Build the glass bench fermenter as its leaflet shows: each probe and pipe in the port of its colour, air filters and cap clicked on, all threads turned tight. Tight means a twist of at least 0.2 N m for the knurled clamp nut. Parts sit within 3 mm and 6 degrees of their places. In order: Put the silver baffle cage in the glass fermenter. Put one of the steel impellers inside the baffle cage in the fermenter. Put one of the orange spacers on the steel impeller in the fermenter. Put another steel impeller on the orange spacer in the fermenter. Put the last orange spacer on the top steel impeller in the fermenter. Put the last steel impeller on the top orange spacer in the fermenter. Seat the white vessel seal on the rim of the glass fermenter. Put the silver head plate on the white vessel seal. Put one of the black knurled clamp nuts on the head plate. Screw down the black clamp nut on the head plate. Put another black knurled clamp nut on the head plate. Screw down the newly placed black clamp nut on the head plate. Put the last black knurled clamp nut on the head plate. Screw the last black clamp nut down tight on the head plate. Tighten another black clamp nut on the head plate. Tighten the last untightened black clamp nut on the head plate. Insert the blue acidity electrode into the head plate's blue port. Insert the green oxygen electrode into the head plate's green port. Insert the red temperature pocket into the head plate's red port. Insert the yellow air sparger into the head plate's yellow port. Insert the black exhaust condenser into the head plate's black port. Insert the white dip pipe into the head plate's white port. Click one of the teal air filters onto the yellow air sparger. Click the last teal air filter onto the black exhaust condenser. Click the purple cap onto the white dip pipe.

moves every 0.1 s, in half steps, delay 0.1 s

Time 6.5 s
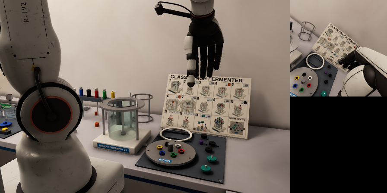C514 R540535437500600500535500594136t521485675i530648677m506649678r482650673l460647646e442448362

hold
B501504500
B503515500
B505529500
B507542500
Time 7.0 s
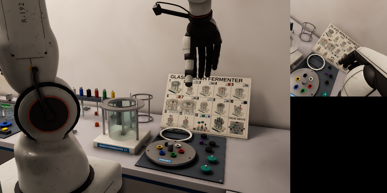C514 R537535439499600500535500594136t521485675i530648677m506649678r482650673l460647646e440448363

B509552501
B511557501
B511558500
R500500500 B510555500
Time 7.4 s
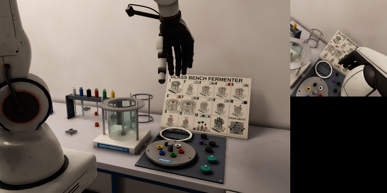C514 R514535453500600500535500594136t521485675i530648677m506649678r482650673l460647646e416448377

B508547500
B507536500
B504523500
hold
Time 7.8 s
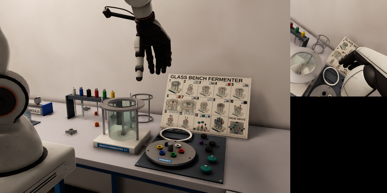C514 R499535462500600499535501594136t521484675i530648677m506649678r482650673l460647646e402448386

hold
hold
hold
hold
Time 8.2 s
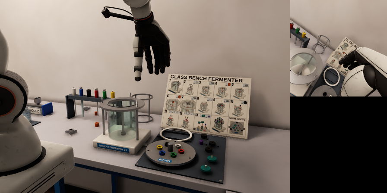C514 R500535461500600500535500594136t521484675i530648677m506649678r482650673l460647646e402448386

hold
hold
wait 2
R500498500e497510499
Re496520498
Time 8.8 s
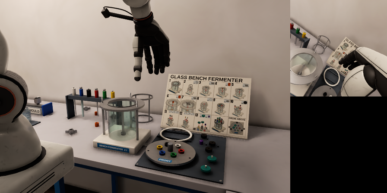C514 R500535461500600500535500594136t521484675i530648677m506649678r482650673l460647646e402448386

Re495526499
R499496498e495528499
Re495534499
Re496538498
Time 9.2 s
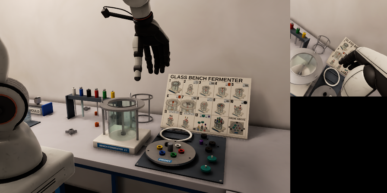C514 R500535461500600500535500594136t521484675i530648677m506649678r482650673l460647646e401454385

Re497540499
Re497540499
Re499540498
Re500540500
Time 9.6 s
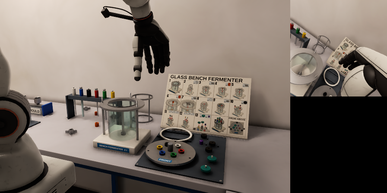C514 R500535461500600500535500594136t521484675i530648677m506649678r482650673l460647646e399464385

Re500540500
R498500501e500540500
Re501536502
Re503528501
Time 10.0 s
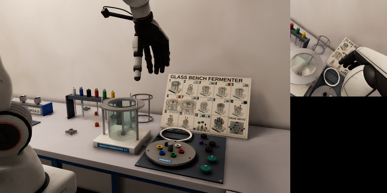C514 R499535461500600500535500594136t521484675i530648677m506649678r482650673l460647646e399473385

R500500500e503522501
Re503516501
hold
hold
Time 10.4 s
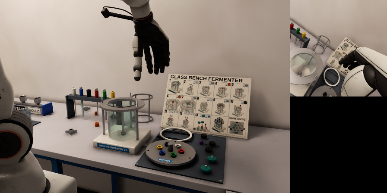C514 R499535461500600500535500594136t521484675i530648677m506649678r482650673l460647646e400476385

hold
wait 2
Ri498500500m500482499r500493501l500499500
Ri495500500m500444486r500461498l502479508
Ri493500499m502421452r502417467l507436502
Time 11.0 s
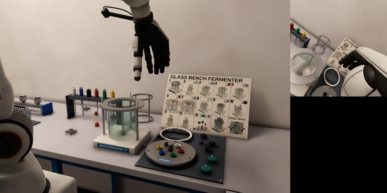C514 R499535461500600500535500594136t521485675i529648677m506645678r482648673l460647646e400476385

Ri494500499m503437432r503419431l510413468
Rm503471446r502456431l507435435
Rr501490461l502474443
Rm500499493l500499470
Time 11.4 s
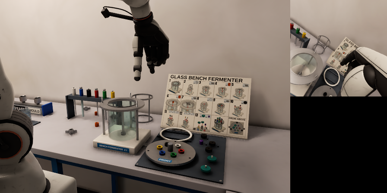C514 R499535461500600500535500594100t521484675i522648676m508563612r485557610l469556617e400476385

Rm500500498r501500497l501500494
Rr501500497l501500497
Rr501500497l501501498
R500502512r500500497l501501498
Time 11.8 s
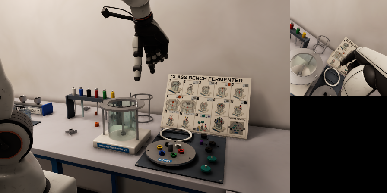C514 R499535461500600500535500594100t521484675i522648676m509562606r486557598l470554587e400476385

R499508538500502500500r500500497l500501498
R499514566500506500500
R499520586500508500500
R498524596502510499500
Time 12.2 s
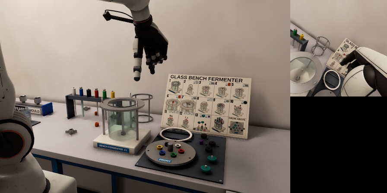C514 R499537471499600499538501593100t521484675i522648676m509562606r486557595l469555585e403476386

R495528602502512499500
R497530601503512498500
R498532603503512498500
R497534601503512498500
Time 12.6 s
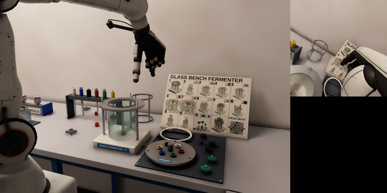C514 R499544493499600498545502589099t521484675i522648676m509562606r486557595l469555585e412476392

R497536601503514498500
R497538599503514498500
R497538599505514497500
R496538600505514497500
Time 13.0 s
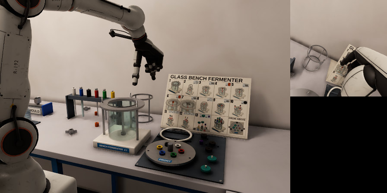C514 R499552515499600498554502584099t521484675i522648676m509562606r486557595l469555585e420478403

R496538600503514498500
R497538599503512498500
R497538599503512498500
R498538596503512498500
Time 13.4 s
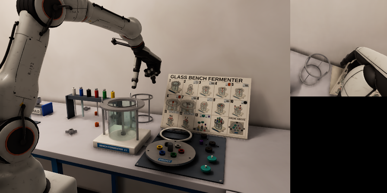C514 R498560537499600499562502578099t521484675i522648676m509562606r486557595l469555585e427483419

R496538593502510496500
R497532583502508496500
R499524566503506498500
R499516542
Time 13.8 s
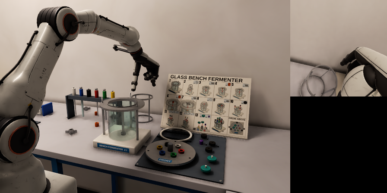C514 R498568556500600498568501573099t521484675i522648676m509562606r486557595l469555585e432492435

R501506518
hold
hold
R499498498
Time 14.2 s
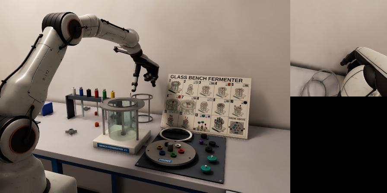C514 R498570560500600500568500573099t521484675i522648676m509562606r486557595l469555585e433496439

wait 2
R499496498
hold
R501496497
hold
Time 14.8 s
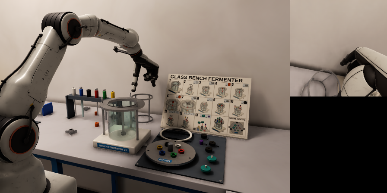C514 R498570560500600500568500573099t521484675i522648676m509562606r486557595l469555585e433496439

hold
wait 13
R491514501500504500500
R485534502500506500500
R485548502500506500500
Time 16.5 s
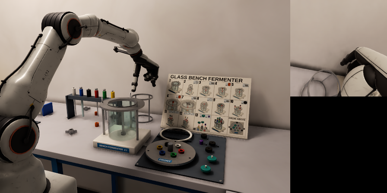C514 R497572560500600500570500572099t521484675i522648676m509562606r486557595l469555585e433496440

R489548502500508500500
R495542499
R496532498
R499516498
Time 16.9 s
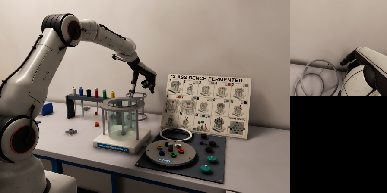C514 R495582560500600500573500569099t521484675i522648676m509562606r486557595l469555585e432497442

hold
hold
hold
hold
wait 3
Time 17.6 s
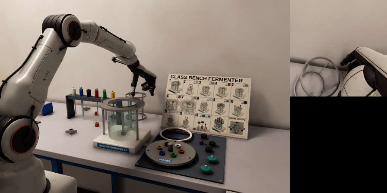C514 R495583561500600500573500569099t521484675i522648676m509562606r486557595l469555585e432497442

R499470498
R499444498
R501434497
R501450497
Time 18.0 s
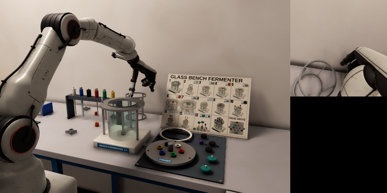C514 R495576561500600500573500569099t521484675i522648676m509562606r486557595l469555585e432496441

R499472498
hold
hold
hold
hold
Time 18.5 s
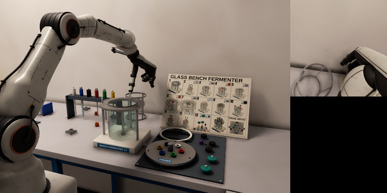C514 R495571561500600500573500569099t521484675i522648676m509562606r486557595l469555585e432496440

hold
R501498497
hold
R501500497
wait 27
R496498500
R478498518
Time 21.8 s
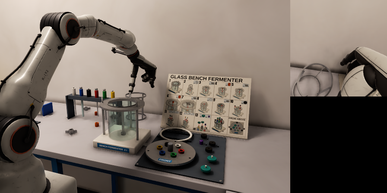C514 R495571561500600500573500569099t521484675i522648676m509562606r486557595l469555585e432496440

R458502536502502499500
R454524541
R464548533500502500500
R481556518500502500500
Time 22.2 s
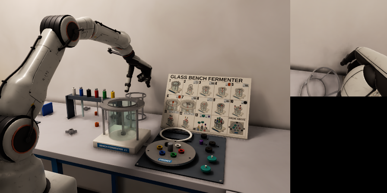C514 R488573567500600500573500568099t521484675i522648676m509562606r486557595l469555585e430498444

R493548504
R500526496
hold
R501496497
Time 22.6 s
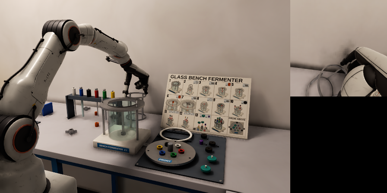C514 R485584569500600500574500567099t521484675i522648676m509562606r486557595l469555585e429501447

hold
hold
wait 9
Rt500501500i500495501
Rt500505501i500488502
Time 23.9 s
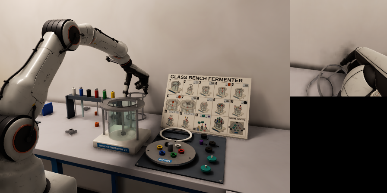C514 R485583569500600500574500568098t521485675i522647676m509562606r486557595l469555585e429500447

Rt500505501i500489502
R502500499t500509501i500491501
Ri500494500
Rt500506500i500499500
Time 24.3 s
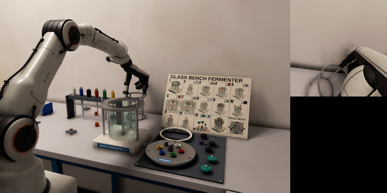C514 R486584569500600500574500568085t522492677i522635678m509562606r486557595l469555585e430501447

Rt500504501i500496501r500500499
R499496498t500511502i500488502m500500496r500500496l501501497
Rt500518503i500479502m500499495l501501496
R499496498t500520503i500480502r500500496
R499492498t500520502i501480501m500500495r500500496l501501496
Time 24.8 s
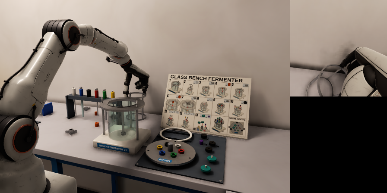C514 R486584570500600500574500568082t522495677i521633678m509562602r486557591l470556582e430501447

R501478497m500500495r500500496
R501458497r500500496l501501497
R501436490m500500496r500501496l500501497
R504422479m500500496r499501496l500501497
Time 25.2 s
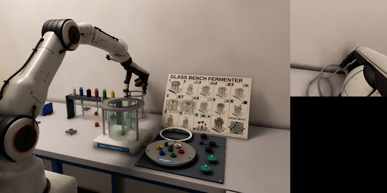C514 R486579570500600500574500568081t521495677i522633678m509561596r486557587l470557578e429500446

R508412463
R509410448m500501496r499501496l500501497
R511412440
R512414437
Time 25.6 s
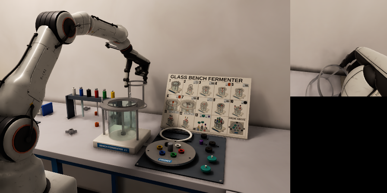C514 R487560561501600501574499568081t521495677i522633678m509562591r486558582l469559574e427492436

R512414437498502501500m500502498r500502499
R512412437498506501500
R510416434498510501500
R506422427498512501500r500502499l500500499
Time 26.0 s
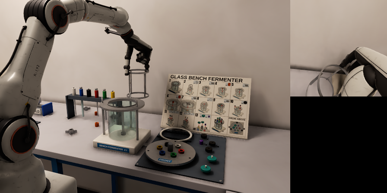C514 R490544549500600501575499566082t521495677i522633678m509564589r486560580l469559573e426487428

R497432419497512499500
R491440413497512499500
R484454405497514502500
R479466401497514502500
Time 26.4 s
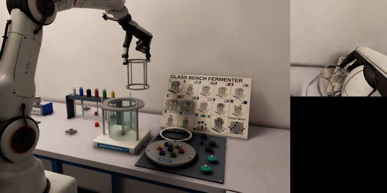C514 R489527530501600502582499558082t521495677i522633678m509564589r486561579l469559572e419479411

R472480400496514500500
R467490399497514499500
R462500399498514501500
R462502399497512502500
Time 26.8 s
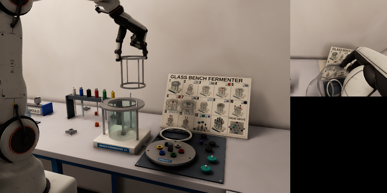C514 R483524509501600502587498549082t521495677i522633678m509564589r486561579l469559572e410476392

R467510408496510500500
R472522419496508500500
R481536447497506502500
R492544479
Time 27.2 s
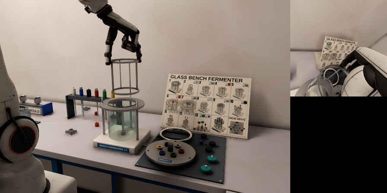C514 R477527492501600502590498543082t521495677i522633678m509564589r486561579l469559572e404476379

R499536498
R500518500
hold
hold
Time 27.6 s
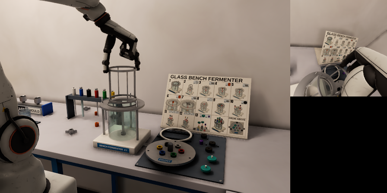C514 R476534489500600501591499542082t521495677i522633678m509564589r486561579l469559572e403477377

hold
R498500501498506501500
R496504500497512499500t502519502
R495508499499514498500
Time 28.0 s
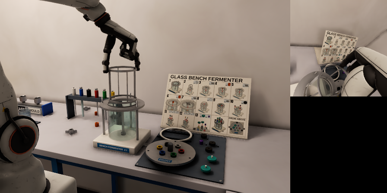C514 R475534489500600500592500540082t521495677i522633678m509564589r486561579l469559572e403477377

R496508498499510498500
R499510498
R500510500
R500510500
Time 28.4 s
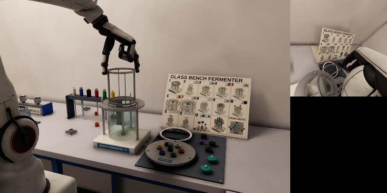C514 R475536489501600499594499533083t523495677i522633678m509564589r486561579l469559572e404476378

R499510498
R501510497
R502508499
R502504499501502502500t499520502
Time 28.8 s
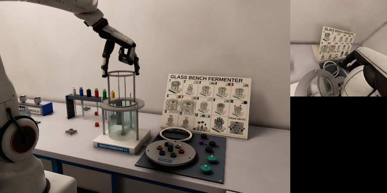C514 R475539489501600499594499534083t523495677i522633678m509564589r486561579l469559572e404476378

R499500498
R499498498500500500500
hold
hold
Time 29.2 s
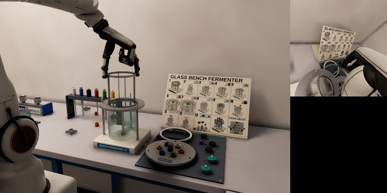C514 R475539489501600499594500533082t521495677i522633678m509564589r486561579l469559572e404476378

hold
R502514499
R502530499
R499546498
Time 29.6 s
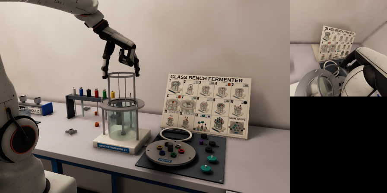C514 R475541489501600499594500533082t521495677i522633678m509564589r486561579l469559572e404476378

R499554498
R499558498
R502558499
R502558499
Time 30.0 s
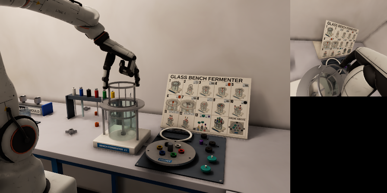C514 R475553489501600499594500533082t521495677i522633678m509564589r486561579l469559572e404476379

R501554497
R499544498
R499532498
R499516498
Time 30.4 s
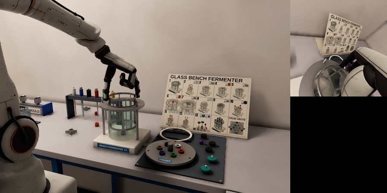C514 R475565489500600499594500533082t521495677i522633678m509564589r486561579l469559572e405476381

hold
R502498499
hold
Rt501515502i500485501
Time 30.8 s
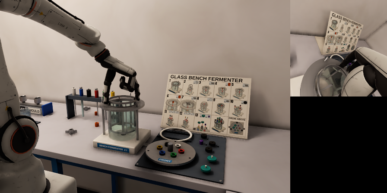C514 R475567489501600499594500533082t521495677i522633678m509564589r486561579l469559572e405476382

R499498498t500505501i500495501
Rt500499500i500501500
Rt500499500i500501500
Rt500498500i500501500
Rt500497500i500505500m500499503r500499502l500499502
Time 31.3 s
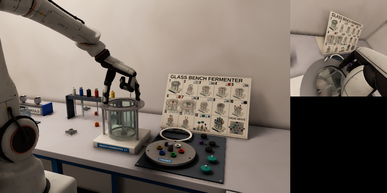C514 R475567489501600499594500533085t521494677i522635678m509564589r486561579l469559572e405476381

Rt500495500i500508500m500499508r500500505
Rt500498500m500499508r500497508l500499506
Rm500500509r500499504l502496506
Rm500499508r500496506l501498508
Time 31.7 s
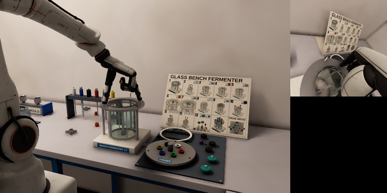C514 R475567489501600499594500533092t521489677i521643678m509563596r486559586l468558576e405476381

Rm500499507r500498507
Rl500501504
Rm500500502l501500502
Rl501500502
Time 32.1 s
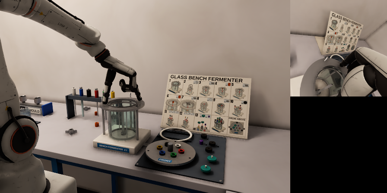C514 R475567489501600499594500533091t521490677i521643678m509562605r486557593l469556584e405476381

Rm500500501
R496498500t500502500i500498500
R473488497500496500500t500508500i500492500
R444478495500490500500t500511500i500489500
R418472494500484500500t500511500i500489500
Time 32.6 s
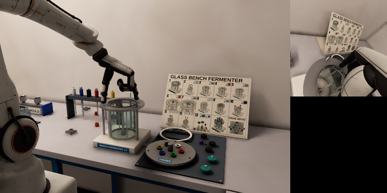C514 R471566489501600499594500535082t522495677i522637678m509562605r486557594l470556585e405476380

R403472496501480502500t500510500i500489500
R394482501499476503500t500511500i500489500
R393498507499472503500t500510500i500490500
R395522515499470503500t500510500i500489500
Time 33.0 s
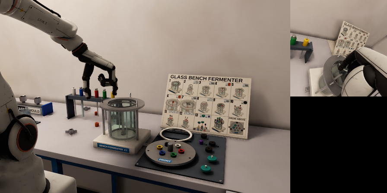C514 R449561489502600500587498549061t522509677i522622678m509562605r486557594l470556585e404478369

R404544521499470503500t500509500i500489500
R417564528499470505500t500509500i500489500
R428578531499470505500t500509500i500488500
R436588533500472504500t500509500i500488500
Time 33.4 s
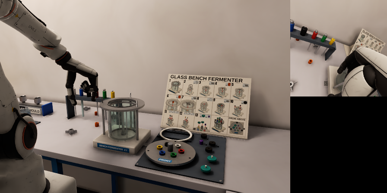C514 R428574495502600499572499569041t522522677i522607678m509562605r486557594l470556585e409478370

R443590533502472503500t500510500i500494500
R446586531502474503500t500510500i500496500
R448582530502478503500t500507499i500490498m500500499r500500499l500500499
R457568525502484503500t500501500i500498500m500500501r500500501l500499500
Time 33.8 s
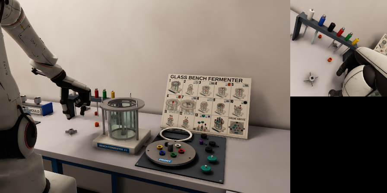C514 R417590501502600499559500580027t522532677i522600678m509562605r486557594l470556585e409476380

R468550516502490503500t500502499i500497499m500500501r499500500
R482528508t500501500i500504500m500500501r500500501
Ri499502500l501500500
hold
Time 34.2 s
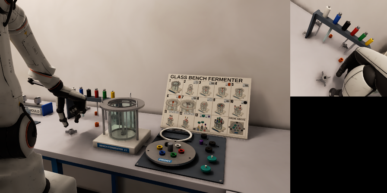C514 R411600504500600499554501584023t522535676i522597678m509562606r486557594l470555585e408476390

hold
hold
hold
R503498501
hold
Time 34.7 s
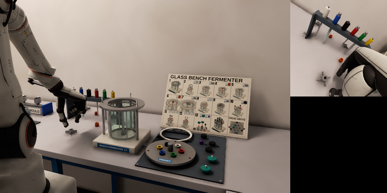C514 R411599504500600500554500584024t522535676i521598678m509562606r486557594l470555585e408476390

R503500501
R502500499
hold
R498500501
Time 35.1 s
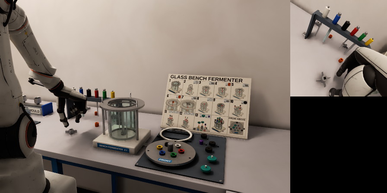C514 R412599505500600500554500584024t522535676i521598678m509562606r486557594l470555585e408476390

R492512514502502499500
R486524527502506499500
R482540529500510500500
R485546525501510502500
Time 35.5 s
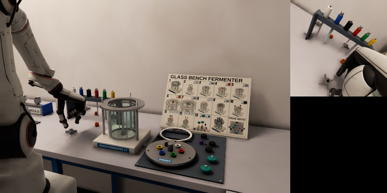C514 R409605509500600500558500582024t522535676i521598678m509562606r486557594l470555585e407476399

R490544515
R497534506
R500518500
hold
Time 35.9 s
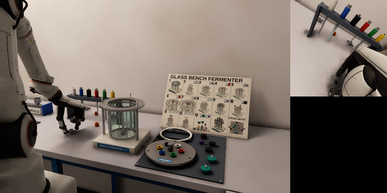C514 R407612512500600500560500580024t522535676i521598678m509562606r486557594l470555585e405478407

R501498497
R501498497500500500500
hold
hold
Rt500502500i500498500
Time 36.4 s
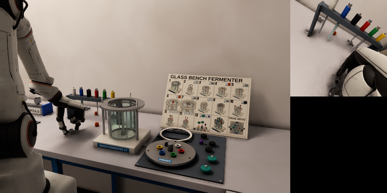C514 R407612512500600500560500580024t522535676i521598678m509562606r486557594l470555585e405478407

Rt500504500i500495500
R502498499
Rt500504500i500495500
Rt499504500i500495500
Ri500495500
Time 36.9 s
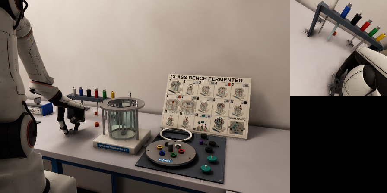C514 R407612512500600500560500580016t522540676i522593678m509562606r486557594l470555585e405478407

Rt499504500i500495500
Rt500504500i500495500
Rt500504500i500495500
Rt500504500i500494500
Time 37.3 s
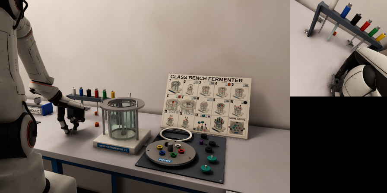C514 R407612512500600500560500580008t521545677i522586678m509562606r486557594l470555585e405478407

Rt500499500i500499500
Rt501505499i501494498m500500498r500500498l500501499
Rt501511497i502489496m500499495r500500496l500500496
Rt501516495i502486495r500500496l501500496
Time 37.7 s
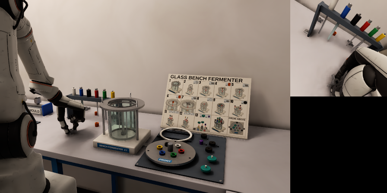C514 R407612512500600500560500580007t521545677i522584678m509562605r486557593l470556584e405478407

Rm500500495r500500496l501501496
R502496499t501516496i502486496m500500495r500500496l501501496
R502490499t501515496r500500496
R502474499m500500496r500501496l500501497
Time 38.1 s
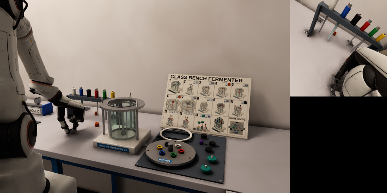C514 R408612512500600500560500580005t521546676i522584678m509562598r486557587l470556578e405477407

R502456499m500500496r499501496l500501497
R511434498500494500500
R522422499500486500500m500500496r499501496l500501497
R541418499500480500500m500500496l500501497
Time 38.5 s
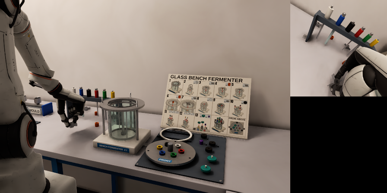C514 R409601512500600501557499582005t521546676i522584678m509562594r486557583l470558575e407476400

R553422499500476500500
R554428501500474500500m500501497r500502499l500501499
R549434501500476500500
R547440501499476498500
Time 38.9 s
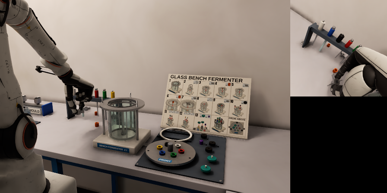C514 R420584512500600500540500592006t521546676i522584678m509563590r486559580l469559573e408476385

R546442499499476498500t502514496m500501499r500502499
R545444497500476500500
R545442497500474500500
R546444496500474500500
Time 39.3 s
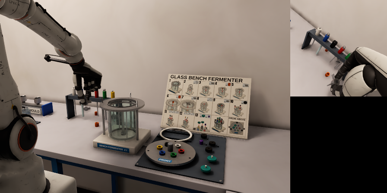C514 R430571512500600500522500598006t522546676i522584678m510564589r486561580l469559572e407476382

R550446494500474500500
R555448491499472498500
R564450483499468498500
R571456475500466500500
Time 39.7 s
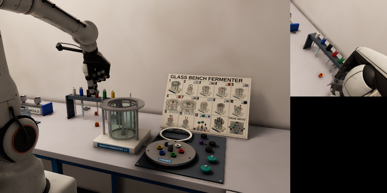C514 R442560510501600500501500600006t522546676i522584678m510564589r486561580l469559572e406476383

R580470463498466501500
R587486451497466499500
R587504443497468499500
R582518438498470501500
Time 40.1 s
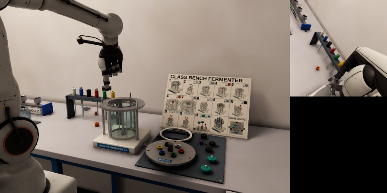C514 R460556500501600501475499597006t522546676i522584678m510564589r486561580l469559572e409476389

R576528440497472502500
R569534444496476500500
R543542463495484499500
R518548483495492499500
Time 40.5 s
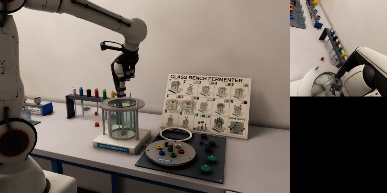C514 R474562490500600502459498591006t522546676i522584678m510564589r486561580l469559572e415476395

R501536495
hold
hold
hold
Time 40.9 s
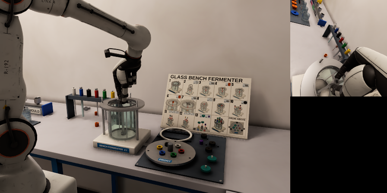C514 R474567489500600500458500591006t522546676i522584678m510564589r486561580l469559572e417476396

hold
hold
hold
R498500497
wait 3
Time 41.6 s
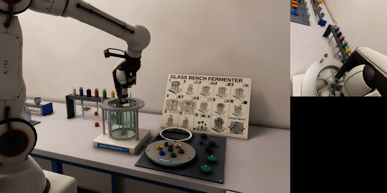C514 R474567489500600500458500591006t522546676i522584678m510564589r486561580l469559572e417476396

R499500498500496500500
R500504500500490500500t500514496i503485495
R500508500501490502500
R497508499501494502500
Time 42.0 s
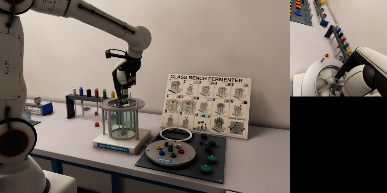C514 R474568489500600500453500588006t521546676i523584678m510564589r486561580l469559572e418477397

R499508498
R499510498
R499512498
R499510498
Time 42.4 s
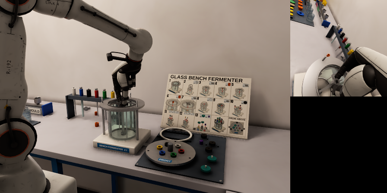C514 R474570489500600500452500588006t521546676i523584678m510564589r486561580l469559572e419477398

R500510500
R500510500
R499510498
R499510498
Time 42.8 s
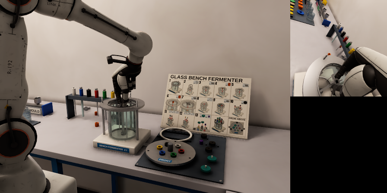C514 R474573489500600500452500588006t521546676i523584678m510564589r486561580l469559572e420477398

R499510498
R499510498
R499508498
R500508500
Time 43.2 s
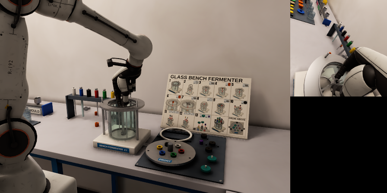C514 R474576489500600500452500588006t521546676i523584678m510564589r486561580l469559572e420477399

R500510500
R499510498t502514496
R499510498
R499508498
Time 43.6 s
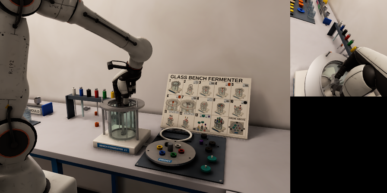C514 R474578489500600500452500588006t521546676i523584678m510564589r486561580l469559572e421477399

hold
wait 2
Rt501508498i501492497
R499494498t500501500i500499500
R499490498t500499500i500501500
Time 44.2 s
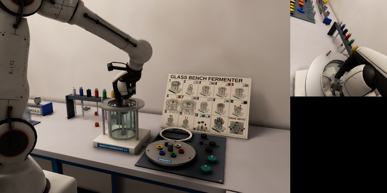C514 R474579489500600500453500588006t522546676i523584678m510564589r486561580l469559572e421477400

R500484500t500498500i500501500
R500470500t500498500i500502500
R499454498t500498500i500502500
R498432501t500493500i499509500m500499506r500499502l501498503
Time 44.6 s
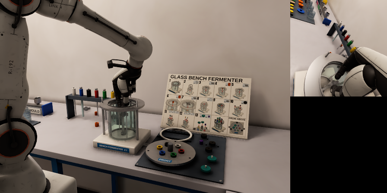C514 R474574489500600500453499588010t521544677i523586679m510564589r486561580l469559572e419477398

R495422512t500490500i499511500r500497509l501497505
R490444547t500493500m499498511r500499507l501497508
R485476585500498500500i499505500m499500506r500499504
R481498603m499501506r500500503l500500504
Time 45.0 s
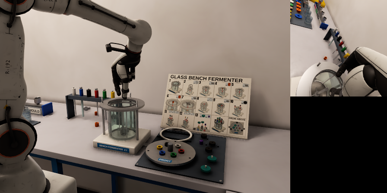C514 R472561496500600500452500588023t521535677i522598679m509562598r486559587l469556579e420477401

R482502605500498500500m500500503l500500503
R481502606m500500503r500500503
R481502606m500500503r500500503l501500502
R481502606504498500500m500500503l501500502
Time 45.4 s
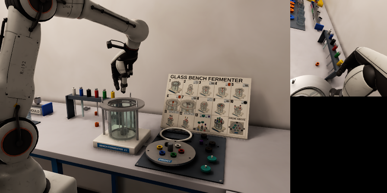C514 R469561516500600498451501587025t521535677i522599679m509562602r486558590l469556583e426480411

R481504603m500500503r500499502
R480506604504498500500r500499502
R477508604504498500500
R472516599504498500500
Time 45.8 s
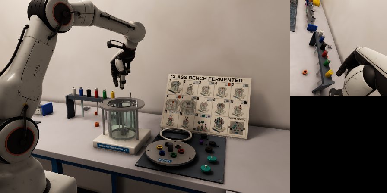C514 R465562539500600498450501586024t521535677i522599679m509562605r486558593l470556584e432488427

R465526595504498500500
R455538586
R450550578504498500500
R446562566
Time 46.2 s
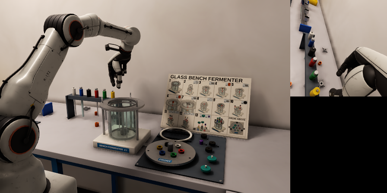C514 R457567560499600498448501586024t521535677i522599679m509562605r486557593l470556585e434498442

R443570556504498500500
R438574545
R438576536
R438576533
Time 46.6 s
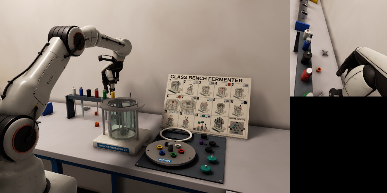C514 R445581573500600499447501585024t521535677i522599679m509562605r486557593l470556585e432506452

R444572530503498498500
R454558524
R466542517
R482524508
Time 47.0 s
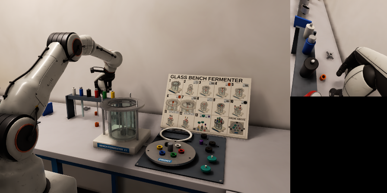C514 R432597580501600499446501584024t521535677i522599679m509562605r486557593l470556585e427512458

hold
hold
R502498499501500502500
hold
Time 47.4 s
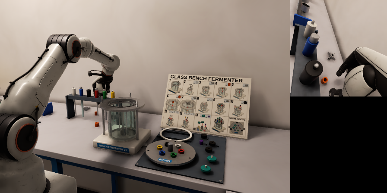C514 R430600581501600500446500584024t521535677i522599679m509562605r486557593l470556585e427512458

hold
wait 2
R501498497
R502496496
hold
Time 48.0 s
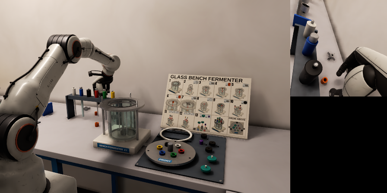C514 R430600581500600500446500584024t521535677i522599679m509562605r486557593l470556585e427512458

hold
hold
R484512496
R470526492
R465542492
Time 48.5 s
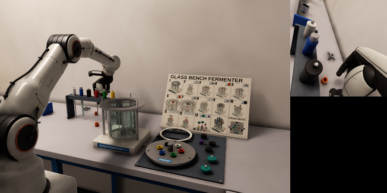C514 R428601581500600500446500584024t521535677i522599679m509562605r486557593l470556585e426512458

R474546494
R484544496
R495534496
R500518496
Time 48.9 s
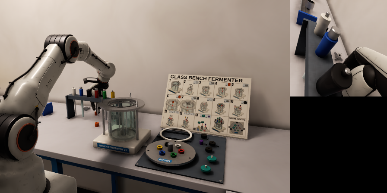C514 R423610580500600500446500584024t521535677i522599679m509562605r486557593l470556585e424512459

hold
hold
hold
R503498498
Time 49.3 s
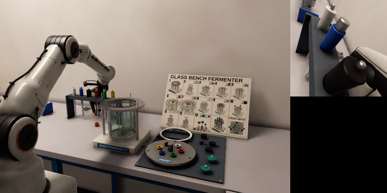C514 R423613580500600500446500584024t521535677i522599679m509562605r486557593l470556585e424513460

R504498500
hold
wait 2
Rt500503500i500495499
Rt500505500i500493499
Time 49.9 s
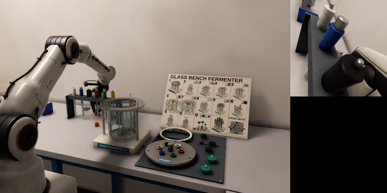C514 R424613580500600500446500584023t521535677i522598678m509562605r486557593l470556585e425513460

Rt500505500
Rt500504500i500496500
Rt500504500i500497500
Rt500504500i500497500
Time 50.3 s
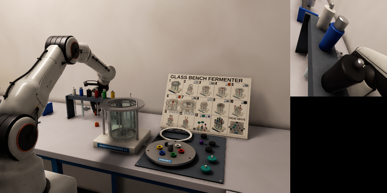C514 R424613580500600500446500584015t521540677i522592678m509562605r486557593l470556585e425513460

Rt500504500i500496500
Rt500504500i500496500
Rt500504500i500496500
Rt500504500i500496500
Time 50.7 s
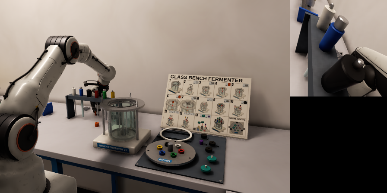C514 R424613580500600500446500584008t522545677i522588678m509562605r486557593l470556585e425513460

Rt500504500i500496500
Rt499500500i500498500
Rt500503499i500497499
Rt501507498i501493498m500500496r500500497l500500497
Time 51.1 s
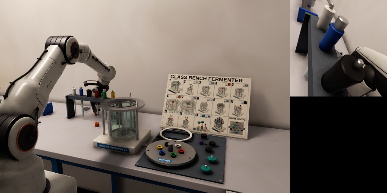C514 R424613580500600500446500584006t521547677i522586678m509562605r486557593l470556585e425513460

Rt501511497i501491497r500500496l501500496
R501494497m500500495r500500496
R501488497t500510497i501491497m500500495r499500496l501501496
R501472497r499500496
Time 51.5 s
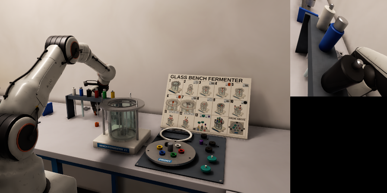C514 R424612580500600500446500584004t522548676i522584678m509562600r486557589l470556580e424513460

R502452496m500500496r500501496l501501497
R516430491m500500496r500501496l500501497
R529418483500502500500
R548412475500504500500m500500496r500501496l500501497
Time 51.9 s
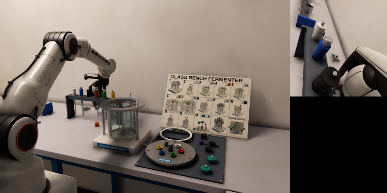C514 R426601579500600500446500584004t522549676i522585678m509563595r486558584l470557576e425510457

R560414468m500500496l500501497
R568416465498504501500
R568416463498504501500m500501497r499502498l500501498
R568418458497504499500
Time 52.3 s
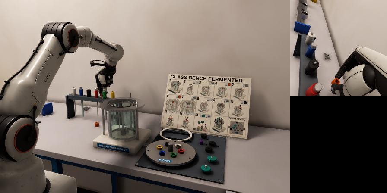C514 R440580572500600501449499586004t522549676i522585678m509563591r486559581l469559573e429501448

R565422453497504499500
R564430442498504501500
R560438428498506501500
R552452414497506499500
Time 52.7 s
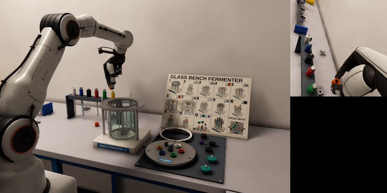C514 R454565560500600501453499588004t522549676i522585678m509564590r486560580l469559572e431494438

R546464404497504499500
R539480396497504499500
R533490393497504499500
R526496390496504500500
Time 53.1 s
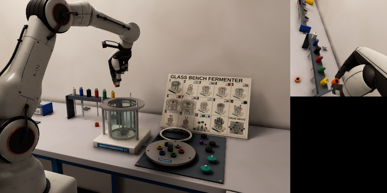C514 R463560538500600502456498590004t522549676i522585678m509564590r486560580l469559572e428484422

R526500390496504500500
R525502391496504500500
R523502389496504500500
R523500389496504500500
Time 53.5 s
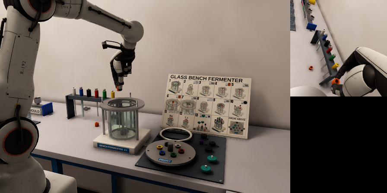C514 R467560518500600502459499591004t522549676i522585678m509564590r486560580l469559572e424480410

R525500388496504500500
R524504394
R521512405496502500500
R513530439
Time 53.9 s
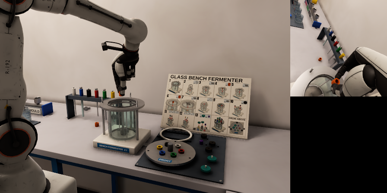C514 R473561493501600502462498592004t522549676i522585678m509564590r486560580l469559572e415476395

R506542474
R500532493
R499512498
hold
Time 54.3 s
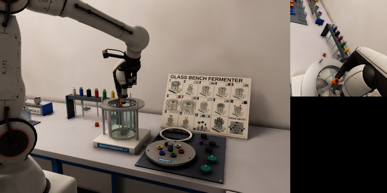C514 R474567489500600500462500592004t522549676i522585678m509564590r486560580l469559572e416476395

hold
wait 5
R499500498
R501504497
R500506496
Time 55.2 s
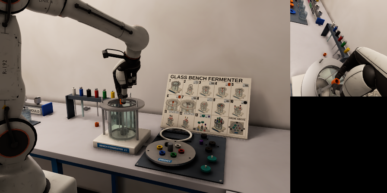C514 R474568489500600500462500592004t522549676i522585678m509564590r486560580l469559572e416476395

R498508497
R499510498
R500510500
R500510500
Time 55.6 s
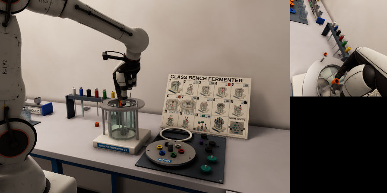C514 R474570489500600500462500592004t522549676i522585678m509564590r486560580l469559572e416476396

R499510498
R499512498
R499512498
R499510498
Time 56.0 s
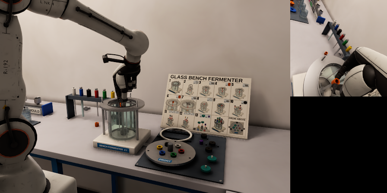C514 R474572489500600500462500592004t522549676i522585678m509564590r486560580l469559572e417476396

R500510500
R502510499
R499510498
R499510498
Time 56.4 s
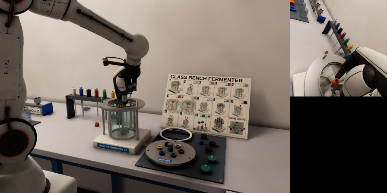C514 R474575489500600500462500592004t522549676i522585678m509564590r486560580l469559572e417476396

R499510498
R499510498
R500510500
R500508500
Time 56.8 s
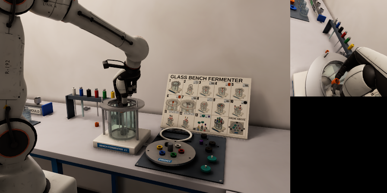C514 R474577489500600500462500592004t522549676i522585678m509564590r486560580l469559572e418476397

R499504498
R499500498
hold
hold
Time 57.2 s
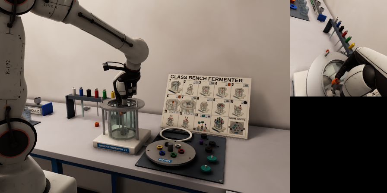C514 R474578489500600500462500592004t522549676i522585678m509564590r486560580l469559572e418477397

Rt500506498i501493498r500501499
R500496500t500502500i500498500r500500499
R500490500t500499500i500501500r500499500
R499484498t500499500i500501500r500500501
R499470498t500498500i500502500
R499454498t500498500i499502500
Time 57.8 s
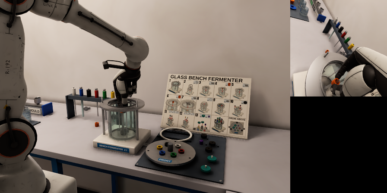C514 R474577489500600500462500592007t521547677i522586678m509564590r486560580l469559572e418476397

R498432501t500494500i499506500m500500503r500499502l500499502
R493422511501504502500t500489500i499510500m500497506r500498506l501498505
R473442541501508502500i500509500m500499505l500498504
R454472573498512501500m500497507l501498507
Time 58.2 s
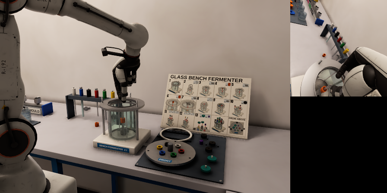C514 R473563490500600501463499593015t521541677i521592678m509563593r486559583l469558574e414476394

R444488590498514501500i500502500m499500509r500497505l500500505
R442490591502516499500r500497505
R443492589503518498500m500502505r500498504l501500502
R442492591504518500500m500501503r500500502l501500502
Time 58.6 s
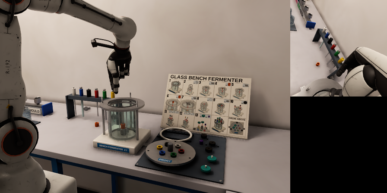C514 R462559507500600499472501596023t521535676i522598678m509561602r486556590l469557581e415476397

R442492591504520500500r500501502
R444492590504520500500l500499502
R442492591504522500500r500501502
R442492591504522500500
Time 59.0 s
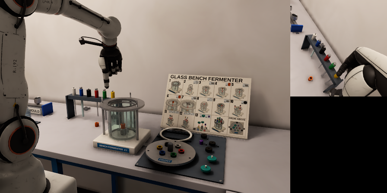C514 R449557530500600499489501599024t521535677i522598678m509562605r486556593l469556584e416478406

R441492590504522500500
R443494589504522500500
R442498591504522500500
R442504591504522500500
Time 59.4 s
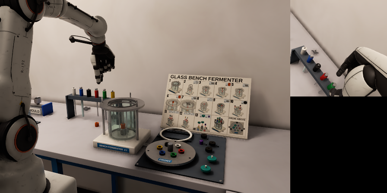C514 R438556547500600499504501600024t521535677i522598678m509562605r486557594l469556584e415480415

R443518589502522499500
R445532585502522499500
R449548580504520500500
R454558576504520500500
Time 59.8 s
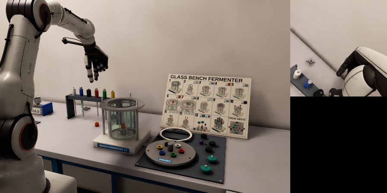C514 R424561569500600499522502597024t521535677i522598678m509562605r486557594l469556584e412489435

R459570565503520498500
R463580561503520498500
R465586555503518501500
R467588551503516501500
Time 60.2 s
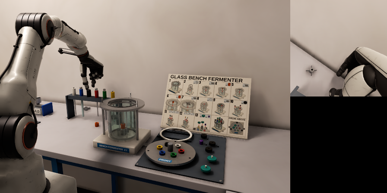C514 R416574582500600499535501594024t521535677i522598678m509562605r486557594l469556584e409497447

R471586549503516498500
R472580547503514498500
R477566536502510499500
R483550526502506499500
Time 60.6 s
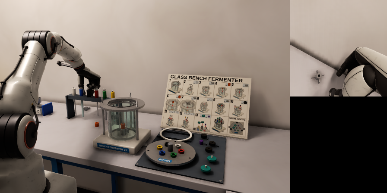C514 R409592593500600499546501589024t521535677i522598678m509562605r486557594l469556584e404511460

R494526513
hold
R502498499503500501500
hold
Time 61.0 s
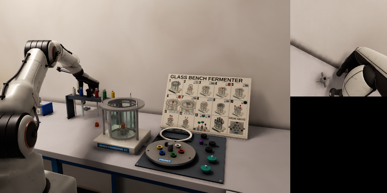C514 R407599597500600499548500588024t521535677i522598678m509562605r486557594l469556584e403517464

R500500500
R490510510
R481524523
R478540526
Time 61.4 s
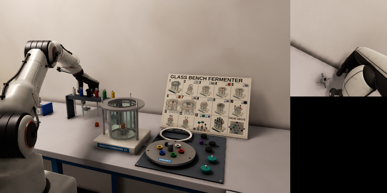C514 R406600599500600500548500588024t521535677i522598678m509562605r486557594l469556584e403518465

R484546523
R492542514
R498534504
R500516500
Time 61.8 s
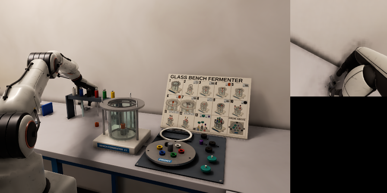C514 R402610604500600499548500588024t521535677i522598678m509562605r486557594l469556584e401529470

R501504497
hold
hold
hold
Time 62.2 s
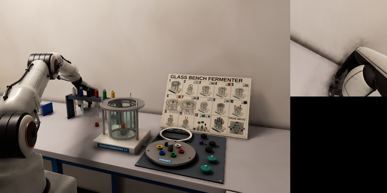C514 R402612604500600500548500588024t521535677i522598678m509562605r486557594l469556584e400530470

hold
hold
R502496496
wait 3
Rt500503500i500497500
R501498497t500505500i500494500
R501500497
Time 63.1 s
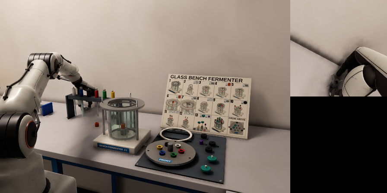C514 R402612604500600500548500588022t521536677i522597678m509562605r486557594l469556584e401529470

Rt500504500i500494500
Rt500504500i500494500
Ri500494500
Rt500504500i500494500
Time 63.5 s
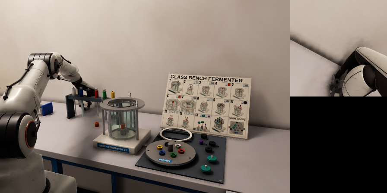C514 R402613604500600500548500588014t522541677i522591678m509562605r486557594l469556584e401529470

Rt500504500i501494500
Rt500504500i501494500
Rt499500500i500498499
Rt500506498i500493497m500500499r500501499l501500499
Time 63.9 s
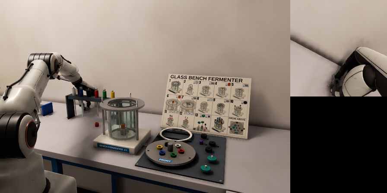C514 R402612604500600500548500588007t522544677i523585679m509562605r486557594l469556584e401529470

Rt501512497i502488496m500499495r500500496l501501496
Rt502516495i503486495
R501494497i502486496m500500495r500500496l501501496
R501486497m500500495r500500496l501501497
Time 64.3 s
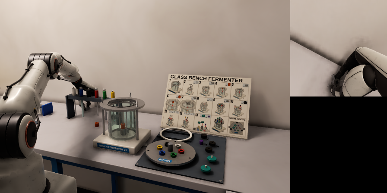C514 R402613604500600500548500588006t521545676i523583678m509561601r486557590l470556581e401529470

R501470497r500500496l501501497
R504450495i502485495m500500496r500501496l500501497
R513432483500496500500m500500496r500501496l500501497
R528418468500492500500
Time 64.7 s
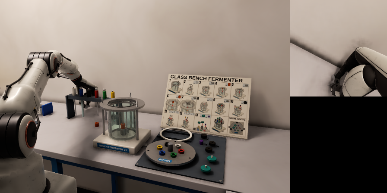C514 R403607603500600500548500588005t522546676i522584678m509562597r486557586l470558577e401527469

R543418450500488500500m500500496r499501496l500501497
R552424438498486501500m500500496l500501497
R556428433498484501500
R556426433498482501500m500501497r500502498l500500499
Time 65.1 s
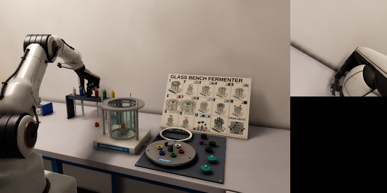C514 R412589592500600501540499592005t522546676i522583678m509562591r486558581l469559573e407505455

R558426432498480501500
R558428432498480501500
R558428432498480501500m500501500r499502499
R558428432498480501500
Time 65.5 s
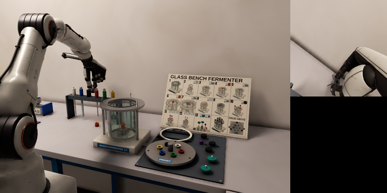C514 R423575580500600501527499596006t522546676i522583678m509563589r486560580l469559573e412494443

R557432427498478501500
R557438423498478501500
R557448418497478502500
R558458413497476502500
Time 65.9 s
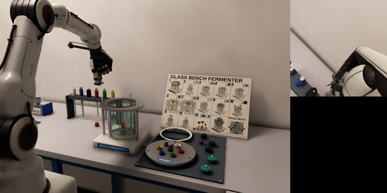C514 R435561564500600502512498599006t522546676i522583678m509564589r485561579l469559572e416485429

R558472409498476501500
R555482403497478499500
R551494401496478500500
R551502401497478502500
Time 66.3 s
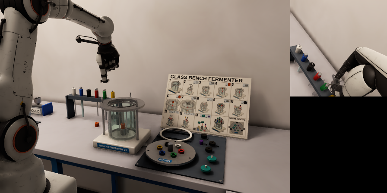C514 R447555545501600502495498600006t522546676i522583678m509564589r485561579l469559572e418480414

R548508400497478502500
R549510397496480500500
R547510398496480500500
R549510397497480502500
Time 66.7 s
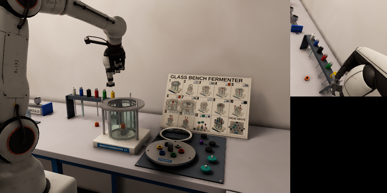C514 R459557520501600502477499597006t522546676i522583678m509564589r485561579l469559572e416477401

R548510400497482502500
R548512400496484500500
R546514404496484500500
R542518413496486500500
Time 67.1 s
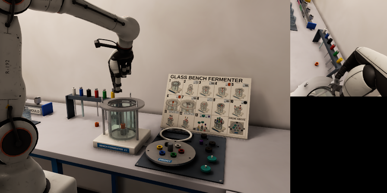C514 R469559499500600502465498593006t522546676i522583678m509564589r485561579l469559572e415476395

R528534444496490500500
R512544477
R504532495
R500510500
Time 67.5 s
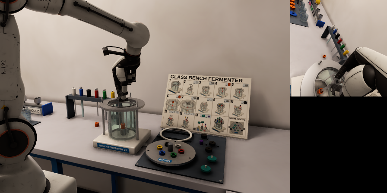C514 R474565489500600502459498591006t522546676i522583678m509564589r485561579l469559572e416476395

hold
hold
hold
hold
Rt500514497i503484495
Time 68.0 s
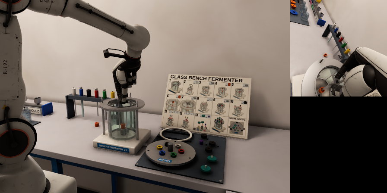C514 R474567489500600500459500591006t522546676i522583678m509564589r485561579l469559572e416476396

R498500501
hold
hold
hold
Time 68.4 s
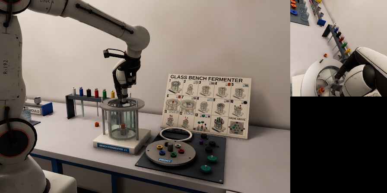C514 R474567489500600500459500591006t521546677i523583678m509564589r485561579l469559572e416476396

R499500498500498500500
R498502497
R498506497
R499508498
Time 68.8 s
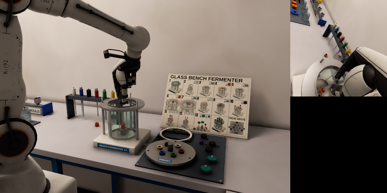C514 R473568489500600500458500591006t521546677i523583678m509564589r485561579l469559572e416476396

R500510500
R500510500
R499510498
R499510498
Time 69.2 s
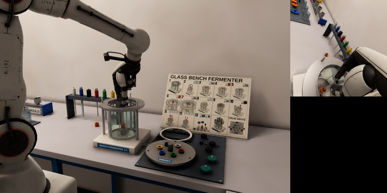C514 R473570489500600500458500591006t521546677i523583678m509564589r485561579l469559572e417476396

R499510498
R499510498t502515496i502485495
R499510498
R502510499
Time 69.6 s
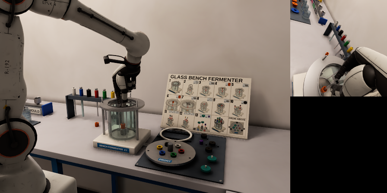C514 R473573489500600500458500591006t521546677i523583678m509564589r485561579l469559572e417476397

R502510499
R499510498
R499508498
R499508498
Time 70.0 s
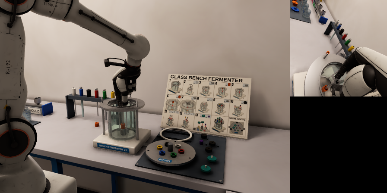C514 R473575489500600500458500591006t522546677i523583678m509564589r485561579l469559572e418477397

R499510498
R499510498
R499510498
R499508498
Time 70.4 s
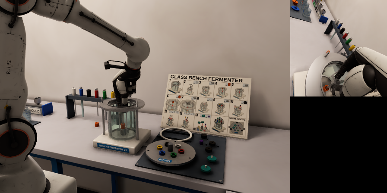C514 R473578489500600500458500591006t522546677i523583678m509564589r485561579l469559572e419477398

hold
hold
hold
Rt501507498i501492498
R499494498t501500500i500499500
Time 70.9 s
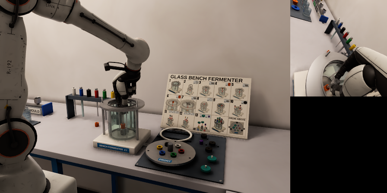C514 R473578489500600500458500591006t522546677i523583678m509564589r485561579l469559572e419477398

R499490498t500499500i500501500
R500484500t500498500i500501500
R500470500t500498500i500502500
R500452500t500497500i500503500
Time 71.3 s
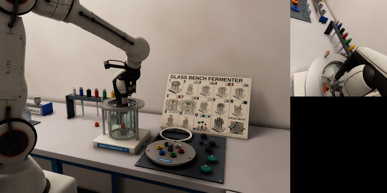C514 R473576489500600500458500591009t522544677i523585679m509564589r485561579l469559572e419477398

R498428504500506500500t500493500i499509499m500497505r500498506l501497504
R491416512498518501500t500491500i499512499m500499505r500498505l501496505
R477438536498534501500t500494500m500499510r500497510l500499506
R465468560500546500500i499505500m500500507r500499506l501499504
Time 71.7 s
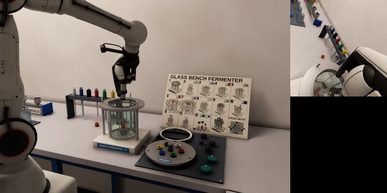C514 R471560493500600499471500596023t521535677i522597678m509562595r486558585l469556578e413476393

R461486564502550499500m500500504r500500505
R464492558502548499500m499500503r500500503l501500502
R468498549502546499500m499500503r500500503l500501504
R470502543503544498500r500500503l500500502
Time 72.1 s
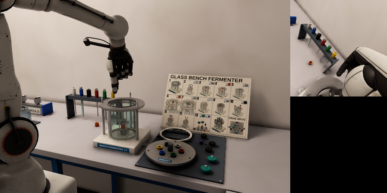C514 R464558504499600498503502600024t521535677i522599678m509562600r486558591l469556581e409476390

R471504538503540498500m500500503r500499502l500500502
R472508535503538498500m500500503l501499502
R472514532502538499500m500500503
R472516528502536499500
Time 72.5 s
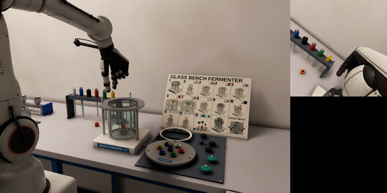C514 R458560513499600499533501594024t521535677i522599678m509561604r486557594l469555584e408476389

R472518528502536499500
R473522525502538499500m500501501
R472524523501540497500
R471530522499542498500
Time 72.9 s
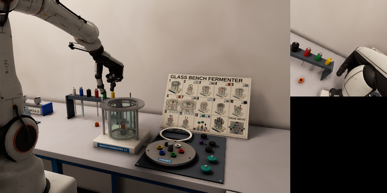C514 R452565519499600500562500578024t521535677i522599678m509562605r486557594l470555585e410476393

R468538521500548500500
R466546517500554500500
R465552516500556500500
R464558514500558500500
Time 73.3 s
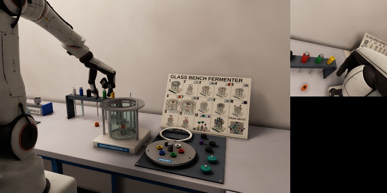C514 R446572523499600501585500553024t521535677i522599678m509562605r486557594l470555585e410476401

R464564509497560499500
R462568510497560499500
R459572510498560501500
R458576511498558501500
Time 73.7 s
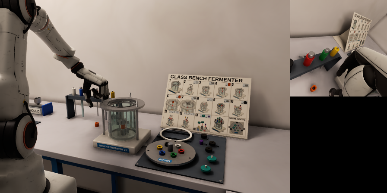C514 R438586526500600501599499511024t521535677i522599678m509562605r486557594l470555585e408481419

R463566508498546501500
R471554505497532502500
R485530502499518503500
R495510499499506503500
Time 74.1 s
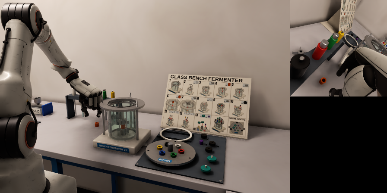C514 R430599528501600500598499479024t521535677i522599678m509562605r486557594l470555585e404489436

hold
R501498497
R502500499
R510510510
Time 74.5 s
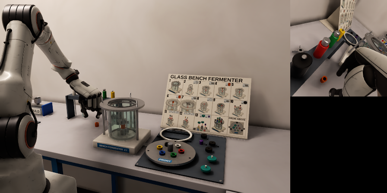C514 R430600528500600500598500478024t521535677i522599678m509562605r486557594l470555585e404490438

R520522523
R522538526
R518546522
R513544514
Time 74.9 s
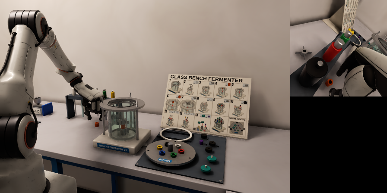C514 R434608534500600499598500478024t521535677i522599678m509562605r486557594l470555585e405495445

R506536503
R502520499
hold
hold
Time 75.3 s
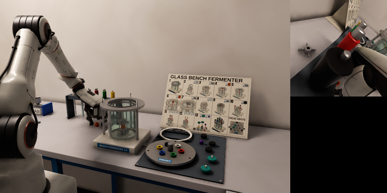C514 R434613535500600500598500478024t521535677i522599678m509562605r486557594l470555585e405497447

hold
hold
R501498497
hold
R502496496
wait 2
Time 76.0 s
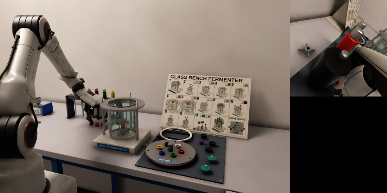C514 R435613534500600500598500478024t521535677i522599678m509562605r486557594l470555585e406497447

hold
Rt500506500i500495500
hold
R500500500i500495500
Rt500505500i500495500
Rt500505500i500495500
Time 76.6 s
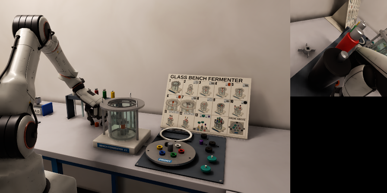C514 R435613535500600500598500478017t522540677i522595678m509562605r486557594l470555585e405497447

Ri500495500
Rt500505500i500494500
Rt499505500i500494500
Rt499505500i500494500
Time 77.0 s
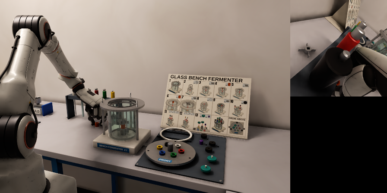C514 R434613535500600500598500478008t522545677i522589678m509562606r486557594l470555585e405497447

Rt500501500i500498500
Rt501504498i501495498m500500499l500500499
Rt501508497i501492497m500500495r500501496l501501497
Rt501511497i501490497r500500496l501501496
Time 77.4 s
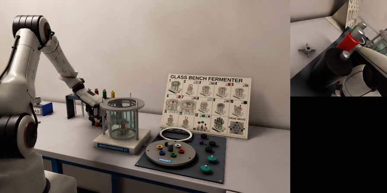C514 R435613535500600500598500478004t521548677i522585678m509562605r486557594l470555584e405497447

Rm500500495r500500496l501501496
R501496497m500500496r500500496l501501496
R501494497m500500496r500500496
R501484497m500500496r500501496l500501497
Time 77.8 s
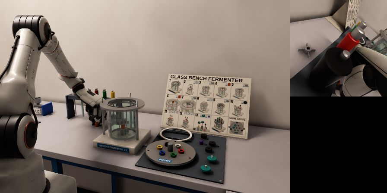C514 R434613535500600500598500478003t522549677i522584678m509563600r486557589l470557579e405497447

R501466497m500500496r500501496l500501497
R503446494m500500496r500501496l500501497
R506428487m500500496r500501496l500501497
R509416476m500500496l500501497
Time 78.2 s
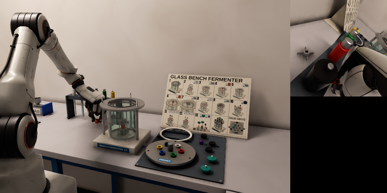C514 R435604534500600500598500478004t522549677i522584678m509563594r486558583l470558575e406493442

R513410462m500500496r499502498
R517408453
R519408449m500501498r499502499
R523410447
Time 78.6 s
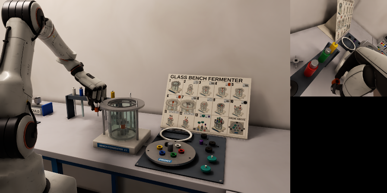C514 R437587527500600501598500478004t522549677i522584678m509563590r486559581l469559573e407487432

R528416444
R538422441
R549434437
R560446433
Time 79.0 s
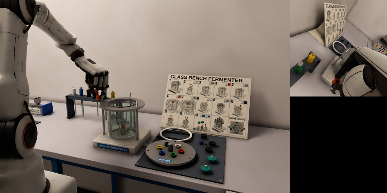C514 R443569516499600501598501479004t522549677i522584678m509564589r485560580l469559572e409480417

R569464432
R576480432
R584492433499502498500
R583500436
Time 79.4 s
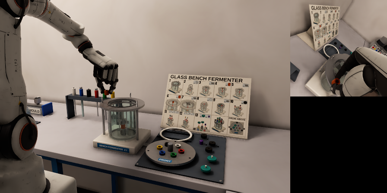C514 R459560500499600501598501478004t522549677i522584678m509564589r485560580l469559572e410476400

R576508440
R560518451
R533534474
R511536491
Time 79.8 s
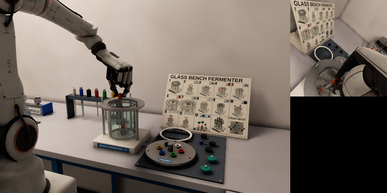C514 R474563489499600501598501478004t522549677i522584678m509564589r485560580l469559572e410476394

R502522499
hold
hold
hold
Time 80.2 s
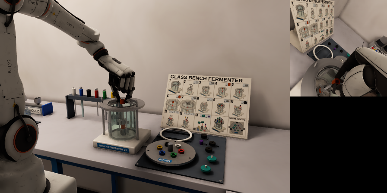C514 R474567489500600500598500478004t522549677i522584678m509564589r485560580l469559572e410476395

R500502500
R498506501
R498510501
R498510501
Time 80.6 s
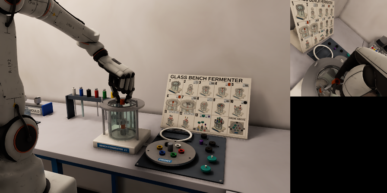C514 R474568489500600500597500478004t522549677i522584678m509564589r485560580l469559572e411476396

R500510500
R501510497
R501510497
R499510498
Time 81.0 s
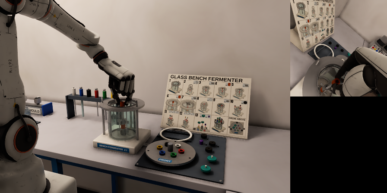C514 R474571489500600500598500478004t522549677i522584678m509564589r485560580l469559572e411476397

R500512500
R500512500
R501510497
R501510497
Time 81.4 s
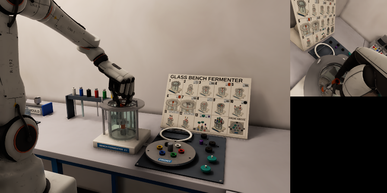C514 R474574489500600500598500478004t522549677i522584678m509564589r485560580l469559572e411476398

R499510498
R500510500
R500508500
R501510497
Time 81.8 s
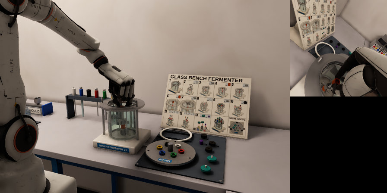C514 R474576489500600500598500478004t522549677i522584678m509564589r485560580l469559572e411476398

R501510497
R501510497
R499508498
hold
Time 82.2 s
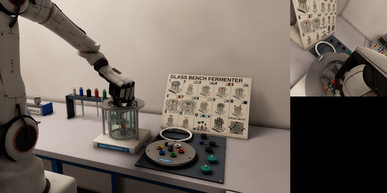C514 R474578489500600500597500478004t522549677i522584678m509564589r485560580l469559572e412476399

hold
hold
R502496499t501505499i501495499
R502494499t501500500i500499500
R500492500t500499500i500501500
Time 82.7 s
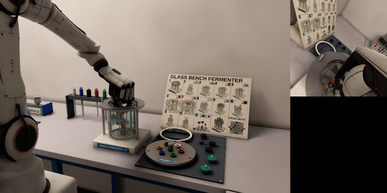C514 R474578489500600500598500478004t522549677i522585678m509564589r485560580l469559572e412476399

R500486500t500498500i500501500
R499470498t500498500i500502500
R501452497t500498500i500503500
R501432502500496500500t500493500i499508500m500498504r500499502l501498503
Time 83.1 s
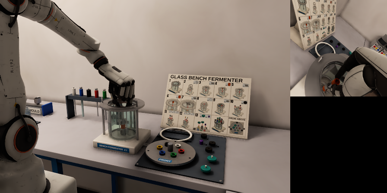C514 R474575489500600500598500478008t522546677i522586679m509564589r485560580l469559572e411476398

R497420511498492501500t500489500i499511500m500499505r500497509l501496505
R491430544499482503500m500498511l501498507
R483452579500472504500m499501507r500499504l500499504
R479472600499464505500m500500504r500500503l500500502
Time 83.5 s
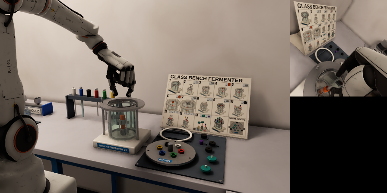C514 R473558496499600500599501488023t522535677i521598679m509562598r486557588l469556579e411476398

R480480604500460504500m500500503r500500503l500500502
R480486604501458506500m500500503
R479490607502454508500m500500503r500500503l501500502
R479494607502452508500m500500503r500500503l501500502
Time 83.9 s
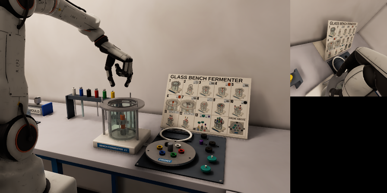C514 R468555515495600497599505513024t522534677i521599679m509562601r486557591l469556581e413478408

R481498606502452508500m500500503l501500502
R480502604502450508500m499500503l501500502
R480508604501450506500l501500502
R480524602501450506500
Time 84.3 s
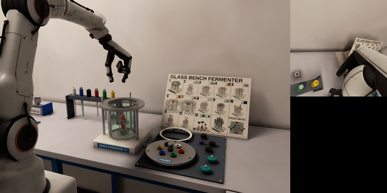C514 R463554541491599492585512552024t522534677i521599679m509562605r486557594l470556584e418485427

R483546593501450506500l500500501
R488570574501452506500
R490588554501454506500
R493600532500458504500
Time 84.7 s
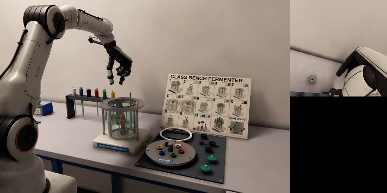C514 R460564558491599486563517576024t522534677i522599679m509562605r486557594l470556585e422492439

R497606515500460504500
R500604504500464504500
R503598501499470503500
R499580498499478503500
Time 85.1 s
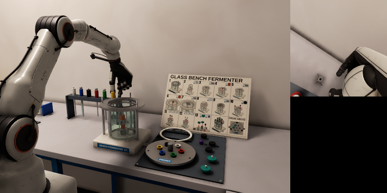C514 R459588563494598479533522592024t522534677i522599679m509562605r486557594l470556585e427500447

R501560497501486502500
R501534497503492501500
hold
R501500497
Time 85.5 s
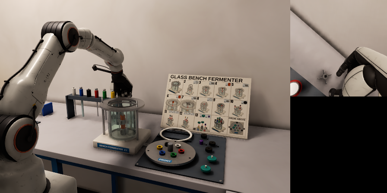C514 R459599563495597478524522595024t522534677i522599679m509562605r486557594l470556585e428502449

hold
R499500498
R488510507
R475524517500502500500
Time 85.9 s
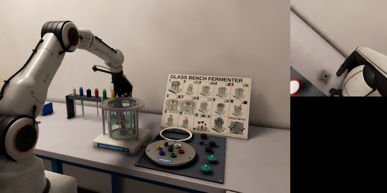C514 R458599563495598479524522595024t522534677i522599679m509562605r486557594l470556585e428502449

R472540519
R475546517500502500500
R486544508
R495534503
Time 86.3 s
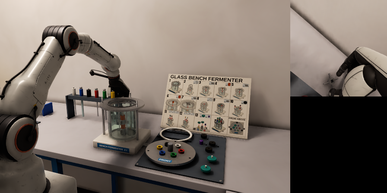C514 R453609567494597478525523594024t522534677i522599679m509562605r486557594l470556585e426507454

R499518498
hold
hold
Ri500500499
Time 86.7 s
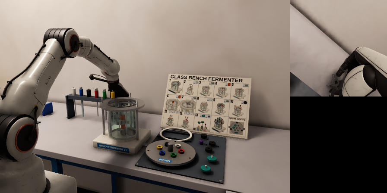C514 R453612568495598479525522594024t522534677i522598679m509562605r486557594l470556585e427507454

Rt500504500i500495500
Rt500506500i500494500
R499500498
Rt500505500i500494500
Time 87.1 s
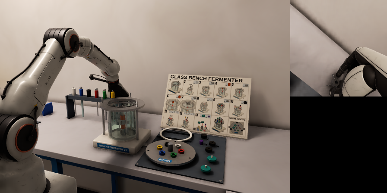C514 R452612567494598479525522594018t522539677i522594679m508562605r486557594l470556585e427507454

Rt500505500i500494500
Rt500505500i501494500
Rt499505500i501493500
Rt499505500i501494500
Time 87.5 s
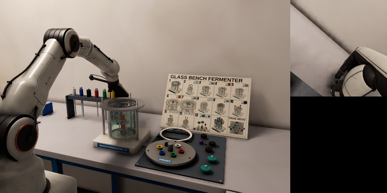C514 R452612567494598479525522594008t522544677i523587679m508562605r486557594l470556585e427507454

Rt500503499i500496499
Rt501509497i500492497m500500497r500500497l501500498
Rt501514495i501487495m501499495r500500496l501500496
Rt502516495i502485495m501500495r500500496
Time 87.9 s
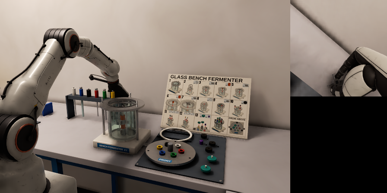C514 R452612568494598479525522594007t521546677i522585678m508562604r486557593l470556584e427507454

Ri503484495m500500495r500500496l501501496
Rm500500495r500500496l501501496
Rm500500496r500501496
Rm500500496r500501496l500501497
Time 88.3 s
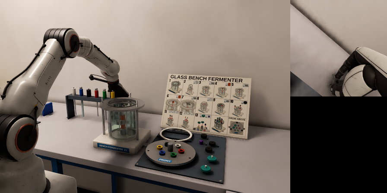C514 R452612568494598479525522594005t522547676i523585678m509562597r486557587l470557578e427507454

Rm500500496r500501496l500501497
hold
Rm500500496r500501496l500501497
hold
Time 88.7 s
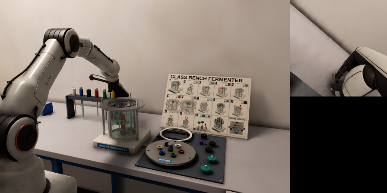C514 R452612568494598479525522594005t522547676i523585678m509562593r486558583l470558575e427507454

Rm500501497r499501497l500501498
R501494497m500502498r499502498l500501499
R501488497
R501472497
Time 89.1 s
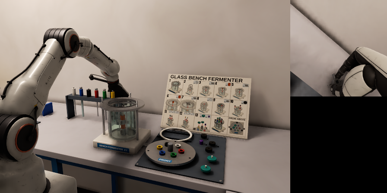C514 R452612567494598479525522594006t522547676i523585678m509564590r486560580l469559572e426507454

R502454499
R506428499500504500500
R510412497500510500500
R519400496500514500500
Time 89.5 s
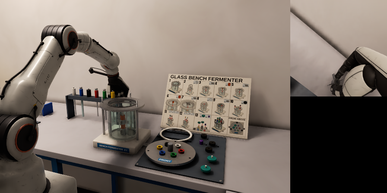C514 R453600567494598479527522594006t522547676i523585678m509564589r486560579l469560572e426504452

R526396497498516501500
R530396496498518501500
R528396493498522501500
R528398484498522501500
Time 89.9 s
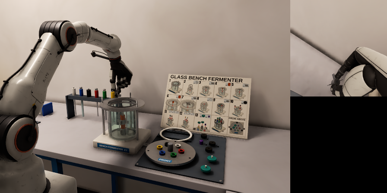C514 R459576567490598481542522588006t522547676i523585678m509564589r486560579l469560572e426501448

R530400471500522500500
R529410451499524498500
R526424429497526499500
R522446411498526501500
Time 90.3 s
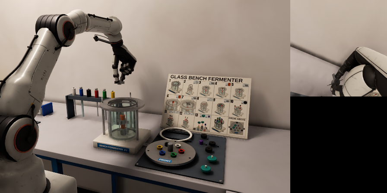C514 R465557558487598483557521579006t522547676i523585678m509564589r486560579l469560572e426494441

R520466398498524501500
R514484392497524499500
R510494390496526500500
R510500390496526500500
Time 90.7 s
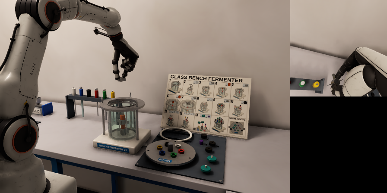C514 R468552538484598486569521569006t522547676i523585678m509564589r486560579l469560572e422485426

R512502389496524500500
R514506388497522499500
R515510390497522499500
R517516390496522500500
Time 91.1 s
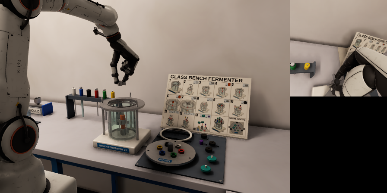C514 R470553515482598490581521555006t522547676i523585678m509564589r486560579l469560572e416478407

R521522393496520500500
R524534403496518500500
R523542417496514500500
R514548448496508500500
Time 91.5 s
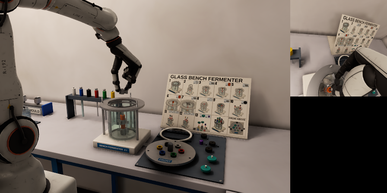C514 R475560492480598492588522542006t522547676i523585678m509564589r486560579l469560572e409476390

R506548478497504499500
R501532495
hold
hold
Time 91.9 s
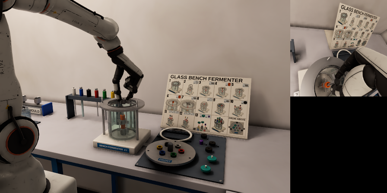C514 R476567489479598491589522540006t522547676i523585678m509564589r486560579l469560572e409476390

R499498498499500498500
R496502498500500493500
R491506496503500485500t503513497r500501500
R488506495505498481500
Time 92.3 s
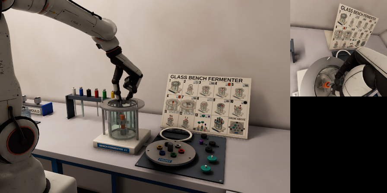C514 R475567489483598492590519540006t522547676i523585678m509564589r486560579l469560572e409476389

R489508497504498486500
R495510499
R499510498
R501510497
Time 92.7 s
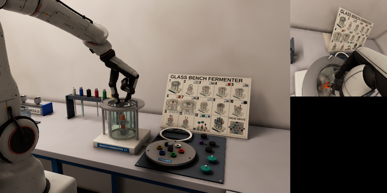C514 R474569489492599493591510541006t523547676i523584678m509564589r486561580l469560572e407476385

R501510497
R500510500
R500510500t501514496
R499510498
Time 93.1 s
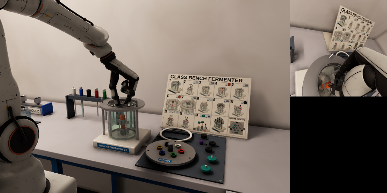C514 R474572489491599493591511541006t523547676i523584678m509564589r486561580l469560572e407476386

R501510497
R502510499
R500508500
R499504498
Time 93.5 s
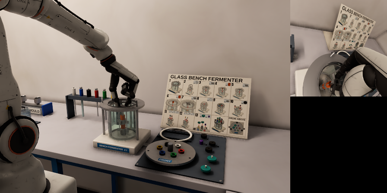C514 R474574489491599493591511541006t523547676i523584678m509564589r486561580l469560572e407476387

hold
hold
R502496499t500511497i501488496
R502494499t500504499i500496499
R499492498t500499500i500501500
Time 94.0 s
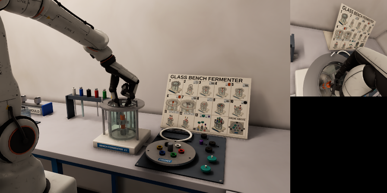C514 R474574489491599493591511541006t523547676i523585678m509564589r486561580l469560572e407476387

R499486498t500499500i500501500
R499470498t500498500i500501500
R500454500t500497500i500502500
R500442500t500494500i500507500m500500503r500499502l500499502
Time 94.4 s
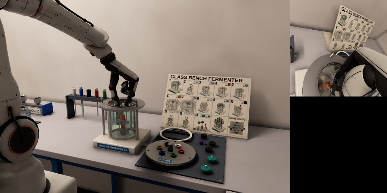C514 R474570489491599493591510541009t523545677i523586679m509564589r486561580l469560572e406476385

R500442500500500500500t499490500i499511500m500497506l501497504
R499462498t499493500m500498511r500497509l501497508
Rm499500507r500498506l500499505
R502500499t500499500m499501506l500499503
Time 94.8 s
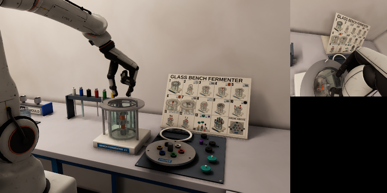C514 R474560489492599494591510541022t522536677i522597679m509562598r486558586l469556578e406476383

Rr500500503l501500502
Rm500500503l501500502
Rm500500503r500500503l501500502
R500500500m500500503r500500503l500500502
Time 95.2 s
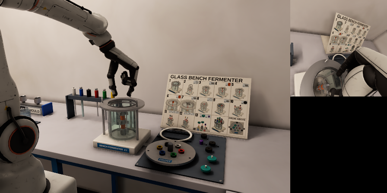C514 R474560489492599494591510541024t522535677i522598679m509562602r486558589l469556581e406476383

Rr500500503l500500502
R500500500m500500502r500500503l500500502
hold
Rl501499501
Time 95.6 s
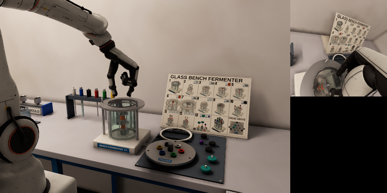C514 R474560489492599494591510541024t522535677i522598679m509562605r486557594l470556584e406476384

hold
Rt500498500i500502500m500500501
Rt499488502i501515502m499501516
Rt499471503i503527502m498514545
Rt500460500i507541499m498555566
Rt501468498i510534497m500582553
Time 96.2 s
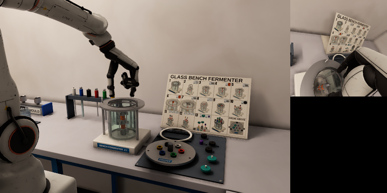C514 R474560489492599494591510541057t521515680i524620681m507567639r486557594l470555584e406476384

Rt501477495i509521496m502570524
Rt500488497m502532502
Rm501511499
hold
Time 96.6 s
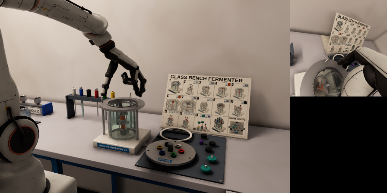C514 R474560489492599494591510541136t521485675i534644678m509645677r486557594l470555584e406476384

hold
R526496508502506499500t500507501i500501499m500497500
R554492517502514499500t500512501i500496499m500491500
R576490523501522497500t500516501i500492499m500487500
R590488527501528497500t500514500m500487500
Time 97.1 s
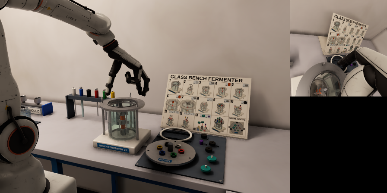C514 R480560491492599495593510537131t521491676i533642679m509645678r486557594l470555584e408476388

R596490530502532496500t500514500i500491499m500488500
R599496531501536495500t500514500i500488500m500488500
R593514529500540493500t500516500i500487500m500488500
R588536528502542492500t500513500i500487500m500488500
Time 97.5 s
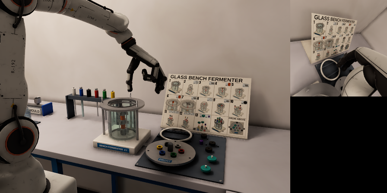C514 R503558498492600498599508510093t521512676i533626678m509626678r486557594l470555584e421479408

R568562521502540492500t500510500i500488500m500488500
R547582514500540493500t500509500i500488500m500488500
R526596508500538493500t500508500i500488500m500488500
R509602504500536493500t500508500i500488500m500488500
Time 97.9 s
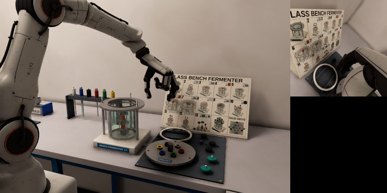C514 R516573503495600500598504479064t521525676i533611678m508611678r486557594l470555584e430485422

R500600500499532494500t500508500i500488500m500488500
R497592499499528494500t500508500i500488500m500488500
R499574498500520496500t500509500i500488500m500488500
R498554497501514497500t500509500i500495500m500495500
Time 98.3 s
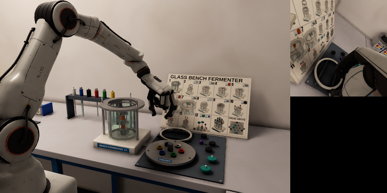C514 R517594503499600500590500457039t521535676i533595678m508595678r486557594l470555584e435491432

R499526498t500499500m501500500
Rt500506499i500496499m500496499r500500498l500500499
Rt500501500i500498500m500498500r500499500l500500501
Rt500504500i500498500m500498500l500500501
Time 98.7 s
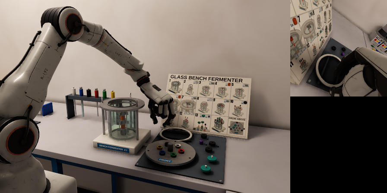C514 R517600503500600500588500453031t521539676i533591678m509591678r486557594l470555584e436493434

Rt500504500i500499500m500498500r499500500l501500500
Rt501513496i499493498m500493497r500501497l501501497
Rt500501500i500499500m500499500r500501500l500500499
R496498498i500502501m500503501r500500501l500500501
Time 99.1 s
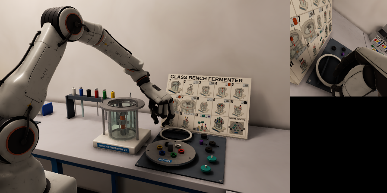C514 R517599503500600500589500454018t522547676i533587677m509586677r486557593l470556584e436493433

Rt499493502
R499498498
hold
hold
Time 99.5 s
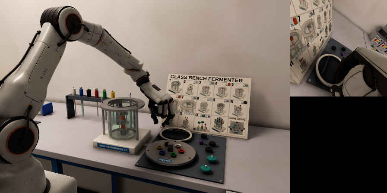C514 R517599503500600500589500454024t521544676i533589678m509589678r486557594l470556585e436492433

R508512509500506500500
R515526521500514500500
R517540525498518501500
R514542520500516500500
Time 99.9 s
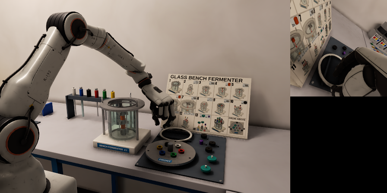C514 R520605507500600499584500446024t521544676i533589678m509589678r486557594l470556585e439499440

R506540510502510499500
R502532503
R500516500
R499504498500500500500
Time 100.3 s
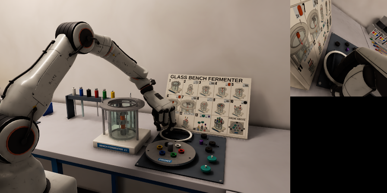C514 R521612508500600500582500442024t521544676i533589678m509589678r486557594l470556585e442503444

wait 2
Rt500502500i501497500m500498500
R500498500t500504500i501495500m500495500
Ri500494500
Rt500504500i500493499m500495500
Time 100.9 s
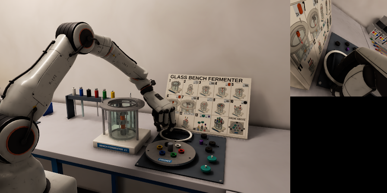C514 R521612508500600499582500442021t521545676i534588679m509587678r486557594l470556585e442503444

Rt500503500i500492499m500495500
Rt500503500i500492499m500495500
Rt500503500i499492499m500495500
Rt500503500i499491499m500495500
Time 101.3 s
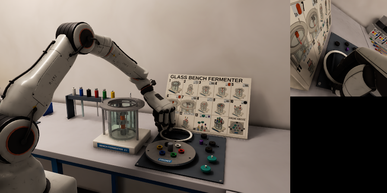C514 R521612508500600499581500442012t522550676i534584679m509581678r486557594l470556585e442503444

Rt500499500i499490499m500500499
Rt500503499i499494498m500498499
Rt501511496i498491496m500495497r500501497l501500497
Rt502518494i498489495m499491496r500500496
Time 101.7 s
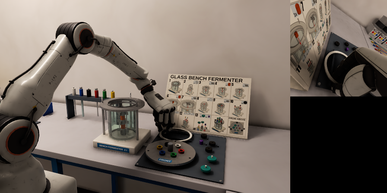C514 R521612508500600499581500442007t522551676i534580679m509579678r486557594l470556585e442503444

Rt502520493i498488495m499490495r500500496l501501496
Rt501518494r500500496l501501496
Rr500500496
Rr500501496l501501497
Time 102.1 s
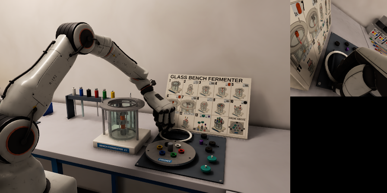C514 R521612508500600499581500442004t522553675i533579678m509578677r486557588l470557579e442503444

Rr500501496l500501497
hold
Rr500501496l500501497
hold
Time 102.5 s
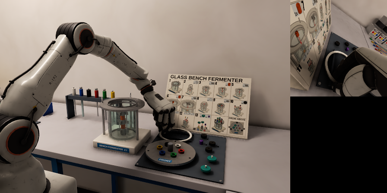C514 R521612508500600499581500442004t522553676i533579678m509578677r486558584l470558576e442503444

Rr499501497l500501497
R499496503
R499492503r499502498
R498488504
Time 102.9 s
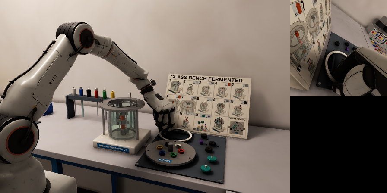C514 R521612508500600499581500442004t522553676i533579678m509578677r486559581l469559573e442503444

R498480504
R499470503
R501458502
R497444499t500515495i499492497r500501499
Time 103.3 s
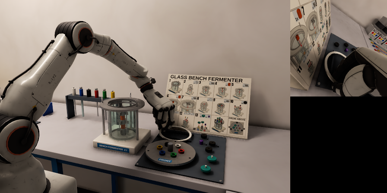C514 R521607509500600500582500442004t522553676i534579678m509578677r485560580l469559573e441501442

R490432499t500512497i499493498m500492497
R478418501500498500500t500513496m500492496
R468412505
R462406506500498500500t501515495i498492497m499490495
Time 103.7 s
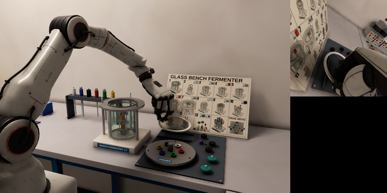C514 R518594509500600500582500443004t521553676i534579678m509578678r486561579l469559573e438497439

R459406505500498500500t501517494i498491497m499489495
R457406506498498501500t501518493i498490496
R456408505498496501500m499489494
R448412502t501518494
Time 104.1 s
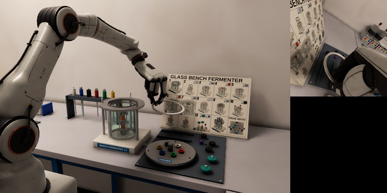C514 R510574511500600500583500444004t521553676i534579678m510578678r486561579l469559573e432492434

R441416495498498501500
R428426488498498501500
R420440482500496500500
R412462472
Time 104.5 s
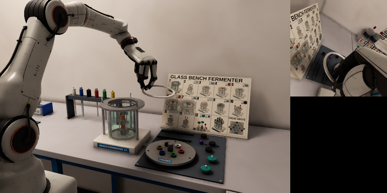C514 R495554510501600500584499446004t521553676i534578678m510578677r486561579l469559573e423485426

R408480465499498503500t502518494i498492497m498488494
R404496463498498504500
R409506463
R416516468498498501500
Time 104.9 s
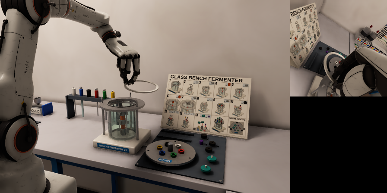C514 R477550504501600501585500448004t521553676i534578678m509578677r486561579l469559572e417481417

R429522474
R444526479
R460524486
R480514493
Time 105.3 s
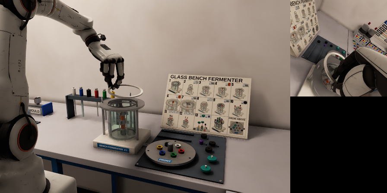C514 R461555498501600501586499449004t521553676i534578678m509577677r486561579l469559572e412478409

hold
R501500497
Rt501512496i499495498m499491495
hold
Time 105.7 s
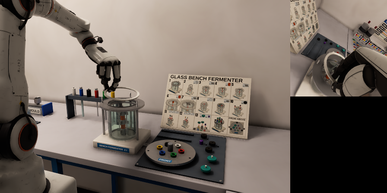C514 R459557498501600500586499449004t521553676i534578678m509577677r486561579l469559572e412478409

hold
R502510503491500501500
R504522507487500501500
R503528505488500500500t501513496i498493498
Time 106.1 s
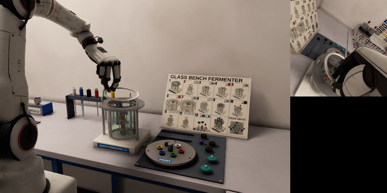C514 R459557498500600498586499449004t522553676i534579678m508577677r486561579l469559572e412478411

R502526499t501512496i499494498
R501522497m500494497
R501518497i499494498m500495498
R501514497t500513496
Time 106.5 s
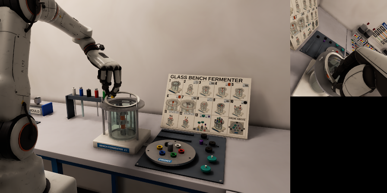C514 R460564498500600492586496449003t522552676i534579678m508575675r486561579l469559572e413480416

R501510497
R499506498
hold
R499500498
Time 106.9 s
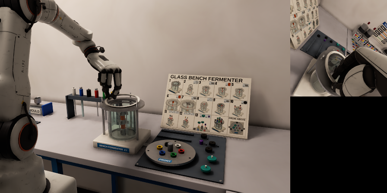C514 R459566498500600492586496449003t522552676i534579678m509575675r486561579l469559572e413480416

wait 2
R499498498t500507498i499497499m500498499
Rt501500500i500500501m500499500
Rt500499500i500501500m500501500
Rt500498500i500502500m500502500
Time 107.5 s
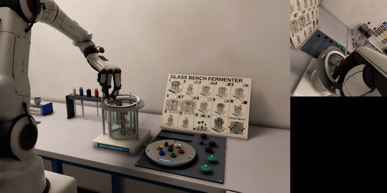C514 R459566498500600492586496449005t522551676i534580679m509575676r486561579l469559572e413480416

Rt500498500i500503499m500503500
Rt499492500i500510499m500511501r500500504l501497504
Rt499490501i500511500m500514502r500498505l501497508
Rt499493500m500512502r500497510l500499506
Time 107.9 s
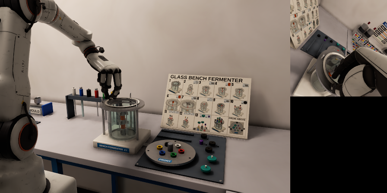C514 R459566498500600492586496449017t522546676i534586678m509582676r486560582l469557575e413480416

Rt500497500r500499506l500499503
Rr500501505l501500502
Rm500501500r500500503l501500502
Rr500500503l501500502
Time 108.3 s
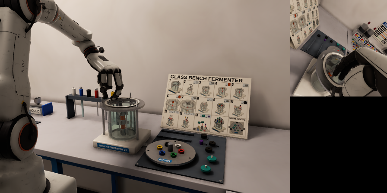C514 R459566498500600493586496449029t521541676i534592678m509591678r486559589l469556580e413480416

Rl500500502
Rr500499502l500500503
hold
R502496499l501500502
R502486499l501499501
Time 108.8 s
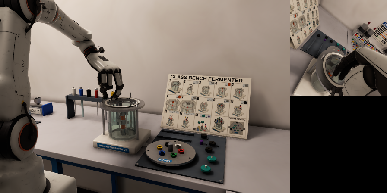C514 R459566498500600493586496449029t521541676i534592678m509592678r486557593l469556584e413480416

R499470498
R499454498
R501444497
R501454497
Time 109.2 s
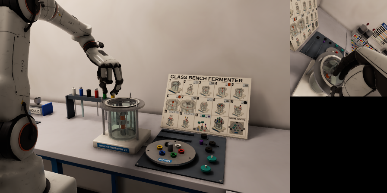C514 R459559499500600493586496449029t521541676i534592678m509592678r486557593l470555585e412480415

R501478497
hold
hold
hold
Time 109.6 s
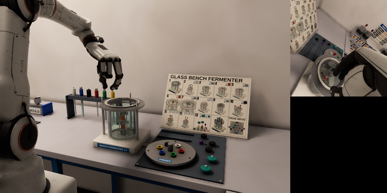C514 R459554498500600493586496449029t522541676i534592678m509592678r486557593l470555585e412479414

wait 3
R523498480t500499500m500501500
R549496460502498499500
R571496443503498501500
R580494435503498501500
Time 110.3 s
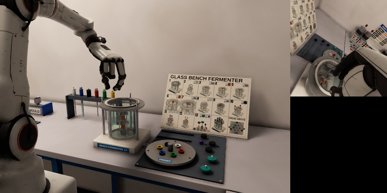C514 R464554495500600493586496449030t521540676i534592678m509592678r486557593l470555585e413478411

R584494430
R586496429503500498500
R584498430503498498500
R584502430
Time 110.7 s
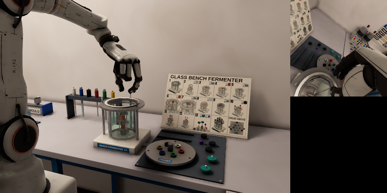C514 R482554480499600495587498450031t521540676i534592678m509593678r486557593l470555585e413477400

R585514432502498496500
R581530437
R573550442502498496500
R566566446
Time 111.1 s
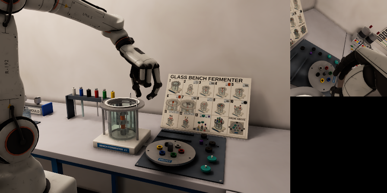C514 R503559465499600497588500452031t521540676i534592678m509593678r486557593l470555585e413476395

R556578453502500496500
R547586461502500496500
R541590467502498496500
R536586470
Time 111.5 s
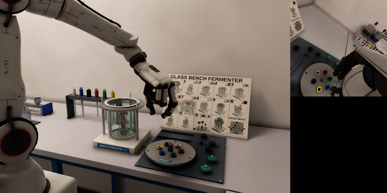C514 R513574456499600499588501453031t521540676i534592678m509593678r486557593l470555585e415476396

R527572475
R519552482501500497500
R511528491
R503508498501500497500
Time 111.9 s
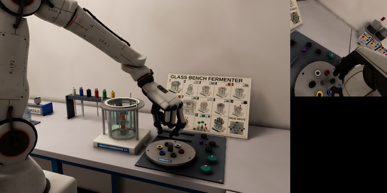C514 R520590451499600500589501454031t521540676i534592678m509593678r486557593l470555585e421477400

hold
hold
hold
hold
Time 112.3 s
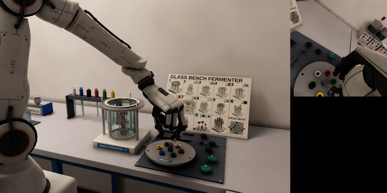C514 R520591451500600500589500454031t521540676i534592678m509593678r486557593l470555585e421477400

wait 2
R505514509
R510530517
R513542518
R510544513
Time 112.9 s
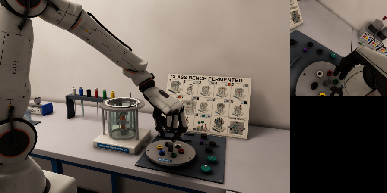C514 R522596453500600500589500454031t521540676i534592678m509593678r486557593l470555585e425479405

R505540509
R501530502
R500514500
R499504498
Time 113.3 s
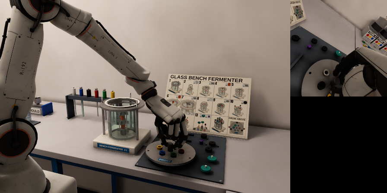C514 R523603455500600500589500454031t521540676i534592678m509593678r486557593l470555585e429480408

hold
R499498498
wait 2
Rt500504500i500494499m500495500
R499498498
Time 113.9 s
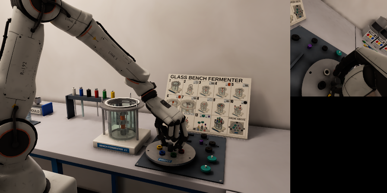C514 R523604455500600500589500454031t521540676i534592678m509593678r486557593l470555585e429480408

Rt500504500i500494500m500495500
Rt500503500i500496500m500495500
Rt500503500i500496500m500495500
Rt500503500i500495500m500495500
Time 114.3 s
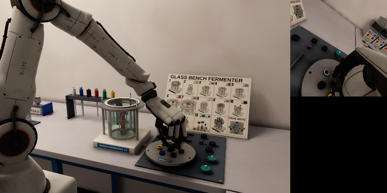C514 R523604454500600500589500454020t522544676i534585678m509587678r486557593l470555585e429480408

Rt500504500i500498500m501500500
Ri499501500m500501500
Rt499500500i499498499m500498499
Rt501511497i498491498m499491497r500500498l500501498
Rt502523492i497485495m499486494r500500496l501500496
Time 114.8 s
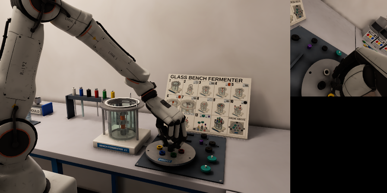C514 R523604455500600500589500454015t522548677i534584678m509585678r486557593l470555585e429480408

Rt504532487i497482493m499483492r500500496l501501496
Rr500500496l501501496
R497496499t503532487i497482493r500500496l501501496
R499494498m499485493r500501496
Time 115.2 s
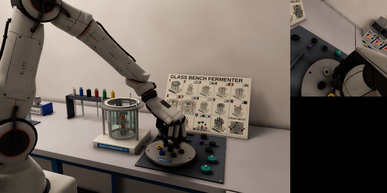C514 R523604454500600500589500454010t522550676i535581678m508582677r486557588l470557580e429480408

R499490498r500501496l500501497
R499484498r500501496l500501497
R500476500
R500464500r499501496l500501497
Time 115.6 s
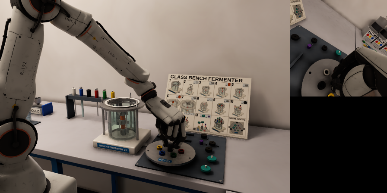C514 R523603454500600500589500454009t522550676i535580678m508581677r486558584l470558576e429480407

R500454500
R499436498
R498426497t503530488i495483493r500502499l500501499
R493418495
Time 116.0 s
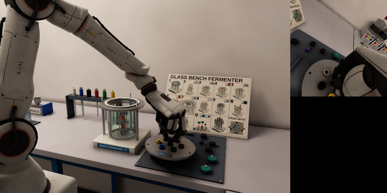C514 R523596454500600500589500454009t522551676i535580678m507581678r486559580l469559573e425479405

R486412492
R482404489
R481402488
R480400489
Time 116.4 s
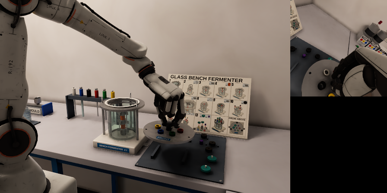C514 R521579453500600500589500454009t521551676i535580678m507581678r486560580l469560573e418477398

R474400492
R466406497
R455412506
R444426519
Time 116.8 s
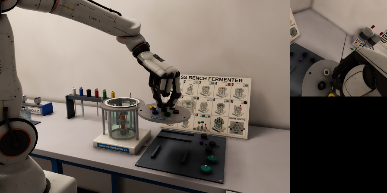C514 R515559451500600500589500454009t521551676i535580678m507581678r486560580l469560573e410476391

R432448535
R428470547
R427488554
R430496562
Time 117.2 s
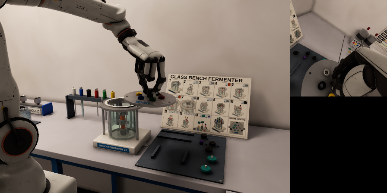C514 R501549458501600500589499454009t521551676i535580678m507581678r486560580l469560573e407476386

R433500567
R436502569
R441502569
R446502566
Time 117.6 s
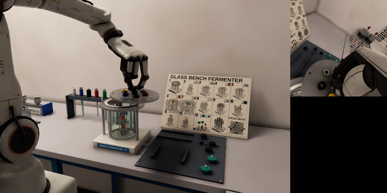C514 R487550472501600500588499453009t521551676i535580678m507581678r486560580l469560573e409476390

R453502562i495482493r499501499
R461500553
R469498541
R478496526
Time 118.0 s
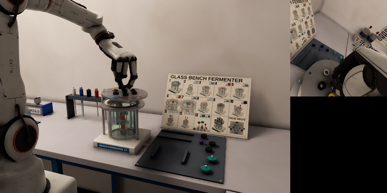C514 R476552485501600499589499453009t521551676i535580678m507581678r485561579l469560572e412476399

R491496512
hold
hold
hold
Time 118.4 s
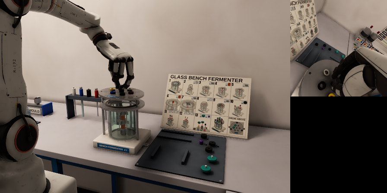C514 R473552489500600500589500454009t521551676i535580678m507581678r485561579l469560572e412477401

hold
hold
R500490496
hold
hold
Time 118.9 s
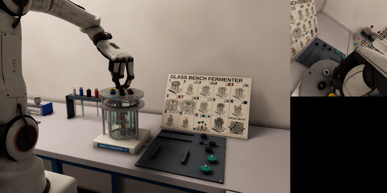C514 R473552489500600500589500454009t521551676i535580678m507581678r485561579l469560572e412477401

Ri495481492
hold
hold
R499496498498500497500
R497500499498502492500
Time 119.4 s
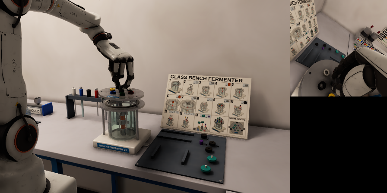C514 R474552489501600500589499454009t521551676i535580678m507581678r485561579l469560572e412477401

R496502500498502492500
R497502499
R499502498
R501504497
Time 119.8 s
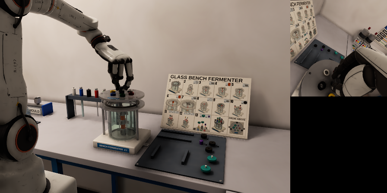C514 R473554490505600498588495453009t521551676i535580678m507581678r485561579l469560572e412477402

R501502497
R501502497
R499502498
R498502497
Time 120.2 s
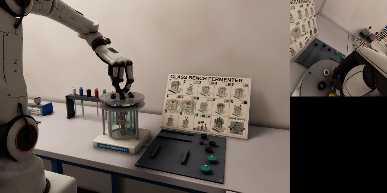C514 R473557490505600498588495453009t521551676i535580678m507581678r485561579l469560572e412477403

R498502497
R501500497
R501502497
R499502498
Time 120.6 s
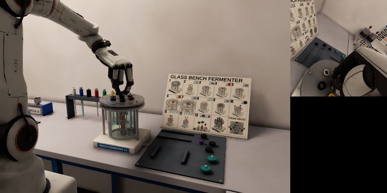C514 R473560490505600498588495453009t521551676i535580678m507581678r485561579l469560572e412477403

R498502497
R499498498
hold
hold
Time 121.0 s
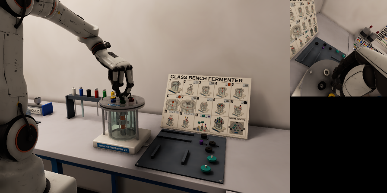C514 R473561490505600498588495453009t521551676i535580678m507581678r485561579l469560572e412477404

R501492497
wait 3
Ri495480491m501485493
hold
R499498498t502517494i497489496m500492496
Rt500502500i500499500m499499500
R499496498t500499500i500501500m499501500
R501494497500500500500t500499500i500502500m500502500
R501490497t500499499i499502499m500502499
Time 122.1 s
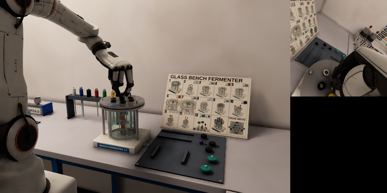C514 R473561489505600498588495453014t521548676i535582678m507583678r485561579l469560572e412477404

R499480498t500498499i499502499m500502499
R499470498t500492500i500510500m500508500r500499502l500499502
R501464497t500489500i500513500m501511500r500497509l501497507
R501468497t500493501i500510500r500499507l501498505
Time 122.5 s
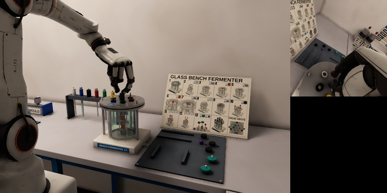C514 R473556490505600499588495453024t521543676i535589678m507589678r485560581l468559574e412477403

Rt500497501i499504500m501504500r500499504l501498507
R499496498r500500503l500500504
Rl500500502
Rr500500503l501500502
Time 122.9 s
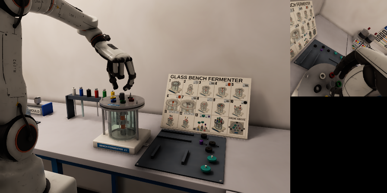C514 R473553489505600498588495453036t521538677i534595678m508595678r486558588l469557581e412477402

Rt500499500i500502501r500499502
Rt500489502i499514503m499489492r500499502
Rt500471503i496527503m499471470r500499502l501499502
Rt501461501i494538500m500468446r500500502
Rt501461497i491538496m500481443r500500502
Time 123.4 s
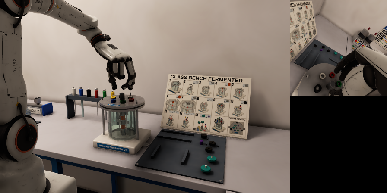C514 R473553489505600498588495453055t521518680i531616681m508573657r486557592l470556584e412477402

Rt501473495i492525495m501496462r500500502
Rt500486497i494511497m501498487
Rm501500494
hold
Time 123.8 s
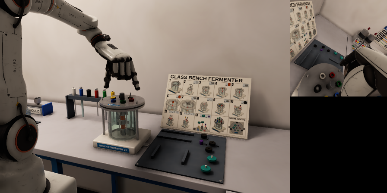C514 R473553489505600498588495453097t522486676i523646677m508562609r486557594l470555585e412477402

hold
hold
R527492498t500510501i500488502
R557486499t500515501i500483502
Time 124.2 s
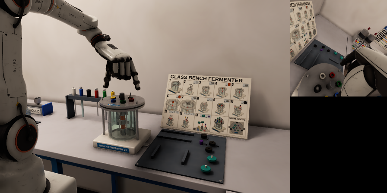C514 R473553489505600498588495453099t522484675i522648676m509562605r486557594l470555585e412477402

R581486497501498502500t500515501i500484501
R595488493501496502500t500512500i500488500
R601498487t500513500i500489500
R603512482502496499500t500513500i500488500
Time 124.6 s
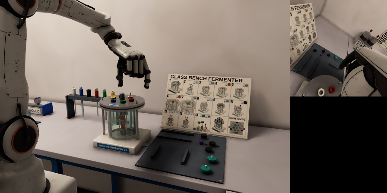C514 R492550489503600498589496455069t522503677i522627678m509562605r486557594l470555585e417478407

R596528474t500512500i500488500
R590538468501496497500t500510499i500488492
R583552463501496497500t499509495i500488485
R575562459502496499500t500510488i502489480
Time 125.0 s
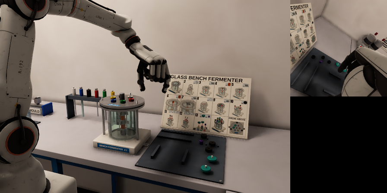C514 R513557483502600498590497457045t522519676i522609674m509562605r486557594l470555585e423479409

R569566455503496498500t501509483i502490486
R566568455502496496500t500504490i501497493
R564570456501496497500t500504491i500497499
R563570457502496499500t501505494i500498500
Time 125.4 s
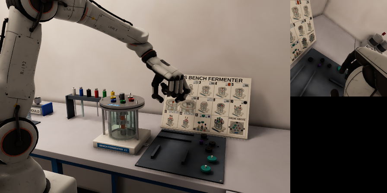C514 R528572474501600499592499460030t522529661i524599656m509562605r486557594l470555585e428480410

R564570456502496499500
R566568455502496499500t501503498
R564568456t500503499
R564570456501498497500t500502500
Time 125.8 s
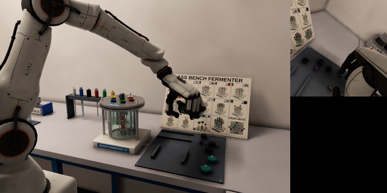C514 R542588465499600500593501463024t523534655i524597656m509562605r486557594l470555585e437484412

R562568459501496497500t500502500
R557562462
R546550468501498497500
R533536476
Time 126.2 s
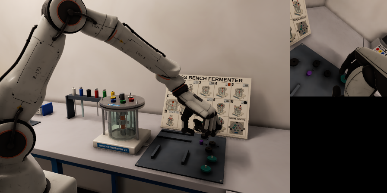C514 R555602457499600500594501465022t523536655i524597656m509562605r486557594l470555585e447489414

R517518485
hold
hold
R497498499
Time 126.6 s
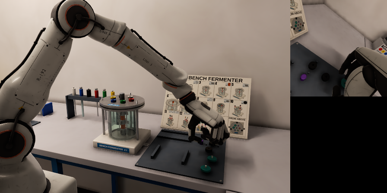C514 R559606454500600500594500466022t523536655i524597656m509562605r486557594l470555585e449490414

hold
hold
R496498500
hold
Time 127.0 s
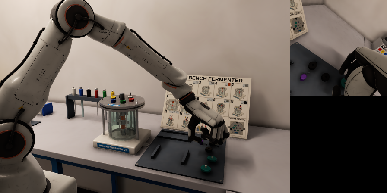C514 R559606454500600500594500466022t523536655i524597656m509562605r486557594l470555585e449490414

hold
hold
R508508514
R520520526
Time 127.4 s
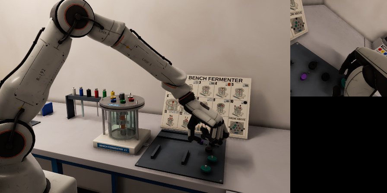C514 R559606455500600500594500465022t523536655i524597656m509562605r486557594l470555585e449490414

R522534529
R518540522
R510538513
R503530505
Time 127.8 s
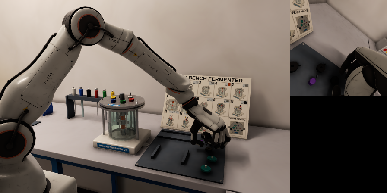C514 R563614460499600500594500466022t523536655i524597656m509562605r486557594l470555585e455495419

R500514500
hold
hold
hold
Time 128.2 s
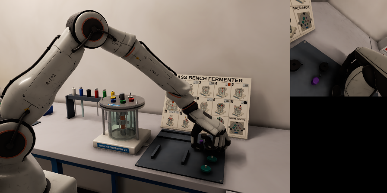C514 R564617461500600500594500466022t523536655i524597656m509562605r486557594l470555585e457497420

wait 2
Rt501505500i501495500
R496498498
Ri501495500
Ri500495500
R499498498t500501500i500495500
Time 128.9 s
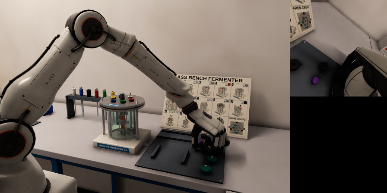C514 R564617461500600500594500466015t524541655i525592656m509562605r486557594l470555585e457497420

Rt500502500i500495500
Rt500503500i500495500
Rt500504500i501495500
Rt500501499i500498499
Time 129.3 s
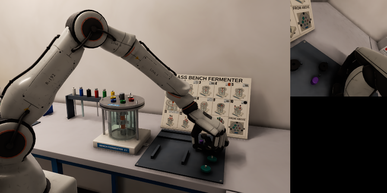C514 R564617461500600500594500466010t524543655i525586657m509562605r486557594l470555585e457497420

Rt501504497i501496497m500500497r500500497l500500498
Rt501508496i501492495m500499495r500500496l501500496
Rt501509497r500500496
Rt501510497i502491496m500500495r500500496l501501496
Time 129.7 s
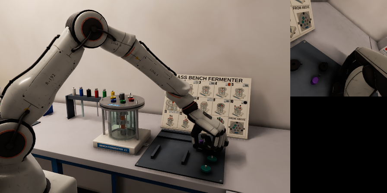C514 R564617461500600500594500466008t525544654i525585656m509561602r486557591l470556582e457497420

R499494498m500500495r500500496l501501496
R499482498r500501496
R497464499m500500496r500501496l500501497
R487448505m500500496r500501496l500501497
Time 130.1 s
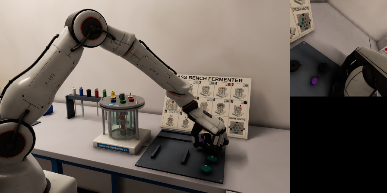C514 R564613461500600500594500465007t525545654i526585656m509561596r486557585l470557577e456495419

R471436514
R454430524498498501500m500501496r500501497l500501497
R439428535
R433430539500498500500m500502498r499502498l500501498
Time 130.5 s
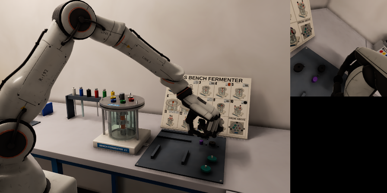C514 R555599466501600500594499466008t525545654i526585656m509562591r486558581l469558574e446489417

R430432538501496502500
R430432538m500502499r499502498l500501499
R428430539499498503500
R428432539499496503500
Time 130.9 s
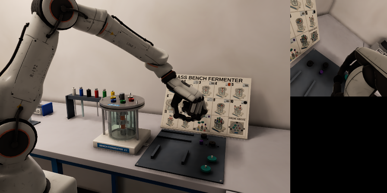C514 R540584474501600500595499468009t525545654i526585656m509564589r486560580l469559572e435483414

R427436542499496503500
R426440543499496503500
R422444545
R418450546499496503500
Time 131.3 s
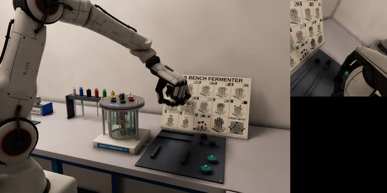C514 R524571484501600500595499470009t525545654i526585656m509564589r486560579l469560572e427480411

R416458547
R417464548499496503500
R414470550
R414474550
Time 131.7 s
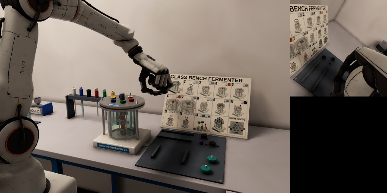C514 R506563494501600500596499472009t525545654i526585656m509564589r486560579l469560572e421479410

R412478551500496504500
R412480551
R416482547
R434496538501498502500
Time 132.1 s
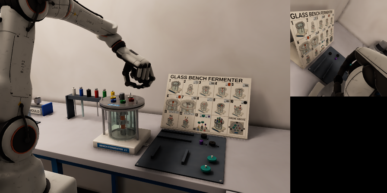C514 R490559504501600500597499474009t525545654i526585656m509564589r486560579l469560572e418479412

R459520524
R481526511
hold
R499502498
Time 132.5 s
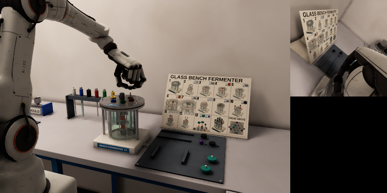C514 R482562509501600500597499474009t525545654i526585656m509564589r486560579l469560572e417480415

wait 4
R501498497
hold
R501498497
hold
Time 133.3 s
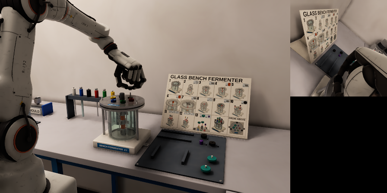C514 R482563509500600500597500475009t525545654i526585656m509564589r486560579l469560572e417480415

hold
R501500497
R501506497
R500510496
R498510497
R499508498
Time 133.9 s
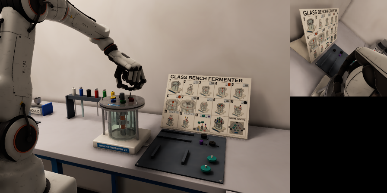C514 R482564508500600500597500475009t525545654i526585656m509564589r486560579l469560572e417480415

R500510500
R502510499
R501510497
R501510497
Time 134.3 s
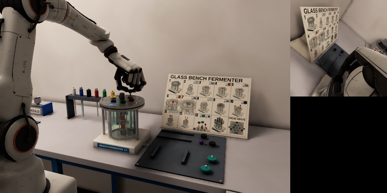C514 R482566508500600500597500475009t525545654i526585656m509564589r486560579l469560572e417480415

R499510498
R499508498
R499504498
hold
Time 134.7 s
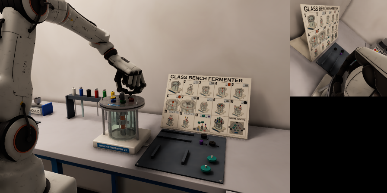C514 R482568508500600500597500475009t524545654i526585656m509564589r486560579l469560572e417480416

hold
R499498498500500500500
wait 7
Rt502506498i501493497r500501500
Rt500502499i500497499
Rt500499500i500501500r501500500l499500500
Rt500499500i500501500
Rt500498500i500502500
Rt500498500i500502500
Rt499495501i499505500m500499502r499499502l501500502
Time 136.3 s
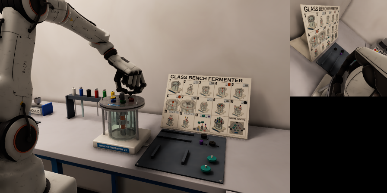C514 R481568508500600500597500475012t524543654i525588656m509564589r487560580l467560572e417480415

R501498497t500497500i499506500m500499508r499496504l501499504
Rt500499500i499504500m500499508r499498508l502497507
Rm500500509r500499506l502495506
R498498501m499499508r500500504l501498506
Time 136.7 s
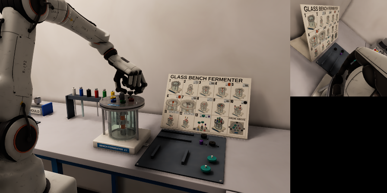C514 R482568508500600500597500475017t524539654i524594656m509563597r486557586l469557578e417480415

R490502515m499499507r500500503l501499505
R481506523r500500503l500501504
R478504506m500500502r500500503l501500503
R478500478i500498500r500500503
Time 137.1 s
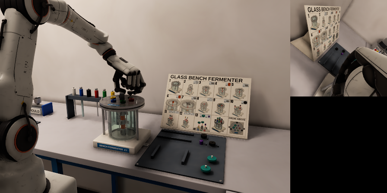C514 R479569511501600500597499475019t524540654i524598657m508562605r486557591l469556584e417481418

R476500463r500500503
R482502462i501492499
R519500477i501491498
R554498494498500501500i501493498
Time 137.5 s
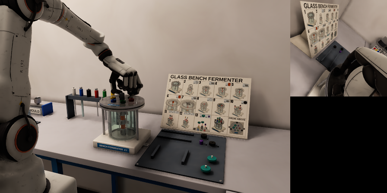C514 R478569505500600501597500475016t524540654i524593657m509562605r486557594l470555585e415479412

R553500511i500498499
R533500525i500501500
R524498533t503504500i500502500
R516500532t504508499
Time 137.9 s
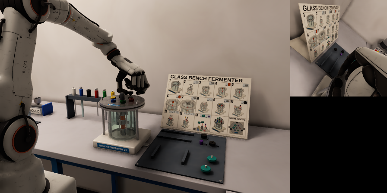C514 R485569509499600500597501475022t521533656i525592656m509562605r486557594l470555585e418480416

R483502519t503509498
R448500502t502508498
R446498483t500503499
R466498469t499499500
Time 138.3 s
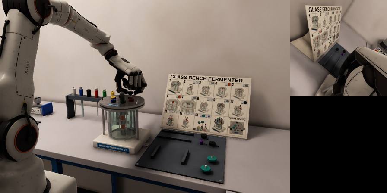C514 R479569511501600500597499475015t525543654i525597657m509562605r486557594l470555585e417481418

R478500462t499497501
R483500463i500493499
R517500478i500492498
R554498494
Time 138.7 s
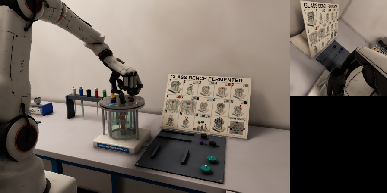C514 R477569505500600500597500475017t524540655i524595657m509562605r486557594l470555585e415479412

R555500512i500498500
R533500525i500501500
R522498534
R516500535t505508498i500501500
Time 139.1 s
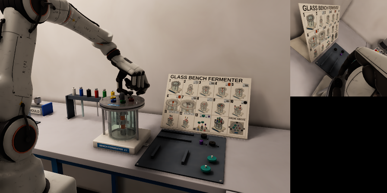C514 R485569510499600500597500475023t522533656i524593656m509562605r486557594l470555585e419481418

R483502519t504510497
R447500501t502508497
R446496483t500502500
R467496471t499498501
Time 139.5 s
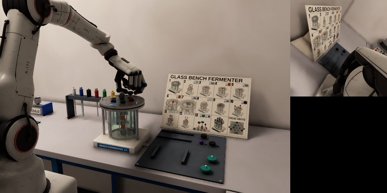C514 R479569511501600500597499475015t526543653i524597658m509562605r486557594l470555585e417481418

R478500462
R483502463i501493498
R519500477t499499500i501492498
R554498494i500494498
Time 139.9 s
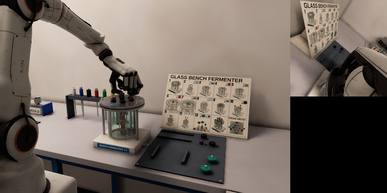C514 R477569505500600500597500475017t525540655i524595657m509562605r486557594l470555585e415479412

R554500513i500498499
R533500525i500501500
R522498534t503505500
R517500534t505508499
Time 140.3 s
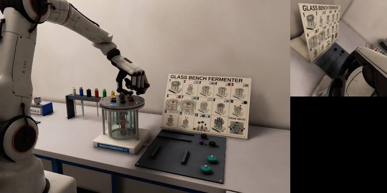C514 R485569509499600500597501475023t521533656i525592656m509562605r486557594l470555585e418480416

R483502519t504510498
R447500501t502508498
R446498483t500502499
R468498472t499498500
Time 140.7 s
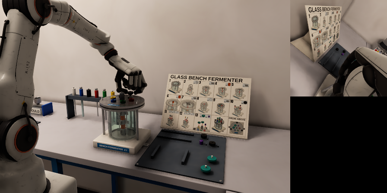C514 R479569511501600500597499475015t526543654i524597657m509562605r486557594l470555585e417481418

R482500478
Ri500493499
Ri500492498
Ri501490497
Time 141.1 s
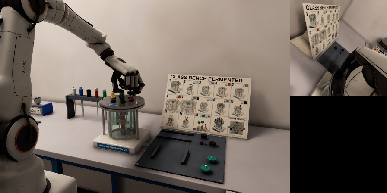C514 R478569508500600500597500475020t525540654i523600658m509562605r486557594l470555585e416480415

Ri502489497
Ri502488496
R491502496i502487496
R484502481i502486495
R491500473i502486495
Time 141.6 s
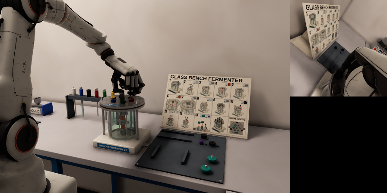C514 R478569508500600500597500474019t525540654i523599658m509562605r486557594l470555585e416480415

R525498483i502487496
R556498500
R551500517
R529500527i499506502
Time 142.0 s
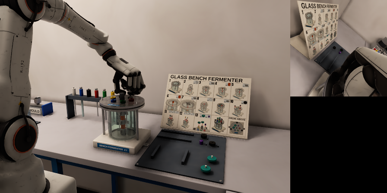C514 R483569505499600500597501475014t523538655i526585653m509562605r486557594l470555585e418480415

R520498535i499508503
R512500532t505508499
R477502516t503509498
R445500497t501507498i499501500
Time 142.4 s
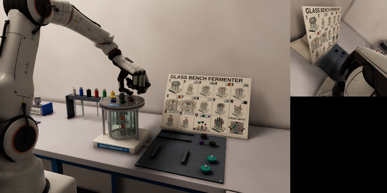C514 R486569512500600499597500475019t524537655i525592656m509562605r486557594l470555585e419482420

R448496482t499501499
R470496469t499498500
R477502460
R489500465i501492498
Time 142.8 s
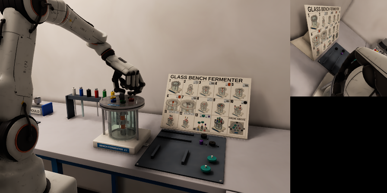C514 R478569508500600500597500475018t525541654i523599658m509562605r486557594l470555585e416479414

R528498481i501492498
R557498499
R550500515i500499500
R529500527i500501500
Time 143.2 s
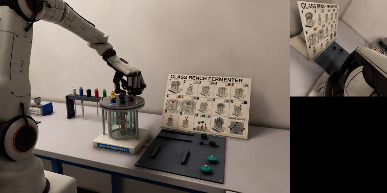C514 R482569505500600500597500475016t524540654i524592656m509562605r486557594l470555585e417479413

R523500535
R511502531t504508499i500501500
R476502514t503509498
R445498497t502507498
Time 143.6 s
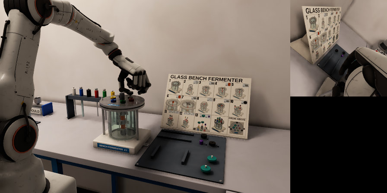C514 R486569512500600499597500475019t524537655i525593656m509562605r486557594l470555585e419482420

R448496482t500502499
R470498469t499498500
R477502460
R489500465t499498501i500492498
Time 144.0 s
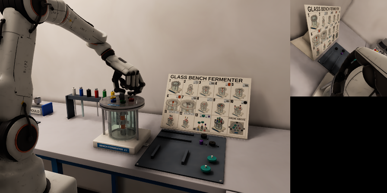C514 R478569509501600500597499475017t525542654i524600658m509562605r486557594l470555585e416480416

R528500481i500492498
R557498499i500494499
R550500515i500499500
R529500527i500501500
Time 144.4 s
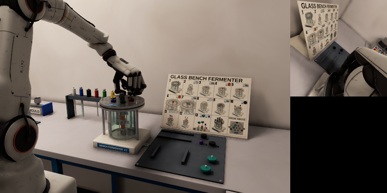C514 R483569505499600500597501475018t523537655i524591656m509562605r486557594l470555585e418480415

R523498535i500502500
R512500532t505508498
R476502514t503510497
R445498497t502507498
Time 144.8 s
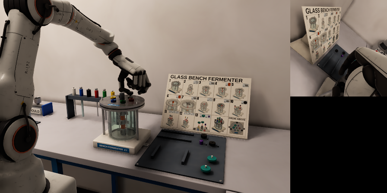C514 R486569512500600499597500475018t525539655i525593656m509562605r486557594l470555585e419482420

R448496482t500501500
R469498470t499498501
R477502460
R491500464i500492498
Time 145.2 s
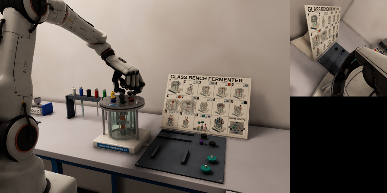C514 R478569509501600500597499475018t525542654i524600658m509562605r486557594l470555585e416480416

R528500481i500492498
R557500499i500494498
R548500516i500499500
R529498527i500501500
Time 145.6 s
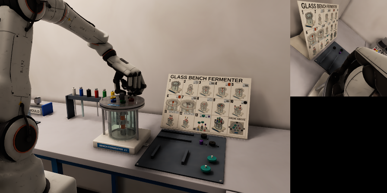C514 R482569505500600500597500475016t524540655i524592656m509562605r486557594l470555585e417479413

R523498535
R511500531t504509498
R474502515t503510497
R445498497t502507498
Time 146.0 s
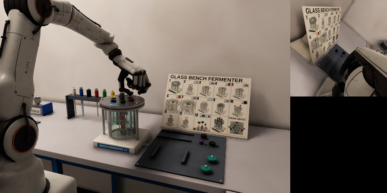C514 R486569512500600499597500475019t524537655i525593656m509562605r486557594l470555585e419482420

R449496481t500501500
R472498472t499498501
R485502479i500495499
Rt499498500i500493498
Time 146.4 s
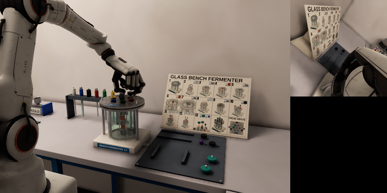C514 R478569509501600500597499475017t525542654i524599658m509562605r486557594l470555585e416480416

R493502500i501491498
Ri501490497
Ri502489497
Ri502488497
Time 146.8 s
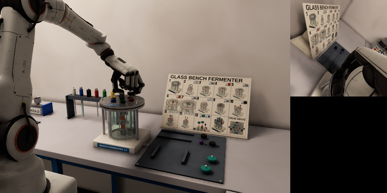C514 R478569508500600500597500475019t524540654i523599658m509562605r486557594l470555585e416480415

R491502496i502487496
R484502481i502486496
R494500474i502486496
R528498484i502487496
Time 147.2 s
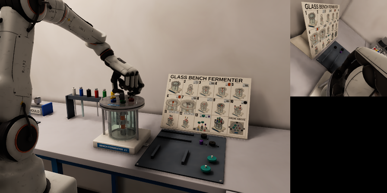C514 R477569506500600500597500474018t524540654i524596657m509562605r486557594l470555585e416479414

R555498503i501493497
R548500519i500499499
R528500528i499506502
R522500534i498508503
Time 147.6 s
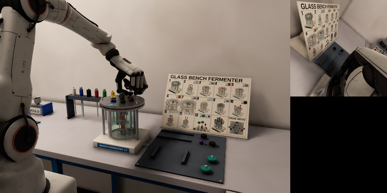C514 R484569507499600500597501475017t521535655i526585654m509562605r486557594l470555585e418481417

R511500531t505506499
R474502515t503508498
R444498495i500501500
R450498478t500501500i500501500
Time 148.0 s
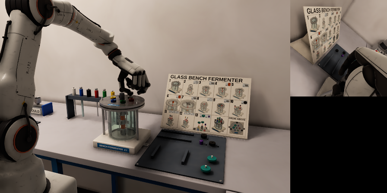C514 R484569512500600499597500475016t525540655i524593656m509562605r486557594l470555585e419482420

R475498473t499498500
Ri500494498
R492500493i501492498
Ri501491497
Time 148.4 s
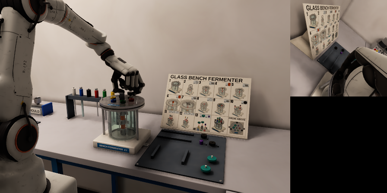C514 R478569508500600500597500475019t525540654i523600658m509562605r486557594l470555585e416480415

R493500500i501490497
Ri501489497
Ri502488496
R489500493i502487496
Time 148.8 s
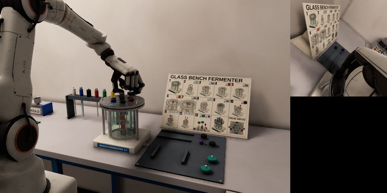C514 R478569508500600500597500474020t525540654i523599658m509562605r486557594l470555585e416480415

R483500480i502486495
R497500474i502485495
R533498485
R556498505
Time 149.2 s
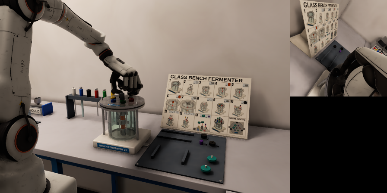C514 R478569505500600500597500474014t525540654i525588654m509562605r486557594l470555585e416479412

R546498520i500498499
R526500529i499506502
R522500534i499508503
R507502528t504508498
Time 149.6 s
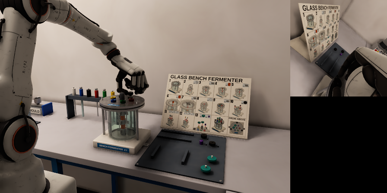C514 R485569509499600500597501475020t523534656i525588654m509562605r486557594l470555585e419481419

R468500512t502508498
R443498494t501506499i499501501
R453496479t499500500
R476498475t499498500
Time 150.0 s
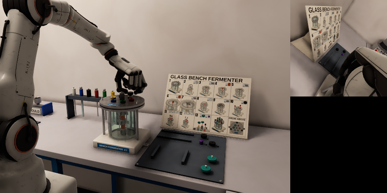C514 R479569511501600500597499475015t525543654i524597658m509562605r486557594l470555585e417481417

R486502480i500494498
Ri501492497
Ri502491497
Ri502490497
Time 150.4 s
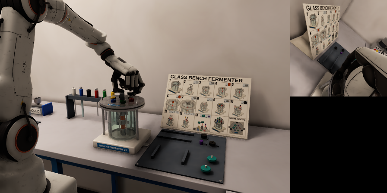C514 R478569509500600500597500475019t524540654i523600658m509562605r486557594l470555585e416480415

R492502498500500500500i502489496
Ri501488496
R488502491i502487496
R481500476i502486495
R498500473i502485495
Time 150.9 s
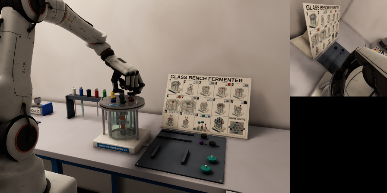C514 R477569507500600500597500475019t525540654i524598657m509562605r486557594l470555585e415479413

R536498486
R557498506
R544498521i499500500
R526500529i499507503
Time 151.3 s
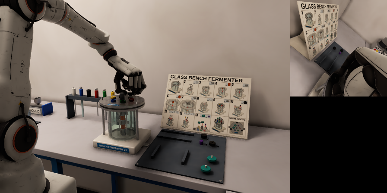C514 R483569505499600500597501475013t524539654i526585653m509562605r486557594l470555585e417480414

R523500535i499508503
R504500530t505508498
R466500513t505509497i499503501
R444498491
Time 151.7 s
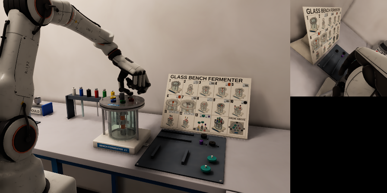C514 R485569512500600500597500475016t524540655i525593656m509562605r486557594l470555585e418482420

R456496477t500499500
R479498475t499498501
R487502478i500495499
Ri500492498
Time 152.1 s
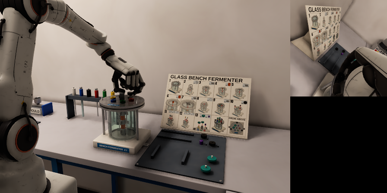C514 R478569510501600500597499476019t525541654i524600658m509562605r486557594l470555585e416480416

Ri500490497
Ri501489497
Ri502487496
Ri502486496
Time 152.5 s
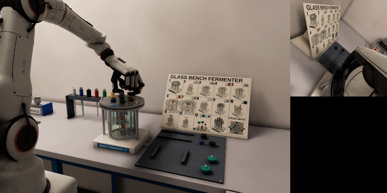C514 R478569508500600500597500475020t525540655i523600658m509562605r486557594l470555585e416480415

R488500488i502486495
R483500475i502485495
R505500476i502486495
R543498491i502488495
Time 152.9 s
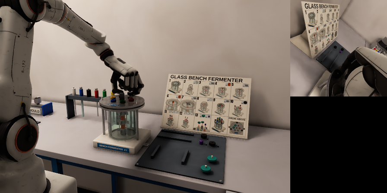C514 R477569506500600500597500475017t525540655i524595657m509562605r486557594l470555585e415479413

R556498509
R541498523i500501500
R524498533i498507503
R521500536t505506499i499508504
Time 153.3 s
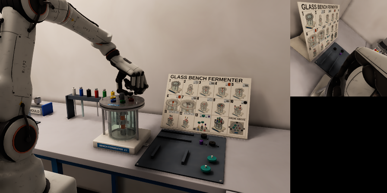C514 R484569507499600500597501475017t520535656i526585653m509562605r486557594l470555585e418480415

R497500527t508508497
R460500511t506509496i499503501
R446498490
R462496474t499500500
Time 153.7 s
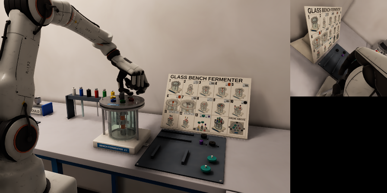C514 R482570512500600500597500475015t526541654i525593657m509562605r486557594l470555585e418482419

R479500473t498498501
Ri501494498
R491502492i501491498
Ri501489497
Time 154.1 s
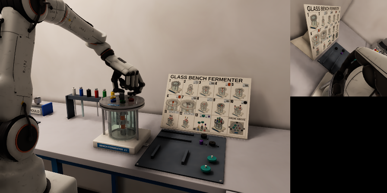C514 R478569509500600500597500476020t525541654i523601658m509562605r486557594l470555585e416480415

Ri501488496
Ri501487496
Ri502485495
Ri502485495
Ri502484495
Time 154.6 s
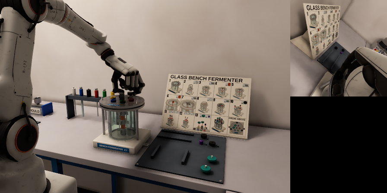C514 R478569509500600500597500475020t524540654i523600658m509562605r486557594l470555585e416480415

Rt500497500i502489496
R500500500t500501500i500497499m500500499r500500499l500500499
R518498499t500497500i501495497m500500501r500499500l500500499
R522492499i501495497m500500501r500500501l501500500
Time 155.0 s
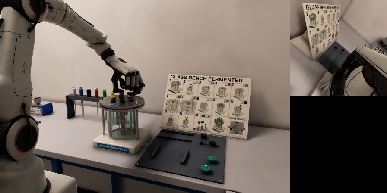C514 R479569508499600500597501475019t524539654i524598657m509562605r486557593l470555584e417480416

R513480499m500500501r500500501l500500501
R503468498i500501501
R501458497
R517462493500498500500
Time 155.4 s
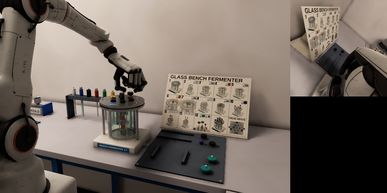C514 R481565509500600500597500475020t524537654i524594655m509562606r486557594l470555585e417480415

R545472486500496500500i500501500
R570492478500496500500
R587510475500494500500
R595522472500492500500
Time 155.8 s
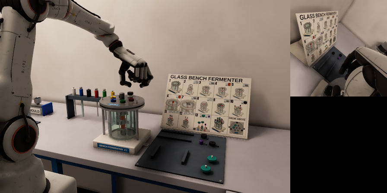C514 R490560506500600500597500477021t524536654i524596656m509562606r486557594l470555585e418480414

R595526473502492499500
R592528472501492497500
R592532472501490497500
R591540473502490496500
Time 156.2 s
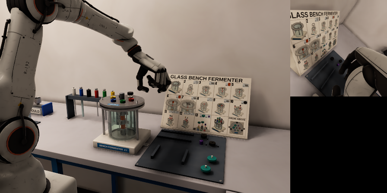C514 R513567500499600499599501484021t524536654i524596656m509562606r486557594l470555585e426482415

R586544473502490496500
R583550475502490496500
R583554475502492496500
R580560474501492497500
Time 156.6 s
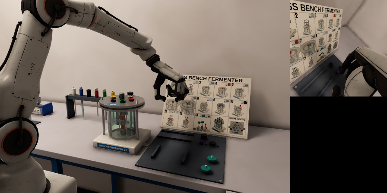C514 R532577495499600499600501492021t524536654i524596656m509562606r486557594l470555585e435485418

R576562476501490497500
R573564478502492496500
R573566478502492496500
R571564479502492496500
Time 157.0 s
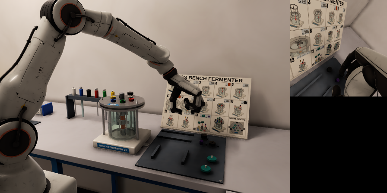C514 R549591490499600499600501499021t524536654i524596656m509562606r486557594l470555585e445490421

R569560479501494497500
R557550483501496497500
R545540486502496496500
R527524491
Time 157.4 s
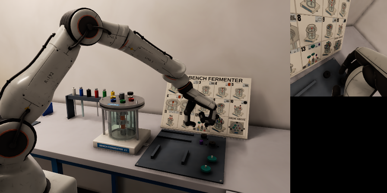C514 R561602486498600499600502503021t524536654i524596656m509562606r486557594l470555585e454496423

hold
hold
hold
hold
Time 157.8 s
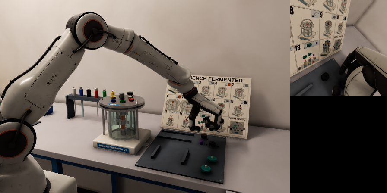C514 R565606485500600500600500504021t524536654i524596656m509562606r486557594l470555585e456498423

hold
hold
R497498499
hold
R497496499
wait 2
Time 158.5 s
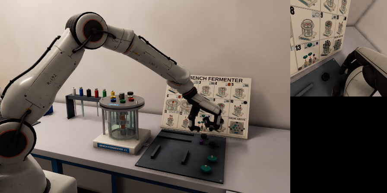C514 R565606485500600500600500504021t524536654i524596656m509562606r486557594l470555585e456498423

R503506517
R507518533
R508534534
R507540528
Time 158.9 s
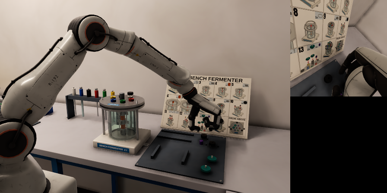C514 R566609490500600500600500504021t524536654i524596656m509562606r486557594l470555585e459502427

R503538517
R500530504
R499516498
hold
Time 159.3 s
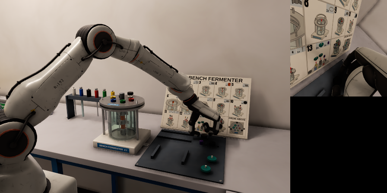C514 R567616493500600500600500504021t524536654i524596656m509562606r486557594l470555585e461506430

hold
hold
R497470499
R497444499
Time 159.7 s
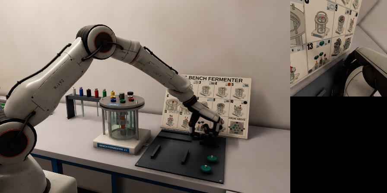C514 R567615493500600500600500504021t524536654i524596656m509562606r486557594l470555585e461505429

R497434499500500500500
R497448499
R500470500
hold
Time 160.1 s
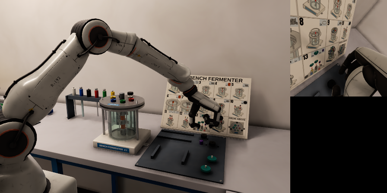C514 R567604493500600500600500504021t524536654i524596656m509562606r486557594l470555585e458502428

hold
hold
R497524499
R497552499
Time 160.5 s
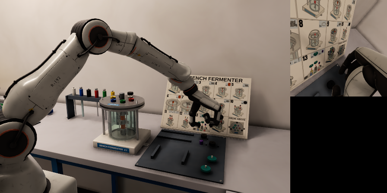C514 R567605493500600500600500504021t524536654i524596656m509562606r486557594l470555585e458502428

R497562499
R499546498
R498524497
hold
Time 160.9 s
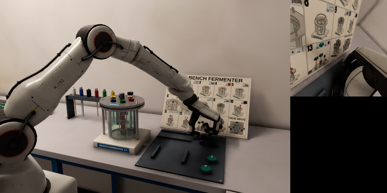C514 R567617493500600500600500504021t524536654i524596656m509562606r486557594l470555585e461506430

R497498499
hold
R497494499
R499470498
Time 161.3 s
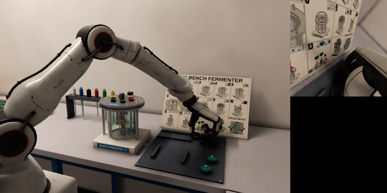C514 R567617493500600500600500504021t524536654i524596656m509562606r486557594l470555585e461506430

R499446498
R499436498
R497448499
R498470501
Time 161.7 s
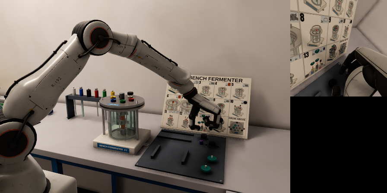C514 R567606493500600500600500504021t524536654i524596656m509562606r486557594l470555585e458502428

hold
hold
hold
R498524497
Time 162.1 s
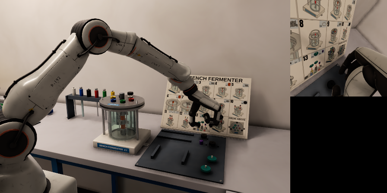C514 R567604493500600500600500504021t524536654i524596656m509562606r486557594l470555585e458502428

R498552497
R499562498
R499546498
R496524498
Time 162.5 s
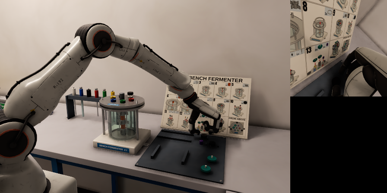C514 R567616493500600500600501504021t524536654i524596656m509562606r486557594l470555585e461505430

R497506499
hold
hold
R499470498
R499444498
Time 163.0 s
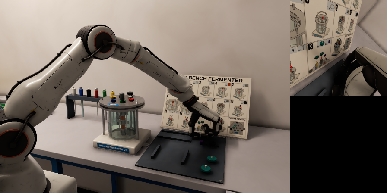C514 R567617493500600500600500504021t524536654i524596656m509562606r486557594l470555585e461506430

R497434499
R497448499
R497470499
hold
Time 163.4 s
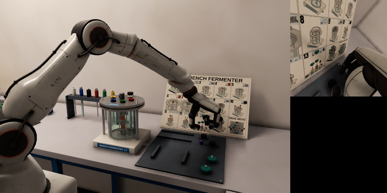C514 R567606493500600500600500504021t524536654i524596656m509562606r486557594l470555585e458502428

hold
R499498498
hold
hold
hold
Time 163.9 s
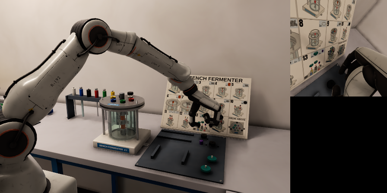C514 R567604493500600500600500504021t524536654i524596656m509562606r486557594l470555585e458502428

R499496498
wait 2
R499498498
hold
R499514498
R497540499
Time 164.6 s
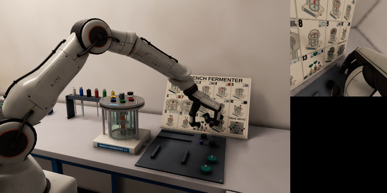C514 R567605493500600500600500504021t524536654i524596656m509562606r486557594l470555585e458502428

R497556499
R498552501
R499536498
R499516498
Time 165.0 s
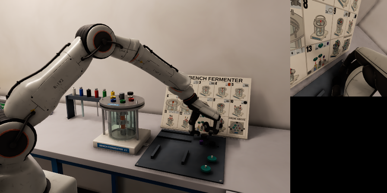C514 R567616493499600500600501504021t524536654i524596656m509562606r486557594l470555585e461505430

hold
hold
Rt500504500i500498500
Rt500506500i500496500
R497496499
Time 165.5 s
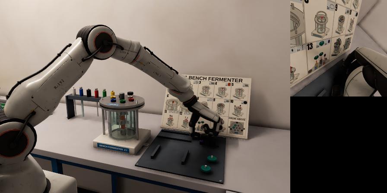C514 R567617493500600500600500504019t524538654i524595656m509562606r486557594l470555585e461506430

Ri500496500
Ri500496500
Rt500501500i500496500
Rt500502500i500495500
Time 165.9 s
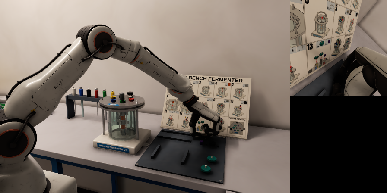C514 R567617493500600500600500504012t524543654i525591656m509562606r486557594l470555585e461506430

Rt500503500i500495500
Rt500499500i500499500
Rt501502499i501497498m500500498r500500498l501500498
Rt501506497i501494496m500499495r500500496l501500496
Rt501509497i501492496r500500496
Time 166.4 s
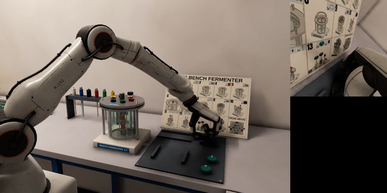C514 R567617493500600500600500504011t524543654i525588656m509562604r486557593l470555584e461506430

Rm500500495r500500496l501501496
R497494499t501509497i502492497m500500495r500500496l501501496
R497488499r500500496
R497472499m500500496r500501496l500501497
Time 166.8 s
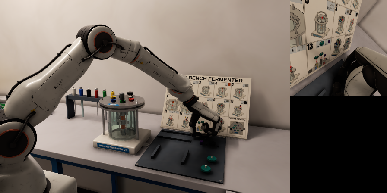C514 R567617493500600500600500504009t525544654i525587655m509561598r486557588l470556579e461506430

R494454497500498500500m500500496r500501496l500501497
R473438490500490500500
R449434481500482500500m500501496r499501496l500501497
R430432476500476500500
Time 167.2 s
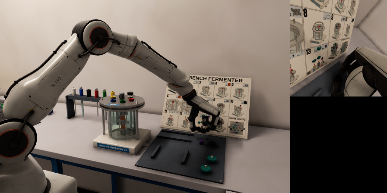C514 R565608492500600500600500507008t525545654i526587656m509561593r486558584l470558576e457501427

R418436471500472500500
R413436470500470500500m500502498r500502498l500501498
R415436469499468503500
R416436470500468504500
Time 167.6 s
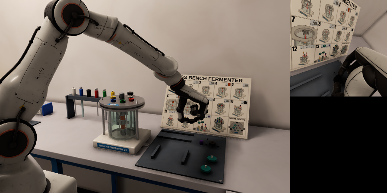C514 R546592486502600500595498530009t525545654i526587656m509563590r486559580l469559573e438484412

R414438471500468504500t501509497r499502499
R409438472499468503500
R410440473498470504500
R411442478499476505500
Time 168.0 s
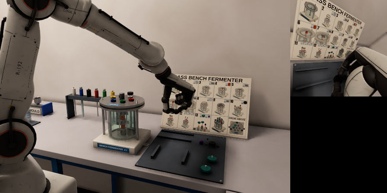C514 R530581481502600500587498549010t525545654i526587656m509564589r485561579l469559572e426478402

R408442482500482504500
R406444485500490504500
R404446486
R406450490
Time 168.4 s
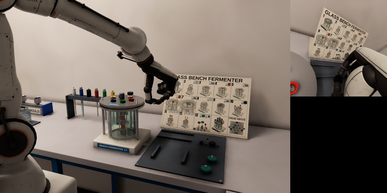C514 R511568477502600501580498560010t525545654i526587656m509564589r485561579l469559572e409476389

R414458492
R437484495
R462510499
R484516500
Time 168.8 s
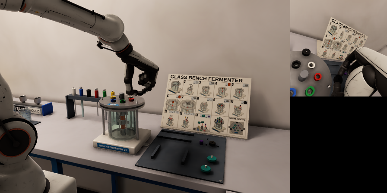C514 R493560475502600501580498560010t525545654i526587656m509564589r485561579l469559572e398477378

R496506500
hold
hold
hold
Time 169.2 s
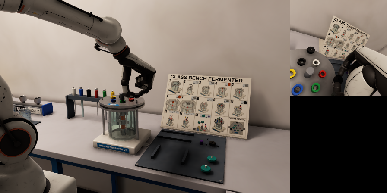C514 R491563475500600500580500560010t525545654i526587656m509564589r485561579l469559572e397477377

hold
R500500500
hold
R500500500
hold
R500500500
hold
R499502498
R498504497i500492498
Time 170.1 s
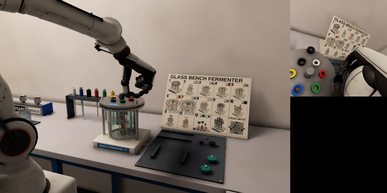C514 R491563475500600500580500560010t525545654i526587656m509564589r485561579l469559572e398477378

R498508497
R501510497
R501512497
R500510500
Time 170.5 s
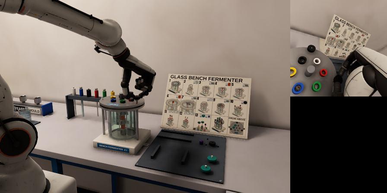C514 R491565474500600500580500560010t525545654i525588657m509564589r485561579l469559572e398477378

R500510500
R500510500
R500510500
R500510500
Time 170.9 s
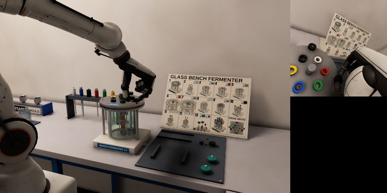C514 R491568474500600500580500560010t525545654i525588657m509564589r485561579l469559572e398477378

R500510500
hold
R500500500
hold
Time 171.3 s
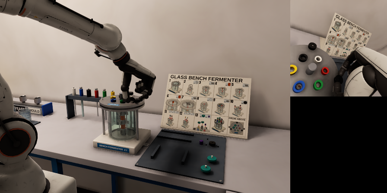C514 R491568474500600500580499560010t524545654i525587656m509564589r485561579l469559572e398477378

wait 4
Rt501507497i501493497
Rt500503499i500497499
Rt500499500i500501500
Rt500499500
Rt500498500i500502500
Rt500498500i500502500
R500500500t500496500i499504500
hold
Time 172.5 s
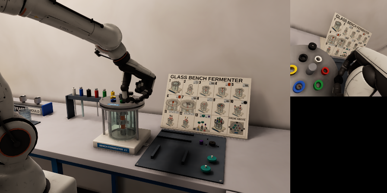C514 R491568474500600500580500560014t524542654i525590657m509564589r485561579l469559572e398477378

Rt500499500m500499505r500499502l500499502
Rm500498510r501497509l500497508
R497500499m500497511r501499507l500498505
R485502502m500499510r501499504l501497505
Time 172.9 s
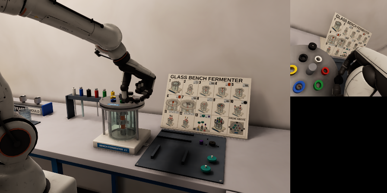C514 R491568474500600500580500560017t524540654i524593657m509562596r486558585l468557577e398477378

R470506501t500500501m500500506r500497505l502498504
R481504488r500497505l502498504
R500502472m500500502
R513502462m500500501r500501502l500500502
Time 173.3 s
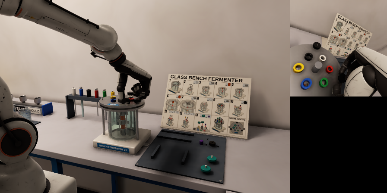C514 R487569474501600500580499561018t524540655i524597658m509562604r486556590l470555581e396477376

R519504461i501493498r499501502l500501502
R528502496i502491497
R537500536i501492497
R526500549i500497499
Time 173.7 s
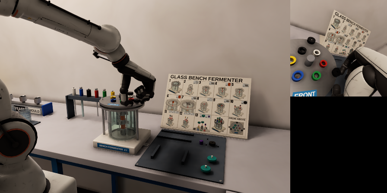C514 R491569469500600500580500561017t524540655i524594657m509561605r486557593l470555584e396477377

R502500543i500501501r500500501
R485498539t503505499i500502501
R482500536t507509498i500502501
R475502505t505511497
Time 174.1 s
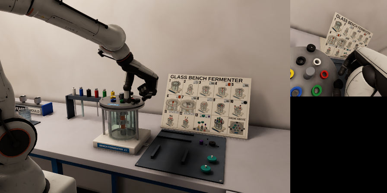C514 R493569478500600500579500561023t521532657i525592656m509561605r486557594l470555584e402476382

R466500465t502509497
R476498447t500502500
R499498454t499498501
R515502461
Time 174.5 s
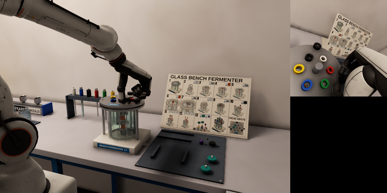C514 R487569474501600501579499561016t526543654i524599658m509562605r486557594l470555584e396478375

R518502464t499498500i500493497
R528502496t499499500i500491497
R537500536i500493497
R525500550i500497499
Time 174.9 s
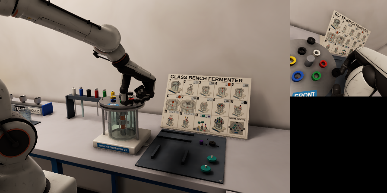C514 R493569471500600500580500561016t524540655i524593656m509561605r486557594l470555584e399477379

R502500543i500501501
R487500538
R481502539t507509499
R475502508t506511497
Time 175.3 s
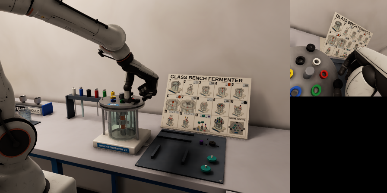C514 R493569477500600500579500561024t520532656i524593656m509561605r486557594l470555584e402476382

R466500465t503510497
R476498447t500502499
R497500455t499498501
R514502460
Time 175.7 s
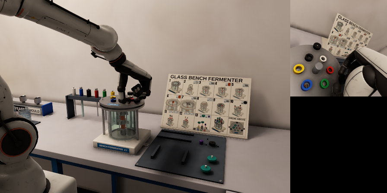C514 R487569474501600501579499561016t526543654i524598658m509561605r486557594l470555584e396478375

R520502463t499498501i500493498
R528502496t499499500i501491497
R536500537
R525500550i500498499
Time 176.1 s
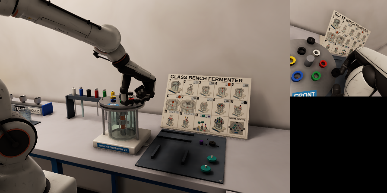C514 R492569469500600501580500561016t525540655i524593657m509561605r486557594l470555584e396477377

R502500543i500501501
R485500539
R482500536t506509498
R474500506t505511497
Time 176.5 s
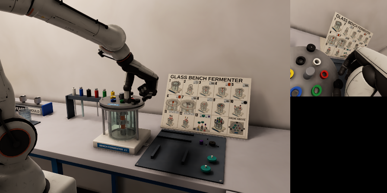C514 R492569479500600500580500561023t522533657i525593657m509561605r486557594l470555584e402476382

R464500466t503510497
R477498449t501503499
R498498457t499498501
R506502474
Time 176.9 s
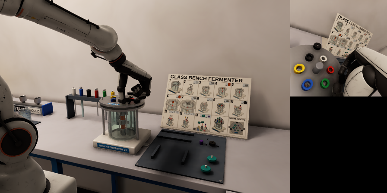C514 R487569474501600501579499561015t526543654i524598658m509561605r486557594l470555584e396478375

R503502485i500493498
Rt499499500i500491497
Ri501490496
Ri502489496
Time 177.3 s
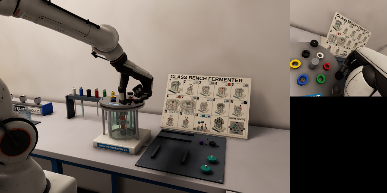C514 R489569472500600500580500561019t525540655i523600658m509562605r486557594l470555584e395478375

Ri502488496
R496502493i502487496
R502502480i502487495
R513502474i502486495
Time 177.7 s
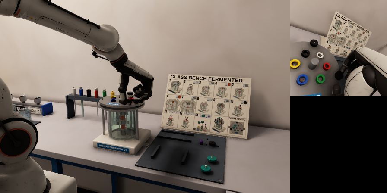C514 R489569471500600500580500560019t524540655i523599658m509562605r486557594l470555584e396478376

R524500502i502486495
R534498538
R520498551
R499500542i499504502
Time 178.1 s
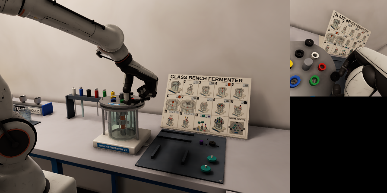C514 R495569474500600500580501560014t523538655i526585653m509561605r486557594l470555584e401476381

R485500539i499508503
R481502534t506509498
R473500502t505510497i499505502
R465500463t503509497
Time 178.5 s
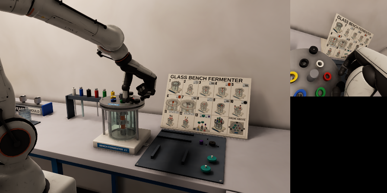C514 R491569480500600500580500561018t524538655i525592656m509562605r486557594l470555584e401476380

R477498449t500502499
R500498456t499498501
R516502460t498497501
R521502465i501492498
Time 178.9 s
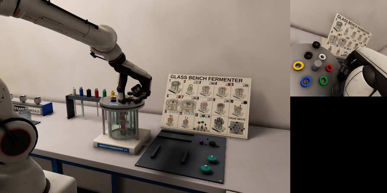C514 R488569473501600501579499561017t525542654i524600659m509562605r486557594l470555584e395478375

R528502500i501491497
R537500539i501493497
R523500551i500498499
R499500542i500501500
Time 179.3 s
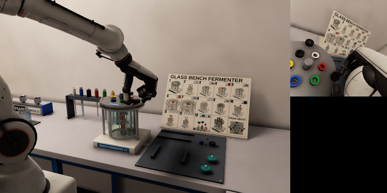C514 R495569474500600500580501561018t523537655i525591655m509561605r486557594l470555584e401476381

R485498539i500502501
R482500536t506509498
R473500502t506511497
R463500461t503510497
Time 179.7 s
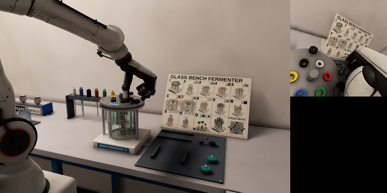C514 R491569480500600500579500561018t524538655i525593656m509562605r486557594l470555584e401476380

R477498449t501502499
R500498456t499498501
R516502460
R521502465i500492498
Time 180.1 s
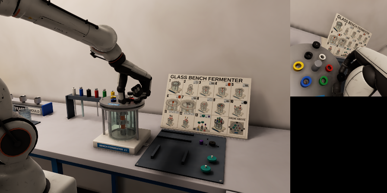C514 R488569472501600500579499561018t525542654i524600658m509562605r486557594l470555584e395478375

R528502500t499499500i500491497
R537500539i500493498
R523500551i500499500
R499500542i500501501
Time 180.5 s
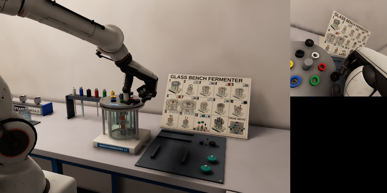C514 R494569473500600500580500561015t525540655i524592656m509561605r486557594l470555584e399477380

R485500539
R481500534t506509498i500501500
R473500502t505511497
R465500463t503509497
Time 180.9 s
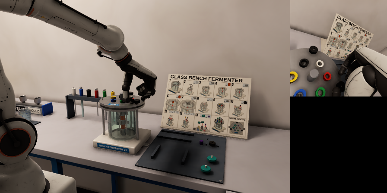C514 R492569480500600500580500561021t524535656i525593657m509561605r486557594l470555584e402476382

R477498449t501502499
R500498456t499498500
R515502459t498497501
R521502465i500493498
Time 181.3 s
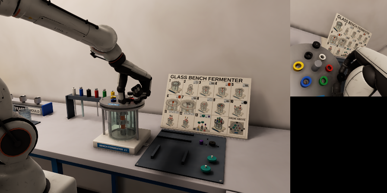C514 R488569473501600501579499561017t526542654i524600658m509562605r486557594l470555584e396478375

R528502500t499499501i500491498
R537500539i501493498
R522500550i500499499
R499500542i500501500
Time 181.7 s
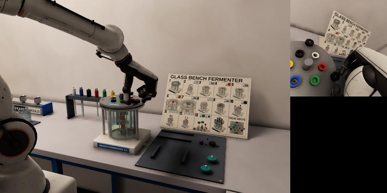C514 R494569473500600500580500561015t524540655i524592656m509561605r486557594l470555584e399477380

R485498539i500502501
R481500534t507509498
R471500503t506511496
R465500463t503510497
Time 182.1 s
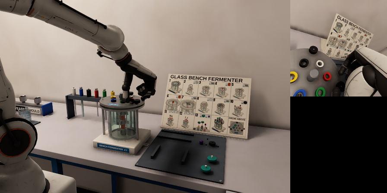C514 R492569480500600500580500561021t523535656i525593657m509561605r486557594l470555584e402476382

R479498448t500502499
R499498459t499498501
R506502474t498497501
Ri500493498
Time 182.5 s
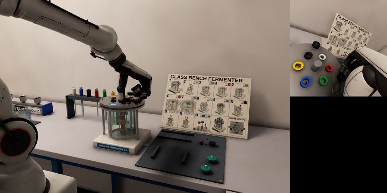C514 R488569472501600500579499561018t525541654i524600659m509562605r486557594l470555584e395478375

Rt499499500i500491497
Ri501490496
Ri502489496
Ri502488496
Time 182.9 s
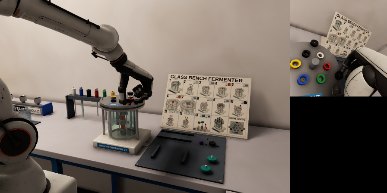C514 R489569472500600500580500560019t524540654i523600658m509562605r486557594l470555584e396478376

R497500490i502487495
R505500476i502486495
R515500478i502485495
R528500512i502486495
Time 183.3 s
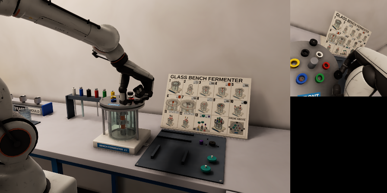C514 R490569470500600500580500560018t524540654i524597657m509562605r486557594l470555584e395478376

R532500544
R516500548i500497499
R495498540i499505502
R484498540i499508504
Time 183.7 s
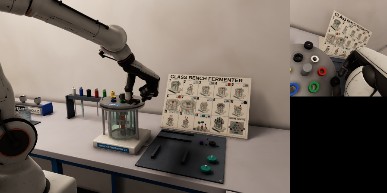C514 R494569476499600499579501561018t520534656i526584653m509561605r486557594l470555584e401476382

R480500533t506508498i499508503
R472502495t504510497
R466500457t502508498
R483498447t500501500
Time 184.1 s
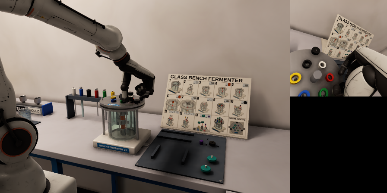C514 R490569479500600500580500561015t525540654i525593656m509562605r486557594l470555584e401476380

R503498461t499498500
R505502476t499497501
Ri500492498
Ri500491498
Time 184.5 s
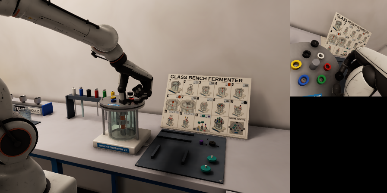C514 R488569472500600500579499561019t525541654i524600658m509562605r486557594l470555584e395478375

Ri501489497
Ri501488497
R495502496i502487496
R498502489i502486496
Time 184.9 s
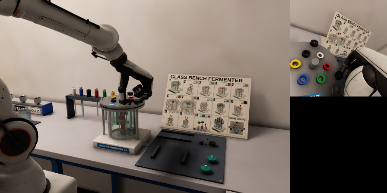C514 R489569471500600500580500560019t525540655i523600658m509562605r486557594l470555584e395478375

R507502475i502485495
R518502483i502485495
R531502517i502486495
R530500547
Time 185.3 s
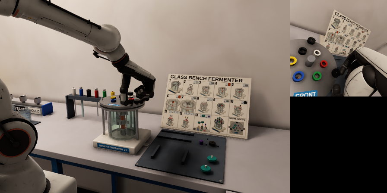C514 R492569469500600500580500560013t525540655i525588655m509561605r486557594l470555584e397477378

R512498549i500498499
R493498539i499507502
R484500540i498509503
R478500526t505509497
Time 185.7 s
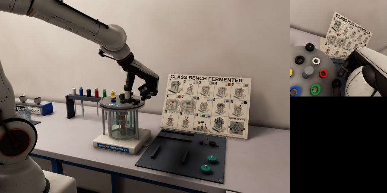C514 R493569477499600500579501561019t520533657i526585653m509561605r486557594l470555584e401476382

R468500484t503510496i499504501
R468498454t502507497
R487498450t499500500
R505500465t499497501
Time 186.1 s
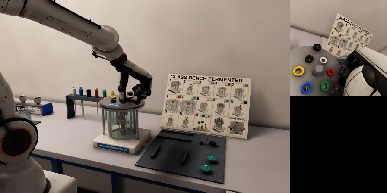C514 R487569475501600501580499561014t526543653i524596657m509562605r486557594l470555584e396478375

Ri501494499
Ri501491499
Ri501490498
Ri501489497
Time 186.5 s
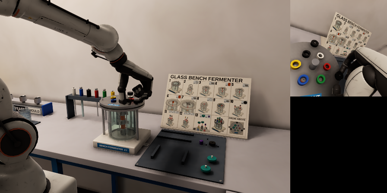C514 R488569472500600500580499561020t525540654i523600658m509562605r486557594l470555584e395478375

Ri502488496
Ri502487496
R499502487i502486496
R506502474i502485495
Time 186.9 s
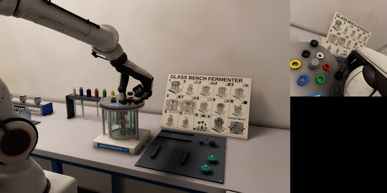C514 R489569472500600500580500560019t525540654i523599658m509562605r486557594l470555584e395478375

R518502483i502484495
R531502517i502485495
R531500545
R512500549i500497499
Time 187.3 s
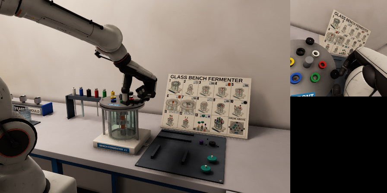C514 R493569471500600500580500560012t525540654i525586654m509561605r486557594l470555584e397477378

R492500542t500501500i499507502
R482500541t504507499i498509503
R478498526t507509498i498509503
R468498493t511510496
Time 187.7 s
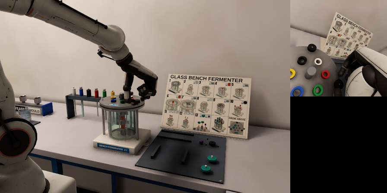C514 R491569479500600500579500561021t519534657i525591656m509562605r486557594l470555584e401476381

R469502458t506508497
R488500451500500500500t501501499
R504498467t498498501
R506502478t497497501i501495498
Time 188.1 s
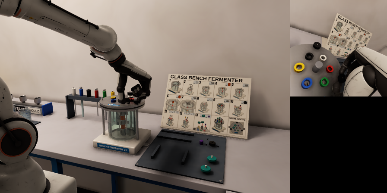C514 R487569474501600501579499561015t527543653i524598658m509562605r486557594l470555584e396478375

Ri501492498
R500502488i500490497
Ri500489497
Ri500488496
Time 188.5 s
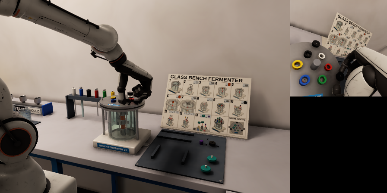C514 R488569473501600500579500562020t524540654i525600658m509562605r486557594l470555584e395478375

Ri500486496
R506502494i499497499r500500499
R518500508t500505498i500495498m500500496r500501496l500501497
R520494511t499497500i500497498m500500501r500500501l500500501
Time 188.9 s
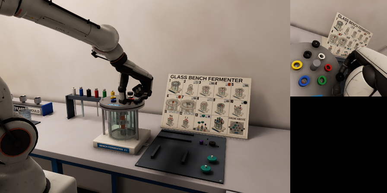C514 R489569473500600499579500562018t524540654i524598657m509562605r486557593l470555584e396477376

R510482510i500499499r500500501
R502468503r500500502l501500502
R499456498t500498501
R520462498500496500500
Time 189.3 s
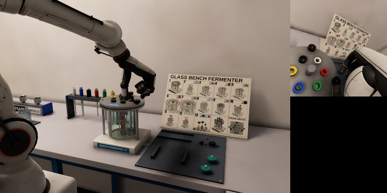C514 R491564474500600500579500561020t523537654i524596656m509561606r486557594l470556585e398477378

R554484497500490500500
R583512496500486500500
R596530495500484500500
R603542494500480500500
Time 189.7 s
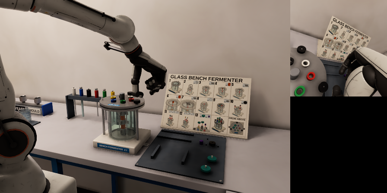C514 R506564474500600499573501568020t524537655i524596656m509561606r486557594l470556585e405476386

R604546493502478499500
R602548492502478499500
R602550492501478497500
R600552493502480496500
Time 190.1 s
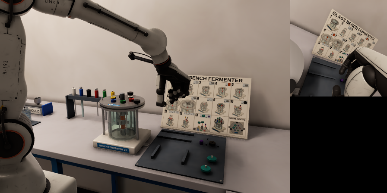C514 R528574472499600499560502580020t524537655i524596656m509561606r486557594l470556585e426478398

R597554492502480496500
R594556491501482497500
R594558494502486499500
R592560495503490498500
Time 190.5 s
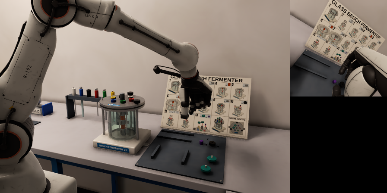C514 R549586471499600499548501588020t524537655i524596656m509561606r486557594l470556585e448486404

R591564493
R588562493
R587560494
R574552496
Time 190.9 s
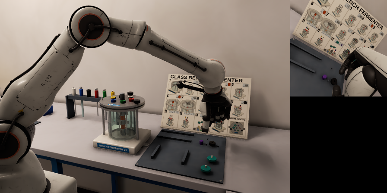C514 R566598470499600500546501589020t524537655i524596656m509561606r486557594l470556585e462496407

R558540496
R537526497
R515510498
hold
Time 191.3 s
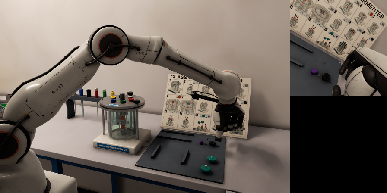C514 R578606469499600500546501589020t524537655i524596656m509561606r486557594l470556585e473507409

hold
hold
hold
hold
R497496499
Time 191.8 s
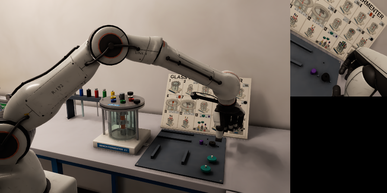C514 R578606469500600500547500588020t524537655i524596656m509561606r486557594l470556585e473507409

hold
R497496499
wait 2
R485506511
R474518522
R471532526
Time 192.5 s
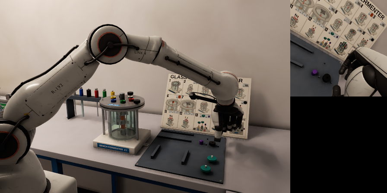C514 R575608472500600500547500588020t524537655i524596656m509561606r486557594l470556585e472506410

R479538519
R485540511
R491532505
R497516499
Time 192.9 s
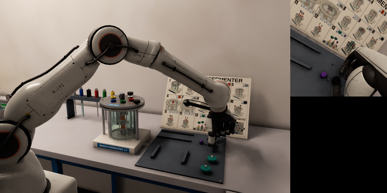C514 R572616475500600500547500588020t524537655i524596656m509561606r486557594l470556585e473508412

hold
hold
hold
Rt501504500i500498501
R496498500t501506500i501496501
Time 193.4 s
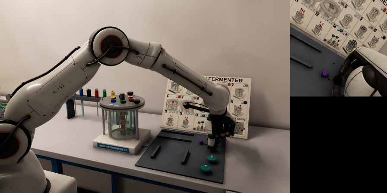C514 R572617475500600500547500588020t524538655i524596656m509561606r486557594l470556585e473508412

Ri501495500
Ri500495500
Ri500495500
Rt500501500i501495500
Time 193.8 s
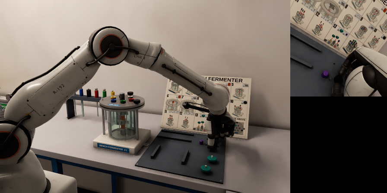C514 R572617475500600500547500588012t525543655i524591657m509561606r486557594l470556585e473508412

Rt500502500i501494500
Rt500500499i500498499m500500499
Rt500504497i500496497m500500497r500500497l500500498
Rt501508496i501493496m500499495r500500496l500500496
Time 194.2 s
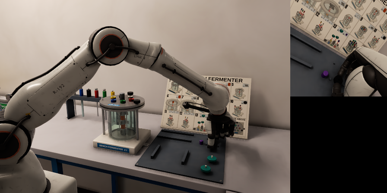C514 R572617475500600500547500588011t524542655i525588657m509561605r486557594l470556585e473508412

Rt501509496i502492496m500500495r500500496l501500496
R497494499t501509498i501491497m500500495r500500496l501501496
R497488499t501509498i501491497m500500495r500500496l501501496
R497472499m500500496r500501496
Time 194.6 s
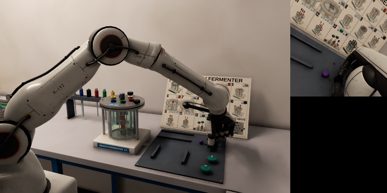C514 R572617475500600500547500588008t524544654i525586656m509561599r486557588l470557579e473508412

R493454500500498500500m500500496r500501496l500501497
R472440504500496500500m500500496r500501496l500501497
R449434511500494500500m500500496r500501496l500501497
R428436519498494501500m500501496r500501497l500501497
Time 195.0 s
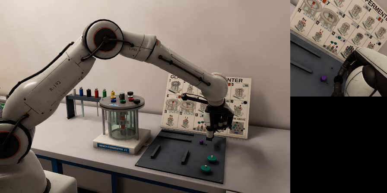C514 R566605476500600501544499590008t524544654i525586656m509561593r486558583l470558575e466501411

R417438520498492501500
R411440522498492501500m500502498r499502498l500501498
R408438521498490501500
R409440523499490503500
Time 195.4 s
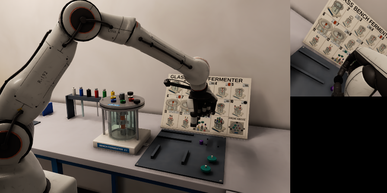C514 R551594480501600500540499592009t524544654i525586656m509563590r486560580l469559572e456492409

R411440522499490503500
R411440522499488503500
R411438522499488503500
R411440522499488503500
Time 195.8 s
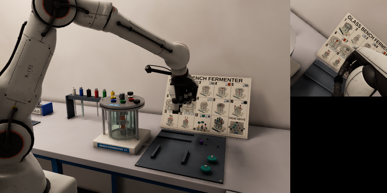C514 R530579486502600500532499595009t524544654i525586656m509563589r486560580l469559572e437482405

R411440522499488503500
R411440522499488503500
R411440522500488504500t503509496r500501499
R410444520499488503500
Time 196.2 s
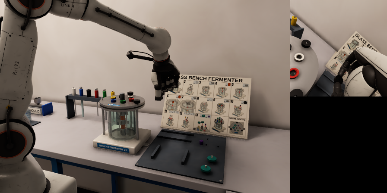C514 R513568490502600500525499597009t524544654i525586656m509563589r486560580l469559572e427478401

R408448517499488503500
R401454513499488503500
R399462510499488503500
R395474503499490503500
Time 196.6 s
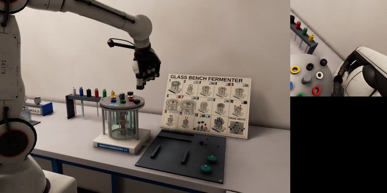C514 R490556494502600500515500599009t525544654i525586656m509563589r486561579l469559572e413476393

R394486497499490503500
R394498490499490503500
R394508485499490503500
R401514481500492504500
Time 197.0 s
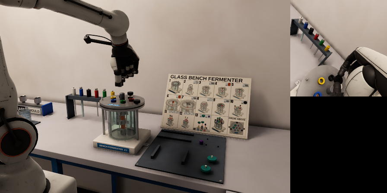C514 R467555492502600500509500600009t525544654i525586656m509563589r486561579l469559572e402476381

R408518482500492504500
R437528488
R466538494499496503500
R487528498
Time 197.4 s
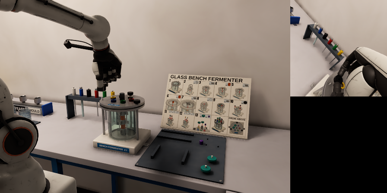C514 R453560490501600500505500600009t525544654i525586656m509563589r486561579l469559572e397478374

hold
hold
hold
hold
hold
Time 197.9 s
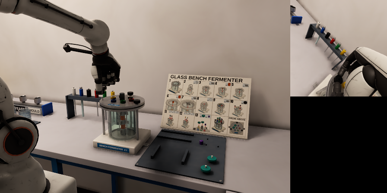C514 R452563490500600500504500600009t525544654i525586656m509563589r486561579l469559572e398478374

R502500499
hold
R502500499
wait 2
R502502499
R503506501
R503510501
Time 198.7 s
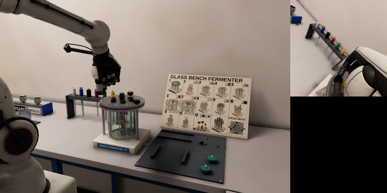C514 R453563490500600500504500600009t525544654i525586656m509563589r486561579l469559572e398478374

R502510499
R501510497
R499512498
R500512500
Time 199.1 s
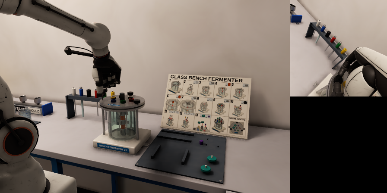C514 R453566490500600500504500600009t525544654i525586656m509563589r486561579l469559572e398477375

R500512500t501508498
R500516500
R500512500
R500508500
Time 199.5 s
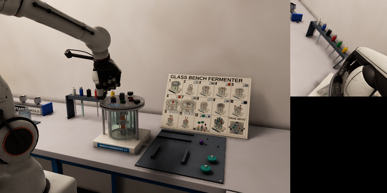C514 R453568490500600500504500600009t525544654i525585656m509563589r486561579l469559572e399477375

R500508500
R500500500
hold
hold
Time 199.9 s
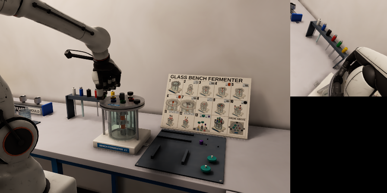C514 R453568490500600500504500600011t525542655i525586657m509563589r486561579l469559572e399477375

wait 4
Rt500505499i500496499
Rt500499500i500500501
Ri500501500
Rt500498500i500502500
Rt500498500i500502499
R500500500t500497500i500503500
Rt499496501i499506500m500499506r500497504l500499502
Rt499498500m500499508r500497509l501497508
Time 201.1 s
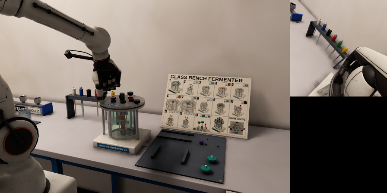C514 R453569490500600500504500600014t525540654i525588656m509563589r486561579l469559572e399477375

Rt499501500m500500508r500498506l501498506
Rm500500509r500499504l501498508
R492500491m500499508r500500503l501499506
R481504479l501498504
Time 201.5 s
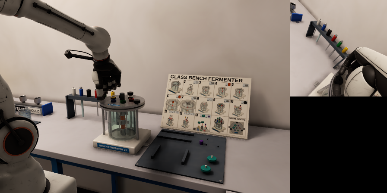C514 R453568490500600500504500600017t524539655i524593656m509563599r486558587l469557579e399477375

R489504474r500500503l500500502
R516500479r500500503l500500501
R535500484r500500503
R541502488i500493499r500500503
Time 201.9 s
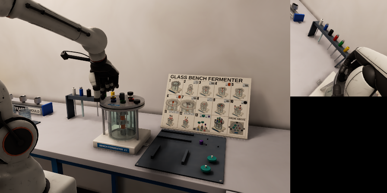C514 R452569486500600500504500600019t524540655i524599658m509561605r486557591l469555584e396478372

R528502509i501491498
R503500545i501492498
R481498555i500497499
R470500536i500501500
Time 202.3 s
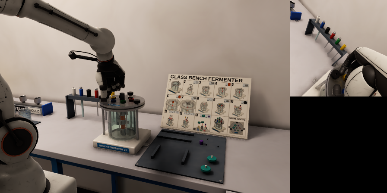C514 R457569489500600500504500600016t524540655i524592656m509561605r486557594l469555584e400477378

R462498515t502503499i500502500
R458500511t506508499
R471502494t507510497
R496502458t504511497
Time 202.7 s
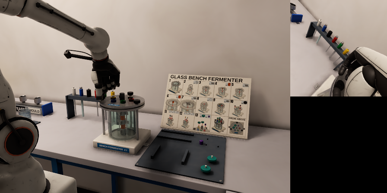C514 R449569493500600500504500600020t524535656i525593656m509561605r486557594l469555584e400477375

R520498447
R531498466t499500500
R538500482t498497501
R543502487
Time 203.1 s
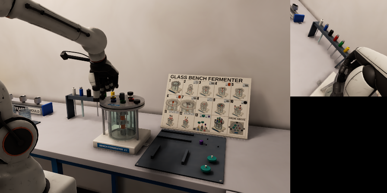C514 R452569486500600501504499600016t526543654i524599658m509561605r486557594l469555584e396478373

R528502509i500492498
R503500545i500492498
R481498555i500497499
R470500536i500501500
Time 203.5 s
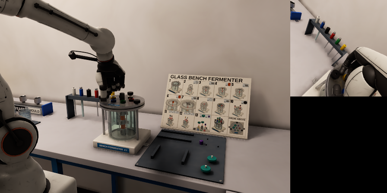C514 R457569489500600500504500600016t524540655i524592656m509561605r486557594l469555584e400477378

R462498518
R456500512t505508499
R470502492t506510497
R496502458t504511497
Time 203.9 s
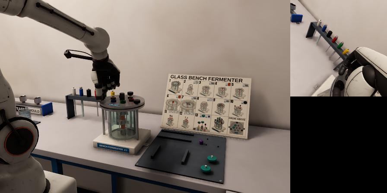C514 R450569493500600500504500600023t523533657i524593656m509561605r486557594l469555584e401477376

R520498447t501505498
R531498466t499500500
R538500482t498497501i500499500
R544502488i500494499
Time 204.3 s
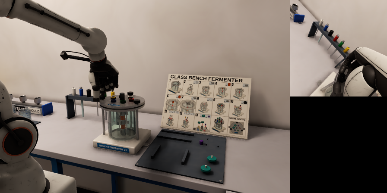C514 R451569486500600501504499600016t526543653i524599657m509561605r486557594l469555584e396478372

R528502509i500491498
R503502545i501492498
R480500553i500497499
R469500534i500501500
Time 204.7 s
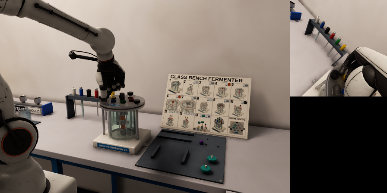C514 R456569491500600500504500600015t524539655i524591656m509561605r486557594l469555584e401477379

R462498518
R456500512t506508499
R470502492t506510497i500501500
R496502458t504511497
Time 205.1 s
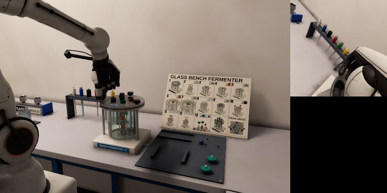C514 R450569493500600500504500600023t523533656i524593656m509561605r486557594l469555584e401477376

R520498447t501505498
R531498466t499499500
R529500486t498497501
Ri500494499
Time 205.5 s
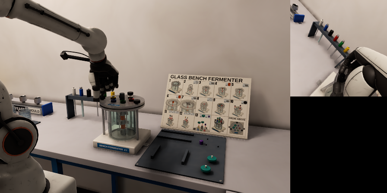C514 R452569486500600501504499600017t526542654i524599658m509561605r486557594l469555584e396478373

Ri500492499
Ri501491498
Ri501489497
Ri502488496
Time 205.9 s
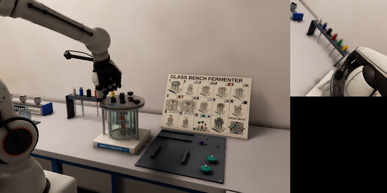C514 R454569486500600500504500600019t524540655i523600658m509561605r486557594l469555584e396478373

Ri502487496
R511502491i502487496
R526502489i502486496
R520502511500500500500i502486495
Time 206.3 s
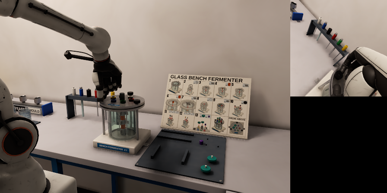C514 R455569486500600500504500600018t524540655i523598658m509561605r486557594l469555584e396478374

R498500545i502489496
R477500553i501496498
R466500533i499504501
R461498516i499508503
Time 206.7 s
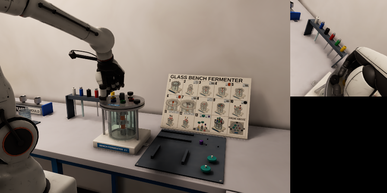C514 R456569492500600499504501600014t523537655i526584653m509561605r486557594l469555584e401477379

R456500512t506506499i499508503
R469502490t508509497i499505502
R496500458t504510496
R521500448
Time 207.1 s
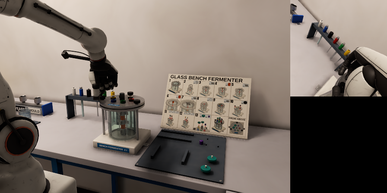C514 R449569491501600500504500600016t525540655i525593656m509561605r486557594l469555584e397478372

R532500468t499499500
R539500484
R542502489t498497501i500494498
R526502513i501491498
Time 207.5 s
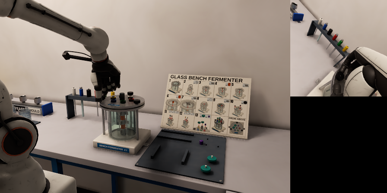C514 R454569486500600501504499600018t525541654i523600658m509561605r486557594l469555584e396478373

R500500548i501493498
R480500553i500498499
R468500532i500501500
R461498516t502503500
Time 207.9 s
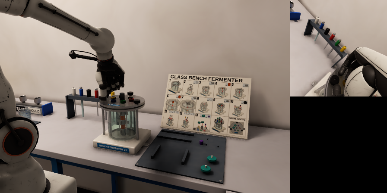C514 R455569493500600499504501600021t520535655i524592656m509561605r486557594l469555584e401477378

R456500512t506507499
R471502489t507510498
R497502455t504511497
R520498447
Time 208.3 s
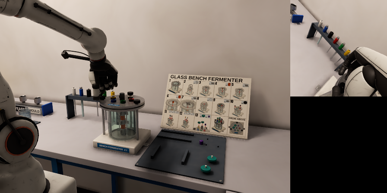C514 R448569492501600500504500600018t525538655i524593656m509561605r486557594l469555584e400477375

R532498468t499500500
R540500486t498497501
R544502488
R525502511i501492498
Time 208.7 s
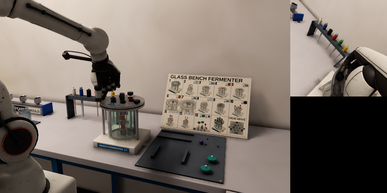C514 R455569485500600500504500600018t525541654i524599658m509561605r486557594l469555584e396478374

R499500547i501493498
R480500553i500497499
R469500534i500501500
R461498516
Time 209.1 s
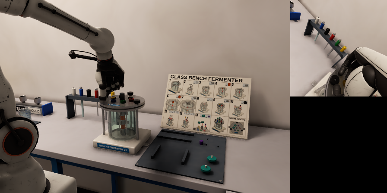C514 R456569492500600499504501600018t522537655i525591656m509561605r486557594l469555584e401477378

R456500512t506508499
R473502490t506511497
R499502454t503511497
R520500447t501505498
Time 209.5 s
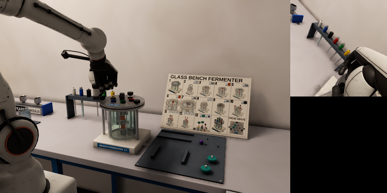C514 R449569491501600500504500600015t525541655i525593656m509561605r486557594l469555584e398478372

R531498466t499499500
R539500484t499497501
R544502488i500494499
R526502513i500491498
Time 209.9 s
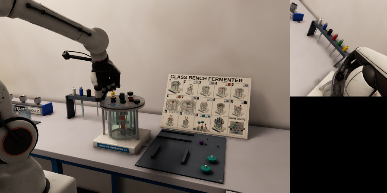C514 R454569486500600501504499600018t525542654i524600658m509561605r486557594l469555584e396478373

R500502548t499499500i500492498
R480500553i500498499
R470500531i500501500
R461498516
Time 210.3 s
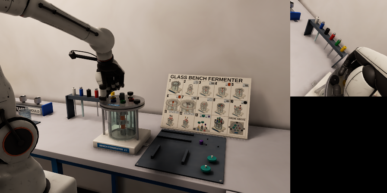C514 R456569492500600499504501600019t522536655i525591656m509561605r486557594l469555584e401477379

R456500512t506508499
R472502491t507510497i500501500
R500502456t504511497
R520498447t501505498
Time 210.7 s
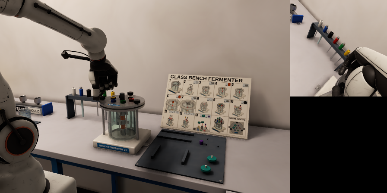C514 R448569492501600500504500600017t525538655i524593656m509561605r486557594l469555584e400477375

R531498466t499499500
R527500487t498497501i500498500
Ri500493499
R505502493i500492498
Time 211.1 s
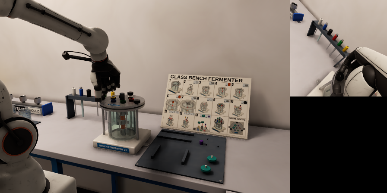C514 R453569486500600501504499600018t525541654i524600658m509561605r486557594l469555584e396478373

Ri501490497
hold
Ri502488497
Ri502487497
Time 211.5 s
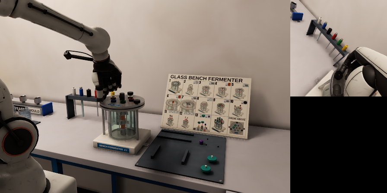C514 R454569486500600500505500600019t524540655i523599658m509561605r486557594l469555584e396478373

R511502491i502486496
R526502489i502486496
R518502515i502486495
R496500549
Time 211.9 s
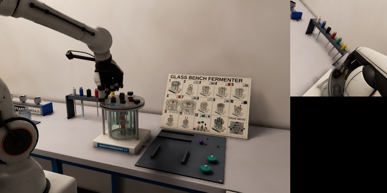C514 R457569485500600500505500600015t524540655i525590656m509561605r486557594l469555584e398477376

R476500551
R467500531i499504501
R460498514i498508503
R457500509t506508499i499508503
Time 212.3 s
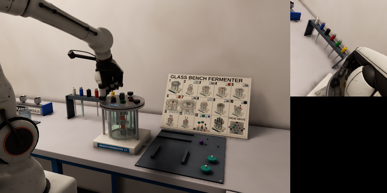C514 R453569493501600499504501600020t519533656i525587654m509561605r486557594l469555584e401477377

R472502488t507510497i499505502
R502500455t504510497
R521498448t502504498
R530498469t499499500
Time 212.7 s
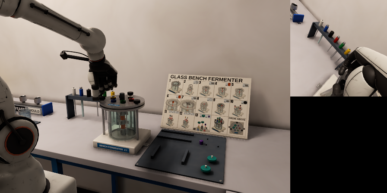C514 R449569489501600500504500600014t526542654i524593657m509561605r486557594l469555584e397478372

R527502487t498497501
Ri501493498
Ri501491497
Ri501490497
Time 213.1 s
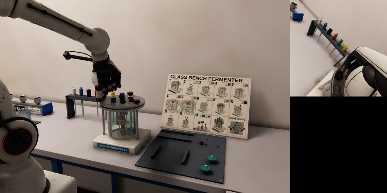C514 R453569486500600500504500600019t525540655i523600658m509561605r486557594l469555584e396478373

Ri501488496
Ri502487496
R503502494i502486496
R517500490i502486495
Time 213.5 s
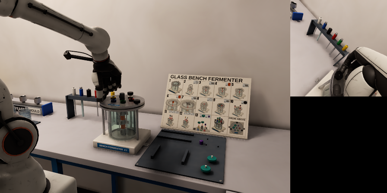C514 R454569486500600500505500600019t525540655i523599658m509561605r486557594l469555584e396478373

R528500493i503485495
R513502522i502486495
R491500552
R474500547
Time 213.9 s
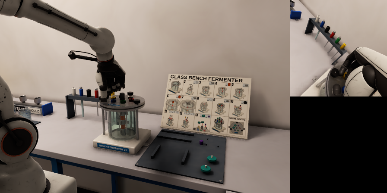C514 R457569489500600499505501600012t525540655i526585653m509561605r486557594l469555584e400477378

R467498526i499506502
R460498514i499508503
R457500506t506508498i499508503
R475502480t507511496
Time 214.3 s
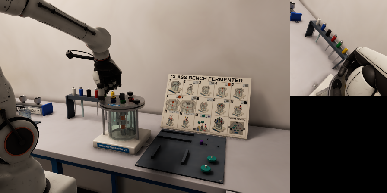C514 R452569493501600499504501600022t519532658i525589655m509561605r486557594l469555584e401477377

R504500451t504511496
R525500451t500502499
R531498473t499498501
R526500489t498497501
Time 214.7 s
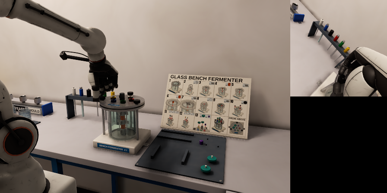C514 R450569486500600501504499600014t526543653i525596657m509561605r486557594l469555584e396478371

Rt499498501i499493498
Ri499491497
Ri500490497
Ri501489497
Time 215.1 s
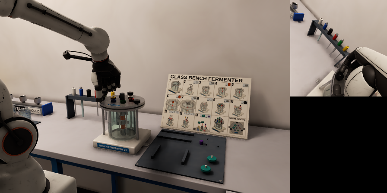C514 R453569486500600500504500600020t524540655i523600658m509561605r486557594l469555584e396478373

Ri501487497
R504500495i502486496
R502500511i502485496
R500498523i502485495
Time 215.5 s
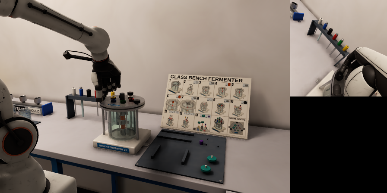C514 R453569486500600500504500600019t524540655i523599658m509561605r486557594l469555584e396478373

R498488517
R499476505
R500464500i500498499
R500458500i499500500
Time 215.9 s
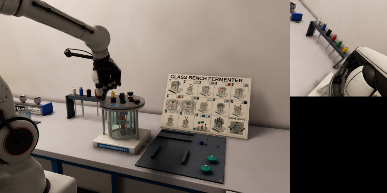C514 R453566489500600499504501600012t524540655i526585654m509561605r486557594l469555584e398478374

R500472500i499507502
Ri499508503
Ri499506502
hold
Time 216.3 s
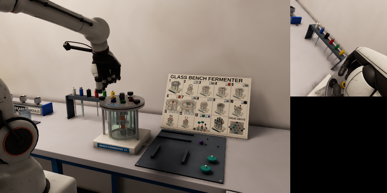C514 R453561489501600500504500600015t524540655i525591656m509561605r486557594l469555584e397478373

hold
Rt500496505i500505506m499500506
Rt500483517i497523519m498502528
Rt500467522i504542521m498531559
Rt500459516i507541513m498577564
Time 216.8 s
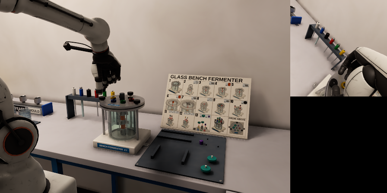C514 R453561489500600500504500600035t524529667i522609672m508561624r486557594l469555584e397478374

Rt498463504i506527502m501574541
Rt497478497i507513498m502549511
Rt498490497m502523499
Rt499497499
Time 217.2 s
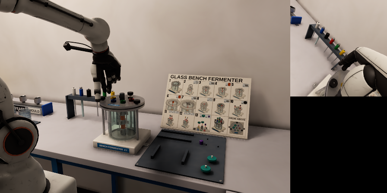C514 R453561490500600500504500600133t523487676i530646678m508637678r486557594l469555584e397478374

Ri501503499
hold
hold
hold
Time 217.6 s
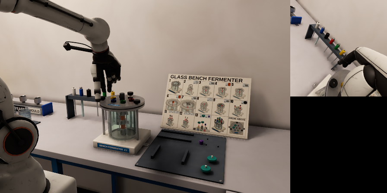C514 R453561489500600500504500600136t522484675i534647678m509649677r486557594l469555584e397478374

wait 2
R499486498t500506501i500499500m500497500
R496474498t500512501i500493500m500491500
R496472498t500516501i500489500m500487501
R497478499t500513500m500487500
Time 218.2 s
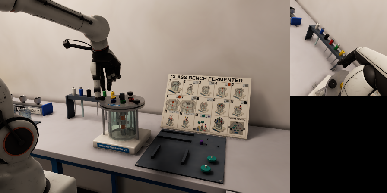C514 R452558489500600500504500600127t522494677i534640679m509643677r486557594l469555584e397478372

R498486501t499512500i500491499m500487500
Rt499513500i500489500m500488500
Rt500515500i500488500m500488500
Rt500513500i500488500m500488500
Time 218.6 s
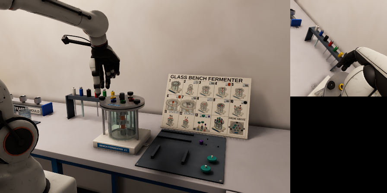C514 R452555489501600500504500600099t521508677i534629678m509628678r486557594l469555584e397478372

Rt500510500i500488500m500488500
Rt500509500i500488500m500488500
Rt500508500i500488500m500488500
Rt500508500i500488500m500488500
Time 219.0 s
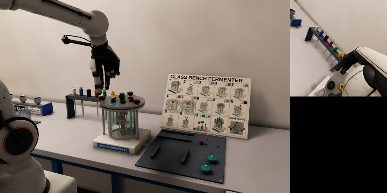C514 R452556489500600500504500600066t521524677i534611678m508611678r486557594l469555584e397478372

Rt500509500i500488500m500488500
Rt500509500i500489500m500489500
Rt500508500i500495500m500495500
Rt500503500i500497500m501497500
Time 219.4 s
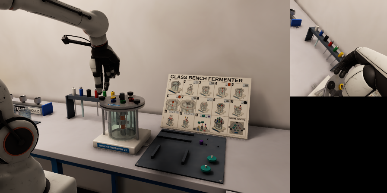C514 R452556489500600500504500600043t521533677i534598678m508598678r486557594l469555584e397478372

Rt500499500
R502504499t500499500
R501520497t500503500i500498500m500499500
R501532497t500501500i500499500
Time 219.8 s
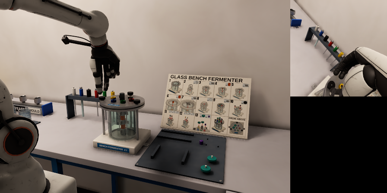C514 R452556489500600500504500600038t521536677i534595678m509595678r486557594l469555584e397478372

R500534500t500502500
R500526500
hold
R502502499
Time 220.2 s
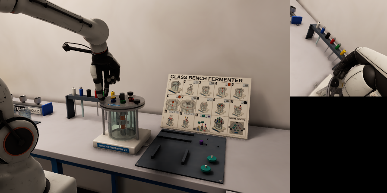C514 R452563489500600500504500600035t521538677i534594678m509594678r486557594l469555584e397478373

hold
hold
Rt500504500i500496500m500496500
Rt500505500i500495500m500495500
Rt500505500i500495500m500495500
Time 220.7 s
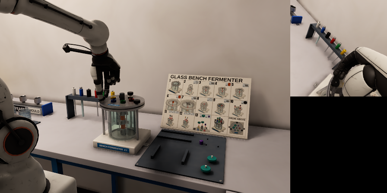C514 R452563489500600500504500600028t521541677i534591678m509591678r486557594l469555584e397478373

Rt500505500i500494500m500495500
Rt500504500i500495500m500495500
Rt500499500i500494500m500495500
Rt500499500i500494500m500495500
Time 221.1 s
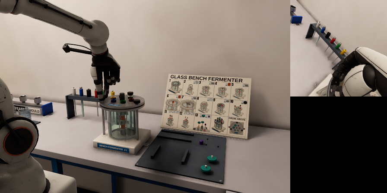C514 R452563489500600500504500600020t521544677i534585678m509585678r486557594l469555584e397478373

R500500500500504500500t500503499i500499499m500499499
R499500498500520500500t501516496i499494497m499495497r500500498l501500498
R498500497500538500500t503528491i498489495m499489494r500500496l501501496
R499498498500544500500t504535487i497484494m499485493r500500496
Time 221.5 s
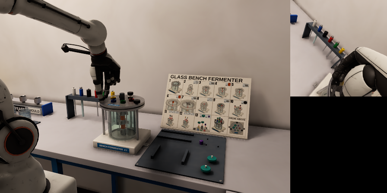C514 R452563489500600499515501599016t520546676i534583678m509584677r486557593l470555583e397478372

R500498500500544500500t506533488m499484493r500500496l501501496
R500498500500544500500i496484494r500500496l501501497
R500500500502544499500t508532488r500500496l501501497
R500500500501544497500r500501496l500501497
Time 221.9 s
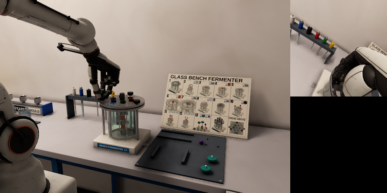C514 R452563489499600500550500587014t518548676i534582677m508584677r486557587l470557578e398479365

R500500500499548498500
R500500500500550500500t509532488m499483492r499501496l500501497
R502500499500550500500
R502500499497544499500t510532488r499501497l500501497
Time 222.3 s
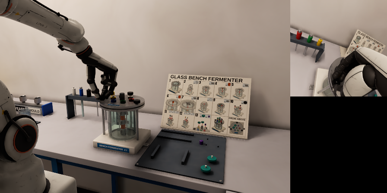C514 R452563489499600501578500563014t517548676i534582677m508585678r486558582l470558574e402479366

R502500499497524499500
R502500499t511532488r500502498
hold
hold
R502500499500518500500t512532488r500502499
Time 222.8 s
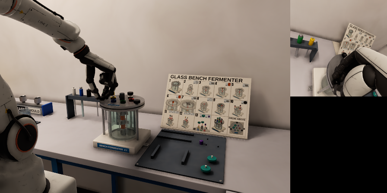C514 R452563489500600500583500555014t517548676i534582677m508585678r486560580l469559573e403478368

R502500499500534500500
R502500499500538500500
R502500499500538500500
R501500497498540501500
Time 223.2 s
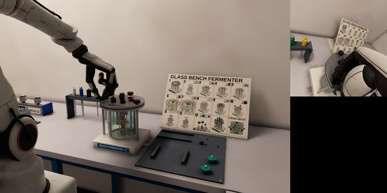C514 R452563489500600501592500539014t517548676i534582677m508585678r486561579l469559572e405477372

R501500497497536499500t513533488
R501502497497522499500
R501502497
Rt515532488i496484494
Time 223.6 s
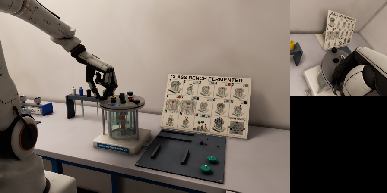C514 R452563490500600500599500516013t517548676i534582677m508585678r486561579l469559572e407476378

hold
Rt512525492i497488496m500486494
R501500497t504508498i499496498m500495498
Rt500499500i500500499m500501500
Rt500499500i500501500
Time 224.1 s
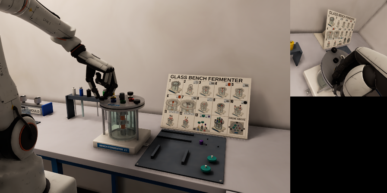C514 R452563490500600500599500516014t517548676i534582678m508585678r486561579l469559572e407476379

R501500497500502500500t501499500i500502500m500501500
R501498497t501498500i500502500m500502500
R499496498t502495500i500506500m500506500r500499502l500499502
R500494500t503491500i500510500m500509500r500500505
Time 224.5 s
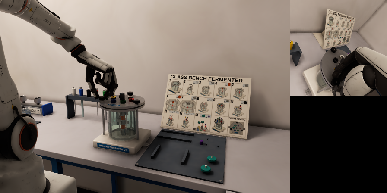C514 R452563489500600500599500515020t516545676i534585678m508587678r486561579l469559572e407476379

R502494499t503494500i499509500m500506500r500498505l501497507
Rt503497501i499504501m501502500r500497509l501498505
hold
Ri500499500r499501505l501498504
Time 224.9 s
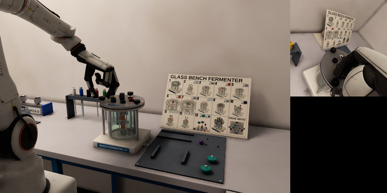C514 R452562489500600500599500515036t520538676i534595678m508595678r486559586l469556578e407476379

Rr500500503
R500498500r500500503l501499503
R500496500l500500502
R499488498r500499502l500501502
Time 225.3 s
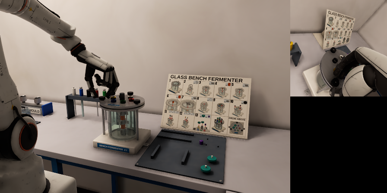C514 R452562489500600500599500515035t521538677i534594678m509594678r486558592l470554582e407476379

R501472497r500499501
R507456496500498500500
R536454486500490500500
R567460475500482500500
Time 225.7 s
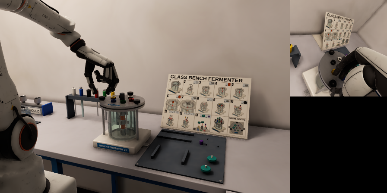C514 R453555489500600500599500517035t521538677i534594678m509594678r486557594l470555584e406477376

R588476465500474500500
R600490461502470499500
R605500458502470499500
R601508460501472497500
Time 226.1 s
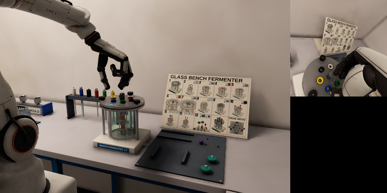C514 R472551482499600499593501536035t521538677i534594678m509594678r486557594l470555584e400478372

R590530464502474496500
R570548473502480496500
R539552484
R512546493501498497500
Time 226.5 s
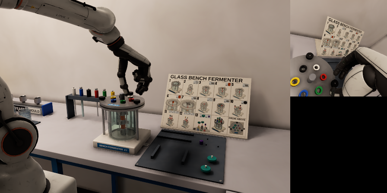C514 R488557475498600500586502552035t521538677i534594678m509594678r486557594l470555584e398477376

R499528498
hold
R499500498
hold
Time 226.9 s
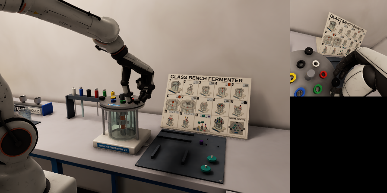C514 R490563475499600500585501552035t521538677i534594678m509594678r486557594l470555584e398477377

Rt500505500i500498500m500497500
R500500500501500497500t500507500i500496500m500495500
R503500501i500496500m500495500
Rt500506500i500495500m500495500
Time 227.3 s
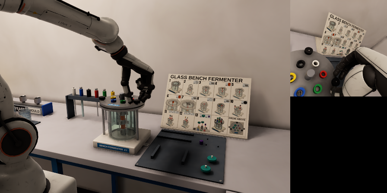C514 R490563475500600500585499552026t521543677i534591678m509591678r486557594l470555584e398477377

Rt500502500i500495500m500495500
Rt500501499i500495500m500495500
Ri500495500m500494500
Ri500495500m500500499
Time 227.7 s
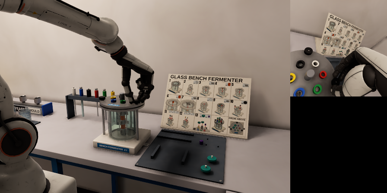C514 R490563475501600500585499552021t521544677i534586678m509586678r486557594l470555584e398477377

R499500498500504500500i500495500
R497500499501522502500t501514497i499495498m499493497r500500498l500501499
R497500499501540502500t502524493i498490496m499486495r500500496l501501497
R499502498498548501500t504534487i497485493m499481492r500500496l501501496
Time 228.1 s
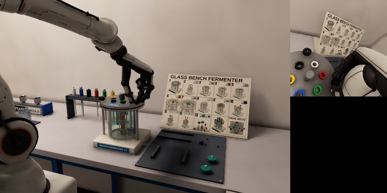C514 R490563475500600501589499546018t521545676i534583679m509586678r486557594l470555584e398477377

R500500500499550498500i497484494m499481492r500500496
R500500500499550498500t506532488i496484494m499481492r500500496l501501496
R502500499498550501500r500500496
R502500499498550501500t510531489m499480491r500501496l500501497
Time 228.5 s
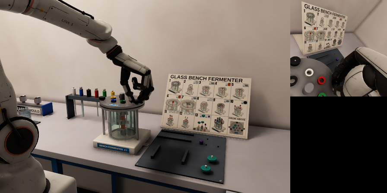C514 R490563475501600501600499507013t516549675i534581677m509585679r486557588l470557579e404476382

R501502497498550501500t512531489r500501496l500501497
R500504496499552503500
R499512498498548504500t507523491m498483492r499501496l500501497
R496512498497530502500
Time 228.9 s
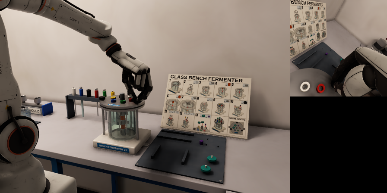C514 R491562475502600502596499474001t516557673i533575675m510583678r486558584l470558575e408476389

Rt510525490i498491497m498482492r499501497l500501498
hold
Rr500502499
hold
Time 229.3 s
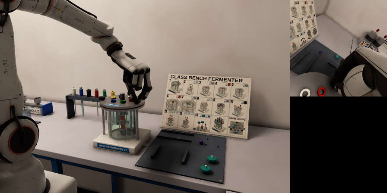C514 R491561475502600501592498462000t514556674i532574676m509582678r486559580l469559573e410476393

R495512496500504504500
R495512496500520504500r499502499
R495512496499536503500
R495512499498542504500
R495512499499544505500
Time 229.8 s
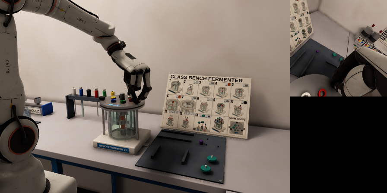C514 R491561475502600501585498447000t512557673i532574676m509582678r485561580l469559573e413476399

R494512497500544504500
R494512497500544504500
R494512497500544504500
R494512497499542505500
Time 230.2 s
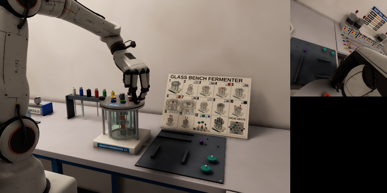C514 R491562475502600501567499425000t511558673i533573675m509583678r485561580l469559573e417478406

R492512498499528505500
hold
hold
hold
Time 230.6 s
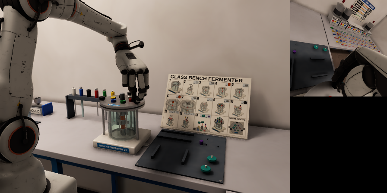C514 R492562475502600500551499414000t508559672i532571675m509583678r485561580l469559573e420479411

hold
R489510497t516521492i498496498m499483492
Rt514511497i500503500m499490495r500499502l501499502
R489508497t510493502i501513502m500503498r500498505l501498505
Rt508481504i502519503m500511500r501497511l501498507
R494506497t508478505i502517503m500512501r500498507
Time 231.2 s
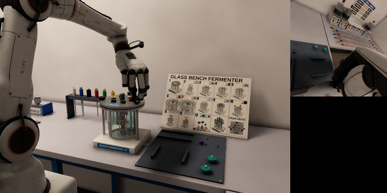C514 R491562475501600500551499414000t510559672i533575675m509583677r485560582l469558575e420479411

R497504499t509476504i500517502m500510501l500499502
Rt508484503i499507501m500503500r500500503l500500502
R499496498t503498500i499502500l500500502
R499496498m500499500r500500503l500500502
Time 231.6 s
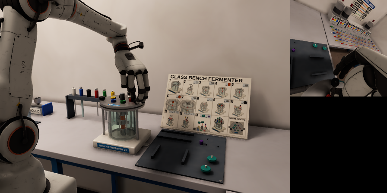C514 R490562475500600500550500414038t523536677i534596678m509596678r486558590l469557580e420479411

Rt498502500r500500502l500500502
Rt499502500r500499502
Rt499502500l501500502
Rl501499501
R501494497l501499501
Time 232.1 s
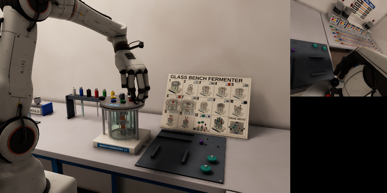C514 R490562475500600500550500414036t522538677i533595678m509595678r486557594l469557584e420479411

R499488498
R499472498
R498460504
R492462530
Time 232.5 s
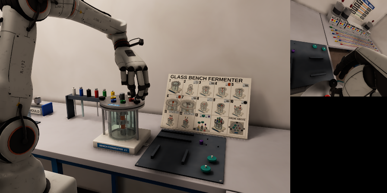C514 R490558475500600500550500414035t521538677i533595678m509595678r486557594l470556584e420479411

R483476563
R477492587
R475502593500496500500
R480504574500482500500
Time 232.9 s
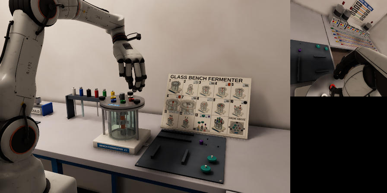C514 R486553490500600500550500414035t521538677i533595678m509595678r486557594l470556584e422482419

R485504550502464499500
R492500530503450501500
R494498517503444501500
R495498515503442501500
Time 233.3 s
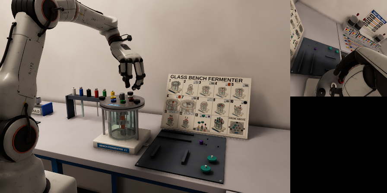C514 R484554500500600499576499435035t521538677i533595678m509595678r486557594l470556584e420483421

R494498513504442500500
R495498512503442498500
R496498509503442498500
R494498510502442499500
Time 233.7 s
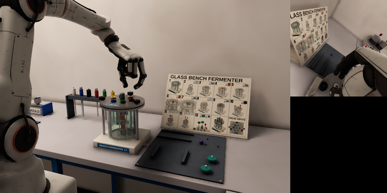C514 R483554503500600499595500468035t521538677i533595678m509595678r486557594l470556584e417479413

R494498510502442499500
R497500511502442499500
R497500511504442500500
R497500511504442500500
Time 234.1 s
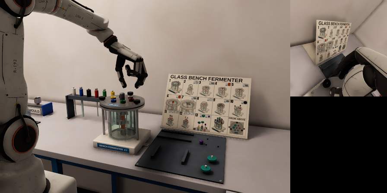C514 R482555506500600499598500517035t521538677i533595678m509595678r486557594l470556584e413477400

R496502509503444498500
R498506508502444499500
R498508508503442501500
R499512505503444501500
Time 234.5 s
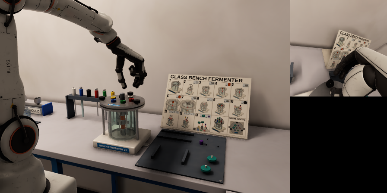C514 R482556508500600498585500552035t521538677i533595678m509595678r486557594l470556584e412476396

R499516503504448500500
R500528500504468500500
R502536499
R501528497
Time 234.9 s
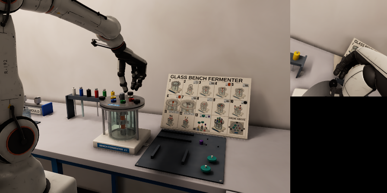C514 R481561509501600499565500576035t521538677i533595678m509595678r486557594l470556584e411476394

R501510497
hold
hold
R497498499500498500500t500502500i500498500m500498500
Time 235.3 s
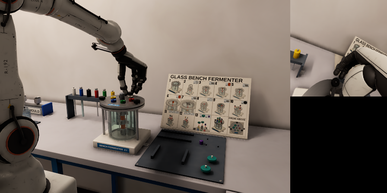C514 R482563509501600500566499575035t521538677i533595678m509595678r486557594l470556584e411476394

Rt500505500i500496500m500495500
Rt500505500i500496500m500495500
Rt500505500i500495500m500495500
Rt500504500i500495500m500495500
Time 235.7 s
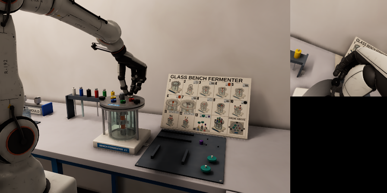C514 R481563509501600500565500576026t521543677i533591678m509590678r486557594l470556584e411476394

Rt500504500i500495500m500495500
Rt500499500i500495500m500495500
R500500500500504500500i500495500m500499500
R499500498500522500500t500502499i500499500m500499499
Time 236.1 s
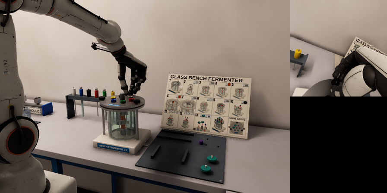C514 R481563509501600500565499576021t521543677i534585678m509585679r486557594l470556584e411476394

R499502498501540502500t501516496i499496498m500494497r500501498l500500499
R499500498500548500500t502528491i498489495m499487494r500500496l501500496
R499500498498550501500t504535487i497484494m499482492r500500496
R501498497500552500500m498481492r500500496l501501496
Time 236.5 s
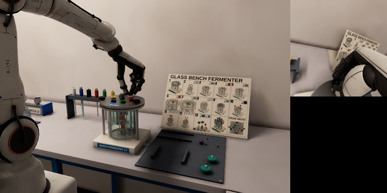C514 R481563509500600501584500554016t520547676i534583677m509586678r486557591l470556582e412476395

R501498497499550498500i497487495m499480491r500500496l501501496
R501500497497550499500t508532488r500500496
R502500499498550501500i497487495r500501496l500501497
R501500497498550501500t512531489r500501496l500501497
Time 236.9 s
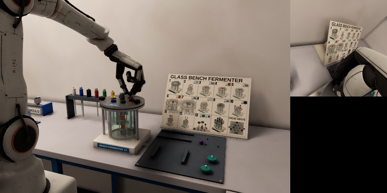C514 R481563510500600501599500513013t515549675i533581676m510586678r486557586l470557577e414477404

R500500496498546501500
R500502496498530501500t514532488i497489496r499501496l500501497
R500502496
hold
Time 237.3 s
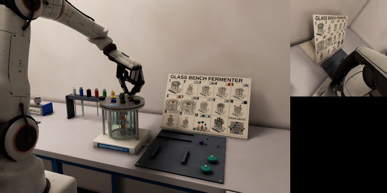C514 R481562510501600502600500491011t516550675i533579676m510585678r486558581l469559573e415478410

Rt514528489i498491496r500502499l500501499
R498510497497502502500t505523491i498491497m498484493
R498510497498518501500
R499510498498534501500t505524490i498490496m498483492r499502499
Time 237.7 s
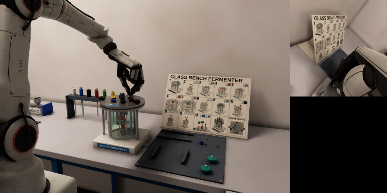C514 R481562510500600501599500489001t520558673i533577676m509583678r486560580l469560572e416479410

R498512497498542501500
R498512497497544502500
R497512495498544504500
R497512495498542504500
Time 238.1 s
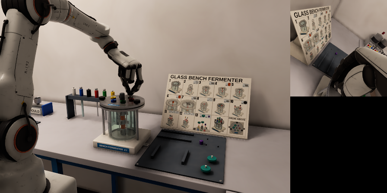C514 R482562510501600501589499455000t515558673i533576675m509583677r485561580l469560572e418482421

R496512498498542504500
R496512498498540504500
R495512496499526503500
hold
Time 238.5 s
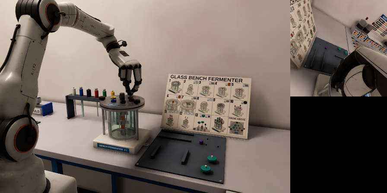C514 R482562510502600501575499434000t512558673i533575675m509584678r485561580l469560572e421486428

hold
R495512496499518505500
R495510496499534505500
R496510498499540503500
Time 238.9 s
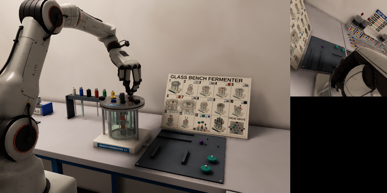C514 R482562510501600501565500424000t512559672i533575675m508583678r485561580l469560572e423489433

R495510499499538503500
R495510499500524504500
hold
R494510497499502503500
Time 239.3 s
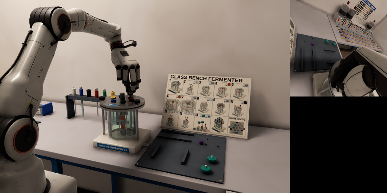C514 R482562510501600501551500414000t511559672i533575675m508583678r485561580l469560572e425492438

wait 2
Rt513520493i498493498
R494508497t512511497i499499500m500490495r500499502l501499502
Rt510493502i500511502m500502498r500499505l501498504
Rt507480504i501517502m500511500r501495510l501497510
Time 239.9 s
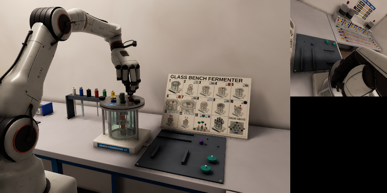C514 R482562510501600500551500414000t512559672i533577676m509583677r486560582l469559574e425492438

R496506498t508478504i500516502m500512501r500497511l501498506
R499506498t507476504i501516502l500499503
R500502500t506483503i500506501r500500503l500500502
R499494498t502497501i500501501r500501502
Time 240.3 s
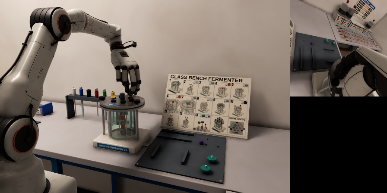C514 R481563510501600500550500414040t523534677i534597678m509595678r486557593l469556581e425493438

Rt499503500i500498500l501500502
Rt498505499l501500502
hold
Rt499502500l500499502
R501498497
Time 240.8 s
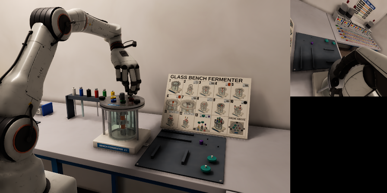C514 R481562510500600500551500414035t521538677i534594678m509595678r486557594l470556584e425492438

hold
hold
R500498496
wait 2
Rl501500500
hold
R501496497t500502500m500499500
R501492497t501508498i499497499m500496499r500500498l500500498
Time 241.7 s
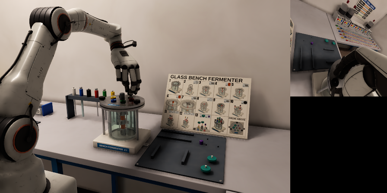C514 R481562509500600500551500414035t521538677i534594678m509595678r486557594l470555585e425492438

R499480498t500502500i500499500m500499500r500500499l500500499
R499464498500498500500t500507499i500497500m500497499r500500498l500500498
R483460507500488500500t499497501i500500501m500500501r500500501l500500501
R457466525500474500500t500501500m500498500
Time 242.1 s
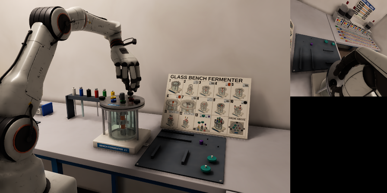C514 R481558509500600500551500414028t522543676i534593678m509593678r486557593l470555583e425492437

R431482540500460500500t500496500m500500501
R420496546500450500500t500498500i500499500
R417502548502444499500m500501500l501500500
R420504546502442499500
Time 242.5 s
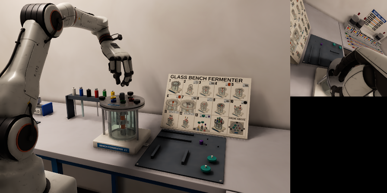C514 R469554517500600499573500431029t521542676i533593678m509592678r486557594l469555584e418489435

R424504544503442501500
R427502542503442501500
R427502542503442501500
R427502542503442501500
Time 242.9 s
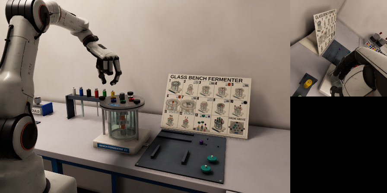C514 R450555529501600499597499474030t521541676i533592678m509592678r486557594l470555584e410485429

R429504541503442501500
R429502541504442502500
R427502542504444502500
R422502545504442502500
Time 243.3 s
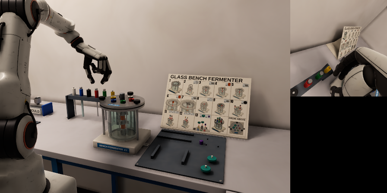C514 R434556538501600499598499517030t521541676i533592678m509592678r486557594l470555584e406483425

R420502546504444502500
R420502546503448501500
R427502542504458502500
R441504534504468502500
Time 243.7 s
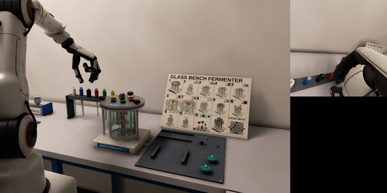C514 R417557549501600499584500555030t521541676i533592678m509592678r486557594l470555584e404483425

R464502521504480502500
R484498509
hold
hold
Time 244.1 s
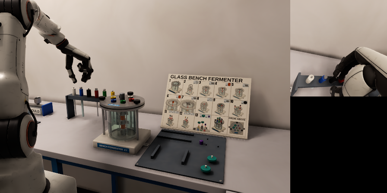C514 R410557553501600500577500564030t521541676i533592678m509592678r486557594l470555584e403484426

hold
R498514513
R494530529
R493548532
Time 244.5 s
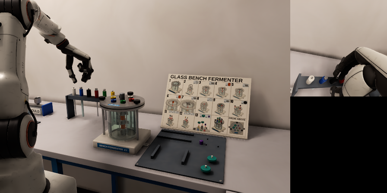C514 R410560555500600500577500564030t521541676i533592678m509592678r486557594l470555584e402486429

R494554526
R497548515503500501500
R499538505
R502520499
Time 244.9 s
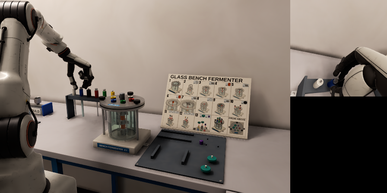C514 R408570561500600500577500564030t521541676i533592678m509592678r486557594l470555584e402488434

hold
hold
hold
Rt500502500i500497500m500497500
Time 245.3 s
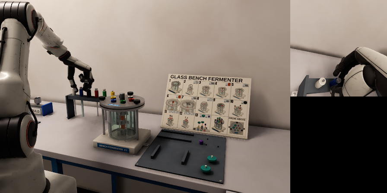C514 R409573561500600501577500564030t521541676i533592678m509592678r486557594l470555584e402489435

Rt500504500i500494500m500495500
R501496497m500495500
Rt500504500i500494500m500495500
Rt500503500i500494500m500495500
R501498497t500503500i500494500m500495500
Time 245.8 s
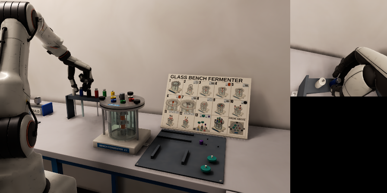C514 R408572561500600501577500564018t522546676i533584678m509586678r486557594l470555584e402488434

Rt500503501i500494500m500495500
Rt500504501i500494500m500495500
Rt500503499i500497499m500499499
Rt501510496i499496497m500497497r500500497l500500498
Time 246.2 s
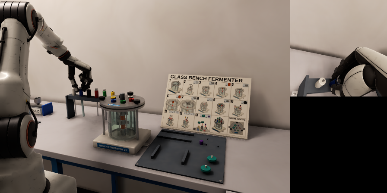C514 R408572561500600501577500564012t521547678i534579679m509582679r486557594l470555584e402488434

Rt501516494i498494496m500494496r500500496l501500496
Rt502517494i498492497m500493497r500500496
Rm500492497r500500496l501501496
R501494497r500500496l501501496
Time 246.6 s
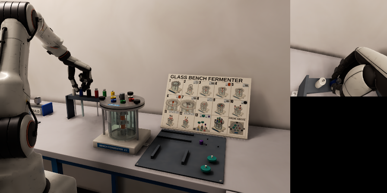C514 R408572561500600501577500564009t522550676i534579678m509582677r486557590l470556581e402489434

R501488497i498491497r500501496
R501472497r500501496l500501497
R501454497r500501496l500501497
R501430497
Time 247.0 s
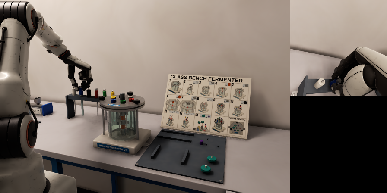C514 R408570561500600501577499564009t522550676i534579678m509582677r486558585l470557577e402488434

R501412497m499492497r499501496l500501497
R501400497
R503398494
R508402482498504501500r500502499l500501499
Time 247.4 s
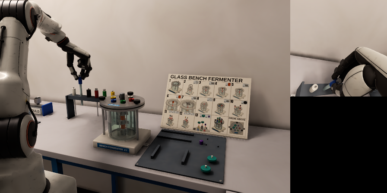C514 R408550561500600501577499564009t522549676i534578678m509581677r486558581l469558573e402487432

R516414468500510500500
R528444440500518500500
R540472414500524500500r499502499
R548482403499526498500
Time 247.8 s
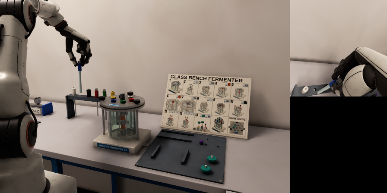C514 R411535554500600501581499558009t522550676i534578678m509581678r486560580l469559572e403485428

R550480404499530498500
R553480409497532499500
R557478411496534498500
R560474412496536498500
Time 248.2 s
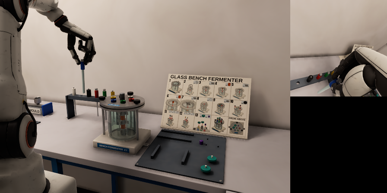C514 R422531534500600503592499539009t522550676i534578678m509581678r485561579l469559572e406479412

R562472415496536498500
R566470418496536498500
R568468421496538498500
R569466423495538499500
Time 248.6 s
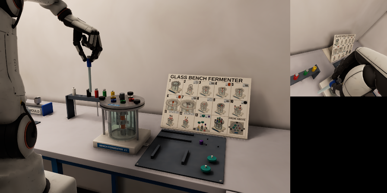C514 R437524514502600503599498510009t522550676i534578678m509581678r485561579l469559572e408476401

R569466423495536499500
R569466423496534498500
R569464423496532498500
R568466426495528496500
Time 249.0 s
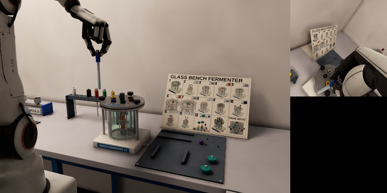C514 R449517500502600502599498487009t522550676i534578678m509581678r485561579l469559572e409476396

R568470426495526496500
R555500440496522498500
R539530456496516498500
R520550479496508498500
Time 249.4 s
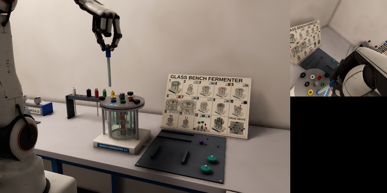C514 R463514484503600501594497467009t522550676i534578678m509581678r485561579l469559572e409476390

R508548493
R502530499497502499500
R501510497
Rt500514496
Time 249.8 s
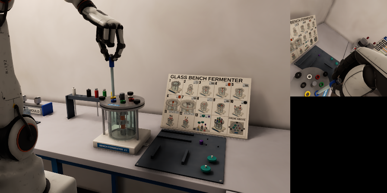C514 R465521482504600499594496465009t522550676i534578678m509581678r485561579l469559572e409476389

hold
R500500500
R503504501
R505508501499500503500
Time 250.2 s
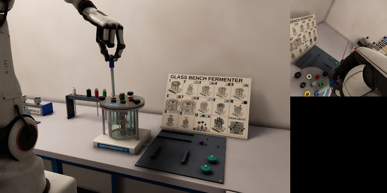C514 R465522482504600499593496465009t522550676i534578678m509581678r485561579l469559572e409476390

R507508500
R504508500
R501510497
R501510497
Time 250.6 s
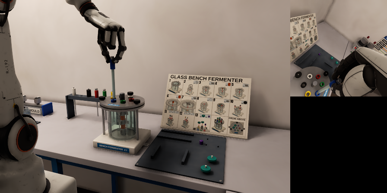C514 R466524482502600498594497465009t522550676i534578678m509581678r485561579l469559572e409476390

R501510497
R500510500
R500510500
R501510497
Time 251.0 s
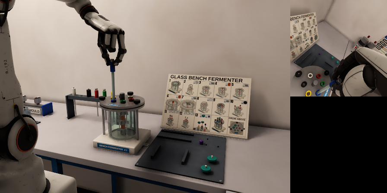C514 R466526482502600498594497465009t522550676i534578678m509581678r485561579l469559572e409476390

R501510497
hold
hold
hold
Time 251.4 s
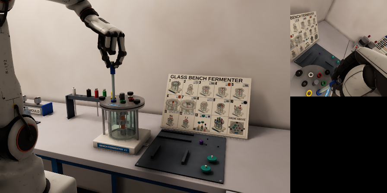C514 R466528482503600498594497465009t522550676i534578678m509582678r485561579l469559572e409476390

R502520499
R502544499
R499566498
R499574498
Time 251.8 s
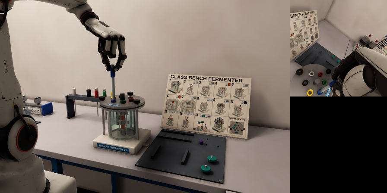C514 R466535482502600498594497465009t521550676i534578678m509582678r485561579l469559572e409476389

R501578497
R502574499
R500560500
R499544498
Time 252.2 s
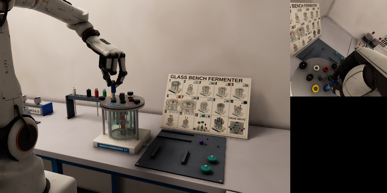C514 R466552482502600498594497465009t521550676i534578678m509582678r485561579l469559572e409476390

R501522497
hold
R501500497
hold
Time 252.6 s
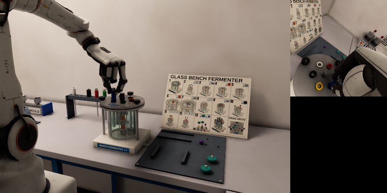C514 R466556482502600498594497465009t521550676i534578678m508581678r485561579l469559572e409476391

Rt501511497i499495498m500494497
Rt500504499i500498499m500498499
R501498497t500499500i500501500m500501500
R502496499t500499500i500501500m500501500
R502492499t500498500i499502500m500502500
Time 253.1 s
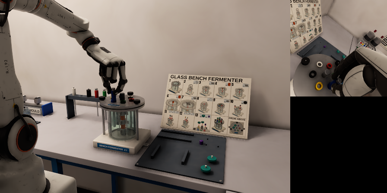C514 R466556482502600498594497465011t521548676i534579678m509583678r485561579l469559572e409476391

R502476499t500498500i500502500m500502500
R500460500t500494500i500508500m500507500r500499502l500499502
R495446512500494500500t500492500i500511500m500508500
R488448528500484500500t500495500i500510500r500497508l501497507
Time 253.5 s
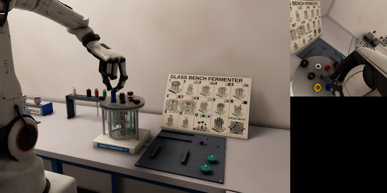C514 R466550483503600499594497465021t521544676i534584678m509588678r485561581l468559573e409476390

R479476556501470502500t500499500r500498505l501499504
R471508582501460502500r501496506l501498507
R468522593501452502500r501497505l501499506
R466524594501448502500
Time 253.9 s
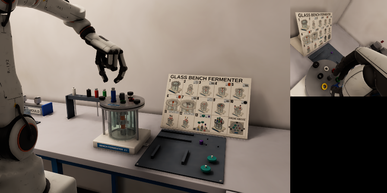C514 R462546494502600499599498484030t521541676i534592678m509592678r486558587l469557579e409476393

R467522591503446501500r500500503
R467522591505444501500l501500501
R467522591506444503500r499501502
R469522590504446502500
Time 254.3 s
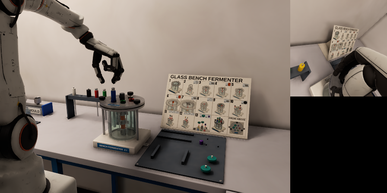C514 R454552517502600498596499529030t521541676i534592678m509592678r486556592l470556584e410477402

R471522589504452502500r500501502
R471520582505460501500r500501501
R476516567505470501500
R483510547505482501500
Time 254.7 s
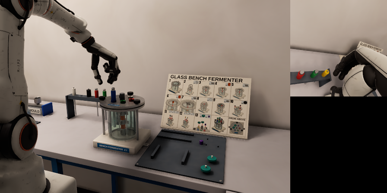C514 R448556533501600498582500557030t521541676i534592678m509592678r486557593l470556584e411478409

R492506526505490501500
hold
R499498498504500502500
hold
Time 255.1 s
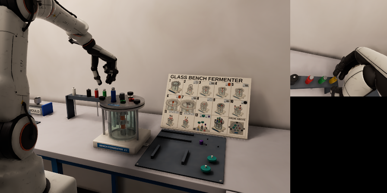C514 R446558540501600499577500564030t521541676i534592678m509592678r486557594l470556584e411479413

hold
R496516514
R493532527
R491550533
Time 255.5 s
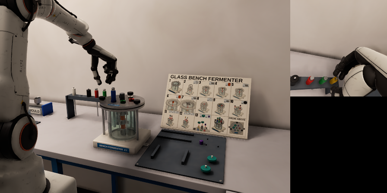C514 R445558542500600500577500564030t521541676i534592678m509592678r486557594l470556584e411479414

R493552527
R495550515
R499538505
R500520500
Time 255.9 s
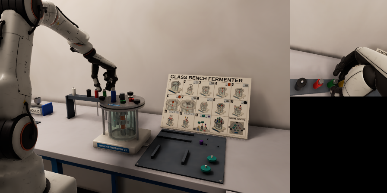C514 R444570548500600500577500564030t521541676i534592678m509592678r486557594l470556584e412482422

R501504497
hold
hold
Rt500501500i500498500m500497499
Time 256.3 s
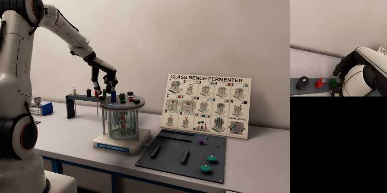C514 R444573548500600500577500564030t521541676i534592678m509592678r486557594l470556584e412482422

Rt500504500i500496500m500495499
Ri500496500m500495500
Ri500495500m500496500
Rt500503500i500495500m500496500
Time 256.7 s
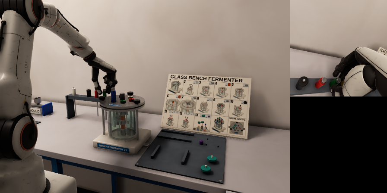C514 R444573548500600500577500564022t521545676i534588678m509587678r486557594l470556584e412482423

Ri500495500m500496500
Rt500503500i500495500m500496500
Rt500503500i500495500m500496500
Rt500503500i500495500m500495500
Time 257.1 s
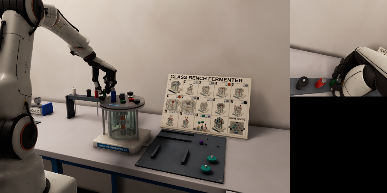C514 R444573548500600500577500564013t522547676i534582678m509582678r486557594l470556584e412482423

Rt500499500i499499500m501500500
Rt500506499i499498499m500498499r500500499l500500499
Rt501513496i498495498m500496497r500500496l500500496
Rt502517495i498492497m499493497l501500496
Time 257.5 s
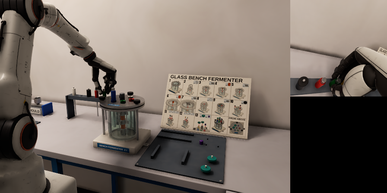C514 R444573548500600500577500564012t521548676i534581678m509582678r486557593l470556584e412482423

R501494497m499493496r500500496l501501496
R501488497t502516496i498490497m500492497r500500496l501501496
R501472497t501515495m500492497r500500496
R501452497r500501496l500501497
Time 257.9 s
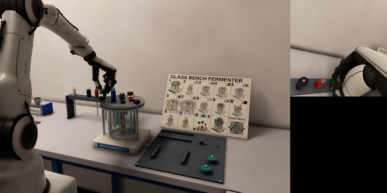C514 R444571548500600500577500564009t522550676i534580678m509581677r486557587l470557578e412482422

R501426497r500501496l500501497
R501408497
R499398498t502516495r499501497l500501497
R500394496
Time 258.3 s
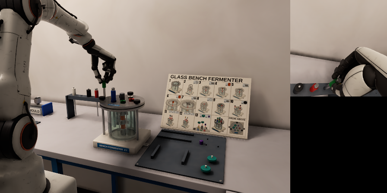C514 R444555548500600501577499564009t521550676i533580678m509580677r486557583l470558575e411481420

R508400482r499502498l500501498
R517410465500502500500
R528430437500504500500
R539450415500506500500r500502498
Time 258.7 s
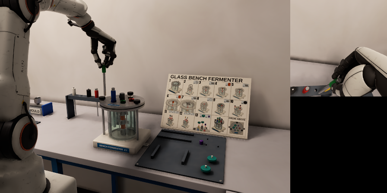C514 R447533541501600501578499563009t521550676i534580678m509580677r486559581l469559573e411479412

R544462405500506500500
R544464405499508498500
R544464405499508498500
R542464406499508498500
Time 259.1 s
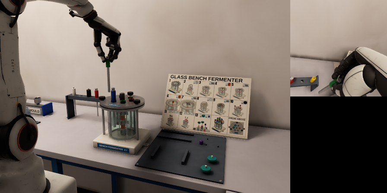C514 R456525521501600502581498559009t521550676i534580678m509580677r486561579l469559572e410476395

R544462405499508498500
R544462405498508497500
R544462405498508497500
R542464406499508498500
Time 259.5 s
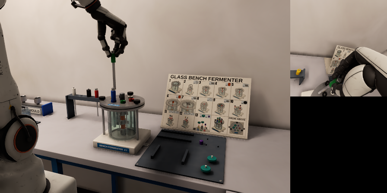C514 R464518503502600503584496555009t521550676i534580678m509580677r486561579l469559572e407476384

R542464406499508498500
R543470410498506497500
R536496426496504498500
R526528445497504499500
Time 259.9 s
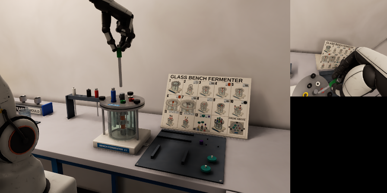C514 R474512481504600503586495550009t521550676i533580678m509580677r486561579l469559572e399478371

R514546473
R504548491
R502532499
hold
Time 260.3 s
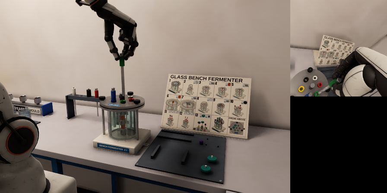C514 R476521478503600503587496550009t521550676i534580678m509580677r486561579l469559572e396479368

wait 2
R500500500
hold
R500500500
R499500503
hold
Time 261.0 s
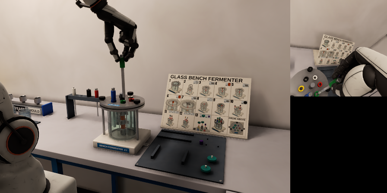C514 R476522478504600503587496549009t521550676i534580678m509580677r486561579l469559572e396479368

R500500500
hold
hold
R502502499
R503506498500500504500
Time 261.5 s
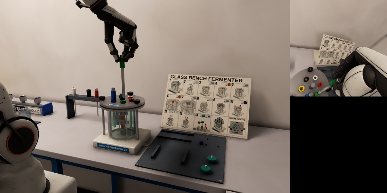C514 R476522478504600503587496549009t521550676i534580678m509580677r486561579l469559572e396479368

R503508498501500506500
R504508500500500504500
R500510500
R500512500
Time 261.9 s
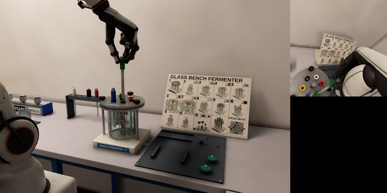C514 R476524478500600503587498549009t521550676i534580678m509580677r486561579l469559572e396479369

R499510498
R499510498
R500510500
R500510500
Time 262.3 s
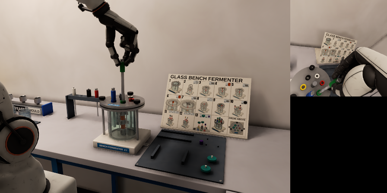C514 R476526478500600503587498550009t521550676i534580678m509580677r486561579l469559572e396479368

R500510500
R502506499
R502502499
hold
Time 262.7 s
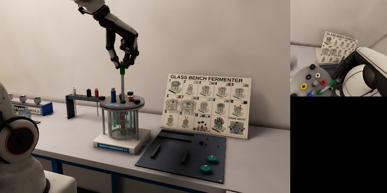C514 R476528478500600503587498549009t521550676i534580678m509580677r486561579l469559572e396479368

hold
R499520498
R500544500
R500564500
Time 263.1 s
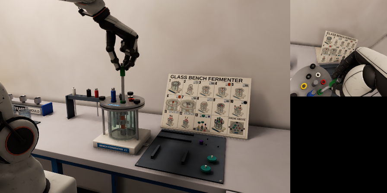C514 R476532478500600502587498550009t521550676i534580678m509580677r486561579l469559572e396479368

R500574500
R499578498
R502576499
R502562499
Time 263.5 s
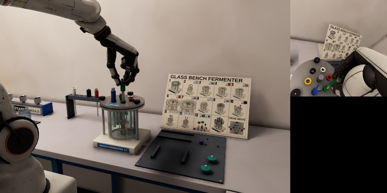C514 R476550478500600502587499550009t521550676i534580678m509580677r486561579l469559572e396479368

R500546500
R499522498
Rt501515495m500493497
hold
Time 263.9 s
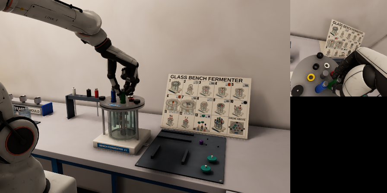C514 R476556478500600503587498550009t521550676i533580678m509580678r486561579l469559572e396479368

R502500499
hold
Rt501512497i499494498m499495498
R500498500t500504499i500498499m500498499
R500496500t500499500i500501500m500501500
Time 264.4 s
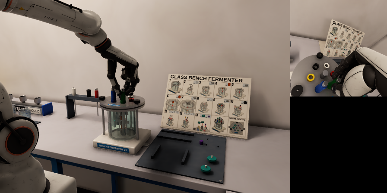C514 R476556478500600503587498550009t521550676i534580678m509580678r486561579l469559572e396479368

Rt500499500i500501500
R502492499t500498500i499502500m500502500
R500476500t500498500i499502500m500502500
R498456501t500495500i500507500m500508500r500499502l500499502
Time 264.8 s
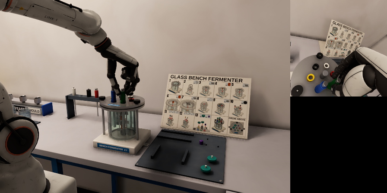C514 R476555478500600503587498550014t521547676i534582678m509583678r486561579l469559572e396479368

R490444515t500493500i500510500m500509500r500496504
R478442534500502500500t500495500r500497508l501497507
R461466560t500498500r500499506l501499505
R446494582498502501500r500500504l502497505
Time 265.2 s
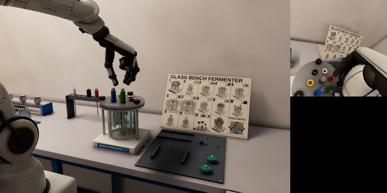C514 R473543483501600503587498548030t521541676i533592678m509592678r486557586l469557577e399478370

R440512592497502502500r500500503l501498504
R441516590499502503500r500500503l501498504
R440520588501504502500r500500503
R440522588r500500503l500501502
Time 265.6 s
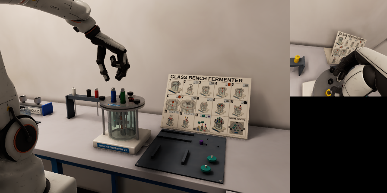C514 R460545503501600501589499546030t521541676i533592678m509592678r486557590l470554582e407476384

R441524590501502502500r500500503
R444526586499502503500l500501502
R442526587499502503500
R444526586501502502500
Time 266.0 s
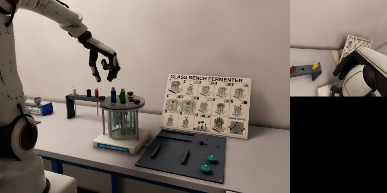C514 R447551522501600500590500544030t521541676i533592678m509592678r486557593l470555584e410477403

R444524583503502501500
R447524577501502502500
R457518562501502502500
R471514545
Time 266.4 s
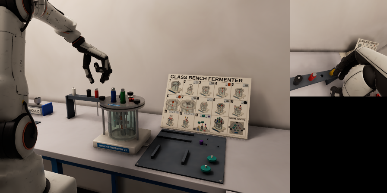C514 R436556538500600499591500542030t521541676i533592678m509592678r486557593l470555585e408480417

R485504522
hold
R502496496
R502498496
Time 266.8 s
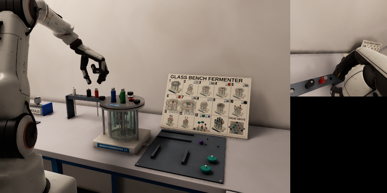C514 R432558545500600499591500542030t521541676i533592678m509592678r486557594l470555585e407483423

hold
hold
R502496496
R501494495
R501496495
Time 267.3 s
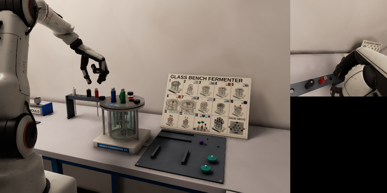C514 R432558545500600500591500542030t521541676i533592678m509592678r486557594l470555585e407482423

hold
hold
hold
R501514513
R499530531
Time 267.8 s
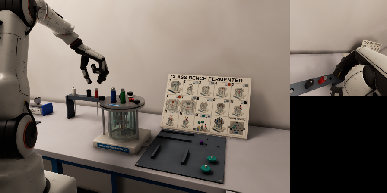C514 R432558545500600500591500542030t521541676i533592678m509592678r486557593l470555585e407483424

R500548535
R499552531
R500550516
R500538504
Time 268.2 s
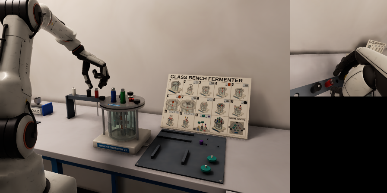C514 R432568552500600499591500542030t521541676i533592678m509592678r486557594l470555585e407487432

R501520497
hold
hold
Rt500502500i500496500m500497500
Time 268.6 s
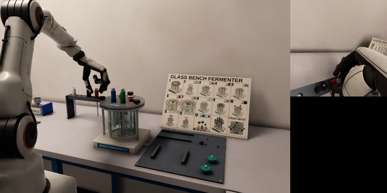C514 R432572552500600500591500542030t521541676i533592678m509592678r486557594l470555585e407487432

R502498499t500504500i500494500m500495500
Ri500494499m500495500
Rt500504500i500493499m500495500
Rt500503500i500494500m500495500
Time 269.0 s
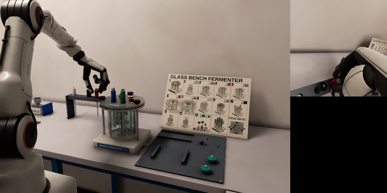C514 R432572553500600500591500542021t521544676i533586678m509587678r486557594l470555585e407487432

Rt500503500m500495500
Rt500504500i500496500m500495500
Rt500504500i500494500m500495500
Rt501500500i500499500m500499500
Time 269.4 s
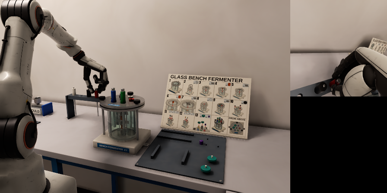C514 R432572553500600500591500542014t521547677i533581678m509582678r486557594l470555585e407487432

Rt501506498i499497499m500497498r500500499l501500499
Rt501513496i499495497m500494496r500500496l501500496
Rt501518495i498492497m499492496
Rt501517495r500500496l501501496
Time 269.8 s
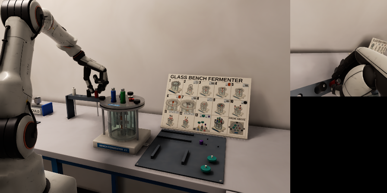C514 R432572552500600500591500542011t522548676i533580678m509581678r486557592l470555584e407487432

R501494497i498492497m499492496r500500496l501501496
R501488497r500500496
R501470497r500501496l500501497
R501450497m500492497r500501496l500501497
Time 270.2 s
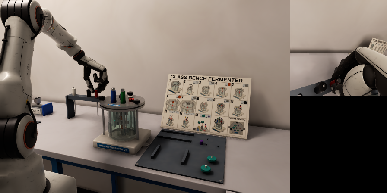C514 R432571552500600500591500542009t522549676i533579678m508580677r486557586l470556578e407487432

R501426497
R501408497r499501496l500501497
R501392497
R505392493500502500500
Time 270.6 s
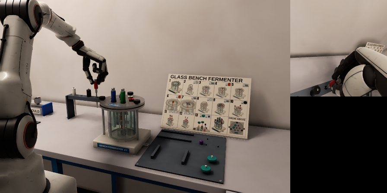C514 R432554552500600500591500542009t522549676i533579678m508581678r486558582l470558574e407486430

R524410470499506498500t500516495r500502498l500501498
R544434444499510498500
R560450424500514500500
R565460413500518500500
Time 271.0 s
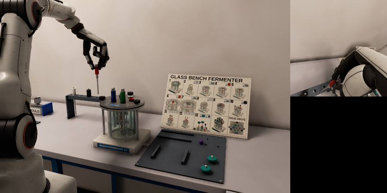C514 R437538547501600501592499538009t521549676i533579678m508581678r486560580l469559572e408483425

R565466413499520498500
R565466413498520497500
R565466413498520497500
R567464412499522498500
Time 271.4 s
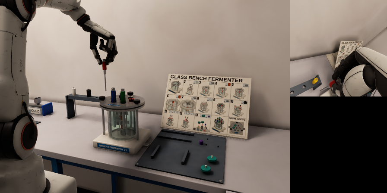C514 R452529526502600502597498523009t521549676i533579678m508581678r486560579l469559572e411478408

R565466413499522498500
R565466413498522497500
R565466413496522498500
R566466415496520498500
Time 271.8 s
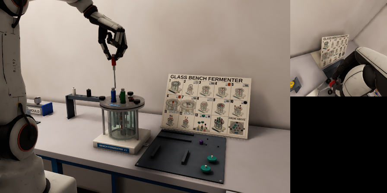C514 R466521508503600502600497507009t521549676i533579678m508581678r486560579l469559572e411476398

R568466414496520498500
R563472417496518498500
R552496430498514497500
R542526448498510497500
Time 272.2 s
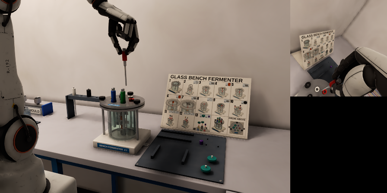C514 R479515492503600501600497495009t521549676i533579678m508581678r486560579l469559572e410476393

R522546471
R508550491
R500532500
R500512500
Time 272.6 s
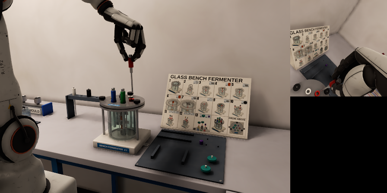C514 R484524485504600500599496491009t521549676i533579678m508581678r486560579l469559572e408476388

hold
hold
R499498498
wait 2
R498500501
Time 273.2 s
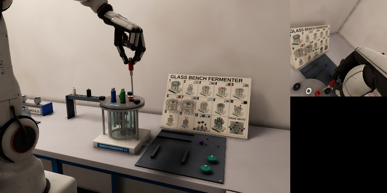C514 R484525485505600500599495491009t521549676i533579678m508581678r486560579l469559572e408476388

hold
hold
hold
R501500497499500503500
R503504498500500504500
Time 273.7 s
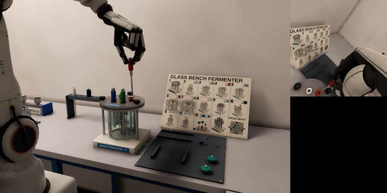C514 R484525485505600500599495491009t521549676i533579678m508581678r486560579l469559572e408476388

R506508499502500508500
R506510499502500508500
R504510500
R502510499
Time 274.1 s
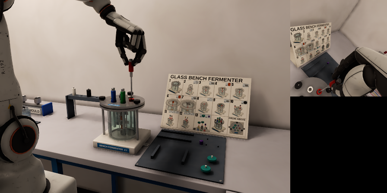C514 R485527485500600501600500491009t521549676i533579678m508581678r486560579l469559572e409476389

R499510498
R499510498
R499510498
R499510498
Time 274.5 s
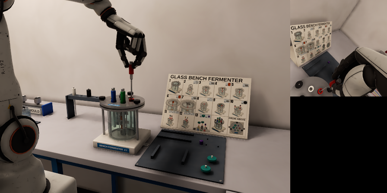C514 R485529485500600501600501491009t521549676i533579678m508581678r486560579l469559572e409476389

R499510498
R500510500
R502506499t499516495i499493498m500491496r499501500
hold
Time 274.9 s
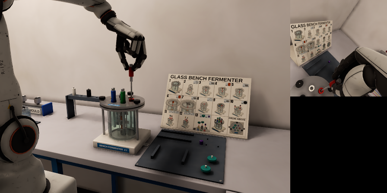C514 R485532485500600501600500491009t521549676i533579678m508581678r486560579l469559572e408476389

hold
R499498498
R499502498
R499516498
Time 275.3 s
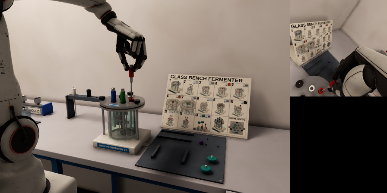C514 R485532485500600501600500491009t521549676i534579678m509581678r485561580l469559572e408476389

R500536500
R502554499
R502564499
R499568498
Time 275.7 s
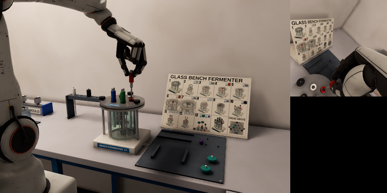C514 R485539485499600501600501491009t521549676i534578678m509581678r485561580l469559572e408476389

R499566498
R499552498
R501536497
R501520497
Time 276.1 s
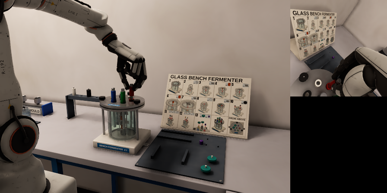C514 R485553485499600501600501491009t521549676i534578678m509581678r485561580l469559572e409476389

hold
hold
R499498498t500512496i499495498m500493497
Rt500504499i500498499m500498499
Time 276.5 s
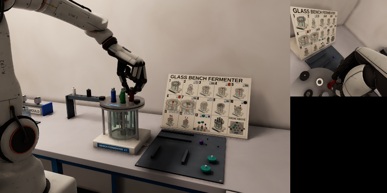C514 R485556485500600501600501491009t521549676i534578678m509581678r485561580l469559572e409476390

R500496500t500499500i500501500m500501500
R502492499t500499500i500502500m500501500
R501476497t500498500i499502500m500502500
R500460500t500498500i500502500m500502500
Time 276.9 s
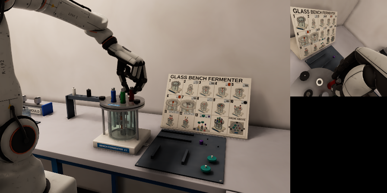C514 R485555485500600501600501491013t521547676i534580678m509583679r485561580l469559572e409476389

R493444508500498500500t500495500i500507500m500507500r500499502l500499502
R485444522498496501500t500493500i500511500m500509499r501496505
R468470549498494501500t501495500r500497509l501497507
R454500573498490501500t501498500m500503500r500499506l501498505
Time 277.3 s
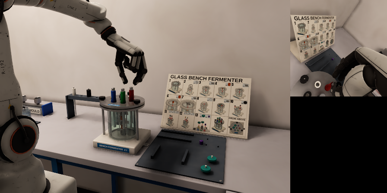C514 R483545487500600501600500492024t521543676i534587678m509589678r486559582l468558574e409476390

R450516585500488500500r500500504l502497505
R450518585500486500500r500500503l501499506
R448520581500486500500r500500503
R448522581503486501500r500500503
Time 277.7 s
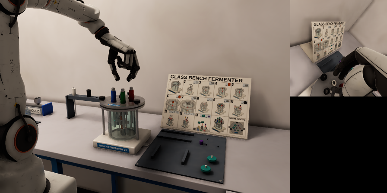C514 R473546504500600499600500500030t521540676i534592678m509592678r486557589l470555581e412476400

R449524583503486501500r500500503
R449524580503486501500l500500501
R454528576503488501500r500500502
R457528569504488502500
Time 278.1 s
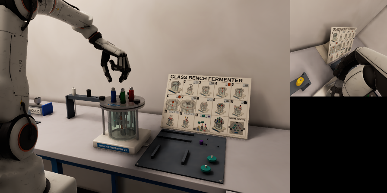C514 R462551522501600499599499510030t521540676i534592678m509592678r486557593l470555584e412479413

R465526555
R476520539503496501500
R486512520503496501500
hold
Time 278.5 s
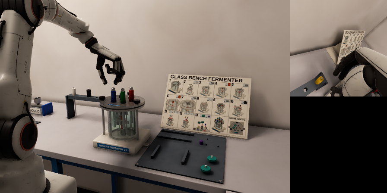C514 R455557535501600499599500516030t521540676i534592678m509592678r486557594l469555585e412482422

hold
hold
R502498499
hold
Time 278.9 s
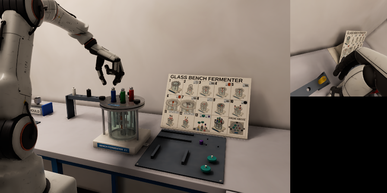C514 R454558536500600500599500517030t521540676i534592678m509592678r486557594l469555585e412482422

R502506508
R506522522
R508540530
R507552533
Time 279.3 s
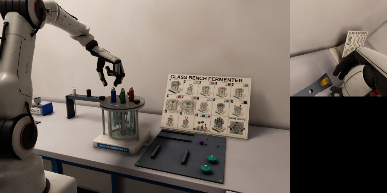C514 R454561539500600500599500517030t521540676i534592678m509592678r486557594l469555585e412483425

R504552523
R503544510
R501528502
R501512497
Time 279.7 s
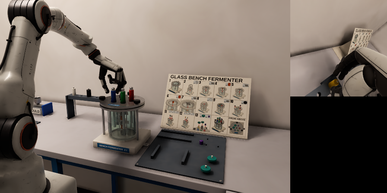C514 R455572544500600500599500517030t521540676i534592678m509592678r486557594l469555585e413487432

hold
hold
hold
Rt500504500i500495500m500494500
R499498498
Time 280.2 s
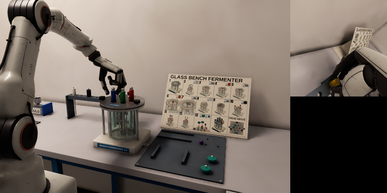C514 R455572544500600500599500517030t521540676i534592678m509592678r486557594l469555585e413487432

Rt500504500i500495500m500494500
Rt500504500i500495500m500494500
Ri500495500m500494500
Rt500504500i500495500m500494499
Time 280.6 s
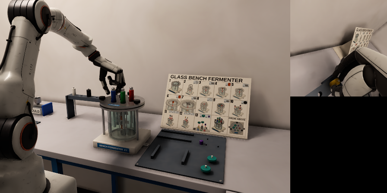C514 R455572544500600500599500517019t522545676i534586678m509585678r486557594l469555585e413487432

Rt500504500i500495500m500499499
Rt500499500i500495500
Ri500497500
Rt500507498i499497499m500495499r500500499l501501499
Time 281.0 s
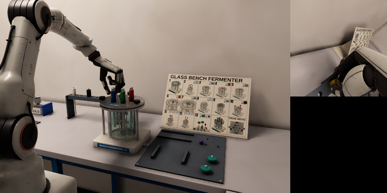C514 R455572544500600500599500517013t522546677i534580679m509582678r486557594l469555585e413487432

Rt501514496i499496498m500493498r500500496l501501496
Rt501513497i499497498m500495498
Rt501513497i499496498m499494497r500500496l501501496
R501494497i499495498r500500496l501501496
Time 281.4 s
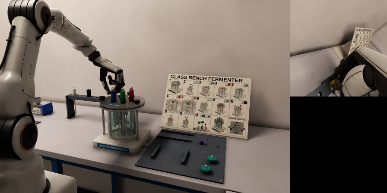C514 R455572544500600500599500517010t522549676i534580678m509581678r486557590l470556581e413487432

R501480497m499493497r500500496
R501462497r500501496l500501497
R501438497i498494498r500501496l500501497
R501418497m500493497r500501496l500501497
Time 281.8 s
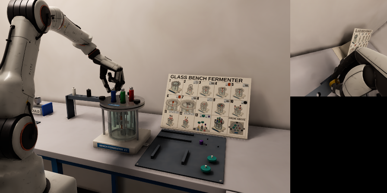C514 R455569544500600500599500517009t522550676i534580678m508581678r486557586l470557577e413486431

R502400499t501513496i498493498m500492497r499501496l500501497
R501392497t501514496l500501497
R502392492498498501500t501516495i498492497m500491496r499502498
R502394480500494500500r500502498
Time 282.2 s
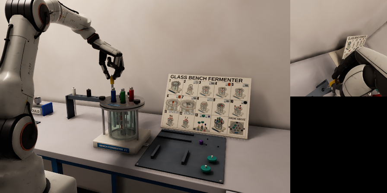C514 R455546544500600501599500517009t522550676i533580678m509580678r486559581l469559573e413485429

R507410457499488498500
R512430426499480498500r500502499
R516444405501474497500
R518444399501472497500
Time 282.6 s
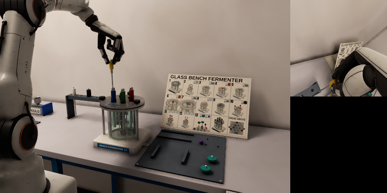C514 R457528532501600500596499529009t522550676i533580678m509580678r486561580l469559572e412479412

R516446400501470497500
R515448403501470497500
R514448401501472497500
R516446400501474497500
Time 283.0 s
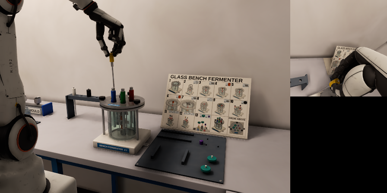C514 R460518514503600502588497547009t522550676i533580678m509580678r486561580l469559572e409476393

R515464410500478500500
R512496428500482500500
R508530454499490498500
R504546479
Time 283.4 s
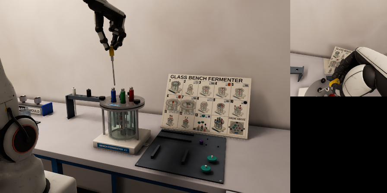C514 R463512495503600503578495562009t522550676i533580678m509580678r486561580l469559572e403477375

R501540495498500501500
R500520500
hold
hold
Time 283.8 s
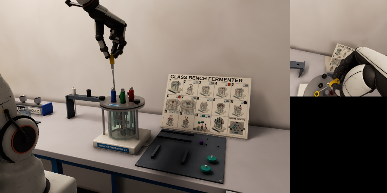C514 R463520493503600503577496563009t522550676i533580678m509580678r486561580l469559572e402478371

hold
Rt500515495i499493498
hold
R503498501
hold
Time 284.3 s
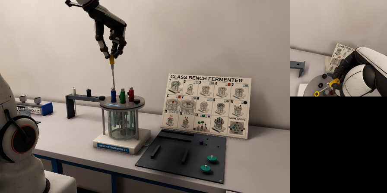C514 R463519493503600503577496563009t522550676i534580678m509580678r486561580l469559572e402478372

hold
hold
R502502499
R504506500499500505500
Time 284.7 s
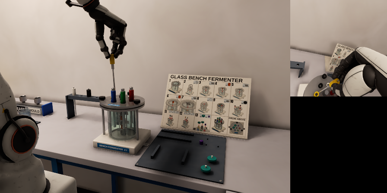C514 R464519493503600503577496563009t522550676i534580678m509580678r486561580l469559572e402478372

R504510500499500510500
R503510501498500508500
R502512499
R500512500
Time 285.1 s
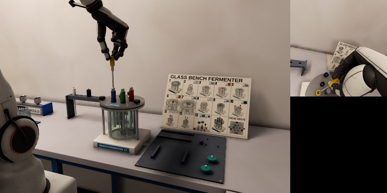C514 R464522493498600501577501563009t522550676i534580678m509580678r486561580l469559572e402477374

R499510498
R499508498
R502510499
R502512499m499490495
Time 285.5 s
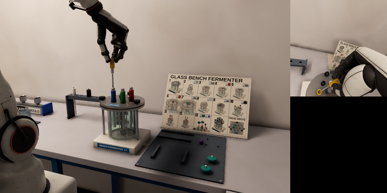C514 R464524493498600501577501563009t522550676i534580678m509580678r486561580l469559572e402477374

R502510499
R500508500
R500504500
hold
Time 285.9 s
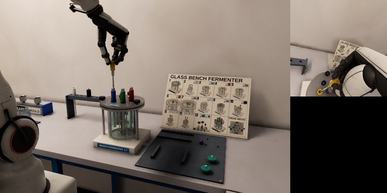C514 R464527493498600501577501563009t522550676i534579678m508580678r486561580l469559572e402477373

hold
R501516497
R501534497
R500552500
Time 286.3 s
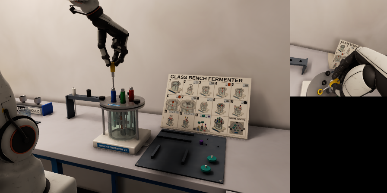C514 R464529493498600501577501563009t522550676i534579678m508580678r486561580l469559572e402477373

R500560500
R500566500
R501564497
R501562497
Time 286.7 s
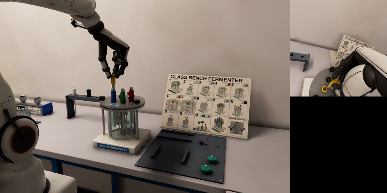C514 R464543493498600501577501563009t522550676i534579678m508580678r486561580l469559572e401477373

R500560500
R500550500
R501536497
R501516497
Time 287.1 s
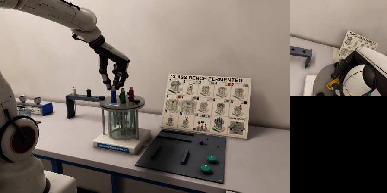C514 R464555493498600501577501563009t522550676i534580678m508580678r486561580l469559572e402477373

R502504499
Rt499515495i498493497
hold
Rt499511497i499495498m500493497
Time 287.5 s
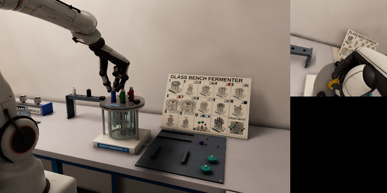C514 R464556493498600501577501563009t522550676i534579678m508580678r486561580l469559572e402477373

R500498500t500504499i500498500m500498499
R500496500t500499500i500501500m500501500
Rt500499500i500501500m500501500
R502492499t500498500i500502500m500502500
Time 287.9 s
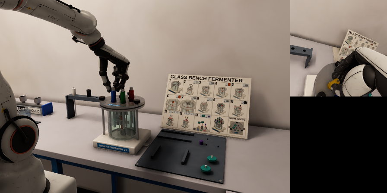C514 R464556493498600501577501563012t522548676i534581678m508582678r486561580l469559572e402477373

R501478497t500498500i500502500m500502500
R498460501t500495500i500507500m500507500r500499502l500499502
R492446509500502500500t500490500i500513500m500512500r500500505
R481446523500506500500t500493500i500511500r500497508l501497507
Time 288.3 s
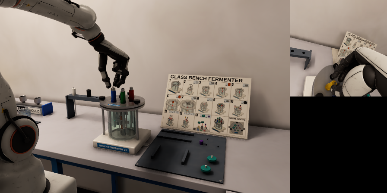C514 R463548494498600502578500563025t521542676i534588678m508589678r486561582l469558574e402477373

R462472545500512500500r500499504l501498505
R446504566498516501500r500496506l501497505
R439522577498518501500r500498506l501498504
R437522578498520501500r500499506
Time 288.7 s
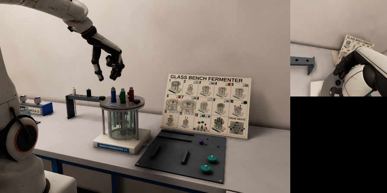C514 R455546504499600501584500555035t521538676i534595678m508595678r486557589l469555580e406476378

R438520576500522500500r500500503l501500502
R438520576500522500500r500500502l500501502
R438522576500522500500
R438522576500522500500l500501502
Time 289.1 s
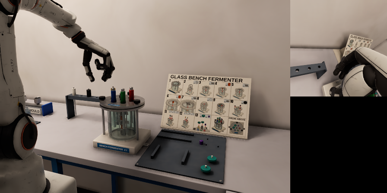C514 R441550521500600501592500540035t521538676i534595678m508595678r486557593l470555583e409476397

R439520575498520501500
R440520572499518503500
R442520571501516502500
R448516565500514500500
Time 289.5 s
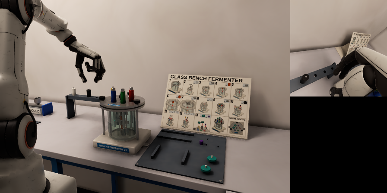C514 R428555538500600500597500524035t521538676i534595678m508595678r486557594l470555585e406481419

R457512553500510500500
R468510537501506502500
R485504518
hold
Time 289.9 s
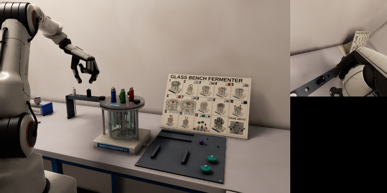C514 R419558549501600499599499517035t521538676i534595678m508595678r486557594l470555585e402489435

R501498497501500502500
R502498496
hold
hold
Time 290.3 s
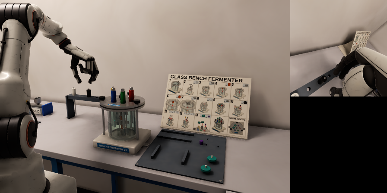C514 R419558549500600500599500517035t521538676i534595678m508595678r486557594l470555585e402489436

hold
R501496497
R502496496
R502496496
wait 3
R505514513
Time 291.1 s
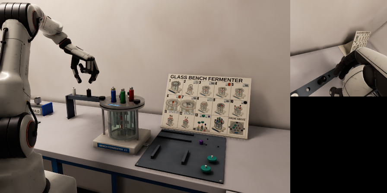C514 R419558549500600500599500517035t521538676i534595678m508595678r486557594l470555585e402489436

R507530528
R508548534
R507552528
R505548516
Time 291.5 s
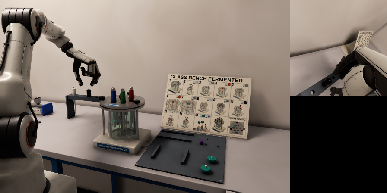C514 R420565555500600499599500517035t521538676i534595678m508595678r486557594l470555585e401494443

R503538505
R502520499
hold
hold
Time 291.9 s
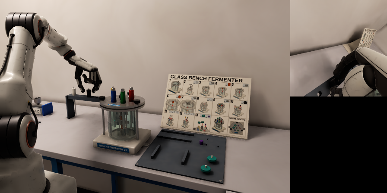C514 R420573557500600499599500517035t521538676i534595678m508595678r486557594l470555585e401495444

hold
Rt500502500i500497500m501497500
Rt500504500i500495500m501495500
R502498499t500504500i500495500m500495500
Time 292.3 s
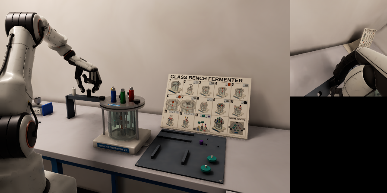C514 R420572557500600500599500517031t521540676i534592678m509592678r486557594l470555585e401495444

Rt500504500i500494500m500495500
Rt500504500i500495500m500495500
Ri500494500m500495500
Rt500504500i500494500m500494500
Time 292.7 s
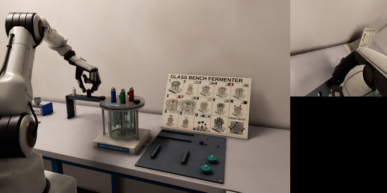C514 R420573557500600500599500517021t522544676i534586678m509587678r486557594l470555585e401495444

Rt500504500i500494500m500498500
Rt500499500i500494500m500500499
Rt500503499i499498499m500497498
Rt500510497i498496498m499493497r500501497l501501497
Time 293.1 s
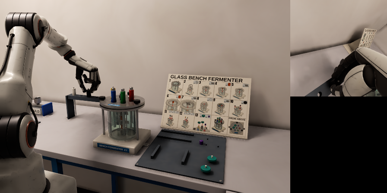C514 R420572557500600500599500517017t521544677i534580679m509585678r486557594l470555585e401495444

Rt501514496i498496498m499492498r500500496l501501496
Ri499495498m500494498r500500496
R501494497m500494498r500500496l501501496
R501488497r500500496
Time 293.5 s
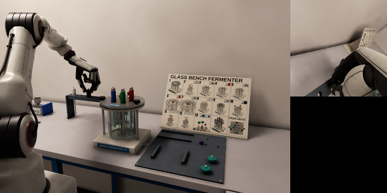C514 R420572557500600500599500517014t522546676i534581678m509584678r486557589l470557580e401495444

R501472497r500500496l500501497
R504456495r500501496l500500497
R517444478500504500500
R534440459500506500500t500513496i499494498m500493497r499501496l500501497
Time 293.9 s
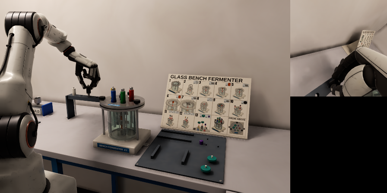C514 R421566557500600500599500517014t522547676i534581678m509584678r486558585l470557576e401495443

R552448442500510500500t500515496m500492497r499501496l500501497
R563458429500512500500t501517495i498493497m500491496
R569464423500512500500r500502498l500501498
R570462422500514500500m499491496
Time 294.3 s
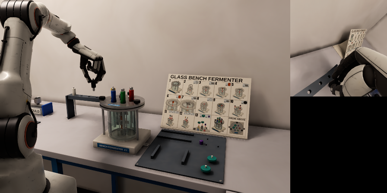C514 R434555542500600501600500508014t522547676i534581678m509584678r486559581l469559573e406485429

R569464423497516499500r500502499
R567464424497516499500
R567464424497514499500
R569462423497514499500
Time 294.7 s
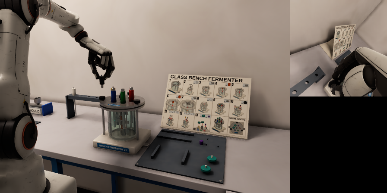C514 R449547525500600501600500497014t522547676i533581677m509583678r486560580l469559572e410480417

R569464423497516499500
R567464424499514498500
R569464423499514498500
R565468425497512499500
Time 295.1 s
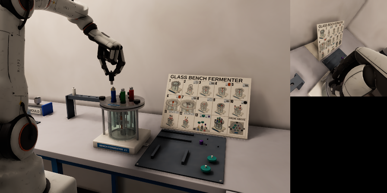C514 R461540511500600502599501488014t522547676i533581677m509583678r486560580l469559572e411478408

R554498441497510499500
R538528457t500516495r499501499
R520548479496504498500
R507548492
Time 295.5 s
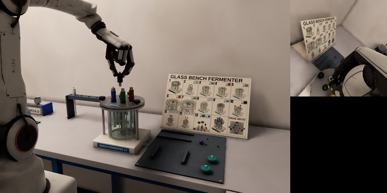C514 R472543500499600501598501482014t522547676i533581677m509583678r485561579l469559572e412476400

R500532500499500498500
hold
hold
hold
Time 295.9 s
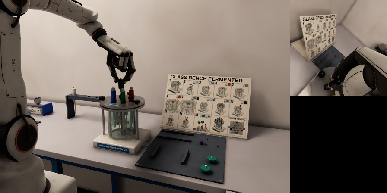C514 R472548500500600500598500482014t522547676i533581677m509583678r485561579l469559572e412476401

hold
R499500498
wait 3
R502500499
R504504500501500502500t499516495i499493498
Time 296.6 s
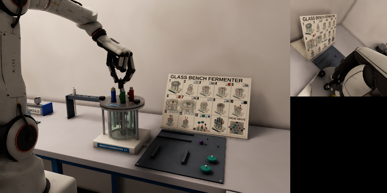C514 R472548500500600500598500482014t522547676i533581677m509583678r485561579l469559572e412476401

R504508500
R503510498501500502500
R502508499
R502508499
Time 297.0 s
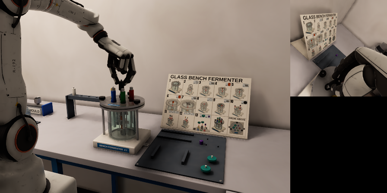C514 R473550500499600501598501482013t521547676i534580678m509584678r485561579l469559572e412477401

R501510497
R501510497
R499508498
R499510498
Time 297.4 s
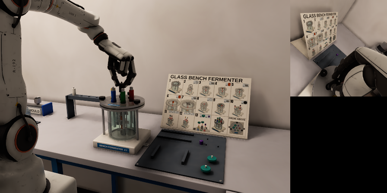C514 R473552500499600501598501482013t521547676i534580678m509584678r485561579l469559572e412477401

R499510498
R501510497
R501508497
R502508499
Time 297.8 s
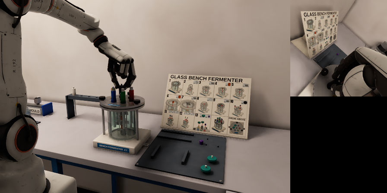C514 R473555500499600501598501482013t521547676i534580678m509584678r485561579l469559572e412477402

R500504500
R499502498
hold
R501498497
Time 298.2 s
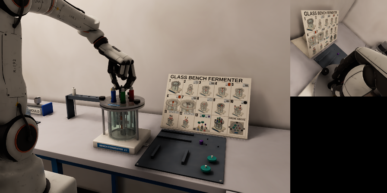C514 R473556500499600501598501482013t521547676i534580678m509584678r485561579l469559572e412477402

Rt499512496i499495498m500493497
Rt500504499i500498499m500498499
R499496498t500499500i500501500m500501500
R499494498t500499500i500502500m500501500
R502490499t500498500i500502500m500502500
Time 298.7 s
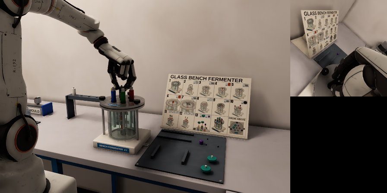C514 R473556500499600501598501482015t521546676i534581678m509585678r485561579l469559572e412477402

R502474499t500498500i500502500m500502500
R497456499t500495500i500507500m500507500r500499502l500499502
R483446510500494500500i500509500
R466450525500488500500t500498500r500497508l501497507
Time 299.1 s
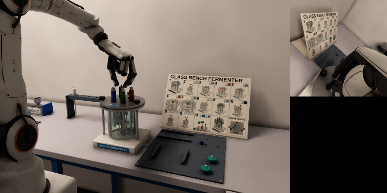C514 R473550500499600501598501482022t521543676i534585678m509588678r485561580l469559572e412477401

R443474545500480500500r500498506l501499504
R423504559500474500500r501496506l501498508
R415518565500468500500r501498505l501499506
R414518566500464500500
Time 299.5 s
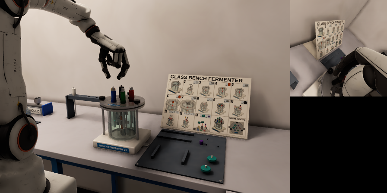C514 R461545509499600501600501496030t521541676i534592678m509593678r486557587l469557579e411477403

R415518565501462502500r500500503
R414518566501462502500r499501502l500500501
R414516566503462501500r499501502
R414516566504460502500
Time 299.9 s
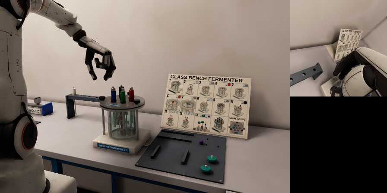C514 R442549524500600499597500523030t521541676i534592678m509593678r486556592l470556584e409478409

R415518565504460502500r500501501
R415518565503462501500l501500500
R413518565503462501500
R415516565504464502500
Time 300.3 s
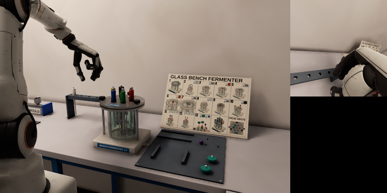C514 R424553539501600499587500550030t521541676i534592678m509593678r486557593l469556584e406480416

R419514563504468502500
R425514558504474502500
R438512548504480502500
R454510536502486503500
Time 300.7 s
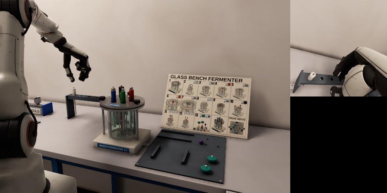C514 R406556553501600499572500569030t521541676i534592678m509593678r486557593l470556584e402483425

R476504519
R493500504
hold
hold
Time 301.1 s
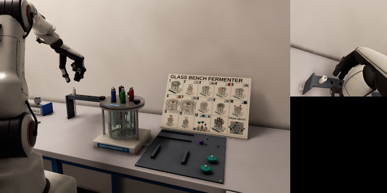C514 R399558558500600499568500573030t521541676i534592678m509593678r486557593l470556584e400486429

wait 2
R502498496
hold
R503498498
hold
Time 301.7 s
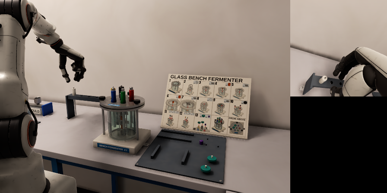C514 R399558558500600500568500573030t521541676i534592678m509593678r486557593l470556584e401485428

hold
hold
R495514512
R490530527
R489548532
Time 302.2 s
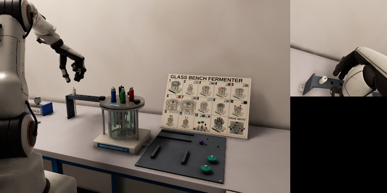C514 R399559559500600500568500573030t521541676i534592678m509593678r486557593l470556584e400486430

R490552527
R495548515502498499500
R498538504
R501520497
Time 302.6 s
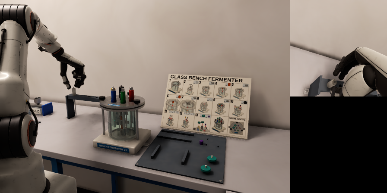C514 R397571565501600499568500574030t521541676i534592678m509593678r486557593l470556584e399491437

R501504497
hold
hold
Rt500502500i499498500m500496499
Rt500504500i499496500m500494499
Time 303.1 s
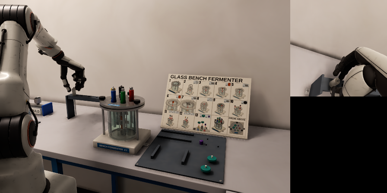C514 R397573565500600500567500574030t521541676i534592678m509593678r486557593l470556584e399490437

hold
R499496498t500503500i500496500m500496500
Rt500503500i500496500m500496500
Rt500503500i500496500m500496500
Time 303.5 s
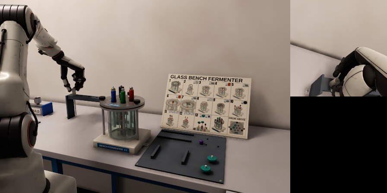C514 R397572565500600500568500574020t521545676i533587678m509586678r486557593l470556584e398490437

Rt500503500i500496500m500496500
Rt500503500i500496500m500496500
Rt500504500i500496500m500501500
Rt500499500i500496500m500501500
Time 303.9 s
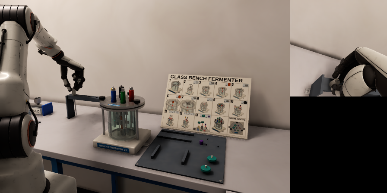C514 R397572565500600500568500574014t521548676i533583678m509583678r486557593l470556584e398491437

Rt500501500i501500500m500499500
Rt501506498i499498499m500494498r500500499l500500499
Rt501511497i499497498r500500496l501500496
Rt501512497i499496499m500494498
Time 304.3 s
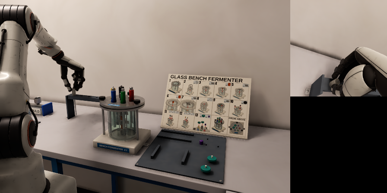C514 R397572565500600500568500574012t522548676i534581678m509582678r486557593l470556584e398491437

Ri499495499r500500496l501501496
R503494498r500500496l501501496
R503490498i499495498m500494497r500501496
R501474497r500501496l500501497
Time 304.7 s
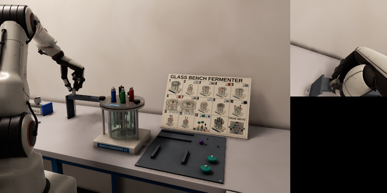C514 R397572565500600500568500574010t522550676i533581678m509582678r486557587l470557578e399490437

R501454497t500511497m500493497r500501496l500501497
R501428497t501512496i499495498r499501496l500501497
R501410497t501513496m499493497r499501496l500501497
R501400497t501514496i499494498l500501497
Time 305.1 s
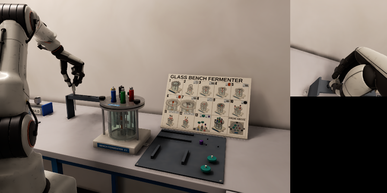C514 R397561565500600500568499574010t522550676i534580678m509582678r486558582l470558575e399489436

R504396495t501515495m499491496r500502498l500501498
R515402486500502500500i498493498
R531414473500504500500r500502499
R554436454500506500500r499502499
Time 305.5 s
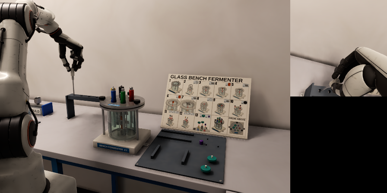C514 R398542564500600501568499573009t522551676i534580678m509582678r486560580l469559572e399489435

R573456439500506500500
R580466435500508500500
R580466435499510498500
R579466433499510498500
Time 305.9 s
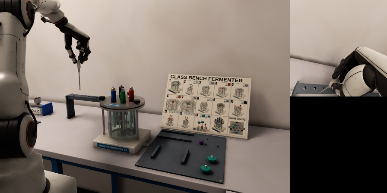C514 R414530552500600501572499569009t522551676i533580678m508582678r485561579l469559572e405481420

R579468433499510498500
R581466432499510498500
R580466435499510498500
R580466435501512497500t500514495i499493497
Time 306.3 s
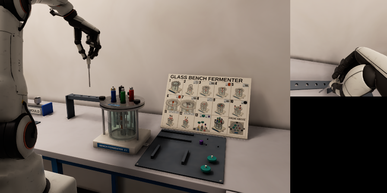C514 R431523538501600502577498564009t522551676i533580678m508582678r485561579l469559572e409478408

R579466433500512496500
R579468433498510497500
R580468435499510498500
R582472434499512498500
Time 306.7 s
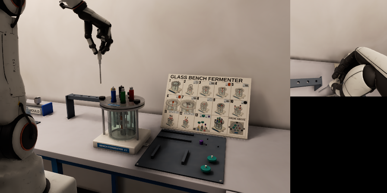C514 R446517525502600503581497558009t522550676i534580677m508582678r485561579l469559572e410476400

R581474432499512498500
R579478433498510497500
R582482434498510497500
R582488434499508498500
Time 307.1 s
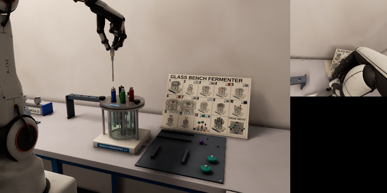C514 R463512511502600503586497552009t522550676i534580677m508582678r485561579l469559572e409476391

R580498435501508497500
R564520447500506496500
R542546464498506497500
R520558483
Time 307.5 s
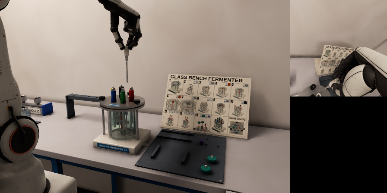C514 R481514497503600503588496547009t522550676i534580677m508582678r485561579l469559572e406476385

R507550496
R500528500
hold
R499500498t499514496
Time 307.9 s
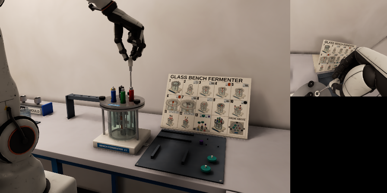C514 R483523496504600502589496546009t522550676i534580677m508582678r485561579l469559572e406476384

hold
R500500500
R500502500
R501508502498500501500
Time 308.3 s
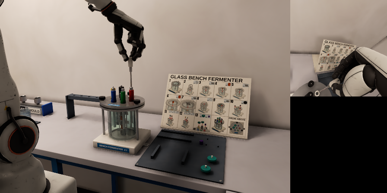C514 R483523496504600502589495545009t521550676i534580677m508582678r485561579l469559572e406476384

R501510502497500502500
R500510500
R499510498
R499510498
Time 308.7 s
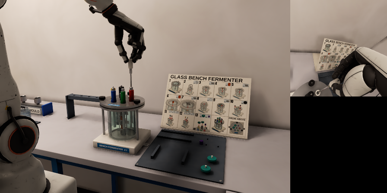C514 R483525496503600500589497546009t521550676i534580677m508582678r485561579l469559572e406476385

R500510500
R499510498
R499510498
R499510498
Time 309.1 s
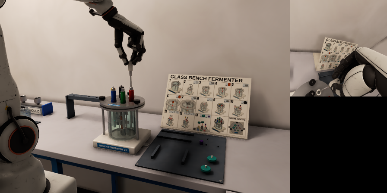C514 R482527496503600500589497546009t521550676i534580677m508582678r485561579l469559572e406476385

R502510499
R502506499
hold
R499500498
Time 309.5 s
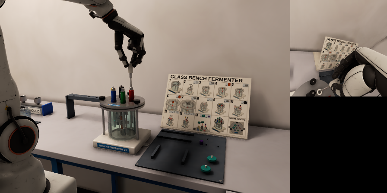C514 R483529496503600500589497546009t521550676i534580677m508582678r485561579l469559572e406476384

hold
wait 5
R497520499i499495498m500490495
R497542499
R500560500
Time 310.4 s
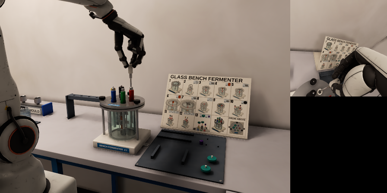C514 R482533496503600500589497546009t521550676i534580677m509582678r485561579l469559572e406476384

R502570499
R502576499
R499572498
R499558498
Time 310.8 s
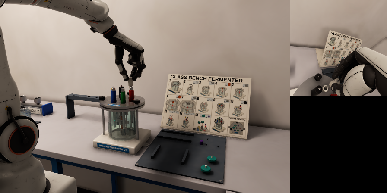C514 R482546496503600500589497546009t521550676i534580677m509582678r485561579l469559572e406476385

R499542498
R501522497t500513496i499496499m499491496
Rt499509498i499497500m500493497
Rt499509497i499497499
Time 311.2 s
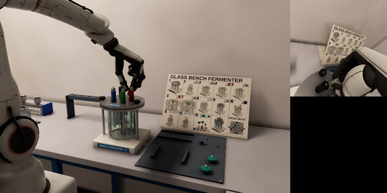C514 R482556496503600500589497546009t521550676i534580677m509582678r485561579l469559572e407476385

hold
R500500500t500507498i499498499m500495498
R500498500t500503499i500499500m500498499
R500496500t500499500i500501500m500501500
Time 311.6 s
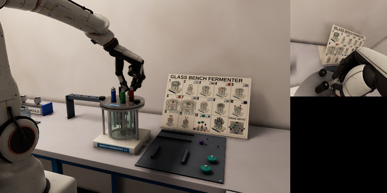C514 R482556496503600500589497546010t521549676i533580677m509582678r485561579l469559572e407476385

Rt500499500i500501500m500501500
R499492498t500498500i500502500m500502500
R501474497t500498500i500503500m500502500
R502454496t500495500i500508500m500506499r500499502l500499502
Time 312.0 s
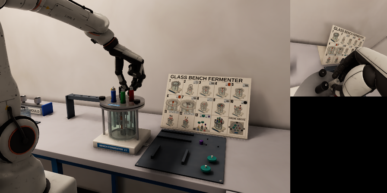C514 R482555496503600500589497546015t521547676i534582678m509584678r485561579l469559572e407476385

R514440487500504500500t500490500i500512500m500511499
R528436477500508500500t500486500i500515500m500515500r500497508l501497507
R554456457501512502500t500490501r500498506l501499504
R574486441499516503500t500495500r501496506l501498507
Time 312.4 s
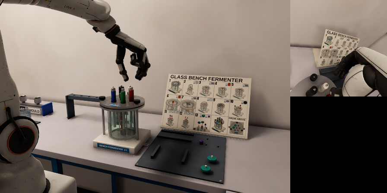C514 R487542493503600501591497542040t521535676i534597678m509597677r486558585l469557577e406476384

R586508434498520501500r501498505l501499506
R585522435499522498500i500501501
R579538438499522498500r500500503
R576550440499524498500r499501502l500500501
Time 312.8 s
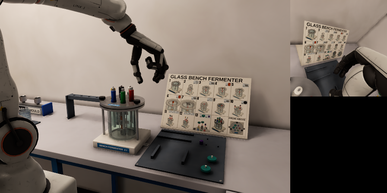C514 R504545479502600501596498528046t521533676i534600678m509601678r487556591l470556584e405476385

R573560442499526498500r499501502
R569566444497526499500
R567568447499526498500r500501501
R565570448499528498500
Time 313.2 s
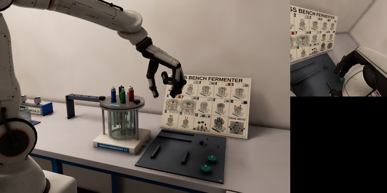C514 R522559465501600500600499508046t521533676i534601678m509601678r486557593l469556584e411476391

R564572447499528498500
R567572447499526498500
R565570448499524498500
R563570449499524498500
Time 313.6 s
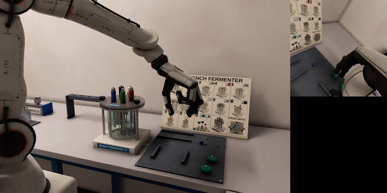C514 R536575454500600500599501488046t521533676i534601678m509601678r486557593l469556584e421477398

R565570448499524498500
R565570448499522498500
R561568450499518498500
R556564453499516498500
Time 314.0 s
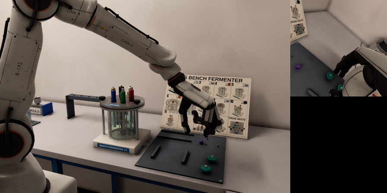C514 R548588444499600500596501474046t521533676i534601678m509601678r486557594l469556584e431480402

R547550461500514496500
R534536471500510496500
R517520485
hold
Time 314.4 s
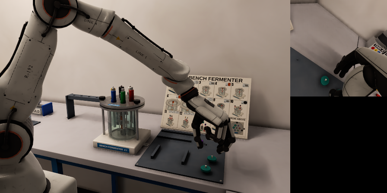C514 R558598437499600501594501466046t521533676i534601678m509601678r486557594l469556584e442484405

hold
hold
hold
hold
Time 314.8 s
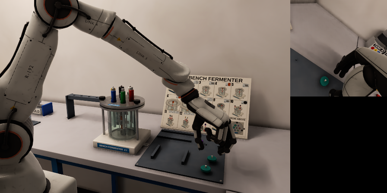C514 R558598437500600501594500465046t521533676i534601678m509601678r486557594l469556584e443484405

hold
R498498501
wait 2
R497498499
hold
R501506506
R510518517
R514532524
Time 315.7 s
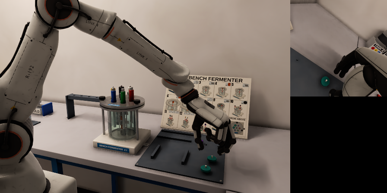C514 R558600438500600501594500466046t521533676i534601678m509601678r486557594l469556584e443484405

R510542522
R506546515500500500500
R502538508
R499524503
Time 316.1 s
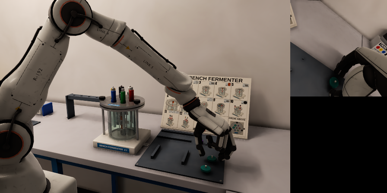C514 R561610442499600500594501466046t521533676i534601678m509601678r486557594l469556584e450489410

hold
R499500498
hold
hold
Rt500504500i500493499m500495500
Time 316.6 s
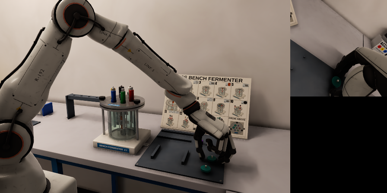C514 R561611442500600500594500466046t521533676i534601678m509601678r486557594l469556584e451489410

hold
Ri500494500m500495500
Rt500503500i500496500m500495500
Rt500503500i500496500m500495500
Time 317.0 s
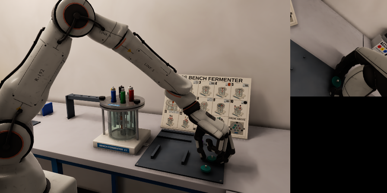C514 R561611442500600500594500466037t521537676i534594678m509595678r486557594l469556584e451489410

Rt500503500i500495500m500495500
Rt500504500i500495500m500495500
Rt500504500i500495500m500495500
Rt500499500i500499500m500499500
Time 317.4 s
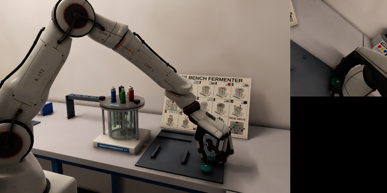C514 R561611442500600500594500466028t521539677i534588678m509589678r486557594l469556584e451489410

Rt501512497i499495498m499495497r500500498l501500499
Rt502525493i498489496m499490495r500500496l501501496
Rt504535488i497484494m499485493r500500496
R499496498t503533489r500500496l501501496
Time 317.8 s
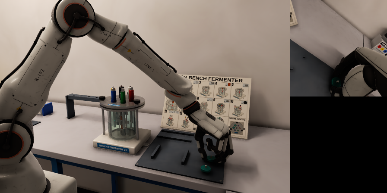C514 R561611442500600500594500466025t521542676i534587678m509588677r486557591l470556582e451489410

R499494498t503533489i497483495m499484494r500500496l501501497
R497480499r500501496l501501497
R498462501r500501496l500501497
R485444506i497483494r500501496l500501497
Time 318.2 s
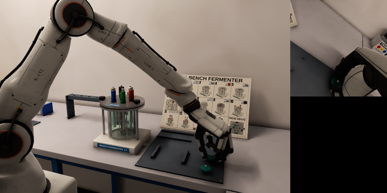C514 R561607442500600500594500466024t522542676i534587678m508588678r486558585l470558577e449488409

R460434514
R436430521r500501496l500501497
R421430527
R416432530
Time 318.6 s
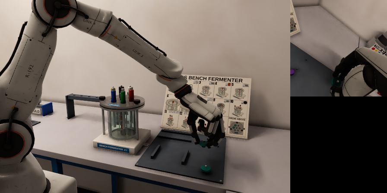C514 R551595446501600500594500465024t522542676i534587678m508587678r486559581l469559574e440484407

R414432531t502533488r499502499l500500499
R414432531
R416434530
R417434532
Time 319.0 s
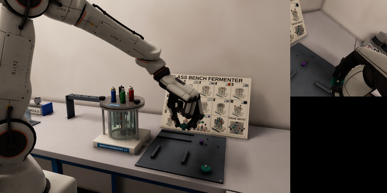C514 R533580453502600500594499465023t521542676i534587678m508588678r486560580l469559573e425478401

R416434530
R414432531
R416434530
R417434532
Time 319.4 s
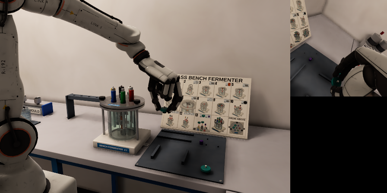C514 R515565459502600500594498465023t521542676i534587678m508588678r486560580l469559573e413476394

R417432532
R415434533
R416436535
R415440540
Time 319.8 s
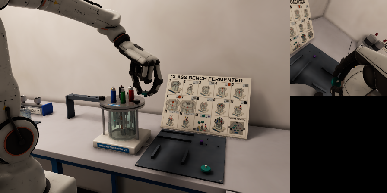C514 R497551467502600501594498465023t521542676i534587678m508588678r486560580l469559573e407476387

R415448545
R416458554
R417472564
R421488571
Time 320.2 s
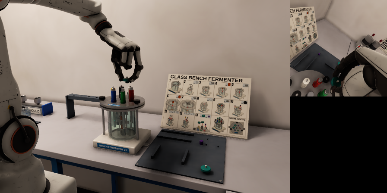C514 R476540479502600500594498465023t521542676i534587678m508588678r486560580l469559573e408476388

R426500575
R442514564
R464532542500500504500
R485532518
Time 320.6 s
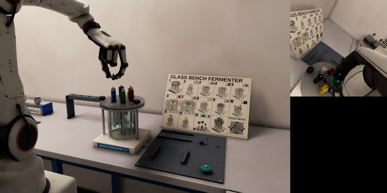C514 R464543492501600499594499465023t521542676i534587678m508588678r486560580l469559573e410476398

R496518505
Rt501532488r500501499
hold
hold
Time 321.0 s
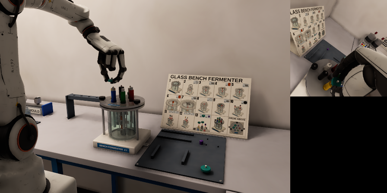C514 R463545493500600500594500465023t521542676i534587678m508588678r486561580l469559573e410476398

hold
hold
R502498496
hold
hold
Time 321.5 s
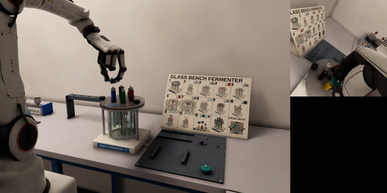C514 R464545493500600500594500465023t520542676i534587678m508588678r486561580l469559572e410476398

R500500500
hold
hold
R502502499
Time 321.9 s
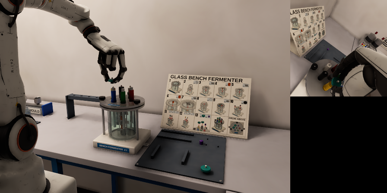C514 R464545493500600500594500465023t520542676i534587678m508588678r486561580l469559572e410476398

R502508499
R503512501
R501510502
R500510500
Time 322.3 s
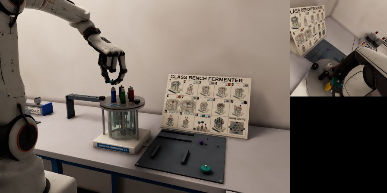C514 R464547493500600500594500465023t520542676i534587678m508588678r486561580l469559572e410476399

R499510498
R501510497
R501510497
R502510499
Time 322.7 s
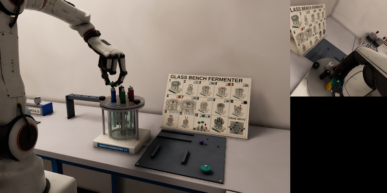C514 R464549493500600500594500465023t520542676i534587678m508588678r486561580l469559572e410476399

R500510500
R499510498t503532489i497482493m500484493
R499514498
R500520500
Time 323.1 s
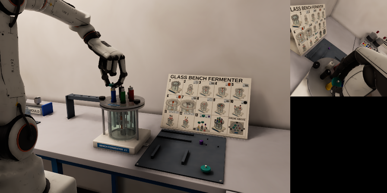C514 R464551493500600500594500465023t520542676i534586678m508588678r486561580l469559572e410476399

R499524498
R500498500500500500500t505533489i497484495
R500498500
hold
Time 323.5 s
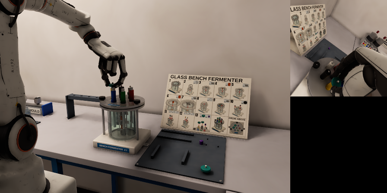C514 R464551494500600501594500465023t521542676i534586678m508588677r486561579l469559572e410476399

hold
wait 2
R499500498498500501500t502525492i498487495m500488495
R499498498t501509498i499496499m500496499
R499496498t500499500i500501500m500501500
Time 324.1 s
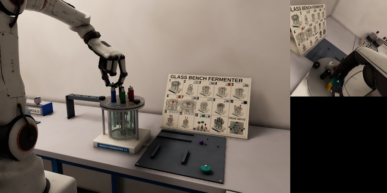C514 R464551493500600500594500465024t521542676i534587678m509588677r486561579l469559572e410476399

R501492497t500499500i500501500m500501500
R501474497t500499500i500502500m500502500
R504456495t500499500i500502500m500502500
R525450479500494500500t500495500i500507500m500506500r500499502l500499502
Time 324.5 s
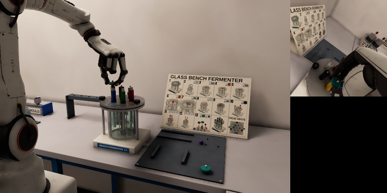C514 R464547493500600500594500465029t521539676i534589678m509590678r486561579l469559572e410476399

R549458460500486500500t500491500i500512500m500510500l500500504
R570476441500482500500t500494500i500510500r500497508l500499505
R583496431502478499500i500505500r500498506l502496506
R586514429502476499500r500499504l502497507
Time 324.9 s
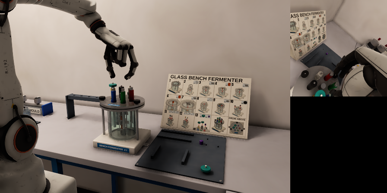C514 R478540482499600500598501478047t521532676i534601678m509600678r486558586l469557578e408476388

R583522428501474497500r500500503l501499505
R583532431501472497500r500500503l500500503
R581540432501470497500r500500503l500500502
R577548437500470496500r500500503l501500502
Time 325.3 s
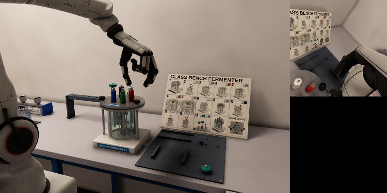C514 R494546469498600500600502497047t521532676i534601678m509600678r486558590l469556583e403476381

R573554439501470495500r500500503
R572560440502470496500
R572562440501470497500r500499502
R570562441500470496500
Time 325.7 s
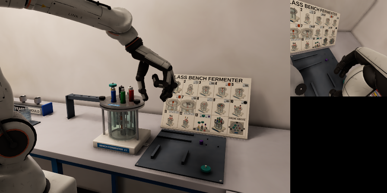C514 R510558456498600500598502521047t521532676i534601678m509600678r486558593l470556585e399477381

R568558442501472495500
R564554447502474496500
R560552449501476497500
R560552449501476497500
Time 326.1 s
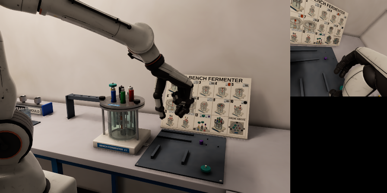C514 R526572443499600500590502544047t521532676i534601678m509600678r486557594l470556585e407476388

R560552449501476497500
R561552450501478497500
R566558446501476497500
R569562444501476497500
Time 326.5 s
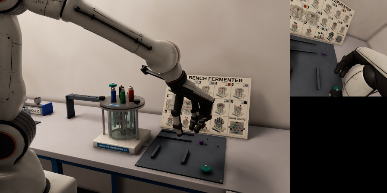C514 R539583432499600499580501561047t521532676i534601678m509600678r486557594l470556585e423477392

R569562444501478497500
R566558446502480499500
R554550454502486499500
R540538465501490497500
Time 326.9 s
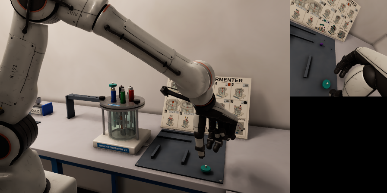C514 R553596421499600500569501572047t521532676i534601678m509600678r486557594l470556585e443483390

R519518482
R506504494
hold
hold
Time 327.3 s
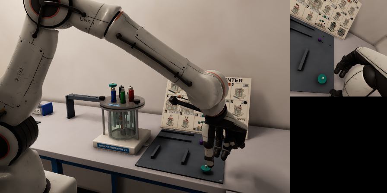C514 R556598418500600500568500574047t521532676i534601678m509600678r486557594l470556585e447484389

hold
hold
R495498503
hold
hold
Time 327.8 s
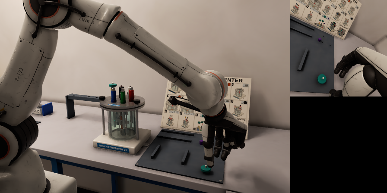C514 R556598418500600500568500573047t521532676i534601678m509600678r486557594l470556585e446484389

hold
R487510514
R478524529
R474538536
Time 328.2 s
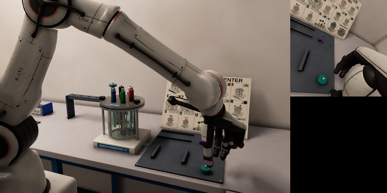C514 R555600420500600500568500573047t521532676i534601678m509600678r486557594l470556585e446484390

R478546529
R485546518
R492538507500500500500
R496520500
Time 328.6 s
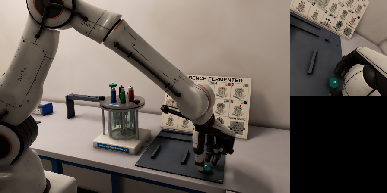C514 R551610426500600500568500573047t521532676i534601678m509600678r486557594l470556585e449485392

hold
hold
hold
hold
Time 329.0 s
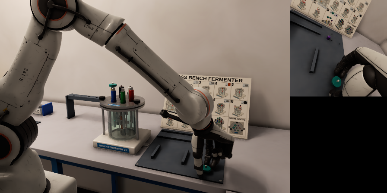C514 R551611426500600500568500573047t521532676i534601678m509600678r486557594l470556585e449485392

Rt500504501i500494500m500495500
R500498500
Rt500505500i500494500m500495500
Rt500506500i500494500m500495500
Rt500506500i500494500m500495500
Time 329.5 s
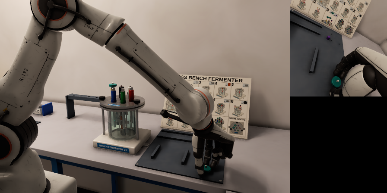C514 R551611426500600500568500573035t521538677i534593678m509594678r486557594l470556585e449486392

Rt500505500i500494500m500495500
Rt500505500i500494500m500495500
Rt500501500i500499500m500495500
R498498501t501514497i499493498m500495498r500500498l500500498
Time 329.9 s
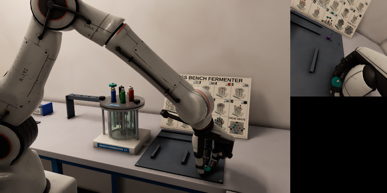C514 R551611426500600500568500573027t521541677i534588679m509590679r486557594l470556585e449486392

Rt503527491i498488495m500490495r500500496l500500496
Rt504537486i497483493m499485492r500500496l501500496
Ri497483494r500500496l501501496
R497496499i496481494m499483493r500500496l501501496
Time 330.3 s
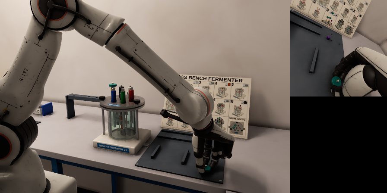C514 R551611426500600500568500573023t522544676i534588678m508589678r486557590l470556581e449485392

R497494499t503534488r500500496
R498482501i497480493r500501496l500501497
R498464501500498500500r500501496l500501497
R490446510500496500500
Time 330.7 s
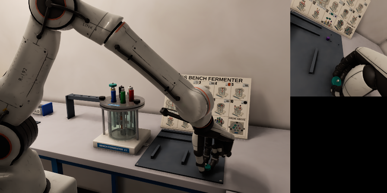C514 R551609426500600500568500573023t521544676i534588678m508589678r486557585l470557577e448485392

R474436531500492500500r499501497l500501497
R458436552500486500500
R449436564498484501500r499502498l500501498
R443438570499482503500
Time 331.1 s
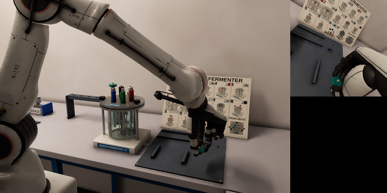C514 R545596434501600500562499578023t521544676i535588678m508589678r486558581l469559574e440481393

R442438571501480502500
R442440571501478502500r500502499
R443438573501478502500
R443438573501478502500
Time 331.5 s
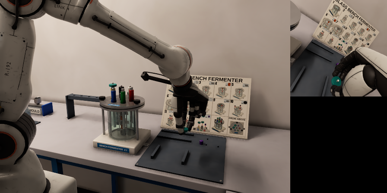C514 R533582449501600500550500587023t521544676i535588678m508589678r486560580l469559573e429478394

R443438570501476502500
R443438570501476502500
R443438573502476503500
R443438573502474503500
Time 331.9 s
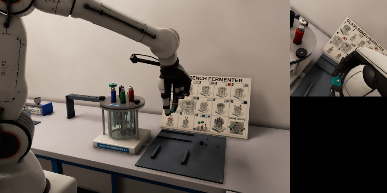C514 R521569464501600499534500594023t521544676i535588678m508589678r486561580l469559573e422477394

R443438570501474502500
R441438569501476502500
R438440568502478503500
R433444567502478503500
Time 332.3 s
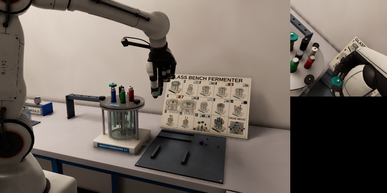C514 R508556480501600499517501599023t521544676i535588678m508589678r486561580l469559573e419476395

R428448563501478502500
R420454558501478502500
R413462549501480502500
R408470540501482502500
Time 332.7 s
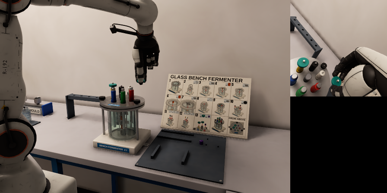C514 R492545493501600499500501600023t521544676i535588678m508589678r486561580l469559573e417476395

R403476533501484502500
R422492525504488502500
R449516516504490502500
R478526506
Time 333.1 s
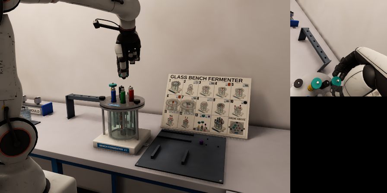C514 R473543500501600500489500599023t521544676i535588678m508589678r486561580l469559573e411476392

R494514501
R499502498
hold
hold
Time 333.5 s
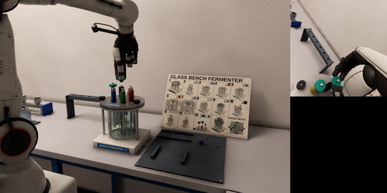C514 R472545500500600500488500599023t521544676i535588678m508589678r486561580l469559573e411476392

hold
Rt504534488i495480493
R501498497
R502498496
hold
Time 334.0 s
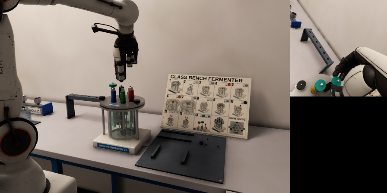C514 R472545500500600500488500599023t521544676i533588678m508589678r486561580l469559573e411476392

hold
hold
R499502498
R499506498
R498510497
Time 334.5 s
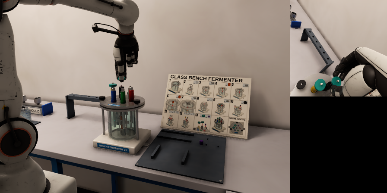C514 R472546500500600500488500599023t521544676i533588678m508589678r486561580l469559573e411476392

R497510495
R497510495
R499510498
R500510500
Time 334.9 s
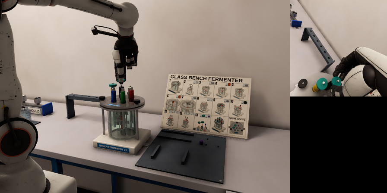C514 R472548499500600500488500599023t521544676i533588678m508589678r486561580l469559573e411476391

R500510500
R499510498
R499510498
R499510498
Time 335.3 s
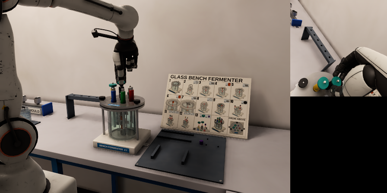C514 R472550499500600500488500599023t521544676i533588678m508589678r486561580l469559573e411476392

R501510497
R501516497
R500520500
R500524500497500499500
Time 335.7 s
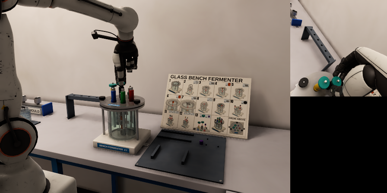C514 R472551499500600501488499599023t521544676i533588678m508589678r486561580l469559573e411476392

R500498500500500500500t504535487i498481494
R501498497498500501500
hold
R499500498500500500500
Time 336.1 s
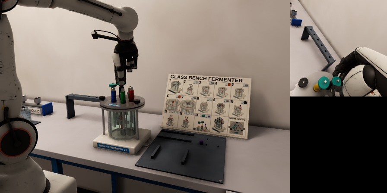C514 R472551499500600501488499599023t521544676i535588678m508589678r486561580l469559573e411476392

hold
hold
Rt503525492i497487496m500488495
R501498497498500501500t501507498i499496499m500496499
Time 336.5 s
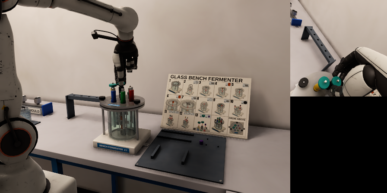C514 R472551499500600501488499599023t521544676i535588678m508589678r486561580l469559573e411476391

R501496497t500499500i500501500m500501500
R500494500t500499500i500501500
R499486498t500499500i500502500m500502500
R499476498t500499500i500502500m500502500
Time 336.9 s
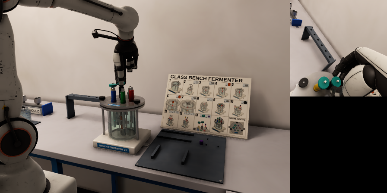C514 R472550499500600500488500599028t521541677i535590679m508591678r486561580l469559573e411476392

R499468498t500495500i500507500m500506500r500499502l500499502
R500470500t500492500i499510500m501509500
R499482498i499508500m501507500r500497508l501497507
R499494498r500498506l501499505
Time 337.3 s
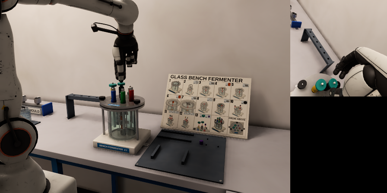C514 R472544499500600500488500599042t521535677i534598679m508598678r486560582l469558574e411476391

Rt500499500
R502498499i500499500r500500503l500500502
R504498500t500505500i500495500m500497500r500499506l501499506
R526492508500502500500t500506500i500493500m500495500
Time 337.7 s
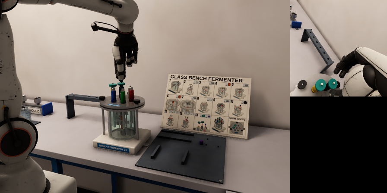C514 R472544499500600500488500599045t521533677i534600679m509600678r486558589l469557580e411476391

R547490514500506500500i500493500m500495500
R571506507500510500500t500505500i500494500m500495500
R588526495500512500500t500504500m500495500
R593540481502514499500t500503499i499496499m500498499l500500499
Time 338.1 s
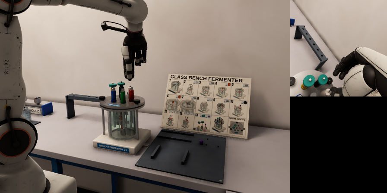C514 R484545501499600500494500600031t521540677i534591679m509593678r486557593l470556585e416476396

R589548474501514497500t501509498i499495498m500495498r500501497l500500497
R584554470501516497500t500501500i500501500m500499500r500500501l500499500
R581556469501518497500r500500501l500500501
R582558466501520497500i500503501
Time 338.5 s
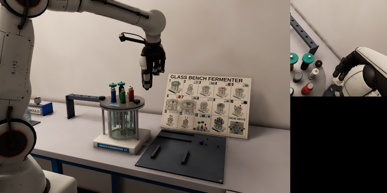C514 R506557495499600500507500600024t522544676i534590678m509590678r486557593l470555584e426478402

R580556467499520498500
R580558467499518498500
R581556469501518497500
R583556468501520497500
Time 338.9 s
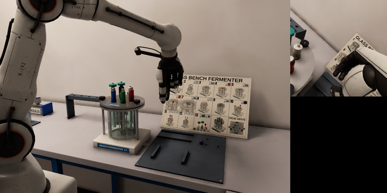C514 R524570488498600500520501598026t521543677i533590678m509590678r486557594l469556585e436481405

R582556466501520497500
R582558466500518496500
R583556468500518496500
R580556470501516497500
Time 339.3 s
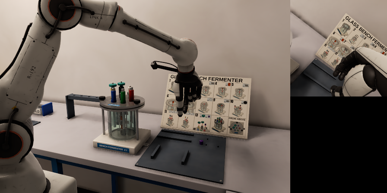C514 R540581482499600500532501595026t521543677i533590678m509590678r486557594l469556585e444485406

R580556467501516497500
R577554469500514496500
R572548472500512496500
R559540477501510497500
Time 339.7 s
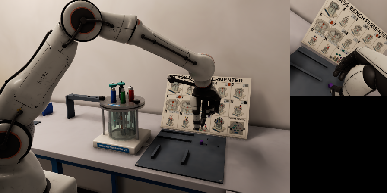C514 R557593476499600500542501591026t521543677i533590678m509590678r486557594l469556585e456492408

R543528482501506497500
R522512490500504496500
hold
hold
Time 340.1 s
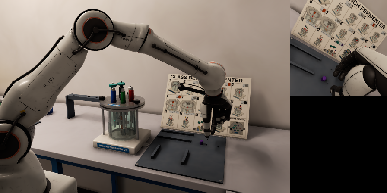C514 R565599472500600500546500589026t521543677i533590678m509590678r486557594l469556585e464497408

R496498500
hold
hold
R497496499
R496496500
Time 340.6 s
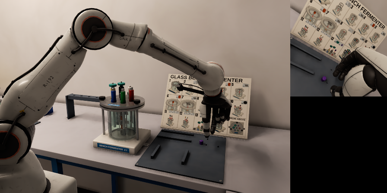C514 R565599473500600500546500589026t521543677i533590678m509590678r486557594l469556585e463497408

hold
hold
hold
R488508511
R476524523
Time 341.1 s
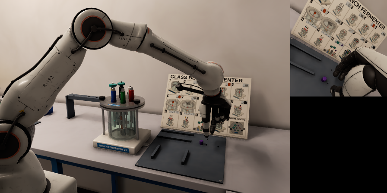C514 R565599473500600500546500589026t521543677i533590678m509590678r486557594l469556585e463497408

R472540528
R478546522
R486542513
R493534504
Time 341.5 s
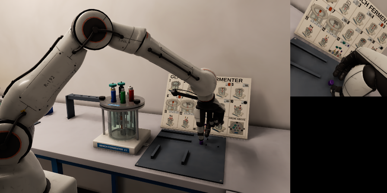C514 R560606478500600499546500589026t521543677i533590678m509590678r486557594l469556585e463498411

R496518500
hold
hold
Rt500503500i500496500m500497500
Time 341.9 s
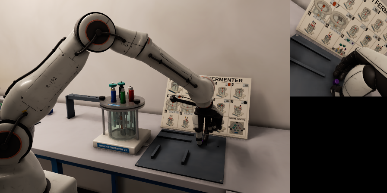C514 R560611479500600500546500589026t521543677i533590678m509590678r486557594l469556585e464499412

Rt500505500i500494500m500495500
Rt500505500i500494500
Rt500504500i500494500m500495500
Rt500504500i500494500m500495500
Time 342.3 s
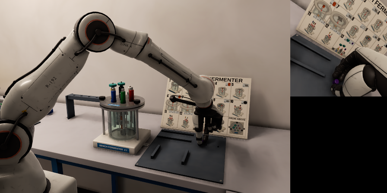C514 R560611479500600500546500589016t521548677i533584678m509586678r486557594l469556585e464499412

Rt500504500i500494500m500495500
Rt500504500i500493499m500495500
Rt500499500i500493499m500495500
Rt500504499i500497499m500499499
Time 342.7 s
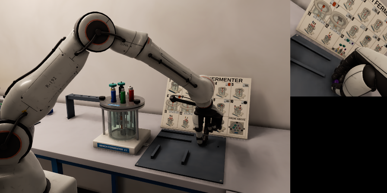C514 R560611479500600500546500589007t521550677i534578679m509580678r486557594l469556585e464499412

Rt501511496i499497498m500497497r500501497l501500497
Rt502519494i498496498m500495497r500500496l501501496
Ri498494498m500494497r500500496
Rt501514496m500493497r500500496l501501496
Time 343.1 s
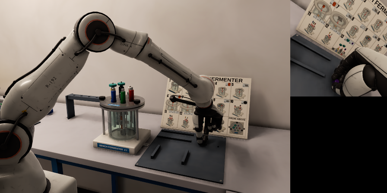C514 R560611479500600500546500589004t522553676i534577678m509581678r486557590l470556582e464499412

R499494498i498492497m499492496r500500496
R499490498r500500496l501501497
R497472499r499501496l500501497
R493454500
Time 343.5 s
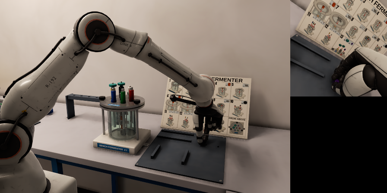C514 R560609479500600500546500589004t522553676i533577678m508580677r486558585l470558577e463498412

R477438504r500501496l500501497
R458430511
R438424517r500501497l500501497
R428424519
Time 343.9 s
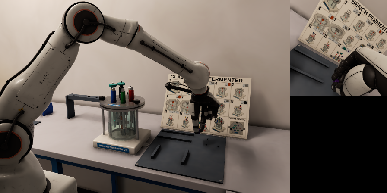C514 R554597480501600500547499589004t522553676i533577678m508580677r486558582l470559574e457493410

R424426521r499502498
R424426521
R424426521
R424426521
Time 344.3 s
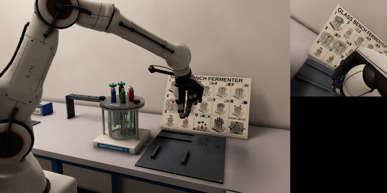C514 R538581485501600500547499588004t522553676i533577678m508580677r486560580l469559573e442484407

R424426521499500503500
R423428519
R423428519
R421430518
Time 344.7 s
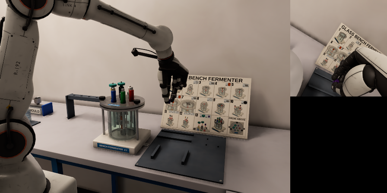C514 R522565489501600500547499588004t522553676i533577678m508580677r486560580l469559573e428479402

R418434518
R414438515
R411442515
R409446511
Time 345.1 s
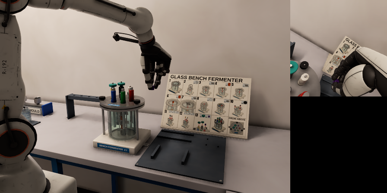C514 R501550494501600500547499588004t522553676i533577678m508580677r486560580l469559573e413476393

R411452510
R417462509
R439490506
R463514503
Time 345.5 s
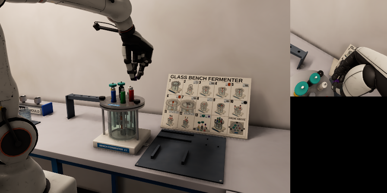C514 R485543495501600500547499588004t522553676i533577678m508580677r486560580l469559573e406476387

R485518502
R496506500
R501500497501500502500
Rt500514495m500493497r500501499
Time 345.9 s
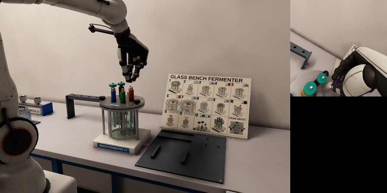C514 R482545496500600500547500588004t522553676i533577678m508580677r486560580l469559573e405476385

hold
R500498500
hold
R498502501
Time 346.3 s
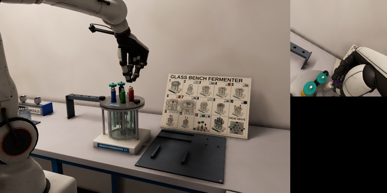C514 R482545496500600500547500588004t521553676i533577678m508580677r486561579l469559572e405476385

R497506499
R499510498
R499510498
R500510500
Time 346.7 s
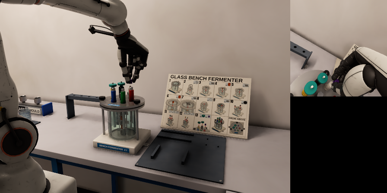C514 R482547496500600500547500588004t521553676i533577678m508580677r486561579l469559572e405476385

R498510501
R499510498
R499510498
R502510499
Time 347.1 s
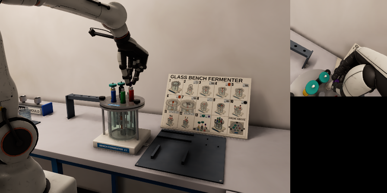C514 R482549496500600500547500588004t521553676i533577678m508580677r486561579l469559572e405476385

R500512500
R499512498
R499510498
R502514499
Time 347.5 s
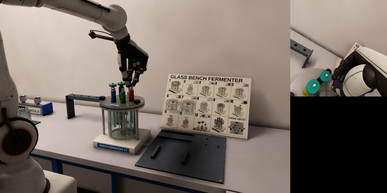C514 R482551496500600500547500588004t521553676i533576678m508580677r486561579l469559572e405476385

R502518499
R500500500500500500500
hold
hold
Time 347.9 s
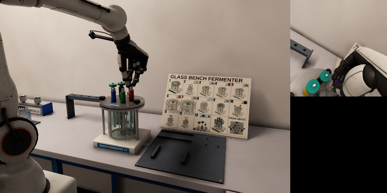C514 R482551496501600501547499588004t521553676i533576678m508580677r486561579l469559572e405476385

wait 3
Rt501513496i499494498
R499500498498500501500t500506498i499497499m500497499
R499498498t500499500i499500500m500501500
Ri500501500
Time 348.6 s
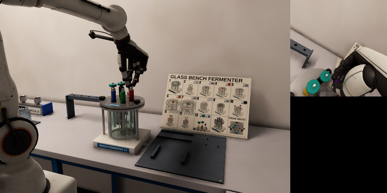C514 R482551496500600500547500588005t521552676i533577678m508580677r486561579l469559572e405476385

R502494499t500499500i500502500m500502500
R501478497t500498500i500502500m500502500
R501460497t500497500i500503500m500503500
R499446498t500491500i500513500m500509500r500497504l500500503
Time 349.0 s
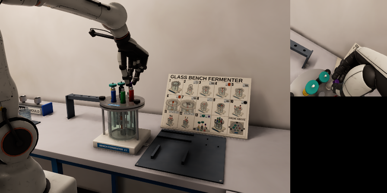C514 R482548496500600500547500588010t521550676i533579678m508583677r486561579l469559572e405476385

R500446500t500493500i500512500m500508500r500497509l500499505
R500466500i500508500m501505500r500497509l500498505
R499488498r500499504l501497508
Rr500500503
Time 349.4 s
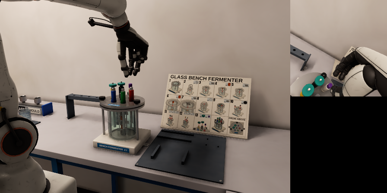C514 R482539496500600500547500588026t521543676i533591678m509591677r486557588l469557579e405476385

Rr500500503l501498504
Rt500500501l501500502
Rr500500503l501500502
R502502499r500500503
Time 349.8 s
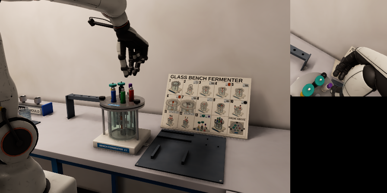C514 R482539496500600500547500588027t521542677i533591678m509591677r486557592l470556584e405476385

hold
R502502499
hold
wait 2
R501476495t501495500i500505500m500505501
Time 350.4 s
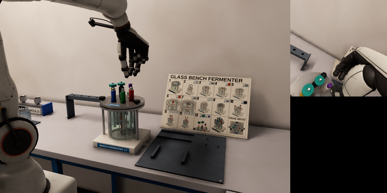C514 R482540496500600500547500588027t521543677i533591678m509591677r486557594l470556585e405476385

R504454486t501489500i500511500m500511501
R508446465t500484500i500516500m500516500
R512456442t500482500i500517500m500517500
R520470423t500482500i500517500m500517500
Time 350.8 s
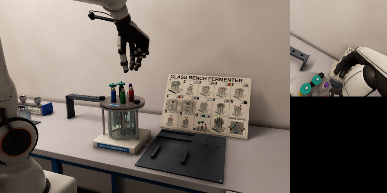C514 R484531491500600500547500588053t521530677i533604678m509604678r486557594l470556585e402476382

R522484415t500482500i500517500m500517500
R521492421t500484500i500515500m500515500
R517494430
R515496443
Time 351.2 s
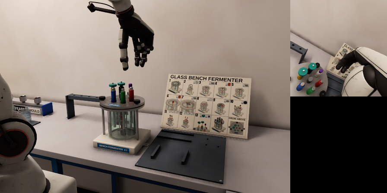C514 R488528474500600501547499588096t521508677i533625678m509625678r486557594l470556585e395477379

R513498458
R506498478
hold
hold
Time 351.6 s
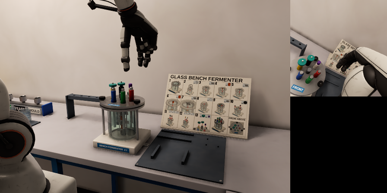C514 R490527466500600501547499588101t521505677i533627678m509627678r486557594l470556585e393478379

hold
hold
hold
hold
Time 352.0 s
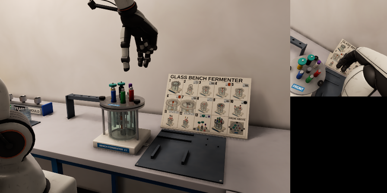C514 R490527466500600500547500588101t521505677i533627678m509627678r486557594l470556585e393478379

hold
hold
hold
hold
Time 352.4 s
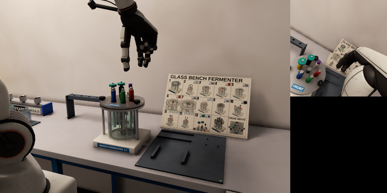C514 R490527466500600500547500588101t521505677i533627678m509627678r486557594l470556585e393478379

hold
hold
hold
hold
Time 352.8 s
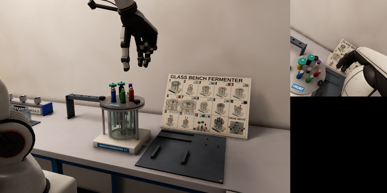C514 R490527466500600500547500588101t521505677i533627678m509627678r486557594l470556585e393478379

done
